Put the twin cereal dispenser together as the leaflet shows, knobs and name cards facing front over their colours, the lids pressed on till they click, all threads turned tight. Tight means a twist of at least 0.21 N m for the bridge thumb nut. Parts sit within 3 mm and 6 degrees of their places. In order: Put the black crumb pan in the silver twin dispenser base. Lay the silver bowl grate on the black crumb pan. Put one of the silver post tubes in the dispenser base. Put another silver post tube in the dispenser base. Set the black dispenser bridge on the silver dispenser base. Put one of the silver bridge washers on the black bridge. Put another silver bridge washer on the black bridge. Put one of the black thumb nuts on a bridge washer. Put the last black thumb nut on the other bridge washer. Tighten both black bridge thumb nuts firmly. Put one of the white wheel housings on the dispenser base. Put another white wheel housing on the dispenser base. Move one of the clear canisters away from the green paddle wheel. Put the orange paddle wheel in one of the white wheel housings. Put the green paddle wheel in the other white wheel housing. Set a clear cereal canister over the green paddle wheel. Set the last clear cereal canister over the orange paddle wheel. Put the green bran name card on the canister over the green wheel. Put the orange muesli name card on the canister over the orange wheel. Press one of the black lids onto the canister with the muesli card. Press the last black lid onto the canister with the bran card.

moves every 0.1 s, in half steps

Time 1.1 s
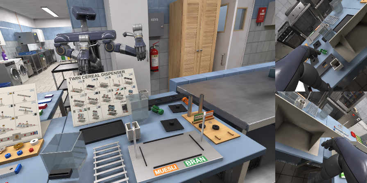C522 R406549499500600500509500400096t515488623i521606624m504606625r487607622l472604602e394552579 L498536515500600500491500600096t515512623i521394624m504394625r487393622l472396602e504538596

R497498503 L497498503
R499494502 L497494503
R499482502e500482500 L499482502e500484500
R497468503e498466500 L498466500e500468500
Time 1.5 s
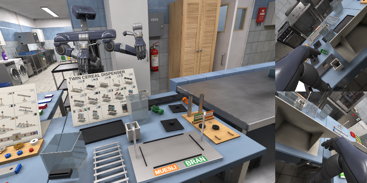C522 R406547499500600500509500400096t515488623i521606624m504606625r487607622l472604602e395550579 L498534515500600500491500600096t515512623i521394624m504394625r487393622l472396602e504536596

R497454503e500456500 L496454501e500456500
R497446503e503452497 L495446503e501452498
R498450500e503452497 L497448503e501454498
R498458500e501458498 L499454502e500458498
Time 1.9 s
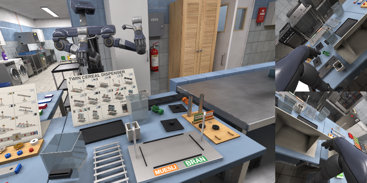C522 R406535499500600500509500400096t515488623i521606624m504606625r487607622l472604602e395539579 L498522515500600500491500600096t515512623i521394624m504394625r487393622l472396602e505525596

R499460502e500460500 L499458502e500462500
R497460503e500460500 L498460500e500462500
R497460503e500460500 L496460501e500462500
R497466503e498466500 L497466503e499466502
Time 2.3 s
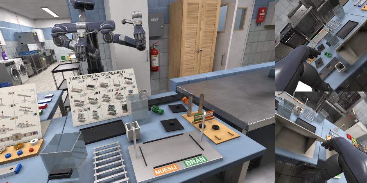C522 R406527499500600500509500400096t515488623i521606624m504606625r487607622l472604602e395530579 L498514515500600500491500600096t515512623i521394624m504394625r487393622l472396602e505516595

R497480503e495476503 L497478503e497478505
hold
hold
R498498500
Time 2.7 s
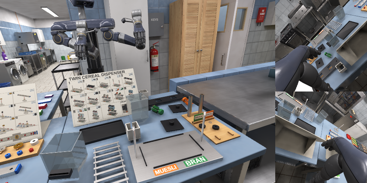C522 R406525499500600500509500400096t515488623i521606624m504606625r487607622l472604602e394528579 L498512515500600500491500600096t515512623i521394624m504394625r487393622l472396602e504514596

hold
L497498503
hold
R498496500
R499494496498498499500
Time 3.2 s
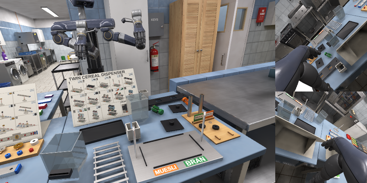C522 R406525499500600500509500400096t515488623i521606624m504606625r487607622l472604602e394527579 L498512515500600500491500600096t515512623i521394624m504394625r487393622l472396602e504514596

R498490490497494497500e500502484
R498486486497492497500e499502473
R498484482497492497500e498498469
R498480478495490497500e498498468
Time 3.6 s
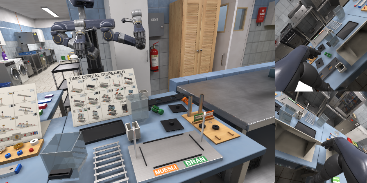C522 R406522495502600498514498401096t515488623i521606624m504606625r487607622l472604602e394528574 L498512515500600500491500600096t515512623i521394624m504394625r487393622l472396602e504514596

R498476476495488497500e498496461
R495474472493486498500e495498454
R494470468491482498500e491500449
R491468465489480499500e488500443
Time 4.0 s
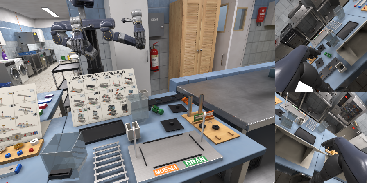C522 R406517488504600493525492404096t515488623i521606624m504606625r487607622l472604602e393527564 L498512515500600500491500600096t515512623i521394624m504394625r487393622l472396602e504514596

R488466462487480499500e485500440
R484464461488478501500e480498437
R480462462486476503500e475498432
R478462460484474504500e468498430
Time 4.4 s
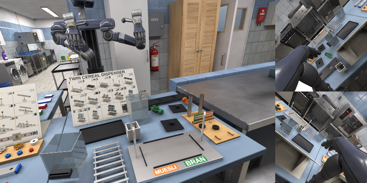C522 R404510480504599486539485409096t515488623i521606624m504606625r487607622l472604602e389527550 L498512515500600500491500600096t515512623i521394624m504394625r487393622l472396602e504514596

R474464461483472506500e461498429
R468464463482472511500e453498429
R462468464481470515500e447498429
R458474465482470517500e439498429
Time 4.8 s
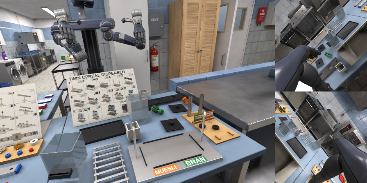C522 R397501469500596472562478425096t515488623i521606624m504606625r487607622l472604602e378526534 L498512515500600500491500600096t515512623i521394624m504394625r487393622l472396602e504514596

R452478467482470519500e431498433
R449480470485468520500e424494437
R450480473484470518500e417494441
R451478477484472517500e410494446
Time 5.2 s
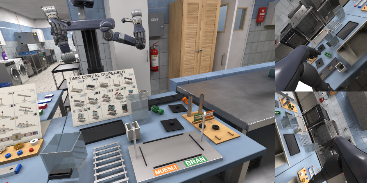C522 R386497461494591459581480445096t515488623i521606624m504606625r487607622l472604602e361525520 L498512515500600500491500600096t515512623i521394624m504394625r487393622l472396602e504514596

R450478482483474515500e403492452
R449484486487476514500e399490462
R448494490491478515500e398490470
R443500494493482512500e391488478
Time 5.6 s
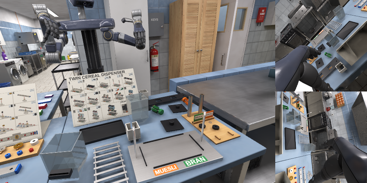C522 R375493457491585448592487463096t515488623i521606624m504606625r487607622l472604602e339523511 L498512515500600500491500600096t515512623i521394624m504394625r487393622l472396602e504514596

R437504495497486511500e387488487
R432508499501488510500e390484497
R428514502502488508500e391488509
R426520508506490507500e393490519
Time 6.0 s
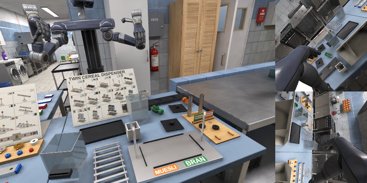C522 R361496456489584446596494472096t515488623i521606624m504606625r487607622l472604602e314520510 L498512515500600500491500600096t515512623i521394624m504394625r487393622l472396602e504514596

R425526515510492506500e397488526
R426530519513494503500e400490536
R427532523515494500500e406488543
R429532528516496500500e413486547
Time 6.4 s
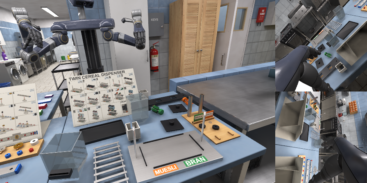C522 R345503460489588453597500477096t515488623i521606624m504606625r487607622l472604602e292518518 L498512515500600500491500600096t515512623i521394624m504394625r487393622l472396602e504514596

R430532534518498499500e420486551
R433534538520498497500e427486556
R438532539519500493500e433488560
R442530539518502491500e441488560
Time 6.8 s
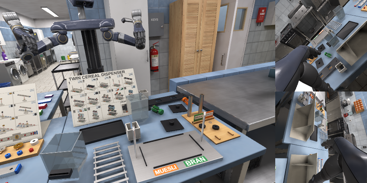C522 R330510468492594466598501478096t515488623i521606624m504606625r487607622l472604602e275515531 L498512515500600500491500600096t515512623i521394624m504394625r487393622l472396602e504514596

R446526540518502491500e447486561
R451524541518504491500e455488559
R455522542518504489500e463490557
R459518541515504488500e469492555
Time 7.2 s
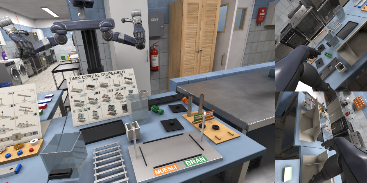C522 R321516476497598478597497476096t515488623i521606624m504606625r487607622l472604602e265512544 L498512515500600500491500600096t515512623i521394624m504394625r487393622l472396602e504514596

R464516538515506488500e472488552
R470514535514506488500e477488547
R472510530512506489500e483492539
R476508529510506491500e488496534
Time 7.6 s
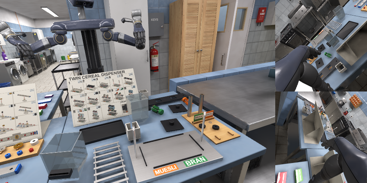C522 R313520485507599490595490471096t515488623i521606624m504606625r487607622l472604602e259511556 L498512515500600500491500600096t515512623i521394624m504394625r487393622l472396602e504514596

R482506525508504492500e489494532
R486504520506504492500e492494525
R489504515505504495500e494496518
R493502512503502497500e497498511
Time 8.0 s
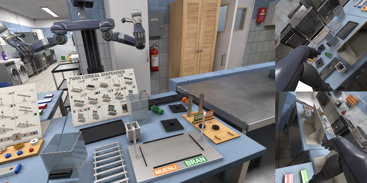C522 R310521490512599494593487467096t515488623i521606624m504606625r487607622l472604602e257510562 L498512515500600500491500600096t515512623i521394624m504394625r487393622l472396602e504514596

R496500507e499498504
Re500498500
hold
hold
R499498502
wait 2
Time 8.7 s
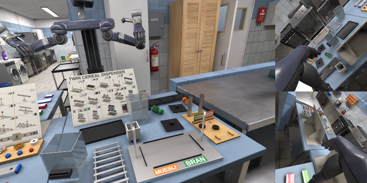C522 R309521490512599495593487467096t515488623i521606624m504606625r487607622l472604602e257510563 L498512515500600500491500600096t515512623i521394624m504394625r487393622l472396602e504514596

R499498504
hold
hold
hold
B502501500
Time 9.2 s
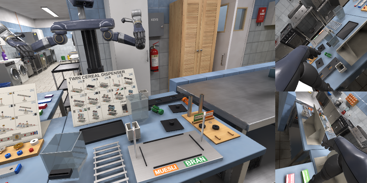C522 R309521491512599495593487467096t515488623i521606624m504606625r487607622l472604602e257509563 L498512515500600500491500600096t515512623i521394624m504394625r487393622l472396602e504514596

B506505500
B512511499
B519516498
B526521498
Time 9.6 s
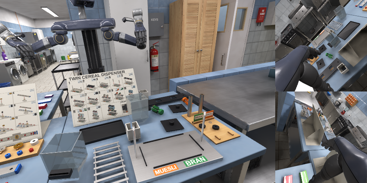C522 R312521487513599495593486466096t515488623i521606624m504606625r487607622l472604602e262509558 L501511511500600500491500600096t515512623i521394624m504394625r487393622l472396602e509514591

R507500496502500500500 B532526498
B537530497
R504500499500500500500 B541534496
B545537496
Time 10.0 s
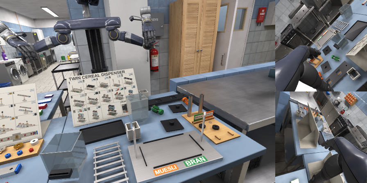C522 R325521474513599496593486466096t515488623i521606624m504606625r487607622l472604602e276510545 L514512496500600500492500600096t515512623i521394624m504394625r487393622l472396602e523514575

B548539497
B550541497
B552543496
B553543495
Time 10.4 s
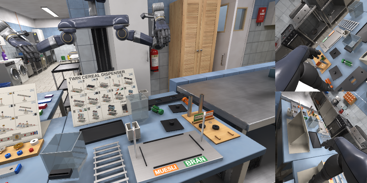C522 R343521455513599495592486465096t515488623i521606624m504606625r487607622l472604602e295510525 L532512475500600500493500600096t515512623i521394624m504394625r487393622l472396602e543514553

B552543496
B551542496
B550541496
B547539496
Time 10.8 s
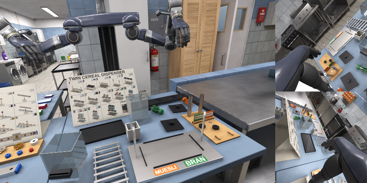C522 R363521433513599495592486463096t515488623i521606624m504606625r487607622l472604602e315510505 L552512451500600500494500600096t515512623i521394624m504394625r487393622l472396602e563514529

B544536497
B540533497
B535529497
B529524498
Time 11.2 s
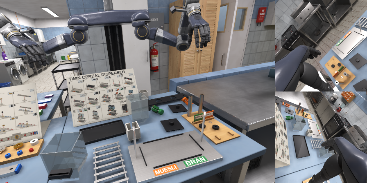C522 R380521414512599495592487462096t515488623i521606624m504606625r487607622l472604602e331510489 L570512429500600500495500600096t515512623i521394624m504394625r487393622l472396602e579514511

B523519498
B517514499
B511509499
B505504500
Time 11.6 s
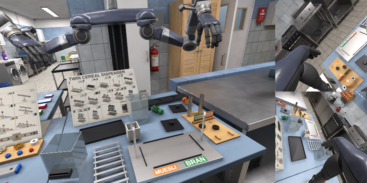C522 R386521407512599495592487462096t515488623i521606624m504606625r487607622l472604602e338510482 L576512422500600500496500600096t515512623i521394624m504394625r487393622l472396602e586514503

hold
hold
hold
hold
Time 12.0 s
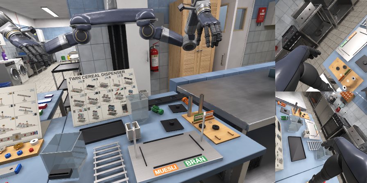C522 R386521407513599495591486462096t515488623i521606624m504606625r487607622l472604602e338510482 L576512422500600500496500600096t515512623i521394624m504394625r487393622l472396602e586514503

hold
hold
hold
hold
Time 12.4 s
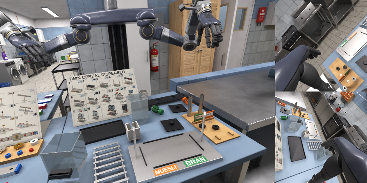C522 R387521406513599495591486462096t515488623i521606624m504606625r487607622l472604602e338510481 L576512421500600500496500600096t515512623i521394624m504394625r487393622l472396602e586514502

hold
hold
Lr500501500
Li501500500m501500500r500518501l500505503
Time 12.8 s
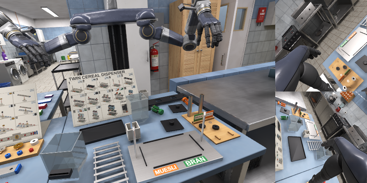C522 R386521407513599495591486462096t515488623i521606624m504606625r487607622l472604602e338510481 L576512422500600500496500600096t515512623i521394624m504394625r487393622l472396602e586514502

Li502500500r501548490l503533506
Li502500500m502500500r502562461l507560489
Lr502543450l507557460
Lr501517459l502529455
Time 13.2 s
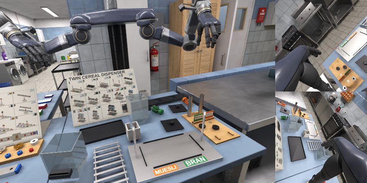C522 R386521407513599495591486462096t515488623i521606624m504606625r487607622l472604602e338510481 L576512421500600500496500600096t515512623i523394624m506394625r489458586l478456591e586514502

Lr501503484l500505470
Lr500500496l500498489
L496502501t500497501i501506501m500503500r500500496l501499496
L472518495500498500500t500489501i501515501m500512500l501500498
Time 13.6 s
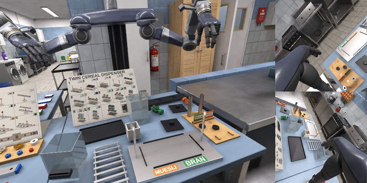C522 R386521407513599495591486462096t515488623i521606624m504606625r487607622l472604602e338510481 L576512421500600500496500600096t515512623i523395624m506394625r490460570l478461561e586514502

L441536486500496500500t500489501i500514501m500512500
L417550480500494500500t500487500i500511500m500512500
L403560475500494500500t500489500i500511500m500512500e490528469
L399564474500494500500t500488500i500511500m500512500e489526464
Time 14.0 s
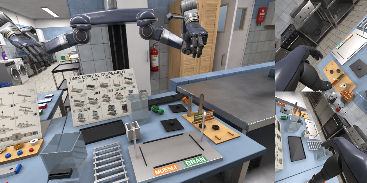C522 R386521407513599495591486462096t515488623i521606624m504606625r487607622l472604602e338510481 L559523417500600500492500600069t515496624i524414626m506410625r490460566l479461559e584520497

L397564475500494500500t500487500i500511500m500512500e488524452
L397562475498494500500t500489500i500512500m500512500
L399564476498492500500t500490500i500512500m500512500
L399564476500492500500t500491500i500512500m500512500
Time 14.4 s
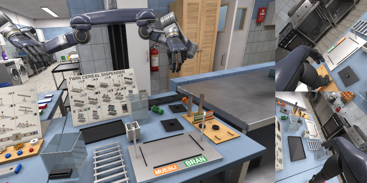C522 R386521407513599495591486462096t515488623i521606624m504606625r487607622l472604602e338510481 L536538410500600500487500599040t515482624i524429626m506426625r490460566l479461559e580526485

L399564474500494500500t500490500i500506500m500511500e468520422
L399564474500494500500t500490500i500504500m500505500e459520422
L401564476498492500500t500497499i500504499m500502499e449524422
L401564476498492500500t501483495i499511497m500510496r500499498l500500499e442526424
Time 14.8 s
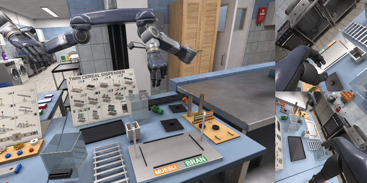C522 R386521407513599495591486462096t515488623i521606624m504606625r487607622l472604602e338510482 L516550405500600501482499598021t515472625i524436626m506435625r490460566l479461559e571531467

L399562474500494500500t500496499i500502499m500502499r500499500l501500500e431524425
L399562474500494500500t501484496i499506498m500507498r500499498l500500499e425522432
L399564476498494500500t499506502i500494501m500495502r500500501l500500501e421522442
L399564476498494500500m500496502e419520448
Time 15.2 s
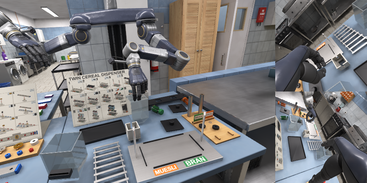C522 R386521407513599495591486462096t515488623i521606624m504606625r487607622l472604602e338510482 L490567398501600500477500597003t516460622i523442624m506441623r490459565l478461559e555536452

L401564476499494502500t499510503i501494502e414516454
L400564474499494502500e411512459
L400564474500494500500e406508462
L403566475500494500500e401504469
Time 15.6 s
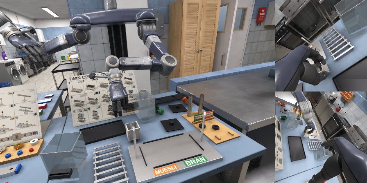C522 R386521407513599495591486462096t515488623i521606624m504606625r487607622l472604602e338510482 L467582392501600501472500596018t515470624i524436626m506437625r490460566l478461560e534538442

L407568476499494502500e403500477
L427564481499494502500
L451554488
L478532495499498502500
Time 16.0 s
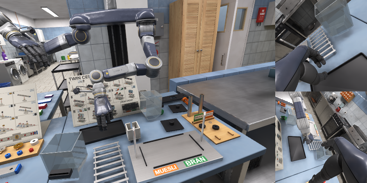C522 R386521407513599495591486462096t515488623i521606624m504606625r487607622l472604602e338510482 L452595388501600501468500595018t515470625i524436626m506437625r490460566l478461560e517539439

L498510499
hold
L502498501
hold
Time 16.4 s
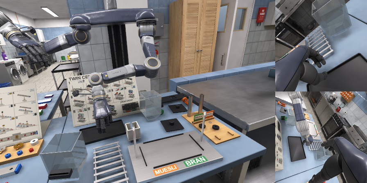C522 R386521407513599495591486462096t515488623i521606624m504606625r487607622l472604602e338510482 L450598387500600500468500595018t515470625i524436626m506437625r490460566l478461560e516539440

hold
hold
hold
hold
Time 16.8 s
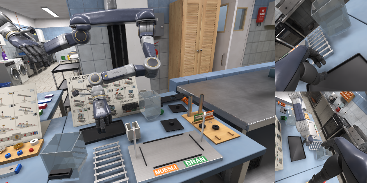C522 R386521407513599495591486462096t515488623i521606624m504606625r487607622l472604602e338510482 L450598387500600500468500595018t515470625i524436626m506437625r490460566l478461560e516539440

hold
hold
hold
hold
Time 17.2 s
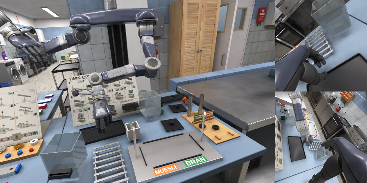C522 R386521407513599495591486462096t515488623i521606624m504606625r487607622l472604602e338510482 L450598387500600500468500595018t515470625i524436626m506437625r490460566l478461560e516539440

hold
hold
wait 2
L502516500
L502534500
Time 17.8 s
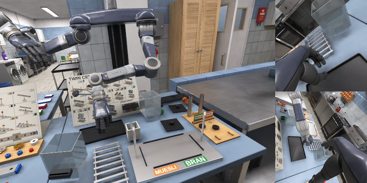C522 R386521407513599495591486462096t515488623i521606624m504606625r487607622l472604602e338510482 L450599387500600500468500595018t515470625i524436626m506437625r490460566l478461560e515540440

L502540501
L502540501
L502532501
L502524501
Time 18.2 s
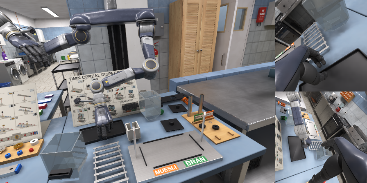C522 R386521407513599495591486462096t515488623i521606624m504606625r487607622l472604602e338510482 L450607387500600500468500595018t515470625i524436626m506437625r490460566l478461560e514542442

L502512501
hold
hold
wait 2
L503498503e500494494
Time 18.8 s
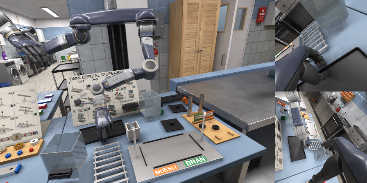C522 R386521407513599495591486462096t515488623i521606624m504606625r487607622l472604602e338510482 L450610386500600500468500595018t515470625i524436626m506437625r490460566l478461560e513542442

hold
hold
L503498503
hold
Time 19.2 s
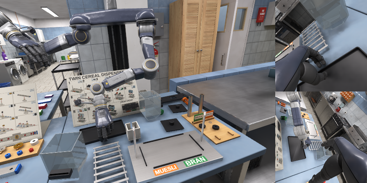C522 R386521407513599495591486462096t515488623i521606624m504606625r487607622l472604602e338510482 L450609387500600500468500595018t515470625i524436626m506437625r490460566l478461560e514542442

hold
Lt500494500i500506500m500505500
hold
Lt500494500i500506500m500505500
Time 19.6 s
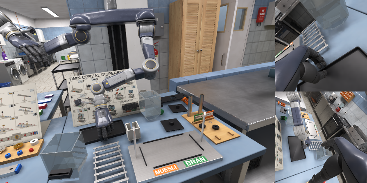C522 R386521407513599495591486462096t515488623i521606624m504606625r487607622l472604602e338510482 L450609387500600500468500595009t515465625i524441626m506441625r490460566l478461560e514542442

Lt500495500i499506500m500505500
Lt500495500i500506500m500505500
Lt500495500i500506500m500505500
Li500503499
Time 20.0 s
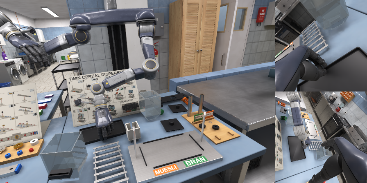C522 R386521407513599495591486462096t515488623i521606624m504606625r487607622l472604602e338510482 L450609387500600500468500595000t515462625i525446627m506446626r490460566l478461560e514542442

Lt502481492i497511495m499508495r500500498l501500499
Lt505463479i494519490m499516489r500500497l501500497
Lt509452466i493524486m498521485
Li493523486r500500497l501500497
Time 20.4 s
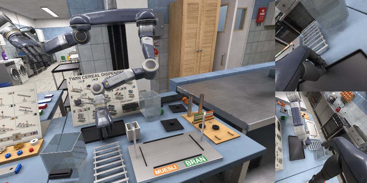C522 R386521407513599495591486462096t515488623i521606624m504606625r487607622l472604602e338510482 L450609387500600500468500595000t515459624i525449626m506447624r490460563l479461557e514542442

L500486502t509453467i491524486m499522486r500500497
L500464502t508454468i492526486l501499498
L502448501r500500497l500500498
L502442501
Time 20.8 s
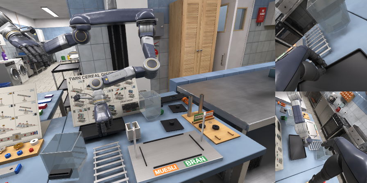C522 R386521407513599495591486462096t515488623i521606624m504606625r487607622l472604602e338510482 L450602387500600500468500595000t515459624i524448626m506447624r490460560l479461554e515541441

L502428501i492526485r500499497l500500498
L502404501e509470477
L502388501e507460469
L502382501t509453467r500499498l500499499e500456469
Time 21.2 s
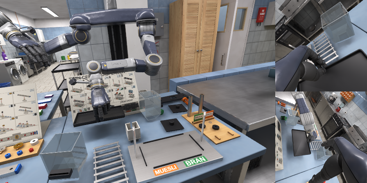C522 R386521407513599495591486462096t515488623i521606624m504606625r487607622l472604602e338510482 L450580387500600499468500595000t514459624i524449626m506447624r490459558l479460553e517535436

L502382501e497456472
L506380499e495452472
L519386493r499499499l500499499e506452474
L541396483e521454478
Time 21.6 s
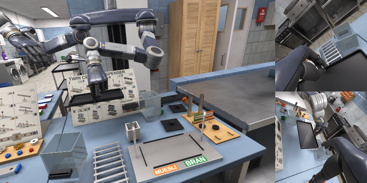C522 R386521407513599495591486462096t515488623i521606624m504606625r487607622l472604602e338510482 L453555385500600500468500595000t514459624i524449626m506447624r490458556l478459551e518525430

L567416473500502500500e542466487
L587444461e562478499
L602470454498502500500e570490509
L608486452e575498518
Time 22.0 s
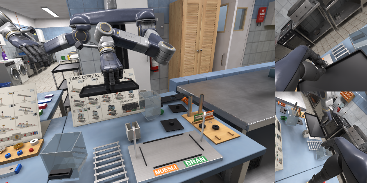C522 R386521407513599495591486462096t515488623i521606624m504606625r487607622l472604602e338510482 L473544376500600499469501595000t514459624i524449626m506447624r489458556l478459551e531520430

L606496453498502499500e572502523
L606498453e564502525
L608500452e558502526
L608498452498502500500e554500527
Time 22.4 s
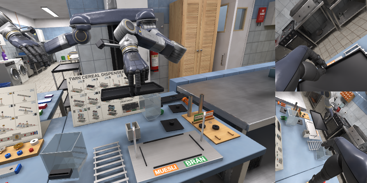C522 R386521407513599495591486462096t515488623i521606624m504606625r487607622l472604602e338510482 L496544364501600498470502595000t514459624i524449626m506447624r489458556l478459551e546520435

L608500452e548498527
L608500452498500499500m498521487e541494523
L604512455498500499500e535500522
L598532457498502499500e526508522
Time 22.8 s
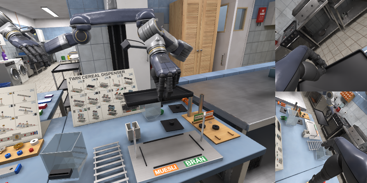C522 R386521407513599495591486462096t515488623i521606624m504606625r487607622l472604602e338510482 L519546353501600496471504596000t514459624i524449626m506447624r489458556l478459551e555520441

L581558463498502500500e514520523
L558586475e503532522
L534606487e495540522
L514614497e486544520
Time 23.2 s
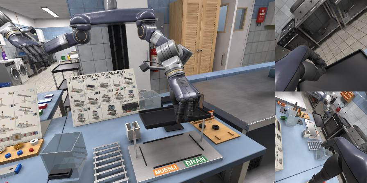C522 R386521407513599495591486462096t515488623i521606624m504606625r487607622l472604602e338510482 L531566348501600496472504596000t514459624i524449626m506447624r489458556l478459551e557526446

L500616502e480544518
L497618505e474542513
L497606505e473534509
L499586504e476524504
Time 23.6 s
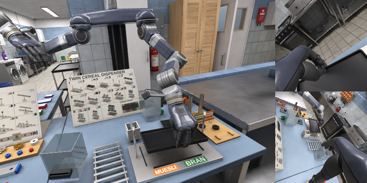C522 R386521407513599495591486462096t515488623i521606624m504606625r487607622l472604602e338510482 L531591348501600496472504596000t514459624i524449626m506447624r489458556l478459551e552535449

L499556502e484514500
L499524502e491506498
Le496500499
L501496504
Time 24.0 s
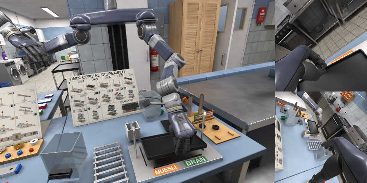C522 R386521407513599495591486462096t515488623i521606624m504606625r487607622l472604602e338510482 L531597348501600495472505596000t514459624i524449626m506447624r489458556l478459551e550538450

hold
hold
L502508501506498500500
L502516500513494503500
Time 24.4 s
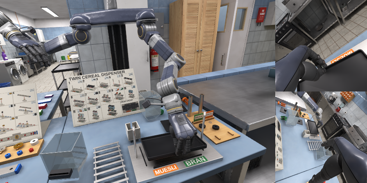C522 R386521407513599495591486462096t515488623i521606624m504606625r487607622l472604602e338510482 L531598348501600499470501596000t514459624i524449626m506447624r489458556l478459551e550537449

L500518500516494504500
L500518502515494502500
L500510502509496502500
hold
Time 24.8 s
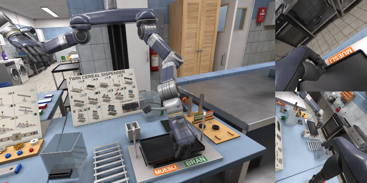C522 R386521406513599495591486462096t515488623i521606624m504606625r487607622l472604602e338510482 L531602348499600507467493594000t514459624i524449626m506447624r489458556l478459551e546535444

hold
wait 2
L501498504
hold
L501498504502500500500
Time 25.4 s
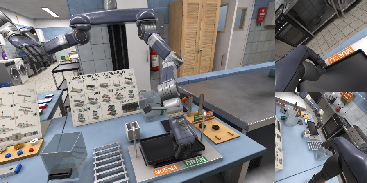C522 R386521407513599495591486462096t515488623i521606624m504606625r487607622l472604602e338510482 L531602348499600507467493594000t514459624i524449626m506447624r489458556l478459551e546535445

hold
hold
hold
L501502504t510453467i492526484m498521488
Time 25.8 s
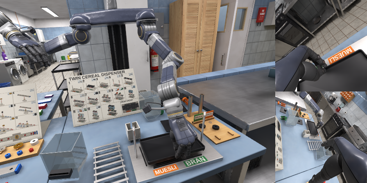C522 R386521407513599495591486462096t515488623i521606624m504606625r487607622l472604602e338510482 L531602348499600508467492594000t514459624i524449626m506447624r489458556l478459551e546535444

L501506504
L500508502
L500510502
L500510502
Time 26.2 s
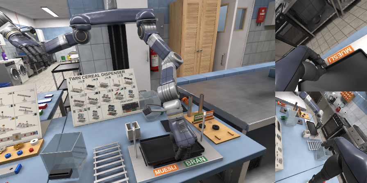C522 R386521407513599495591486462096t515488623i521606624m504606625r487607622l472604602e338510482 L531604348499600508467492594000t515459624i524449625m506447625r489458556l478459551e545535444

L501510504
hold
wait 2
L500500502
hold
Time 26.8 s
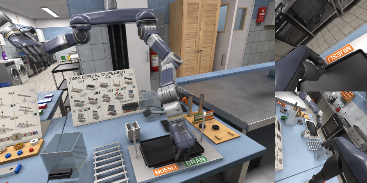C522 R386521407513599495591486462096t515488623i521606624m504606625r487607622l472604602e338510482 L531605348499600508467492594000t515459624i524449625m506447625r489458556l478459551e544535444

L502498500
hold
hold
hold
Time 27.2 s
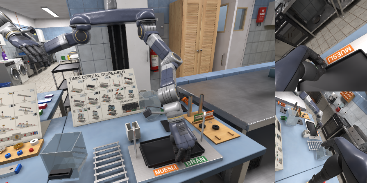C522 R386521407513599495591486462096t515488623i521606624m504606625r487607622l472604602e338510482 L531605348499600508467492594000t515459624i524449625m506447625r489458556l478459551e544535444

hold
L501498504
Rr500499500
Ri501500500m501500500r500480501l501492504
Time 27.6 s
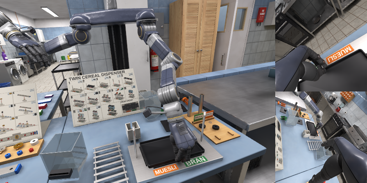C522 R386521407513599495591486462096t515488623i521606624m504606625r487606622l472604602e338510482 L531605348499600508467492594000t515459624i524449625m506447625r489458556l478459551e544535444

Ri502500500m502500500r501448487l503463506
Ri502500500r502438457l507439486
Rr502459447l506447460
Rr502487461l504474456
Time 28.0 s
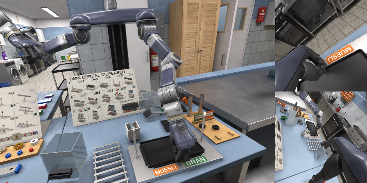C522 R386521407513599495591486462096t515488623i523605624m506606625r489544594l476551600e338510482 L531605348499600508467492594000t515459624i524449625m506447625r489458556l478459551e544535444

Rr501499488l500497474
Rr500500498l500500492
R506498499500502500500t500504501i500493501m500496500r500500497l501500495 Lt508462478i494520490m499516491
R532498480500510502500t500512501i500485501m500488500 L500498502500502500500t502486495i498507497m500506497
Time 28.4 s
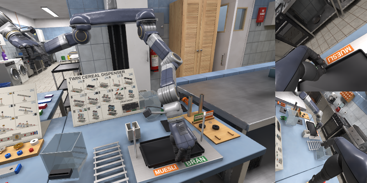C522 R387521406513599495591486461096t515489623i523603625m506605625r490540569l479538563e338510481 L531605348499600508467492594000t515459624i524449625m506447625r489458556l478459551e544535444

R560500458503518503500i501486501m500488500 Lt500501500i500499500m500499500
R582500442503524503500t500513500i501489500m500488500e509472438 Lt500502500i500498500m501498500
R594498433503528503500t500505500i500496500m500495500e513462429 L502496501500498500500t500502499i500497500m500497500
R598498432503530503500t500506500i500497500m500495500 L503480503t500503499i500496500m500496500
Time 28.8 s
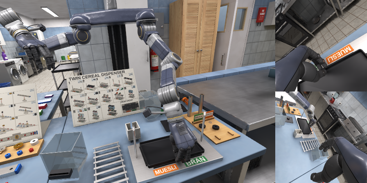C522 R403521394509599496584490446071t515503624i524588626m506591625r490540566l479539560e340504469 L531605348499600508467492594002t514463624i524446626m506445625r489458556l478459551e544535444

R598498432501532504500t500503500i499500500m500499500 L501460504t500509499i500490500m500490500r500500503l500501501
R598498432500532502500t500515500i500494500m500494500r500500499l500501499 L501446504t500507500m500493500r500501504l501502505e518482499
R596496430502530501500t500502500i500499500m501497500r499500500 L501440504r500502507l501501504e520478497
R596498430503530503500t500514499i500493500m500492499r500500499 L500442502r500500504
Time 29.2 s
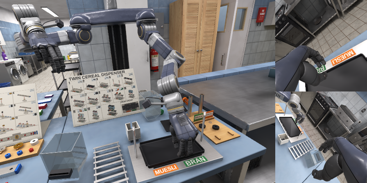C522 R424521378506600497569494428057t515513624i524584626m506586625r490540565l479539559e349495449 L531594348499600507467493594018t514470624i524437626m506437625r490459561l478460555e548533444

R598502430501532504500t500495500i500502500m501500500r500500501e577454412 L500452502r500499503l500500502
R594514431501530504500m500501500l500500501e587462418 L500470502r500500502
R587530435501528504500 Lr500500502l500500502
R573560446500524502500t500496500
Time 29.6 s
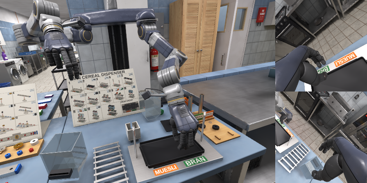C522 R442524364503600498554497416061t515510624i524585626m506585625r490540566l479539560e367487432 L531588348499600508467493594019t515470624i524436626m506437625r490459564l478460557e550531444

R556588459500520502500 Lr500500501l501500502
R540604471500516502500e551540473 Lr500501501
R528612479500510500500e541548481
R523616484500508500500e538554486 Lr500501501l500501501
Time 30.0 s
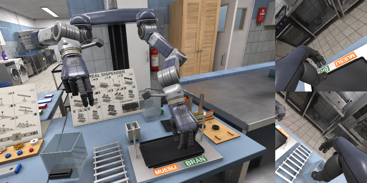C522 R455546355501600500541499409063t515507624i524586626m506586625r490540566l479539560e378495425 L531588348499600508467492594019t515470624i524436626m506437625r490459565l479460559e550531444

R523618486500508500500e541558490
R523616484500508500500e549560490
R523614484500508502500e556558492
R523616484499508502500e561556495
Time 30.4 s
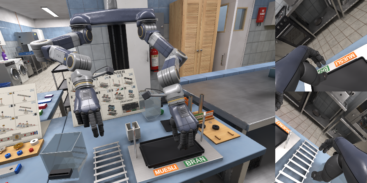C522 R460572351501600501536500407063t515507624i524586626m506586625r490540566l479539560e389508423 L531588348499600508467492594019t515470624i524436626m506437625r490460566l478461560e550531444

R521612486498508500500e564554498
R518596489500508500500
R512574491500506500500
R503542497
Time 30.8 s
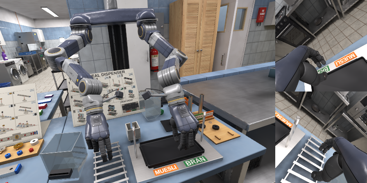C522 R465594347500600501531501405063t515507624i524586626m506586625r490540566l479539560e401518423 L531588348499600508467492594019t515470624i524436626m506437625r490460566l478461560e550531444

hold
R497498503
hold
hold
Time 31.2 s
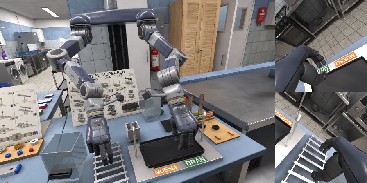C522 R465595347500600500531500405063t515507624i524586626m506586625r490540566l479539560e402519424 L531588348499600508467492594019t515470624i524436626m506437625r490460566l478461560e550531444

hold
hold
L496496501
hold
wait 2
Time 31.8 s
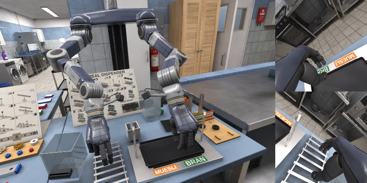C522 R465595347500600500531500405063t515507624i524586626m506586625r490540566l479539560e402519424 L531588347499600508467492594019t515470624i524436626m506437625r490460566l478461560e549531444

R498518500
R498536500
R499544502
R500540502
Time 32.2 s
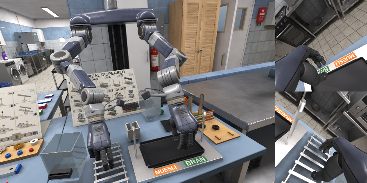C522 R465601347500600501531500405063t515507624i524586626m506586625r490540566l479539560e405522425 L531588347499600508467492594019t515470624i524436626m506437625r490460566l478461560e549531444

R499534502
R497526505
R499512504498500500500
hold
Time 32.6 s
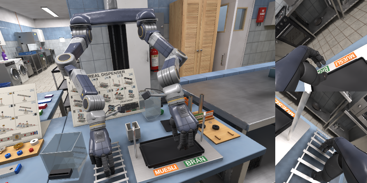C522 R465608347500600501531500405063t515507624i524586626m506586625r490540566l479539560e409525426 L531588347499600508467492594019t515470624i524436626m506437625r490460566l478461560e549531444

Rm500501500
hold
Rt500504500i500497500m500496500
Rt500505500i500496500m500495500
Rt500505500i500496500
Rt500501500i500501500m500499500
Rt500507500i500498500m500497500r500500499l500500499
Rt501514499i500495500m500494499r500500497l500500497
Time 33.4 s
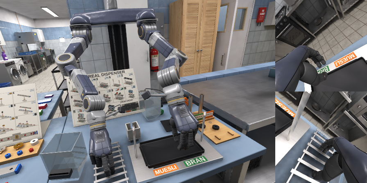C522 R465608346500600500531500405060t515509625i524584626m506584625r490540566l479539560e409525426 L531588347499600508467492594019t515470624i524436626m506437625r490460566l478461560e549531444

Rt501517498i499492499m500492498l501500497
Rr500500497
Rt501516498i499491499m500491498r500500497l501501498
Rr500500497l501500498
Ri500492500r500500497l500500498
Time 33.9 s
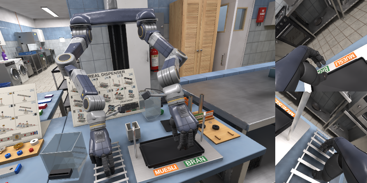C522 R465608346500600500531500405057t515511624i523583625m507583625r490540561l479540555e409525426 L531588347499600508467492594019t515470624i524436626m506437625r490460566l478461560e549531444

Rr500500497l500500498
hold
Rm499491499r500501497l500501498
R499496504
hold
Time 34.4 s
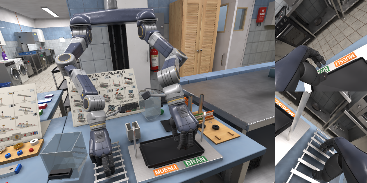C522 R465608346500600500531500405057t515511624i524583626m506583625r490541557l479541552e409525426 L531588347499600508467492594019t515470624i524436626m506437625r490460566l478461560e549531444

Rr499501499l500501498
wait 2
R499474504r500502499e494484491 L505472528497514503500
R497450505 L512446555495530503500
R497428505 L519428576495540503500
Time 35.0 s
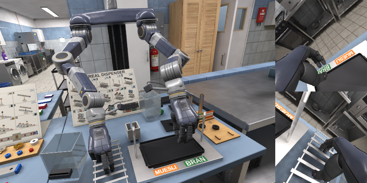C522 R465603346500600500531500405057t515511624i524583626m506583625r490543556l478542551e406522425 L532582353499600506478494597019t515470624i524436626m506437625r490460566l478461560e556533450

R500414506 L520418586495546503500
R499396502e471452485 L518414588493550504500e560496574
R498386500e473444484 L518414586493550504500e555488569
R499380502e476442487 L520414586495550503500
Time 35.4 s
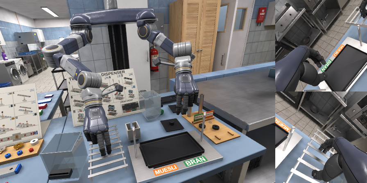C522 R465585347500600500530500405057t515511624i524583626m506583625r490543556l478542551e398512422 L536566369498600501509499600019t515470624i524436626m506437625r490460566l478461560e569533467

R499380502e481442490 L520412586495550503500
R497378503e487442491 L520412588495550503500
R495380505e488446495 L520414586495548503500
R490380509e489448497 L517426574495542505500
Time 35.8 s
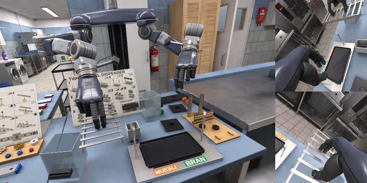C522 R465559347500600500530500405057t515511624i524583626m506583625r490543556l478542551e393499420 L541548387495600497544505590019t515470624i524436626m506437625r490460566l478461560e577529480

R479386516500502500500e478444502 L513442559497534505500
R451414533500504500500e444456516 L504466534499520502500
R424446552498506499500t500517498m501491498e417472529
R407472563496508499500e405486541
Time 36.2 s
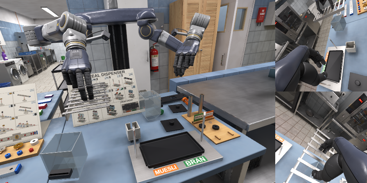C522 R455536354500600498528498404057t515511624i524583626m506583625r490543556l478542551e381489424 L544538397492600496561508578019t515470624i524436626m506437625r490460566l478461560e579527483

R402498568498508499500e402504552
R411524564498506499500e416514552
R425550556498506500500e432526550 Le499500494
R455566536500504500500e461540533
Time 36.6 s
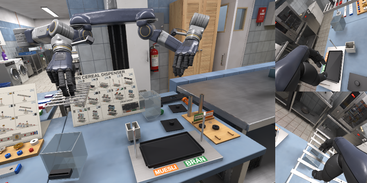C522 R436541367500600496522496403057t515511624i524583626m507583625r490543556l478542551e361492436 L543538397492600496561508579019t515470624i524436626m506437625r490460566l478461560e579527483

R483566515e485536514
R497542505
R499512502
R499498502
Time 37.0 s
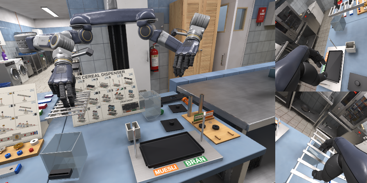C522 R434551369500600496522496403057t515511624i524583626m507583625r490543556l478542551e359497438 L543538396492600496561508579019t515470624i524436626m506437625r490460566l478461560e579527483

hold
hold
hold
R498498500
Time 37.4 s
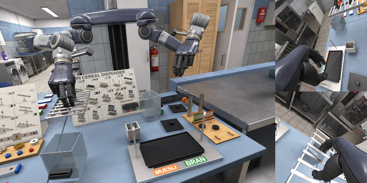C522 R434551369500600496522496403057t515511624i524583626m507583625r490543556l478542551e359497438 L543538397492600496561508579019t515470624i524436626m506437625r490460566l478461560e579527483

hold
R498498500
hold
hold
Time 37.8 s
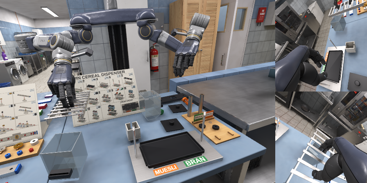C522 R433551368500600496522496403057t515511624i524583626m507583625r490543556l478542551e359497438 L543538397492600496561508579019t515470624i524436626m506437625r490460566l478461560e579527483

hold
B500500502
B500501508
Rt502517498i499492499m499491498 B501502518
B501503527
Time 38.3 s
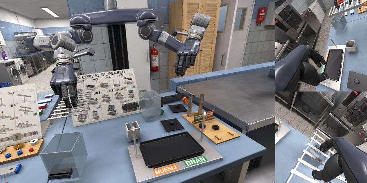C522 R437551367501600496525496403057t515511624i524583626m507583625r490543556l478542551e362497435 L546538399493600496559508580019t515470624i524436626m506437625r490460566l478461560e580527486

B501504535
B501505543
B501505551
B501506558
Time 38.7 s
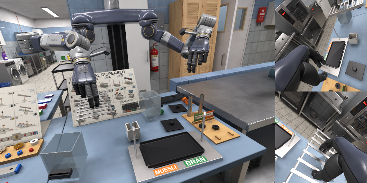C522 R456551365501600496535496406057t516510624i524583625m506582625r490543556l478542551e375497422 L560538408493600495550508586019t515470624i524436626m506437625r490460566l478461560e585527501

B502507564
B502508569
B502508573
Rt500517499m500492499 B502508576
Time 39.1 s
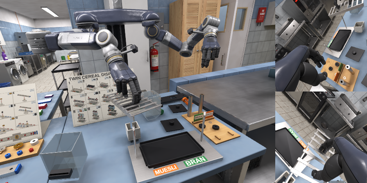C522 R494551368502600497556496417057t516510624i524583625m506582625r490543556l478542551e400497406 L586538434494600494529508595019t515470624i524436626m506437625r490460566l478461560e589527527

R499496504 B502508578
B502509579
B502509579
B502508577
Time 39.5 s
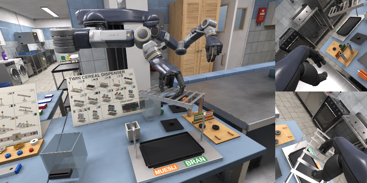C522 R529551378502600497572496431057t516510625i524583625m506583625r490543556l478542551e433497393 L604538462496600493508508599019t515470624i524436626m506437625r490460566l478461560e586527557

B501508575
B501508572
B502507568
B502506563
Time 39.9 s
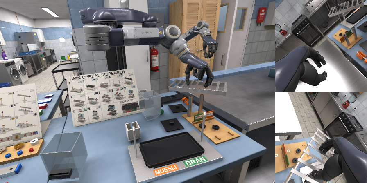C522 R565551399503600498587496452057t516510625i524583625m506583625r490543556l478542551e464497390 L617538500498600492482508598019t515470624i524436626m506437625r490460566l478461560e577528584

B502506557
B501506550
B501505542
B501504533
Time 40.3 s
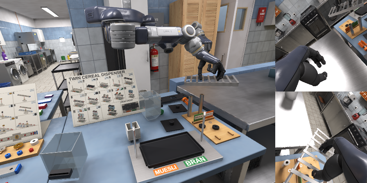C522 R584551415503600498593496465057t516510625i524583625m506583625r490543556l478542551e487497391 L620538522499600491468508594019t515470624i524436626m506437625r490460566l478461560e567528601

B501502525
Rt499517498 B500501517
hold
hold
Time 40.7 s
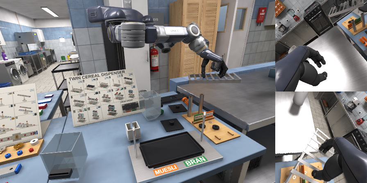C522 R591551423503600498596496471057t515511625i524583625m507583625r490543556l478542551e494497393 L620538533500600491462508592019t515470624i524436626m506437625r490460566l478461560e563528606

hold
hold
hold
R471498476500494500500
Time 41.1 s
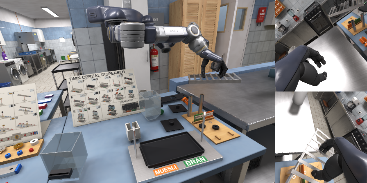C522 R591551423503600498596496471057t514511625i524583625m507583625r490543556l478542551e494497393 L620538532500600491462508592019t515470624i524436626m506437625r490460566l478461560e563527606

R442496449500486500500t502517498
R420496428500482502500e398498480
R410498420500478502500e392492488
R409498418500478502500e390500497
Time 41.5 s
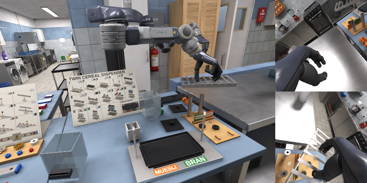C522 R575551408503600499599497484057t515511625i524583625m507583625r490543556l478542551e473497389 L620538532500600491462508592019t515470624i524436626m506437625r490460566l478461560e563527606

R411498419500478502500e401512507
R414498421500478502500e406516513
R413498419500478502500e422518518
R411498419500478502500e435524521
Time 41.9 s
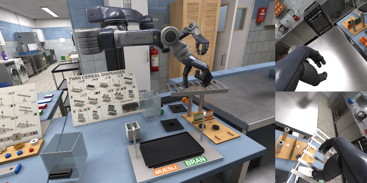C522 R556551390502600500600498500057t515511625i524583625m507583625r490543556l478542551e451500392 L620538532500600491462508592019t515470624i524436626m506437625r490460566l478461560e563527606

R410498420500476502500e447522520
R410500422499476502500e459522519
R414508423499478502500e473520515
R425536432500480502500e486526512
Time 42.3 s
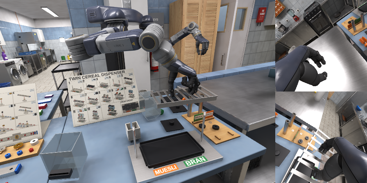C522 R536552372501600500599499517057t515511625i524583625m507583625r490543556l478542551e441505396 L620538532500600492462508592019t515470624i524436626m506437625r490460566l478461560e563527606

R436568444500484502500e498536509
R458594465498488500500e503546512
R479608483498494500500e513552511
R490614494e519556512
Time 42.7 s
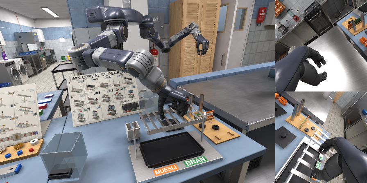C522 R527572363500600501597499525057t515511625i524583625m507583625r490543556l478542551e441515399 L620538532500600492462508592019t515470624i524436626m506437625r490460566l478461560e563527606

R496612501e522554513
R499596504e523544511
R499574504e521534509
R499540502
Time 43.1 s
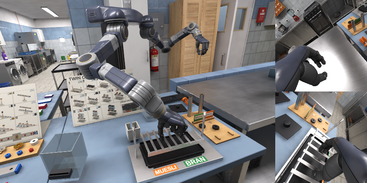C522 R526594363500600501597500526057t515511625i524583625m507583625r490543556l478542551e445526402 L620538532500600492462508592019t515470624i524436626m506437625r490460566l478461560e563527606

hold
hold
hold
hold
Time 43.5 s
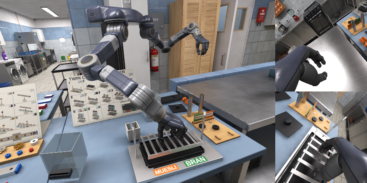C522 R526596363500600500597500525057t515511625i524583625m507583625r490543556l478542551e446527402 L620538532500600492462508592019t515470624i524436626m506437625r490460566l478461560e563527606

hold
R500496502
hold
hold
hold
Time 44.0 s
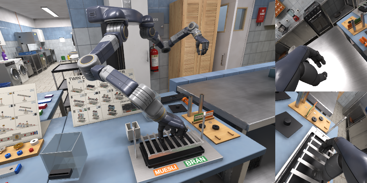C522 R527596363500600500597500525057t515511625i524583625m507583625r490543556l478542551e446527402 L620538532500600492462508592019t515470624i524436626m506437625r490460566l478461560e563527606

R499510504496500501500
R499522504494500500500
R499522504
R498516500
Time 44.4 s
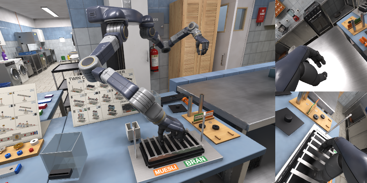C522 R527600363500600498597501525057t515511625i524583625m507583625r490543556l478542551e446529403 L620538532500600492462508592019t515470624i524436626m506437625r490460566l478461560e563527606

R498514500
R499514502
hold
hold
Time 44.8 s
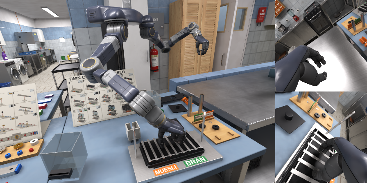C522 R527603363500600498597500525057t515511625i524583625m507583625r490543556l478542551e447530404 L620538532500600492462508592019t515470624i524436626m506437625r490460566l478461560e563527606

hold
Rt501509499i500496500m500495499
Rt499500500i500499500m500499500
R498494500t500499500i500502500m500502500
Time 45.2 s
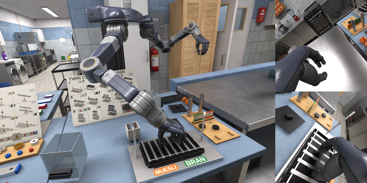C522 R527603363500600498597501525058t515509624i524583625m507583625r490543556l478542551e447530404 L620538532500600492462508592019t515470624i524436626m506437625r490460566l478461560e563527606

Rt500498500i500503500m500503500
R499494502t500498500i500503500m500503500
R499492502
R499482502r500499502l500499501
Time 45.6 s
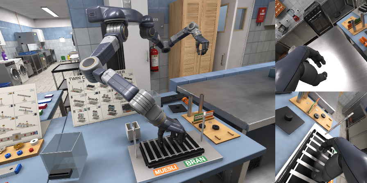C522 R527601363500600497597501525064t515507625i524586625m507586625r490543556l478542551e447530404 L620538532500600492462508592019t515470624i524436626m506437625r490460566l478461560e563527606

R499470502r500498506l501498505
R498466500r500499504l500499504e491480490
R498468500r500497504l500499503
R499480502t500501500r500498504l501498503
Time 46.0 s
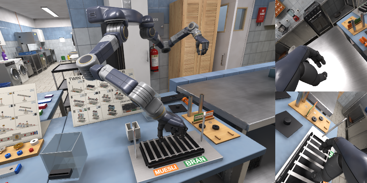C522 R527594363500600497597501526064t515507625i524586625m507586625r490540562l478540555e445526402 L620538532500600492462508592019t515470624i524436626m506437625r490460566l478461560e563528606

Rl501498503
hold
Rr500501502l500500502
hold
R498498500l500501501
R508492515t500508500i500492500m500492500l500501501
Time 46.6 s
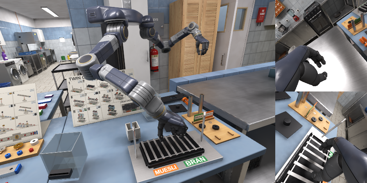C522 R527594363500600498597501525064t515507625i524586625m507586625r490540566l478538559e444526402 L620538532500600492462508592019t515470624i524436626m506437625r490460566l478461560e563528606

R525480541500502500500t500511500i500488500m500488500
R540468566500506500500t500501500i500497500m500496500e489488499
R550460584500508500500t500505500i500498500m500498500l501500499e492480494
R554456592502506500500t500501500i500497500m500497500l501500500e501478489
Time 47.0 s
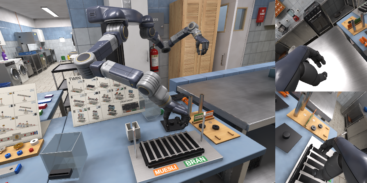C522 R535588376500600498598501522050t515514625i524579625m507579626r490540566l479539559e442524402 L620538532500600492462508592019t515470624i524436626m506437625r490460566l478461560e563527606

R557454593502506500500t500504500e513478484
R559456592502508500500i500499500m500498500e522478480
R557458593502508500500t500509499i500496500m500496499r500500499l500500499e531478478
R557456593502508500500t500502500i500498500m500498500r500500501l499500500
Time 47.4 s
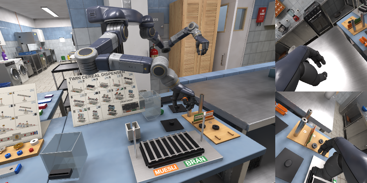C522 R548578397500600498599501517040t515519625i524575625m507574625r490540566l479539559e446518398 L620538532500600492462508592019t515470624i524436626m506437625r490460566l478461560e563527606

R557456593502508500500i500499500m499500500l500500501
R557458593502508500500m500502500r500500501l500500501
R557460593502508500500i500501500e576490481
R550474582502506500500
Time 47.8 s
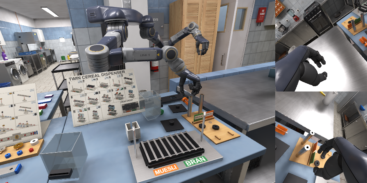C522 R561569417500600499599500512040t515519625i524574626m506574625r490540566l479539560e460516393 L620538532500600492462508592019t515470624i524436626m506437625r490460566l478461560e563527606

R539496564502506500500
R522506540
R506504517
hold
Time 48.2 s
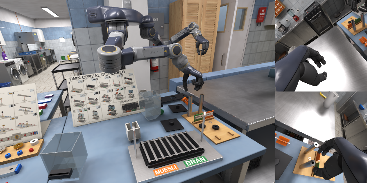C522 R568569427500600500600500509040t515519625i524574626m507575625r490540566l478539560e469518393 L620538532500600491462508592019t515470624i524436626m506437625r490460566l478461560e563528606

hold
hold
hold
hold
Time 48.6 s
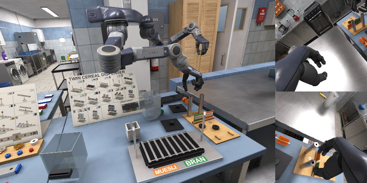C522 R567569427500600500600500509040t515519625i524574626m507575625r490540566l478539560e469518393 L620538532500600491462508592019t515470624i524436626m506437625r490460566l478461560e563528606

R498500499
R498502499
hold
hold
hold
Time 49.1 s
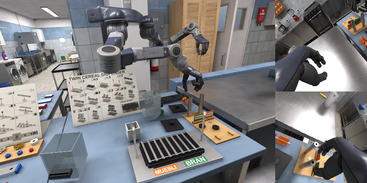C522 R567570427500600500600500509040t515519625i524574626m507575625r490540566l478539560e469518393 L620538532500600491462508592019t515470624i524436626m506437625r490460566l478461560e563528606

R498520499
R500542498
R498552500e501522510
R498550500e500518508
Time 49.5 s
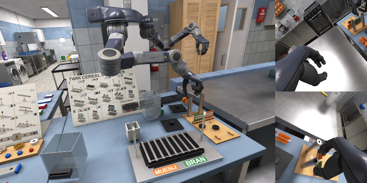C522 R568577426500600500600500509040t515519625i524574626m507575625r490540566l478539560e469522395 L620538532500600491462508592019t515470624i524436626m506437625r490460566l478461560e563527606

R498542500
R498532500
R496516501
hold
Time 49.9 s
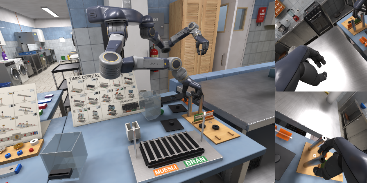C522 R568585426500600500600500509040t515519625i524574626m507575625r490540566l478539560e468525396 L620538532500600491462508592019t515470624i524436626m506437625r490460566l478461560e563527606

hold
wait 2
Rt500505500i500495500m500496500
Rt500513500i500488500m500488500
Rt500513500i500487500
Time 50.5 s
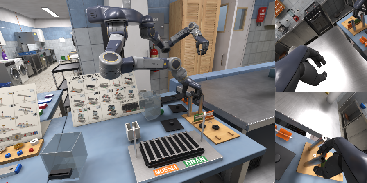C522 R567584426500600500600500509035t515522625i524571626m507572625r490540566l478539560e468525396 L620538532500600491462508592019t515470624i524436626m506437625r490460566l478461560e563527606

Rt500511500i500494500m500489500
Rt500504500i500495500m500495500
Rt500503499i499497499m500499500
Rt501509497i499494498m499498498r500500498l500500498
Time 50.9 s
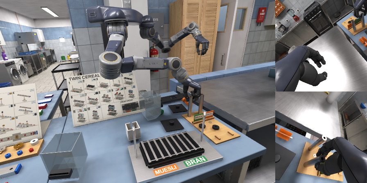C522 R567584426500600500600500509016t515531625i524561626m507562626r490540566l478539560e468525396 L620538532500600491462508592019t515470624i524436626m506437625r490460566l478461560e563527606

Rt501513495i499494497m499496497r500500497l501500497
Ri499494498r500500497
Rt502512496i499492498m500494498r500500497l501501497
R498498500t502512497r500500497
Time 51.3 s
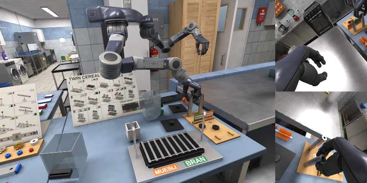C522 R567585426500600500600500509013t514533624i524561625m506562624r490540563l479539557e468525396 L620538532500600491462508592019t515470624i524436626m506437625r490460566l478461560e563527606

Ri498491498r500500497l501500498
Rr500500497l500500498
R498496500
R498478500t502513496m500496498r500501497l500500498
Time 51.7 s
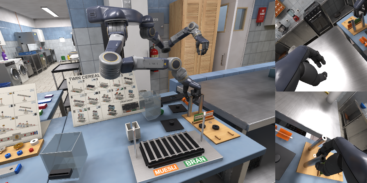C522 R567584426500600500600500509013t514533624i524561626m506561625r490540560l479540554e468525396 L620538532500600491462508592019t515470624i524436626m506437625r490460566l478461560e563527606

R499456496
R499438480500502502500l500501498
R500430459500502506500t502514496m500495498r499501498
R501430432500502508500t502516495i498491497m500494498e507438478
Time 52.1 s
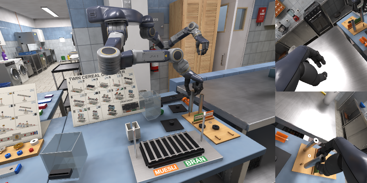C522 R568572422498600500600502508013t514533624i524561626m506561625r490541557l479541552e469518393 L620538532500600491462508592019t515470624i524436626m506437625r490460566l478461560e563527606

R503432413501504510500t503517494i498490496r500501499l500501499
R505434404499506513500r500502499
R505434406499504513500
R503434406499504513500
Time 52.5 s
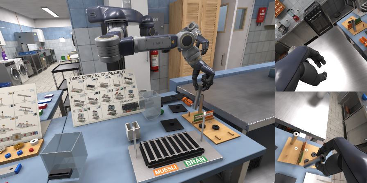C522 R569558401489599500599511505012t514534624i524561626m506561625r490543556l478542551e471506390 L620538532500600492462508592019t515470624i524436626m506437625r490460566l478461560e563527606

R503434406499504513500e532454494
R503436406499504513500e540450496
R503442406499504513500e541454500
R503466423498504509500
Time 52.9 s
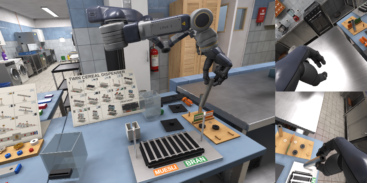C522 R569545382480598501598520502012t514534624i524561626m506561625r490543556l478542551e478496389 L620538532500600492462508592019t515470624i524436626m506437625r490460566l478461560e563528606

R500490444498504507500
R499500471
R498500492
R496498501
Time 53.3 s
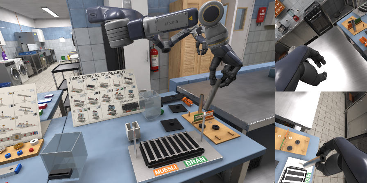C522 R570543372476597500597524500012t514534624i524561626m506561625r490543556l478542551e482494390 L620538532500600492462508592019t515470624i524436626m506437625r490460566l478461560e563528606

hold
hold
hold
R499504502
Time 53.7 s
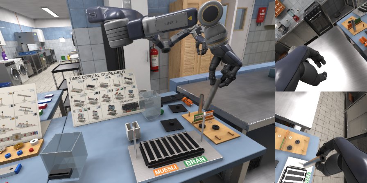C522 R570543372476597500597524500012t514534624i524561626m506561625r490543556l478542551e482494390 L620538532500600491462508592019t515470624i524436626m506437625r490460566l478461560e563528606

R497508503501500498500
R497510503
R497508503
R497504503
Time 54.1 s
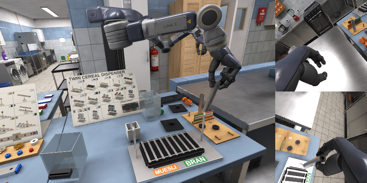C522 R570545372477597501597523500012t514534624i524561626m506561625r490543556l478542551e481496389 L620538532500600492462508592019t515470624i524436626m506437625r490460566l478461560e563528606

R498502500
R496502501
R494502501
R494502501500500498500t503515495i498489496m500493497
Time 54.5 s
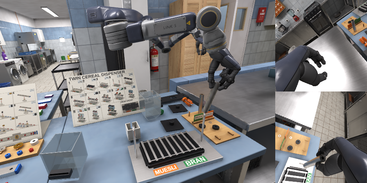C522 R569546372477597501597523500012t514534624i524561626m506561625r490543556l478542551e481497389 L620538532500600492462508592019t515470624i524436626m506437625r490460566l478461560e563528606

R490500501499500496500
R482498501500500485500
R473498501500500475500
R469498502499500473500e431530503
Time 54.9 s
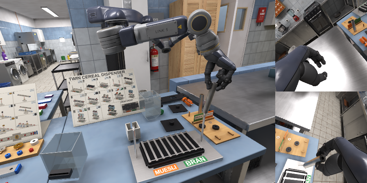C522 R566546372487599500599513500012t515533624i524561625m506561625r490543556l478542551e472501389 L620538532500600491462508592019t515470624i524436626m506437625r490460566l478461560e563528606

R471498501500500475500
R482500502500500485500
R494500501
hold
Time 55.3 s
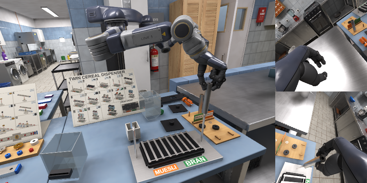C522 R563546372499600500600501500012t515533624i524561625m506561625r490543556l478542551e463505390 L620538532500600492462508592019t515470624i524436626m506437625r490460566l478461560e563527606

R500498502500500500500
hold
R494502501499500496500
R494508501
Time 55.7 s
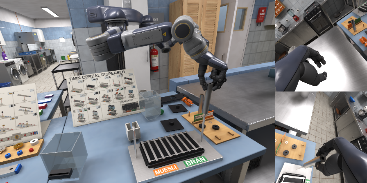C522 R563547372500600500600500500012t515533624i524561625m506561625r490543556l478542551e463506390 L620538532500600492462508592019t515470624i524436626m506437625r490460566l478461560e563527606

R496510501500500498500
R500510502
R502508501500500502500
R505504503499500504500
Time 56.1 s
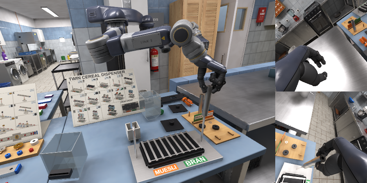C522 R563549372500600500600500500012t515533624i524561625m506561625r490543556l478542551e463507391 L620538532500600492462508592019t515470624i524436626m506437625r490460566l478461560e563527606

R505502503500500506500
R502502501500500506500
R494504501500500500500
R490504501500500492500
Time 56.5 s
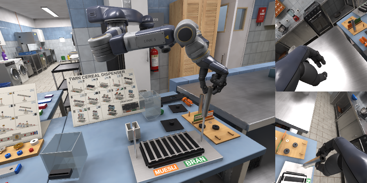C522 R564550372496600500600504500012t515533624i524560625m506560625r490543556l478542551e465506390 L620538532500600492462508592019t515470624i524436626m506437625r490460566l478461560e563527606

R490502501
hold
hold
hold
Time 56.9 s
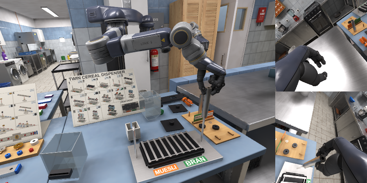C522 R563551372500600500600500500012t515533624i524560625m506560625r490543556l478542551e462508391 L620538532500600492462508592019t515470624i524436626m506437625r490460566l478461560e563527606

hold
R499498502
hold
R497498503
hold
R499498502
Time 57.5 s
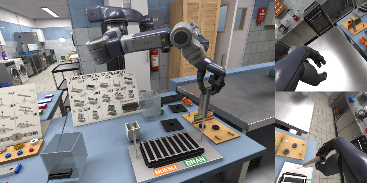C522 R563551372500600500600500500012t515533624i524560625m506560625r490543556l478542551e462508391 L620538532500600492462508592019t515470624i524436626m506437625r490460566l478461560e563527606

hold
R499502502
R497524503500500498500
R496550501e498526507
R496568501e498532509
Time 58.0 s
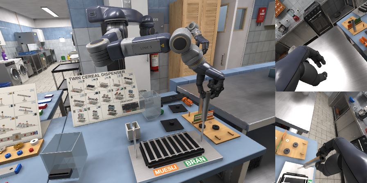C522 R563557373501600500600499500012t515533624i524560625m506560625r490543556l478542551e462511392 L620538532500600491462508592019t515470624i524436626m506437625r490460566l478461560e563527606

R494576501500500498500e499536511
R496578501t502513496i498490497m500495498
R496576501500500498500t502511497i498491497m500496498
R497562503t502513496m500495498
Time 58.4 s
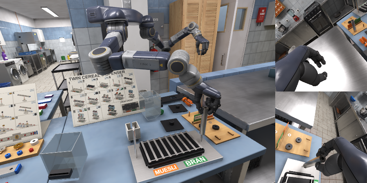C522 R562572372502600500600498500013t515533624i524560625m506560625r490543556l478542551e462520395 L620538532500600492462508592019t515470624i524436626m506437625r490460566l478461560e563527606

R497546503500500498500t502514496i498490497
R497530503t502516495
R497520503t502511497i498492497m500496498
Rt503511497
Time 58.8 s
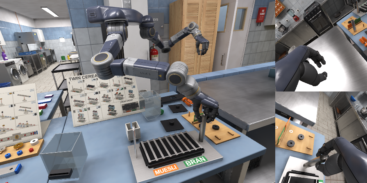C522 R562582373503600500600497500013t514533624i524560626m506561625r490543556l478542551e462525397 L620538532500600492462508592019t515470624i524436626m506437625r490460566l478461560e563527606

Rt503512497i498491497
R498500500t504514496m500495498
Rt504516495i498490496m500494497
Ri498489496m500493497
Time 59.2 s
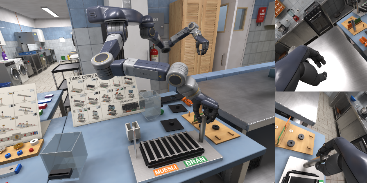C522 R562583373502600500600498500013t514533624i524560625m506561624r490543556l478542551e462525397 L620538532500600491462508592019t515470624i524436626m506437625r490460566l478461560e563527606

R499504502
R499508502e504498499
R496508501
R496508501
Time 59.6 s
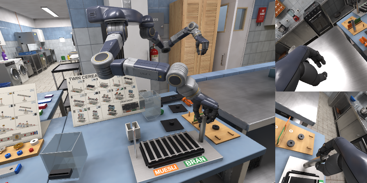C522 R562583373503600500600497500012t514533624i524560625m506561624r490543556l478542551e462525397 L620538532500600491462508592019t515470624i524436626m506437625r490460566l478461560e563527606

hold
hold
Rt502508498i499495498m500497499
R496508501500502500500t500501500i500499500m500499500
Rt500498500i500502500m500502500
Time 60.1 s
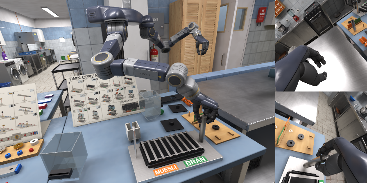C522 R562583373503600499600497499014t514532625i524561625m506561624r490543556l478542551e462525397 L620538532500600491462508592019t515470624i524436626m506437625r490460566l478461560e563527606

R498502500t500497500i500503500m500503500
R498478500500498500500t500497500i500504500m500504500
R499450504500498500500t500492500i500508500m500509500r500499502l500499501
R506430523t501490500i500511500m500510501r500496503l501497503e498464484
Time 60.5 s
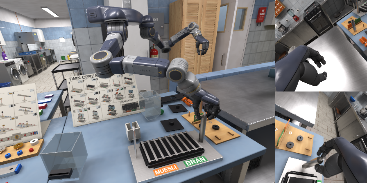C522 R562579373503600500600497500023t514527625i524566625m506566624r490543556l478541551e462523396 L620538532500600492462508592019t515470624i524436626m506437625r490460566l478461560e563527606

R514426546500498500500r500499505l501498505e502460483
R524438572500496502500r500499504e513468486
R536456594500496502500r500501505l500500502e526478489
R541476605500496502500m500501500l500500502e535484491
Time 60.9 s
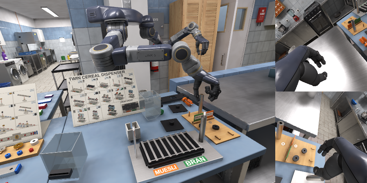C522 R569565391502600500600498502039t515520624i524574625m506574625r490541563l478539556e464516393 L620538532500600492462508592019t515470624i524436626m506437625r490460566l478461560e563527606

R540490609500496502500r500500503e544488493
R540496609500496500500r500500502l500500502e551496497
R540500609500494500500e560500501
R540508608r500499501l501500502e566506506
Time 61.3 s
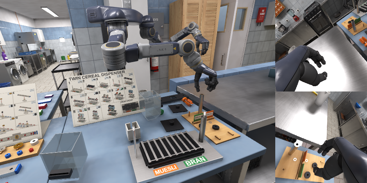C522 R577564412501600500600499506040t515519624i524574625m506574625r490541565l478539558e474514392 L620538532500600492462508592019t515470624i524436626m506437625r490460566l478461560e563527606

R539518604500496502500r500499501e569512511
R533522589500496502500e562514515
R524520568e547514515
R511512536502498500500
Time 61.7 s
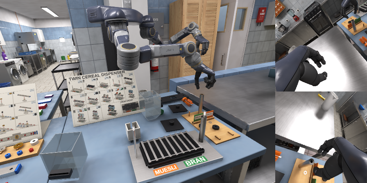C522 R585569431500600500600501508040t515519624i524574625m506574625r490540566l479539559e488517395 L620538532500600491462508592019t515470624i524436626m506437625r490460566l478461560e563527606

hold
R496498499
hold
hold
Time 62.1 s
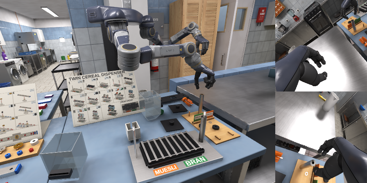C522 R585569433500600501600500509040t515519624i524574625m506574625r490540566l479539559e489517395 L620538532500600491462508592019t515470624i524436626m506437625r490460566l478461560e563527606

hold
R498500499
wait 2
R498498499
hold
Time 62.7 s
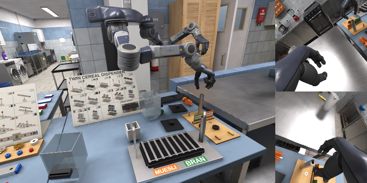C522 R585569433500600501600500509040t515519624i524574625m506574625r490540566l479539559e488517395 L620538532500600491462508592019t515470624i524436626m506437625r490460566l478461560e563527606

hold
R498522499
R496544499498500499500
R496552499
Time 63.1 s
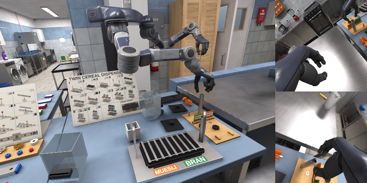C522 R585576432500600500600500509040t515519624i524574625m506574625r490540566l479539559e488520396 L620538532500600491462508592019t515470624i524436626m506437625r490460566l478461560e563527606

R498548499
R498542500e502514508
R498530500500500500500
R498516500
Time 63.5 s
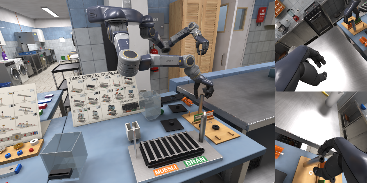C522 R585584432500600500600500509040t515519624i524574625m506574625r490540566l479539559e487524398 L620538532500600491462508592019t515470624i524436626m506437625r490460566l478461560e563527606

R498504500
hold
hold
R496498501t500505500i500496500m500496500
Rt500512500i500488500m500488500
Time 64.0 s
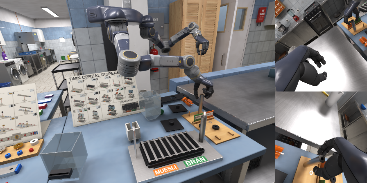C522 R585584432500600500600500509035t515522624i524572625m506572625r490540566l479539559e487524398 L620538532500600491462508592019t515470624i524436626m506437625r490460566l478461560e563527606

Rt500512500m500488500
Ri499491500
Rt500505499i499498499m500498499
Rt501510497i499496499m500496498r500500497l500500498
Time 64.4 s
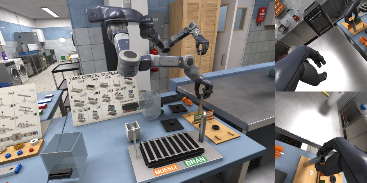C522 R585584432500600500600500509016t515531624i524563625m506563625r490540566l479539559e487524398 L620538532500600491462508592019t515470624i524436626m506437625r490460566l478461560e563527606

Rt502516495i499493498m500493497
Ri499492498r500500497l501500497
Rt501514495i499491497m500492497r500500497
Rt501514495r500500497l501501498
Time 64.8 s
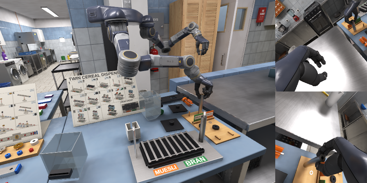C522 R585584432500600500600500509013t515533624i524562625m507561625r490540562l479539556e487524398 L620538532500600491462508592019t515470624i524436626m506437625r490460566l478461560e563527606

Ri498491497r500500497l500500498
Rt501512496i498493498m499494498r500500497l500500498
Rt501509498i499494499m499495499l500500498
Rr500501497l500501498
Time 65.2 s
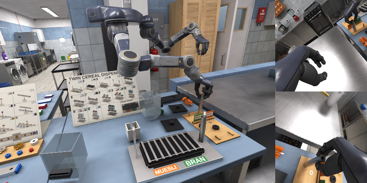C522 R585584432500600500600500509013t515533624i524562625m506561625r491540559l479540554e487524398 L620538532500600491462508592019t515470624i524436626m506437625r490460566l478461560e563527606

Rt501510497i499494498m500496498l500501498
R498488500
R498466500r499501499l500501499
R487448489500498500500
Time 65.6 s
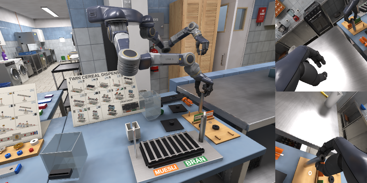C522 R585580432500600500600500509013t515533624i524562625m506561625r490541557l478541551e488523398 L620538532500600491462508592019t515470624i524436626m506437625r490460566l478461560e563527606

R466440471499496502500
R443444453499492504500t501512496i498493498m500495498r500502499e448460474
R422454437500490506500t501513496i498492498e426460476
R412460429498488507500t502515495i498491497m500494497e415464482
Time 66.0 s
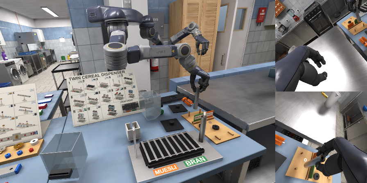C522 R574570423497600499599503514013t515533624i524562625m506561625r490543556l478541551e476515393 L620538532500600491462508592019t515470624i524436626m506437625r490460566l478461560e563527606

R411462428498488507500m500494498e415468491
R413464425498488509500e421472497
R413462427498488509500e422474503
R413462427498488507500e426476508
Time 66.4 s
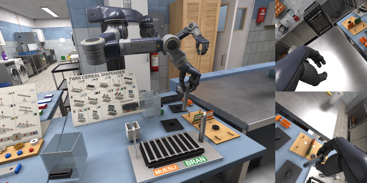C522 R552560404492600496597509524013t515533624i524562625m506561625r490543556l478541551e456509392 L620538532500600491462508592019t515470624i524436626m506437625r490460566l478461560e563527606

R413462427498488507500e435480512
R411462428498488509500e446482514
R411462428498488509500e450480515
R413464427498488507500e458476513
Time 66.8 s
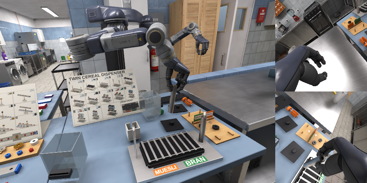C522 R533552388487599493593515533013t515533624i524562625m506561625r490543556l478541551e442505396 L620538532500600492462508592019t515470624i524436626m506437625r490460566l478461560e563527606

R413464427498488507500e466474511
R413462427498488507500e470478512
R413462427498488507500e479472507
R414466429498486509500
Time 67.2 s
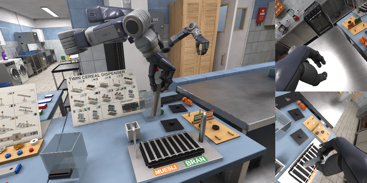C522 R513544371483598490589519541013t515533624i524562625m506561625r490543556l478541551e434499399 L620538532500600492462508592019t515470624i524436626m506437625r490460566l478461560e563527606

R412468429498486509500
R422478435498490507500e496482501
R440500449497492505500e498490500
R462510471e498492500
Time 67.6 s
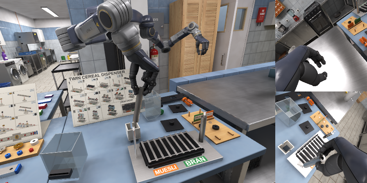C522 R498542358480597488585523547013t515533624i524562625m506561625r490543556l478541551e432496399 L620538532500600492462508592019t515470624i524436626m506437625r490460566l478461560e563527606

R483506490499498502500e500498500
hold
hold
hold
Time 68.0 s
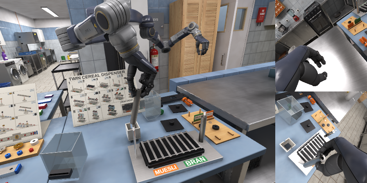C522 R497542357479597487584524548013t515533624i524562625m506561625r490543556l478541551e432496399 L620538532500600492462508592019t515470624i524436626m506437625r490460566l478461560e563527606

hold
R499496502
R499496504
hold
hold
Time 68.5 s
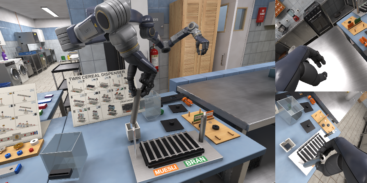C522 R497542357479597487584524548013t515533624i524562625m506561625r490543556l478541551e432496399 L620538532500600492462508592019t515470624i524436626m506437625r490460566l478461560e563527606

hold
R499506502
R499514502
R499512502500500502500
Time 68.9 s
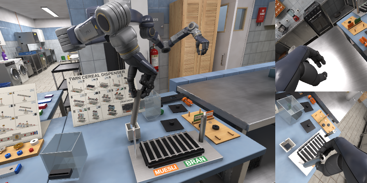C522 R497544357479597487584524548013t515533624i524562625m506561625r490543556l478541551e432497400 L620538532500600492462508592019t515470624i524436626m506437625r490460566l478461560e563527606

R499508502
R499506502
R499504502
R497502503
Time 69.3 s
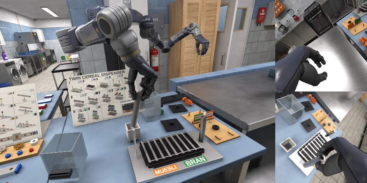C522 R497545357479597487584525548013t515533624i524562625m506561625r490543556l478541551e432498399 L620538532500600492462508592019t515470624i524436626m506437625r490460566l478461560e563527606

R496502501
R494500500501500498500
R491500498503500495500
R484498494505500488500
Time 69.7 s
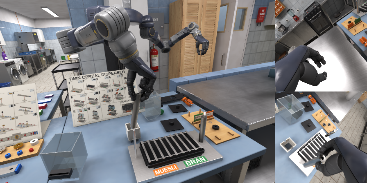C522 R496546357480597489585523548013t515533624i524562625m506561625r490543556l478541551e432499400 L620538532500600492462508592019t515470624i524436626m506437625r490460566l478461560e563527606

R477496491510500481500
R475496490513500476500
R477500489513500478500
R486500493509500485500
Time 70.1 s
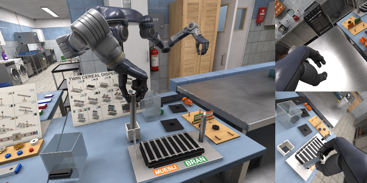C522 R492546355494600496587507549013t515533624i524562625m506561625r490543556l478541551e430503402 L620538532500600492462508592019t515470624i524436626m506437625r490460566l478461560e563527606

hold
hold
hold
R497504503502500500500
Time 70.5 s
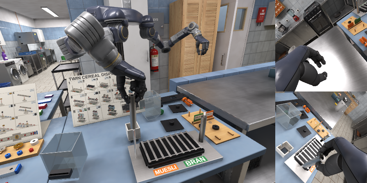C522 R492546354499600499587502549013t515533624i524562625m506561625r490543556l478541551e430504402 L620538532500600492462508592019t515470624i524436626m506437625r490460566l478461560e563527606

R494508501503500495500
R496510501
R499510502e501500498
R503508503499500502500
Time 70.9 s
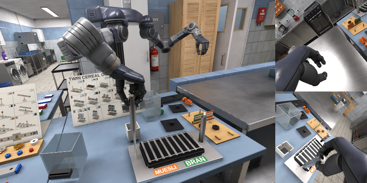C522 R491548354501600500587499549013t515533624i524562625m506561625r490543556l478541551e430505402 L620538532500600492462508592019t515470624i524436626m506437625r490460566l478461560e563527606

R505504505497500505500
R506502507498500507500t501514496
R503502505497500505500
R496504501500500498500
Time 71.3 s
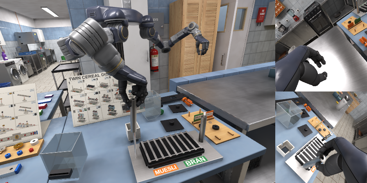C522 R492550354497600499587504549013t514533624i524561625m506560625r490543556l478541551e430505402 L620538532500600492462508592019t515470624i524436626m506437625r490460566l478461560e563527606

R489504499502500493500
R491502498503500495500
R496500501501500498500
hold
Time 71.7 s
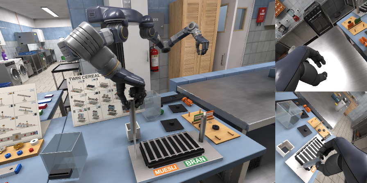C522 R491551354500600500587500549013t514533624i524561625m506560625r490543556l478541551e430506402 L620538532500600492462508592019t515470624i524436626m506437625r490460566l478461560e563527606

hold
R499524502
R497554503502500500500
R496570501e508532506
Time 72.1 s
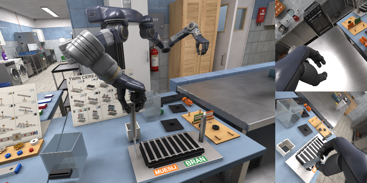C522 R491557354500600500587500549013t514533624i524561625m506560625r490543556l478541551e431509402 L620538532500600492462508592019t515470624i524436626m506437625r490460566l478461560e563527606

R496576501501500498500t503514495e509530504
R496578501e512532505
R497574503500500498500e514536505
R497560503e513528503
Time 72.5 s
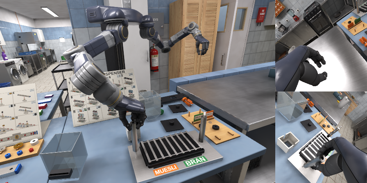C522 R491574354501600501587498549013t514533624i524561625m506560625r490543556l478541551e433517403 L620538532500600492462508592019t515470624i524436626m506437625r490460566l478461560e563527606

R499546502e511518501
R499532502
R499518502
R499508502
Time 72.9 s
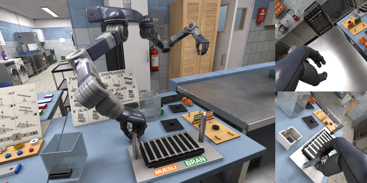C522 R491582354502600501587498549013t515533624i524561625m506560625r490543556l478541551e435520404 L620538532500600492462508592019t515470624i524436626m506437625r490460566l478461560e563527606

hold
hold
hold
Rt502511497i499493498m500496498
R499500502502502500500t501504499i500498499m500499499
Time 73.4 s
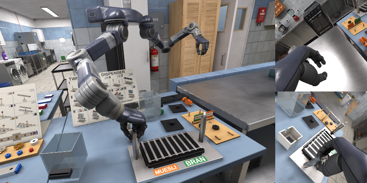C522 R491583354502600501587498549013t515533624i524561625m506560625r490543556l478541551e435520404 L620538532500600492462508592019t515470624i524436626m506437625r490460566l478461560e563527606

Rt500499500i500501500m500501500
R499496502500498500500t500498500i500502500m500502500
R499474502t500497500i500503500m500503500
R500450506t500496500i500504500m500504500
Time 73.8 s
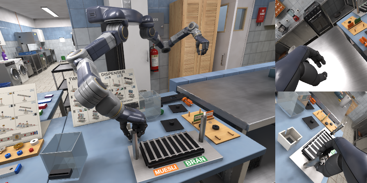C522 R491581354502600502587498550018t514530624i524564625m506563625r490543556l478541551e435519404 L620538532500600492462508592019t515470624i524436626m506437625r490460566l478461560e563527606

R510438531500492500500t501488500i500512500m500513500r500498504l500499502
R522438561500482500500t501481501i500519501m500520501r500499504l500498505e472482511
R532452587500474500500t501475500i500525500m500525500r500498507l500499504e472488513
R541466603500470500500t500473500i500526500m500526500e479496514
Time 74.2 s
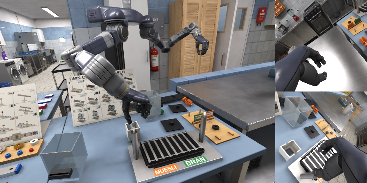C522 R494569363501600501582498557048t515516625i524579626m506579625r490541559l478540555e429516406 L620538532500600492462508592019t515470624i524436626m506437625r490460566l478461560e563527606

R545476610500468500500t500480499i499516500m500519500r500500503l501500502e488506511
R545482612500466498500i500509499r500500502e496510507
R543488613501466498500i500503500r500500502l500500502e504510501
R543494613502466500500t500499500r500500502l500500502e513510495
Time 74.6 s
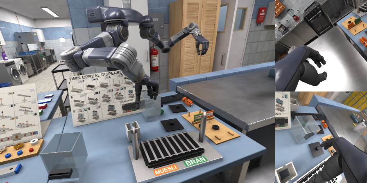C522 R505564390501600501562499578095t515492624i524602625m506602625r490541564l479540557e428518408 L620538532500600492462508592019t515470624i524436626m506437625r490460566l478461560e563527606

R545498612500466500500e524510488
R545498612500466500500r500500501e533510483
R545498612500468500500l500500501e542510479
R545500612502468500500e553512474
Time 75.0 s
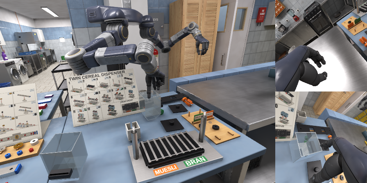C522 R514564412500600500543499590096t515491624i524602626m506602625r490541566l478540559e434519404 L620538532500600492462508592019t515470624i524436626m506437625r490460566l478461560e563527606

R543500611502466500500e565512471
R543500611500466500500e579510470
R543502613500466498500e592510471
R545510610500468498500e604514478
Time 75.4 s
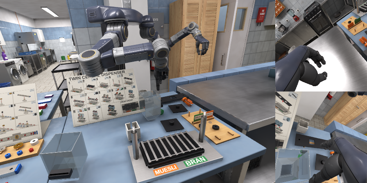C522 R526564440500600500515500599096t515491624i524602626m506602625r490541566l478540559e452522397 L620538532500600492462508592019t515470624i524436626m506437625r490460566l478461560e563527606

R542522609502468500500e612518488
R539536606502468500500e614522502
R537552598500470498500e609530516
R535566590500474498500e602532528
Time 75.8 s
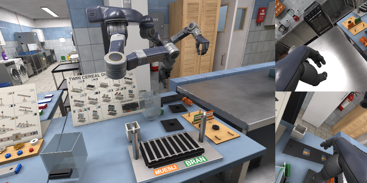C522 R535572463500600500490500600096t515491624i524602626m506602625r490541566l478540559e477526397 L620538532500600492462508592019t515470624i524436626m506437625r490460566l478461560e563527606

R532576585500476500500e592534537
R530580577502476500500e582534545
R523572564501480498500
R517556549500486498500
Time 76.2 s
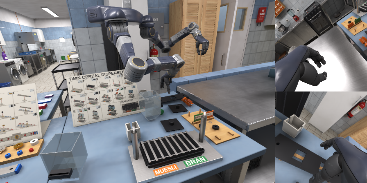C522 R542588479499600500474499597096t515491624i524602626m506602625r490541566l478540559e495534407 L620538532500600491462508592019t515470624i524436626m506437625r490460566l478461560e563527606

R509530527500492498500
hold
hold
hold
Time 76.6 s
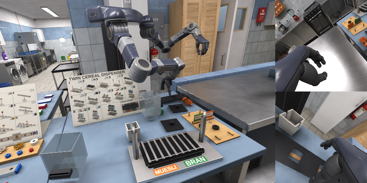C522 R544593484500600500469500595096t515491624i524602626m506602625r490541566l478540559e499535409 L620538532500600491462508592019t515470624i524436626m506437625r490460566l478461560e563527606

hold
hold
R498500499
R497500497
hold
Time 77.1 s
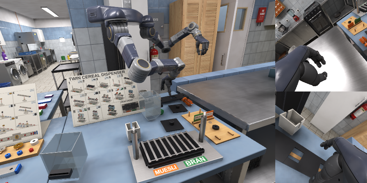C522 R544593484500600500469500595096t515491624i524602626m506602625r490541566l478540559e498535409 L620538532500600491462508592019t515470624i524436626m506437625r490460566l478461560e563527606

hold
hold
R498522499
R498544499
R498552499
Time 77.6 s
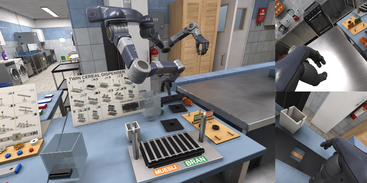C522 R544598483500600500469500595096t515491624i524602626m506602625r490541566l478540559e498537411 L620538532500600491462508592019t515470624i524436626m506437625r490460566l478461560e563527606

R498550500e499514511
R498542500
R496532501
R498516499
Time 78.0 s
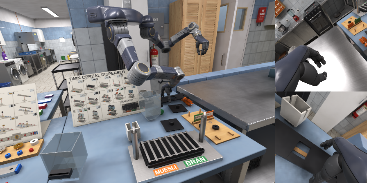C522 R544608484500600500469500595096t515491624i524602626m506602625r490541566l478540559e497540413 L620538532500600491462508592019t515470624i524436626m506437625r490460566l478461560e563527606

R498504499
hold
hold
Rt500509500i500494500m500492500
Rt500513500i500490500m500488500
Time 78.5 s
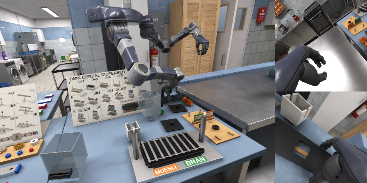C522 R544609483500600500469500595086t515497625i524598626m506598625r490541566l478540559e497541413 L620538532500600491462508592019t515470624i524436626m506437625r490460566l478461560e563527606

Rt500512500i500490499m500488500
Rt500504500i500492499m501495500
Rt500509501i500499501
Rt501527499i499493501m500489499r500500497l501500498
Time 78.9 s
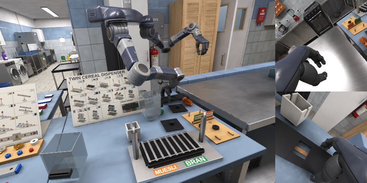C522 R544609483500600500469500595076t515501624i524593626m507592625r490541566l478540559e497541413 L620538532500600491462508592019t515470624i524436626m506437625r490460566l478461560e563527606

Rt502543494i499484501m499482497
Rt503545492i498479500m499478496r500500497l501500497
Rt503545492i499477500m500475496r500500497
Rt503544491i499477499m500475496r500500497l500500498
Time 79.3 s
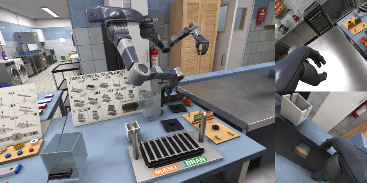C522 R544609483500600500469500595074t515504625i524593626m506593625r490540562l479540556e497541413 L620538532500600491462508592019t515470624i524436626m506437625r490460566l478461560e563527606

Rr500500497l500500498
Rr500500497l500501498
hold
R498486499r500501497l500501498
R498464499
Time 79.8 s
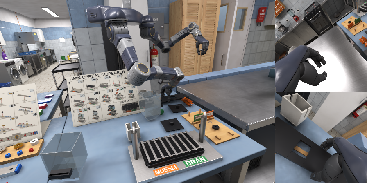C522 R544608483500600500469500595073t515504625i524592626m506593625r490541558l479541553e497540413 L620538532500600491462508592019t515470624i524436626m506437625r490460566l478461560e563527606

R497434495500504500500
R496406484500512500500t502543492i498479500m499477496r499501499l500501498e489466466
R494390475500520500500e479460458
R492382469500524500500t502542493e473460459
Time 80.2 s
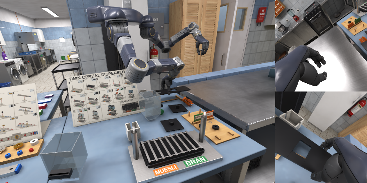C522 R543589480500600500478500597073t515504625i523593626m506593625r490542557l478542551e494534406 L620538532500600491462508592019t515470624i524436626m506437625r490460566l478461560e563527606

R492382467500524500500i499479500r500501499e472458462
R492382467500524500500e477456465
R492382467500524502500t503544491i499478499m500476496e480454468
R494382467500526502500e482452471
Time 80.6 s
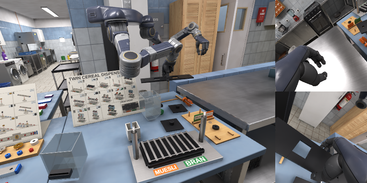C522 R542566474500600500494500600074t515504625i523593626m506593625r490543556l478542551e488524398 L620538532500600491462508592019t515470624i524436626m506437625r490460566l478461560e563527606

R494382467500526500500e485446473
R492384467500524500500e485442473
R491384465500528500500t502542493i499479500m500477497e481442476
R490386459500532500500t502540494i499480500m500478497e474444480
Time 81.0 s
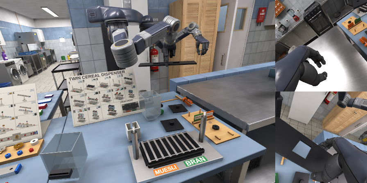C522 R541536465500600500517500598073t516504625i524593625m506592625r490543556l478542551e484512393 L620538532500600491462508592019t515470624i524436626m506437625r490460566l478461560e563527606

R481396449500542502500t501538494i499481500m500479497e454446481
R471412435500556502500e421454483
R463436427500564500500e397468491
R459460426500568500500e385482502
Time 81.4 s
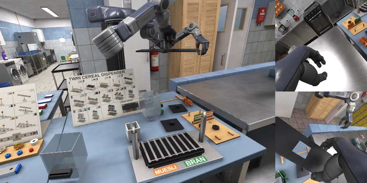C522 R535517451500600500555500584074t515504625i524593625m506593625r490543556l478542551e467502389 L620538532500600491462508592019t515470624i524436626m506437625r490460566l478461560e563527606

R456480424500570500500e382494515
R458494424500570500500e385500527
R462498425500570502500e397500532
R466498422500570502500e412496537
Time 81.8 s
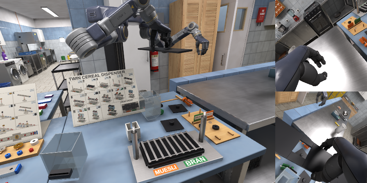C522 R526515434500600501590499543074t515504625i524593625m506593625r490543556l478542551e442501395 L620538532500600491462508592019t515470624i524436626m506437625r490460566l478461560e563527606

R471498419500570500500e423494538
R478498415500570500500e436488533
R484500411500570500500e455476528
R489498408498568500500e481486513
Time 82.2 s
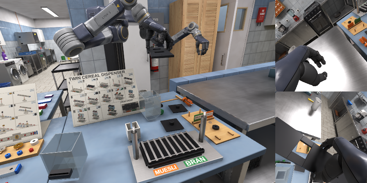C522 R522515418501600501600499496074t515504625i524593625m506593625r490543556l478542551e427499403 L620538532500600491462508592019t515470624i524436626m506437625r490460566l478461560e563527606

R494498404498568500500t502537494i499482500m499479497e500500498
R502500401500570500500e510482491
R509498397500570500500
R512498394498570500500
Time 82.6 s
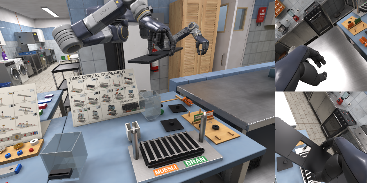C522 R522515392501600501580500440074t515504624i524593625m506592625r490543556l478542551e428495402 L620538532500600492462508592019t515470624i524436626m506437625r490460566l478461560e563527606

R515508395498570500500
R515524395498570500500
R514550408498560500500t502536495m500480497e545494474
R511580429498546500500e537516482 Le500498500
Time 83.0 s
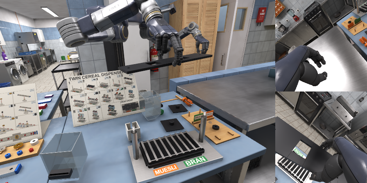C522 R525521369501600501540500408074t515504624i524592625m506592625r490543556l478542551e437491396 L620538532500600492462508592019t515470624i524436626m506437625r490460566l478461560e563527606

R507604455500530500500e524538490
R503616481500514500500e512558499
R501620498498504500500e501564506
R501622504e502564510
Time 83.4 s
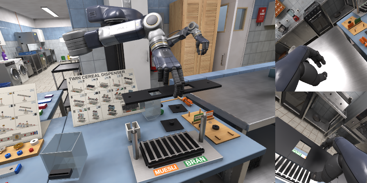C522 R526546362501600501526500403074t515504624i524592625m506592625r490543556l478542551e439502396 L620538532500600492462508592019t515470624i524436626m506437625r490460566l478461560e563527606

R500612506e499556511
R500592506e502544510
R499560504
R499524502
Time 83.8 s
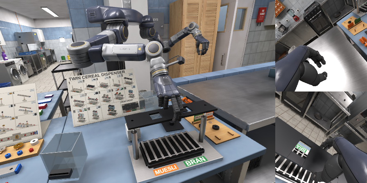C522 R526566363501600500526500403074t515504624i524592625m506592625r490543556l478542551e439512399 L620538532500600492462508592019t515470624i524436626m506437625r490460566l478461560e563527606

hold
hold
hold
hold
hold
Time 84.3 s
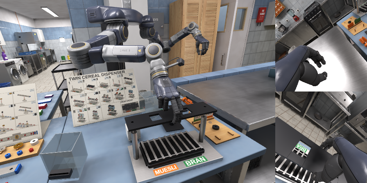C522 R526567363501600500526500403074t515504624i524592625m506592625r490543556l478542551e439513399 L620538532500600492462508592019t515470624i524436626m506437625r490460566l478461560e563527606

R501496504
hold
hold
hold
R499506502
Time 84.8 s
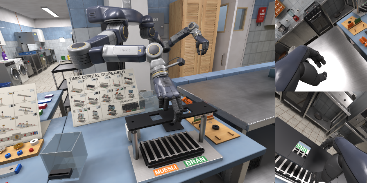C522 R526567363501600500526500403074t515504624i524592625m506592625r490543556l478542551e440513399 L620538532500600492462508592019t515470624i524436626m506437625r490460566l478461560e563527606

R499516502498502500500
R499518502
R499518502
R499518502
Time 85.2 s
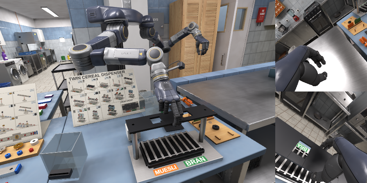C522 R526571363501600499525499403074t515504624i524592625m506592625r490543556l478542551e440515399 L620538532500600492462508592019t515470624i524436626m506437625r490460566l478461560e563527606

R499516502
R498508500t503537495m499480497
hold
hold
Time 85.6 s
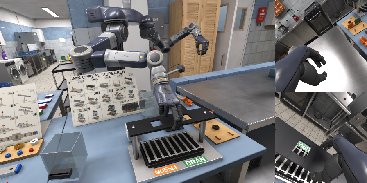C522 R526574363500600499525499403074t515504624i524592625m506592625r490543556l478542551e440517400 L620538532500600492462508592019t515470624i524436626m506437625r490460566l478461560e563527606

hold
R499498502
R499500502
R499504502
R499508502
R499508502
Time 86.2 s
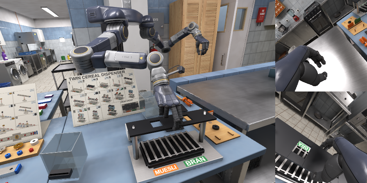C522 R527575363501600499525499403074t516504624i524592625m506592625r490543556l478542551e441518400 L620538532500600492462508592019t515470624i524436626m506437625r490460566l478461560e563527606

R498506500
R498504500
hold
hold
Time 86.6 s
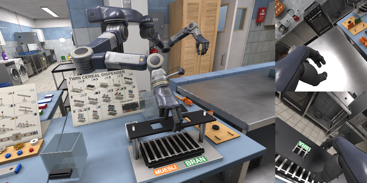C522 R527577363500600499526499403074t516504624i524592625m506592625r490543556l478542551e441518400 L620538532500600492462508592019t515470624i524436626m506437625r490460566l478461560e563527606

hold
Rt501529498i499486501m500485499
Rt500510500i500495500m500495500
Rt500499500i500501500m500501500
R499496502t500498500i500502500m500502500
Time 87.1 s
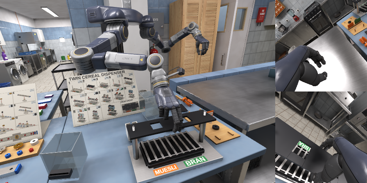C522 R527577363501600499525499403077t515501624i524594625m506594625r490543556l478542551e441518400 L620538532500600492462508592019t515470624i524436626m506437625r490460566l478461560e563527606

R499482502t500498500i500503500m500503500e500486494
R499468502t500497500i500504500m500504500e500478492
R498464500t500490500i500508500m500508500r500500503l500498504
R498470500t500493500i500504500m500505500r500499504l500499503
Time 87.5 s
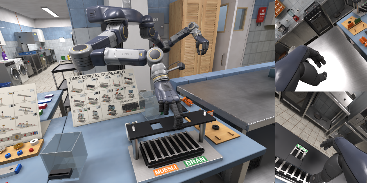C522 R527571363501600499525499403088t515496624i524600626m506598625r490543556l478541552e440515399 L620538532500600492462508592019t515470624i524436626m506437625r490460566l478461560e563527606

R499482502m500502500r500498507l501498506
Rr500499504l501500503
R498498500t500501500r500500504l500500503
Rr500500502l500500502
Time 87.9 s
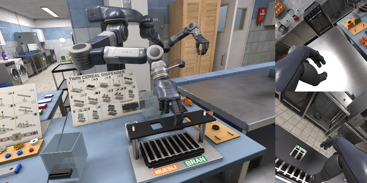C522 R527569363500600499525499403092t515493624i524600625m506601625r490541563l478540557e440514399 L620538532500600492462508592019t515470624i524436626m506437625r490460566l478461560e563527606

Rr500500502
Rr500500502
Rl500500501
R499500502r500499501
hold
R498500500l501499501
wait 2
Rm500499500
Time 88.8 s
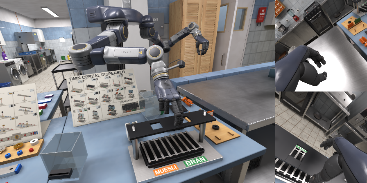C522 R527569363501600499525499403092t515493624i524600625m506601625r490540566l479539560e440514399 L620538532500600492462508592019t515470624i524436626m506437625r490460566l478461560e563527606

Rt500499500i497502500m499486499
Rt500497499i494504499m499458484
Rt500496499i493504498m500448461
Rt500496499i494503499m501463454
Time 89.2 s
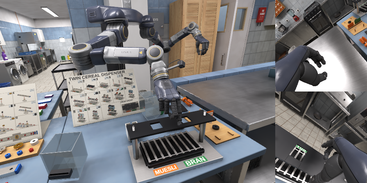C522 R527569363501600499525499403071t515490623i517602625m505551598r490540566l479539560e440514399 L620538532500600492462508592019t515470624i524436626m506437625r490460566l478461560e563527606

Rm501485467
hold
Rm500499496
hold
Rm500500499
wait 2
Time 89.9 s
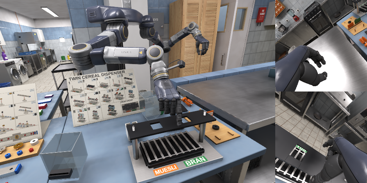C522 R527569363501600499525499403072t515488623i515606623m506544574r490540566l479539560e440514399 L620538532500600492462508592019t515470624i524436626m506437625r490460566l478461560e563527606

hold
hold
R529500524500476500500t500511501i500487502
R561500546500452500500t500516501i500482498e521490486
R581498560500440500500t500515498i500484496e532486481
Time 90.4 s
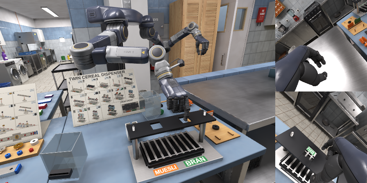C522 R533570368500600500542499409056t515498624i515593625m506544574r490540566l479539560e442513397 L620538532500600492462508592019t515470624i524436626m506437625r490460566l478461560e563527606

R588498564500432500500t500511492i500487485e540482479
R591498568500430500500t501512484i501489485
R591498568500430500500t501510485i502490489
R593498565500430500500t501511490i502490496
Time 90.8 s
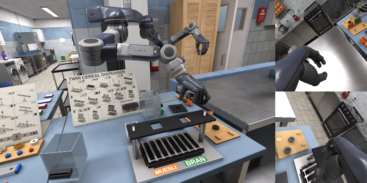C522 R554569383500600500582500443031t516514610i516577608m506544574r490540566l479539560e453510393 L620538532500600492462508592019t515470624i524436626m506437625r490460566l478461560e563527606

R593502565502430500500t501511496i501494499e576482483
R591514566502430500500i500495500
R586532563500432498500t500502500i500497500
R576560555500442498500
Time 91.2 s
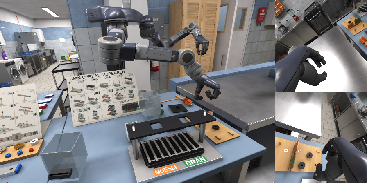C522 R577575398499600500600501499017t517524607i517569608m506543574r490540566l479539560e472509391 L620538532500600492462508592019t515470624i524436626m506437625r490460566l478461560e563527606

R563586546500452498500t500499500
R549602539502460500500t500501500e572566533
R539606531500466500500t500505498i501494498m500500499r500500499l500500499e566564539
R531594525500474498500t500503500i500499500m501500500r500500501l500501500e558558541
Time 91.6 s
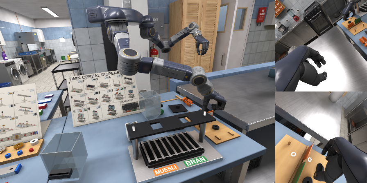C522 R588597407499600500596501528014t517526606i518566607m506543574r490540566l479539559e488522397 L620538532500600492462508592019t515470624i524436626m506437625r490460566l478461560e563527606

R523574519500480498500t501507498i501494498m500500499r500500499l500500499
R511540510500488498500t500500501i499502501m500500501r500500501l500500501
R501512504
hold
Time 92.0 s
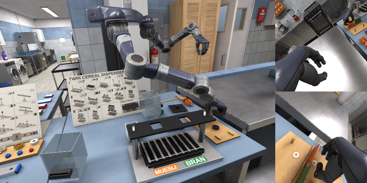C522 R591605408500600500594500535013t517527606i517567607m506543574r490540566l479539560e494529403 L620538532500600491462508592019t515470624i524436626m506437625r490460566l478461560e563527606

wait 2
Rl500500499
hold
R498496499
hold
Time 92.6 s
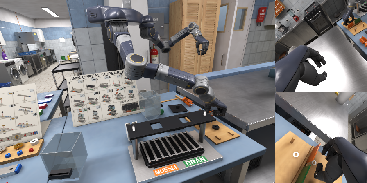C522 R591605408500600500594500535014t517527607i517567608m506543574r490540567l478539559e494529403 L620538532500600491462508592019t515470624i524436626m506437625r490460566l478461560e563527606

hold
hold
R494518501
R492534500
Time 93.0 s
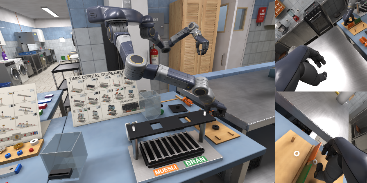C522 R590606408500600500594500535014t517527607i517567608m506543574r490540567l478539559e494530403 L620538532500600491462508592019t515470624i524436626m506437625r490460566l478461560e563527606

R492536500
R496528501
R497522503
R496518501
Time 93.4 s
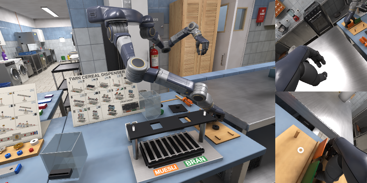C522 R590613408500600500594500535014t517527607i517567608m506543574r490540567l478539559e495534406 L620538532500600491462508592019t515470624i524436626m506437625r490460566l478461560e563527606

hold
R496504499498500500500i500501501
hold
hold
Rt500505500i500496501
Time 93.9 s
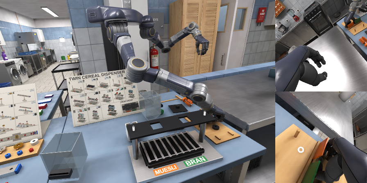C522 R590614408500600500594500534014t517527606i518567607m506543574r490540567l478539559e495534407 L620538532500600491462508592019t515470624i524436626m506437625r490460566l478461560e563527606

hold
Ri500496501
Ri500496501
Rt500501500i500496501
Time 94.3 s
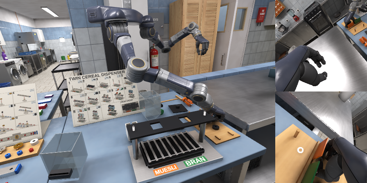C522 R590614408500600500594500534007t517531606i518564607m506543574r490540567l478539559e495534407 L620538532500600491462508592019t515470624i524436626m506437625r490460566l478461560e563527606

Rt500502500i500496500
R494506500t500503500i500495500
Rt500503500
Rt500503500i500496501
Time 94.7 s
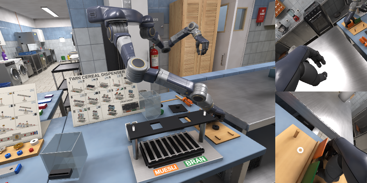C522 R590614408500600500594500534003t517533606i518560607m506543574r490540567l478539559e495534407 L620538532500600491462508592019t515470624i524436626m506437625r490460566l478461560e563527606

Rt500500499i500499499m500500499r500500499
Rt501502498i501497498m500500497r500500497l501501498
hold
Rt501503499m500500497r500500497l501501497
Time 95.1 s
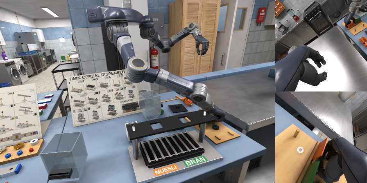C522 R590614408500600500594500534003t517533606i519560607m506543572r490540564l479540558e495534407 L620538532500600491462508592019t515470624i524436626m506437625r490460566l478461560e563527606

Ri500496500m500500497r500500497
R494504501
Rm500500497r500500497l500500498
hold
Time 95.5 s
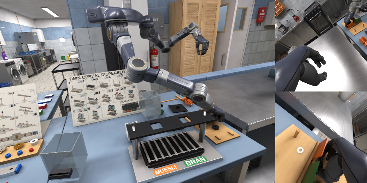C522 R590614408500600500594500534003t518533606i518559607m506543569r490540561l479540555e495534407 L620538532500600491462508592019t515470624i524436626m506437625r490460566l478461560e563527606

R494492500m500500497r500501497l500500498
R494470500e496480484
R495436497t500504498i501496498m500501498l500501498e489464472
R492408492t500503499r499501499l500501499e480452464
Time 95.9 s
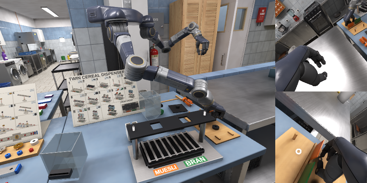C522 R590607408500600500594500535003t518533606i518559608m506544566r490541559l479541553e493530403 L620538532500600491462508592019t515470624i524436626m506437625r490460566l478461560e563527606

R486390485i501497499m500500501r499501500l500500501e474446461
R482380480500502500500r500501501e474442463
R479380474m500500502e471440468
R474382470502502500500i500497498e470442472
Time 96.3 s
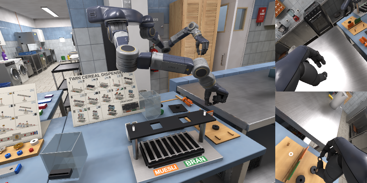C522 R586581403500600499594500534003t518533607i519559608m506544567r490542559l478541554e486517395 L620538532500600491462508592019t515470624i524436626m506437625r490460566l478461560e563527606

R461402452502504500500t500504498i500496497e464456478
R444438427500506500500t500505498m500500499r500500499l501500499e451474486
R432472410500506500500i501495498m500500498e447492493
R426498403502508500500t500504498i501496498e450506498
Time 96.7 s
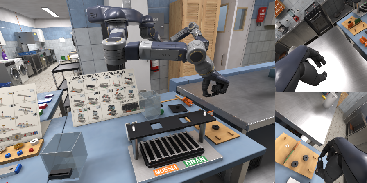C522 R575566388501600499595500530003t517533607i518559608m506544566r490542559l479541553e474510391 L620538532500600491462508592019t515470624i524436626m506437625r490460566l478461560e563527606

R432516412502508500500t500503499i500497499e461514502
R444526427500506500500m500500501r500500501l500500501
R463522454m500500502
R485510481i501497498
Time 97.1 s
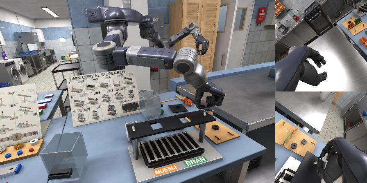C522 R563571372501600500597499525003t517533607i518559608m506544566r490542559l479541554e467514392 L620538532500600492462508592019t515470624i524436626m506437625r490460566l478461560e563527606

hold
hold
hold
hold
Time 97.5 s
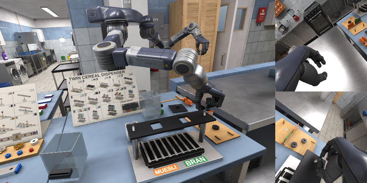C522 R563571372501600500597499526003t517533607i519559608m506544567r490542559l479541554e467514392 L620538532500600491462508592019t515470624i524436626m506437625r490460566l478461560e563527606

R498506500
R500512500500500502500
R500512500
R498508500
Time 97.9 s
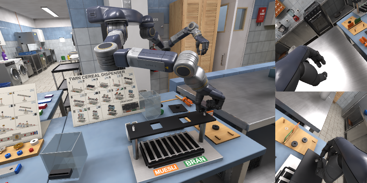C522 R563574372500600500597500526003t517533607i519559608m506544567r490542559l479541554e468515392 L620538532500600492462508592019t515470624i524436626m506437625r490460566l478461560e563527606

R498506500
hold
hold
R496502501
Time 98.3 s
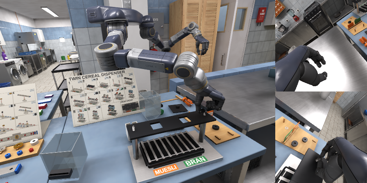C522 R563574371500600500597500526003t517533607i519558608m506544567r490542559l479541554e468515392 L620538532500600492462508592019t515470624i524436626m506437625r490460566l478461560e563527606

R496504501
R498506500
R499510502
R499512502
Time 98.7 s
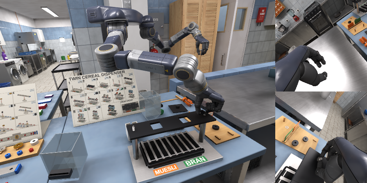C522 R563576372500600500597500526003t517533607i519558608m506544567r490542559l479541554e468516393 L620538532500600492462508592019t515470624i524436626m506437625r490460566l478461560e563527606

R498512500
R498508500
hold
hold
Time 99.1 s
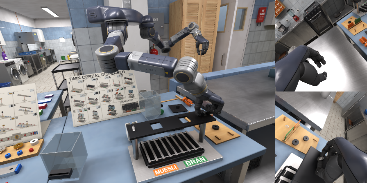C522 R563578371500600500597500526003t517533607i519558608m506544567r490542559l479541554e469517393 L620538532500600492462508592019t515470624i524436626m506437625r490460566l478461560e563527606

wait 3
R499500502
hold
hold
R499498502
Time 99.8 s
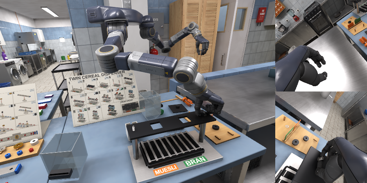C522 R563578372500600500597500526003t517533607i519558608m506544567r490542559l479541554e469518393 L620538532500600492462508592019t515470624i524436626m506437625r490460566l478461560e563527606

Rt502504498i500498499m500500501r500500501l500500501
Rt501503499
R499498502500502500500t500501500i500499500m500499500r499500500l501500500
Rt499499500i500501500m500500499r500500499l500500499
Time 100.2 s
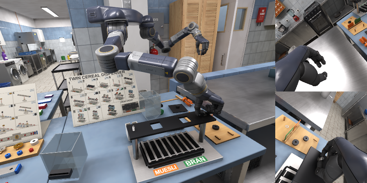C522 R563578372500600500597500525003t518533607i518559608m506544568r490542560l478541555e469517393 L620538532500600492462508592019t515470624i524436626m506437625r490460566l478461560e563527606

Rt499498500i500502500
R498496500t500496500i500504500
R498480500t500493501i499508500m500500503r500500502l500500502e501484496
R496460501t500495500m500500505e496476493
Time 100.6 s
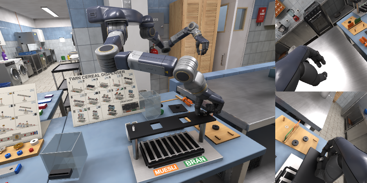C522 R563576372500600500597500525009t517529607i518563608m506544568r490542560l478541554e468516393 L620538532500600492462508592019t515470624i524436626m506437625r490460566l478461560e563527606

R496446501t500497499m500500505l500500503e496472491
R498440500m500500504r500500502e499468490
R499442502500498500500l500500502
R499450502r500500502
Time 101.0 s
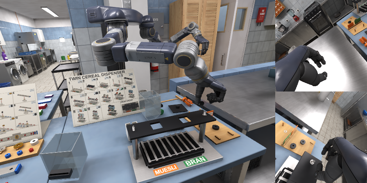C522 R563564372500600500597500525014t517526606i518567608m506544573r490541563l478540557e467510391 L620538532500600491462508592019t515470624i524436626m506437625r490460566l478461560e563527606

R498470500m500500501r500500502
hold
Rr500499502l501499501
Rl501499502
hold
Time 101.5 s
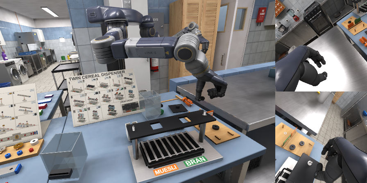C522 R563561372500600500597500526014t517526606i518567608m506544574r490541566l479539559e467508390 L620538532500600492462508592019t515470624i524436626m506437625r490460566l478461560e563527606

hold
B499501505
B496506518
B492511535
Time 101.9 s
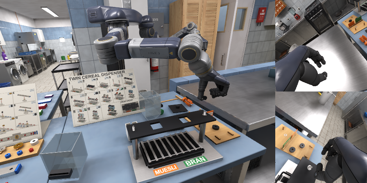C522 R566561374500600500596500528014t517526606i518567608m506544574r490540566l479539560e470508392 L620538535500600492460507591019t515470624i524436626m506437625r490460566l478461560e561527609

B488515550
B486518558
B486519559
B488516552
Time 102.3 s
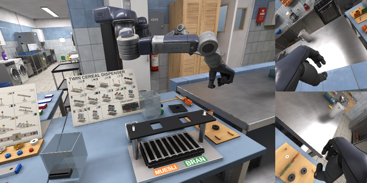C522 R590560406500600500589500545014t517526606i518567608m506544574r490540566l479539560e489508401 L612538575502600491443508582019t515470624i524436626m506437625r490460566l478461560e543527631

B491512539
B495506521
hold
hold
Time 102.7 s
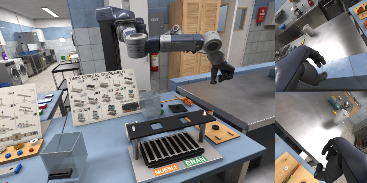C522 R595561414500600500586500550014t517526606i518567608m506544574r490540566l479539560e498508407 L608538584502600491439508579019t515470624i524436626m506437625r490460566l478461560e533527640

hold
hold
hold
hold
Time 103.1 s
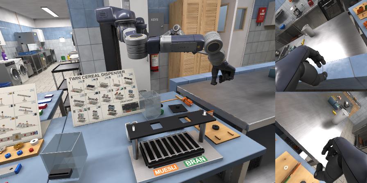C522 R595561414500600500586500550014t517526606i517567608m506544574r490540566l479539560e497508406 L608538584502600492439508579019t515470624i524436626m506437625r490460566l478461560e533527640

hold
hold
hold
hold
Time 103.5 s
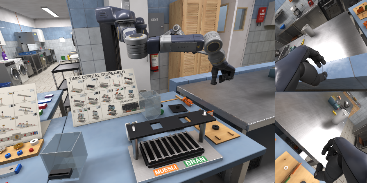C522 R595561414500600500587500550014t517526606i518567608m506544574r490540566l479539560e497508407 L608538583502600492439508579019t515470624i524436626m506437625r490460566l478461560e533527640

R495498503502522500500
R489498505504546499500
R487496505506558499500e460480489
R487498505506564499500
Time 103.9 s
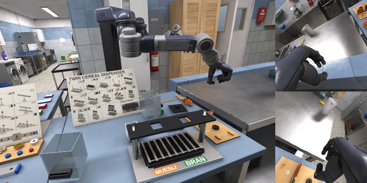C522 R593561415501600503598499517014t517526606i517567608m506544574r490540566l479539560e491506405 L608538584502600492439508579019t515470624i524436626m506437625r490460566l478461560e533527640

R489498505506566499500
R489498507506568499500
R489500507506568500500
R487500507508568500500
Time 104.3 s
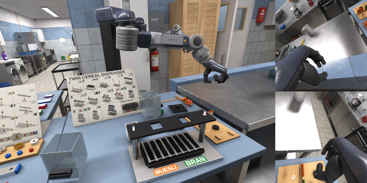C522 R591561416503600506594499467014t517526606i517567608m506544574r490540566l479539560e488500404 L608538584502600492439508579019t515470624i524436626m506437625r490460566l478461560e534527640

R487498507508568498500e517498502
R489498505506568499500e528502503
R489498505503568497500e534512506
R487498507503568495500e539518509
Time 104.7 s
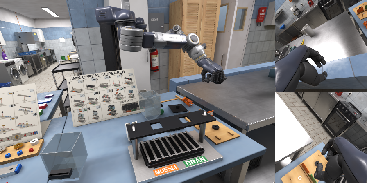C522 R589561417509599507566499424014t517526606i517567608m506544574r490540566l479539560e492501404 L608538584502600492439508579019t515470624i524436626m506437625r490460566l478461560e533527640

R487498507502568493500e546516511
R487500507500568494500e551520514
R488502509501568496500e558520518
R488504509503568495500e557520521
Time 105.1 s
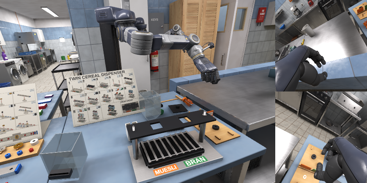C522 R587561419516599501519498402014t517526606i517567608m506544574r490540566l479539560e502505407 L608538584502600492439508579019t515470624i524436626m506437625r490460566l478461560e534527640

R487512507502568493500e556524525
R487524507500566494500e555532529
R488542509501566496500e552540534
R488560509501566496500
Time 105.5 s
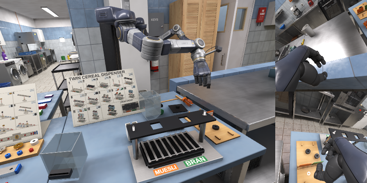C522 R585566420519598494474499403014t517526606i517567608m506544574r490540566l479539560e514512413 L608538584502600492439508579019t515470624i524436626m506437625r490460566l478461560e534527640

R489584507499564494500
R489604507497560495500
R489612507497554497500e535558555
R491610506497548497500e533546556
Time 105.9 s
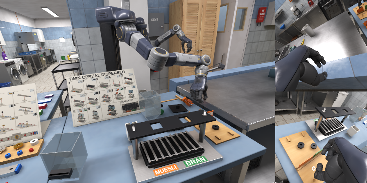C522 R583588421517597484434499425014t517526606i517567608m506544574r490540566l479539560e521526424 L608538584502600492439508579019t515470624i524436626m506437625r490460566l478461560e533527640

R493594504497538497500e529538550
R492572502499530496500e523528542
R494540501500516498500
hold
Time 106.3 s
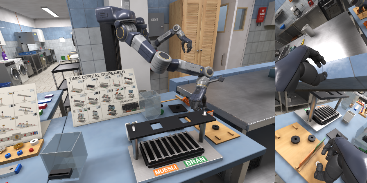C522 R582605422514597478418499442014t517526606i517567608m506544574r490540566l479539560e526532433 L608538584502600492439508579019t515470624i524436626m506437625r490460566l478461560e533527640

hold
hold
hold
hold
R500498500
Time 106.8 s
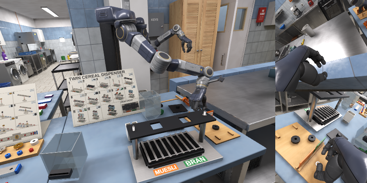C522 R582604422515597478419499442014t517526606i517567608m506544574r490540566l479539560e526532433 L608538584502600492439508579019t515470624i524436626m506437625r490460566l478461560e533527640

hold
R500500498
hold
hold
hold
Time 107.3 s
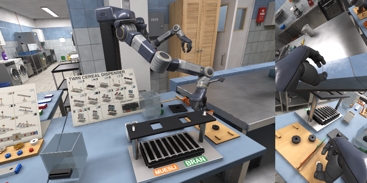C522 R583605422515597479419499442014t517526606i518567608m506544574r490540566l479539560e526532433 L608538584502600492439508579019t515470624i524436626m506437625r490460566l478461560e533527640

R496516501
R495534503502502500500
R495536503
R497528503
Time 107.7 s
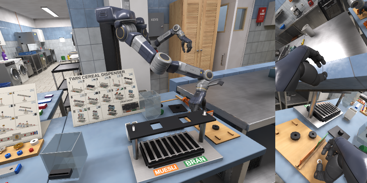C522 R582610422514597479418500443014t517526606i517567608m506544574r490540566l479539560e527534436 L608538584502600492439508579019t515470624i524436626m506437625r490460566l478461560e533527640

R498524500
R498518499
R498508500
hold
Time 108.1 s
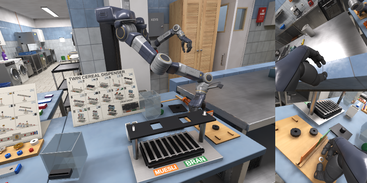C522 R582614422515597479418500443014t517526606i518567607m506544574r490540566l479539560e527535438 L608538584502600492439508579019t515470624i524436626m506437625r490460566l478461560e533527640

Rt500500501
hold
Rt501503501i500496500
Rt500504501
Ri500495501
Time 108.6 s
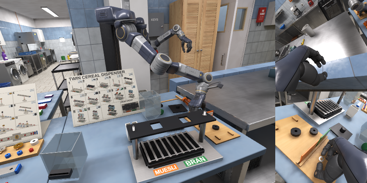C522 R583614423515597479418500442011t518528606i518565607m506544574r490540566l479539560e527535438 L608538584502600492439508579019t515470624i524436626m506437625r490460566l478461560e533527640

R495504497t500503500i501495500
Rt500503500i501495500
Ri501495500
Rt500503501i500495501
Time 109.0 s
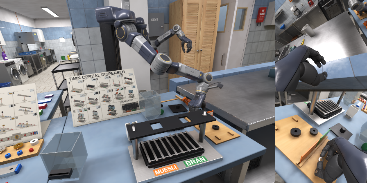C522 R582614422515597479418500442004t518532606i519558608m506544574r490540566l479539560e527535438 L608538584502600492439508579019t515470624i524436626m506437625r490460566l478461560e533527640

Rt500503501i500496501
Rt500499500i499500500
R496506499500500500500t500502499i500498498m500500499r500500499l500500499
Rt501503498i501497497m500500497r500500497l500500497
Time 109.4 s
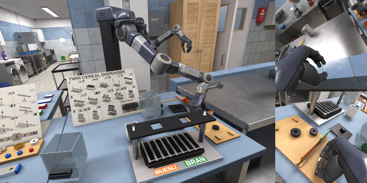C522 R582614422515597479418500442004t518532606i518558608m506544574r490540565l479539559e527535438 L608538584502600492439508579019t515470624i524436626m506437625r490460566l478461560e533527640

Rt500504499i501496498
R496504499m500500497r500500497l501500497
Rm500500497r500500497l501501498
hold
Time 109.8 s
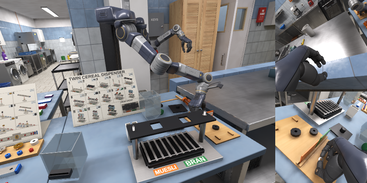C522 R582614422515597479418500442003t518533606i519558608m506544570r491540562l479540556e527535438 L608538584502600492439508579019t515470624i524436626m506437625r490460566l478461560e533527640

R496500499m500500497r500500497l500500498
R496482499
R499458502500496500500m500500497r499501498l500500498
R516436521500480500500t499501499i500496499e502476477
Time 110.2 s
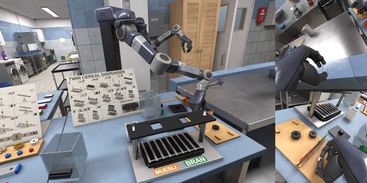C522 R583608423516597479420500440003t518533607i519558608m507544566r490541559l479540554e526535436 L608538584502600492439508579019t515470624i524436626m506437625r490460566l478461560e533527640

R534428543500460500500i500497499m500500499e512468481
R549430562500444500500m500500501r500501501l500500501e518468489
R557436572500434500500e522466497
R561438577500430500500m500500502e525464500
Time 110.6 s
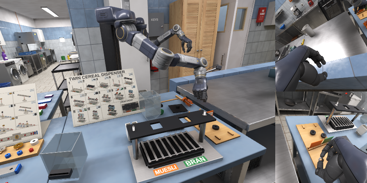C522 R595593438523597488454500411003t517533607i518558608m507544567r490542559l478540554e529527432 L608538584502600492439508579019t515470624i524436626m506437625r490460566l478461560e533527640

R561438577500428500500e527462501
R563440577502428500500e525460500
R563438577502430500500e525458502
R563438577501430498500e523456502
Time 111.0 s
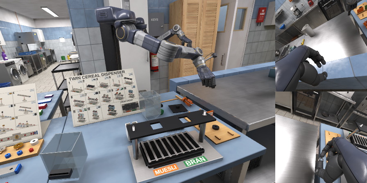C522 R610579456525597502508500400003t517533607i518558608m507544568r490542560l478540554e535518432 L608538584502600492439508579019t515470624i524436626m506437625r490460566l478461560e533527640

R563438577501430498500e522458505
R562438575500430500500e517460504
R562440573500430500500e518462508
R554448565502438500500t500502498i501496498e517468508
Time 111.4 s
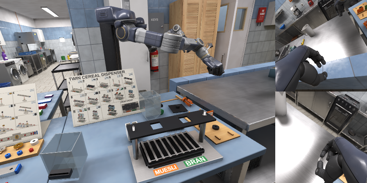C522 R624566473520597515558500418003t517533607i518558608m507544568r490542560l478540554e540509434 L608538584502600492439508579019t515470624i524436626m506437625r490460566l478461560e533527640

R542458551501452498500m500500499e512474507
R523476525501474498500i501495497m500500498r500500499l501500499e508488506
R506490507e503498503
Ri500496498m500501498
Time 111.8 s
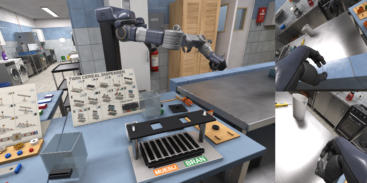C522 R628561479518597518571500429003t518533607i518558608m507544566r490542559l479540554e542505435 L608538584502600492439508579019t515470624i524436626m506437625r490460566l478461560e533527640

Rt500501499m500501500
Rm500500501r500500501
Rm500499502l500500501
R495502497i501497498
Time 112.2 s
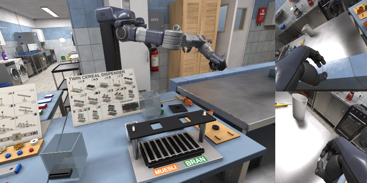C522 R628561479518596519570500429003t518533607i518558608m507544567r490542560l479540554e541505435 L608538584502600492439508579019t515470624i524436626m506437625r490460566l478461560e533527640

hold
hold
hold
B500500498
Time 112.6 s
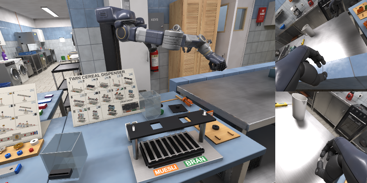C522 R628562479518596519570500429003t518533607i519558608m507544567r490542560l478540554e541506435 L608538584502600492439508579019t515470624i524436626m506437625r490460566l478461560e533527640

B500499492
B501497482
B501496473
B501494464
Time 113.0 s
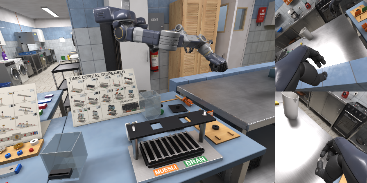C522 R624562468520597517566500424003t518533607i519558608m507544567r490542560l478540554e536506430 L611538574501600491444508583019t515470624i524436626m506437625r490460566l478461560e539527636

R497500495 B501493456
B502492449
B502491443
B501490436
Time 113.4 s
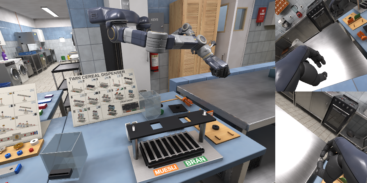C522 R613562443522597514554500416003t518533607i519558608m507544567r490542560l478540554e519506418 L615538550500600491456508590019t515470624i524436626m506437625r490460566l478461560e554527621

B501489431
B502489427
B502488424
B502488422
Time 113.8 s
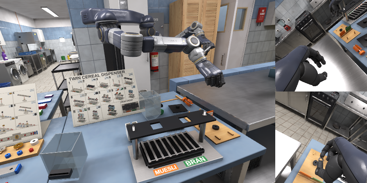C522 R585562405525597508531500405003t518533607i519558608m507544567r490542560l478540554e491506406 L614538508498600492481508598019t515470624i524436626m506437625r490460566l478461560e570527595

B502488421
B502488421
B502487422
B502488424
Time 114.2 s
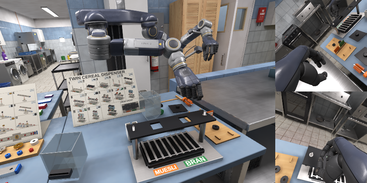C522 R555562379526596503510500401003t518533607i519558608m507544567r490542560l478540554e459506399 L605538474496600492502508600019t515470624i524436626m506437625r490460566l478461560e582527564

B502489428
B502490432
B501490438
B501491444
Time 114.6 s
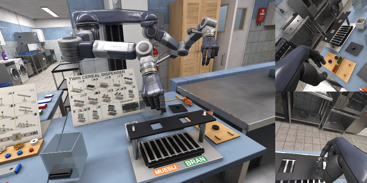C522 R516562359526596497487500401003t518533607i519558608m507544567r490542560l478540554e430506401 L586538439495600494525508596019t515470624i524436626m506437625r490460566l478461560e585527535

B501492451
B501494458
B501495467
B501496476
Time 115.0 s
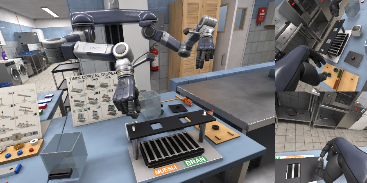C522 R494562353526596494475500403003t518533607i519558608m507544567r490542560l478540554e413506404 L574538424494600494537508593019t515470624i524436626m506437625r490460566l478461560e585527518

B501498485
B501499493
hold
hold
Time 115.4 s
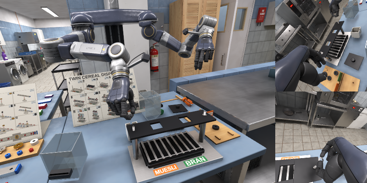C522 R491562352525596493473500404003t518533607i519558608m507544567r490542560l478540554e409506405 L572538421494600494538508592019t515470624i524436626m506437625r490460566l478461560e584527513

hold
hold
hold
R497518505 L507528486502492500500t500508501i499492500m500491501
R500538508 L517558471501484498500t500513501i499486500m500486501
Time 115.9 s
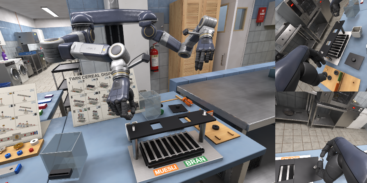C522 R491562352525596493473500404003t518533607i519558608m507544567r490542560l478540554e410507405 L572539421494600494538508592019t515471624i524436626m506437625r490460566l478461560e583528513

R501544510 L523578461501480498500m500488500
R500538508500498500500 L528590456503476497500e483526484
R500524506 L527596454503474497500e484524479
L527596454503474497500m500499500e483524473
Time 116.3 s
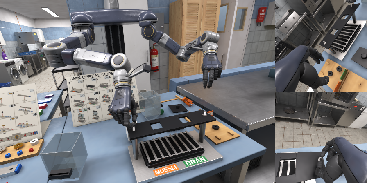C522 R491571353525597494474500403003t518533607i519558608m507544567r490542560l478540554e410511406 L579557411496600496522504598045t514483625i523423626m506423625r490460566l478461560e580535510

L529596453503474495500
L529596453503474495500
L527598454501476498500
L526596456501478498500
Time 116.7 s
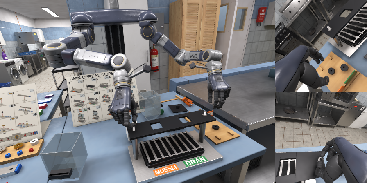C522 R491572353525597493474500403003t518533607i519558608m507544567r490542560l478540554e410511406 L585579401498600499503501600046t514483625i523422626m506423625r490460566l478461560e575540502

L519582470501482496500e487508464
L510560483501488496500
L505532495
L500508500
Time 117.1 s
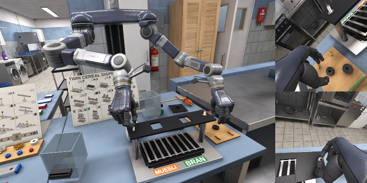C522 R491572353525597494474500403003t518533607i519558608m507544567r490542560l478540554e410511406 L589596395500600501491499600046t514483625i523422626m506423625r490460566l478461560e573541497

hold
hold
hold
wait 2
R499496502
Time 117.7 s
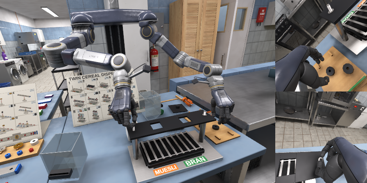C522 R491572353525597494474500403003t518533607i519558608m507544567r490542560l478540554e410511406 L590596395500600500491500600046t514483625i523422626m506423625r490460566l478461560e573541497

hold
hold
hold
R498506500
R498512500
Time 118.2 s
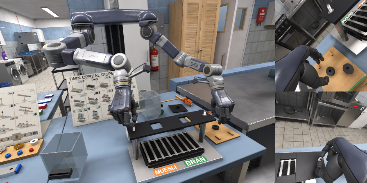C522 R491572353525597493474500403003t518533607i519558608m507544567r490542560l478540554e410511406 L590596395500600500491500600046t514483625i523422626m506423625r490460566l478461560e573541497

R496512501
R496510501
hold
R498502500
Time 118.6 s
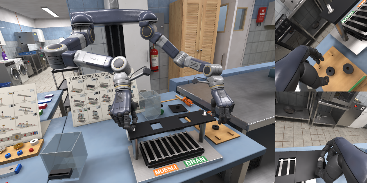C522 R491574353525597494474500403003t518533607i519558608m507544567r490542560l478540554e410513407 L590596395500600500491500600046t514483625i523422626m506423625r490460566l478461560e573541497

R499502502
R499502504
R499502504
R498506500e508496498
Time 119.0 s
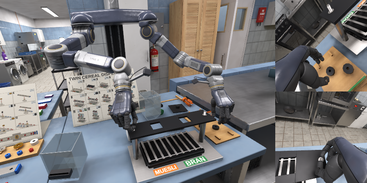C522 R491575353525597493474500403003t518533607i519558608m507544567r490542560l478540554e411513407 L590596395500600500491500600046t514483625i523422626m506423625r490460566l478461560e573541497

R498510500
R497512503
R499512502
R498508500
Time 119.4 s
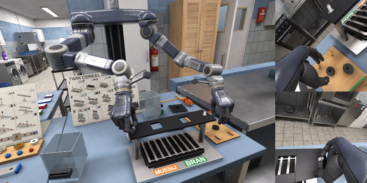C522 R491578353525597494474500403003t518533607i519558608m507544567r490542560l478540554e411513407 L590596395500600500491500600046t514483625i523422626m506423625r490460566l478461560e573541497

hold
hold
hold
R499500502500502502500i500499500 L498516500
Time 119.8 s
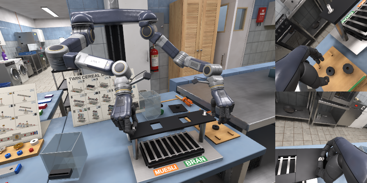C522 R491578353525597494474500403003t518533607i519558608m507544567r490542560l478540554e411514407 L590596395500600500491500600046t514483625i523422626m506423625r490460566l478461560e573541497

Rt500500501i500499500 L498536500
Rt500498500i500501500 L497542503
R498496500t500496500i500503500 L497540503
R496484501t500495501i500505499 L497534503
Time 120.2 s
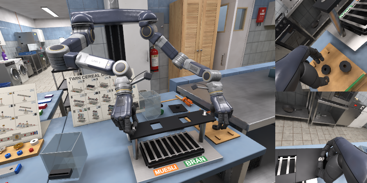C522 R491578353524597494473500404005t518531607i519559608m507544567r490542560l478540554e412514407 L590605395500600500491500600046t514483625i523422626m506423625r490460566l478461560e570544496

R496470501498498499500t500494501i499508500m500500502r500500502l500500501 L499524502
R497464503t500497500m500500504l500500502 L499512502
R499468502500500500500i499504500m500500505r500500503
R499482502m500500504l500500502
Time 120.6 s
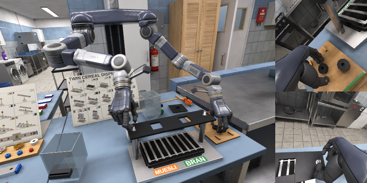C522 R491572353525597493474500404014t518526607i518567608m507543571r490542562l478540556e410511406 L590609395500600500491500600046t514483625i523422626m506423625r490460566l478461560e569544495

Rm500500503r500500502
R498498500r500500502l500500502
Li501500500
R499498502 Lt501495500i501505500m500504500
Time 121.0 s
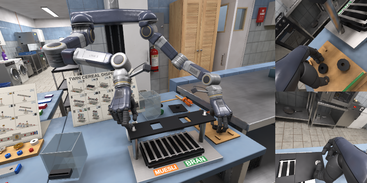C522 R491571353525597493474500404014t518526607i517567608m507543574r490541564l478540558e410511406 L590609395500600500491500600046t515483625i523422626m506423625r490460566l478461560e569544495

Rr500499501l501499501 Lt501487500i500512500m500512500
Lt500487500i500513500m500512500
Rr500499501 Lt500494500i500505500m500505500
Lt500492498i499504499m500503499r500500499l501499499
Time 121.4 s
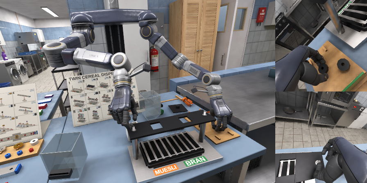C522 R491571353525597493474500404014t518526607i517567608m507543574r490541565l479539559e410511406 L590609395500600500491500600026t515475625i524433626m506433626r490460566l478461560e569544495

Lt501485496i499506498m500505498r500500497l501500497
Lt502481494i499509497m500508497l501500497
Lt501489497i499506498m500505498r500500497l501500497
Lr500500497l501499497
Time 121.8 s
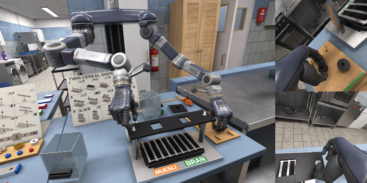C522 R491571353525597493474500404014t518526607i517567608m507543574r490540566l479539559e410511406 L590609395500600500491500600024t515472624i524433625m507433625r490460563l479461557e569544495

Lm499506498
Lr500500497l500500498
R495496503500498500500 L497494503r500499497l500500498
R475486515498492500500e469486500 L496474501
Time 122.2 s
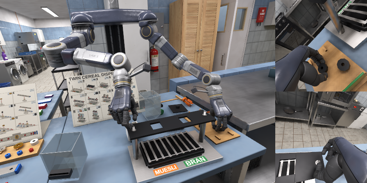C522 R491571353525597493474500403014t518526607i517567608m507543574r490540566l479539559e410511406 L590609395500600500491500600024t515472624i523433625m506433625r490460559l479460554e569544495

R449474527496484501500 L496448499
R425464538497476503500 L480420495500500500500m500505498r500499498l500499498e521478501
R412458545497470503500 L462400487502500500500e525470492
R409458548494468501500 L450394482504502501500t501488497e523466478
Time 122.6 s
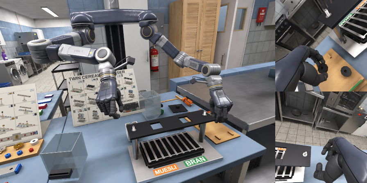C522 R479565360524597494488497401014t518526607i517567608m507543574r490540566l479539559e390506410 L587596394500600501491499600024t515473624i523434625m506433625r490459557l479460552e573541496

R411458547494470501500 L445394477504502501500t501486496i499507498m500506497r500499499l500499499e520462466
R412458545497470503500 L437398473504502501500t501485495i499508498m500507497e518458456
R416460544497470503500 L429406471506502500500t501487496i499507498m500506498r499499499
R429464539497474503500 L417422465506502500500t501489498i499506499m500505499r499499499
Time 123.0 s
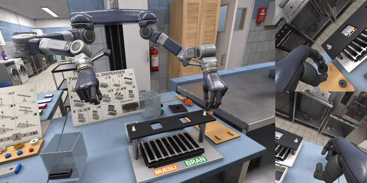C522 R457554371523597496514492401014t518526607i517567608m507543574r490540566l479539559e366498424 L572571387500600505493495600024t515472624i523434625m506433624r490458556l478459551e577532488

R446472530497480503500 L405438460506502500500
R469486516 L394460457508504500500e479462419
L389480454508504500500t501489497e466466416
L389494452508504500500e454472417
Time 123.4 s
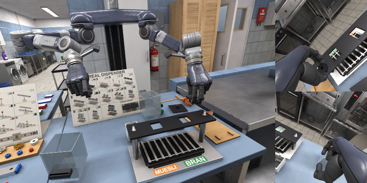C522 R449551375523597496523491403014t518526607i517567608m507543574r490540566l479539559e359494432 L549561378500599511495489599024t515473625i523434625m506433625r490457556l478458550e572525471

R502500501 L389500452508504500500e444474417
L389500454508502500500e434474420
L387496454508502500500e423472425
L387496454506504500500e413470427
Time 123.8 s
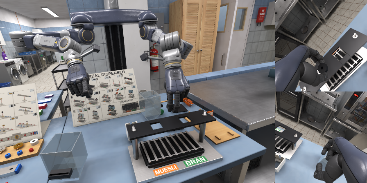C522 R450551375522597497523491403014t518526607i517567608m507543574r490540566l479539559e359494432 L524561366501598518497482598024t515472624i523433625m506433625r490457556l478458550e558518453

L387500454506504500500t501488497e403468434
L387504454508504500500t501487497i499507498m500506498e388464442
L392508457506504500500t501485496i499508498m500507497e378464448
L415518466504502501500t501484495m500508497
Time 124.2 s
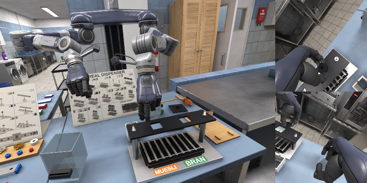C522 R450551375522597497523491403014t518526607i517567608m507543574r490540566l479539559e359494432 L502562357501597524500476597024t515472624i523434625m506433625r490457556l478458550e534511440

L443526477502500501500
L473518490500500500500i499508498
R503496503500498500500
L505500505t501487497i499507498m500506498
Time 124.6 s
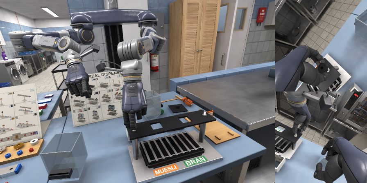C522 R449551375523597497524491403014t518526607i517567608m507543574r490540566l479539559e359494432 L490566352501597526501474597023t515472624i523434625m506434625r490457556l478458550e521508437

R503498503 Lt501490497i499506498m500505498
hold
hold
L501498506i500505499
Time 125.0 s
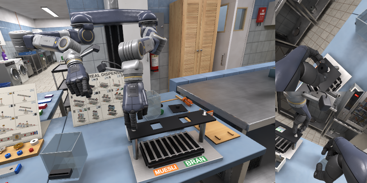C522 R450551375523597497524491403014t518526607i517567608m507543574r490540566l479539559e359494432 L491566352501597526501474597024t515473624i523434625m506434625r490457556l478458550e521508437

L504498507
R503498505
hold
hold
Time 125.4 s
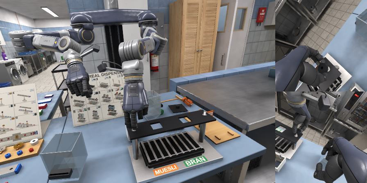C522 R450551375523597497524491403014t518526607i517567608m507543574r490540566l479539559e359494432 L491566353501597526501474597024t515473624i524434625m506433625r490457556l478458550e522509438

hold
L499504504
L501510504496500501500
L501510506
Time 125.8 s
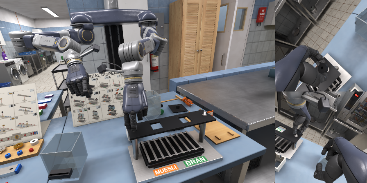C522 R449551375523597497524491403014t518526607i517567608m507543574r490540566l479539559e359494432 L491567353501597525501475597024t515473624i524434625m506433625r490457556l478458550e523510438

L503506505
L503506503
L501504504
L500502506
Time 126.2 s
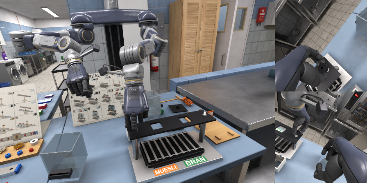C522 R450551375523597497524491403014t518526607i517567608m507543574r490540566l479539559e359494432 L491569353501597524501476597024t515473624i524434625m506433625r490457556l478458550e523511438

L501500510
hold
L502498510
L502500508
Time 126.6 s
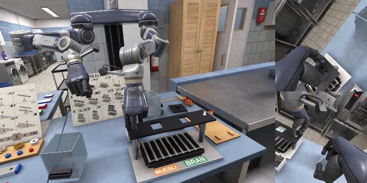C522 R450551375523597497524491403014t518526607i517567608m507543574r490540566l479539559e359494432 L491569353501597524501476597024t515472624i524433625m506433625r490457556l478458550e525512438

L502502508496500501500i499507498m500506498
L502502510485500500500t502488498i498508498m500507498
L502502510477500500500t501490498i499507498m500506498
L501502510473500501500t502488497i499508498m500507498
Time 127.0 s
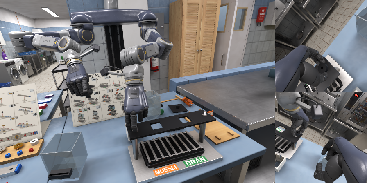C522 R450551375523597497524491403014t518526607i517567608m507543574r490540566l479539559e359494432 L491570354501599514501486599024t515472624i524434625m506433625r490457556l478458550e532516441

L501500510475500500500t502485496
L500500508486502502500t501487497e525508510
R500500502 Lt501489497i498507498m500506498e509498502
L501498504500500500500t501488497i498508498m499507498
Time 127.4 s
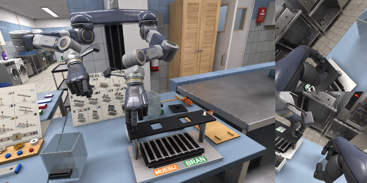C522 R450551375523597497524491403014t518526607i517567608m507543574r490540566l479539559e359494432 L491570354500600502501498600024t515472624i524434625m507433625r490457556l478458550e538519444

Lt501486496m499508497
L501498504498500500500t501490498i499507498m500506498
L501504506494500501500
L501510506492500500500
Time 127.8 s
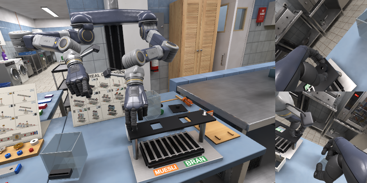C522 R450551375523597497524491403014t518526607i517567608m507543574r490540566l479539559e359494432 L491571354500600500501500600024t515472624i523434625m506433625r490457556l478458550e539520444

L501508506t501489497
Lt501487496i499507498
Lt501486496i499509498m499508497
hold
Lt501489497i499507498m500507498
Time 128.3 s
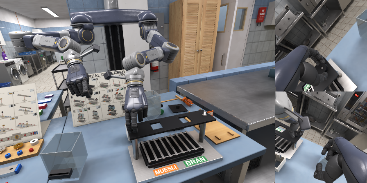C522 R450551375523597497524491403014t518526607i517567608m507543574r490540566l479539559e359494432 L491572354501600498501502600024t515472624i524433625m506433625r490457556l478458550e539521445

Lt500496499i499502499m501502499
L501500504500502500500t500501500i500499500m501499500
Lt500502500i500498500m500498500
L501494504500498500500t500503500i500497500m500497500
L501474504t500504500i500496500m500496500
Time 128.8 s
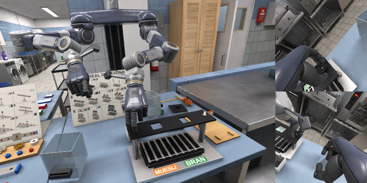C522 R450551375523597497524491403014t518526607i517567608m507543574r490540566l479539559e359494432 L491572354501600499501501600029t515474624i524431625m507430625r490457556l478458550e539521445

L505450505t500509500i500491500m500491500r500502504l500501504
L524436514500492500500t500508500i500493500m500494500r500501504l500501503
L548434527500482500500t500506500i500496500r500502507l501502506
L574446541500474502500l501500503e557490521
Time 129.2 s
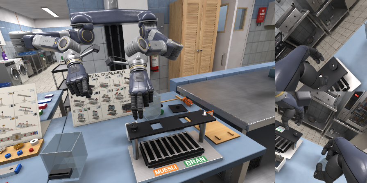C522 R450551375523597497524491403014t518526607i517567608m507543574r490540566l479539559e359494432 L498558358501600498492502600045t515483624i524423625m507423625r490459562l478460555e544518445

L594462553500466502500r500500504l500500503e566496531
L603476556500462500500r500500502l500500502e563506538
L604486558502462500500r500500502e556512542
L604494558502462500500e551516545
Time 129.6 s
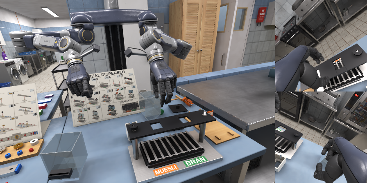C522 R450551375523597497524491403014t518526607i517567608m507543574r490540566l479539559e359494432 L520553370500600498464502593045t515483624i524423625m507423625r490460565l478460558e559519454

L605498558502460500500r500500502l501500501e547514546
L605500558502460501500e543514549
L605502558502462501500e539514550
L603510556502462500500l500501501e536516551
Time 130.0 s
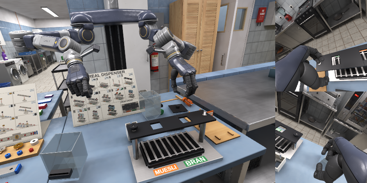C522 R450551375523597497524491403014t518526607i517567608m507543574r490540566l479539559e359494432 L541553381500600499441501581045t515483624i524423625m507423625r490460566l479460559e569523466

L599524555502462500500e530522552
L587548550500466500500e518532553
L575572543500472500500e509538553
L562590534502478500500e500542548
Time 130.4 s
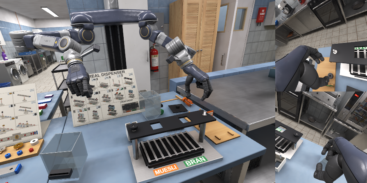C522 R450551375523597497524491403014t518526607i517567608m507543574r490540566l479539559e359494432 L562566392500600500421500561045t515483624i524423625m507423625r490460566l478461560e574530478

L551600528502482500500e492542541
L544604526500482500500e487540536
L541602525500484500500e483538531
L534588520500488498500e483530523
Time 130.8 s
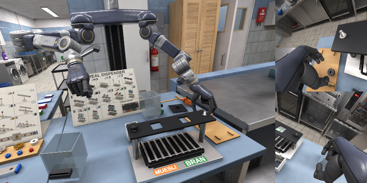C522 R450551375523597497524491403014t518526607i517567608m507543574r490540566l479539559e359494432 L571587397499600500414499552045t515483624i524423625m507423625r490460566l478461560e572539487

L525568516500490498500e487520514
L513536511
L505510505
hold
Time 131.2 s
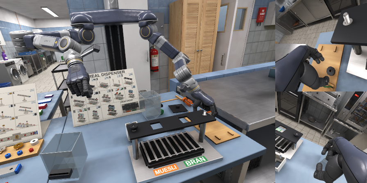C522 R450551375523597497524491403014t518526607i517567608m507543574r490540566l479539559e359494432 L575596399500600500412500548045t515483624i524423625m507423625r490460566l478461560e570542489

L499498502
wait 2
L498498500
hold
L500498500
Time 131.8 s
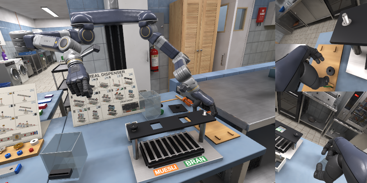C522 R450551375523597497524491403014t518526607i517567608m507543574r490540566l479539559e359494432 L574596399500600500412500548045t515483624i524423625m507423625r490460566l478461560e570542489

hold
hold
hold
L499518502
L499536502
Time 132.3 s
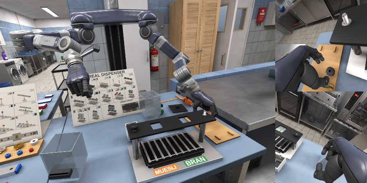C522 R450551375523597497524491403014t518526607i517567608m507543574r490540566l479539559e359494432 L574596399500600500412500548045t515483624i524423625m507423625r490460566l478461560e569542489

L499544502
L500542502
L500534502
L499524502
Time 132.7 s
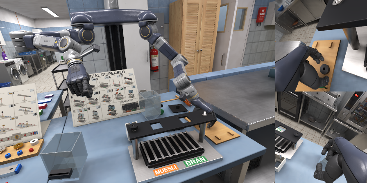C522 R450551375523597497524491403014t518526607i517567608m507543574r490540566l479539559e359494432 L574607399500600500412500548045t515483624i524423625m507423625r490460566l478461560e567545489

L499512502
hold
hold
Lt500496500i500504500m500504500
Lt500488500i500512500m500512500
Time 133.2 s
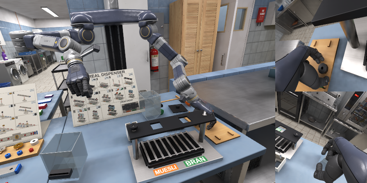C522 R450551375523597497524491403014t518526607i517567608m507543574r490540566l479539559e359494432 L574609399500600500412500548044t515483624i524424625m507424625r490460566l478461560e566545489

Li500512500
Lt500490500i500510500m500510500
Lt500499499i500501499m500501499r500500499
Lt501492498i499502499m499503498r500500497l501499498
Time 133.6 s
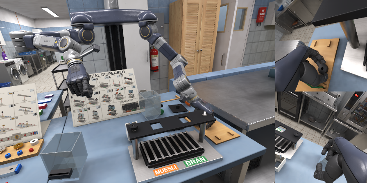C522 R450551375523597497524491403014t518526607i517567608m507543574r490540566l479539559e359494432 L574609399500600500412500548026t515475625i524434626m507434626r490460566l478461560e566545489

Lt502485496i499505498m499505497
L500500502r500500497l501499497
Lt501485496i499508498m500508498r500500497e505494495
Li499509498r500500497l501500498
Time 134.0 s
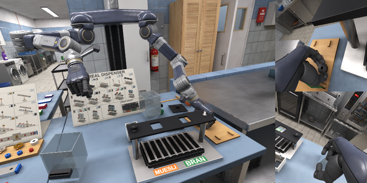C522 R450551375523597497524491403014t518526607i517567608m507543574r490540566l479539559e359494432 L574609399500600500412500548024t515472624i524434625m506433625r490460563l479460557e566545489

Lr500500497l500500498
Lt501485496m500508497r500500497l500500498
hold
Lr500499497l500499498
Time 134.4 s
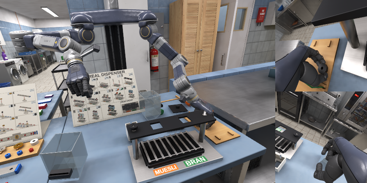C522 R450551375523597497524491403014t518526607i517567608m507543574r490540566l479539559e359494432 L574609399500600500412500548023t515473624i524435625m506434625r490460559l479460554e567545489

Rt500497504i499504506m499500504
Rt500488513i500516515m499504522
Rt499474517i501529516m498525543 Lr500499498l500499498
Rt500468512i504531509m499549544
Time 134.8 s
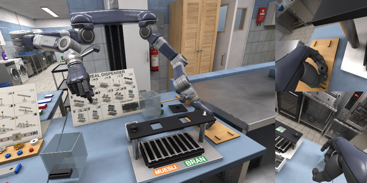C522 R450551375523597497524491403051t517507623i517592625m504556609r490540566l479539559e359494432 L574609399500600500412500548023t515473624i524435625m506434625r490458557l478459552e567545489

Rt499475503i505517502m499557526
Rt498488499i506508499m502536507 Lr500498499
Rt498495498m502518500
hold
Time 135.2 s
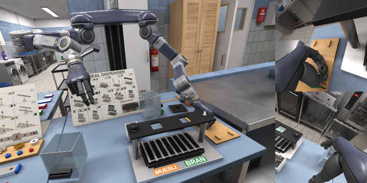C522 R450551375523597497524491403096t516489623i524605625m506604625r490540566l479539559e359494432 L574609399500600500412500548023t515473624i524435625m506434625r490457555l478458551e567545489

Rm501504500
Rt500499500
hold
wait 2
R519498493499478502500t500508502i500497501m500496500e511482485 L499480502
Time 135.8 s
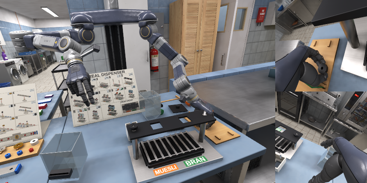C522 R450551375523597498526492404096t515488623i524605624m507606625r490540566l479539559e359494432 L574608399500600500412500548023t515473624i524435625m506434625r490457555l478458551e567545489

R539500482495454505500t500517501i500488501m500488500e524466471 L499456502e505492497
R549500475494444508500m500487500e534468463 L501434498500498502500e517484494
R553498474494440508500t499512500i500489500m500488500 L499418494e521476486
R553496474493438506500t499513500i500490499m500488500 L496408493502500501500e520468481
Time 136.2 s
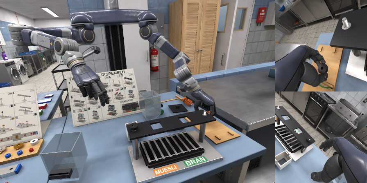C522 R460551370518598502560491421073t515505624i524593626m506593625r490540566l479539559e366488425 L574595398500600500412500547023t515473624i524435625m506434625r490457555l478458551e570541488

R551496475493438506500t500508500i500489500m500488500 L495404489503502503500e518464475
R554498476492436508500t500507500i500489500m500488500 L492400485e519460468
R556498476492434508500t500504500i500495500m500495500 L492396484503500505500e517456461
R558500475493432506500i500495500m500495500 L489404472504500509500e507450447
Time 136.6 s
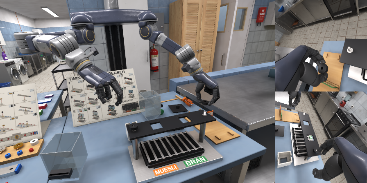C522 R472551363510599504591492459050t515514624i524580626m506579625r490540566l479539559e378496415 L573573395497600502412496548023t515473624i524435625m506434625r490457555l478458551e574533482

R558504475493432506500t500503500i500497500 L484416454507502511500e497444433
R555516474492434508500 L477450436510502514500e480446421
R551526475492438508500t500499500 L470486421511502520500
R546532478493446506500t500502500i500498500m500499500 L471508427509502518500
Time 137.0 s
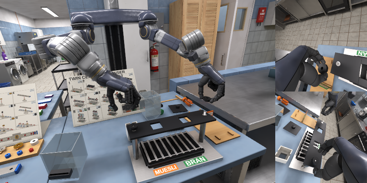C522 R484554357503600503600497508045t515517624i524577625m506576625r490540566l479539559e403502406 L567562381485598509414482548023t515473624i524435625m506434625r490457555l478458551e570521465

R535534483493456504500t500501500i500499500m500500501 L479518450505502511500
R528530487493464504500t500501500m500501500 L485522467504500507500
R517516496497476503500m500501500 L492516484
hold
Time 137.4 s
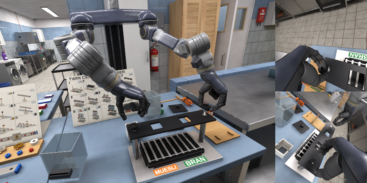C522 R491561354500600501593500536044t515518624i524576625m506577625r490540566l479539559e426503405 L564566372478597514416474548023t515473624i524435625m506434625r490457555l478458551e563518457

R497498503 L499498502
Rm500499500
hold
hold
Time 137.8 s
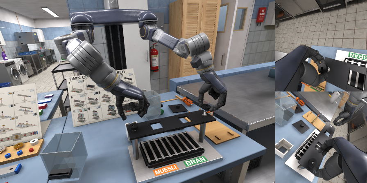C522 R491561354500600500593500536043t515518624i524576625m506576625r490540566l479539559e426503405 L563566372479597513416475548023t515473624i524435625m506434625r490457555l478458551e563519457

hold
R497498505
hold
hold
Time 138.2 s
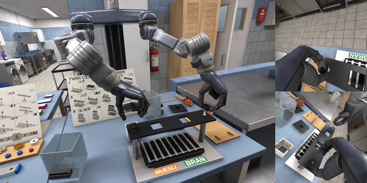C522 R491561354500600500593500536043t515518624i524576625m506576625r490540566l479539559e426503405 L564566372479597513416475548023t515473624i524435625m506434625r490457555l478458551e563519457

L499504504500502502500
L499510502
L500510502
L499508502
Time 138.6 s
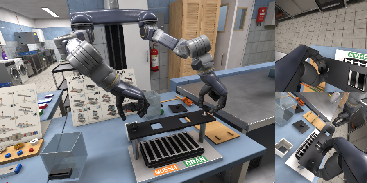C522 R491561354500600500593500536043t515518624i524576625m506576625r490540566l479539559e426503405 L564568372478597514416474548023t515473624i524435625m506434625r490457555l478458551e562519457

L499506504
L499504504
L497500505
L495498505
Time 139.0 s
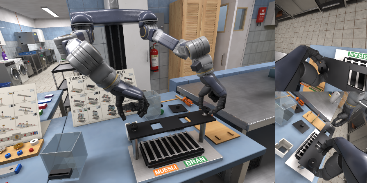C522 R491561354500600500593500536043t515518624i524576625m506576625r490540566l479539559e426503405 L563569372478597514416474548023t515473624i524435625m506434625r490457555l478458551e562520457

L495498505
L495500503
L495500503498500499500
L495502505497500497500
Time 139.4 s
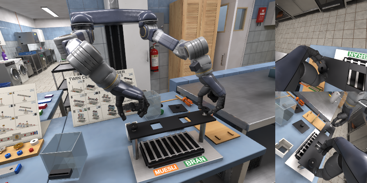C522 R491561354500600500593500536043t515518624i524576625m506576625r490540566l479539559e426503405 L563569372479597513416475548023t515472624i524435625m506434625r490457555l478458551e563521457

L495502505493500489500
L493502506489500480500
L493502506488500476500
L493500506488500478500
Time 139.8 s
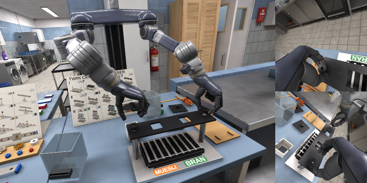C522 R491561354500600500593500536043t515518624i524576625m506576625r490540566l479539559e426503405 L562570372493600505414492550023t515472624i524435625m506434625r490457555l478458551e564523460

L495500503493500487500
hold
hold
hold
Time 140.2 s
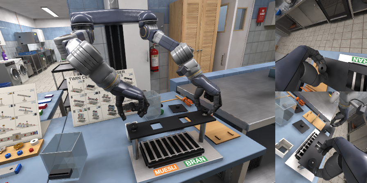C522 R491561354500600500593500536043t515518624i524576625m506576625r490540566l479539559e426503405 L562570372497600503414496550023t515472624i524435625m506434625r490457555l478458551e564525461

L499504504497500497500
L497510505494500493500e500502502
L497508505497500495500
L499502502
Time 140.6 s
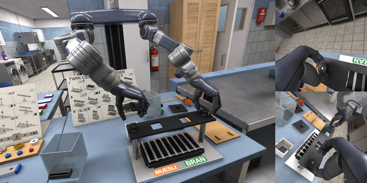C522 R491561354500600500593500536043t515518624i524576625m506576625r490540566l479539559e426503405 L562572373500600500413500550023t515472624i524435625m506434625r490457555l478458551e564525462

hold
hold
R497518505t500502500i500499500m500499500
R497536505t500507499i500496499m500497499r500500498l500500499
R497536505t500502500i500499500m500499500r499500500l500500501
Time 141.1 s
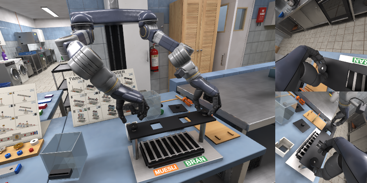C522 R491565354500600500593500536040t515520624i524574625m506575625r490540565l479539559e427505405 L562572372500600500413500550023t515472624i524435625m506434625r490457555l478458551e564525462

R497530505t500505500i500497500m500497500r500500499l500500499
R497526505t500501500i500499500m500499500r500500501l500500501
R497524505t500499500i500499500
R497514505i500501500 Lt500485496
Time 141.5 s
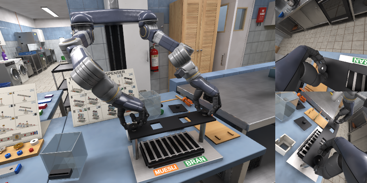C522 R491571354500600500593500536035t515523624i524572625m506573625r490540566l479539559e430508406 L562572372500600500413500550023t515472624i524435625m506434625r490457555l478458551e564525462

hold
hold
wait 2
R500496506
hold
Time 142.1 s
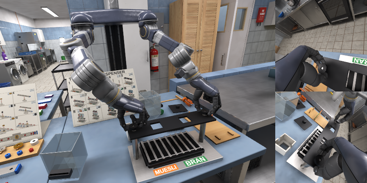C522 R491572354500600500593500536037t515521624i524573625m506573625r490540566l478539560e430508406 L562572372500600500413500550023t515472624i524435625m506434625r490457555l478458551e564525462

R498496507
hold
hold
hold
R497498505500502500500t500508500i500492500m500492500 L499498502500502500500
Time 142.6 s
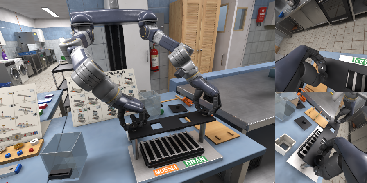C522 R491572354500600500593500536037t515521624i524573625m506573625r490540566l478539560e429508406 L562572372500600500413500550023t515472624i524435625m506434625r490457555l478458551e564525462

R497498505500504500500t500502500i500499500m500500501 L499498502500504500500
R497498505500504500500t501507499i499497500m500497500r500500499l500500499 L499498502500504500500
R500498506498508500500t500504500i500495500m500495500r500500501l501500500 L499498502498506500500
R499498504498526500500t500503500i500495500m500495500e448502497 L499498504498518500500
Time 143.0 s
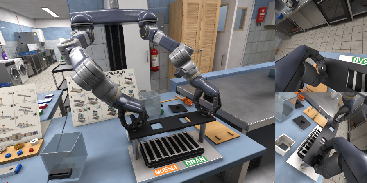C522 R491572354500600500595500532027t515526624i523568625m506568625r490540566l479539559e426509406 L562572372500600500415500553023t515473624i524435625m506434625r490457555l478458551e565525462

R497498505500546500500t500497500i500495500m500498500r500500501 L499498504500530500500
R495498505500554500500t501505499i499499499m500498499r500500499 L499498502500536500500
R497498503500556498500t502512497i499496498m500494497r500500497l500500498 L499498502500538500500
R496498501500560498500t502517496i499493498m499491497e449488503 L499498502500542500500
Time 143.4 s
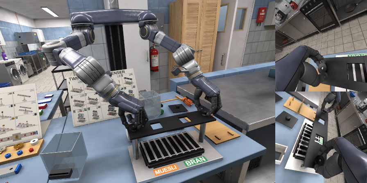C522 R491572354499600500600501500026t515526624i524566625m507568626r490540566l479539560e410509406 L562572373500600500429500570023t515472624i524435625m506434625r490457555l478458551e569527468

R499498502500566500500i499492498m499491497r500500497l500500497 L499498502500544500500
R499498502500566500500t501514496m499490497r500500497 L499498502500544500500e520496522
R499498502500564498500i499492498r500500497l501500497 L499498502498544500500
R498498500500560500500r500500497e507440494 L499498502498542500500
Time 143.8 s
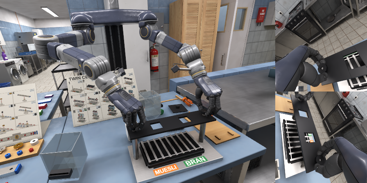C522 R491572354500600500585500448023t515528624i524566625m506568626r490540562l479539556e403501406 L562572373500600500460500592023t515473624i524435625m506434625r490457555l478458551e573527473

R497498503500558500500t500512497i499493498m500491497r500500497l501501498e519450493 L499498502500538500500
R497498503500558500500t500513497l500500498e521492495 L499498502500538500500
R497498503502566500500t500514496i499492498m500490496r500501497l500500498e516536500 L499498502500546500500
R497498503502578500500l500500498e529560501 L499498502500554500500
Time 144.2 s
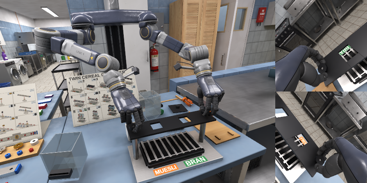C522 R491572354500600500560500420023t515528624i524566625m506568626r491540559l479540553e406497405 L562572373500600500486500599023t515472624i524435625m506434625r490457555l478458551e575526476

R496500501500588500500 L499498502500558500500
R497498503500600500500 L499498504500566500500t501484495i498507498m500507498
R496498501500610502500r499501499l500501499 L499500504500574500500
R496498501500614502500e620512511 L499498504500578500500
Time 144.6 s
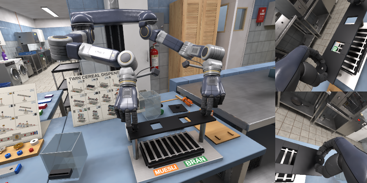C522 R491572354501600500494500400023t515528624i524566625m506568625r491541557l479540552e421504405 L563572373500600501533499595023t515472624i524435625m506434625r490457555l478458551e574524473

R495498503500610502500t499512497i498494498m500492497r499501499 L499498502500576500500
R495498505500586500500t499509498i499495499m500493498r500502499l500501499 L499500502498560500500
R495498505500564500500 L497498503498544499500
R495498505500556502500t499511497i499494498m500492497l500501500 L497498503500540498500
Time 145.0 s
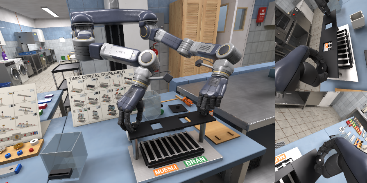C522 R491572354500600500425500434024t515527624i524566625m506568626r490543556l478542551e443506409 L563572373499600500576501565023t516472624i523434625m507434625r490457555l478458551e569519462

R495498505500550502500t500514496i498493498m500491497 L497498503501536498500
R496498507500532500500t500515496 L497498503501522498500
R496498507
Ri499492498 L495498505500502498500t497484496
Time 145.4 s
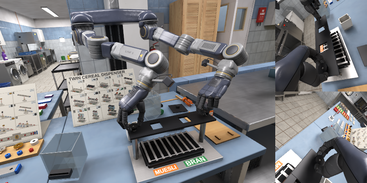C522 R491572354500600500410500455024t516528624i524566625m507567626r490543556l478542551e455506415 L563572372500600500586500550023t517473624i523434625m507434625r490457555l478458551e563513455

hold
L497498505
hold
Rt498512497i498494498m499493497 Lt498487496i499507498m500505498
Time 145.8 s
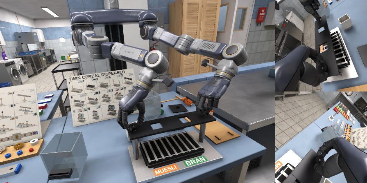C522 R491572354500600499411500455024t516528624i524566625m507567626r490543556l478542551e455506415 L563572372500600500587500550023t516473624i523434625m507434625r490457555l478458551e563514455

Rt499504499i499498499m500497499 L497498505500498500500t499495499i500503500m500502500
R495498505502494500500t500499500i500501500m500501500 L497498505500496500500t500501500i500499500m500499500
Rt500498500i500502500m500502500 L497498505501496498500t500502500i500498500m500498500
R495498505500492500500t500497500i500503500m500503500 L497500505501492498500t500503500i499497500m500497500
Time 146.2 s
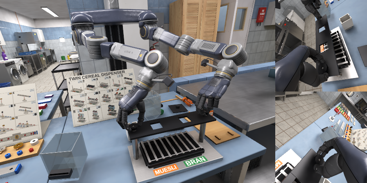C522 R491572354500600500411500454027t517526624i525568625m507569626r490543556l478542551e454506414 L563572372500600500586500552027t516474624i524432626m507432625r490457555l478458551e564514456

R497500503500472500500t500496500i500504500m500504500e460498481 L497500505501474498500t500504500i500496500m500496500
R497500503500450498500 L497500505502454500500i500497500
R497498503500442498500t499498500r500498502l500499502 L495498505500446500500e537530557
R497498503502436500500t499499500r500499504l500499503 L495496503500438498500t499501500i500499500m500499500r500502504l500501503
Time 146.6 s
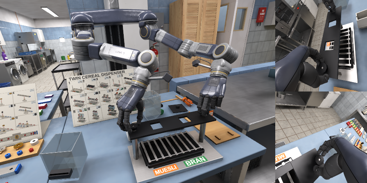C522 R491572354500600500435500424035t516523624i525572625m507573626r490542557l478541552e440506408 L563572373501600501562499578034t516478624i524429626m507428625r490457556l478458551e571520466

R497498503502424500500t499499500i499501500r500498507l501498506e418492479 L495498503500428500500
R497498503500416500500m499499499l500499504 L494500501498420500500r500502507l501502506e504540540
R496500501500412498500r500500504l500500502e411490490 L494498501498414500500r500500504l501501503e479562524
R496500501501408498500r500500502l500500502 L494496501500410500500r500500504l500500503e456568505
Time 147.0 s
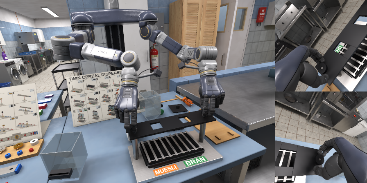C522 R491572354499600500485500401035t516522624i524572625m506572625r490541563l478540556e421504405 L562572373500600500513500599035t516478624i524428626m507428625r490459562l478460556e573530476

R496498501500410498500r500500502 L498496500500412500500l500500502e441560486
R498498500500416498500e439490503 L498500500500416500500r500500502
R499498502500422500500r500500502l501500501 L499502502502422500500r500500502
R499498502500426500500r500499501 L500500502502428500500l501500501
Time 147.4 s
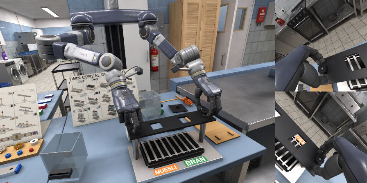C522 R490572355499600500549500413035t516522624i524572625m506572625r490541565l478540558e406502405 L562572373499600500452500588035t516478624i524428626m507428625r490459565l478460558e563538472

R500498500501432498500e477510506 L500500502502432500500r500501501
R500498498500436498500l500499501 L499500502501436498500l500500501
R498496500500438500500 L499500502501440498500
R497498503500436500500 L499498502500438500500
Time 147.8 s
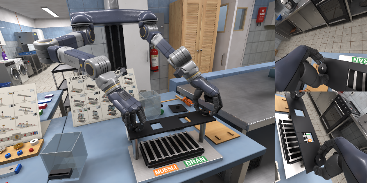C522 R490572354500600501588501452035t516522624i524572625m506572625r490540566l479539559e402506407 L563572372500600500413500549035t516478624i524428626m507428625r490460566l478460559e556536464

R499500504500432500500 L499498504500436500500
R501500504500430500500 L499498504500434500500
R500498502500436500500 L499500502500440500500
R499500502498446500500 L500500502500450500500
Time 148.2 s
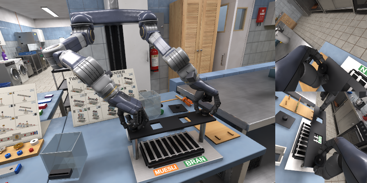C522 R490572354500600501600500499035t516522624i524572625m506572625r490540566l478539559e410513407 L562572372500600500400500504035t516478624i524428626m507428625r490460566l478460559e547530453

R499498504498452500500e564486492 L500498502500454500500
R499498504498452500500 L501496504500456500500
R499496502498454500500 L499498504500458500500
R501498504500468500500 L499498504500470500500
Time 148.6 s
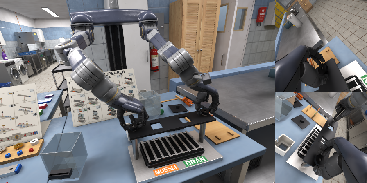C522 R491572354500600500594500533035t516522624i524572625m506572625r490540566l478539559e425510406 L562572372500600500404500471035t516478624i524428626m507428625r490460566l478460559e539521445

L499498504
R498498507500498500500
hold
R495498505
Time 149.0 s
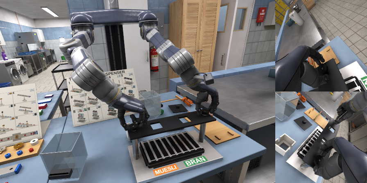C522 R491572354500600500593500536035t516522624i524572625m506572625r490540566l478539559e429509406 L562572372500600500405500469035t516478624i524428626m507428625r490460566l478460559e537519443

hold
hold
L500498506
hold
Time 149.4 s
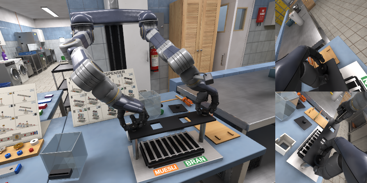C522 R491572354500600500593500536035t516522624i524572625m506572625r490540566l478539559e430509406 L562572372500600500405500469035t516478624i524428626m507428625r490460566l478460559e537520444

hold
R498498507500502500500t499501500i500498500m500499500 Lt499499500i500502500m500502500
R498498507500504500500t499509500i500495500m500491500 L499498504500502500500t499490500i500506500m500505500
R498498507498504500500i500495500m500490500 L499498504500504500500t500493500m500505500
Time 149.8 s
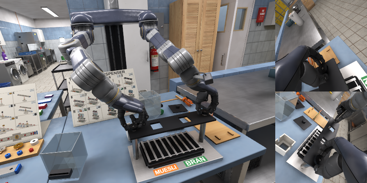C522 R491572354500600500594500534027t515526624i524569625m506568625r490540566l478539559e428509406 L562572372500600500404500470028t515474624i524432626m507431626r490460566l478460559e537520444

R499498504498508500500t500504500i500495500m500496500 L501498506500508500500i500506500m500506500
R497500505500526500500t500498500i500495500m500502500 L501498506500526500500t500502500i500501500m500506500
R497500505500546500500t501503499i500498499m500497499 L501500504500544500500t500493498i500503499m499502499
R497498505500554500500t501511498i499497499m500494498r500500499l500500499 L499500504500550500500t500485496i499506498m499503498r500500497l501500498e543538539
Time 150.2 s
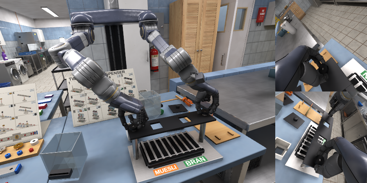C522 R491572354500600500599500515027t514525624i524566626m506568626r490540566l478539559e417512406 L563572373500600500401500489025t515475625i524434626m507435626r490460566l478460559e543526449

R499498502500556500500t502517496i499495498m500490497r500500497l501500497e439498505 L497498503500554500500t501482496i499506498
R499498502500562500500t503517495i499493498 L499498502500560500500t500485496i499507498m500503498r500500497l501500497
R499498502500566500500t502513497i499494499r500500497l501501497 L501498504498564500500i499508498m500504498r500500497
R501498504500568498500r500500497l501501497 L501498504498564500500i499509498m500505498l500500498
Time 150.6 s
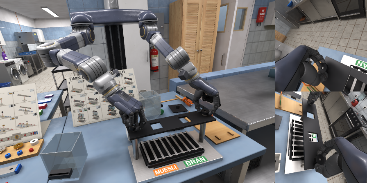C522 R490572354499600500593501463024t515528624i524567625m506567626r490540562l479540556e404510407 L562572373500600500408500539023t515472624i524433626m506434625r491460562l479460556e552534459

R501498504500568498500t501512497m500491497 L499498502500564500500t500486496r500500497l500500498
R499498504500564500500t501512497m500492497r500500497l500500498e499474494 L499498502500562500500t500484495i499510497m500506498l500499498e533512539
R499498502500564500500l500500498e506506500 L499498502500560500500r500500497l500499498
R499498504500570500500t502514496i499493498m499491497r500501497l500500498e520544505 L499498502500566502500l500499498
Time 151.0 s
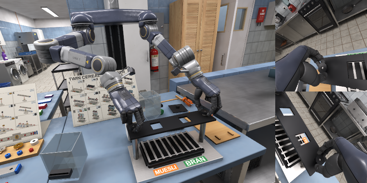C522 R491572354500600500564500423024t514528624i524567626m506567626r490540559l479540553e402506407 L563572373500600501437500577023t514471624i524433625m506434625r491460558l479459553e559538469

R499498502500584500500t502516496m499490497l500501498e540570511 L499498504500580502500r499499498l500499498
R498498500500594500500t503517495i499492497m500489496e564562509 L499498504500590500500
R499498502500598500500r499501499 L499498504500592500500
R499498502500598500500t502517495l500501499 L499498504500592502500t502485496m500507498r500499499l500499499
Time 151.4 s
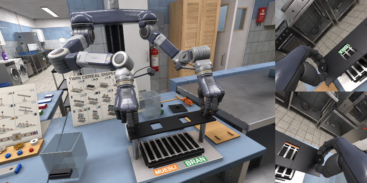C522 R491572354500600500500500400023t515528624i524566625m507566626r490541557l479541551e413518408 L563572373500600501499499600023t514471624i524433625m506434625r490459557l478459552e566537475

R499498502500596502500r500501499e601492499 L497500505500592502500e520462481
R496498501500594502500 L497500505500590500500
R497498503500590500500 L497498505500586500500r500498499
R497498503500574500500i499493499m499491497r499502499 L497498505500572502500
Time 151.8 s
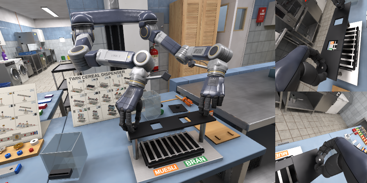C522 R491572354500600500441500419023t515528624i524566625m507566625r490542556l478542551e435516410 L563572373501600500555500584023t514471624i524432625m506434625r490458556l478458551e568529469

R497498503500560502500 L495498505502558501500
R497498503500554500500 L495498505502552500500
R495498503500548500500 L495498505502548500500
R495498503500530500500 L495498505500532500500
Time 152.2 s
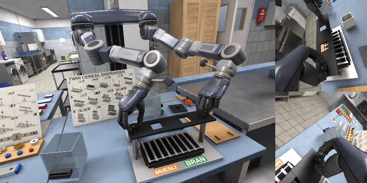C522 R491572354500600500412500453023t515528624i524566625m506566626r490543556l478542551e452512415 L563572372500600500585500552023t514471624i524433625m506434625r490457556l478458551e563519457

R495498503500512500500t502515496i498494498m500492497
Rt502512497i499495499m500493498
R495498505
hold
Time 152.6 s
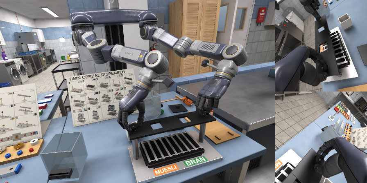C522 R491572354500600500411500455024t515528624i524567626m506566626r490543556l478542551e455511416 L563572372500600500586500550023t514471624i524433625m506434625r490457556l478458551e562517455

Rt501510498i499496499m500494498 Lt502488497i498509498m500506498
R495498505500498500500t500504499i499498499m500498499 Lt501495499i499503499m500502499
R495498505500496500500t500499500i500501500m500501500 L496498507502496500500t500501500i500499500m500499500
R495498503500494500500t500498500i500502500m500502500 Lt500502500i501498500m500498500
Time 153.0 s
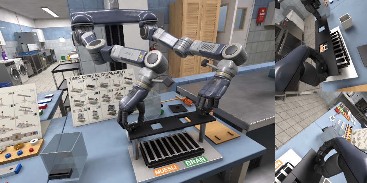C522 R491572354500600500412500453027t516526625i524568626m506567626r490543556l478542551e454512416 L563572373500600501586500552026t514473624i524431625m506432625r490457556l478458551e562517455

R495498503500492500500t500497500i500503500m500503500 L496498507500492500500t500503500i500497500m500497500
R497498503500474500500t500496500i500504500m500504500e463504485 L497498505500474498500t500504500i500496500m500496500
R497498503500452500500t500496500i500504500m500504500r500499502l500499501 L497498505500454498500t501505500i500497500m500496500r500501502l500500502
R495498503500442498500r500498506l501498506 L495498503500444500500i500499500r500502506l501502505e524544556
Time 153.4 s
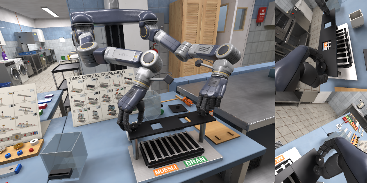C522 R491572354499600500423500436034t515522625i524572626m506571626r490543556l478542551e445513412 L563572373501600501574499567033t514476624i524428625m506429625r490457556l478458551e566524463

R495498503500430498500i500501500r500498504l500499504 L494498501500432500500m500499500r500502504l501503506
R497500503500416500500r501497504l500499503 L494498501500418500500r500502506l500501503e491562546
R496500501500406500500r501498504l501498503 L494496501498410500500r500501505l500500502e460576531
R497498503501402498500r500499503 L498496500498406500500l500500502
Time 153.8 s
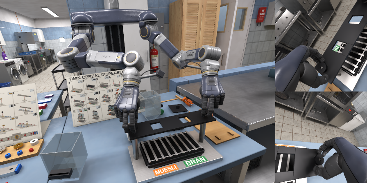C522 R491572354499600500484500401036t515521625i524573626m506572626r491539563l479539557e423517408 L563572373500600500515500599036t515478624i524428625m506427625r490460564l478460557e564537473

R497498503501402498500r500500502e409502500 L498498500500404500500e464536503
R499498502500408498500r500500502l500500501 L496498501500408498500r500500501
R500498500500412498500e441486503 L496498501500414498500l500500501
R500500500500416500500r500501501l500501501 L498500500502418500500
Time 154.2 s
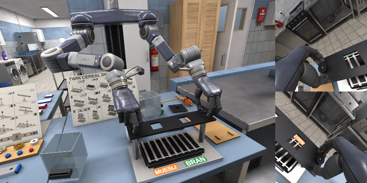C522 R490572354499600500552501414036t515521625i524573626m506572626r491539565l479538558e406517409 L562572373500600500449500586036t515478624i524428625m506427625r490460566l478460559e557543473

R498496499500422498500r500501501 L500500500502424500500l501501501
R498496500500428498500l500501501 L500498502502430500500
R498498500500430498500 L499498502500430500500
R498498500500428500500 L499500502500430498500e470468448
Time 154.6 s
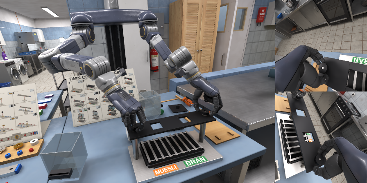C522 R490572354500600500586500449036t515521625i524573626m506572626r491540566l479539559e402517410 L563572373500600500415500552036t515478624i524428625m506427625r490460566l479461559e550541464

R500498502500426500500 L499498502500430498500
R501498504500428500500 L500498502500432500500
R501500504500438500500 L499498502500442500500
R501498504500448500500 L499498502500452500500
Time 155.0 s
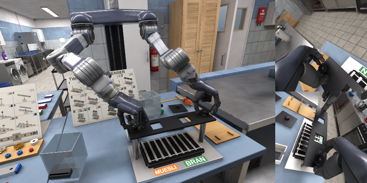C522 R490572354500600501600500498036t515521625i524573626m506572626r491540566l479539559e413517408 L563572373500600500400500505036t515478624i524428625m506427625r490460566l479461559e543533453

R499498504498454500500 L501498504500456500500
R499498504498454500500 L501498504500458500500
R499498502500458500500 L499498504500460500500
R499498504500474500500 L499498504500476500500
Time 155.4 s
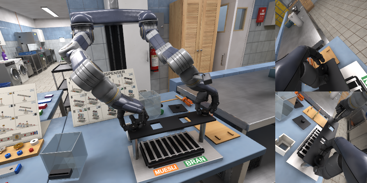C522 R490572354500600500595500532036t515521625i524573626m506572626r491540566l479539559e428512407 L563572373500600500404500472036t515478624i524428625m506427625r490460566l479461559e536523445

R500498506 L499498504
hold
L497498505500500500500
L500498506
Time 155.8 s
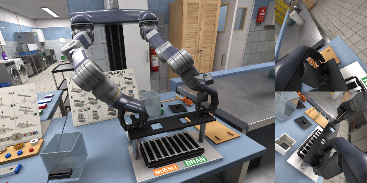C522 R491572354500600500593500536036t515521625i524573626m506572626r491540566l479539559e431511407 L562572373500600500405500469036t515478624i524428625m506427625r490460566l479461559e535521444

hold
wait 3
L499498504
hold
hold
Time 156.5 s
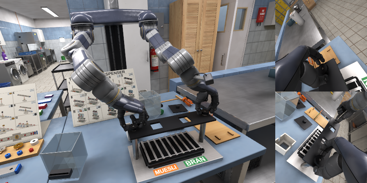C522 R491572354500600500593500536036t515521625i524573626m506572626r491540566l479539559e431511407 L563572373500600500405500469036t515478624i524428625m506427625r490460566l479461559e535521444

R500500506500502500500t500505500i500495500m500495500 L499498504500502500500t500496500i500504500m500504500
R500500506500504500500t500506500i500494500m500494500 L499498504500504500500t500490500i500505500m500510500
R498498507500504500500i500494500m500494500 L499498504500504500500t500494500i500505500m500505500
R497496505500508500500t499500500i500494500m500494500 L499498504500508500500t500501500i500505500m500505500
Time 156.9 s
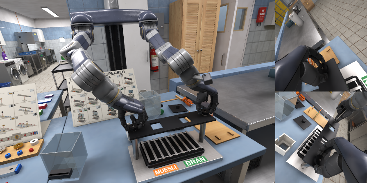C522 R491572354500600500594500533027t515525625i524567626m506567626r491540566l479539559e429512407 L562572373500600500404500472026t515474625i524432626m506433626r490460566l479461559e535522444

R497498505498526500500t500504499i499498499m500497499e450514496 L501498504500524500500t500499500i500501500m500501500
R497498505498544500500t501511497i499496498m500495497r499500498l500500498 L501498504500542500500t501492498i499503499m500504498
R495498505500552498500t502518495i499494498m500493496r500500497 L497498505500550500500t501484496i499505498m500506497r500500497l500500498
R497498503500556498500t502517495i499493498m500491496r500500497l501500497 L498498507500552500500t501481495i499507498m500508497e537540542
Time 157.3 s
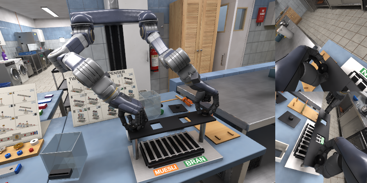C522 R491572354500600500600500500024t515528624i524566625m506567625r490540564l478539558e415516408 L562572373500600500400500503024t517473624i524434625m506434625r490460564l479461558e541531451

R499496504500562500500i499492498r500500497 L500498506500560500500t499483495i499508498m500509497r500500497l501500497
R499496504500570500500t502515496m499490496r500500497l501501498e452498506 L501498504500568500500r500500497
R499496504500574500500t502510498i499494499m499492498r500500497l501501498 L501498504500570500500r500500497l501499497
R499498504500574500500t502512497i498493498m499491497r500500497l500500498e484512508 L499498504499572502500r500500497
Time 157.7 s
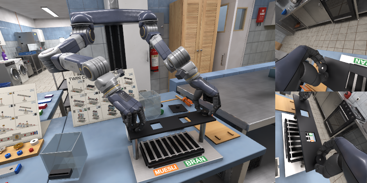C522 R491572354499600500587501450024t515528624i524566625m506567626r490540560l479540555e403516409 L562572373500600501414500552023t517472624i524434625m506434625r490460561l479460555e549539462

R499498504500574500500t502514496i498492498m500490496r500500497l500500498e506542515 L499498504499572502500
R499498504500578500500t502515496l500500498e528558520 L499498504500574500500t497485496r500499497l500500498
R500496502500586500500r500501498l500501498e554572527 L499500504500584500500
R499498502500596500500e577564526 L499500504500592502500
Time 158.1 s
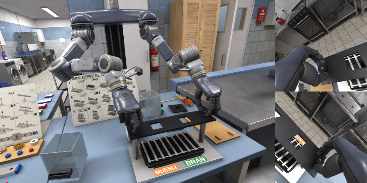C522 R491572354501600500541500409023t515527624i524565625m506566625r491541558l479541552e408529414 L562572373501600501459500591023t516472624i524434625m506434625r491459558l479460553e556543472

R497498503500600502500 L499498504500594502500r499499498l500499499
R497498503500600502500r499501499l500501499 L501500504500594502500
R497498503500600502500 L499500504499596502500
R497498503500600502500t501510498i499495499m500493498r499501499 L500500506500596502500r500498499l500499499e527446468
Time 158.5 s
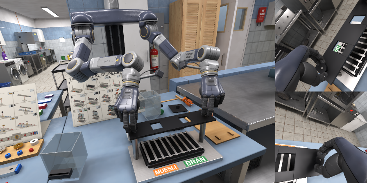C522 R491573354501600501467501406023t516527624i524565625m506566625r490541557l478542551e426531415 L563572373500600500530500595023t515472624i524434625m506433626r490459556l478459552e562539473

R497498503500594502500r500501499 L501500504500590502500
R497498505498578500500r500502499 L501498504500574502500
R497498505498560500500t501512497m499494498 L499498504500558500500
R497498503500552500500 L499498504500552500500
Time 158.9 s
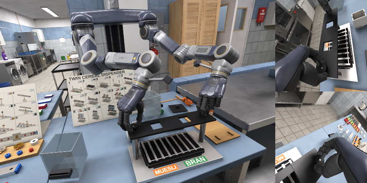C522 R491572354500600500422500438024t515527624i524565625m506566626r490543556l478542551e445524416 L563572373501600500575499566023t515472624i524434625m506433625r490457556l478458551e564527463

R497498503500550500500 L499498504500550502500
R497498505500534502500 L497498505500532502500
L497498505500512500500
R495496505500502500500t501511497 Lt500489497i499505498m500508497
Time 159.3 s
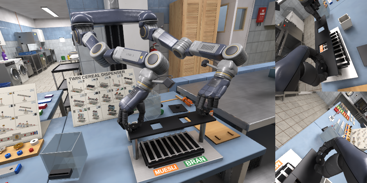C522 R491572354499600500411500455024t515527624i524566626m506566626r490543556l478542551e457516419 L563572373500600500587500550023t515472624i524434625m506433625r490457556l478458551e560518455

Rt501512497i499494498m500492497 Li499506498m500509497
R495498505t501511497m500493497 Lm500508497
R495498505500498500500t500505499i500498499m500497499 Lt500495499i500502500m500503499
R497498505500496500500t500499500i500501500m500501500 L500498506500496500500t499500500i500499500m500499500
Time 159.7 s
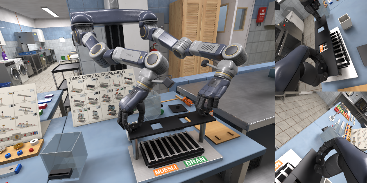C522 R491573354500600500411500454025t516527624i524566625m506566626r490543556l478542551e456516419 L563572373500600500586500551024t515473624i524433625m507433625r490457556l478458551e560518454

R497498505500496500500t500498500i500502500m500502500 L500498506500494500500t500502500i500498500m500498500
R497498503500494498500t500497500i500503500m500503500 L497498505500494498500t500503500i500497500m500497500
R497498503500476498500t500496500i500504500m500504500 L499500504500478498500t500504500i500497500m500497500
R496498501500454500500i500505500m500505500r500498504l500498502e436536483 L499500504500456500500t500504500i500496500m500497500r500502504l500502502
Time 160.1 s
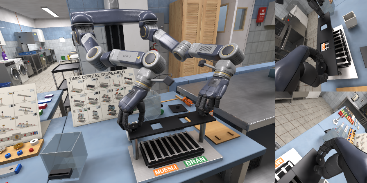C522 R491572354500600500418500442032t516523624i524570625m506571626r490543556l478542551e452520418 L563573373500600500578500562032t515476624i524429625m507428626r490457556l478458551e562522458

R495498503500444500500t500498500i500503500m500503499r500499503l501497503 L497498503500446500500t500503500i499497500r500501504l501503503e519550551
R495498503500434500500r500498507l501498505 L495498503500436500500i499498500r500502507l501502505e506552548
R497500503500414500500r500500504 L492498502500418500500e474572544
R497500503500400500500r500500504 L494496501500402500500i500501500r500501505e448580532
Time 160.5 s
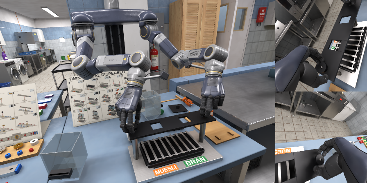C522 R491573354499600500464500407036t516522624i524572625m506573625r490541562l479539556e433528415 L563573373500600501533499594036t515478624i524427625m507427626r490460563l479461556e562536470

R497498503500396498500r500500502l500500502 L496496501500398500500r500500502l500500502
R496498501501398498500r500500502e413518506 L496498501500400500500r500500502
R498498500502400500500l500500502 L496498501500404498500l500500502
R500498500500404498500r500500501 L498500500501408498500l500500502
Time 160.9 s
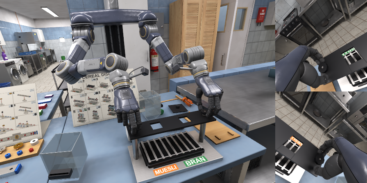C522 R491572354499600501540501408036t516522624i524572625m506573625r490541564l478539558e413533416 L563572373500600500460500592035t515478624i524428625m507427626r490460566l479461558e553546473

R500498502500410498500r500499501l500500502e460488498 L498500500502412500500
R498498500500414498500 L498500500500416500500
R498496499500416498500r500499501 L499498502500418498500
R498498500501416498500e515472480 L499498502501418498500
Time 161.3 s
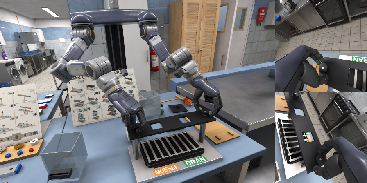C522 R490573354500600500584500445036t516522624i524572625m506573625r490540566l478539560e407531415 L563572373500600499417500556035t515478624i524428625m507427626r490460566l478461559e546544465

R500498502502416500500 L498498500502418500500
R500496500500422500500 L499498502500424500500
R500496502500436498500 L499498502500440500500
R501498504500450498500 L499498504500454500500
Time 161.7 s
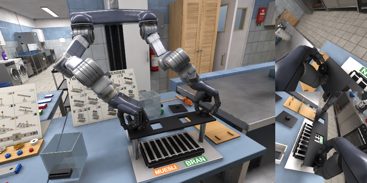C522 R490573354500600501600500504036t516522624i524572625m506573625r490540566l478539560e416523411 L563572373500600500400500499035t515478624i524428625m507427626r490460566l478461559e539534452

R500498506498456500500 L499498504500458500500
R499496504498456500500 L499498504500458500500
R499498504500458500500 L499498502500462500500
R501498504500476500500 L499498502500478500500
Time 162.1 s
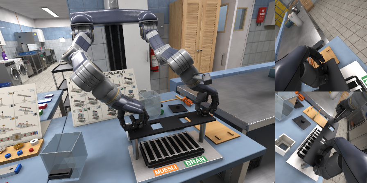C522 R491572354500600501595500532036t516522624i524572625m506573625r490540566l478539560e430515408 L563572373500600500404500472035t515478624i524428625m507427626r490460566l478461559e533524445

L499498504500492500500
L500498506
R496498507500500500500
hold
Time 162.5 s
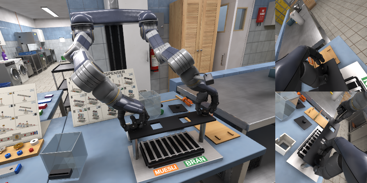C522 R491572354500600501594500535036t516522624i524572625m506573625r490540566l478539560e432513408 L563572373500600500405500468035t515478624i524428625m507427626r490460566l478461559e533522444

hold
R498498507498502500500t499504500i500496500m500497500 L501498504500502500500t500496500i500504500m500505500
R498498507498504500500i500490500m500490500 L499498504500504500500t500495500i500510500m500506500
R497498505500504500500t500504500i500495500 L499498504500506500500i500504500m500506499
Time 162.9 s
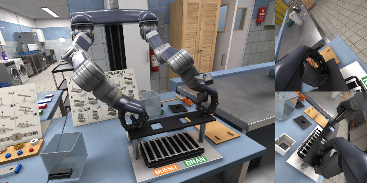C522 R491573354500600500594500534029t515524624i524568625m506569625r490540566l478539560e430515408 L563572373500600500405500470029t515476624i524432625m507431626r490460566l478461559e533523444

R497498505500508500500t500504500i500495500m500496500 L499498504500508500500t500501500i500505500m500506500
R497498503500526500500t501500500i499499500m500499500 L501500504500524500500t500496499i500502499m500502499
R497498503500544500500t501506498i499496499m500496498r500500499l501500499e436536506 L500500506500542500500t501489498i499505499m500503499r500500498l501500498
R497498503500552500500t501513497i499493498m500493497r500500497l501500497 L497498505500550500500t502483496i499506498m499505498r500500497
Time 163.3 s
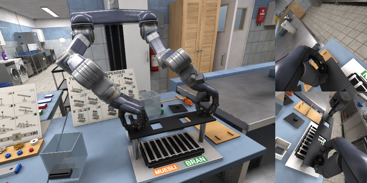C522 R491572354500600500599500511025t515526624i524566626m506567626r490540565l479539559e421520409 L563572373500600500400500493024t516474624i524434625m506435625r490460565l479461558e536530449

R497500503500558500500t501517495i499491497m500491496 L499498504500554500500t501486496m500504498l501499497
R499498504500572500500t501515496r500500497l501500497 L501498504500568500500t499490497r500500497e538546550
R499498504500584500500i498491497m499490496r500500497l501501497e467552531 L501498504500582500500m500503499r500500497l500500498
R499498504498588500500e498568542 L499498504500586500500t499488497i499507498r500500497l500500498
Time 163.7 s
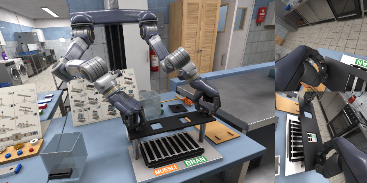C522 R491573354500600501590500456023t514528624i524565625m506567625r490540561l479540555e410530414 L563573373500600501411500546023t516473624i524434625m506435625r490460561l479460555e544541460

R499498502498592500500t503515496r500500497l500500498 L499498504498586500500t499487497i499508498m500504499r500500497l500500498
R497498503500594500500i499491498m500490497l500500498 L499498504499588502500t499485496i499509497m500506497l500499498
R497498503500594502500r500501497l500500498 L499498504500592502500r500499497l500499498
R499498502500598502500 L499498502500594500500t499487496i498510497l500499498
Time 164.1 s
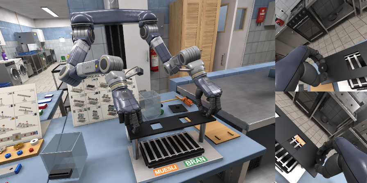C522 R491573354500600501547500412023t515528624i524565625m506567625r490540559l479540553e413538419 L563573373500600501453500588023t515472624i524433625m506435625r490459558l479460553e550547471

R497498503499600502500t501514496l500501498 L499498502500596500500l500499498
R497498505499602502500 L499498504500598502500r499499499
R497498503500606502500r499501499 L499498504500600502500
R497498503500608502500 L499498504500602502500
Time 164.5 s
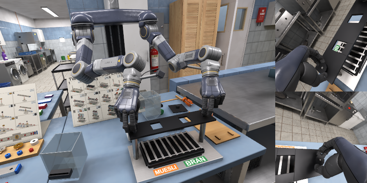C522 R491573354501600500462501408023t515527624i524564625m506566625r490541557l479541551e430535419 L563573373501600500535499594023t515472623i523433625m506435624r490458557l478459551e557542471

R497498505500596502500t500513497i498493498m500492497l500501499 L499498504500592502500t501487497r500498499
R498498507500572500500t500511498i499495499m500494498r500501499 L499498504500570502500
R497498505500556500500 L497498505500554502500
R497498505500550500500t501513497i499493498m499493497r500501499 L498498507502550501500
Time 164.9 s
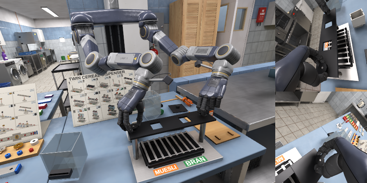C522 R491573354500600500419500441024t515527624i524564626m507566625r490542556l478542551e448525419 L563573372501600499577500564023t515472624i523433625m506435624r490457556l478459551e560529461

R497498505500546500500t501511497i499494498 L498498507502546501500
R498498507500528500500t501513497i499493498 L498498507500526502500
R498498507t501515496m500492497
Rt501516496i498492498m500491497
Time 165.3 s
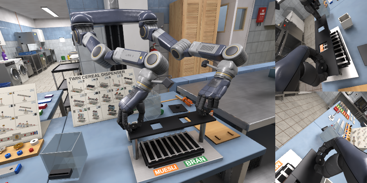C522 R491573354500600500410500456023t515527624i525564626m506566625r490543556l478542551e457517420 L563573372500600499586500550023t515472624i523433625m506435624r490457556l478459551e558519454

L498496507502500500500
Ri498491497
hold
Rt500511497i499494498m500493497 Lt500491498i499507499m500505499
R497498505500496500500t500503499i500498499m500498499 L498498509500496500500t500497500i500502500m500501500
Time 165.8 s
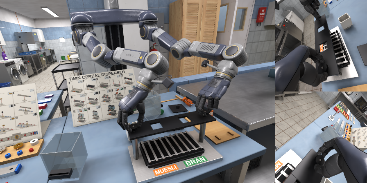C522 R491573354500600500410500456023t515527624i524565625m506566625r490543556l478542551e457517420 L563573372500600500587500550023t515472624i523433625m506434624r490457556l478459551e558519453

R497498505500494500500t500499500i500501500m500501500 Lt500501500i500499500m500499500
R497498505500494500500t500498500i500502500m500502500 L498498507502494500500t500502500i500498500m500498500
R497498505500490500500t500497500i499503500m500503500 L498498507502488500500t500504500i500497500m500497500
R497498503500470500500t500496500i499505500m500504500r500500501 L498498507502470500500i500497500
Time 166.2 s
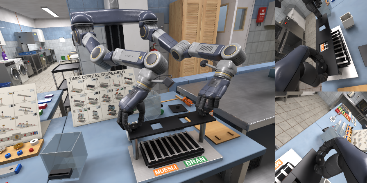C522 R491573354500600500413500451028t516525624i524568626m506569626r490543556l478542551e455520420 L563573373501600500584500555029t515474624i524430626m506431625r490457556l478459551e559522456

R497498503500450500500i499506500m500504500r500497503l500499501e435548488 L497500505500452500500m500498499e511554545
R495500503500440500500t499498500i500504500r500498506l500498505 L495498503500444502500
R497500503502428500500i500501500r500499504l500499504 L493496504500432500500
R496498501501408498500r500500503l501499506 L494498501500412500500i500501500e472570542
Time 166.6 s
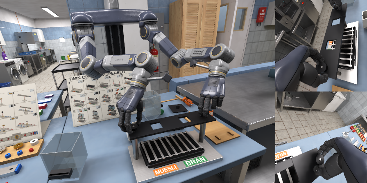C522 R491573354500600500444500417036t515522624i524573626m507573626r490540561l478540554e440531418 L563573373501600501553499585033t515476624i524428626m506429624r490457556l478459551e560536467

R497498503500396498500r500500502 L496498501500400500500e445570528
R497500503500394498500r500500502l501499504e407530507 L496496501500396500500m500501500
R497500503500394500500r500500502l500500502 L496496501500398498500t500501500r500501502l500501501
R498498500500398500500r500500502 L496498499500402498500m500500501r500502503l500500502
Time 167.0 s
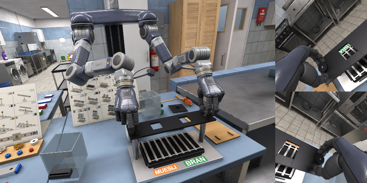C522 R491573354500600501510501401036t515522624i523572626m507573626r490540563l479539559e419539420 L563573373500600501488499599032t515476624i524428626m506429624r490457556l478459551e550547472

R500498500500402498500r500500502 L498500500500404500500l500500501
R500498500501406498500r500500502 L500500500500408500500t500501500l500500502
R498498500501408498500 L500498500501410498500i500499500m500499500r500500503
R498498500500410498500 L498498500501412498500r500500504l501502503
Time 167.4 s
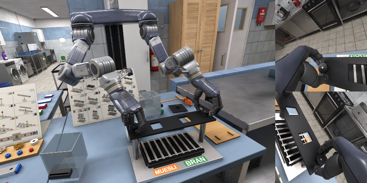C522 R491573355499600501575501434036t515522624i523572626m507573626r490540565l478539559e412537419 L563573373499600500425500567034t515477624i524429626m506429625r490459559l478459553e542546465

R498496499500410498500 L499498502502412500500t500501500r500500504l501501503
R500496500500414500500 L499498502500416500500r500500503
R500496502500430500500 L499496502500434500500l500500502
R501498504500446498500 L499498504500450500500r500500502l500500502
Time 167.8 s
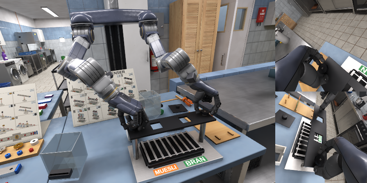C522 R490573354499600500600501499036t515522624i523572626m507573626r490540566l478539559e419527412 L563573373500600500400500504035t514478624i524428626m506428625r490459564l478460557e535536452

R501498504500454498500 L499498504500456500500
R499498504500456500500 L499498502500458500500r500501501l500500502
R499498504500460500500 L499496502500462500500r500501501
R500496506500476500500 L499498504500476500500
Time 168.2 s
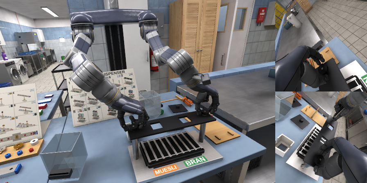C522 R491573354500600501595499532036t515522624i523572626m507573626r490540566l478539559e431517409 L563573373500600500404500472035t514478624i524428626m506428625r490459565l478460559e531524444

hold
R497498505498498500500
hold
hold
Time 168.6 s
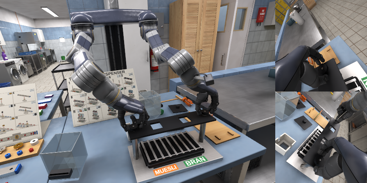C522 R491573354500600500593500536036t515522624i523572626m507573626r490540566l478539559e433515409 L563573373500600500405500468035t514478624i524428626m506428625r490460566l478460559e531523443

R498498507500504500500t500504500i500495500m500495500 L499498504500502500500t501496500i500505500m500504500
Rt500510500m500494500 L499498504500504500500t501490500i500506500m500510500
R497500505500504500500t500504500i500494500m500494500 L499498504500506500500t500496500i500506500m500504500
R499500504500508500500i500494500m500494500 L501498504500508500500t500501500i500506500m500505500
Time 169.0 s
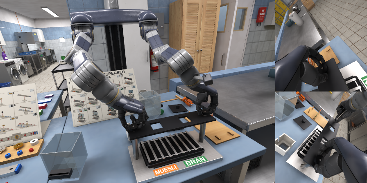C522 R491573354500600500594500533026t515527625i524568626m507568626r490540566l478539559e431516409 L562573373500600500404500471026t515474625i524432626m506433626r490460566l478460559e531524444

R499500504500526502500t500503499i500498499m500497499 L501498504500524500500t500495499i499504499m500502499
R497500505500544502500t501511498i499497499m500496498r500500498l501500499e439546511 L499498504500542500500t501487497i499505498m500505498r500500497l501500498
R495500505500552500500t502518495i499495498m499494497r500500497l501500497 L497498505500550500500t500485496
R497498505500558500500t503519495i499493498m499492497 L499498504500556500500i499505498r500500497l501499497
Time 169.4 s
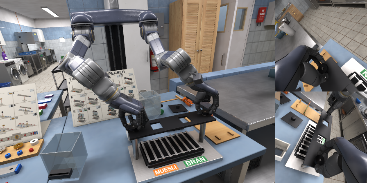C522 R491573354500600500600500506024t514528624i524567625m506568626r490540564l479539558e420525411 L563573373500600501400500498024t516473624i524434625m506434625r490460564l479460558e534534451

R500500506500574500500i499491497m499490496r500500497l501500497e473568540 L501498504500572500500t499486496i499507498m500506498r500500497e534550553
R501500506500590500500t503516496r500500497e497582554 L501498504500586500500t499490497i499506498m500505498l500500498
R499498504500598500500i499491498l500500498 L501498504498592500500t499488497i499507499m500506498r500500497l500500498
R499498504498600500500r500500497l500500498 L501498504498594500500t499486496i499508498m499507497l500500498
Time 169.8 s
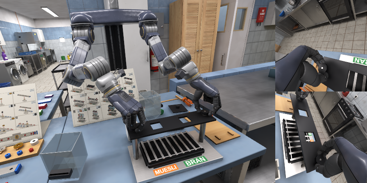C522 R491573354500600501583500444023t514529624i524567625m506567625r490540561l479539555e416540421 L563573373500600500417500556024t516473624i524433625m507434625r490460561l479460555e542545464

R499498504500600500500 L499498504500596500500t499484496r500499497l500499498
R501498504500602500500r500501497l500501498 L499498504500598502500i499509498l500499498
R500500502500604502500 L501498504500600502500t498485496m500508497r500499498l500499498
R499500502500606502500 L501500504500602502500r499499498l500499498
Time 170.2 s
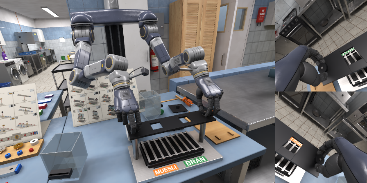C522 R491573354501600500520500402023t515529624i525567625m506567625r490541558l479540553e423544425 L563573373501600501478499598023t516472624i524433626m506433625r490459558l478459553e549548471

R499498502500608502500t503516495r500501499l500501499 L501500504500604502500
R499498502500608502500 L501500504500604502500
R499498502500602502500 L499498504500598502500t499486496r500499499
R499498502499582502500m501492497r499501499l500501499 L499498504500578502500
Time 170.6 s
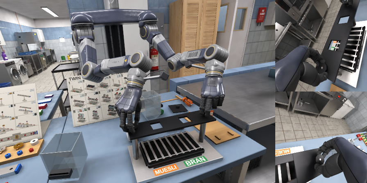C522 R491573354500600501443501418023t515528624i525567625m506566625r490542557l478541552e443535422 L563573373501600500553499585023t516472624i524433626m506433625r490458556l478458551e556538465

R497498503498562500500 L499498504500560502500
R497498503500552500500 L499498504500552502500
R499498502500550500500 L499498504502548501500
R497498505500536500500 L499498504502534500500
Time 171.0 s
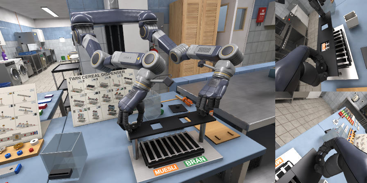C522 R491573354500600500414500450023t515528624i525566625m507566625r490542556l478542551e457522422 L563573372500600500583500556023t516472624i524433626m506433625r490457556l478458551e557523455

R497498505 L498498507500514500500
L498498507
hold
Rt502515496i498491498m499493498r500501500 Lt498488496i499509497m500508497
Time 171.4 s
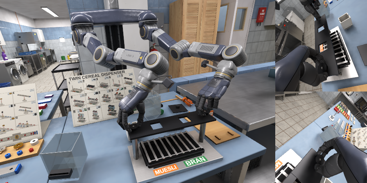C522 R491573354500600500411500455023t515528624i525567625m507566625r490542556l478542551e459519422 L563573372500600499586500550023t516472624i524433626m506433625r490457556l478458551e557520453

Rt501507498i499496499m500497499 L500498506502498500500t499494499i499504499m500504499
R497498505500498500500t500499500i500501500m500501500r500499500 L500498506502496500500t500501500i500499500m500499500
R497498505500496500500t500498500i500502500m501502500r500499500 L500498506502494500500t500502500i500498500m500498500
R497498503500494500500t500497500i500503500m500503500 L497498505502494500500t500503500i500497500m500497500
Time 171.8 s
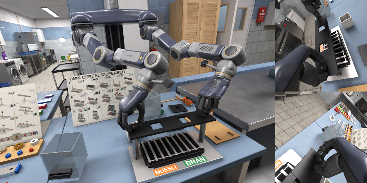C522 R491573354500600500411500454026t515527624i525568626m506568625r490542556l478542551e458520422 L563573373500600499586500552026t515473624i524431626m506431625r490457556l478458551e557521454

R497498503500478500500t500496500i500503500m500503500 L497500505502480500500t500504500i500497500m500497500
R497498503500456500500t500496500i500504500m500504500r500499502l500499501 L497498505500458500500i500497500m500497500
R495500503500444500500t500497500i499502500r500499506l501498505e437558497 L497498505500446500500e504564548
R495498503500436498500m500501500r500499506l500499503 L495496503500436500500m500500499
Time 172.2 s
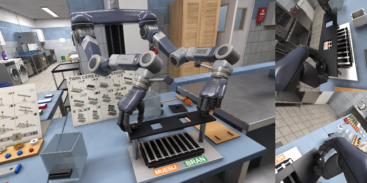C522 R491573354500600500424500434034t515523624i525572626m507572625r490541557l478541552e448530422 L564573373500600500572499570034t515476624i524428626m506428625r490457556l478458551e558532462

R497498503500416498500l501498505 L494496501500418500500t500501500m500501500r500500503l501502503
R497500503500400500500r500500502l501499504 L494498501500404500500t500502500r500501503l500501503
R497500503500394500500r500500502e414540509 L496498501500398500500r500502507l501502505
R499498502500392500500r500500502l500500502 L496498501500396500500r500501504l500501503
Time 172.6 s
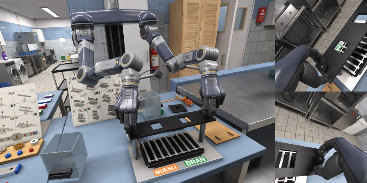C522 R491573354500600500482500402035t515522624i524572626m507573625r490540563l479539558e430542424 L563573373500600501515499599035t515478624i524427626m506428625r490458559l478459554e553545471

R498498500500394498500r500500502 L496498499500398498500m500499500l500500503
R498498500501398498500r500500502l500500501 L496498499500400498500r500500502l500500502
R498498500502400500500 L498498500500402500500
R498498499500400498500 L499498502500404500500r500500502
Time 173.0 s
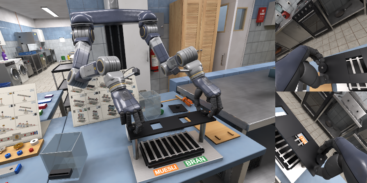C522 R491573355499600501558501419035t515522624i524572626m507573625r490540565l478539559e418543424 L563573373500600500442500581036t515479624i524427626m506428625r490459563l478460558e545547468

R498498499500402498500 L499498502501404498500r500500502l501500501
R500496500501402498500e511442454 L498498500502404500500
R500496502501408498500 L498498500502410500500
R500496502500428498500 L499498502502430500500r500500501l500501501
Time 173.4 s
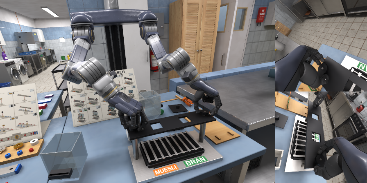C522 R490573354500600500599500488035t515522624i524572626m507573625r490540566l479539559e419533416 L563573373500600500401500514036t515479624i524427626m506427625r490459565l479460559e537538454

R501496504500446500500 L499496504500450500500
R499496504500454500500 L500498506500456500500
R499496504500454500500 L499498504500456500500
R499498504500460500500 L499498502500462500500
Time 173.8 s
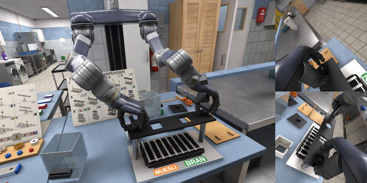C522 R491573354500600501597500526035t515522624i524572626m507572625r490540566l479539559e429521410 L563573373500600500403500477036t515479624i524427626m506427625r490459566l478461560e532527446

R499498504498478500500 L499498504500480500500
R500498506
R498498507500500500500
hold
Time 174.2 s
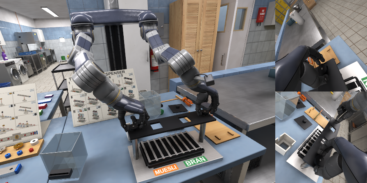C522 R491573354500600500593500536035t515522624i524572626m507572625r490540566l479539559e434516409 L563573373500600500405500468036t515479624i524427626m506427625r490459566l478461560e531523443

hold
R500498506500502500500t500505500i500494500m500495500 L499498504500502500500t500495500i499506499m500506500
R500498506500504500500t500509500 L499498502500504500500t500490500m500510500
R497498505500506500500t500504501i500494500m500494500 L499498504500504500500i500506500m500505500
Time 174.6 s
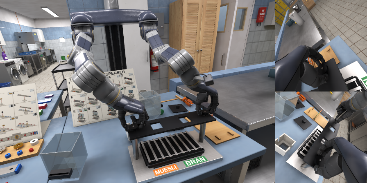C522 R491573354500600501594500534028t515525624i524568626m507569626r490540566l479539559e433517409 L563573373500600500405500470028t515476624i524432625m506433625r490459566l478461560e531523444

R497498505498508500500t500498500i500494500m500494500 L501498504500508500500t500503500i500504500m500505500
R497500505498526500500t500502499i500498499m500499499 L503498505500524500500t500500499i500499500m500501499
R497500505500544502500t501509497i499496498m499497498r500500499l500500499e448550515 L501498506500542500500t501492498i499501499m500504498r500500499l500500499
R497498505500552500500t502517496i499494498m499495498r500500497l501500497 L497500505500550500500t501483497i499504499m500506498r500500497l501500497
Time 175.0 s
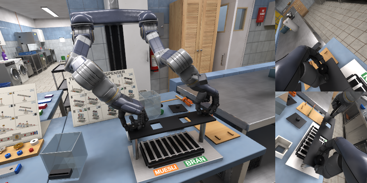C522 R491573354500600500598500520026t514525624i524566626m507567625r490540566l479539559e425525412 L563573373500600501401500483028t515477624i524433625m506435625r490459566l478461560e533531448

R499498504500558498500t503519495i498491498m499492497 L499498504500556500500t501480495i499507498m500508497e530548544
R501498506500574500500r500500497e482568544 L501498504498572500500r500500497l501499497
R501498504500590500500t504516496m500491497r500500497l501500498e497572552 L501500504498586500500i499508498m500509497r500500497l501499497
R501498504500598500500l500500498 L501500504500594500500t499485496i500507498m500508497
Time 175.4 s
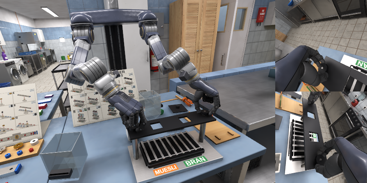C522 R491573354500600500592500461023t513528624i524566626m506567625r490540562l479539556e419540421 L563573373500600500409500540023t516472624i523433625m506436625r490459562l479460556e540543461

R501498504500600500500i499490497m500492497r500500497l500500498 L501500504500596500500t499484496i499508498m500509497r500500497l500500498
R501498504500600500500l500500498 L500500502500596500500i499508498l500500498
R499498504500600502500r500501497l500501498 L499500502500596502500r500499497l500500498
R499498502500604502500 L499500504500598502500l500499498
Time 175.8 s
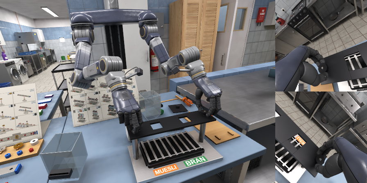C522 R491573354501600501540500408023t514528624i524566626m506567625r490540559l479540553e423546427 L563573373500600501459500591023t516472624i523433625m506436625r490459559l479460553e547548471

R499500502500606502500 L499500504500602502500
R499498502500608502500r500501498l500501498 L499500504500604502500r499499498
R499498502500610502500 L499500504500604502500
R499498502499604502500 L499500504500600502500r500499499l500499499
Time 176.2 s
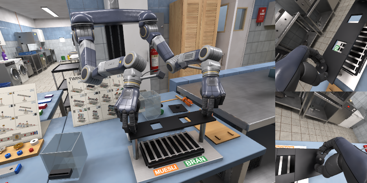C522 R491573354501600501459501409023t515528624i524566625m506566625r490542556l478541551e439540425 L563573373501600500536499593023t516472624i523433625m506435625r490458556l479459552e555541468

R497498505499582502500t502516495r499501499l500501500 L499500504500580502500
R497498503500560500500 L497500505500560502500
R497498503500552500500 L497500505502552500500
R497498503500550500500 L498500507502548500500
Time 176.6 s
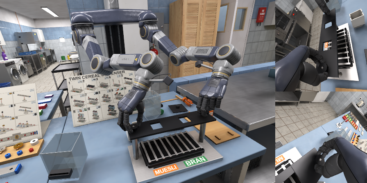C522 R491573354500600500419500442023t515528624i525566625m506566625r490542556l478542551e454527423 L563573372501600499577500563023t516472624i524433625m506435625r490458556l478458551e558527458

R497498505500536500500 L498498507502534501500
hold
hold
Lt498485496r499499499
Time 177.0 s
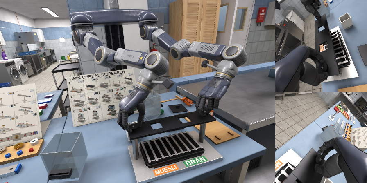C522 R491573354500600500411500455023t515528624i525566625m506566625r489542556l478542551e460519423 L563573372500600500586500551023t517472624i524433625m506435625r490458556l478458551e557519453

Rt501515496i498491497m500494498r500501500 Lt498486496i499508498m500509496
Rt501507499i499496499m500497499 Lt499494498i500504499m500504498r500499500
R497498505500498500500t500499500i500501500m500501500r500499500 L498500509502498500500t500501500i500499500m500499500r501501500
R497498505500496500500t500498500i500502500m500502500r500499500 L498498507502496500500t500502500i500498500m500498500
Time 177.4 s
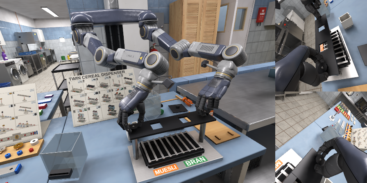C522 R491573354500600500411500454026t515527624i525568626m506568625r490542556l478542551e460520423 L563573372500600500586500552025t517473624i524431625m506434625r490457556l478458551e557520453

R497498505500494500500t500497500i500503500m500503500 L498498507502494500500t500503500i500497500m500498500
R497498503500478500500t500496500i500503500m500503500 L498500507500478500500t500504500i500497500m500497500
R496498501500458500500i500503500m500503500 L497500505500458500500t500505500i500496500m500495500r499500503l500501501
R495498503500446500500i500503500e440560501 L495498505500448500500t499503500m500495500r499501503l500502505e505560546
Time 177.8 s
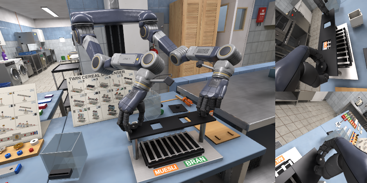C522 R491573354500600500424500435033t515523624i525571626m506571625r490542556l478542551e454528423 L564573373500600500572500570034t516477624i524427625m506429625r490458557l478459551e558528459

R495498505500438500500r500500503l500500502 L495496503500440500500t499502500i500499500r500502507l500501504
R497500503500418498500t500499500i499500500r500499504l501498505 L495498503500422500500i500501500m500499500r500501505l501502504
R496500501500402498500r500498507l501497504 L494498501500406500500m500501500l501501504
R497498503500394500500r500499505l501498505 L494496501500398500500r500500502l501501504
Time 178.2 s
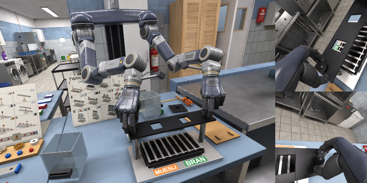C522 R491573354500600500479500402035t515522624i524572626m506572625r490540562l478540556e437542426 L563573373500600501517499599036t516479624i524427625m506427625r490459563l479461557e556542470

R497498503500392500500r500500504l500500503e424530509 L496496501500396500500r500500502
R496498501500394500500r500500502l500500502 L496498499500398500500r500500502
R498498500500396498500r500500502l500500502 L496498499500400500500r500500502
R500498500501398498500 L498498500500402498500
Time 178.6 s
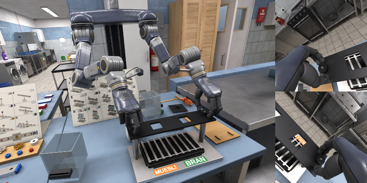C522 R491573355499600500548500413035t515522624i524572626m506572625r490540565l478539559e422546427 L563573373499600500451500587036t516479624i524428625m506428625r490460565l479461559e548548470

R498498500502402500500 L499500502501402498500
R498498500500402500500 L498498500502402500500
R498498500501398498500 L498498500502402500500
R498496500501404498500e522428447 L499498502502408500500
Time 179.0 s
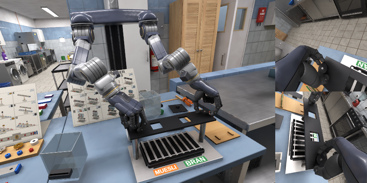C522 R491573354499600500596501471035t515522624i524572626m506572625r490540566l478539560e420538420 L563573373500600500405500531036t516479624i524428625m506428625r490460566l479461559e540541458

R500496502500426498500 L499498502500428500500
R500496502500446498500 L499498502500448500500
R501498506500452500500 L499496504500454500500
R499498504500454500500 L499496504500456500500
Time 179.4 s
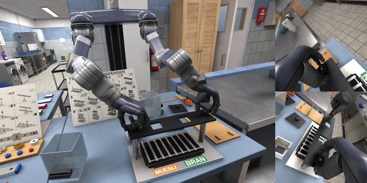C522 R491573354500600500597500522035t515522624i524572626m506572625r490540566l478539560e428525412 L563573372500600500402500480036t516479624i524428625m506428625r490460566l479461559e534530448

R499496504500462500500 L499498504500464500500
R500496506500480500500 L499498504500482500500
hold
L500498506500500500500
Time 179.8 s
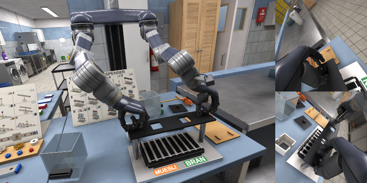C522 R491573354500600501594500535035t515522624i524572626m506572625r490540566l478539560e434517410 L563573372500600500405500468036t516479624i524428625m506428625r490460566l479461559e531522443

hold
hold
R497498505500502500500t500504500i500494500m500495500 L499498504500502500500t499494500i500506500m500505500
R499498504500504500500 L499498504500504500500t499490500i500510500
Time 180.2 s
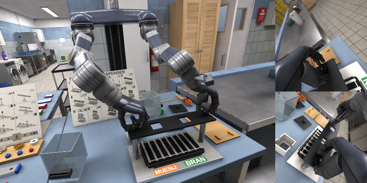C522 R491573354500600501594500534033t515523624i524571626m506571625r490540566l478539560e434517410 L563573373500600500405500469034t515478624i524429625m506429625r490460566l479461559e531522443

R499498504498504500500t500504500i500494500m500495500 L499498504500504500500t500496500i500505500m500505500
R497498505498508500500t500499500i500495500m500495500 L500498506500508500500t500501500i500505500m500505500
R497498505500526500500t500501500i500499500m501500500 L501498506500524500500t500498499i499502499m500501499
R497500505500546500500t501507499i499496499m500498499r500500499l501500499 L501498504500542500500t500490498i499505499m500503499r500500499
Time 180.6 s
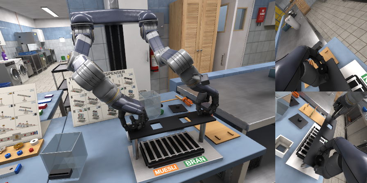C522 R491573354500600500597500525027t515524624i524565626m506566626r490540566l478539560e430523411 L563573373500600500402500478026t516476625i524435626m506434626r490460566l479461559e533527446

R497500505500554500500t501514497i499494498m500495498r500500497l501500497 L497498505500552500500t500482496i499506499m500505498r500500497l500500498
R499498504500560500500t501517496i499492498m499492497 L500498506500560500500t500480494i499507498m500507497l501500497e532554545
R501498504500578500500t501511497i499493498m500493497r500500497l501500497e478568545 L501500506500576500500t499482495i499508497r500500497
R499498504500596500500t501508498i499494498r500500497l501500498e496572557 L501500506500592500500t499482495i499510497m500508497r500500497l501499497
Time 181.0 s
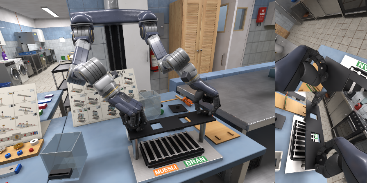C522 R491573354500600501594500466023t515528624i524565626m506567625r490540562l479539556e421538419 L562573373500600501406500535023t517472624i524435625m506434625r490460563l479461556e539540457

R499498502500602500500t501509498l501500498 L501500506500598500500t498482495r500500497
R499498502499604502500t502511497i499492498m499491497r500500497l500500498 L501500506500600500500r500500497l500500498
R499498502499604502500t502513496i498491497l500500498 L501500506500600500500r500500497l500500498
R497498503500604500500r500501497l500500498 L501500504500600502500
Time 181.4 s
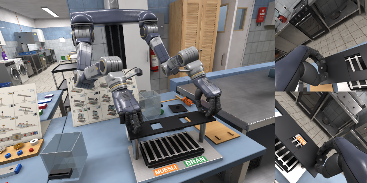C522 R491573354500600500551500414023t515528624i524565625m506567625r490540559l479540554e424547428 L563573373501600501448500585023t517472624i525435625m507434625r490460559l479461554e546548470

R497498503500604500500l500501498 L501500504500600502500e543488516
R497498503500606502500r500501498 L503500505499602502500t498483495m499509497r500499498l500499498
R497498503500608502500 L503500505499604502500
R497498503500610502500 L503500503500604500500
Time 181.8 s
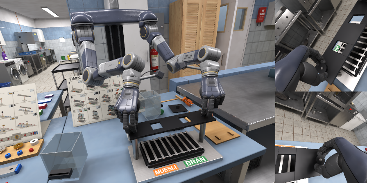C522 R491573354501600500464500407023t516528624i524565625m506566625r490541557l479540552e438544428 L563573373500600501532499595023t516472624i525435625m506434625r491459557l479460551e555543470

R497498505501598504500t499513497r500501499l500501499 L503500503500594500500r499499499l500499499
R498496507501574504500 L501498504500572502500
R496496507502558501500 L501498504500554502500
R496498507502552501500 L501500504500550500500r500498499l500499500
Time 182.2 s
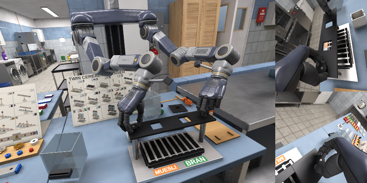C522 R491573353501600499420500439023t515527624i523564625m506566625r490542556l478541551e453531425 L563573373500600500576500565023t516472624i525435625m506434625r490458556l478459551e558530460

R496498507502548501500 L501498504500546500500
R496496509502532500500 L501498504500528500500
Rt500514496i499493498r499501499 L501498504500510500500
R498496509502502501500
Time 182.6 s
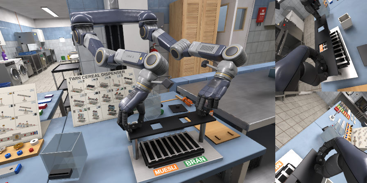C522 R491573353501600499411500455023t515527624i523564625m506566625r490542556l478541551e460521424 L563573372500600500586500551023t516472624i525435626m506434625r490457556l478458551e557519453

hold
hold
R496498509502498500500t499511497i499494499m500494498 L501498504500498500500t498487496i498508498m500508497
R496498509502496500500t500504499i500498499m500498499 L501498504500496500500t499495499i499503499m500503499
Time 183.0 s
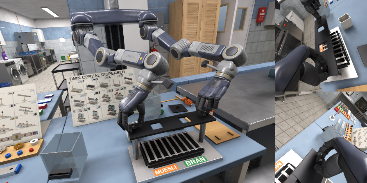C522 R491573353501600499411500455023t515527624i524564625m506566625r490543556l478542551e460520424 L563573372499600500586500551023t516472624i525435626m506434625r490457556l478458551e557519453

R496496509502496501500t500499500i500501500m500501500 L500498506500494498500t500501500i500499500m500499500
R498498509502492501500t500498500i500502500m500502500 L501498504500490498500t500502500i500498500m500498500
R498498507502472501500t499497500i500503500m500503500 L501500504500472500500t500503500i500497500m500497500
R497498505502452500500t499496500i500504500m500504500 L499500504500454500500t500504500i500497500m500497500
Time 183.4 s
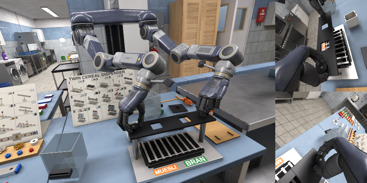C522 R491573354500600500416500446028t516525624i524567625m506569625r490543556l478542551e457526424 L563573373500600500580500560028t516474624i525431626m506430625r490457556l478458551e558525457

R498498507500444500500 L497498505500446500500t500505500i499495500m500496500r500501502l500501501
R497498505500432500500i500503500r500500501l500500501e436558508 L497496503500434500500t499503500i499496499m500497500r500502506l501502505
R496498501500412500500r500499504l500499504 L496498501500416500500i499498499m500499500r500502504l500502504
R498498500502398500500 L494498501500402500500i500501500r500503504l501502506e466560537
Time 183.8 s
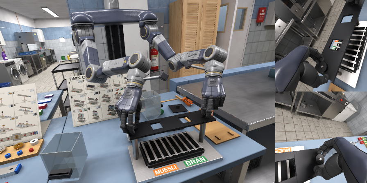C522 R491573354500600500456500410034t515522624i524571625m506572625r490542557l478541552e442540427 L564573373500600500539500592037t515478624i524426625m506427625r490459560l478460554e557540468

R497498503502394500500r500499504l501499503 L494498501500396500500m500501500r500501505
R497498503500394498500i500501500r500499505l501498503 L496498501500396500500i500501500l501501504
R499498502500394498500r500499505 L496498499500398498500r500499503
R500498500500396498500r500499503l501499503e451498486 L496498499501400498500r500500502l500500501
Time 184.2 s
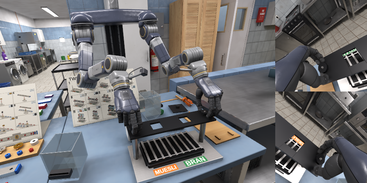C522 R491573355499600500545501411035t515522624i524572625m506572625r490540564l478539557e427548430 L563573373500600500454500589036t515479624i524428625m506428625r490460565l479461559e548548471

R498500500500398498500r500500502 L498498500502402500500
R498498500502398500500 L500498500500400500500
R498496500502396500500r500500501l500500501 L498498500501400498500
R498496500501396498500 L499498502502400500500
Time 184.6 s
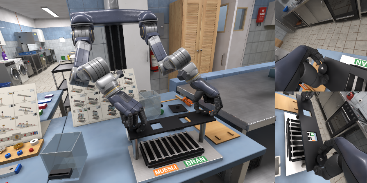C522 R491573355499600500591501459035t515522624i524572625m506572625r490540565l479539559e422542423 L563573373500600500409500542036t515479624i524428625m506428625r490460566l479461560e540544461

R500496500501412498500r500500501 L497496503502414500500
R500496502500436498500 L497496503502438500500
R501496504500450498500 L499498504500452500500
R500496506500454500500 L499498504500456500500
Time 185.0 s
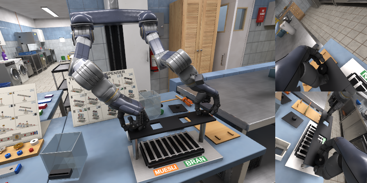C522 R491573354500600500599500512035t515522624i524572625m506572625r490540566l478539559e428529414 L563573373500600500401500490036t515479624i524428625m506428625r490460566l479461560e534532449

R500496506500454500500 L499498504500456500500
R499498504500468500500 L499498504500470500500
L499498504500488500500
hold
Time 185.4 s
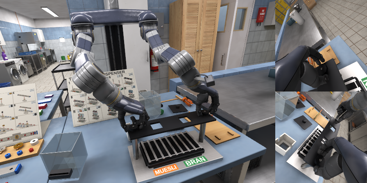C522 R491573354500600501594500535035t515522624i524572625m506572625r490540566l478539559e435518410 L563573372500600500405500468036t515479624i524428625m506428625r490460566l479461560e530522443

hold
hold
L499498504
Rt500505500i500494500m500495500 Lt500495500i500505500m500505500
Rt500510500i500490500 L499498504500502500500i500510500
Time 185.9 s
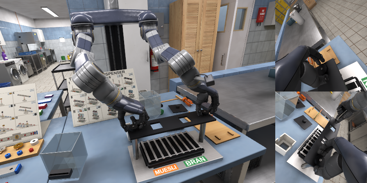C522 R491573354500600500594500534033t515523624i524571625m506571625r490540566l478539559e435518410 L563573372500600500405500468034t515478624i524429625m506429625r490460566l479461560e530522443

R499496504500504500500t500504500i500495500m500495500 L499498504500504500500t500495500i500504500m500505500
Rt500498500i500495500m500495500 L500498506500506500500t500501500i500505500m500505500
R500498506498510500500t500504499i499497499m500498499 L501498506500512500500t500498500i500501500m500501500
R497498505498530500500t501512497i499494498m500496498r500500498l500501498 L501498504500528500500t500492498i499505499m500503499r500500499l500500499
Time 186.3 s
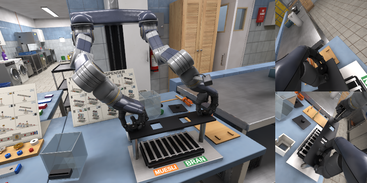C522 R491573354500600500595500532026t515525624i524565626m506567626r490540566l478539559e433521411 L563573372500600500404500472027t515476625i524434626m506434626r490460566l479461560e531525445

R495498505500548500500t502519495i498493498m500494497r500500497l501500497 L499498504500544500500t500485496i499505498m500504497r500500497l501500497
R497498505500554500500m500492497l501501497 L500498506500552498500t500488497i499504499m500503498
R501498504500564500500i498491498m500491497r500500497l501501497 L501498506500562500500t500488497i499506498m500504498r500500497l501499497
R501498504500584500500r500500497e483566548 L501498504500580500500t499487497i499507498m500505499r500500497l501499497
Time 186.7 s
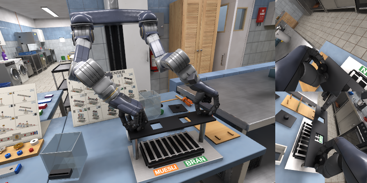C522 R491573354500600500599501489023t515528624i524565626m506567625r490540563l479540556e424536418 L563573373500600501401500513024t516474624i524435625m506435624r490460563l479461557e536538454

R499498504500598500500l500500498 L501498504500594500500t499485496i499509498m500506498r500500497
R499498504500602500500r500500497l500500498 L501498506500598502500t499484496r500500497l500500498e540540562
R499498504500604500500 L501498504499600502500r500500497l500500498
R499498504500606502500i499490497r500501497l500501498 L501498504498602500500t499484496i498510497m499507498l500500498
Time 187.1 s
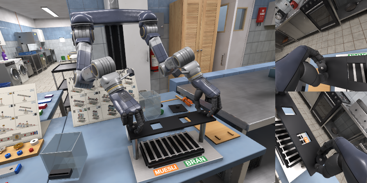C522 R491573354500600500564500423023t515528624i524565626m507568625r490540559l479540553e424548429 L563573373500600501435499576024t517473624i524435626m507435625r491460559l479460553e544548468

R499498504500606502500 L501498504500604500500r500499498l500499498
R499498504500608502500 L501500504500604500500
R499498504500610502500r500501498l500501499 L501500504499604502500
R497498505500608502500 L501498506500604502500t498484495r499499499l500499499
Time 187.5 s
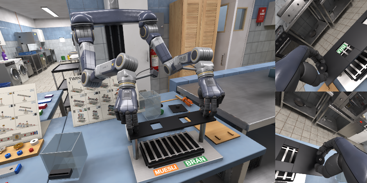C522 R491573354501600500498500400023t515528624i524565626m507568625r490541557l478541552e436546430 L563573373501600501499499600023t516473624i524434625m506435625r491460557l479459552e551546470

R497498505500608502500 L503498505500604502500
R497498505500592502500 L503498503500588502500
R498498507500568502500 L501498504500564502500t499485496i499511497r500498499
R497498505500554502500 L501498504500550502500
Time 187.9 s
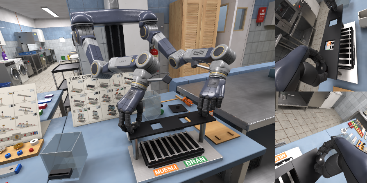C522 R491573354501600499431500427023t516528624i524565626m507567625r490542556l478542551e452533426 L563573373501600500564499577023t516472624i524434626m506435625r490459557l478459551e557533461

R497498505502550501500 L501498504500548500500
R498498507502544500500 L501498504500542500500
R498498507500524500500 L501498504500524500500
hold
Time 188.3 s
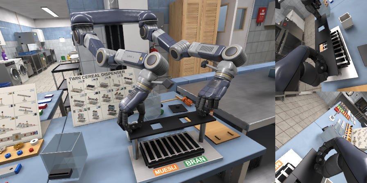C522 R491573354500600499411500455023t516528624i524565626m507567625r490542556l478542551e461521424 L563573372500600500586500551023t516472624i525434626m506435625r490457556l478459551e557520453

R498496507502500500500
hold
R498498507
Rt500510497i499494498m499495498r500501500 Lt499490498i499508498m500505498
R498498507502498500500t500502500i500499500m500499500r500501500 L501498506502496500500t500498500i500502500m500501500
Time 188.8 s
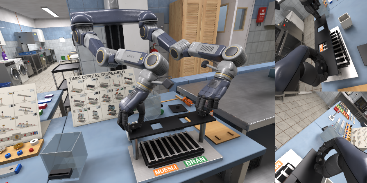C522 R491573354500600499410500456023t516528624i524565626m506567625r490542556l478542551e461520424 L563573372500600500586500550023t516473624i525434626m506435625r490457556l478459551e557520453

R498498507502496500500t500499500i500501500m500501500r500499500 L501498506502494500500t500501500i500499500m500499500
R498498507500494500500t500498500i500502500m500502500r500499500 L500498506500494500500t500502500i500498500m500498500
R498498507500488500500t500497500i500503500m500503500 L499498504500488500500t500504500i499497500m500497500
R499498504500468500500t500495500i500506500m500504500r500500501l500500501 L499498504500468500500t500505500i499495500m500495500r500500501l500500501
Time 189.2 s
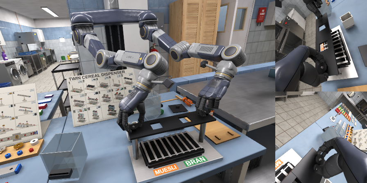C522 R491573354500600500413500451029t516525624i525568626m506570626r490542556l478542551e459524425 L563573372500600500583500555029t516475624i525431626m506431626r490457556l478459551e557523454

R497498503500450500500t499497500i499506500r500500503l500499504 L497498505500452500500r500502504l500501503
R495498503500444500500t499498500i499503499r500499504l500499503 L495498505500446500500t499502500r500501503l501503504
R497498503500430500500t499499500r500499507l501498505 L494498501500432500500r500502506l501502505e493558547
R496500501502408500500l500500503e422560511 L496498501500412500500i500501500l500501503
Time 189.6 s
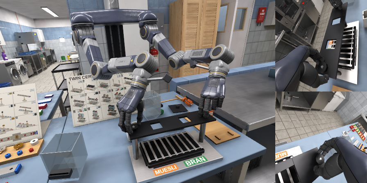C522 R491573354500600500443500418036t516522624i524573625m507573626r490541561l478540555e448538428 L564573373500600500552500585036t515479624i524427626m506427626r490459560l479461555e557537465

R496500501502396500500r500500504l500500503 L494498501500400500500r500500504l500500502
R497500503500392498500r500500502l500500502 L494498501500396500500r500500502l500500502
R499498502500392498500r500500502l501499502 L494498500500396500500r500500502
R498498500500392500500l501499502 L498498499500396500500r500500502l500500502
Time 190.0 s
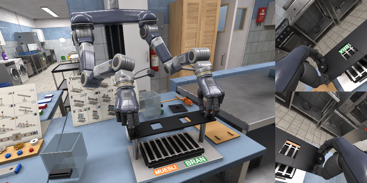C522 R491573355500600500520500402036t515522624i524573625m506572626r490540565l478540558e431548431 L563573373500600500477500597036t515479624i524428626m506427626r490460564l478461558e550548472

R498500500500394500500 L498498500501396498500
R498498500501396498500 L498498500501398498500
R498498500501396498500 L498498500502398500500
R498498500501394498500 L498498500502398500500
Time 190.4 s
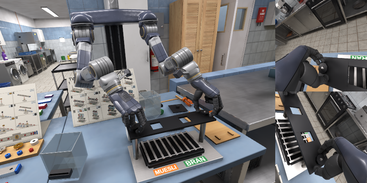C522 R491574355499600500585501447036t515522624i524573625m506572625r490541566l479539560e424545426 L563573373499600500415500553036t515479624i524428626m506427626r490459566l478461559e541545463

R498498500502398500500 L498498500501400498500
R500496502500418498500 L499498502501420498500
R501496504500440498500 L499498502500442500500
R499498504500450500500 L499496504500452500500
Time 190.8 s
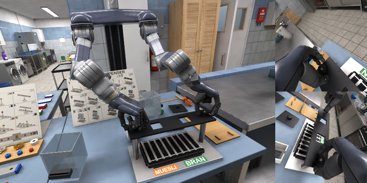C522 R491573354500600500600500507036t515522624i524573625m506572626r490541566l479539560e428532416 L563573372500600500400500494036t515479624i524428626m506427626r490459566l478461559e534533450

R499498504500454500500 L500496506500456500500
R501498504500460500500 L499498504500462500500
R499496504500476500500 L497498505500478500500
hold
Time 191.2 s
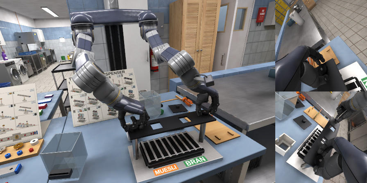C522 R491573354500600500594500535036t515522624i524573625m506572626r490541566l479539560e436518411 L563573372500600500405500468036t515479624i524428626m506427626r490459566l478461559e530522443

hold
hold
L499498504
Rt500501500m500498499 Lt500498500i500504500m500502500
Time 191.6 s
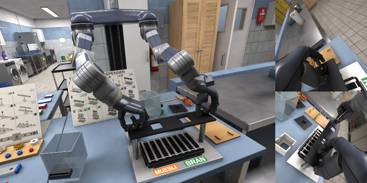C522 R491573354500600500594500535036t515522624i524573625m506572626r490541566l479539560e436518411 L563573372500600500405500468036t515479624i524428626m506427626r490459566l478461559e530522443

R499500504500502500500t500504500i500491500m500494499 L499498504500502500500t500495500i500507500m500506500
R499498504500504500500i500490500m500495500 L499498504500504500500t500495500i500507500
R499496504500504500500t500504500i500496500m500496500 L499498504500504500500t500495500i500505500m500506500
R497496505498506500500t499504500m500496500 L499498504500504500500t500498499i499503499m500502499
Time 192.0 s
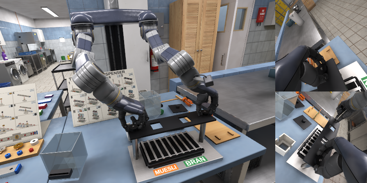C522 R491573354500600501594500533027t515524624i524566625m506568625r490541566l479539560e436519411 L563573372500600500405500470027t515475625i524434626m506433626r490459566l478461559e530523443

R497498505498520500500t500509498i499495499m500496499r500500499l500500499 L499498504498522500500t502482494i498511496m500508496r500500498l501500499
R497500505500540500500t502522493i498487497m499490496r500500497l500500497 L499498504498544500500t503467487i497517493m500515493r500500497l501499497
R498498507500552500500t503523492i498487496m499489495l501500497 L499498504500556500500t504461482i497520492m499519491
R500498506500562500500t504526490i498485495m499487494r500500497e461562533 L499498504500566500500t503462483m499518492r500500497l501500497e533556549
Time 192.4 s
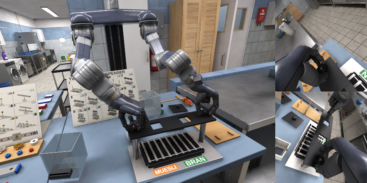C522 R491573354499600500599501512023t514528624i524566625m506566625r490541564l479539558e429531416 L563573372500600500400500492022t516472624i524436625m506435624r490459564l479461557e534534451

R499498504500582500500t505527490i497483494m500486494r500500497l501501498 L500498506500586500500t503462483i497520493r500500497l500500498
R499498504500596500500t506531488i497482494m500485494l500500498 L501498506500602500500l500500498
R499498504498602500500t506534485i496480492m500483492r500500497l500500498 L501498506500608502500t502463483r500500497l500499498
R499498504498602500500t507536484i497479492m499482492l500500498 L501498506500608500500t500466485i498520493m500516493l500499498
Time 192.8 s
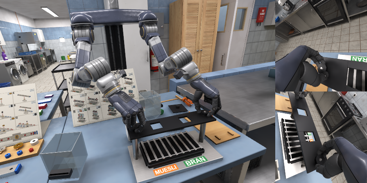C522 R491573354500600500581500442022t513529623i524566625m506566625r491540561l479539555e423545426 L562573372500600501424499565021t518471624i523436625m505435624r490459560l479460554e542547465

R499498504500600500500r499500497l500501498 L501498506500606500500t499468487i498519493m500515494r500499497l500499498
R499498504500600500500t508535484l500501498 L501498504500604502500t498470488i497517494m500514494l500499498
R497498505500600502500 L503498503499604502500t498472489
R497498505500598502500t511534485r500501498l500501498 L503498503499604502500t498474490i497515494m501513494r499499499l500499499
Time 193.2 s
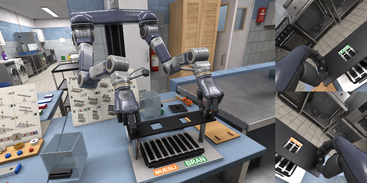C522 R491574354501600500528500404021t511530623i526565625m505566625r490540558l479540552e430548430 L562573373500600501485499599021t517471624i524436625m505434625r491459557l478459552e550547471

R497498503500598502500 L505498503500604502500i498516495m501513495r499499499
R499498504500596502500t510533486i495479492m500484493r500501499l500501499 L505498503500600502500t497474490
R499498504500578502500t508532486r500502499 L503498503499580502500t497472490i498516495r500499499
R499498504500556502500t508531487i495480493m500486494 L503498503498558500500
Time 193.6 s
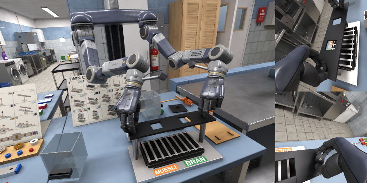C522 R491574354501600499453500412021t514529623i525565625m505564624r490542556l478542551e444541428 L563573373500600500562500578022t517472624i524436626m506434625r490458556l478458551e557535463

R499498504502546501500t508530487m500487494 L503498503500548500500t497474491i498515495
R497498505502546501500i496480493 L502498501502548500500
R497498505500536502500t507530488 L502498501502538500500t497477492i497513496m499512495
R499498504500518502500 L503498503500518500500t497478492
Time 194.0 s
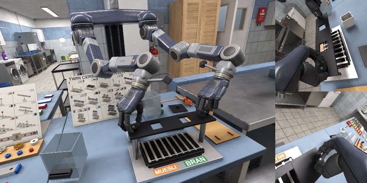C522 R491574354500600499428500431021t516529624i525566625m505564624r490543556l478542551e452533426 L563573372500600500585500553022t516472624i525436626m507434625r490457556l478458551e557521453

Lm499511496
Lm500512495
Lt497474490i497516494m500514494
Rt503517495i498489497m500493498 Lt498485495i499509497m500508497
R499498504502498500500t500502500i500499500m500499500 L503498503500496500500t500499500i500501500m499501500
R499498504502496500500t500499500i500501500m500501500 L503498503500494500500t500501500i500499500m499499500
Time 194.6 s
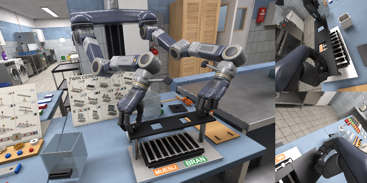C522 R491573354500600500427500432023t515528624i525566626m506565625r490543556l478542551e453532426 L563573372500600500586500551023t517472624i525435626m506433625r490457556l478458551e557520453

R499498504500496500500t500498500i500503500m500502500 L501498504500494500500t499503500i499498500m500498500
R499498504500486500500t501497499i500503499m500503499 L501500504502484500500t499504500i499497500m500497500
R499498502500466500500t500494500i499505500m500505500r500499502l500499501 L500500502502464500500t499506500i499494500m500495500r500501502l500501501
R499500502500454500500m500506500r500500504l500499504 L499500502500448500500t499504500i499494499r500502504l501502503e505562546
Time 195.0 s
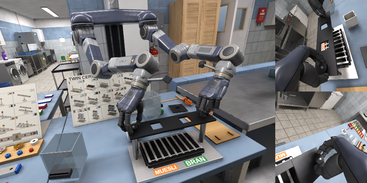C522 R491573354500600500436500423031t515524624i525571625m506569625r490543556l478541551e449536427 L563573372500600500578500562032t516476624i525430626m506429626r490457556l478458551e557527457

R499500502500448500500t500497501i499502500r500499503l500499503 L497500505500440500500m500499500r500501503l501502506
R498498500502432500500i499500500m501501501r500498506l501499505e444536506 L495500503502426500500r500501506l500500504
R496500501502416500500m501499500 L497500503502408500500i500501500l500501503
R496500501500406498500r500499505l500500503 L496500501500398500500r500501505l500500502
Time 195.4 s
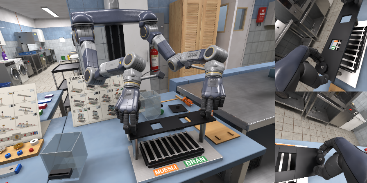C522 R491574354499600501483501401037t515521624i524573626m506573625r490540563l479540557e437545429 L563573373500600501532499595037t516479624i524426625m506428625r490459563l478460556e556542469

R497498503500404498500r500500502l500500502 L496500501500396500500m501500500r500500502
R497498503500404500500r500500502 L496498501500396500500t499500500r500500502l500500502
R498500500500404500500e457494484 L498500500500396500500
R500500500500402500500l501500501 L500500500500394498500
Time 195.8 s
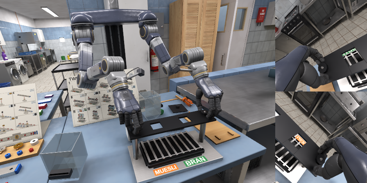C522 R491573355499600500554501416036t515521624i524573626m507572625r490540566l478540558e426548429 L563573373499600500455500589036t515479624i524427625m507428625r490460566l478461559e547548471

R498500500502400500500 L500498500501392498500l501500501
R496500501501400498500l500499501 L498498500502390500500m499499500
R496500501501398498500 L498498500502390500500
R499498502500410500500i500499500 L499498502502402500500
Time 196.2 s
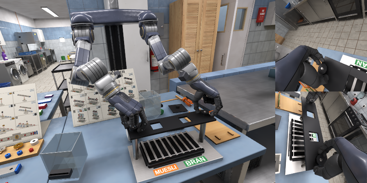C522 R491574354500600500594500467036t515521624i524573626m507572625r490540566l479539559e424539420 L563574373499600500407500537036t515479624i524427625m506428625r490460566l479461560e538541457

R501498504500430500500 L499498502500424498500
R501498504500444500500 L499498504500440500500
R499498504500448500500 L499498504500446500500
R499498504500462500500 L499498504500458500500
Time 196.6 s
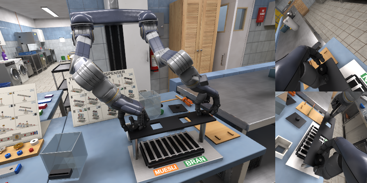C522 R491574354500600500597500524036t515521624i523572626m507572625r490540566l478539560e432524412 L563574372500600500403500476036t515479624i524427625m506427625r490460566l479461560e532526445

R499498504500482500500
L499496504500496500500
hold
L498498507
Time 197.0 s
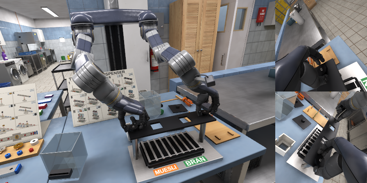C522 R491574354500600500595500532036t515521624i524572626m507572625r490540566l478539560e434520411 L563573372500600500405500468036t515479624i524427625m506427625r490460566l479461560e530521443

hold
hold
R499498504500502500500t500505500i500494500m500496500 L499498504500502500500t500493500i500507500m500505500
R499496504500504500500 L499498504500504500500t500491500i500510500
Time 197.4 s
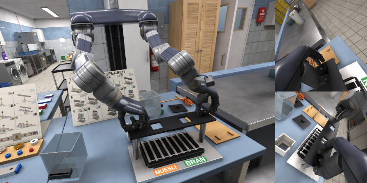C522 R491574354500600500595500531034t515522624i524570626m507571625r490540566l478539560e434520411 L563574372500600500405500468034t515477624i524429625m506428625r490460566l479461560e531522443

R497496505500506498500t500505500i500494500m500496500 L499498504500504500500t500496500i500504500m500505500
R497498505500506498500t500505500i500496500m500496500 L501498504500508500500t500503500i500504500m500505500
R499498504500512500500t500505500i500499500m500496501 L501500504500528500500t500499500i500501500m501500500
R499498504498520500500t500507498i499495498m500497499 L501500506500550500500t502483496i499508498m500506498r500500499l500500499
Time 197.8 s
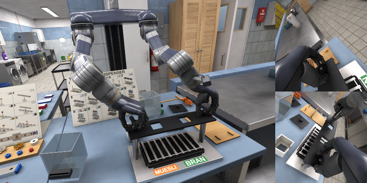C522 R491573354500600501597500525025t515526625i524566626m507567626r490540566l478539560e432524412 L563573372500600500402500479027t515477624i524435625m506434626r490460566l479461560e532527446

R499498504498526500500t502523493i498487496m499490496r500500498l501501498 L500498506500560500500t503469489i498514495m500512494r500500497l500500497e533564549
R499498504500534500500t505536484i497481493m499483492r500500497 L499500504500576500500t504459481i497520492m499518491
R499498502500542500500t507539482i497480493m499481491r500500497l501501497 L501500504500594500500t502461482i497521492m499517492r500500497l501500497
R499498502500546500500t508540481i497479492m499479490r500500497 L501500504500602500500i497522492r500500497l501499498
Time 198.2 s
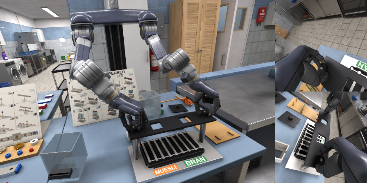C522 R491573354500600500600500505022t512529624i524564625m507567625r490540564l479540558e427534417 L563574372500600500404500527022t517472624i524435625m506436624r490460563l479460557e540542459

R500498500500548500500t509539482r500500497l500500498 L501500504500604502500t501462483l501499498
R500498500500548500500t510537483i497481493m498479491r500500497l500500498 L501500504500606502500t499463484i495521492m500516493r500500497l500500498
R498498500498548500500t512533487i497485495m498482493r500500497l500500498 L500500502500604500500t499466485i495519493m500515494l500500498e540506537
R498498499498532500500t512527490i497488496m498485494r500500497l500501498 L502498501498570500500t498469487i496518493m500514494r500499497l500500498
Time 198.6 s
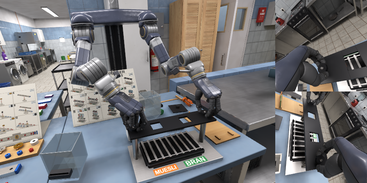C522 R491573355500600500594500465021t509529624i525562625m507568625r490540560l479540555e423542423 L563574373501600501460499592021t519472624i524435625m505436624r490460560l479460554e547548471

R498498499500512500500t513521493i497491497m498488495l500501498 L503498503t497470488i497518494m501513495l500499498
Rt513516496i497493498m498490497r500501498l500501498 Lt497472489i496517494m501512495r500499498
Rt512514496i497494498m499492497l500501498 L500498502500500500500t496473490l500499498
Rt511516495i497491497m500490496 Lt496475491i496516495m500511496r499499499
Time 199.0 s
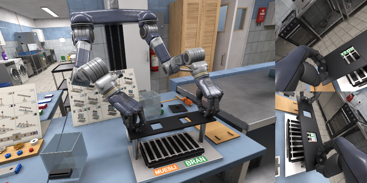C522 R491573354500600500592500460022t513528624i525564626m506567625r490541558l478541552e423542423 L563574373500600500471500596022t518472624i525435625m506435625r490459557l479459552e549548472

R499498502500504500500t510520494i497489497m500489496r499501499 L503498503500502500500i497515495r499499499
R499498502500534502500t510528490i497485495m500485494 L503498503502532501500i497516495
R499500502500570502500t511534486i496482493m499482492r499501499 L503498503502572501500t497473490m500511495r500499499
R499500504500588500500t511533486r500502499 L503498503500592500500
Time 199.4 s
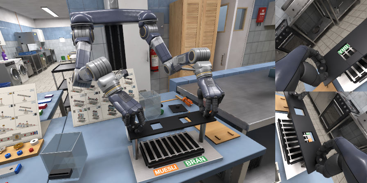C522 R491573354500600500579500438021t512529624i525564625m506567625r490542556l478542551e423546426 L563573373500600501497499600022t517472624i524435625m506435625r490458556l478458551e552546471

R499498502500590500500t512531488i496482494m500483493e517516518 L503498503498594500500
R496498501500562500500i496483494 L502498501499564502500
R496498501498526500500t516530488 Lt496472489i497518494m500513495
Rt517527489i496487495m499486494
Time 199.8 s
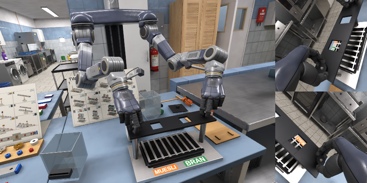C522 R491573355501600500545499411021t510528624i525562625m507567625r490543556l478542551e425548430 L563574372499600500542500591022t518472624i524435626m505435625r490457556l478458551e556540467

R496498499t516523492i496489496m499488495
Rt513520494i496490497m499490496
hold
R496498499500506502500t512521493 L500498502502510500500t495473490
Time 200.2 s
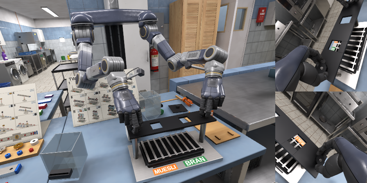C522 R491573355500600500545499411023t513527624i524564626m506566625r490543556l478542551e426548430 L563574372499600500542500591022t517472624i525435626m505435625r490457556l478458551e556540467

R497498503500520502500t513522493i497488496m500490496 L502498501501536498500
R497500505500532500500t513525491i497486495m500488495 L502498501500558500500
R497500505500534500500t513528490i496483494m500487495 L503498503500564500500t494474490m501512495
R499498504502532500500t513528489 L501498504500560500500
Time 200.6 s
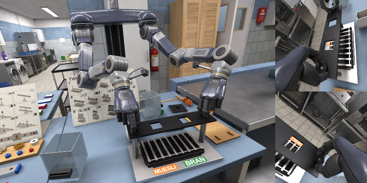C522 R491573355500600499530499405022t513528624i524565626m506565624r490543556l478542551e428549430 L563574372500600500567500574022t517472624i525435626m505436625r490457556l478458551e558530460

R501498504500522500500t514529489i496482494 L499498504500540500500
Lt493474490i497517494m501510496
R499498502500504500500t516529489i497483494
hold
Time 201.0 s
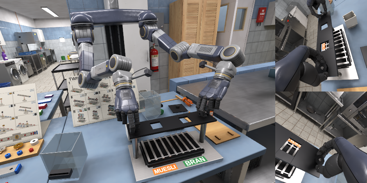C522 R491573355500600500519500402022t511528624i523564626m507565624r490543556l478542551e429548431 L563574372500600500582500557022t517472624i525434626m506436625r490457556l478458551e557523455

Rt516527490i498484495m499489496 Lt492474490
Rt516526491i498485495m499490496
R499498502t510516496i498491497m499494498 Lt494484495i498511497m500506498
R499500504500500500500t502503500i499499500m500499500 L499498504502500500500t499497500i500502500m500501500
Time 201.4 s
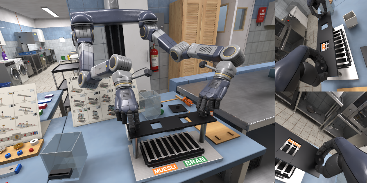C522 R491573355500600500519500402022t512527624i525564626m506565624r490543556l478542551e429548431 L563574372500600500582500558022t517472624i525434626m506435625r490457556l478458551e558523455

R500500506500498502500t500499500i499501500m501501500 L499498504502498500500t500501500i500499500m500499500
R500500506500496502500t500498500i499503500m501503500 L499498504500498500500t500502500i500498500m500497500
R499500504500496500500t501496500i499503500m500503500 L500500506500488500500t500503500i500497500m500496500
R499500502500492500500t502494500i499507500m500506500r500499501l500499501 L497500505500464500500t499506500i499495500m501494500r500501501l500501501
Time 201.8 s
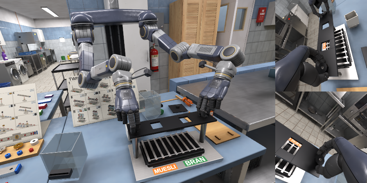C522 R491573355500600500522500402028t511525624i524568626m507568625r490543556l478542551e429549431 L564573372500600500579500562028t517474624i525431626m505432625r490457556l478458551e558525456

R499498502500490500500t503495500i500507499m500506500r500499502l500500503 L497498505500446498500t499505500i499495499m501494500r500503503
R499498502500486500500t503498500i500506499m500503500r500498506l501498505 L499500502500432498500t498503500i498496499m501497500r500502506l500501504
R498500500500480500500i500502499r500499504l500499503 L496500501500416500500l500501504
R496500501500474500500i500499500r500499507l501498504 L496498501500404500500i499500500r500500503l501501506
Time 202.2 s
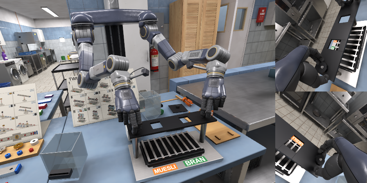C522 R491574356499600500533500406038t514521624i523574625m507573625r490541561l478540556e427549431 L564574372500600501538499593037t516479624i523426625m506427625r490460561l478460554e556540467

R496498501500472498500r500499505 L497498503500398500500i500501500r500500502
R499498502500474498500r500499503l501499503 L494498501500396500500r500500502l501501504
R499498502500474500500r500500501 L496500501500396498500r500500502l500500502
R498498500500472500500r500500501 L498500500500398498500r500500502e468498473
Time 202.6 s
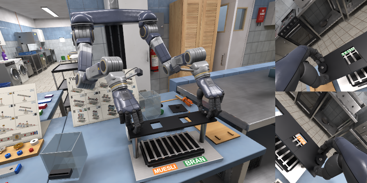C522 R491573356500600500552500415037t514521624i523573625m507573625r490540565l479539559e425549430 L563574372500600500461500592037t515479624i523427625m507427625r490460564l479461559e548548471

R498498500500474500500 L498498500500398500500r500500502
R498498500500478500500 L498498500502414500500
L498498500501452498500
hold
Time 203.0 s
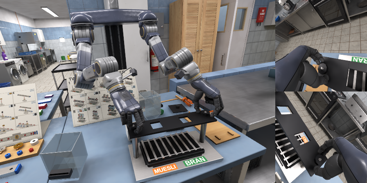C522 R491573355499600500565500424037t514521624i523573625m507573625r490540566l479539559e424548429 L563573372500600500416500555037t515479624i523427625m507427625r490460566l478461560e543545463

hold
R501498504500500500500
hold
R499500502t501505500i500494500m500494500 Lt500495500i500505500m500505500
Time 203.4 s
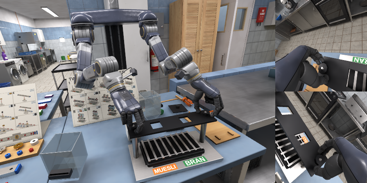C522 R491573356499600500565500424037t514521624i523573625m507573625r490540566l479539559e424548429 L563573372500600500416500554037t515479624i523427625m507427625r490460566l478461560e542544463

R499500502500502500500i500490500m500490500 L498500500500504500500i500510500
R499500502500504500500i500496500m500496500 Lt500495500m500505500
R499498504500504500500t500504500i500501500m500501500 L500500502500504500500t499500500i500504500m500505500
R497500505500514500500t500499500i500499500m500499500 L500500502500514500500t500496499m500501500
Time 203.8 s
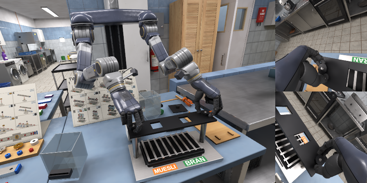C522 R491573355500600500563500422028t515526624i524568626m507569625r490540566l479539559e424548429 L563573372500600500417500556027t515476625i523435625m506434625r490460566l478461560e543545463

R499500504500538500500t501512497i499491498m499492498r500500499 L499500504500538500500t502479494i499508497m499507497r500500498l500500498
R499498502500546500500t503526490i498483495m499484494r500500497l500501498 L499500504500546500500t503465487i498515495m499514494r500500497
R499498502500528500500t505539482i497477492m499479490l501500497 L500498502498528500500t503461482i497520492m499517491l501500497
Rt506537483m499480491r500500497l501500497 Lt501462483i498521492m500515493r500500497
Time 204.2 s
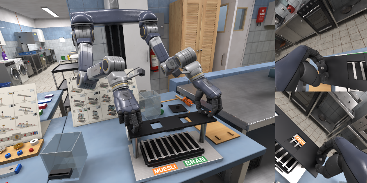C522 R491574356500600500542500409022t512529623i524566625m507566625r490540564l479539557e426549431 L563574372500600500434500575022t518473624i523434625m506437624r490460563l479461557e545547467

Rt508537483m499479491r500500497l501501498 L498498500t501461483i498522492m500515493r500500497l501499498
Rt508535484m499480491r500500497l500500498 Ll501499498
R499498502500512500500t507529488i497483494m499484493r500500497l500500498 L498498500500512500500t500462483r500500497l500500498
R499498504500540500500t507524492i497485496m498486495r500500497l500500498e516494496 L498498500500540500500t499464484i497521493m499513494l500500498
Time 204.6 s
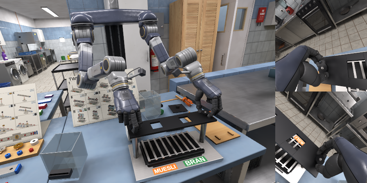C522 R491574356500600500538500407022t512529623i525565625m507566625r490540560l479539554e427549431 L563574372500600500437500578021t519473624i524435625m506438624r490460560l479460555e545547468

R499498504500552500500t508526490i497485495m498485494l500501498 L498498500500552500500t498466485i497520493m500512495r500499497l500500498
R499498502500532500500t511528489i497484495m499483493r500501498l500501498 L498498500500532500500t496467486m500511495l500499498
Lt493469488i497518494m501509496l500499498
Rt515527490i497486495r499501498l500501499 Lt490471489i497517494m501508497r500499499
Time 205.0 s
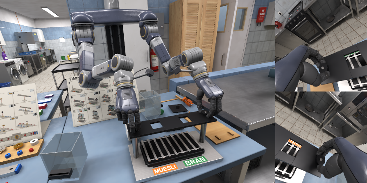C522 R491574356500600500516500401021t508530623i525564625m507567626r491541558l479540552e430548431 L564574372500600500457500590020t523472624i524435625m505439624r490459557l478459552e548548470

R495498503500502500500t516525491i496487495m499484493l500501499 Lt489472489m501507497l500499499
Rt516523492i496487496m499485494r500501499 L496498501t489473490i498516495m501507497r499499499
Rt516523492i496488496r500502499l500501499 Lt488474490m501506497r499499499
R497498503500514500500t517523492 L496498501500514500500i498515495r499499499
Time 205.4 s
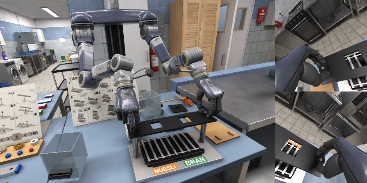C522 R491574356500600500516500401021t508530623i525564625m507567626r490541556l478541551e430548431 L564574372500600500457500590021t522473624i524435625m505439624r490458556l478458551e548548470

R497498503500542500500i497487496 L496498501500542500500t487475490r500499499
R497498503500554502500t518523492 L496498501500554500500t488476491
R497498503500534502500t519524492 L496498501500534500500t489475491
Rt511524490i497487495m498482492 Lt490471489i497517494m501508497
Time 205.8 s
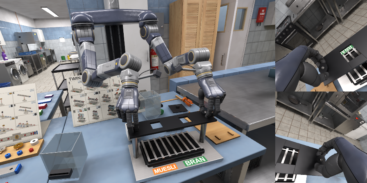C522 R492573356500600500489499401021t517530624i524563625m507568626r490543556l478542551e435546430 L564574372500600500483500598022t519473624i524435625m505438624r490457556l478458551e550547471

Rt509525490
R490498502502504500500m498481492 Lt489470488i497518494
Rt509528488i497486495m498480491
Rt509529488m499479491
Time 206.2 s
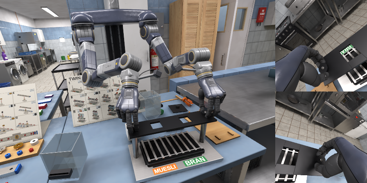C522 R492573356500600500489500401021t516530624i524563625m506568626r490543556l478542551e435546430 L564574372500600500483500599022t519473624i524435625m506438624r490457556l478458551e550547471

R490498502500494500500 L495498503500492500500e504496499
R488498503500468500500 L495498503500468500500
R491498504500458500500t508528488m498480491 L496498501500458498500
R493498504500474500500t505526490i497486495m498481492 L496498501500474498500t491471488i497517494
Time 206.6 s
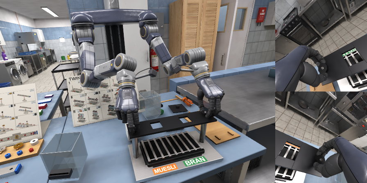C522 R491573356500600500508500400020t521530623i524564625m507567626r490543556l478542551e431548431 L563574372500600500464500593022t514473624i525435625m506437625r490457556l478458551e549548471

Rt502524491i497486495m498482492 Lt493472489
R495498503m498483493 Lt495474490i497515495
Rt500523491
Rt500514495i498492497m500490496 Lt497484495i498509497m500506498
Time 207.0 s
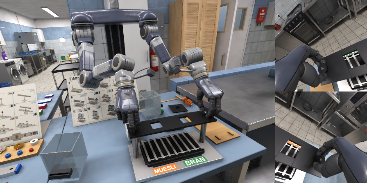C522 R491574356500600500512500401020t521530623i524564625m506567625r490543556l478542551e431548431 L563574372500600500460500592022t512473624i524435625m506436625r490457556l478458551e548548471

Rt501502500i500499500m501498500 L499498502502504500500t499497500i500502500m500501500
R493498504500502500500t501499500i500501500m501501500 Lt500501500i500499500m500499500
Rt501498500i500502500m500502500 Lt499502500i500498500m500497500
R495492503t500497500i500503500m500503500 L499488502500500500500t499503499i500497500m500496500
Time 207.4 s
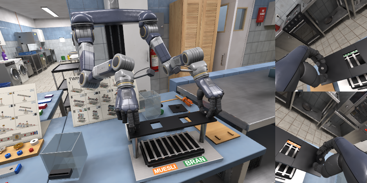C522 R491573356500600500511500401025t521528624i525567626m507569626r490543556l478542551e431548431 L563573372500600500461500592026t513476624i525433626m506435625r490457556l478458551e549547471

R496474501t499494500i500506499m500505499r500499501l500499501 L499464502t499505499i500494499m500493500r500501501l500501501
R498456500t497491500i499509499m500508499r500499502 L493446512500504500500t501512500i499486499m500485500r500503503l500500503
R499444502t495493501i499507500m500504500r500498506l501498505 L481448540500516502500t502518501i499480500m500479501r500502506l501502505
R499440502m500501500r500499504l501499504 L470464569503526505500t502518501i499481501m501481501r500501504l500501503
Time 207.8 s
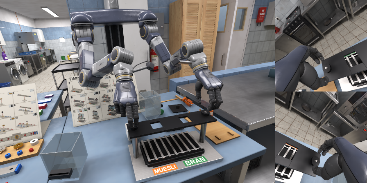C522 R491567356500600500511500401038t520521624i524574625m507576625r490542557l478541552e432546428 L562565374500600500464500593046t513484624i524423625m506423625r490460558l478459553e550547471

R499442504t497498500i500500501l501499506 L460482593504536509500i500489500r500500503l501502505
R499454504t498499500i500499500r500498503 L453494607505544511500r500499504
R499476502r500498503l500499504 L452500611506546509500
Rr500499503l500500502 L450500612506546509500r500500502l500500502e490530558
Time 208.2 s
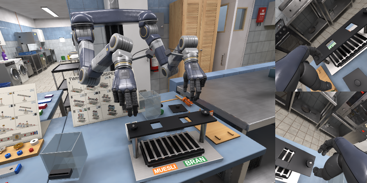C522 R491556356500600500511500401042t516518624i524575626m507575625r490540563l479540558e433543425 L553562395494600504492496600075t514499625i524408625m507408626r490460563l479461558e548555484

Rl500500501 L450500612507546511500r500500502l500500501
Rr500501501 L450500612507546511500
Rr500501501 L448500612507546511500r500500501
Rr500501501 L448500612507546511500
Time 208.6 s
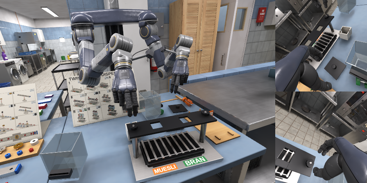C522 R491556356500600500511500401042t515518624i524575625m507575625r490540565l478539560e433542425 L541562422490599511531493595076t514499625i524408625m507408626r490459566l479461560e543561495

L450500612507546511500
Rr500500501 L454500604507542511500e487512547
L460500586504536509500e516502556
L465500575504530507500e532494560
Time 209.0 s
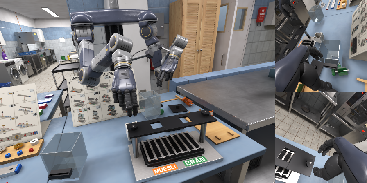C522 R491556356500600500511500401042t515518624i524575625m507575625r490540566l478539560e433543425 L532562442488598517556493582076t515499625i524408625m507408626r490459566l479461560e540564507

L465502575506530507500e530490562
L461510582506534509500e520488569
L459516589506536509500e511488578
L464518577504530507500e501490568
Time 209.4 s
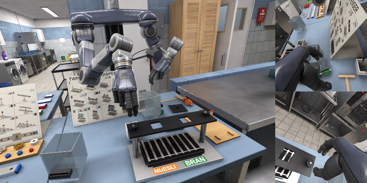C522 R491556356500600500511500401042t515518624i524575625m507575625r490540566l478539560e433542425 L523564462488596524577494563076t515499625i524408625m507408626r490459566l479461560e543562522

L472518559504522507500e495490553
L476518545503518505500e504486547
L479520540503518503500e538466559
L480522544503518503500e589428574
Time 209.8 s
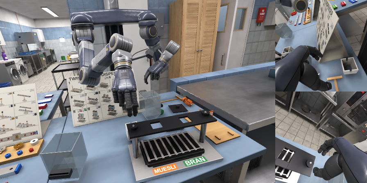C522 R491556356500600500511500401042t515518624i524575625m507575625r490540566l478539560e433542425 L518568473489596527587496550076t515499625i524408625m507408626r490459566l479461560e546557535

L475532556501522506500e613394579
L470542568502526508500e595390565
R499498502 L468546570504526507500e566410541
L470546561501524506500e550432518
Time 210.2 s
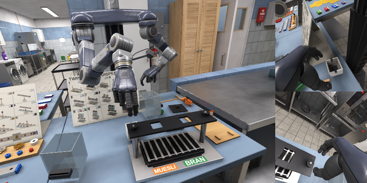C522 R491556356500600500511500401042t515518624i524575625m507575625r490540566l478539560e433542425 L512577487491594532595498533076t515499625i524408625m507408626r490459566l479461560e566536548

L476538545501518504500e538452503
L487518524500508502500e518476499
L496504507
hold
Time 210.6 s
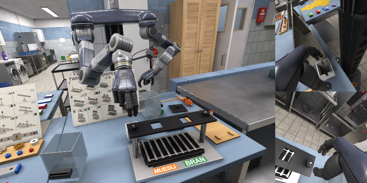C522 R491556356500600500511500401042t515518624i524575625m507575625r490540566l478539560e433542425 L510582493492594533597500525076t515499625i524408625m507408626r490459566l479461560e571529549

hold
hold
hold
R498500499 L498500499
R497500497
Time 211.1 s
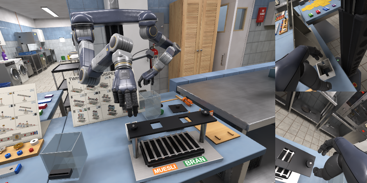C522 R491556356500600500511500401042t515518624i524575625m507575625r490540566l478539560e433542425 L509582493491594533597500525076t515499625i524408625m507408626r490459566l479461560e571529549

R496498499 L496500499
L496500501
hold
Re494494493
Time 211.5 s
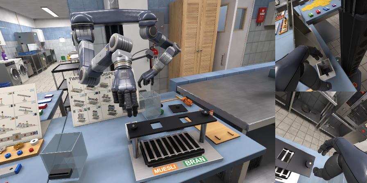C522 R491556355500600500511500401042t515518624i524575625m507575625r490540566l478539560e433542425 L509582492491594533597500525076t515499625i524408625m507408626r490459566l479461560e571530549

R499498502e481486482
R498498500e470478472
Re464472470
Re463466468
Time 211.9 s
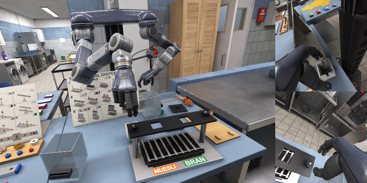C522 R491556355500600500511500401042t515518624i524575625m507575625r490540566l478539560e427538420 L509582492491594533597500525076t515499625i524408625m507408626r490459566l479461560e571529549

Re463464468
Re465460470
Re468454471
Re470452472
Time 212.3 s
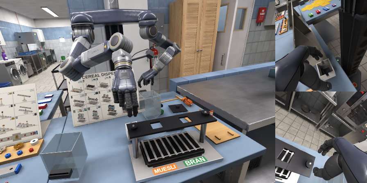C522 R491556355500600500511500401042t515518624i524575625m507575625r490540566l478539560e419529414 L509582493491594533597500525076t515499625i524408625m507408626r490459566l479461560e571529549

Re472448472
Re475446475
Re480442478
Re484436479
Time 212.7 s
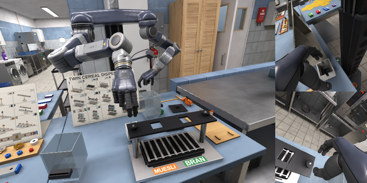C522 R491556355500600500511500401042t515518624i524575625m507575625r490540566l478539560e414517408 L509582492491594533597500525076t515499625i524408625m507408626r490459566l479461560e571529549

Re487438483
Re493460489
hold
hold
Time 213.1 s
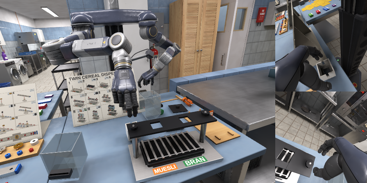C522 R491556355500600500511500401042t515518624i524575625m507575625r490540566l478539560e412508406 L509582492491594533597500525076t515499625i524408625m507408626r490459566l479461560e571530549

hold
hold
L479516499e518496475
L464536497e533492452
L471548499e536488446
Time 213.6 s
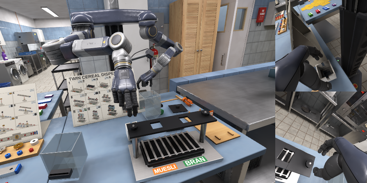C522 R491556355500600500511500401042t515518624i524575625m507575625r490540566l478539560e412508406 L505586492492594533597500525076t515499625i524408625m507408626r490459566l479461560e574529544

L484552500500500500500e530488455
L494546501e514498474
L499536502
L497520503
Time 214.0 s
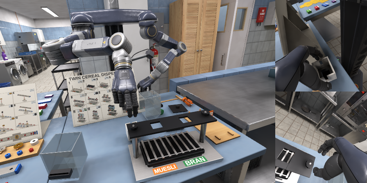C522 R491556355500600500511500401042t515518624i524575625m507575625r490540566l478539560e412508406 L504596492492594534597500524076t515499625i524408625m507408626r490459566l479461560e578528537

hold
hold
hold
Lt500493499i500510500m500508499
Lt500489499i500513500m500512499
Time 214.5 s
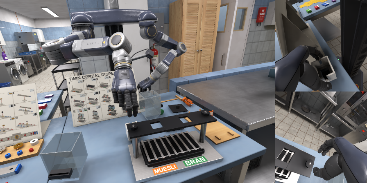C522 R491556355500600500511500401042t515518624i524575625m507575625r490540566l478539560e412508406 L503597492492594533597500525072t515497625i524410625m507410626r490459566l479461560e578528537

Lt500489500i500513500m500512500
Lt500489500i500505500m500505500
Lt500501500i499500500m500505500
Lt501491500i499505500m500504499r500500499l500500499
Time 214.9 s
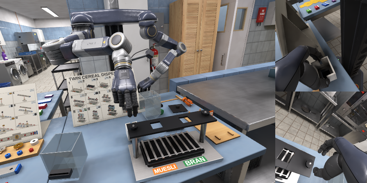C522 R491556355500600500511500401042t515518624i524575625m507575625r490540566l478539560e412508406 L503597492492594533597500525054t515489624i524419625m507420625r490459566l479461560e578528537

Lt502480498i499511499m499510498r500500497l501500497
Lt502470495i499514498m499513497
Li499514498r500500497l501499497
Lt502470493i499516497m500515496r500500497l501500497
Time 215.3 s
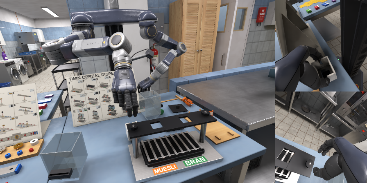C522 R491556355500600500511500401042t515518624i524575625m507575625r490540566l478539560e412508406 L503597492492594533597500525050t515487624i524421625m506421625r490460563l479461557e578528537

Lt502471494l500500498
Lr500500497l500500498
hold
L500488502r500499497l500499498
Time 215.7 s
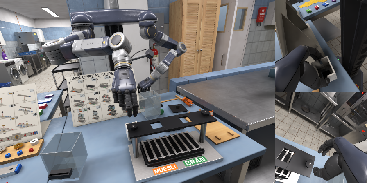C522 R491556355500600500511500401042t515518624i524575625m507575625r490540566l478539560e412508406 L503597492492594533597500525050t515486624i524421625m507421625r490460560l479461554e578528537

L504468501
L515452502
L530450505r499499498l500499498
L535440493500496500500
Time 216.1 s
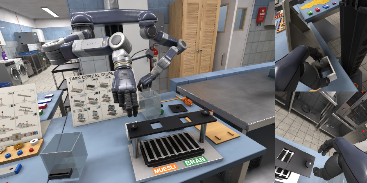C522 R491556355500600500511500401042t515518624i524575625m507575625r490540566l478539560e412508406 L507588492492594533597500525050t514486624i524421625m507421625r490459557l478459552e580523540

L526420473500490500500
L517408452500482500500
L516404434500476500500
L518408423502472500500
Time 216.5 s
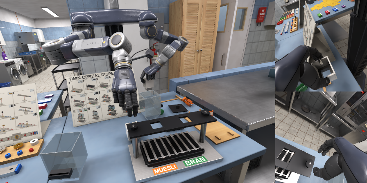C522 R491556355500600500511500401042t515518624i524575625m507575625r490540566l478539560e412508406 L513569482487594531593500537050t514486624i524422625m507421625r490458556l478459551e582518539

L520414415502470500500
L523428405500466500500e526482440
L527444396500462500500e524480438
L529462387500460500500e521484437
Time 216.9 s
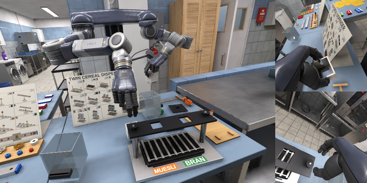C522 R491556355500600500511500401042t515518624i524575625m507575625r490540566l478539560e412508406 L517554464481594528583500556050t514486624i524422625m507421625r490458556l478459551e588514527

L528480383500458500500e514492434
L530494383500456500500e511490437
L530500383498456500500e507490436
L530500381498456499500e504490435
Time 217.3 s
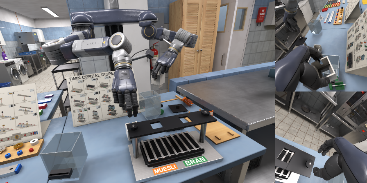C522 R491556355500600500511500401042t515518624i524575625m507575625r490540566l478539560e412508406 L525550434472594520558500582050t514486624i524422625m507421625r490458556l478459551e590511513

L530500381498456499500e501486430
L530502383500456498500e498484428
L530504383500456498500e493484425
L532504381498456499500e489484424
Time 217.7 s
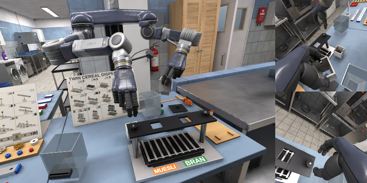C522 R491556355500600500511500401042t515518624i524575625m507575625r490540566l478539560e412508406 L531550411467594512532499595050t514486624i524422625m507421625r490458556l478459551e590508497

L532508383498456499500e485482425
L530512383498456499500e477484419
L528516383500458498500e468492415
L527520394500462498500e466494422
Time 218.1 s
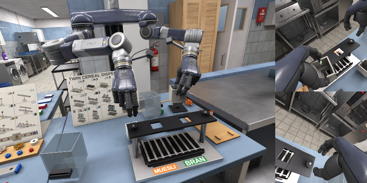C522 R491556355500600500511500401042t515518624i524575625m507575625r490540566l478539560e411508406 L538552384465594500500499600050t514486624i524422625m507421625r490458556l478459551e585505480

L523518412497466497500
L516512442497476497500
L507506478
hold
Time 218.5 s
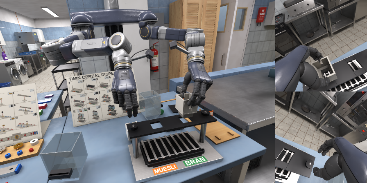C522 R491556355500600500511500401042t515518624i524575625m507575625r490540566l478539560e411508406 L542555366467594493479500598050t514486624i524422625m507421625r490458556l478459551e580504471

Lt504471494r500499500l500499500
hold
hold
L496510501501498498500
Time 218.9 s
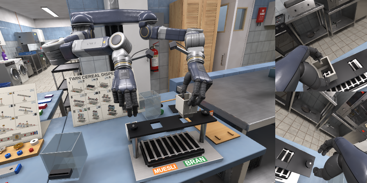C522 R491556355500600500511500401042t515518624i524575625m507575625r490540566l478539560e411508406 L542555367467594492479500598050t515487624i524422625m507422625r490458556l478458551e581504471

L496520499503498495500
L496522501
L499518502
L499518502
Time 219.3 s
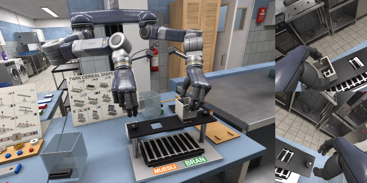C522 R491556355500600500511500401042t515518624i524575625m507575625r490540566l478539560e411508406 L542559366469595494478499598050t515487625i524422625m507422625r490457556l478458551e579506470

L499520502
L497520503e495506495
L497516503
L499508502
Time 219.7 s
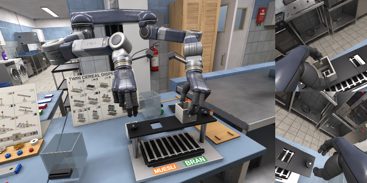C522 R491556355500600500511500401042t515518624i524575625m507575625r490540566l478539560e411508406 L542564366469595493478499598050t515487625i524422625m507422625r490457556l478458551e579507470

L499502502
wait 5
Lt502471493
hold
hold
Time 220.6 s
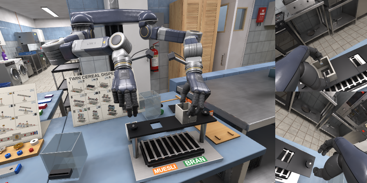C522 R491556355500600500511500401042t515518624i524575625m507575625r490540566l478539560e411508406 L542565366469595493478500598050t515486624i524422625m507421625r490457556l478458551e579508470

R494498533500494500500t500492500i500509500m500509500 Lt501485498i499508499m500508498
R490498566500490500500t500483500i500517500m500517500 L499498504500502500500t500500501i500500501m500501500
R486500590500486500500e465510507 Lt500501500i500498500m500498500
R485504603500484500500e463512509 L497494503500498500500t500502500i500497500m500497500
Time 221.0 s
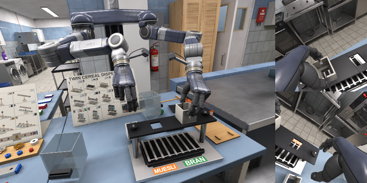C522 R489556370500600499519499402073t515503625i524591625m507591625r490540566l478539560e406510407 L542565367469595494479499598054t515489625i524420626m507420625r490457556l478458551e579508470

R485524597502486500500e470520512 L497474503t500503500i500496500m500496500
R487550578502488500500 L500452506500502498500t500507500i500493500m500493500r500501502l500501501
R492578550 L507440521497508497500m500493500r500503503l501502505
R498596523500496502500e496546517 L515440544497516497500t500503500r500502506l500501503
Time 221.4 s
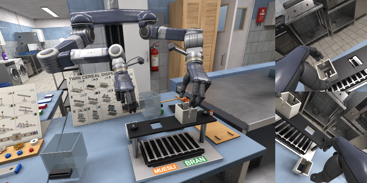C522 R487570385500600500527500404076t515501624i524592625m507592625r490540566l478539560e400517410 L543554370470595493482501598068t515495624i524413626m507412625r490460559l478460554e581504472

R500588508e502536514 L526446570494526493500m499498500r500501504l501502505
R499566504e501528512 L533458589492534492500l501501504
R499534504 L530468585492532494500r500500502
R499510502 L521476567495524495500r500500502e519500559
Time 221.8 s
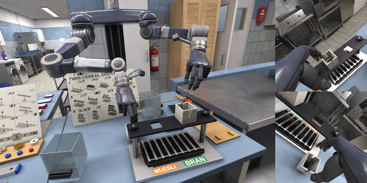C522 R487582385500600500527500404076t515501624i524592625m507592625r490540566l478539560e400524413 L550546387474596494505507600068t515495625i524412625m506411625r490460563l479461558e589503489

L511486534497514497500r500500502l500500502e509496529
L501496510r500500502e501500504
Lr500500502e499502496
hold
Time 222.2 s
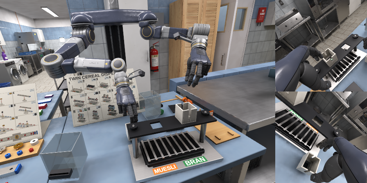C522 R487582385500600500527500404076t515501624i524592625m507592625r490540566l478539560e400524413 L551545389475597495509508599068t515495625i524412625m506411625r490460565l478461560e590502493

Lr500500501
hold
hold
R499498502
hold
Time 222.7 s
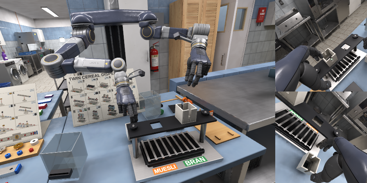C522 R487582385500600500527500404076t515501624i524592625m507592625r490540566l478539560e400524413 L551545390475597495509508599068t515495625i524412625m506411625r490460566l478461560e590502493

hold
R499522502
R499544504
R499550504e504518509
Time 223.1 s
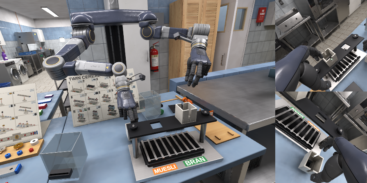C522 R487587385500600500527500404076t515501624i524592625m507592625r490540566l478539560e401527414 L551545389475597495509508599068t515495625i524412625m506411625r490460566l478461560e590502493

R499548502e506514509
R498542500e504514509
R498532500e504514507
R499516502e503508503
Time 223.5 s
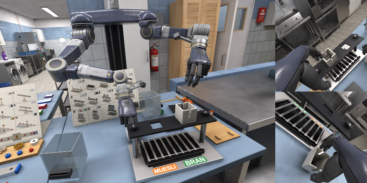C522 R487597385500600500527500404076t515501624i524592625m507592625r490540566l478539560e402530416 L551545389475597495509508599068t515495625i524412625m506411625r490460566l478461560e590502493

R499504502
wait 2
Rt500504500i500496500m500496500
Rt500512500i500488500m500488500
Rt500512500i500488500m500488500
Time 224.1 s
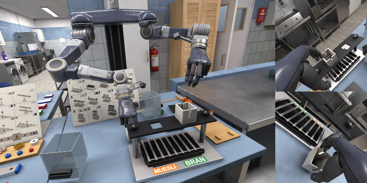C522 R487597385500600500527500404072t515503624i524590625m507590625r490540566l478539560e402530416 L551545389475597495509508599068t515495625i524412625m506411625r490460566l478461560e590502493

Rt500511500i500489500m500488500
Rt500503500i500495500m500495500
Rt500504500i500498500m500498500
Rt501516498i499494499m499494498r500500498l501500498
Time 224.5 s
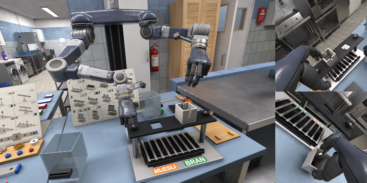C522 R487597385500600500527500404054t515511625i524580626m507580626r490540566l478539559e402530416 L551545389475597495509508599068t515495625i524412625m506411625r490460566l478461560e590502493

Rt502527495i499489498m499489497r500500497
Rt502529494i499487498m499487496r500500497l501500497
Rt502530494i499484498m500485496r500500497
Rr500500497l500500498
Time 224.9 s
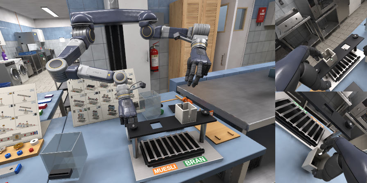C522 R487597385500600500527500404050t516514624i524579625m506579625r490540563l479539557e402530416 L551545389475597495509508599068t515495625i524412625m506411625r490460566l478461560e590502493

Rt501529494r500500497l500500498
Rr500500497l500500498
hold
Rr500501497l500501498 Lt500501500i498497500m500506499
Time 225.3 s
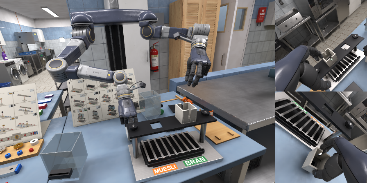C522 R487597385500600500527500404050t514514624i524578625m507578625r491540559l479540554e402530416 L551545389475597495509508599068t515495625i524412625m506411625r490460566l478461560e590502493

Lt500507500i496491500m499522490
Lt500513499i493486499m499541469
Rr499501499l500501498 Lt500515498i493486498m500534458
Lm501520462
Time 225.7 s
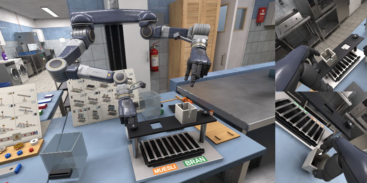C522 R487597385500600500527500404050t514514624i524578625m507578625r490541557l478541552e402530416 L551545389475597495509508599069t515509623i516396624m505453588r490460566l478461560e590502493

hold
Rt503529493r500501499 Lm501501492
Lm500500497
Lm500500499
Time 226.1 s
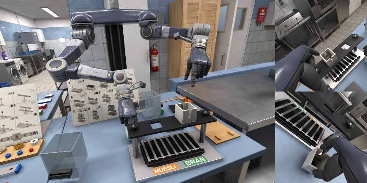C522 R487597385500600500527500404049t515514624i524578626m507578625r490542556l478541551e402530416 L551545389475597495509508599072t515512623i515394624m506456574r490460566l478461560e590502493

hold
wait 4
R499476502 L508512531503482497500t500487502i500512502
R499448502 L516528562507462496500t500482502i500517502
R499418502e493464481 L521536583507450496500t500484501i500515501
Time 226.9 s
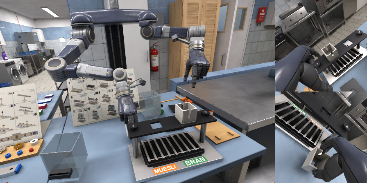C522 R487593385500600500527500404049t515514624i524578626m507578625r490542556l478541551e401528415 L552547394477597495499505600062t515505624i515402625m506456574r490460566l478461560e592500499

R499396502e494452477 L523544597507442496500t500488500i500511500e506506571
R499386502e496448476 L524546601510438498500t500498500i500501500
R500382500e502446477 L525546597510438498500t500491500i500509500m500500499r500500499l501500499
R508382492e513444476 L526546595509438496500t500496500i500503500m500501500r500500501l501500500
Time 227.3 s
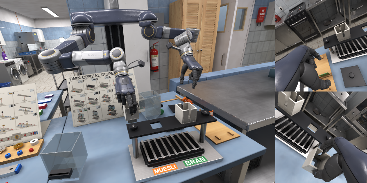C522 R487570386500600500527500404049t515514624i524578626m507578625r490542556l478541551e400517410 L558557415482598491456500590043t515492625i515413626m506456574r490460566l478461560e592504515

R518390481e525446477 L527548596509438496500i500504500
R543426456500502500500e548458479 L527548598511438495500t500496500i500505500r500499500
R568462433e574472483 L525548599511436495500t501485498i501516498m500500498r500500498l500500498
R579490422500504498500e586480489 L527550598511436495500t500497500i500504500m500499500r500500499l500500499
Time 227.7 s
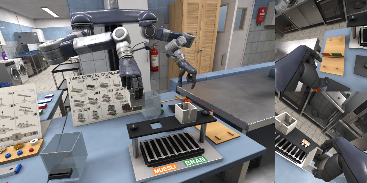C522 R496550376500600500526500404049t515514624i524578626m507578625r490542556l478541551e411507406 L565569439491599491416497555027t515483624i515425625m506457574r490460566l479461559e589512525

R579508420500504498500e590490496 L527550598512438497500t500504500i499495500r500500501l500500501
R566520434e581500502 L527550598512438497500r500500501l500500501
R546528453498502499500e559504506 L525550599511438495500
R520520474 L523554599511438495500i500499500
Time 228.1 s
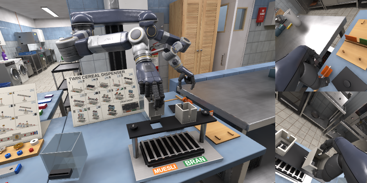C522 R512554361500600501524501403049t515514624i524578626m507578625r490542556l478541551e428506406 L572580460496600494401497510033t515486624i515420625m506456574r490460566l479461560e583520534

L522556594512442497500
L516554570510458498500e478524520
L509548545508472498500e500502498
L505528521504486499500e508494490
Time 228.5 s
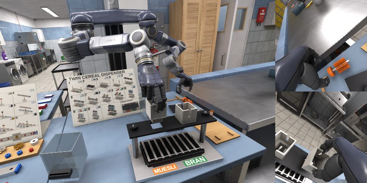C522 R512554360500600500524500403049t515514624i524578626m507578625r490542556l478541551e428506406 L576592476500600499403499477034t515487624i515420625m506456574r490460566l479461560e579525540

Le506496492
L499500502
hold
hold
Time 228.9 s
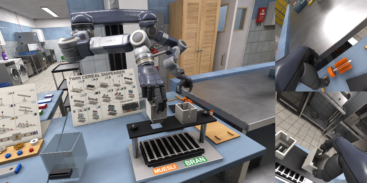C522 R513555360500600500524500403049t515514624i524578626m507578625r490542556l478541551e428507406 L576593476499600500403499475034t515487624i515420625m506456574r490460566l479461560e579524539

Rt503528494r500501500
hold
hold
hold
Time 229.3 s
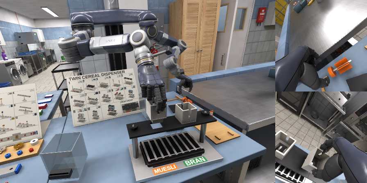C522 R512555360500600500524500403049t516514624i524578626m507578625r490543556l478541551e428507406 L576593476499600500403499475034t515487624i515420625m506456574r490460566l479461560e579524539

hold
R496510501
R496522501500502498500
R496524501
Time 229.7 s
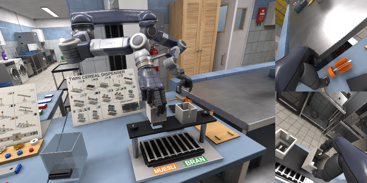C522 R512557360501600500523500403049t516514624i524578626m507578625r490543556l478541551e428508406 L576593476499600500403499475034t515487624i515420625m506456574r490460566l479461560e579524539

R496520501
R496518501
R499518502
R499518502
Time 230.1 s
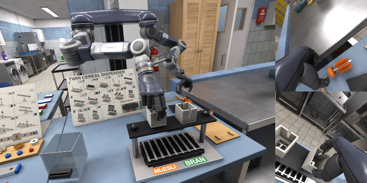C522 R512562360501600500523500403049t516514624i524578626m507578625r490543556l478541551e428511407 L576593476499600500403499475034t515487624i515420625m506456574r490460566l479461560e579524539

R497518503
R496512501
hold
hold
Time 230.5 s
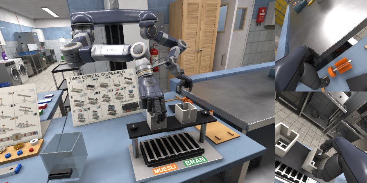C522 R512565360501600500523500403049t516514624i524578626m507578625r490543556l478541551e428512407 L576593476499600500403499475034t515487624i515420625m506456574r490460566l479461560e579524539

hold
Rt501514499i499492499m500493499
Rt499500500i500499500m500499500
Rt500499500i500502500m500501500
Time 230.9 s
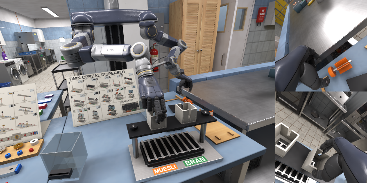C522 R512565360501600500523500403053t515511624i524579626m507579625r490543556l478541551e428512407 L576593476499600500403499475034t515487624i515420625m506456574r490460566l479461560e579524539

R497496503t500499500i500503500m500503500
R497482503t500498500i500504500m500504500
R498468500t500493500i500507500m500508500r500499502l500499501e501480496
R498466500t500493500i500507500m500507500r500499504l501497503
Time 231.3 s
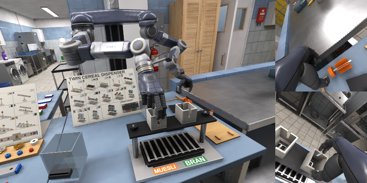C522 R512561360501600500523499403064t515507624i524585626m507586625r490542557l478541552e428510406 L576593476499600500403500475034t515487624i515420625m506456574r490460566l479461560e579524539

R497470503t500496500l501498505
R497480503r500499506
Rt500501500r500499505
Rr500499505l500500502
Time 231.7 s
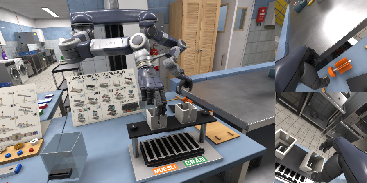C522 R512557360501600500523499403069t515505624i524588626m507588625r490541564l479539556e428508406 L576593476499600500403499475034t515487624i515420625m506456574r490460566l479461560e579524539

Rr500500502
Rr500500501l500500502
Rt500495500i500507498m499503499r500500501
Rt499481498i499521494m499514497r499501515l501499506
Rt498470491i498530489m498529491r497523541l499507530
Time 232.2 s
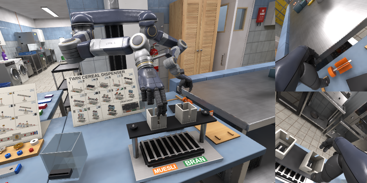C522 R512557360501600500523500403074t515502624i524593625m506590625r490540566l479539558e428508406 L576593476499600500403499475034t515487624i515420625m506456574r490460566l479461560e579524539

Rt500467483i497529486m498531488r496564545l494540546
Rt498477485i498522487m498526487r497587521l490580524
Rt501488490i499512492m499515491r500567497l491575497
Ri500505496l497542482
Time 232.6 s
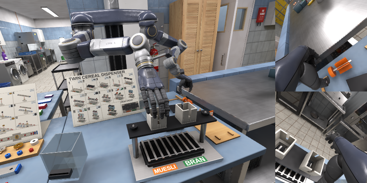C522 R512557360501600500523500403096t513465609i521629608m504628610r486622610l470610598e428508406 L576593476499600500403499475034t515487624i515420625m506456574r490460566l479461560e579524539

Rt502498497m500503498r501509495l501512488
R498496507500496500500t501504504i500494505m500496504r500496504l503495505
R496490534500478500500t500512510i500488510m500488510r500488510l502495505
R494482566500456500500i500488510m500487510r500487510l501495505
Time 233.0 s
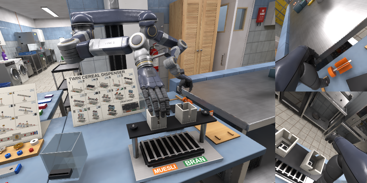C522 R512557361501600500527500404096t515466609i521627610m504628611r487627608l472616594e426508406 L576593476499600500403499475034t515487624i515420625m506456574r490460566l479461560e579524539

R493480584500442500500t500511507i500491506r500494504l500498502e441500496
R493482595500436500500i500494504m500494504r500495503e446502499
R495488600500434500500t500502502i500498501m500499500e451506502
R497494602500432500500t500498498i500495502m500498501e458508505 L498498500
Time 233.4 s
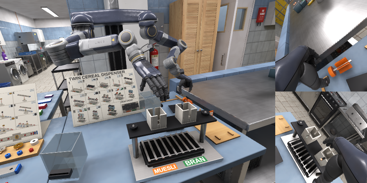C522 R512553383501600499570499429096t515479618i521615619m504615620r487616616l472612597e413509406 L576593476499600500403499475034t515487624i515420625m506456574r490460566l479461560e579524539

R496498600500432500500t500495497i500499501e464506505
R495500600502432500500t500501500
R495502600502432501500t500507503i500499500m500499500
R496504600500432502500t500519506i500491502m500495501
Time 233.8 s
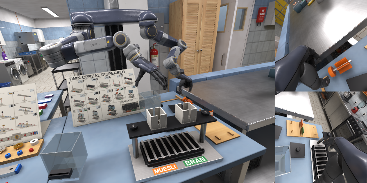C522 R511553402501600500595499467096t515477617i521614620m504614621r487615617l472612597e407511407 L576593476499600500403499475034t515487624i515420625m506456574r490460566l479461560e580524539

R496510600500432500500t500502501i500499500m500501500e503512503
R496516598500434500500t500505502i500497502m500498501e507514502
R495518588500442500500t500512502i500494502m500496501e515516502
R495520571502452500500t500494498i500504499m500501500e519516503
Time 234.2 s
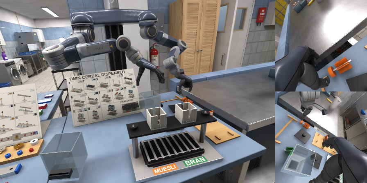C522 R511556424500600499598500518096t515487621i521609622m504612621r487615617l472612597e409514407 L576593476499600500403499475034t515487624i515420625m506456574r490460566l479461560e579524539

R496512540502474500500
R497502513500492500500
Ri500502499
hold
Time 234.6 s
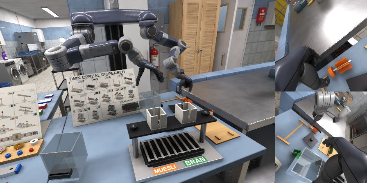C522 R510558431500600500594500535096t515480619i521614620m504614621r487615617l472612597e411515408 L576593476499600500403500475034t515487624i515420625m506456574r490460566l479461560e580524539

hold
hold
R498500500
hold
R498500500
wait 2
R497524503
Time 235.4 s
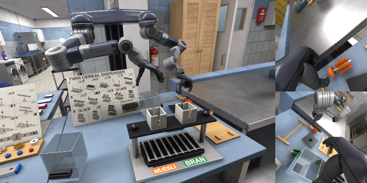C522 R511558431500600500594500534096t515480619i521614620m504614621r487615617l472612597e411515408 L576593476499600500403499475034t515487624i515420625m506456574r490460566l479461560e579524539

R497550503500500502500
R496560501
R496558501
R497548503e496520509
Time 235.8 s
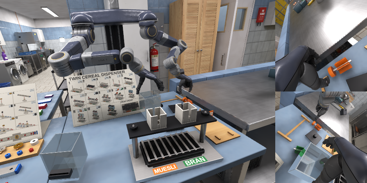C522 R510572431499600500594501534096t515480619i521614620m504614621r487615617l472612597e410522410 L576593476499600500403499475034t515487624i515420625m506456574r490460566l479461560e580524539

R497538503e498514507
R498520500e499510504
Re500504502
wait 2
Rt500505503i500495503m500496503r500497502l500491506
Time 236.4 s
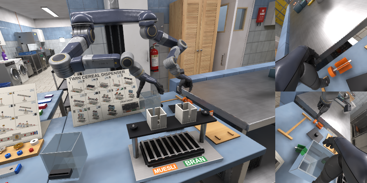C522 R510575431499600500594500534096t515480619i521614620m504614621r487615617l472612597e410524411 L576593476499600500403499475034t515487624i515420625m506456574r490460566l479461560e579524539

Rt500513505i500488505m500488504r500489505l500486509
Rt500513505i500487505m500487504r500489504
Rt500511503i500489503m500488502r500489503
Rt500505501i500494501r500493501
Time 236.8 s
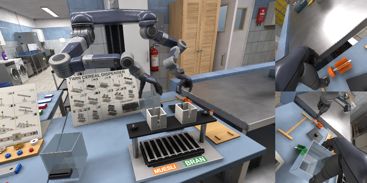C522 R510575431499600500594500534094t515492624i521601625m504601625r487603621l472599605e410524411 L576593476499600500403499475034t515487624i515420625m506456574r490460566l479461560e579524539

Rt500497499i500496501m500499500r500492500l500498501
Rt500509501i500492502m500498500r500495500
Rt501523502i500487502m500495500r500498500
Rt500528502i500486502m500493500r500497500
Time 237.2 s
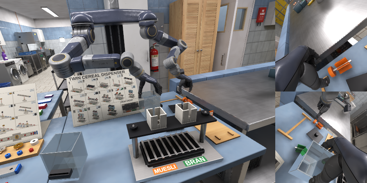C522 R510575431499600500594500534093t515491623i521598626m504599625r487598621l472597606e410524411 L576593476499600500403499475034t515487624i515420625m506456574r490460566l479461560e579524539

Rt500528503i500482501m500487499l500498501
Rt500529504i499479500m500487500l500493503
Rt499526504i500481500m500488500
Rt500526504i500485500m500491500
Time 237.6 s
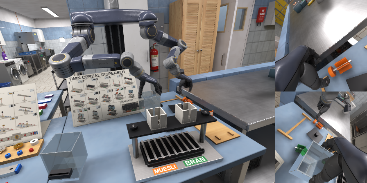C522 R510575431499600500594500534091t515490624i521596625m504597625r487597621l472592608e410524411 L576593476499600500403499475034t515487624i515420625m506456574r490460566l479461560e579524539

R497496503i500486501m500492500
R496478501
R493458498t500526504
R465456484
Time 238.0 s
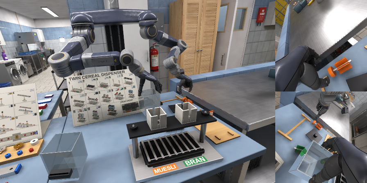C522 R510572431499600500594500534092t515490624i521597625m504597625r487597621l472590609e410522410 L576593476499600500403499475034t515487624i515420625m506456574r490460566l479461560e579524539

R437468471500500502500t500530504i500484501m500491500r501497501e443484502
R434500469t500533504i500483501m500490500r501496501e443496510
R451528477t500534503i499482501e458510515
R475524490m500489500r500497500
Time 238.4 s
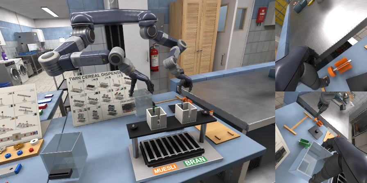C522 R498571424499600500594501534091t515491624i521597625m504597625r488597622l472590609e398522413 L576593476500600500403500475034t515487624i515420625m506456574r490460566l479461560e580524539

Rt500533503
R500498502i500481501
hold
R496498501
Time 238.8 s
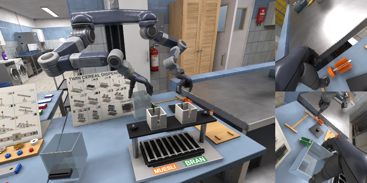C522 R497572424498600500594501534091t515491624i521597625m504597625r487598621l472590609e397522413 L576593476499600500403499475034t515487624i515420625m506456574r490460566l479461560e580524539

R487498497498498500500t499532503i500482501r500496501
R478500493
R473502492498500500500
R476502494499500502500
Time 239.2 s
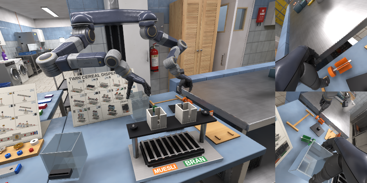C522 R494572423498600499594502535091t515491624i521597625m504597625r487597622l472590609e394522414 L576593476499600500403499475034t515487624i515420625m506456574r490460566l479461560e580524539

R484506496r501497500
R494510500
R499512502
R499510502
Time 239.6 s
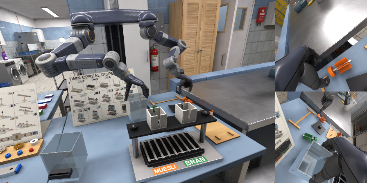C522 R492574422497600499594503535091t515491624i521597625m504597625r488598621l472590609e393523415 L576593476499600500403500475034t515487624i515420625m506456574r490460566l479461560e580524539

hold
R498500500
hold
hold
R499500502500502500500t499524504i500486501m500492500 L499522502
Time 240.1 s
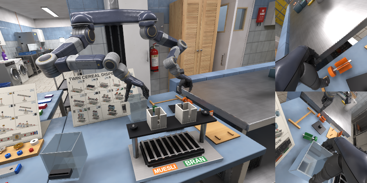C522 R492575422497600499594503535091t515491624i521597625m504597625r488598621l472590609e393524415 L576593476499600500403500475034t515487624i515420625m506456574r490460566l479461560e580524539

Rt500508502i500495501m500497500r500499500 L500544502
Rt500499500i500501500m500501500r500501500l500501500 L498552500
R498496500t500499499i500503500m500502500r500503500l500502499 L498550500
R498484500500498498500t500498498i500503500m500504500r500504500l500504499 L498542500
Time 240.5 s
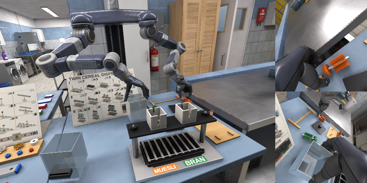C522 R492575422497600499594503534096t515488623i521599625m504599625r488599621l472589609e393524415 L576604476499600500403500475034t515487624i515420625m506456574r490460566l479461560e578528538

R499470502t500497498i500504500m500504500r500505500l500505498 L499530502e499508490
R497466503t500490495i500512496m500512497r500512497l499515493 L499516502
R499468502t500493497l501512494e501476489 L499504502
R499480502t500498499i500507497m500507498e502484493
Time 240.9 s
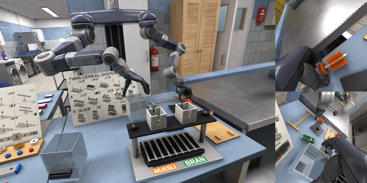C522 R492569422498600499594502535096t515482620i521607623m504607624r488608620l472600605e393520414 L576608476500600500403500475034t515487624i515420625m506456574r490460566l479461560e578529537

Rl500506496
Rt500502501l499505496
Rl499504497
Lt500495500i500504500
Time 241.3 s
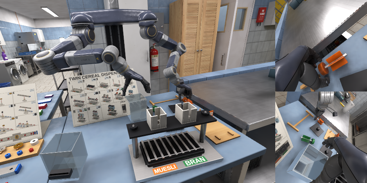C522 R492568422498600499594503535096t515483620i521611621m504611622r488612619l472608599e393520414 L576608476499600500403500475034t515487624i515420625m506456574r490460566l479461560e578529537

Lt500487500i500512500
Li500512500
Lt500489500i500511500
Ri500499500 Lt501491498i502511498m500500499r500500499l500500499
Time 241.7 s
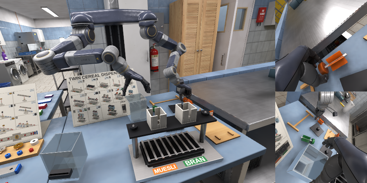C522 R492568422498600499594503535096t515483620i521611621m504611622r488612619l472609599e393520414 L576608476499600500403499475019t515477625i515429626m506456574r490460566l479461560e578529537

Lt502476492i504525491m500500497r500500497l500500497
Lt505463484i507538482
Lt504461483i506537482m500500497r500500497l501499497
Lt505459482i507538482m500500497r500500497l501499498
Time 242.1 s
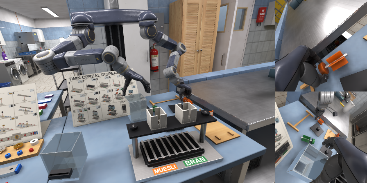C522 R492568422498600499594503535096t515483620i521610621m504611622r488612619l472609599e393520414 L576608476499600500403499475017t515476624i515432625m506456571r490460563l478461557e578529537

Lm500500497l501499498
Lm500500497r500500497l500500498
Lm500500497l500500498
Lm500500497r500499497l500500498
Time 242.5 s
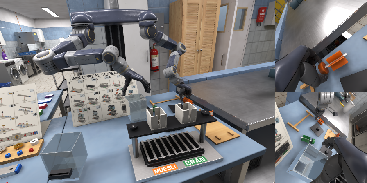C522 R492568422498600499594503535096t515483620i521610621m504611622r488612619l472609599e393520414 L576608476499600500403500475016t515475624i515432625m506456567r490460560l479460554e578529537

R498496500 L498496500t504461483i507537482m500500497l500499498
R498478500 L498478500t504462484i507537483m500500497r500499498l500499498
R498460500 L499456502
R499454502 L499434502t504463485i507536484m500499498r500499499
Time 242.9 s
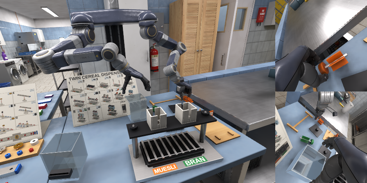C522 R492563421498600499594503535096t515483620i521610621m504611622r488612619l472609599e393518413 L576604476500600500403500475016t515475624i515432625m506456564r490459557l478459552e578528538

R497460503 L498416500
R497476503 L498420500t504464485i507535485r499499499e514472505
L499436502t503465486i506534485r499499499e519466495
R498498500 L498462500i506534486e515476492
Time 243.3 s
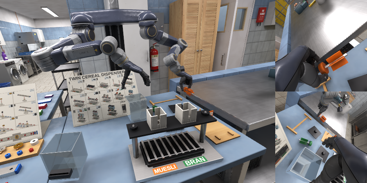C522 R492558422498600499594503535096t515483620i521610621m504611622r488612619l472609599e393516412 L576587476500600500403500475017t515475624i515432625m506455562r490458556l478459551e581521539

hold
Lt504464486i505535485r500499500
R499500502 Lt505463485i505536484
hold
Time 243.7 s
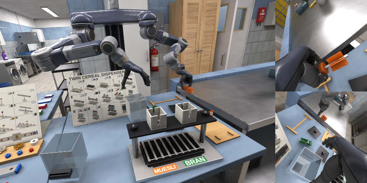C522 R492558422498600499594503535096t515483620i521610621m504611622r488612619l472609599e393515412 L576586476499600500403500475017t514475624i515432625m506455562r490457556l478459551e582520539

Lt505465486i506534485
Lt504466487i506533486 B500500497
Lt504467488i506532487 B500500486
Lt504466487i505533486 B499500472
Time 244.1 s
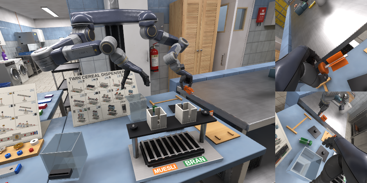C522 R491558422498600499594503534096t515483620i521610621m504611622r488612619l472609599e392516413 L576586475499600500403499476017t515475624i515432625m506455562r490457556l478459551e582520537

B499500458
Lt504467487 B499500446
Lt504465486i505534485 B499501437
Lt505463484i505537483 B499501432
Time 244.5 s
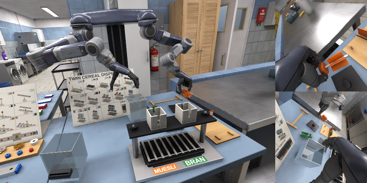C522 R475558418497600499598503518096t515483620i521610621m504611622r488612619l472609599e376516426 L568586457499600500400500493017t515475624i516432625m506455562r490457556l478459551e584520518

Lt506461483i506538482 B499500430
Lt505461483 B499500431
B498501434
Lt504463484i507536483 B499501441
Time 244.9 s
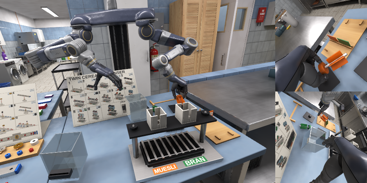C522 R455558418498600500600502497096t515483620i521610621m504611622r488612619l472609599e360516447 L553586436500600500401500514017t515475624i515432625m506455562r490457556l478459551e582520492

Lt504464485i507536484 B499500452
Li507535485 B499500464
B499500478
B500500492
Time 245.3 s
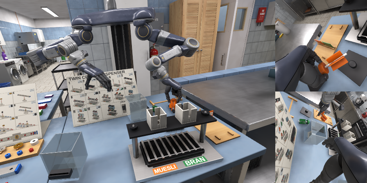C522 R444558420498600500599502485096t515483620i521610621m504611622r488612619l472609599e353516460 L544586427500600500403500525017t515475624i515432625m506455562r490457556l478459551e579520479

Lt503465486i506534485
hold
hold
Lt504463485i505536484
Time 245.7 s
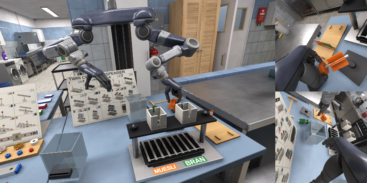C522 R444558420497600500599503485096t515483620i521610621m504611622r488612619l472609599e353516459 L544586426500600500403499525017t514475624i517432625m506455562r490457556l478459551e579520479

Lt506461483i505539482
hold
hold
L495466487500514500500t505462484i507537483
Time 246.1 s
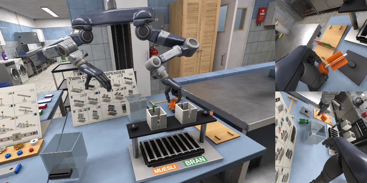C522 R444558420497600500599503485096t515483620i521610621m504611622r488612619l472609599e353516459 L544586427500600500403500525017t515475624i515432625m506455562r490457556l478459551e579520479

L489428472500528500500t504463485i507536484
L482406463500540500500e517440479
L480396455500546500500t504465486i507534485e517428479
L478394446500554500500e513426484
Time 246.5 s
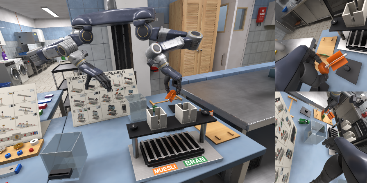C522 R444558420497600500599503485096t515483620i521610621m504611622r488612619l472609599e353516459 L541567418500600501414499551017t515475624i515432625m506455562r490457556l478459551e582508475

L475404440500562500500t503466487i506533486e512432497
L474426437500568500500e507444504
L473450433500570500500e502458501
L474472430500570502500t503465486i505534485e500480500
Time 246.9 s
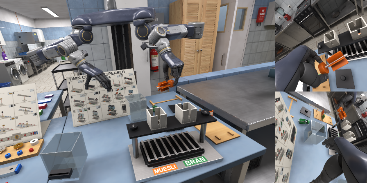C522 R444558420497600500599503485096t515483620i521610621m504611622r488612619l472609599e353516459 L535550403501600502450499587017t515475624i516432625m506455562r490457556l478459551e584495474

L474490430500570502500t504463485i505536484e498490492
L474498430500570500500t504462484i505537483e498496482
L472502431500570500500t506461483i505539482e497500474
L474502430499570502500e490504461
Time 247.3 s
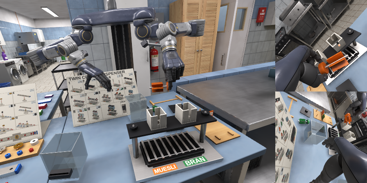C522 R444558420497600500599503485096t515483620i521610621m504611622r488612619l472609599e353516459 L529548387502600503502497600017t514475624i516432625m506455562r490457556l478459551e583493470

L474502430499570502500
L474502430500570502500t505462484i506537483
L475506432500572500500t504463485i506536484
L474508430500572500500t504464486i506535485
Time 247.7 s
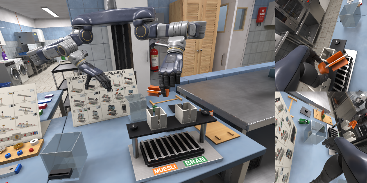C522 R444558420497600500599503485096t515483620i521610621m504611622r488612619l472609599e352515460 L524549373502600502548497588017t515475624i516432625m506455562r490457556l478459551e579497457

L473512433500570500500
L471514433500572500500
L473514435500570498500e423512398
L475514440498562499500t504465486i506534486e416498404
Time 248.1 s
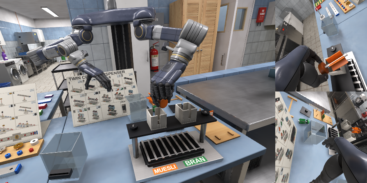C522 R444558420497600500599503485096t515483620i521610621m504611622r488612619l472609599e352516460 L517552355503600502590497544017t515475624i515432625m506455562r490457556l478459551e565503436

L479512452498550500500
L490506476498528500500t504466487i506533486
L499500496498510499500t504465486i505534485
Lt505463485i506535484
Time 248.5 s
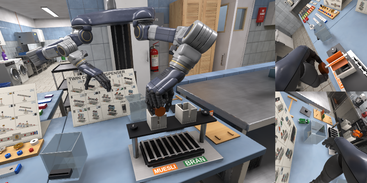C522 R444558420497600500599503485096t515483620i521610621m504611622r488612619l472609599e352515460 L514554348503600501598497521017t515475624i515432625m506455562r490457556l478459551e554503426

Lt505464485i507535485
hold
Lt503465486i506534486
L498500500
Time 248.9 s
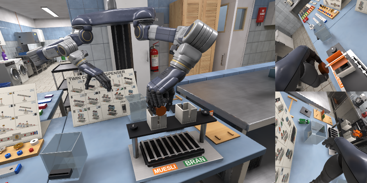C522 R444558420497600500599503485096t515483620i521610621m504611622r488612619l472609599e352515460 L515554349503600500598497521017t516475624i515432625m506455562r490457556l478459551e554503426

L498500500
hold
L499498504t504463485i505536484
Lt505462484i505537483
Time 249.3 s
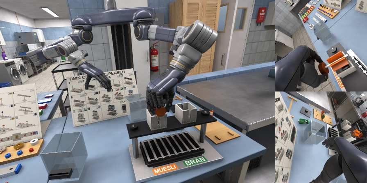C522 R444558420497600500599503485096t515483620i521610621m504611622r488612619l472609599e352516460 L514554348503600500598497521017t515475624i516432625m506455562r490457556l478459551e554503426

hold
L499500502502498500500t505463485i506536484
L500506500504492499500t504464485i506535484
L502512501503492497500
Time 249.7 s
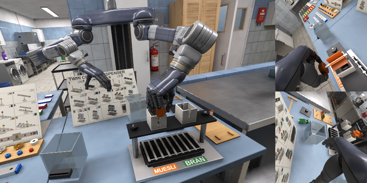C522 R444558420497600500599503485096t515483620i521610621m504611622r488612619l472609599e352515460 L515555348503600502597496524017t515475624i515432625m506455562r490457556l478459551e554503425

L500516502t504465486i506534485
L499514502
hold
hold
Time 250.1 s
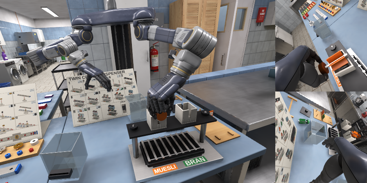C522 R444558420497600500599503485096t515483620i521610621m504611622r488612619l472609599e352515460 L515558348504600503597495525017t516475624i515432625m506455562r490457556l478459551e553504425

Lt504464485i506535485
hold
hold
hold
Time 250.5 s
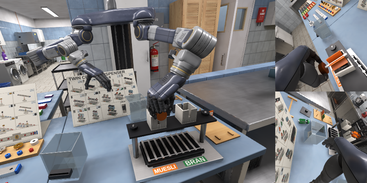C522 R444558420497600500599503485096t515483620i521610621m504611622r488612619l472609599e352515460 L515558348504600502597495525017t516475624i515432625m506455562r490457556l478459551e553504425

L497496505t503465486i506534485
hold
hold
Lt505463485i505536484
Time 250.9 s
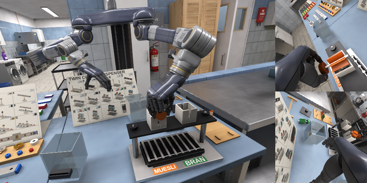C522 R444558420497600500599503485096t515483620i521610621m504611622r488612619l472609599e352515460 L515558348504600502597495525017t514475624i517432625m506455562r490457556l478459551e553504425

L499498504t506461483i505538482
L499498504500498500500
L499502502498496500500
L499506502498496500500t504462484i506536483
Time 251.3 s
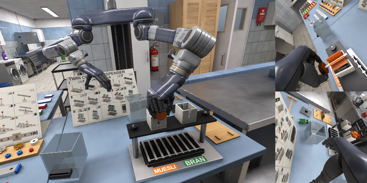C522 R444558420497600500599503485096t515483620i521610621m504611622r488612619l472609599e352515460 L515558348504600502596495527017t516475624i515432625m506455562r490457556l478459551e554505426

L499512502500496500500t504463485i507535484
L499516502
L499516502
L499514502
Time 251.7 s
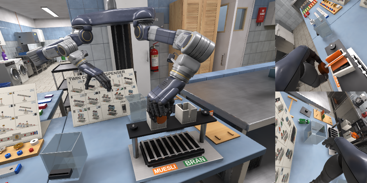C522 R444558420497600500599503485096t515483620i521610621m504611622r488612619l472609599e352515460 L515561348504600502596495528017t516475624i515432625m506455562r490457556l478459551e554507426

L499510504
Lt504464485i506534485
hold
hold
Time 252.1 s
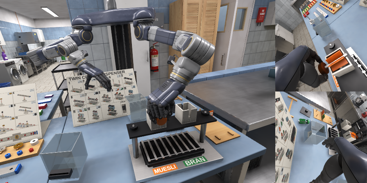C522 R444558420497600500599503485096t515483620i521610621m504611622r488612619l472609599e352516460 L515563348504600502596496528017t515475624i516432625m506455562r490457556l478459551e553508426

Lt505461483i505537483
L499496502t505460482i505538482
L499502502
L499514502
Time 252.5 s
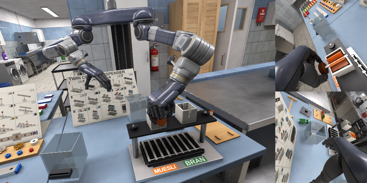C522 R444558420497600500599503485096t515483620i521610621m504611622r488612619l472609599e352516460 L515563348504600502596495528017t514475624i515432625m506455562r490457556l478459551e553508426

L497524505498500499500
L497526505t506461483i506537483e495510497
L499520504e495504497
Lt506463484i506535484
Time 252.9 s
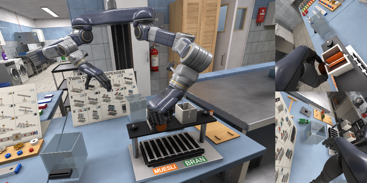C522 R444558420497600500599503485096t515483620i521610621m504611622r488612619l472609599e352516460 L515569348505600501596495528017t514475624i516432625m506455562r490457556l478459551e553510427

hold
Lt506462484i505536484
hold
Lt503480494i503519494
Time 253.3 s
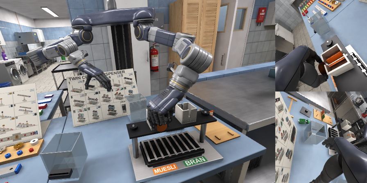C522 R444558420497600500599503485096t515483620i521610621m504611622r488612619l472609599e352516460 L515569348505600501596495528017t515476624i516432625m506455562r490457556l478459551e553510427

L499498502500502500500t499500500i499500500
L499498502t500502500i499499500
L497498503500498500500t499502500i499498500
L497486503t500503500i500497500
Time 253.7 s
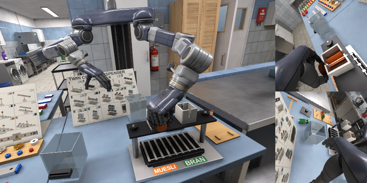C522 R444558420497600500599503485096t515483620i521610621m504611622r488612619l472609599e352516460 L515569348505600501596495528021t515478624i515430625m506455562r490457556l478459551e553510426

L499464504t500508500i500492500m500501503r500501502l500501501
L502444508498498500500t501509500i500490500m500501506r500502504l500501504
L502434516497496503500t501506500i500494500r500501503l500501503
L505432536494490508500t500501500m500500506r500501506l501501505e549482537
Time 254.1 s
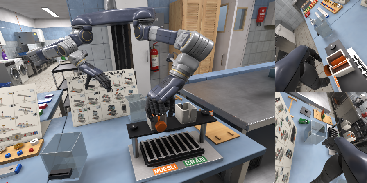C522 R444558420497600500599503485096t515483620i521610621m504611622r488612619l472609599e352516460 L515559349504600500595496530033t515487624i515421625m506456567r490459560l478460554e557506429

L511436561491480515500t500499500m500500506l501501504e574494572
L516438579488474519500r500501505l501501504e580508597
L514436589487472522500m500500503r500500502e574512613
L513434592485470522500r500500502
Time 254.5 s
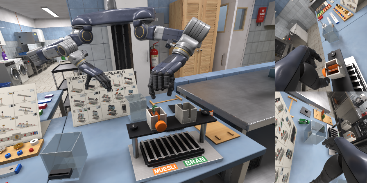C522 R444558420497600500599503485096t515483620i521610621m504611622r488612619l472609599e352516460 L517546362493599493589509544033t515486624i515421625m506456573r490460565l479461559e574506450

L513436592485470522500
L511442586486474520500
L508452570489478515500e517510593
L504466548495486512500e510502564
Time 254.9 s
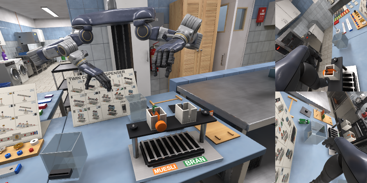C522 R444558420497600500599503485096t515483620i521610621m504611622r488612619l472609599e352516460 L520532382481595477573530561033t515486624i515421625m506456574r490460566l479461559e582510476

L502484524498494507500
hold
hold
hold
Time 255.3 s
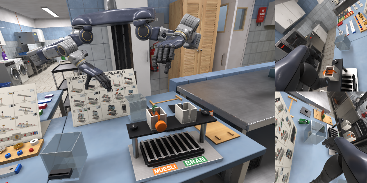C522 R444558420497600500599503485096t515483620i521610621m504611622r488612619l472609599e353516459 L521530384478594475570533563033t515486624i515421625m506456574r490460566l479461559e582511480

hold
hold
B500500504
B500500511
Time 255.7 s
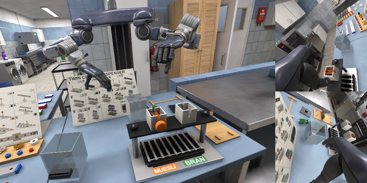C522 R444558420497600500599503485096t515483620i521610621m504611622r488612619l472609599e353516459 L521530385478594475570533563033t515486624i515421625m506456574r490460566l479461559e582511480

B500500521
B500500530
B500500539
B500500547
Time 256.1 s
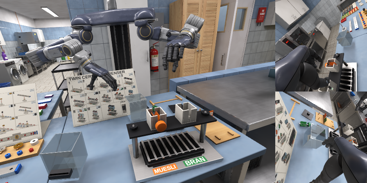C522 R451558419497600500600503493096t515483620i521610621m504611622r488612619l472609599e358516450 L530530389480595474566532568033t515486624i515421625m506456574r490460566l479461559e585511491

B500500554
B500500561
B500500566
B500500571
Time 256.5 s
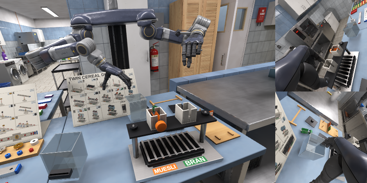C522 R471558419497600499599503513096t515483620i521610621m504611622r488612619l472609599e372516431 L555530406486595471550532580033t515486624i515421625m506456574r490460566l479461559e587511514

B500501575
B500501577
B500500578
B500500579
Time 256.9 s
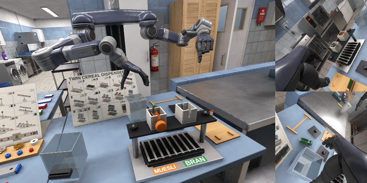C522 R491558422498600499594503533096t515483620i521610621m504611622r488612619l472609599e395516413 L576530427492595468533533589033t515486624i515421625m506456574r490460566l479461559e584511544

B500500578
B500500576
B500500573
B500500569
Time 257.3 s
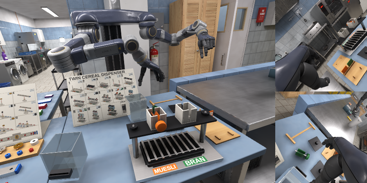C522 R514558433498600498582503557096t515483620i521610621m504611622r488612619l472609599e421516399 L595530460501594467508533594033t515486624i515421625m506456574r490460566l479461559e574511572

B500500563
B500500557
B500500550
B500500542
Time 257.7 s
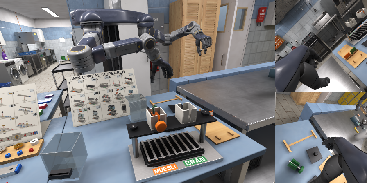C522 R527558443498600498572503570096t515483620i521610621m504611622r488612619l472609599e442516394 L602530483506594468493533594033t515486624i515421625m506456574r490460566l479461559e562511591

B500500534
L496498499 B500500525
B500500516
hold
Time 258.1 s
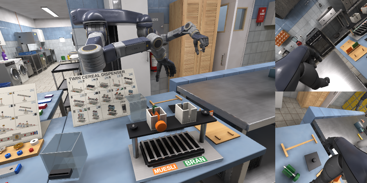C522 R534558450498600498564503576096t515483620i521610621m504611622r488612619l472609599e452516393 L604530497509594469483533593033t515486624i515421625m506456574r490460566l479461559e555511599

hold
hold
hold
hold
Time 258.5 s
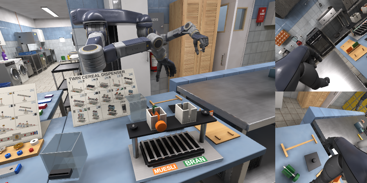C522 R534558450499600498564503576096t515483620i521610621m504611622r488612619l472609599e452516393 L604530497509595469483532593033t515486624i515421625m506456574r490460566l479461559e555511599

hold
Ri499500501m500495501r500499501
Rt500502502i497498502m500472498r500480503l501494504
Rt500503502i495496502m501446481r500446491l503465508
Rt500505502i495495502m502443460r502433461l506436490
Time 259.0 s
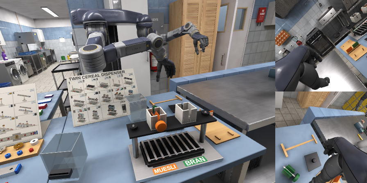C522 R534558450499600498564503576088t515485622i517608623m505567612r487571616l473585607e453516393 L604530497509595469483532593033t515486624i515421625m506456574r490460566l479461559e555511599

Rm502464457r503452450l506440462
Rt500502501r502482463l506470456
Rr501498485l502494471
Rm500499496r500500496l500500490
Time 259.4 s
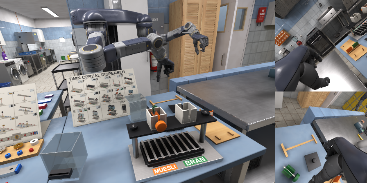C522 R534558450499600498564503576072t515487623i515606624m506544576r490539571l479539562e452516393 L604530497509595469483532593033t515486624i515421625m506456574r490460566l479461559e555511599

R496502499t500508502i500497501r500501495l500500496
R491524490500504500500t500512502i500489502
R487552481502510500500t500512501i500489501l500500499
R482574471501516498500t500511499i500487500 L496498499
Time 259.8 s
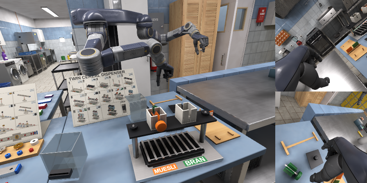C522 R533564448498600498567502574056t515499625i515596626m506544574r490540566l478539560e449519393 L605530497509595469483533593033t515486624i515421625m506456574r490460566l479461559e555511599

R479588466501518498500t500509500i500489500e446544516
R479594466501518498500t500511500i500488500e449542519
R481594468502518500500t500507500i500493500r500500499e454542524
R486580477500512500500t500501500i500499500r500500499e470536522
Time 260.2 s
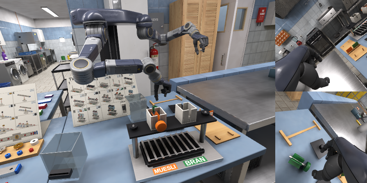C522 R529587440499600500578500563036t515511625i515582625m506544574r490540566l479539560e437529398 L604530497509595469483532593033t515486624i515421625m506456574r490460566l479461559e555511599

R491562488500506498500t500499500i500499500r500501500e484526517
R495534497t500510499i500488499m500500498r500500499l500500499e494514510
Rt500501500i500498500m501500500r500500501l501500500e499504502
Rt500506500i500495500m501500500r500499500
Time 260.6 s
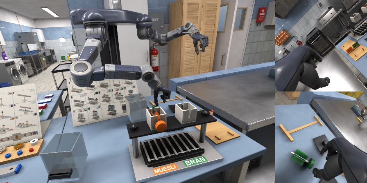C522 R528593439500600500579500562030t515515624i515577625m507543574r490540566l479539559e435533400 L604530497509595469483532593033t515486624i515421625m506456574r490460566l479461559e556511599

Rt500498500i500505500m500500501r500500501l500500501
R498498499
hold
R498510500
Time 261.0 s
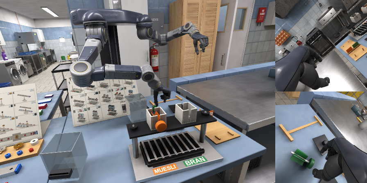C522 R528593439500600500579500562033t515514624i515580625m506544574r490540566l478539560e435533400 L604530497509595469483532593033t515486624i515421625m506456574r490460566l479461559e556511599

R498530500
R498546500500502500500
R498550500
R498546500
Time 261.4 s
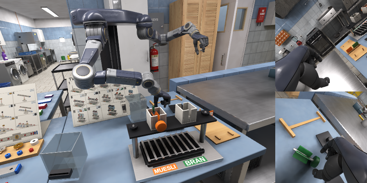C522 R528603439500600500579500561033t515514624i515580625m506544574r490540566l478539560e435537403 L604530497509595469483532593033t515486624i515421625m506456574r490460566l479461559e556511599

R498538499
R496526501
R496512501
hold
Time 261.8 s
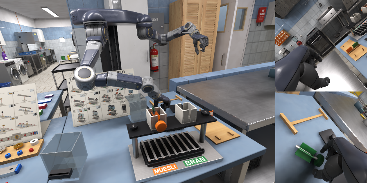C522 R528608439500600500579500561033t515514624i515580625m506544574r490540566l478539560e435540405 L604530497509595469483532593033t515486624i515421625m506456574r490460566l479461559e556511599

hold
Rt500504500i500497500
Rt500513500i500488500
hold
Rt500511500i500489500
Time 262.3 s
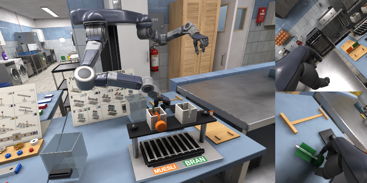C522 R528608439500600500579500561019t515523624i515571625m506544574r490540566l478539560e435540405 L604530497509595469483532593033t515486624i515421625m506456574r490460566l479461559e556511599

Rt501507498i501492498m500500499r500500499l500500499
Rt502522493i503477493m500500497r500500497l501500497
Rt504536485i506465485
Rt504538484i506464484m500500497r500500497l501501497
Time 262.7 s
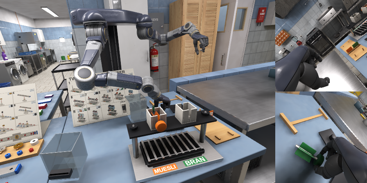C522 R528608439500600500579500561016t516525624i515569625m506544572r490540564l479539558e435540405 L604530497509595469483532593033t515486624i515421625m506456574r490460566l479461559e556511599

Rt504540483i507461482m500500497r500500497l501500497
Rm500500497r500500497l501500498
Rm500500497r500500497l500500498
Rm500500497r500500497l500500498
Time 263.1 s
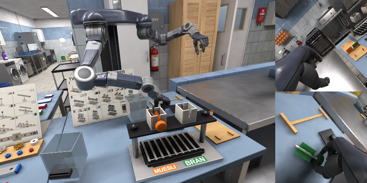C522 R528608439500600500579500561016t515526624i516569625m506544568r490540561l479539555e435540405 L604530497509595469483532593033t515486624i515421625m506456574r490460566l479461559e556511599

hold
R498496500m500500497r500501497l500501498
R498478500
R500452498e499476482
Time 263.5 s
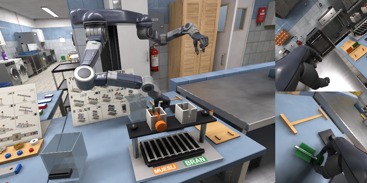C522 R528607439500600500579500561016t515526624i516569625m507544565r491540558l479540552e435539405 L604530497509595469483532593033t515486624i515421625m506456574r490460566l479461559e556511599

R501422487m500501498r499501499l500501499e499462473
R502398477500504500500e497456470
R502384468500506500500e496450468
R503382464500506500500r500502499l500501499e500446469
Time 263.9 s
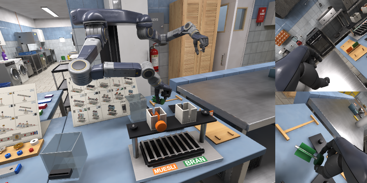C522 R529585434500600500581500559016t515526624i516569625m507545563r490541557l478541551e434529398 L604530497509595469483532593033t515486624i515421625m506456574r490460566l479461559e556511599

R505382462500506500500e505444472
R506382459500506500500e508442473
R510388448500508500500e507444478
R512400433500510500500e508448482
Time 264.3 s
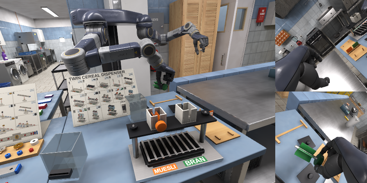C522 R531562426500600499583500556016t515526624i516569625m507545563r490543556l478542551e435517392 L604530497509595469483532593033t515486624i515421625m506456574r490460566l479461559e556511599

R515428412502512500500e509460487
R516458393502516500500e506474492
R520482382500518500500e513484495
R520496377500518500500e522490497
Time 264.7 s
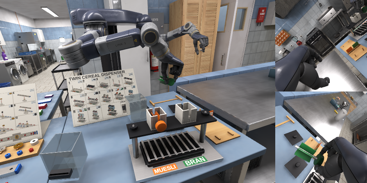C522 R535548405500600500589499546016t515526624i516569625m507545563r490543556l478542551e437510390 L604530497509595469483533593033t515486624i515421625m506456574r490460566l479461559e555511599

R520500377500518500500e531494498
R520502377498518500500e539490498
R520510382498518500500e545488499
R520516384498518499500e554488501
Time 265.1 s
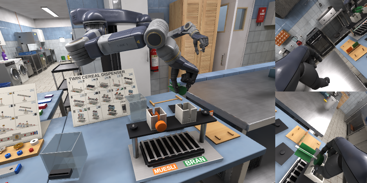C522 R540549374500600501595500532016t515526624i516569625m507545563r490543556l478542551e445508390 L604530497510595469483532593033t515486624i515421625m506456574r490460566l479461559e555511599

R517520395498518499500e557492504
R514520416498514499500e559494506
R507514453498508500500e539496507
R500504485e517494502
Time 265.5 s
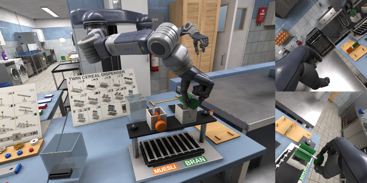C522 R544553355500600501597499522016t515526624i516569625m507545563r490543556l478542551e456506391 L604530497509595469483532593033t515486624i515421625m506456574r490460566l479461559e555511599

hold
R496498501
hold
hold
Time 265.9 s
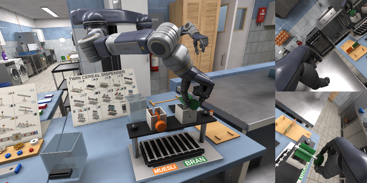C522 R544553355500600500598500522016t515526624i516569625m507545563r490543556l478542551e456506391 L604530497510595469483533593033t515486624i515421625m506456574r490460566l479461559e555511599

R498504500502502500500
R498510499506502499500
R496516501
R497518503
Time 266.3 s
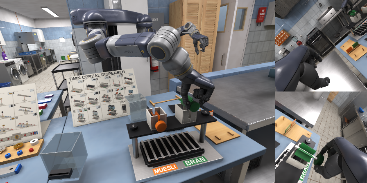C522 R544556355501600503598499521016t515526624i516569625m507545563r490543556l478542551e457507391 L604530497509595469483532593033t515486624i515421625m506456574r490460566l479461559e555511599

R496512501
hold
Rt506539483
R499498502
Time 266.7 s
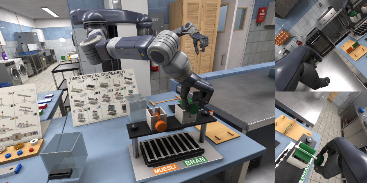C522 R544558355501600503598499521016t515526624i516569625m507545563r490543556l478542551e457508391 L604530497509595469483532593033t515486624i515421625m506456574r490460566l479461559e555511599

hold
hold
hold
R497496503
hold
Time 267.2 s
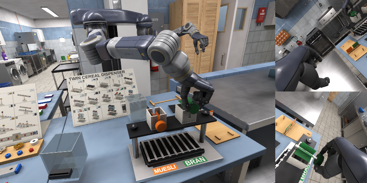C522 R544557355501600503598499521016t516526624i516569625m507545563r490543556l478542551e457508391 L604530497509595469483532593033t515486624i515421625m506456574r490460566l479461559e555511599

hold
hold
R498504500
R498508500498498500500
R499514502
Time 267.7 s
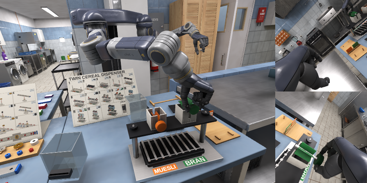C522 R544558355501600502598499522016t516526624i516569625m507545563r490543556l478542551e457508391 L604530497509595469483532593033t515486624i515421625m506456574r490460566l479461559e555511599

R497516503
R496518501
R496516501
hold
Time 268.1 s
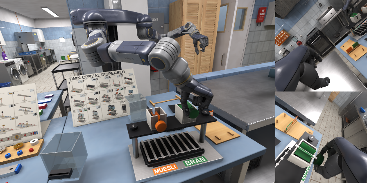C522 R544562355500600502598499522016t516526624i516569625m507545563r490543556l478542551e458510392 L604530497509595469483532593033t515486624i515421625m506456574r490460566l479461559e555511599

R498502500500500498500
hold
hold
R496508501
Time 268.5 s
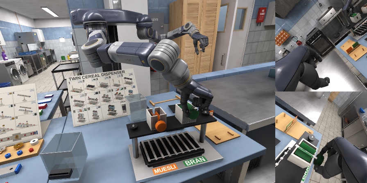C522 R544563355501600502598499522016t516526624i516569625m507545563r490543556l478542551e457511392 L604530497509595469483532593033t515486624i515421625m506456574r490460566l479461559e555511599

R497520503
R499526502
R498524500498500500500
R497514503
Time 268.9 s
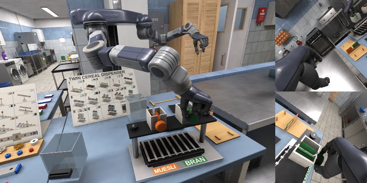C522 R544568355501600501598499522016t516526624i516569625m507545563r490543556l478542551e458513393 L604530497509595469483532593033t515486624i515421625m506456574r490460566l479461559e555511599

R497504503
hold
hold
R498498500t503530489i504469488
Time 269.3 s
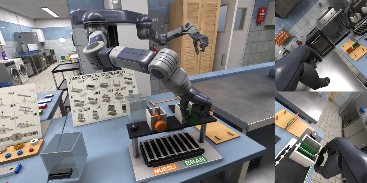C522 R544569355501600501598499522016t516526624i516569625m507545563r490543556l478542551e458514393 L604530497509595469483532593033t515486624i515421625m506456574r490460566l479461559e555511599

Rt501511498i501489498
Rt500499500i499501500
R495496505t498498500i496502500
R497480503t499497500i498503500
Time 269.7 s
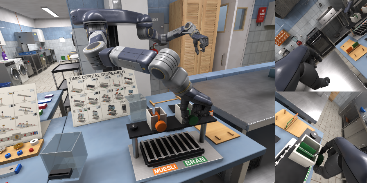C522 R544569355501600501598499522020t517524624i517572626m507545563r490543556l478542551e458514393 L604530497509595469483532593033t515486624i515421625m506456574r490460566l479461559e555511599

R496464501t500497500i499503500
R498458500t499489500i499509500m500499505r500498504l500498503
R498464500t499491500i499506500m500498507r500499504e499478496
R498478500t499494500m500498508r500498507l501498506
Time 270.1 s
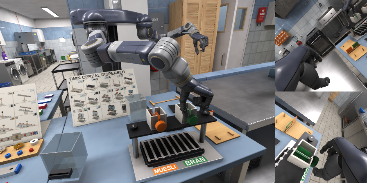C522 R544561355501600501598499522031t516515625i516579626m507543567r490542559l478540553e457510392 L604530497509595469483532593033t515486624i515421625m506456574r490460566l479461559e555511599

Rm500500506r500500504l501499503
R497498503m500501504r500500503
Rt500501500r500500502l500500502
Rm500500502r500500502l500500503
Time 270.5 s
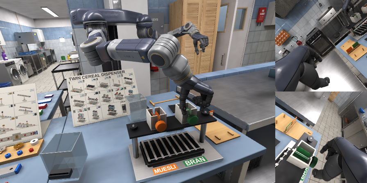C522 R544560355501600501598499522033t515514624i515579626m507543573r490541563l479539556e457509392 L604530497509595469483532593033t515486624i515421625m506456574r490460566l479461559e555511599

Rr500499503l500499502
Rt500494501i500508499m499501505r500499503l501499501
Rt499478499i501525495m498511522r499501516l501498506
Rt498463492i504536490m497545539r496524541l499506530
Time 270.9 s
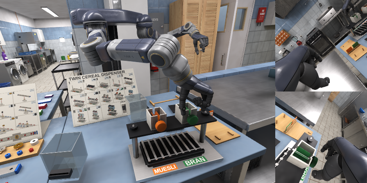C522 R544560355501600501598499522046t515506625i515589624m506545582r490540570l479538560e457509392 L604530497509595469483532593033t515486624i515421625m506456574r490460566l479461559e555511599

Rt499460484i506539484m498577530r495564545l494540545
Rt500471483i505527486m500574509r497581523l487578525
Rt500486489r500560500l491575497
Rt501494494r503527492l498544482
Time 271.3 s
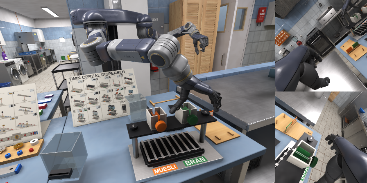C522 R544560355501600501598499522096t514465608i521629608m504626611r486617612l468608599e457509392 L604530497509595469483532593033t515486624i515421625m506456574r490460566l479461559e555511599

Rt501498498r502514493l501516485
R492498500t501503503i500495504m500496504r501501502l504497503
R462488497t500511509i500487510m500488510r500491508l503490509
R428478492500502500500t500512509i500487510m500488510r500488509l502495505
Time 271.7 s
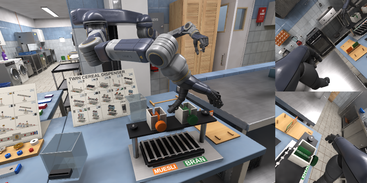C522 R541559355501600500597499522096t515468611i521624612m504625613r488624611l472615594e453509391 L605530497509595469483532593033t515486624i515421625m506456574r490460566l479461559e555511599

R398474489500504500500t500511507i500489507m500489507r500494504l500497503
R382474489500506500500i500495504r500496503e399504499
R377478486t500503502i500499501m500499500e401500507
R379484485502504500500i500496502m500498501e410500512
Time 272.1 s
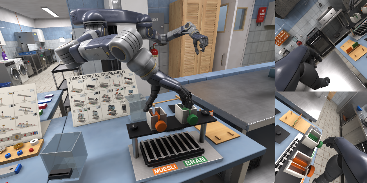C522 R520554352501600500598499519096t515479618i521615619m504615620r488616616l472612597e431510391 L604530497509595469483533593033t515486624i515421625m506456574r490460566l479461559e555511599

R379492487502504500500t500495497i500499500m500500501e414504520
R379498487500506502500t500499500
R377498486t500510503i500495502m500498500
R377498486500504502500t500526507i500487504m500494501
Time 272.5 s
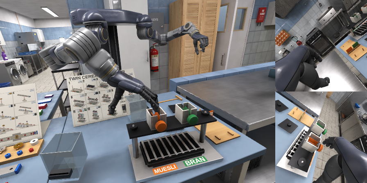C522 R489553348501600500599499515096t515480619i521612620m504614621r488615617l472612597e412512397 L604530497509595469483532593033t515486624i515421625m506456574r490460566l479461559e556511599

R377500486500506500500t500502500i500501499m500499500e439500530
R377500488500506500500t500506502i500498501m500498501e444496531
R379502487500504502500t500487496i500509497m500504499e454498530
R379508485500504502500t500491497e461498526
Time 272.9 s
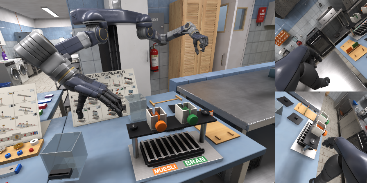C522 R462553345501600500599499511096t515489622i521609621m504611621r488615617l472612597e399513404 L604530497510595469483532593033t515486624i515421625m506456574r490460566l479461559e555511599

R379514485500504502500i500505498e466498527
R383516486500504502500m500501500e473496523
R401516490500504500500e481496515
R422514493500504500500
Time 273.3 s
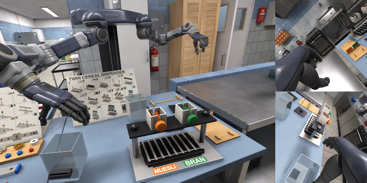C522 R437557342501600500600499508096t515480619i521614620m504615621r488615617l472612597e393512409 L604530497510595469483532593033t515486624i515421625m506456574r490460566l479461559e556511599

R458508496
R486500502
R500498502
hold
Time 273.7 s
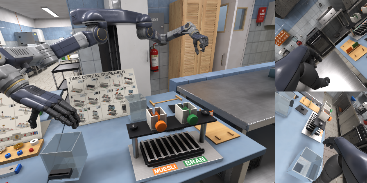C522 R431558341500600500600500507096t515480619i521614620m504615621r488615617l472612597e392512410 L604530497510595469483532593033t515486624i515421625m506456574r490460566l479461559e556511599

R500502502
R500524502
R500548502500502500500
R500558502
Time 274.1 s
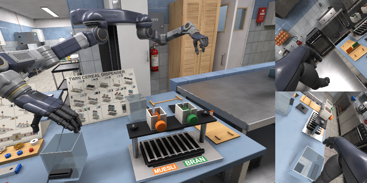C522 R432562341500600500600500507096t515480619i521614620m504615621r488615617l472612597e393515410 L604530497510595469483532593033t515486624i515421625m506456574r490460566l479461559e556511599

R500556502
R500548502
R499538502e506510499
R499520502
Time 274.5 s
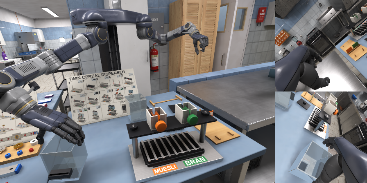C522 R432574341500600500600500506096t515480619i521614620m504615621r488615617l472612597e395519410 L604530496510595469483532593033t515486624i515421625m506456574r490460566l479461559e556511599

R499504502
hold
hold
Rt500504502i500496502m500496502r500495503l500497502
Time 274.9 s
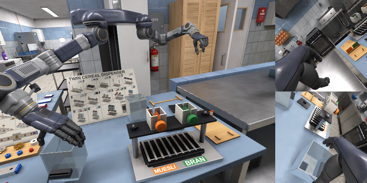C522 R432575341500600500600500506096t515480619i521614620m504614621r488614617l472612597e395519410 L604530497510595469483532593033t515486624i515421625m506456574r490460566l479461559e556511599

Rt500511506i500489506m500488505r500487504l500490507
Rm500488504r500487504
Rt500510503i500488503m500489502r500490502l501491506
Rt500503501i500496501m500502500r500497500l501496502
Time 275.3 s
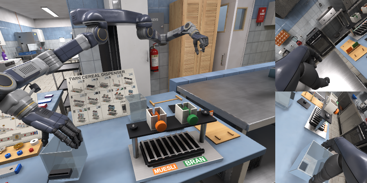C522 R432575341500600500600500506095t515491624i521601625m504601625r488601622l472600604e395519410 L604530497510595469483532593033t515486624i515421625m506456574r490460566l479461559e556511599

Rt500510503i500496501m500501501
Rt500522504i500493502m500498501
Rt501529503i499487503m500493501r500496501
Ri499485504r500494501
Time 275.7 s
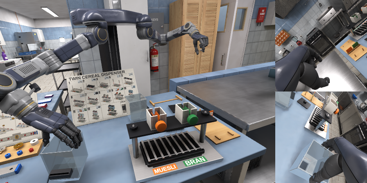C522 R432575341500600500600500506093t515495625i521603625m504603626r488602621l472600604e395519410 L604530497510595469483532593033t515486624i515421625m506456574r490460566l479461559e556511599

Rt501528502i499480503m500491500r500492501l500497502
Rt500527502m500490500
Rm500491500
Rt499529502i500482503
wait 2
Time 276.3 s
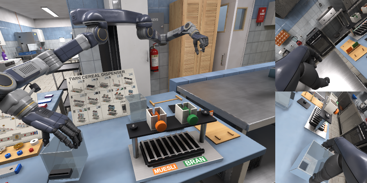C522 R432575341500600500600500506092t515494625i521601625m504601625r487600621l472597606e395519410 L604530497510595469483532593033t515486624i515421625m506456574r490460566l479461559e556511599

R499502502
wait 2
R499478502
R501450504
R514420505
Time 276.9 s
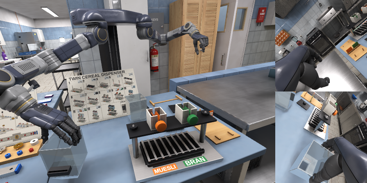C522 R432572341500600500600500506092t515494625i521601625m504601625r487600621l472597606e394518411 L604530496510595469483532593033t515486624i515421625m506456574r490460566l479461559e556511599

R529398509500498500500e488460495
R540386512e491452490
R547384515500498500500e498452484
R551386514t498529503r501493501e504452483
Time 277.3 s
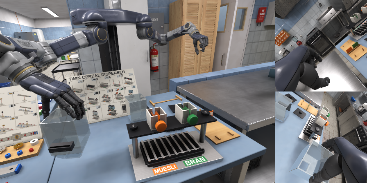C522 R440547343500600500600500507092t515494625i521601625m504601625r487600621l472597606e392508409 L604530497510595469483532593033t515486624i515421625m506456574r490460566l479461559e556511599

R551390514500498500500e509446479
R558394516500496500500
R569404520500496500500
R586422523500496500500
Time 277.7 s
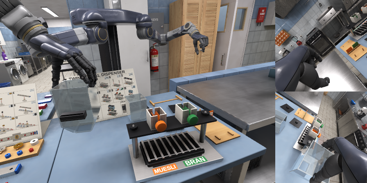C522 R452526346499600500600501509092t514493625i521600626m504601625r488600621l472597606e395498404 L604530496510595469483532593033t515486624i515421625m506456574r490460566l479461559e556511599

R601444526502496500500e542472469
R613470529502494500500t500529503i500484503m500493501r500493501e546478470
R615488531500494498500e546486472
R617496530500494498500
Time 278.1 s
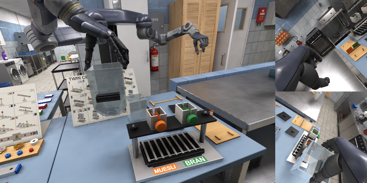C522 R478517352499600501599501514092t514493625i521601626m504601626r488600621l472597606e405493397 L604530497510595469483532593033t515486624i515421625m506456574r490460566l479461559e556511599

R615498531500496500500
R617498530500496500500
R617498530500494498500e578492474
R615502531500494498500t501529503e581484477
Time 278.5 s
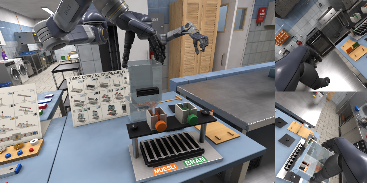C522 R502517358499600501599501517092t514493625i521601626m504601626r488600621l472597606e421491391 L604530497510595469483532593033t515486624i515421625m506456574r490460566l479461559e555511599

R615506531498494500500
R615510531498496500500
R611514530500496498500
R595516525500496498500e582498500
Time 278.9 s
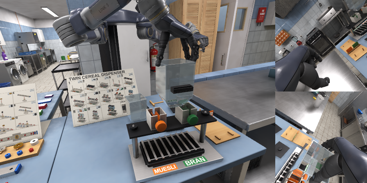C522 R531519365498600501598501522092t515493625i521601626m504601626r488600621l472597606e441490388 L604530497510595469483532593033t515486624i515421625m506456574r490460566l479461559e555511599

R573512519500496498500e565496504
R536504512
R507500504
hold
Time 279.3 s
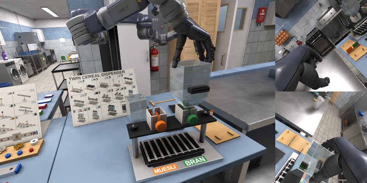C522 R542522367499600501597501523092t515493625i521601626m504601626r488600621l472597606e450490388 L605530497509595469483532593033t515486624i515421625m506456574r490460566l479461559e555511599

hold
hold
hold
R498502500
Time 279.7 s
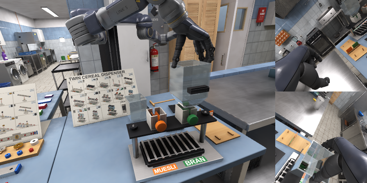C522 R542522367499600501597501523092t515493625i521601626m504601626r488600621l472597606e450490388 L604530497509595469483532593033t515486624i515421625m506456574r490460566l479461559e555511599

R496506501502500501500
R496508501
R497508503
R497508503
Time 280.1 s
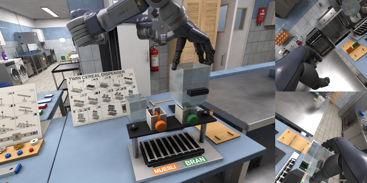C522 R542523367498600502597501523092t515493625i521601626m504601626r488600621l472597606e450491388 L604530497509595469483532593033t515486624i515421625m506456574r490460566l479461559e555511599

R496508501
hold
Rt499528503r500492502
hold
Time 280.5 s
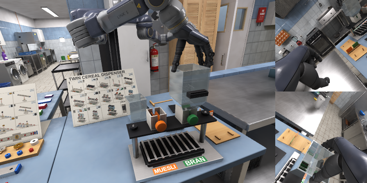C522 R541525367498600502597501523092t515493625i521601626m504600626r488600621l472597606e450492388 L604530497509595469483532593033t515486624i515421625m506456574r490460566l479461559e555511599

hold
Rr500494501
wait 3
R496498501500502500500t499514503i500492502m500497500r500497501
Rt500499500i500499500m500499500r500499500
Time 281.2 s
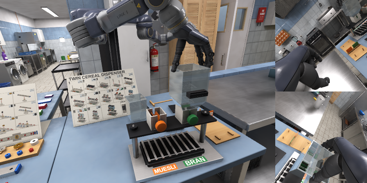C522 R541525367498600502597501523093t515493624i521601626m504600626r487600622l472597606e449492388 L604530497509595469483532593033t515486624i515421625m506456574r490460566l479461559e555511599

Rt500499500i500501500m500502500r500502500l500501499
R496494501t500499500i500503499m500503500r500503500l500503499
R496474501t500498499i500504499m500505500r500504500l500504498
R495454505t500493496i500507496m500508497r500509497l500510494
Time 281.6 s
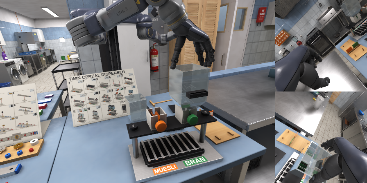C522 R541521367498600502597501522096t515490624i521604625m504605626r487604622l472600604e450491388 L604530497509595469483532593033t515486624i515421625m506456574r490460566l479461559e555511599

R481448521500498500500t500493497m500507497r500508497l500509494e487470499
R463454540500496498500
R441474560500496498500m500502499
R425492577500496500500t500499499e418510502
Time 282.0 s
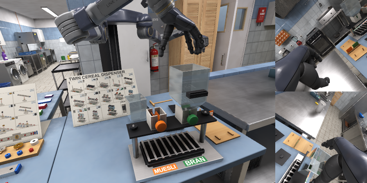C522 R532513377499600501597500525096t515484621i521606624m504611623r487611619l472608599e440488388 L604530497509595469483532593033t515486624i515421625m506456574r490460566l479461559e555510599

R420498584500496500500r500501500l500501500e415506507
R421500586500494500500e418512510
R423498586500494500500e423512515
R422504584500494500500e424516519
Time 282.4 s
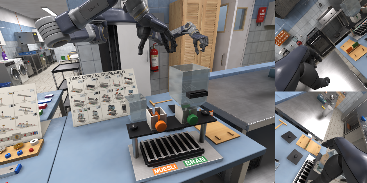C522 R515514396499600500596501529096t515483620i521606624m504611623r487612619l472609599e421490391 L604530497509595469483532593033t515486624i515421625m506456574r490460566l479461559e555510599

R424512581e428520524
R427524578502496500500e431526528 Le504498499
R437556568502496500500e440544532
R449580552500496500500e449556534
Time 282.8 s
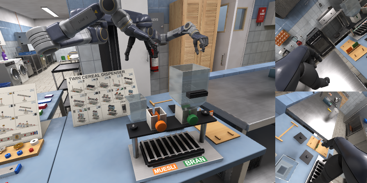C522 R500523412500600500595500531096t515483620i521606624m504611623r487612619l472609599e405496397 L604530497509594469483533593033t515486624i515421625m506456574r490460566l479461559e556510599

R461596541e457562536
R469602533500498500500e460564539
R472604530500498500500e465562542
R474602527500498500500e468558545
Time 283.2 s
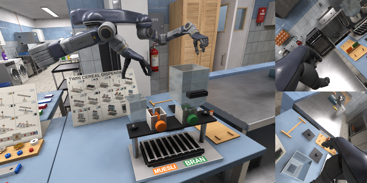C522 R494546419500600500594500533096t515483620i521607624m504611623r487612619l472609599e396511406 L604530497509595469483532593033t515486624i515421625m506456574r490460566l479461559e556511599

R479586524500498500500e473550542
R484566518e482536534
R488536511
R495510503
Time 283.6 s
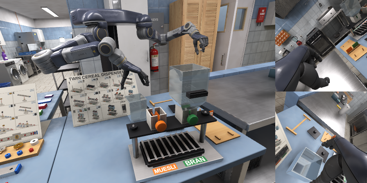C522 R491558422500600500594500534096t515483620i521607624m504611623r487612619l472609599e391519414 L604530497509595469483532593033t515486624i515421625m506456574r490460566l479461559e556511599

hold
hold
hold
hold
R496524501t500497498i500509495m500503498r500503498l500503498
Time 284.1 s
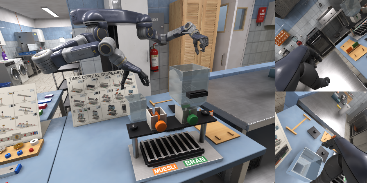C522 R491558422500600500594500534096t515483620i521607624m504611623r487612619l472609599e391519414 L604530497509595469483532593033t515486624i515421625m506456574r490460566l479461559e556511599

R498550500
R499558502
R498556500
R498548500
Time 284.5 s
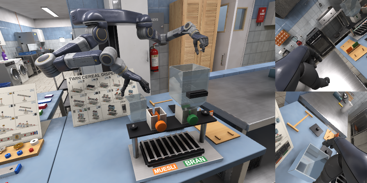C522 R491570422500600500594500534096t515481618i521612622m504614621r487615617l472612597e391525418 L604530497509595469483532593033t515486624i515421625m506456574r490460566l479461559e556511599

R498538500
R497522503
hold
hold
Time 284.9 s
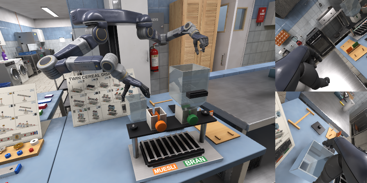C522 R491576422500600500594500534096t515480618i521612622m504614621r487615617l472612597e391527420 L604530497509595469483532593033t515486624i515421625m506456574r490460566l479461559e556510599

R498498500
hold
hold
hold
R500500500
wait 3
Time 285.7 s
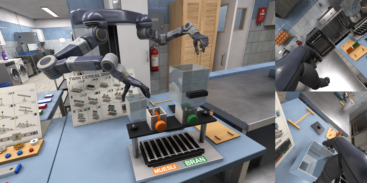C522 R491576422500600500594500534096t515480618i521612622m504614621r487615617l472612597e391527419 L604530497509595469483532593033t515486624i515421625m506456574r490460566l479461559e556511599

Rt500506505i500489504m500492505r500491504l500488508
Rt500510506m500488505r500487504l500486509
Rt500511505m500488503r500488504
Ri501502500m500501500r500493501l500498501
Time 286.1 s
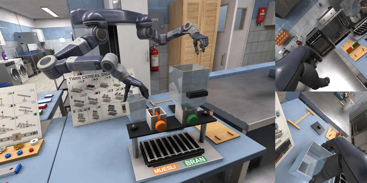C522 R491575422500600500594500534096t514488623i520601626m504602625r487602622l472598605e391527419 L604530497509595469483532593033t515486624i515421625m506456574r490460566l479461559e556511599

Rt501507502i500499501m500503500
Ri500496501m500502500
Rt501509502i500490502m500495500r500497500l500499500
Rt501510503i500489502m500494501r500496500
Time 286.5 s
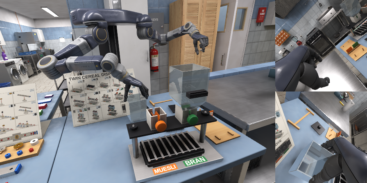C522 R491575422500600500594500534096t515489623i521600626m504603625r487599621l473596606e391527419 L604530497509595469483532593033t515486624i515421625m506456574r490460566l479461559e556511599

Rt500513503i500491501l500499500
Rt501516504i500492501
Rt501518504i500492501m500498500
R496488499t501519504i500492501
R496466501t501520504i499491501r500497501e499482488
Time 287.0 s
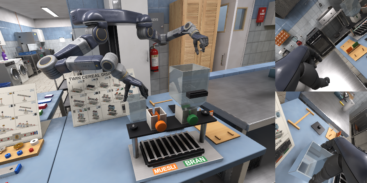C522 R491574422499600500594501534095t515489623i521599626m504599626r487598621l473593608e391526419 L604530497509595469483532593033t515486624i515421625m506456574r490460566l479461559e556511599

R501436496500504498500t501521504i499490501m500499500r500496501e501470479
R503408487500510500500t501522504i499489501e505462470
R505390480500516500500e510454465
R508384475500520500500t500524504i500488501m500498500r501497500e512446460
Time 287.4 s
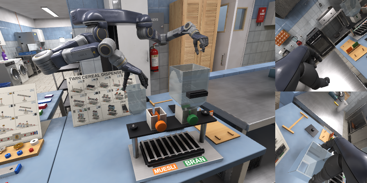C522 R492556419500600500596500527094t515489623i520599626m504598626r487597622l473593608e391518413 L604530497509595469483532593033t515486624i515421625m506456574r490460566l479461559e556510599

R510382473500524500500t500526504i500487501e516440459
R509382471502524500500e515430461
R512386464502528500500t500528504i499486501m500498500r500496501e514422466
R515390453500536500500i500486502m500496501r500494501e519416470
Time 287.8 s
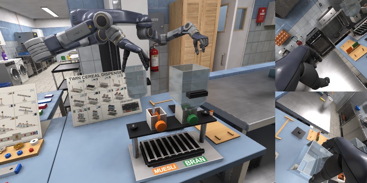C522 R494533413500600500599500511092t515491624i521598626m504599626r488598621l473593608e395503405 L604530497509595469483532593033t515486624i515421625m506456574r490460566l479461559e556511599

R520412439500548500500t500528504i500485502m500495501r500494501
R524444426500560500500t500528503i500483502m500494500
R528472415500568500500
R529490410500570500500e531442484
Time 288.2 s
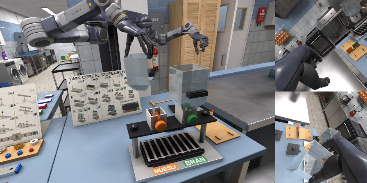C522 R499517398499600501596501471092t516492624i521598626m504599626r487598622l473594607e400487400 L604530497510595469483532593033t515486624i515421625m506456574r490460566l479461559e556510599

R529498410498570500500e541446481
R529502410498570500500t499529504e557470473
R529506410498570500500e568490468
R527514411498570500500e578506468
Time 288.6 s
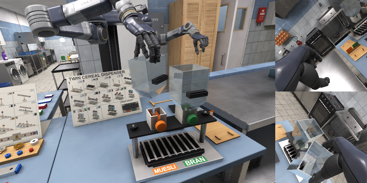C522 R506516378499600501567501426092t515491624i521598626m504599625r487598622l473594607e413479395 L604530497510595469483532593033t515486624i515421625m506456574r490460566l479461559e556510599

R524520417498566500500t498528504e581514471
R523524426498558500500
R514520449498542500500
R503510479
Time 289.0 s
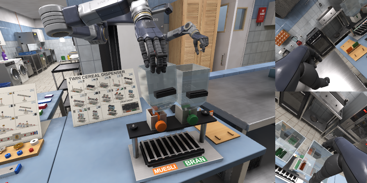C522 R513521360500600501524501403092t515491624i521598626m504599625r487598622l473594607e427481390 L604530496509595469483532593033t515486624i515421625m506456574r490460566l479461559e555510599

R496502499498504500500
R495498503
hold
hold
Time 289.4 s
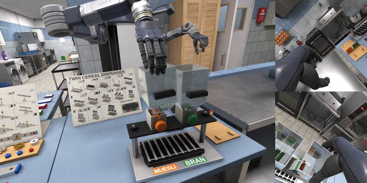C522 R512521359500600500522500402092t514491624i521598626m504599625r487598622l473594607e428481390 L604530497510594469483533593033t515486624i515421625m506456574r490460566l479461559e555511599

R500500500
hold
R499500502
hold
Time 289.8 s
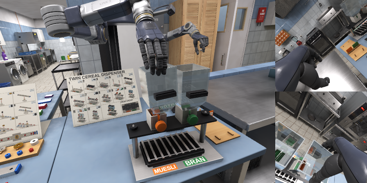C522 R513522359499600500522500402092t514491624i521598626m504599625r487598622l473594607e428481390 L604530497509595469483532593033t515486624i515421625m506456574r490460566l479461559e555511599

hold
hold
R499502502502500508500
R499504504504500516500t499527504m500494501
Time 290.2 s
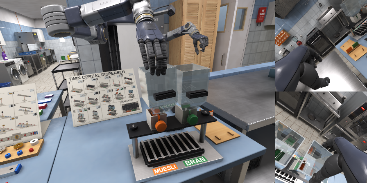C522 R513522359499600500522501402092t515491624i521598626m504599625r487598622l473594607e429481390 L604530497510595469483532593033t515486624i515421625m506456574r490460566l479461559e555511599

R499502504503500512500
hold
hold
hold
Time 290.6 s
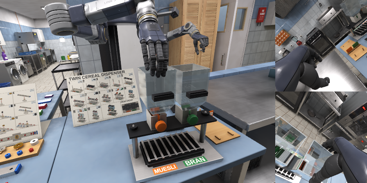C522 R513523360492600502522504403092t515491624i521598626m504599626r487598622l473595607e432480389 L604530497509595469483532593033t515486624i515421625m506456574r490460566l479461559e555511599

R496496501500500500500
hold
hold
R498500500
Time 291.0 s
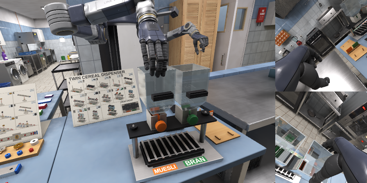C522 R512523360492600502522504403092t515491624i521598626m504599626r487598622l473595607e432480389 L604530497510595469483532593033t515486624i515421625m506456574r490460566l479461559e555511599

R498502500500500502500
R496506501
R497508503
R497510503
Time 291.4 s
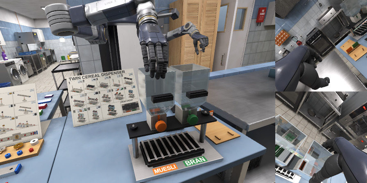C522 R512524360491600503522505403092t514491624i521598626m504599626r487598622l473595607e432481389 L604530497509595469483532593033t515486624i515421625m506456574r490460566l479461559e555511599

R499506502
R498502500
Rt499526504
hold
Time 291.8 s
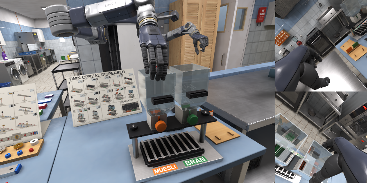C522 R512525360491600503522505403092t514491624i521598626m504599626r487598622l473595607e432482389 L604530497509595469483532593033t515486624i515421625m506456574r490460566l479461559e555511599

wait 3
R497496503
hold
R496496501
hold
hold
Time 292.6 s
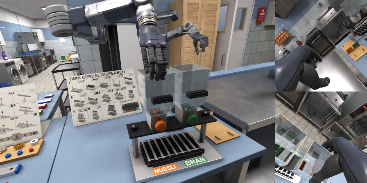C522 R512525360491600503522505403092t515491624i521598626m504599626r487598622l473595607e432481389 L604530497509595469483532593033t515486624i515421625m506456574r490460566l479461559e555511599

hold
R499500502t499519504i500487502m500496501r501496501
Rt500506502i500496501m500499500r500499500l500501500
Rt500499500i500501500m500501500r500501500
R496496501t500499500i500502500m500502500r500502500l500502499
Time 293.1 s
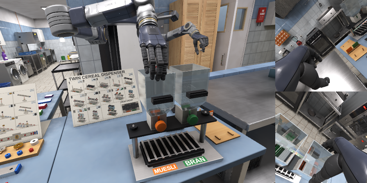C522 R512525360491600503522505403096t515489623i521600626m504600626r488599622l473596606e432482389 L604530497509595469483532593033t515486624i515421625m506456574r490460566l479461559e555511599

R496482501t500498499i500503500m500504500r500504500l500503499
R496468501t500497499i500504499m500505500r500505500l500504498
R499466502t500494497i500509496m500510497r500511497l501507496
R499470502
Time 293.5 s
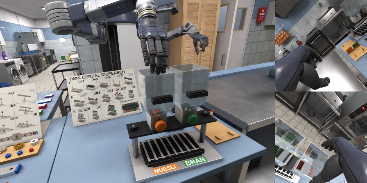C522 R512519360491600503522505403096t515485622i521606623m504608625r488608620l473601604e432479390 L604530497509595469483532593033t515486624i515421625m506456574r490460566l479461559e555511599

R498480500i500506497l500506497
Rm500502499l498508495
Rl498506496
hold
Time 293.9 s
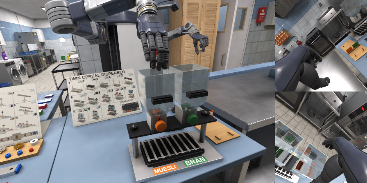C522 R512518360491600503522505403096t515483620i521610621m504611623r488611619l472609599e433478390 L604530497509595469483532593033t515486624i515421625m506456574r490460566l479461559e555511599

hold
Ri499500500m500493500r500499501
Rt500502501i497498501m500466496r500478502l501492505
Rt501504502i496496502m501444478r501445489l503461508
Rt501504502i496496502m502445457r502434459l507435487
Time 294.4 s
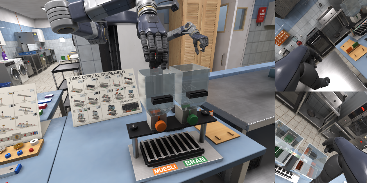C522 R512518360491600503522505403093t515484621i518609622m504575617r488584620l473595606e433478390 L604530497509595469483532593033t515486624i515421625m506456574r490460566l479461559e555511599

Rt500503502m502469462r502457450l506442459
Rt500502501m501490478r502484464l505472455
Rm500498493r501498487l501495473
Rm500499494
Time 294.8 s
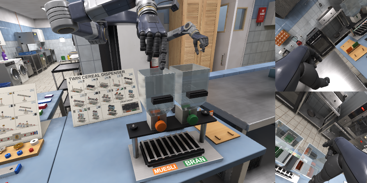C522 R512518360491600503522505403072t515488623i516606624m506544579r490540571l479538562e433478390 L604530497509595469483532593033t515486624i515421625m506456574r490460566l479461559e555511599

R496496501t500509501i499496501r500500495l500501497
R498478500t500517502i499488502e508508498
R498460500t500515501e514514497
R499454502t500512500i500487500e514512497
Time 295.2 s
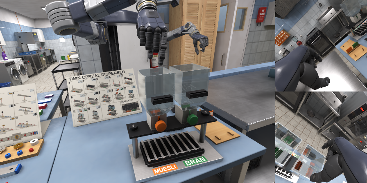C522 R512513360491600503522505403052t515502625i515595626m506544574r490540566l478539559e434480389 L604530497509595469483532593033t515486624i515421625m506456574r490460566l479461559e555511599

R499460502t500504500i500489500
R498476500t500502500i500499500
R496492501t500511499i500494500m500500499r500500499
Rt499503500i500497500m500499500r500501500
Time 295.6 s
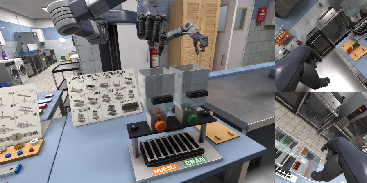C522 R512508360491600503522505403042t515509624i515588626m506544574r490540566l478539559e436479389 L604530497509595469483532593033t515486624i515421625m506456574r490460566l479461559e555510599

Rt500506500i501491500m500500499
Rt500497500i500499500m500500501r500500501
Ri500501500e507524496
Re517542494
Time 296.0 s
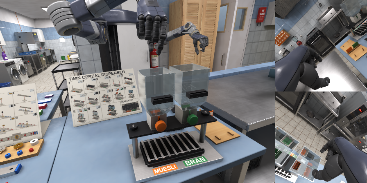C522 R512508360491600503522505403037t515511624i515583626m506543575r490540566l478539559e436481389 L604530497509595469483532593033t515486624i515421625m506456574r490460566l479461559e555511599

Re523546494
Re516534496
hold
hold
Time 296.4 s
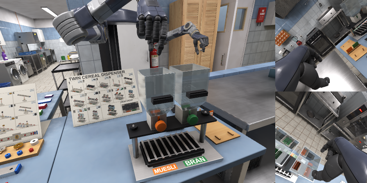C522 R512508360491600503522505403039t515510624i515584626m506544575r490540566l478539559e439488388 L604530497510595469483532593033t515486624i515421625m506456574r490460566l479461559e555510599

hold
hold
hold
B500500504
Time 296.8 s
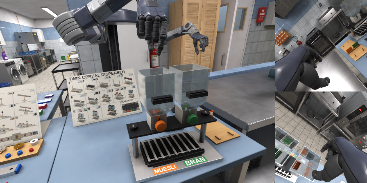C522 R512508360491600503522505403039t515510624i515584626m506544575r490540566l478539559e439488388 L604530497510595469483532593033t515486624i515421625m506456574r490460566l479461559e555510599

B500500516
B500500533
B501499548
B501499558
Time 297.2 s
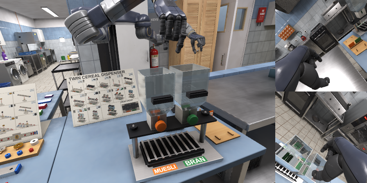C522 R526508365491600502531505405039t515510624i515584626m506544575r490540566l478539559e451488386 L605530509512595470475532591032t515486624i515421625m506456574r490460566l479461559e547510607

B501499560
B500500555
B500500544
B500500528
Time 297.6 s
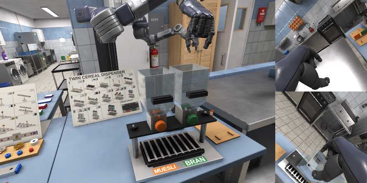C522 R552508379490600500547505412039t515510624i515584626m506544575r490540566l478539559e473488386 L604530535517594472459533585032t515486624i515421625m506456574r490460566l479461559e530510620

B501500511
hold
hold
hold
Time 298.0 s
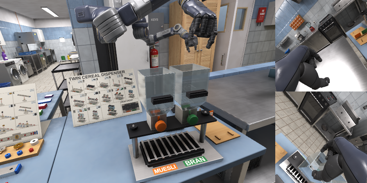C522 R553508379490600500548505412039t515510624i515584626m506544575r490540566l478539559e475488386 L604530536518595473458532585032t515486624i515421625m506456574r490460566l479461559e529510621

hold
hold
R504526516500486500500
R513558528501468498500
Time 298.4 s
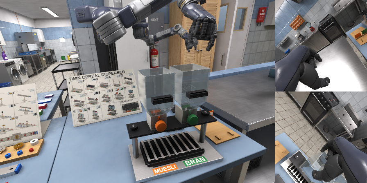C522 R555512381490600499555505416039t515510624i515584626m506544575r490540566l478539559e475490386 L604530536518594473458533585032t515486624i515421625m506456574r490460566l479461559e529510621

R519580534503458497500
R521590540503452497500e480564501
R522596546501448496500e476564504
R522596546503448495500e477566508
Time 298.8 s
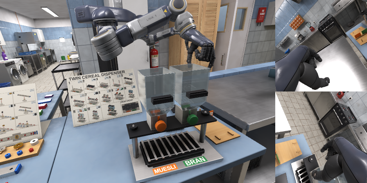C522 R560533390493600498582504443039t515510624i515584626m506544575r490540566l478539559e470504386 L604530536518595473458532585032t515486624i515421625m506456574r490460566l479461559e529510621

R522596546503448497500e485564512
R522596546503448497500e487562516
R522596546503448495500e488558518
R523596544503448495500e495552520
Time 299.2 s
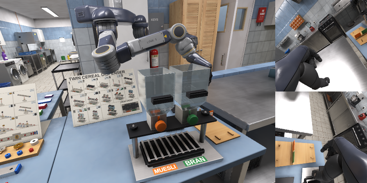C522 R566554401496600498598503480039t515510624i515584626m506544575r490540566l478539559e467517389 L604530536518595473458532585032t515486624i515421625m506456574r490460566l479461559e529510621

R523594544503448495500e501548520
R521596544503450495500e510544522
R521598542501452496500
R518594539501454498500
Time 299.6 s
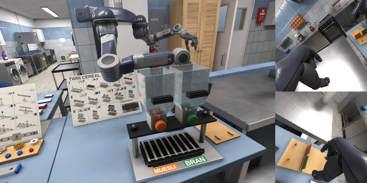C522 R571576410499600499598501518039t515510624i515584626m506544575r490540566l478539559e469527394 L604530536518595473458532585032t515486624i515421625m506456574r490460566l479461559e529510621

R513580528501466498500
R508560516501480498500
R500532508500490498500
hold
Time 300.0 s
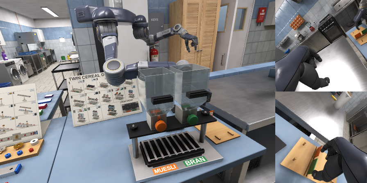C522 R573587414500600499595500531039t515510624i515584626m506544575r490540566l478539559e472533398 L604530536518595473458532585032t515486624i515421625m506456574r490460566l479461559e529510621

hold
R498498499
R499502496
R497516488
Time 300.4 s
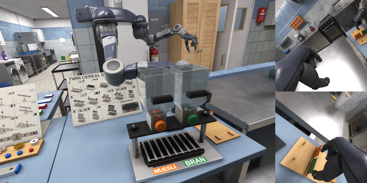C522 R573587413500600499595500531039t515510624i515584626m506544575r490540566l478539559e472533398 L604530536518595473458532585032t515486624i515421625m506456574r490460566l479461559e529510621

R498530482e503504503
R496540484502502500500
R496542491
R497536497500500500500
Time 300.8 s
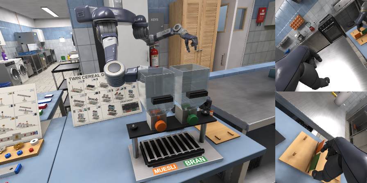C522 R573597410500600500595500531039t515510624i515584626m506544575r490540566l478539559e472535400 L604530536518595473458532585032t515486624i515421625m506456574r490460566l479461559e529510621

R498526499
R498514500
hold
hold
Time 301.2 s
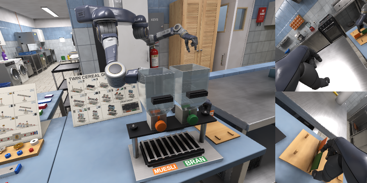C522 R573600410500600500595500531039t515510624i515584626m506544575r490540566l478539559e472537401 L604530536518595473458532585032t515486624i515421625m506456574r490460566l479461559e529510621

hold
hold
hold
hold
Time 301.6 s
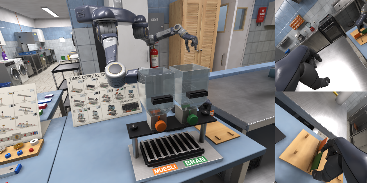C522 R573600410500600500595500531039t515510624i515584626m506544575r490540566l478539559e472537401 L604530536518595473458532585032t515486624i515421625m506456574r490460566l479461559e529510621

hold
hold
hold
hold
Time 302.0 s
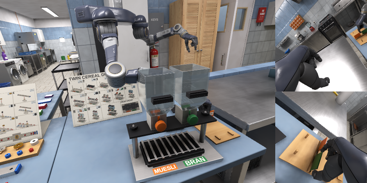C522 R573599410500600500595500531039t515510624i515584626m506544575r490540566l478539559e472537401 L604530536518595473458532585032t515486624i515421625m506456574r490460566l479461559e529510621

hold
hold
hold
hold
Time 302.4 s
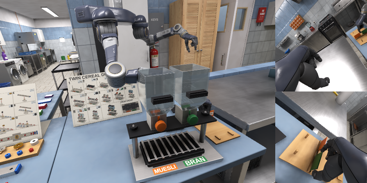C522 R573599410500600500595500531039t515510624i515584626m506544575r490540566l478539559e472537401 L604530536518595473458532585032t515486624i515421625m506456574r490460566l479461559e529510621

hold
hold
hold
hold
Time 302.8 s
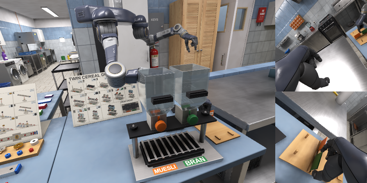C522 R573599410500600500595500531039t515510624i515584626m506544575r490540566l478539559e472537401 L604530536518595473458532585032t515486624i515421625m506456574r490460566l479461559e529510621

hold
hold
Rt500505500i500496500
hold
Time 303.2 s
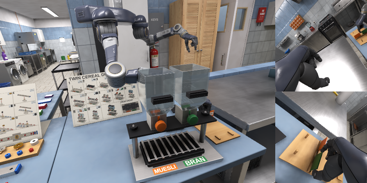C522 R573599410500600500595500531037t515511624i515583626m506544575r490540566l478539559e472537401 L604530536518595473458532585032t515486624i515421625m506456574r490460566l479461559e529510621

Rt500505500i500495500
Rt500501500i500498500m500500499
Rt500505500i500494500m500500498r500500498l501500499
Rt501510499i501490499m500500497r500500497l501500497
Rm500500497r500500497
Rt501511499i501489499m500500497r500500497l501500497
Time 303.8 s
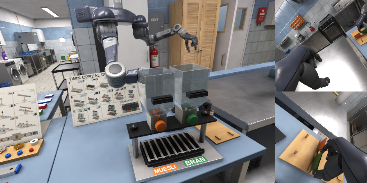C522 R573599410500600500595500531033t515513624i515580626m506544572r490540564l479539557e472537401 L604530536518595473458532585032t515486624i515421625m506456574r490460566l479461559e529510621

Rm500500497r500500497
Rt500511499m500500497r500500497l500500498
Rm500500497r500500497l500500498
R498494500
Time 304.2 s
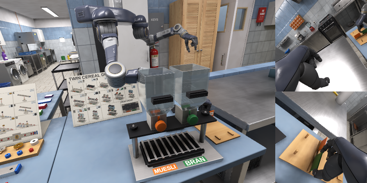C522 R573599410500600500595500531033t515514624i515580626m506544568r491540560l479540554e472537401 L604530536518595473458532585032t515486624i515421625m506456574r490460566l479461559e529510621

R498474500m500500497r500501497l500501498
R496454501
R497446511m500500497l500501498e498478482
R497438519m500501498r499501499e501474481
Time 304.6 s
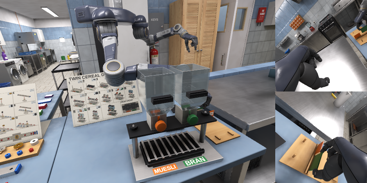C522 R573591411500600500595500531033t515514624i515580626m506544565r491541558l479541552e471534399 L604530536518595473458532585032t515486624i515421625m506456574r490460566l479461559e529510621

R497418513e503466479
R497398505e504458476
R496386501t501511499m500501499r500501499l500501499e508452475
R498382500e512446474
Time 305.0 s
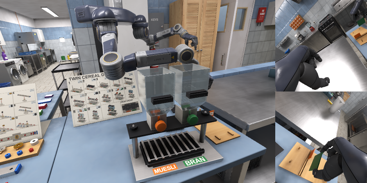C522 R573567413500600500595500531034t515514624i515580626m506545563r490542556l478541551e472525394 L604530536518595473458532585032t515486624i515421625m506456574r490460566l479461559e529510621

R498380500e517442477
R498380500e520440481
R498380500e518438483
R498380500e521436486
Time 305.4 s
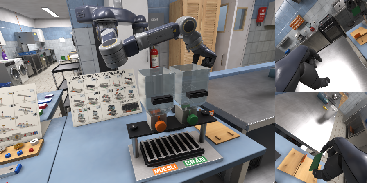C522 R573543413500600500595500531034t515514624i515580626m506545563r490542556l478542551e475512389 L604530536518595473458532585032t515486624i515421625m506456574r490460566l479461559e529510621

R498380500e522432490
R498380499
R495380495
R491384488e516432500
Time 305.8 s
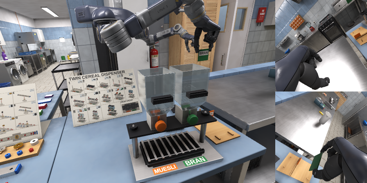C522 R572513412500600500595500531034t515514624i515580626m506545563r490542556l478542551e479497387 L604530536518595473458532585032t515486624i515421625m506456574r490460566l479461559e529510621

R481394466500502500500
R471412441
R458448416500504500500
R451480395500504500500e465492490
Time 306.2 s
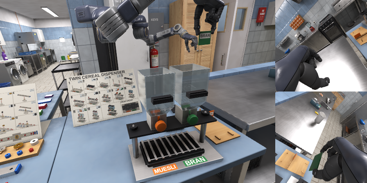C522 R566498398500600499596500529034t515514624i515580626m506545563r490542556l478542551e477487387 L604530536518594472458533585032t515486624i515421625m506456574r490460566l479461559e529510621

R447496390500504500500e458496490
R447500390500504500500e463500493
R448506392500504500500e474500494
R449514395500504500500e483504496
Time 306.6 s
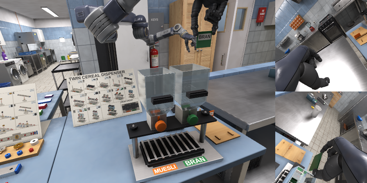C522 R554498373500600500597500526034t515514624i515580626m506545563r490542556l478542551e469487385 L604530536518595473458532585032t515486624i515421625m506456574r490460566l479461559e529510621

R452528399500504500500e485510498
R456544406498504500500e485512498
R464550423498504500500e491516498
R472546445e496518499
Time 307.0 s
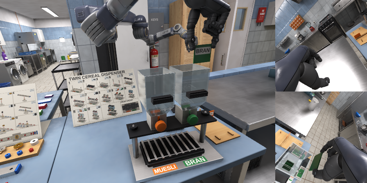C522 R547507355500600500597500523034t515514624i515580626m506545563r490542556l478542551e465490384 L604530536518595473458532585032t515486624i515421625m506456574r490460566l479461559e529510621

R483524473e500508498
hold
R499498504
hold
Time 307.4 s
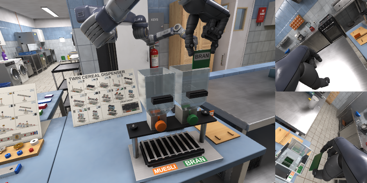C522 R545510351500600500597500523034t515514624i515580626m506545563r490542556l478542551e465491384 L604530536518595473458532585032t515486624i515421625m506456574r490460566l479461559e529510621

hold
R498502500
R500518500499502502500
R500536500500502506500
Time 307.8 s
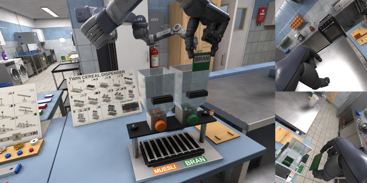C522 R545513351499600499597502522034t515514624i515580626m506545563r490542556l478542551e465492384 L604530536518595473458532585032t515486624i515421625m506456574r490460566l479461559e529510621

R500546500500500508500
R501548498498502507500
R500548498498502507500
R498542500500500506500e502510501
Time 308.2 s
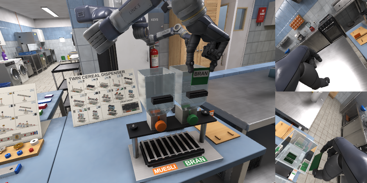C522 R545524351493600499597508522034t515514624i515580626m506545563r490542556l478542551e465497384 L604530536518595473458532585032t515486624i515421625m506456574r490460566l479461559e529510621

R498532500
R498520500
R498512500
R498506500
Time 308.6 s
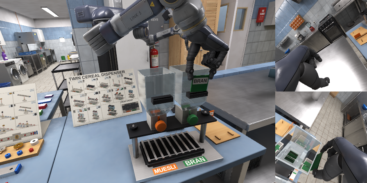C522 R545528350492600499597508522034t515514624i515580626m506545563r490542556l478542551e465498384 L604530536518595473458532585032t515486624i515421625m506456574r490460566l479461559e529510621

R497502505
R498502507
R495500505
R497500505
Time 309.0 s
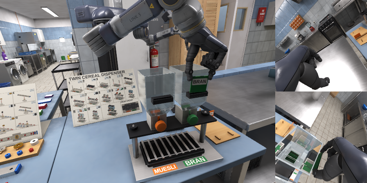C522 R545529351492600499597508522034t515514624i515580626m506545563r490542556l478542551e464499384 L604530536518595473458532585032t515486624i515421625m506456574r490460566l479461559e529510621

R499500504
R501502504
R501502504
R500502502
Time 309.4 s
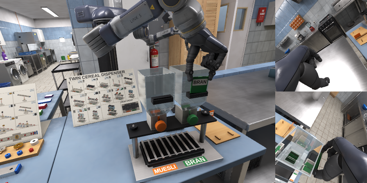C522 R546530352492600499597508522034t515514624i515580626m506545563r490542556l478542551e464500385 L604530536518595473458532585032t515486624i515421625m506456574r490460566l479461559e529510621

R498500500501502496500
R494500500502502491500
R490502501502500491500
R492502500502498493500
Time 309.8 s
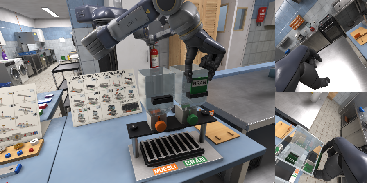C522 R545530352497600500598503521034t515514624i515580626m506545563r490542556l478542551e462502385 L604530536518595473458532585032t515486624i515421625m506456574r490460566l479461559e529510621

R494500500501500496500
hold
hold
hold
R498508500
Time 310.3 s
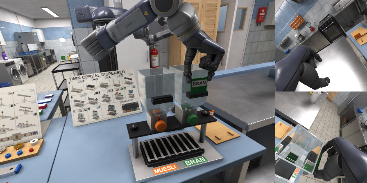C522 R545530351498600500598501521034t515514624i515580626m506545563r490542556l478542551e461503385 L604530536518595473458532585032t515486624i515421625m506456574r490460566l479461559e529510621

R500516500
R500512500
hold
hold
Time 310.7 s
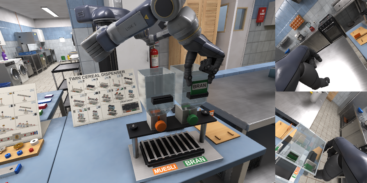C522 R545533351498600500598501521034t515514624i515580626m506545563r490542556l478542551e462504385 L604530536518595473458532585032t515486624i515421625m506456574r490460566l479461559e529510621

R499498502
R498494500
hold
hold
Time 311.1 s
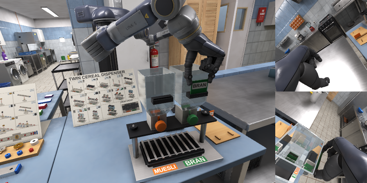C522 R545532351498600500598502521034t515514624i515580626m506545563r490542556l478542551e462504385 L604530536518595473458532585032t515486624i515421625m506456574r490460566l479461559e529510621

R497498503
hold
hold
Rt501508499i501492499r500501500
R498498500500502500500t500503500i500497500
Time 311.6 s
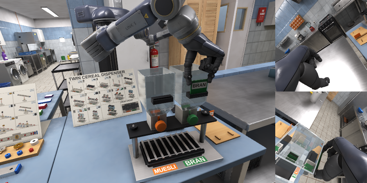C522 R545532351498600500598502521034t515513624i515580625m506545563r490542556l478542551e462504385 L604530536518595473458532585032t515486624i515421625m506456574r490460566l479461559e529510621

Rt500499500i500501500r500499500
R498494500500498500500t500498500i500502500r500499500
R499472502t500497500i500503500
R499446504t500496500i500504500
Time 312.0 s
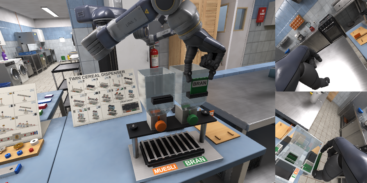C522 R545528351498600500598502521038t515511624i515583626m506545563r490542556l478542551e462502385 L604530536518595473458532585032t515486624i515421625m506456574r490460566l479461559e529510621

R505432513t500495500i500505500m500499505r500500503l501498502e510462498
R516428529m500498507r500499503l501498505e516456496
R538436559500498498500m500498507r500499507l500499504e522466498
R557452585500496498500m500500506l499501504
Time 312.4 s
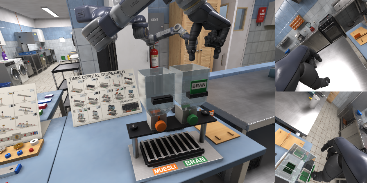C522 R551514360499600500597501522044t515506624i515587626m506543570r490540562l478540555e465494384 L604529536518595473458532585032t515486624i515421625m506456574r490460566l479461559e529510621

R566470599500494498500m500500504l500499504
R569486602500494500500m500500503r500500502l501499504
R571494602500496500500r500500502e550494510
R569498602500496498500m500500501r500500502e546492511
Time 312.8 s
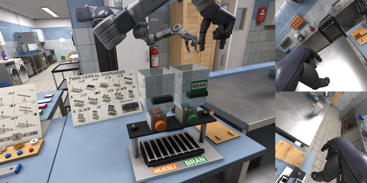C522 R568511383499600500597501526044t515506624i515587626m506543574r490540565l479539559e474493386 L604530536518595473458532585032t515486624i515421625m506456574r490460566l479461559e529510621

R567506603500494498500e551500516
R564520597500494498500e556508519
R553552579e541524516
R540588560500498498500e526548514
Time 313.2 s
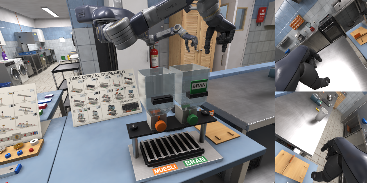C522 R581520402500600499596501529044t515506624i515587626m506543574r490540566l479539559e485495389 L604530536518595473458532585032t515486624i515421625m506456574r490460566l479461559e529510621

R527606543e516558513
R516616529e503564512
R512620522500498500500e500564515
R511620520e502560518
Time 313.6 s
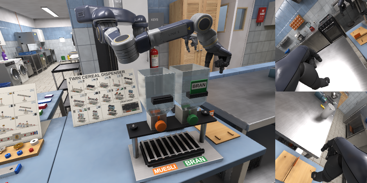C522 R586546409499600499595501531044t515506624i515587626m506543574r490540566l479539559e486509392 L604530536518595473458532585032t515486624i515421625m506456574r490460566l479461559e529510621

R511620520e503560522
R511620520500500498500e504558524
R511620520500498498500e507554527
R511616520e510552532
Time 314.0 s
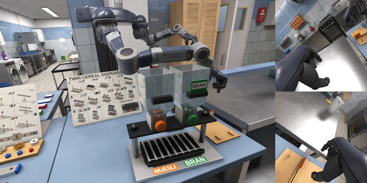C522 R589573414500600499595501532044t515506624i515587626m506543574r490540566l479539559e487521397 L604530536518595473458532585032t515486624i515421625m506456574r490460566l479461559e529510621

R509600518e512544532
R505578513e511532526
R501542506e508516515
R499512502
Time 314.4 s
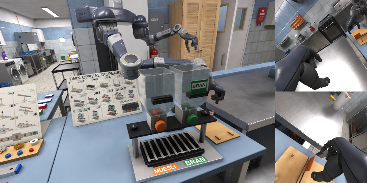C522 R591587416500600499595501532044t515506624i515587626m506543574r490540566l479539559e489529403 L604530536518595473458532585032t515486624i515421625m506456574r490460566l479461559e529510621

hold
hold
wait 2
R498496499
hold
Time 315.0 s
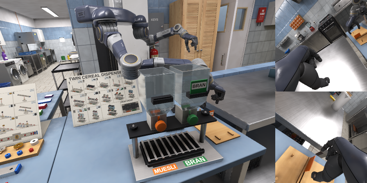C522 R591587416500600499595500532044t515506624i515587626m506543574r490540566l479539559e489529403 L604530536518595473458532585032t515486624i515421625m506456574r490460566l479461559e529510621

R498496499
R498498499
hold
hold
R498518500
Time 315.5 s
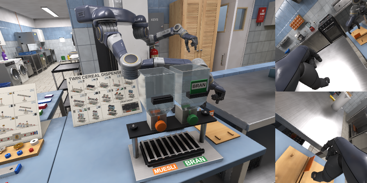C522 R591587416500600498595500532044t515506624i515587626m506543574r490540566l479539559e489529403 L604530536518595473458532585032t515486624i515421625m506456574r490460566l479461559e529510621

R498536499502500500500
R496542499
R496540499
R498534500
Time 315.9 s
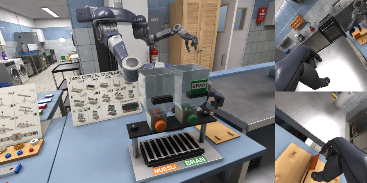C522 R591597416500600499595500532044t515506624i515587626m506543574r490540566l479539559e490532406 L604530536518595473458532585032t515486624i515421625m506456574r490460566l479461559e529510621

R498526500
R496512501
R496502501
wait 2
Rt500508500i500492500
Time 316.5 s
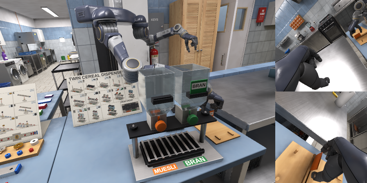C522 R591599416500600499595500532044t515506624i515587626m506543574r490540566l479539559e490534407 L604530536518595473458532585032t515486624i515421625m506456574r490460566l479461559e529510621

R498498499t500512500i500489500
Rt500501500i500499500
Rt500505500i500496500m500500499r500500499l500500499
Rt501509499i501491499m500500497r500500497l500500497
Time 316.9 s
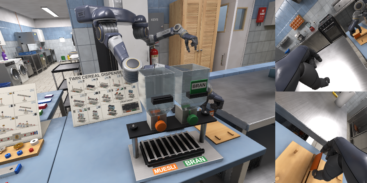C522 R591599416500600499595500532036t515512625i515582626m506543574r490540566l479539559e490534407 L604530536518595473458532585032t515486624i515421625m506456574r490460566l479461559e529510621

hold
Rt501510499i501489499m500500497r500500497
Rt500511499m500500497r500500497l501501498
Rm500500497l501501498
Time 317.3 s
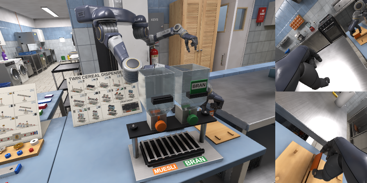C522 R591599416500600499595500532033t515513624i515580625m506544570r490540562l479539556e490534407 L604530536518595473458532585032t515486624i515421625m506456574r490460566l479461559e529510621

Rm500500497r500500497l501501498
Rm500500497l500500498
R498486500m500500497r500501497l500500498
R498464500
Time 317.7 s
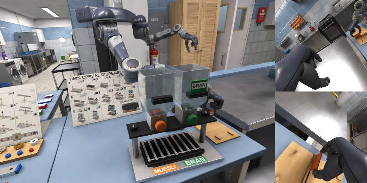C522 R591598416500600499595500532033t515514624i515580625m506544566r491541559l479540553e490533407 L604530536518595473458532585032t515486624i515421625m506456574r490460566l479461559e529510621

R495438497m500500497r499501498l500501498e494474477
R490414492e490464468
R482398486e487460466
R479386483m500502499r500501499l500501499e485456467
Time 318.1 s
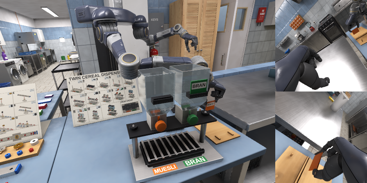C522 R589581414500600499595500532033t515514624i515580625m506544563r490541557l479541551e487527400 L604530536518595473458532585032t515486624i515421625m506456574r490460566l479461559e529510621

R477380481e486454469
R476382479e488450470
R476382479500502502500e491446473
R477380481e492444477
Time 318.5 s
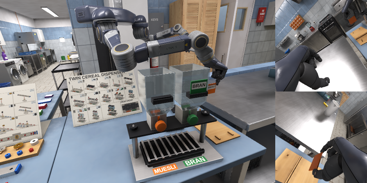C522 R585558410501600499595500531034t515514624i515580625m506546563r490542556l478542551e484515393 L604530536518595473458532585032t515486624i515421625m506456574r490460566l479461559e529510621

R477380481e495442481
R476382479e498440484
R476382477e499440488
R471384474e493442489
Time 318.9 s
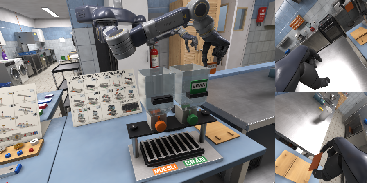C522 R580528405500600499595500531034t515514624i515580625m506546563r490542556l478542551e483502389 L604530536518595473458532585032t515486624i515421625m506456574r490460566l479461559e529510621

R460394465500502500500e487446489
R446408452e470452487
R430430437502502500500
R417456424502504500500
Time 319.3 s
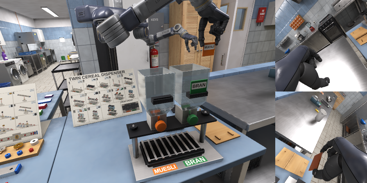C522 R569507395501600499596500529034t515514624i515580625m506546563r490542556l478542551e476492386 L604530536518595473458532585032t515486624i515421625m506456574r490460566l479461559e529510621

R411478417
R410492415499502502500e438504491
R410500415499504502500e438500493
R411500417e439502497
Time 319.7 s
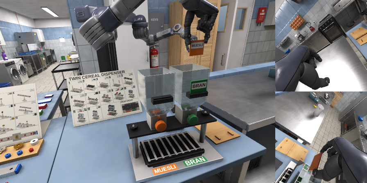C522 R551505378500600499596500527034t515514624i515580625m506546563r490542556l478542551e461493384 L604530536518595473458532585032t515486624i515421625m506456574r490460566l479461559e529510621

R411500419500502500500e448502499
R409498418500504500500e457502501
R409500418e459494502
R411506417500502500500
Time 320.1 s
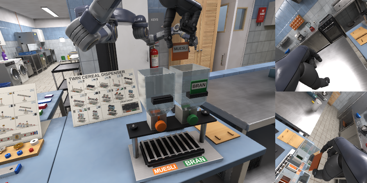C522 R529505357500600499597500524034t515514624i515580625m506546563r490542556l478542551e450493384 L604530536518595473458532585032t515486624i515421625m506456574r490460566l479461559e529510621

R422516427500504502500
R441526447
R465524470
R485510489498500500500
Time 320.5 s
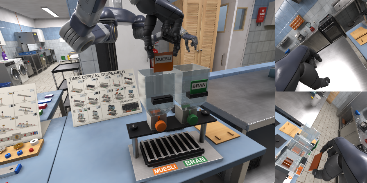C522 R516509345500600500597500523034t515514624i515580625m506546563r490542556l478542551e446494384 L604530536518595473458532585032t515486624i515421625m506456574r490460566l479461559e529510621

hold
R499498504
hold
hold
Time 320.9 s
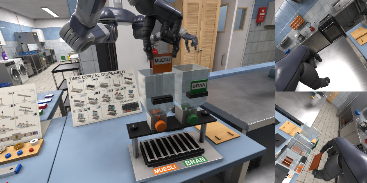C522 R516510345500600499597500523034t515514624i515580625m506546563r490542556l478542551e445495385 L604530536518595473458532585032t515486624i515421625m506456574r490460566l479461559e529510621

hold
R499500502
R499500504
hold
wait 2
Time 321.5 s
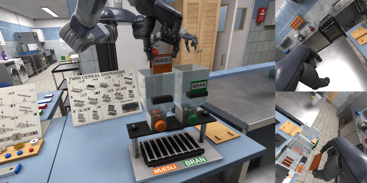C522 R516510345500600499597500523034t515514624i515580625m506546563r490542556l478542551e445495385 L604530536518595473458532585032t515486624i515421625m506456574r490460566l479461559e529510621

R498518500499500502500
R500538500499502504500
R502548500500502506500
R502550500498500507500e499518502
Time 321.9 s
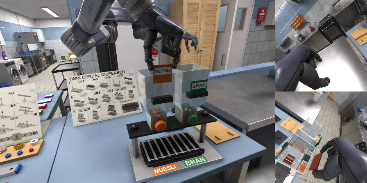C522 R516519344496600498597505522034t515514624i515580625m506546563r490542556l478542551e445498385 L604530536518595473458532585032t515486624i515421625m506456574r490460566l479461559e529510621

R502546500498500507500e499514502
R500542500498500507500e500514502
R499532502
R499520502
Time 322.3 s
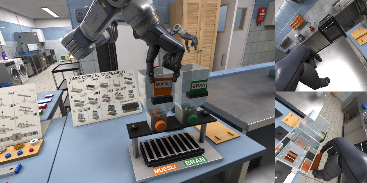C522 R516527344492600497597509522034t515514624i515580625m506546563r490542556l478542551e445502385 L604530536518595473458532585032t515486624i515421625m506456574r490460566l479461559e529510621

R498512500
R498506500
R497502503
R498502507
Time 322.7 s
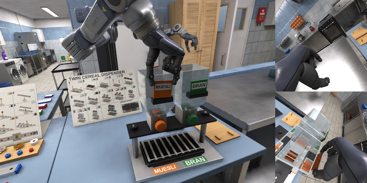C522 R516529344492600497597509522034t515514624i515580625m506546563r490542556l478542551e444503386 L604530536518595473458532585032t515486624i515421625m506456574r490460566l479461559e529510621

R498500507
R498500507
hold
R499502504
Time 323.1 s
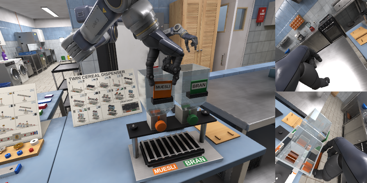C522 R516529345492600497597509522034t515514624i515580625m506546563r490542556l478542551e444504386 L604530536518595473458532585032t515486624i515421625m506456574r490460566l479461559e529510621

R500502502
R500502502501500498500
R498500500500500494500
R494500500502502491500
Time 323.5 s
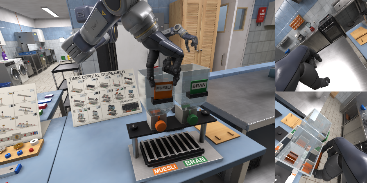C522 R517530345494600497597506522034t515514624i515580625m506546563r490542556l478542551e443505386 L604530536518595473458532585032t515486624i515421625m506456574r490460566l479461559e529510621

R492502500502500491500
R494502500502500493500
R496500499501500496500
hold
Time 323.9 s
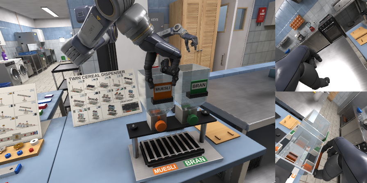C522 R516530345499600499598501522034t515514624i515580625m506546563r490542556l478542551e442507387 L604530536518595473458532585032t515486624i515421625m506456574r490460566l479461559e529510621

hold
hold
R499508502
R498516500
Rt502511499r500501500
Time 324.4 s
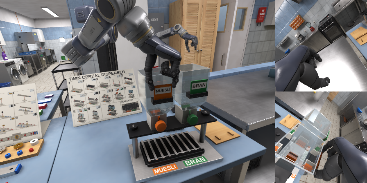C522 R516532345499600499598501522034t515514624i515580625m506546563r490542556l478542551e442508387 L604530536518595473458532585032t515486624i515421625m506456574r490460566l479461559e529510621

hold
R499500502
hold
hold
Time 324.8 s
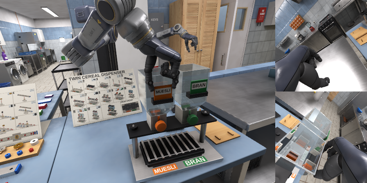C522 R516533344499600499598501522034t516514624i515580625m506546563r490543556l478542551e442508387 L604530536518595473458532585032t515486624i515421625m506456574r490460566l479461559e529510621

R499498502
R498494500
hold
hold
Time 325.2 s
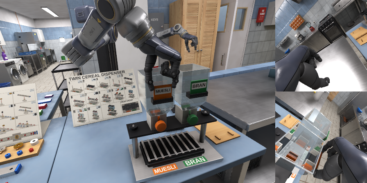C522 R516532344499600499598501522034t516514624i515580625m506546563r490543556l478542551e442508387 L604530536518595473458532585032t515486624i515421625m506456574r490460566l479461559e529510621

hold
Rt500506500i500495500
R497498503500502500500t500501500i500499500
Rt500498500i500501500
R499496502500498500500t500497500i500503500
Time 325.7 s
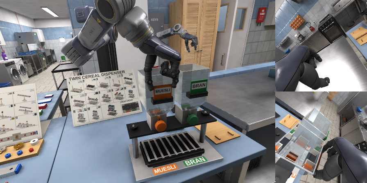C522 R516532345499600499598501521037t516512625i515581626m506546563r490543556l478542551e442508387 L604530536518595473458532585032t515486624i515421625m506456574r490460566l479461559e529510621

R499480502t500496500i500504500
R499460502t500495500i500506500m500499503r500499502l500499501
R498454500i500504500m500499506r500500504l501497503e504468493
R499456502r500499504l500499504
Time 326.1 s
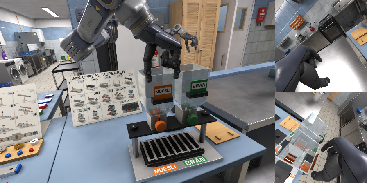C522 R516524344499600499598501522044t516507625i515587626m506544567r490542559l479540553e443504386 L604530536518595473458532585032t515486624i515421625m506456574r490460566l479461559e529510621

R499472502t499499500m500500506r500498506l500499503
Rm500500505r500498505l500501504
Rm500499505r500499504l501499504
Rl501499504
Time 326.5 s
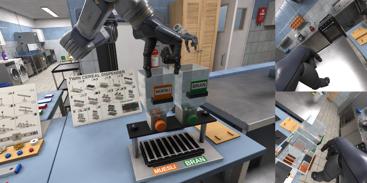C522 R516522345499600499598501522044t515506625i515587626m506544573r490540565l479540558e443502386 L604530536518595473458532585032t515486624i515421625m506456574r490460566l479461559e529510621

Rr500500502
hold
Rt500499500i501501500m500500501
Rt500495500i502507500m499501513
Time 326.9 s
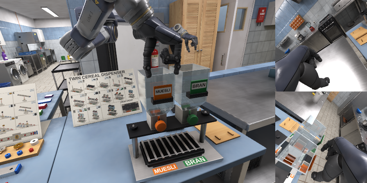C522 R516522345499600499598501522044t515506625i515587626m506543574r490540566l479539559e443502386 L604530536518595473458532585032t515486624i515421625m506456574r490460566l479461559e529510621

Rt500488500i505513500m499516537
Rt500484499i506513500m500547547
Rt500487498i506511498m501559535
Rm501540513
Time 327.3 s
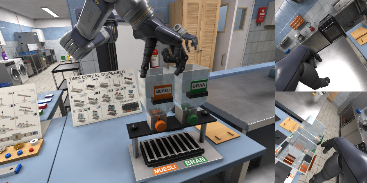C522 R516522345499600499598501522094t515489623i522604625m506593626r490540566l479539559e443502386 L604530536518595473458532585032t515486624i515421625m506456574r490460566l479461559e529510621

Rm501522501
hold
hold
hold
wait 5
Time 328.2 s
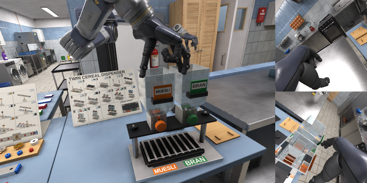C522 R516522345499600499598501522096t515488623i523606624m506606625r490540566l479539559e443502386 L604530536518595473458532585032t515486624i515421625m506456574r490460566l479461559e529510621

R508484531500504500500t500514502i501487502m500492500
R518468563500508500500t500517502i501483502m500488500
R526464586500512500500t500515501i500486501m500489500e481504505
R532470601500514500500t500510500i500490500m500488500e483504504
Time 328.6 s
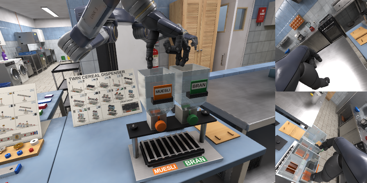C522 R520517356499600499599501517074t515503625i524590626m506595625r490540566l479539559e440503386 L604530536518595473458532585032t515486624i515421625m506456574r490460566l479461559e529510621

R534482609500514498500t500511500i500490500m500488500e489512505
R534492609501516498500t500513500i500490500m500488500e495512503
R536498610502516500500i500490500m500488500e506508500
R535508607502514500500t500502500i500495500m500495500e510502498
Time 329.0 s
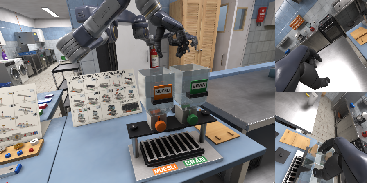C522 R528515380499600499600501505047t515517625i524578626m506580626r490540566l479539559e439505387 L604530536518595473458532585032t515486624i515421625m506456574r490460566l479461559e529510621

R530538594502512500500t500502500i500496500m500495500
R521570575502512500500t500502499i500497499m500498499r500500499
R515592552501508498500t501507499i500495499m500496499r500500497l500501498
R509604535501504498500t500501500i500499500m500499500r499500500l500501500e489564523
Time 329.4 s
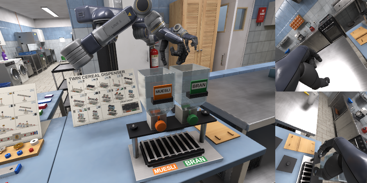C522 R534529397500600499600500497039t515520624i524573625m506575625r490540565l479539559e439513389 L604530536518595473458532585032t515486624i515421625m506456574r490460566l479461559e529510621

R504610524500504500500t500504500i500499500m500497500r500500499l500500499e485564529
R503612520t500498500i500502500m500500501r500500502l500499501e486566533
R504612517500502500500i500502500r500500501e487564536
R504612517e488562540
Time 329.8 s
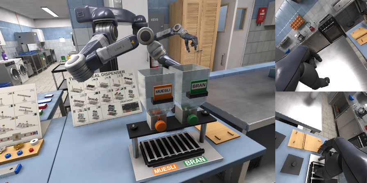C522 R535551401499600500600501495037t515521624i524573625m506574625r490540565l479539559e436527396 L604530536518595473458532585032t515486624i515421625m506456574r490460566l479461559e529510621

R504612517500502498500e488558542
R502612518500504498500e491556546
R502610518e493552545
R504608517500502500500e498544542
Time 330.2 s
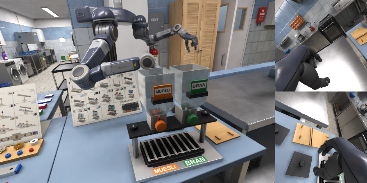C522 R537579406500600500600500492040t515519624i524574625m506575626r490540566l478539559e434539406 L604530536518595473458532585032t515486624i515421625m506456574r490460566l479461559e529510621

R502594516500502500500
R501572512
R500538506
hold
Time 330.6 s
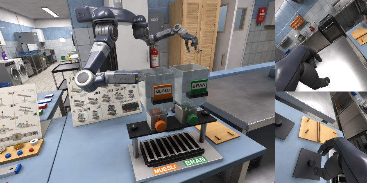C522 R538595409500600500600500492040t515519624i524574625m506575626r490540566l478539559e434545412 L604530536518595473458532585032t515486624i515421625m506456574r490460566l479461559e529510621

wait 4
R498498499
hold
R498500499
hold
hold
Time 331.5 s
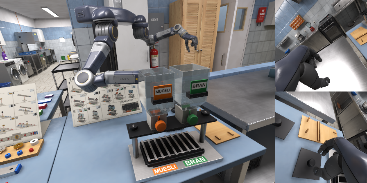C522 R538595408500600500600500492040t515519624i524574625m506575626r490540566l478539559e434545412 L604530536518595473458532585032t515486624i515421625m506456574r490460566l479461559e529510621

R498520500
R498540500
R498546500
R498544500
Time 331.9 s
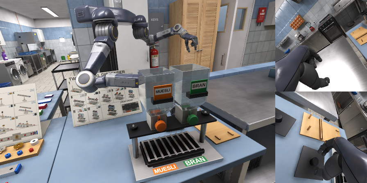C522 R538602408500600500600500492040t515519624i524574625m506575626r490540566l478539559e434547414 L604530536518595473458532585032t515486624i515421625m506456574r490460566l479461559e529510621

R498538500
R498528500
R496514501
hold
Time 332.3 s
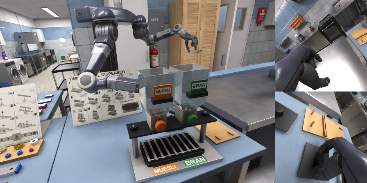C522 R538608408500600500600500492040t515519624i524574625m506575626r490540566l478539559e434549416 L604530536518595473458532585032t515486624i515421625m506456574r490460566l479461559e529510621

hold
hold
Rt500504500i500496500m500495499
Rt500512500i500488500m500487500
Ri500488500
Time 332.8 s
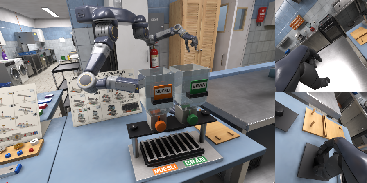C522 R538608408500600500600500492032t515523624i524571626m506570625r490540566l478539559e434549416 L604530536518595473458532585032t515486624i515421625m506456574r490460566l479461559e529510621

Rt500511500i500488500m500489500
Rt500498500
Rt500502499i499498499m500498499
Rt501509497i499497498m500497498r500500498l500501498
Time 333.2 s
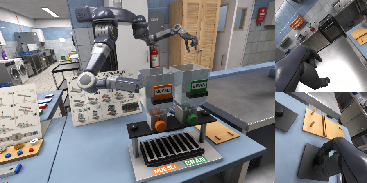C522 R538608408500600500600500491020t515526625i524562626m506561626r490540566l478539559e434549416 L604530536518595473458532585032t515486624i515421625m506456574r490460566l479461559e529510621

Rt502516496i499496498m500496498r500500497l501500497
Rt502516496i499495498m500495498l501501497
Ri499493498m499494497r500500497l501501497
Rt501515496r500500497
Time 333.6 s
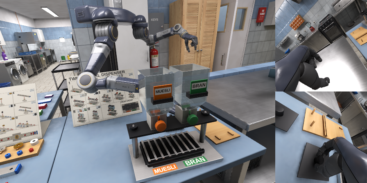C522 R537608408500600500600500492018t515529624i524563625m506562625r490540563l479540556e434549416 L604530536518595473458532585032t515486624i515421625m506456574r490460566l479461559e529510621

Rt501514496l500500498
Rm500494498r500500497l500500498
R500496500
R500476500r500501497l500501498
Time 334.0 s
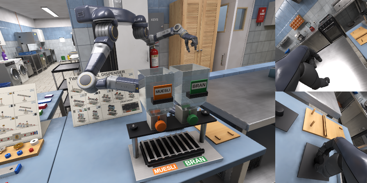C522 R538608408500600500600500492018t515529624i524562625m506562625r490540559l479540554e435549416 L604530536518595473458532585032t515486624i515421625m506456574r490460566l479461559e529510621

R498450499
R495420495
R494394491r500501499l500501499e496466462
R493382489e499458455
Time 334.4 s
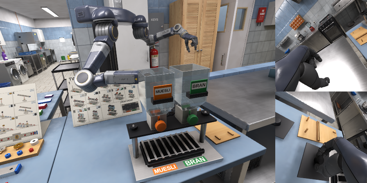C522 R537595407500600500600500491018t515529624i524562625m506562625r490541557l478541552e433544411 L604530536518595473458532585032t515486624i515421625m506456574r490460566l479461559e529510621

R491380488e503456454
R491378488r500501499e507452453
R493378487e512446451
R493378487e515442453
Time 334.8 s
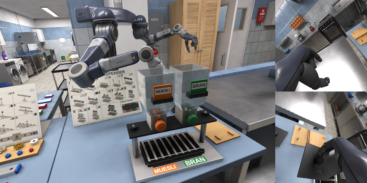C522 R536564404500600500600500491018t515529624i524562625m506562625r490542556l478542551e434533401 L604530536518595473458532585032t515486624i515421625m506456574r490460566l479461559e529510621

R490378486e520438456
R490378486e516432457
R491378488500498500500e519428460
R490380484e520428466
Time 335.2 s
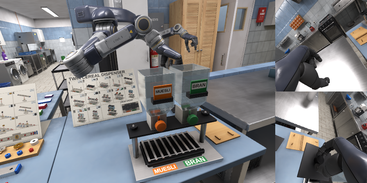C522 R534537401500600500600500492018t515529624i524562625m506562625r490542556l478542551e438518391 L604530536518595473458532585032t515486624i515421625m506456574r490460566l479461559e529510621

R486382477e518430473
R478394460e501438481
R466412439500498500500e487450491
R452450415500496500500e474480503
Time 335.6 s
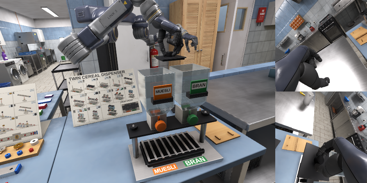C522 R530514392500600499600500493018t515529624i524562625m506562625r490542556l478542551e438505387 L604530536518595473458532585032t515486624i515421625m506456574r490460566l479461559e529510621

R443486399e468504510
R439508392500498500500e468512512
R442516395498496500500e476510510
R451522413e484510508
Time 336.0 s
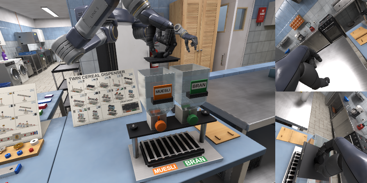C522 R517514369500600500600500496018t515529624i524562625m506562625r490542556l478542551e432506390 L604530536518595473458532585032t515486624i515421625m506456574r490460566l479461559e529510621

R463524435498498500500e489512507
R479516464e497506503
hold
hold
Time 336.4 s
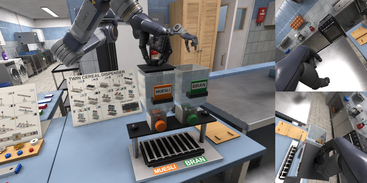C522 R512517360500600499600500497018t515529624i524562625m506562625r490542556l478542551e430508390 L604530536518595473458532585032t515486624i515421625m506456574r490460566l479461559e529510621

hold
hold
R499498502
R499498504
hold
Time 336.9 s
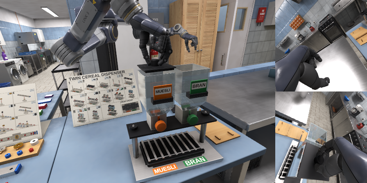C522 R512517360500600499600500497018t515529624i524562625m506562625r490542556l478542551e430508390 L604530536518595473458532585032t515486624i515421625m506456574r490460566l479461559e529510621

hold
hold
R498502500502500500500
R498508499506500499500
R498514499
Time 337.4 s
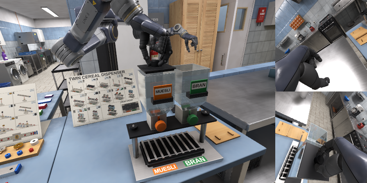C522 R512518360500600501600500497018t515529624i524562625m506562625r490542556l478542551e430508391 L604530536518595473458532585032t515486624i515421625m506456574r490460566l479461559e529510621

R498516500
hold
hold
hold
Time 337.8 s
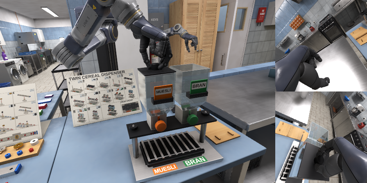C522 R512520360500600501600500497018t515529624i524562625m506562625r490542556l478542551e430510391 L604530536518595473458532585032t515486624i515421625m506456574r490460566l479461559e529510621

R499506502
R499514502
R498520500
R498526500
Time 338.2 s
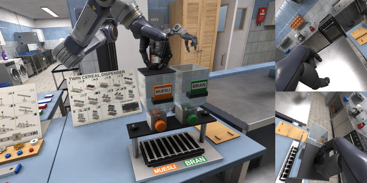C522 R512520360501600501600499496018t515529624i524562625m506562625r490542556l478542551e430510391 L604530536518594472458533585032t515486624i515421625m506456574r490460566l479461559e529510621

R498534500
R498538500
R498538499
hold
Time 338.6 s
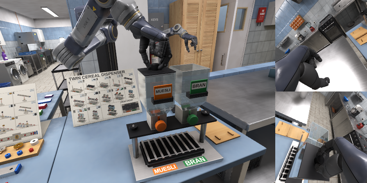C522 R512521361501600500600499496018t514529624i524562625m506562625r490542556l478542551e430511391 L604530537518594472458533585032t515486624i515421625m506456574r490460566l479461559e529510621

hold
R498530499
R498522499
R498512499
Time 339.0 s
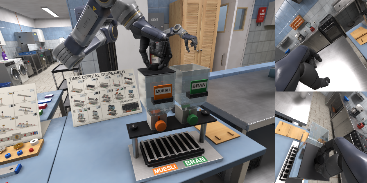C522 R512521360501600500600499496018t515529624i524562625m506561625r490542556l478542551e431511391 L604530537518594472458533585032t515486624i515421625m506456574r490460566l479461559e529510621

R498504499
R498494499e498492499
R496488501e497486497
R497488503
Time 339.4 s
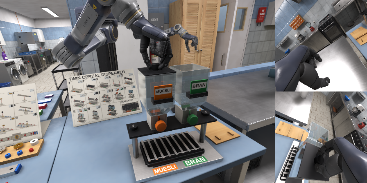C522 R513520360500600502600500497018t515529624i524562625m506562625r490542556l478542551e430509391 L604530536518595473458532585032t515486624i515421625m506456574r490460566l479461559e529510621

hold
R497494503
hold
hold
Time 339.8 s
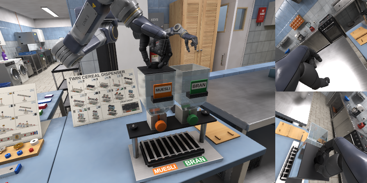C522 R512519360500600501600500497018t515529624i524562625m506562625r490542556l478542551e430509391 L604530536518595473458532585032t515486624i515421625m506456574r490460566l479461559e529510621

hold
hold
hold
hold
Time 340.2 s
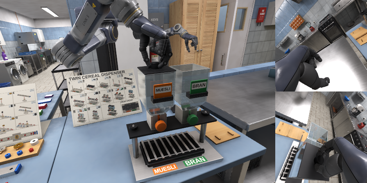C522 R512519360500600501600500497018t515529624i524562625m506562625r490542556l478542551e430509391 L604530536518595473458532585032t515486624i515421625m506456574r490460566l479461559e529510621

hold
R499502502
R499508502
hold
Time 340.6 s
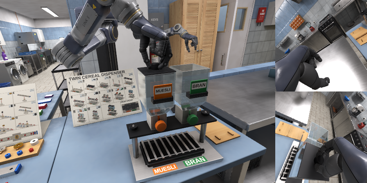C522 R512520360500600501600500497018t515529624i524562625m506562625r490542556l478542551e430510391 L604530536518595473458532585032t515486624i515421625m506456574r490460566l479461559e529510621

hold
hold
hold
hold
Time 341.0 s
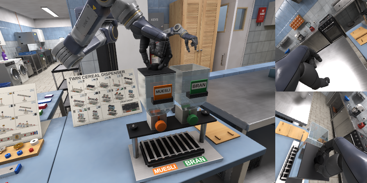C522 R512521360500600501600500497018t515529624i524562625m506562625r490542556l478542551e430510391 L604530536518595473458532585032t515486624i515421625m506456574r490460566l479461559e529510621

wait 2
Rt500507499i499496499m500496499
R499498502500502500500t501500500i500499500m500499500
R499498502500500500500t500499500i500502500m500502500
R498496500t500498500i500503500m500503500
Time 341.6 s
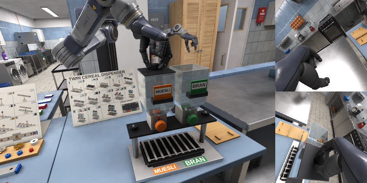C522 R512520360500600501600500496020t515527624i524563626m506562626r490542556l478542551e430510391 L604530536518595473458532585032t515486624i515421625m506456574r490460566l479461559e529510621

R498474500t500497500i500504500m500504500
R500450506t500493500i500509500m500510500r500499502l500499501
R512448530500502500500t500492500i500509500m500510500r500497503l500500503
R525458560500506500500t500496500r500499506l500499504e508474492
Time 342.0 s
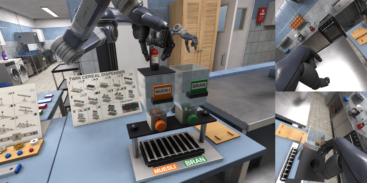C522 R514512363500600501600500496036t515521624i524572626m506572626r490541558l478541552e432505389 L604530536518595473458532585032t515486624i515421625m506456574r490460566l479461559e529510621

R539474587500510500500r500499504e507482494
R547490606500512500500r500500503l501498505e513492495
R551498611500512500500r500500502l501498503e525492492
R550500609500514500500i499500500r500500502l501499503e532482488
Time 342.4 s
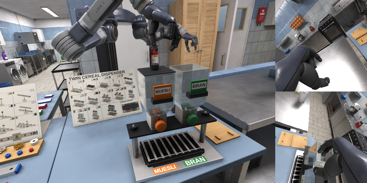C522 R524509384500600501599500488040t515520624i524574626m506574626r490540563l479539558e435502388 L604530536518595473458532585032t515486624i515421625m506456574r490460566l479461559e529510621

R550500609500514500500r500500502
R550500609500512500500r500500502
R551498611500512500500r500500502l500500501e572458484
R551500611502514500500e581450488
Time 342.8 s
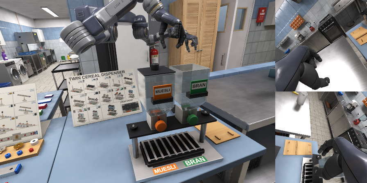C522 R536509408499600500598500478040t515520624i523574626m506575626r490540565l479539559e448495384 L604530536518595473458532585032t515486624i515421625m506456574r490460566l479461559e529510621

R550506609502514500500e596456494
R547518604500512500500e602462503
R542548591500510498500e591484510
R533578574501510498500e576506514
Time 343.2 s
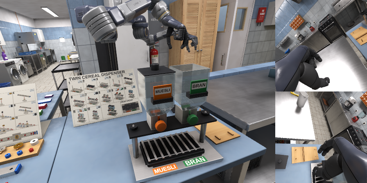C522 R547515431500600500595500469040t515520624i523574626m506575626r490540566l479539560e469487385 L604530536518595473458532585032t515486624i515421625m506456574r490460566l479461559e529510621

R522598554502508500500
R516608537
R511614528500502500500e529554509
R508616525500504498500e526556514
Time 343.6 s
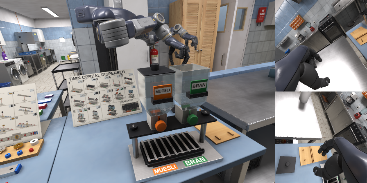C522 R551535440499600500594501466040t515520624i523574626m506575626r490540566l479539560e479496387 L604530536518595473458532585032t515486624i515421625m506456574r490460566l479461559e529510621

R508614525500504498500e522562515
R509614527e521564519
R510616524500502500500e520564522
R510616524500504500500e519564524
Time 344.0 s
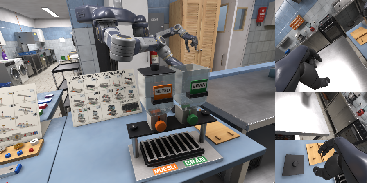C522 R554562446499600500593501464040t515520624i523574626m506575626r490540566l479539560e484510391 L604530536518595473458532585032t515486624i515421625m506456574r490460566l479461559e529510621

R508614525500504498500e518564531
R508612525500504498500e517562533
R507596521e514552530
R506574515e508538525
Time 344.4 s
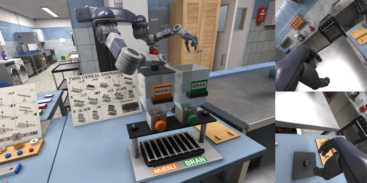C522 R556587452499600500592501461040t515520624i523574626m506575626r490540566l479539560e488523398 L604530536518595473458532585032t515486624i515421625m506456574r490460566l479461559e529510621

R502540508e503520514
hold
R496500499
hold
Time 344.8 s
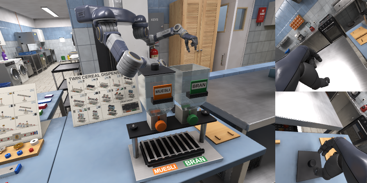C522 R557595453500600500592500461040t515520624i523574626m506575626r490540566l479539560e488526400 L604530536518595473458532585032t515486624i515421625m506456574r490460566l479461559e529510621

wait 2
R498498499
R497498497
hold
R498498499
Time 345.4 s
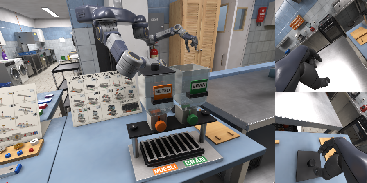C522 R557595453500600500592500461040t515520624i523574626m506575626r490540566l479539560e488526400 L604530536518595473458532585032t515486624i515421625m506456574r490460566l479461559e529510621

hold
hold
R498520499
R496540499500502500500
R496548499
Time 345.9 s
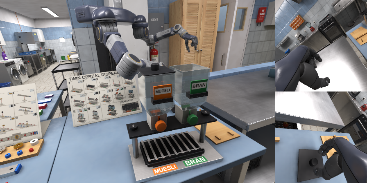C522 R557601453500600500592500460040t515520624i523574626m506575626r490540566l479539560e488528401 L604530536518595473458532585032t515486624i515421625m506456574r490460566l479461559e529510621

R498546500e501518512
R498538500e502512510
R498528499e500510506
R496516499
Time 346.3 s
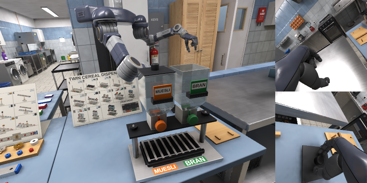C522 R557608453500600500592500460040t515520624i523574626m506575626r490540566l479539560e488531403 L604530536518595473458532585032t515486624i515421625m506456574r490460566l479461559e529510621

hold
hold
Rt500499500
Rt500504500i500495500m500495500
Rt500512500i500488500m500488500
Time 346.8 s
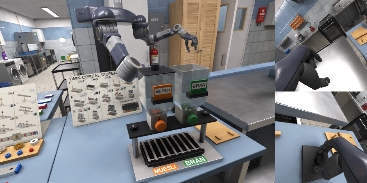C522 R557608453500600500592500460036t515521624i523573626m506572626r490540566l479539560e487532404 L604530536518595473458532585032t515486624i515421625m506456574r490460566l479461559e529510621

Ri500487500m500487500
Rt500511500i500488500m500489500
Rt501503499i500497499m500499499
R498502499t501509497i499498498m500497497r500500498l500500498
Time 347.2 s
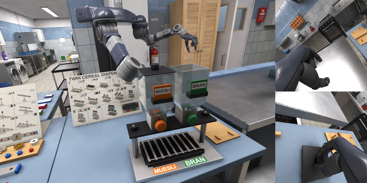C522 R557608453500600500592500460020t515528625i524563626m506564626r490540566l479539560e488531403 L604530536518595473458532585032t515486624i515421625m506456574r490460566l479461559e529510621

Rt501514495i499496497m500494496r500500497l501500497
Rt501513496m500494497
Rt501513497i499493499m500492498r500500497l501501497
Rr500500497
Rl500500498
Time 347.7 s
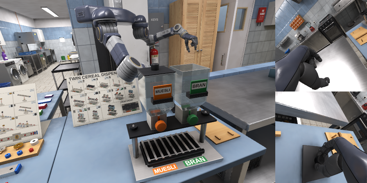C522 R557608453500600500592500460018t515530624i524563625m507564625r491540562l479540556e488531404 L604530536518595473458533585032t515486624i515421625m506456574r490460566l479461559e529510621

R498496499t501513496r500500497l500500498
R498478499
R498450499r499501497l500501498
R496420493e502462475
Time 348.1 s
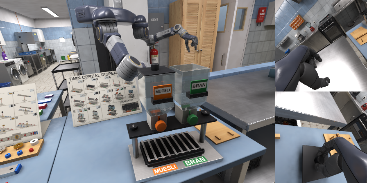C522 R557603453500600500592500460018t515530624i524563626m507563626r490540558l479540553e487530402 L604530536518595473458532585032t515486624i515421625m506456574r490460566l479461559e529510621

R494396485e500446467
R493386479i499494498r500501499l500501498e496440466
R494382477500498500500e492438467
R494380477e493438471
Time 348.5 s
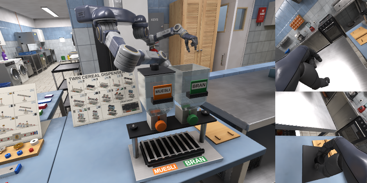C522 R556579449500600500592500461018t515530624i524563626m507563625r490541557l478541551e486517395 L604530536518595473458532585032t515486624i515421625m506456574r490460566l479461559e529510621

R492380477r500501499e491436473
R492382477e490436478
R494382477e492436484
R494380477e487436483
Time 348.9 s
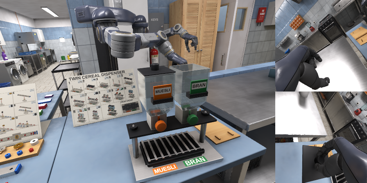C522 R556556444500600500592500461018t515530624i524563625m507563625r490542556l478542551e484503390 L604530536518595473458532585032t515486624i515421625m506456574r490460566l479461559e529510621

R494380475500498500500e487440489
R493382473e485442491
R491386465e479446491 Le502502500
R487394450500498500500e465456490
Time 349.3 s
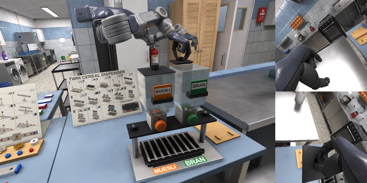C522 R554526437500600500592500462018t515530624i524563625m507563625r490542556l478542551e480490387 L604530536518595473458532585032t515486624i515421625m506456574r490460566l479461559e529510621

R485408432e449472486
R479442408500496500500e428496483
R476474389500496500500e418516486
R474492381500496500500e419530490
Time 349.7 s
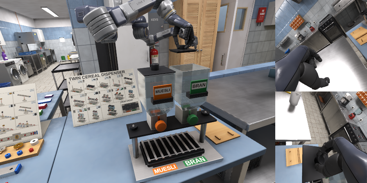C522 R551512418500600500593500464018t515530624i524563625m507563625r490542556l478542551e465488384 L604530536518594472458533585032t515486624i515421625m506456574r490460566l479461559e529511621

R473500379500496500500e429536495
R476502380498496500500e438530499
R476504382498496500500e451526502
R477510384498496500500e462526504
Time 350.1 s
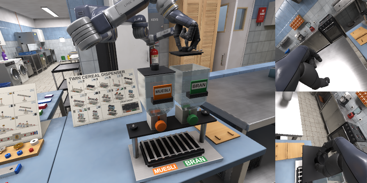C522 R545513391500600500595500467018t515530624i524563625m507563625r490542556l478542551e451494384 L604530536518595473458532585032t515486624i515421625m506456574r490460566l479461559e529510621

R475518387498496499500e472528505
R477520403e483522504
R482518422500498500500e490512502
R489510457
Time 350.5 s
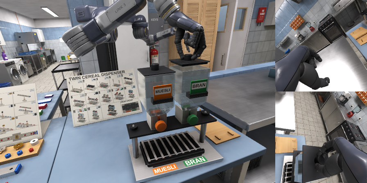C522 R541517369500600500595500470018t515530624i524563625m507563625r490542556l478542551e446499385 L604530536518595473458532585032t515486624i515421625m506456574r490460566l479461559e529510621

hold
R499498502498500499500
hold
hold
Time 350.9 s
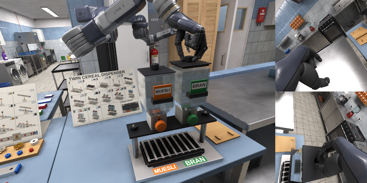C522 R541517367500600499595499470018t515530624i524563625m507563625r490542556l478542551e446500385 L604530536518595473458532585032t515486624i515421625m506456574r490460566l479461559e529510621

R499498502
hold
R498500500
R498504499501498498500
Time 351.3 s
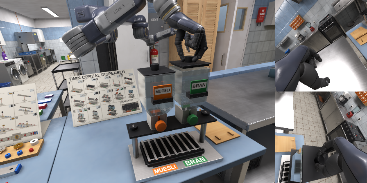C522 R541517367500600499595499470018t515530624i524563625m507563625r490542556l478542551e446500385 L604530536518595473458532585032t515486624i515421625m506456574r490460566l479461559e529510621

R498510499503498497500
R498514500
R498512500
hold
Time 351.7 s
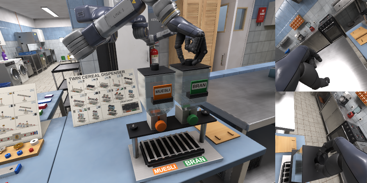C522 R541520367502600500596499471018t515530624i524563625m507563625r490542556l478542551e445502385 L604530536518595473458532585032t515486624i515421625m506456574r490460566l479461559e529510621

hold
hold
R498500500
R498504500
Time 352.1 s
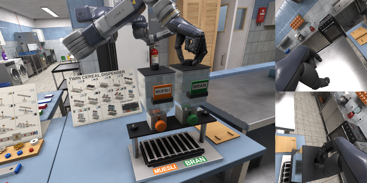C522 R541520367502600500596499471018t515530624i524563625m507563625r490542556l478542551e445502385 L604530536518595473458532585032t515486624i515421625m506456574r490460566l479461559e529510621

R498510500
R498516500
R498522499
R498528499
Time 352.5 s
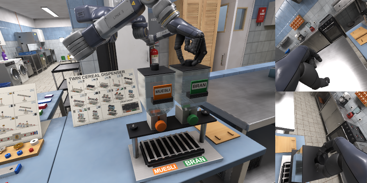C522 R541521367502600500596498471018t515530624i524563625m507563625r490542556l478542551e445503385 L604530537518594472458533585032t515486624i515421625m506456574r490460566l479461559e529510621

R498534499
R498538499
hold
R499538496
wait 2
R499530496
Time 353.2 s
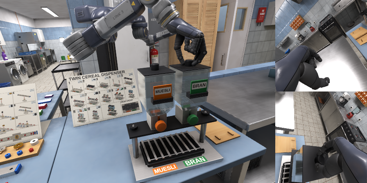C522 R541521367503600500596497471018t515530623i523563625m507564625r490542556l478542551e446503385 L604530537518594472458533585032t515486624i515421625m506456574r490460566l479461559e529510621

R499520496
R497512497
R498504499
R498494499e496492499
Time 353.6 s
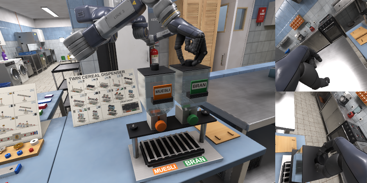C522 R541521367501600500596499471018t515529624i523563625m507563625r490542556l478542551e446503385 L604530536518595473458532585032t515486624i515421625m506456574r490460566l479461559e529510621

R496488499e498488499
R494488501 L496498501
hold
hold
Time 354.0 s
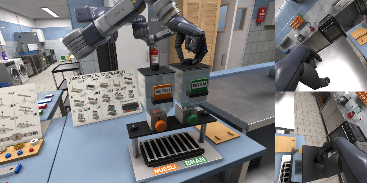C522 R541520367501600500596499471018t515530624i524563625m507563625r490542556l478542551e445501385 L604530536518595473458532585032t515486624i515421625m506456574r490460566l479461559e529510621

hold
hold
R500502500
R498506500
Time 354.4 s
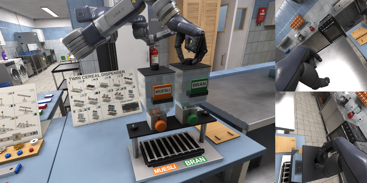C522 R541520367502600500596499471018t515530624i524563625m507563625r490542556l478542551e445502385 L604530536518595473458532585032t515486624i515421625m506456574r490460566l479461559e529510621

R497504503
R497500503
hold
hold
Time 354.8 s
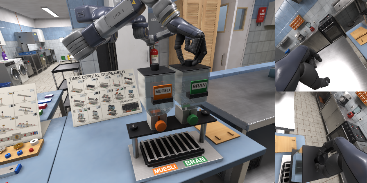C522 R541521367502600500596498471018t515530624i524563625m507563625r490542556l478542551e445502385 L604530536518595473458532585032t515486624i515421625m506456574r490460566l479461559e529510621

hold
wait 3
R497498503
hold
hold
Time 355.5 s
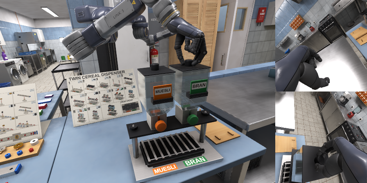C522 R541521367502600500596499471018t515530624i524563625m507563625r490542556l478542551e445502385 L604530536518595473458532585032t515486624i515421625m506456574r490460566l479461559e529510621

hold
R498500500500502500500t500507498i500497499m500497498
Rt501500500i500499500m500499500
Rt500498500i500502500m500501500
R498496500t500497500i500503500m500503500
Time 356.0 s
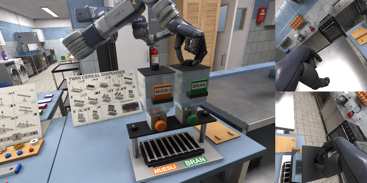C522 R541521367502600500595499470020t515528624i524564626m507564626r490542556l478542551e445502385 L604530536518595473458532585032t515486624i515421625m506456574r490460566l479461559e529510621

R498480500t500497500i500504500m500504500
R496460501t500494500i500507500m500508500r500499502l500499501
R493446506r500497503l500498505
R486438512m500504500r500499506l500499504e497462497
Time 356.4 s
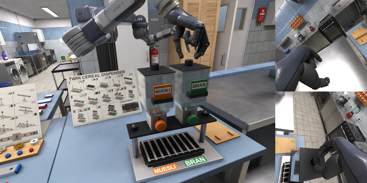C522 R541513367502600500595499470033t515523624i524571625m507571626r490541558l478540552e446498385 L604530536518595473458532585032t515486624i515421625m506456574r490460566l479461559e529510621

R465438523r500500504l501498504
R447442534r500500503l501499504
R449452534r500500502l501499504
R461466524r500500502
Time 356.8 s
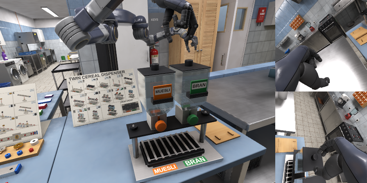C522 R533502373502600500595498470036t515521624i524572625m507572626r490540562l479539557e441492385 L604530536518595473458532585032t515486624i515421625m506456574r490460566l479461559e529511621

R481482513r500500502
Rr500500502
Rr500500502
R498500500500498500500
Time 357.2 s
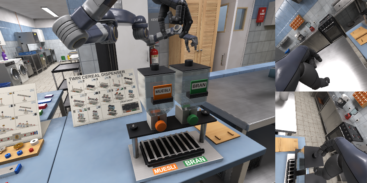C522 R530499375502600500595499470036t515521624i524572625m507572626r490540565l479539559e440491386 L604530536518595473458532585032t515486624i515421625m506456574r490460566l479461559e529511621

hold
hold
hold
hold
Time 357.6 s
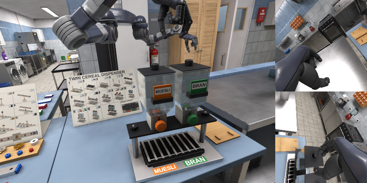C522 R529499375502600500596498471036t515521624i524572625m507572626r490540566l479539559e439492386 L604530536518595473458532585032t515486624i515421625m506456574r490460566l479461559e529511621

hold
hold
hold
hold
hold
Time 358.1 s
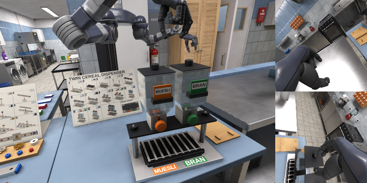C522 R530499375502600500596499471036t515521624i524572625m507572626r490540566l479539559e439492386 L604530536518595473458532585032t515486624i515421625m506456574r490460566l479461559e529511621

hold
hold
hold
hold
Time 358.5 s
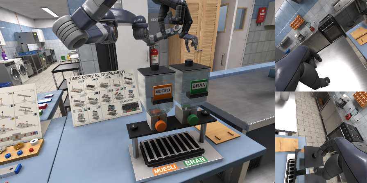C522 R530499375502600500596499471036t515521624i524572625m507572626r490540566l479539559e439492386 L604530536518595473458532585032t515486624i515421625m506456574r490460566l479461559e529511621

done
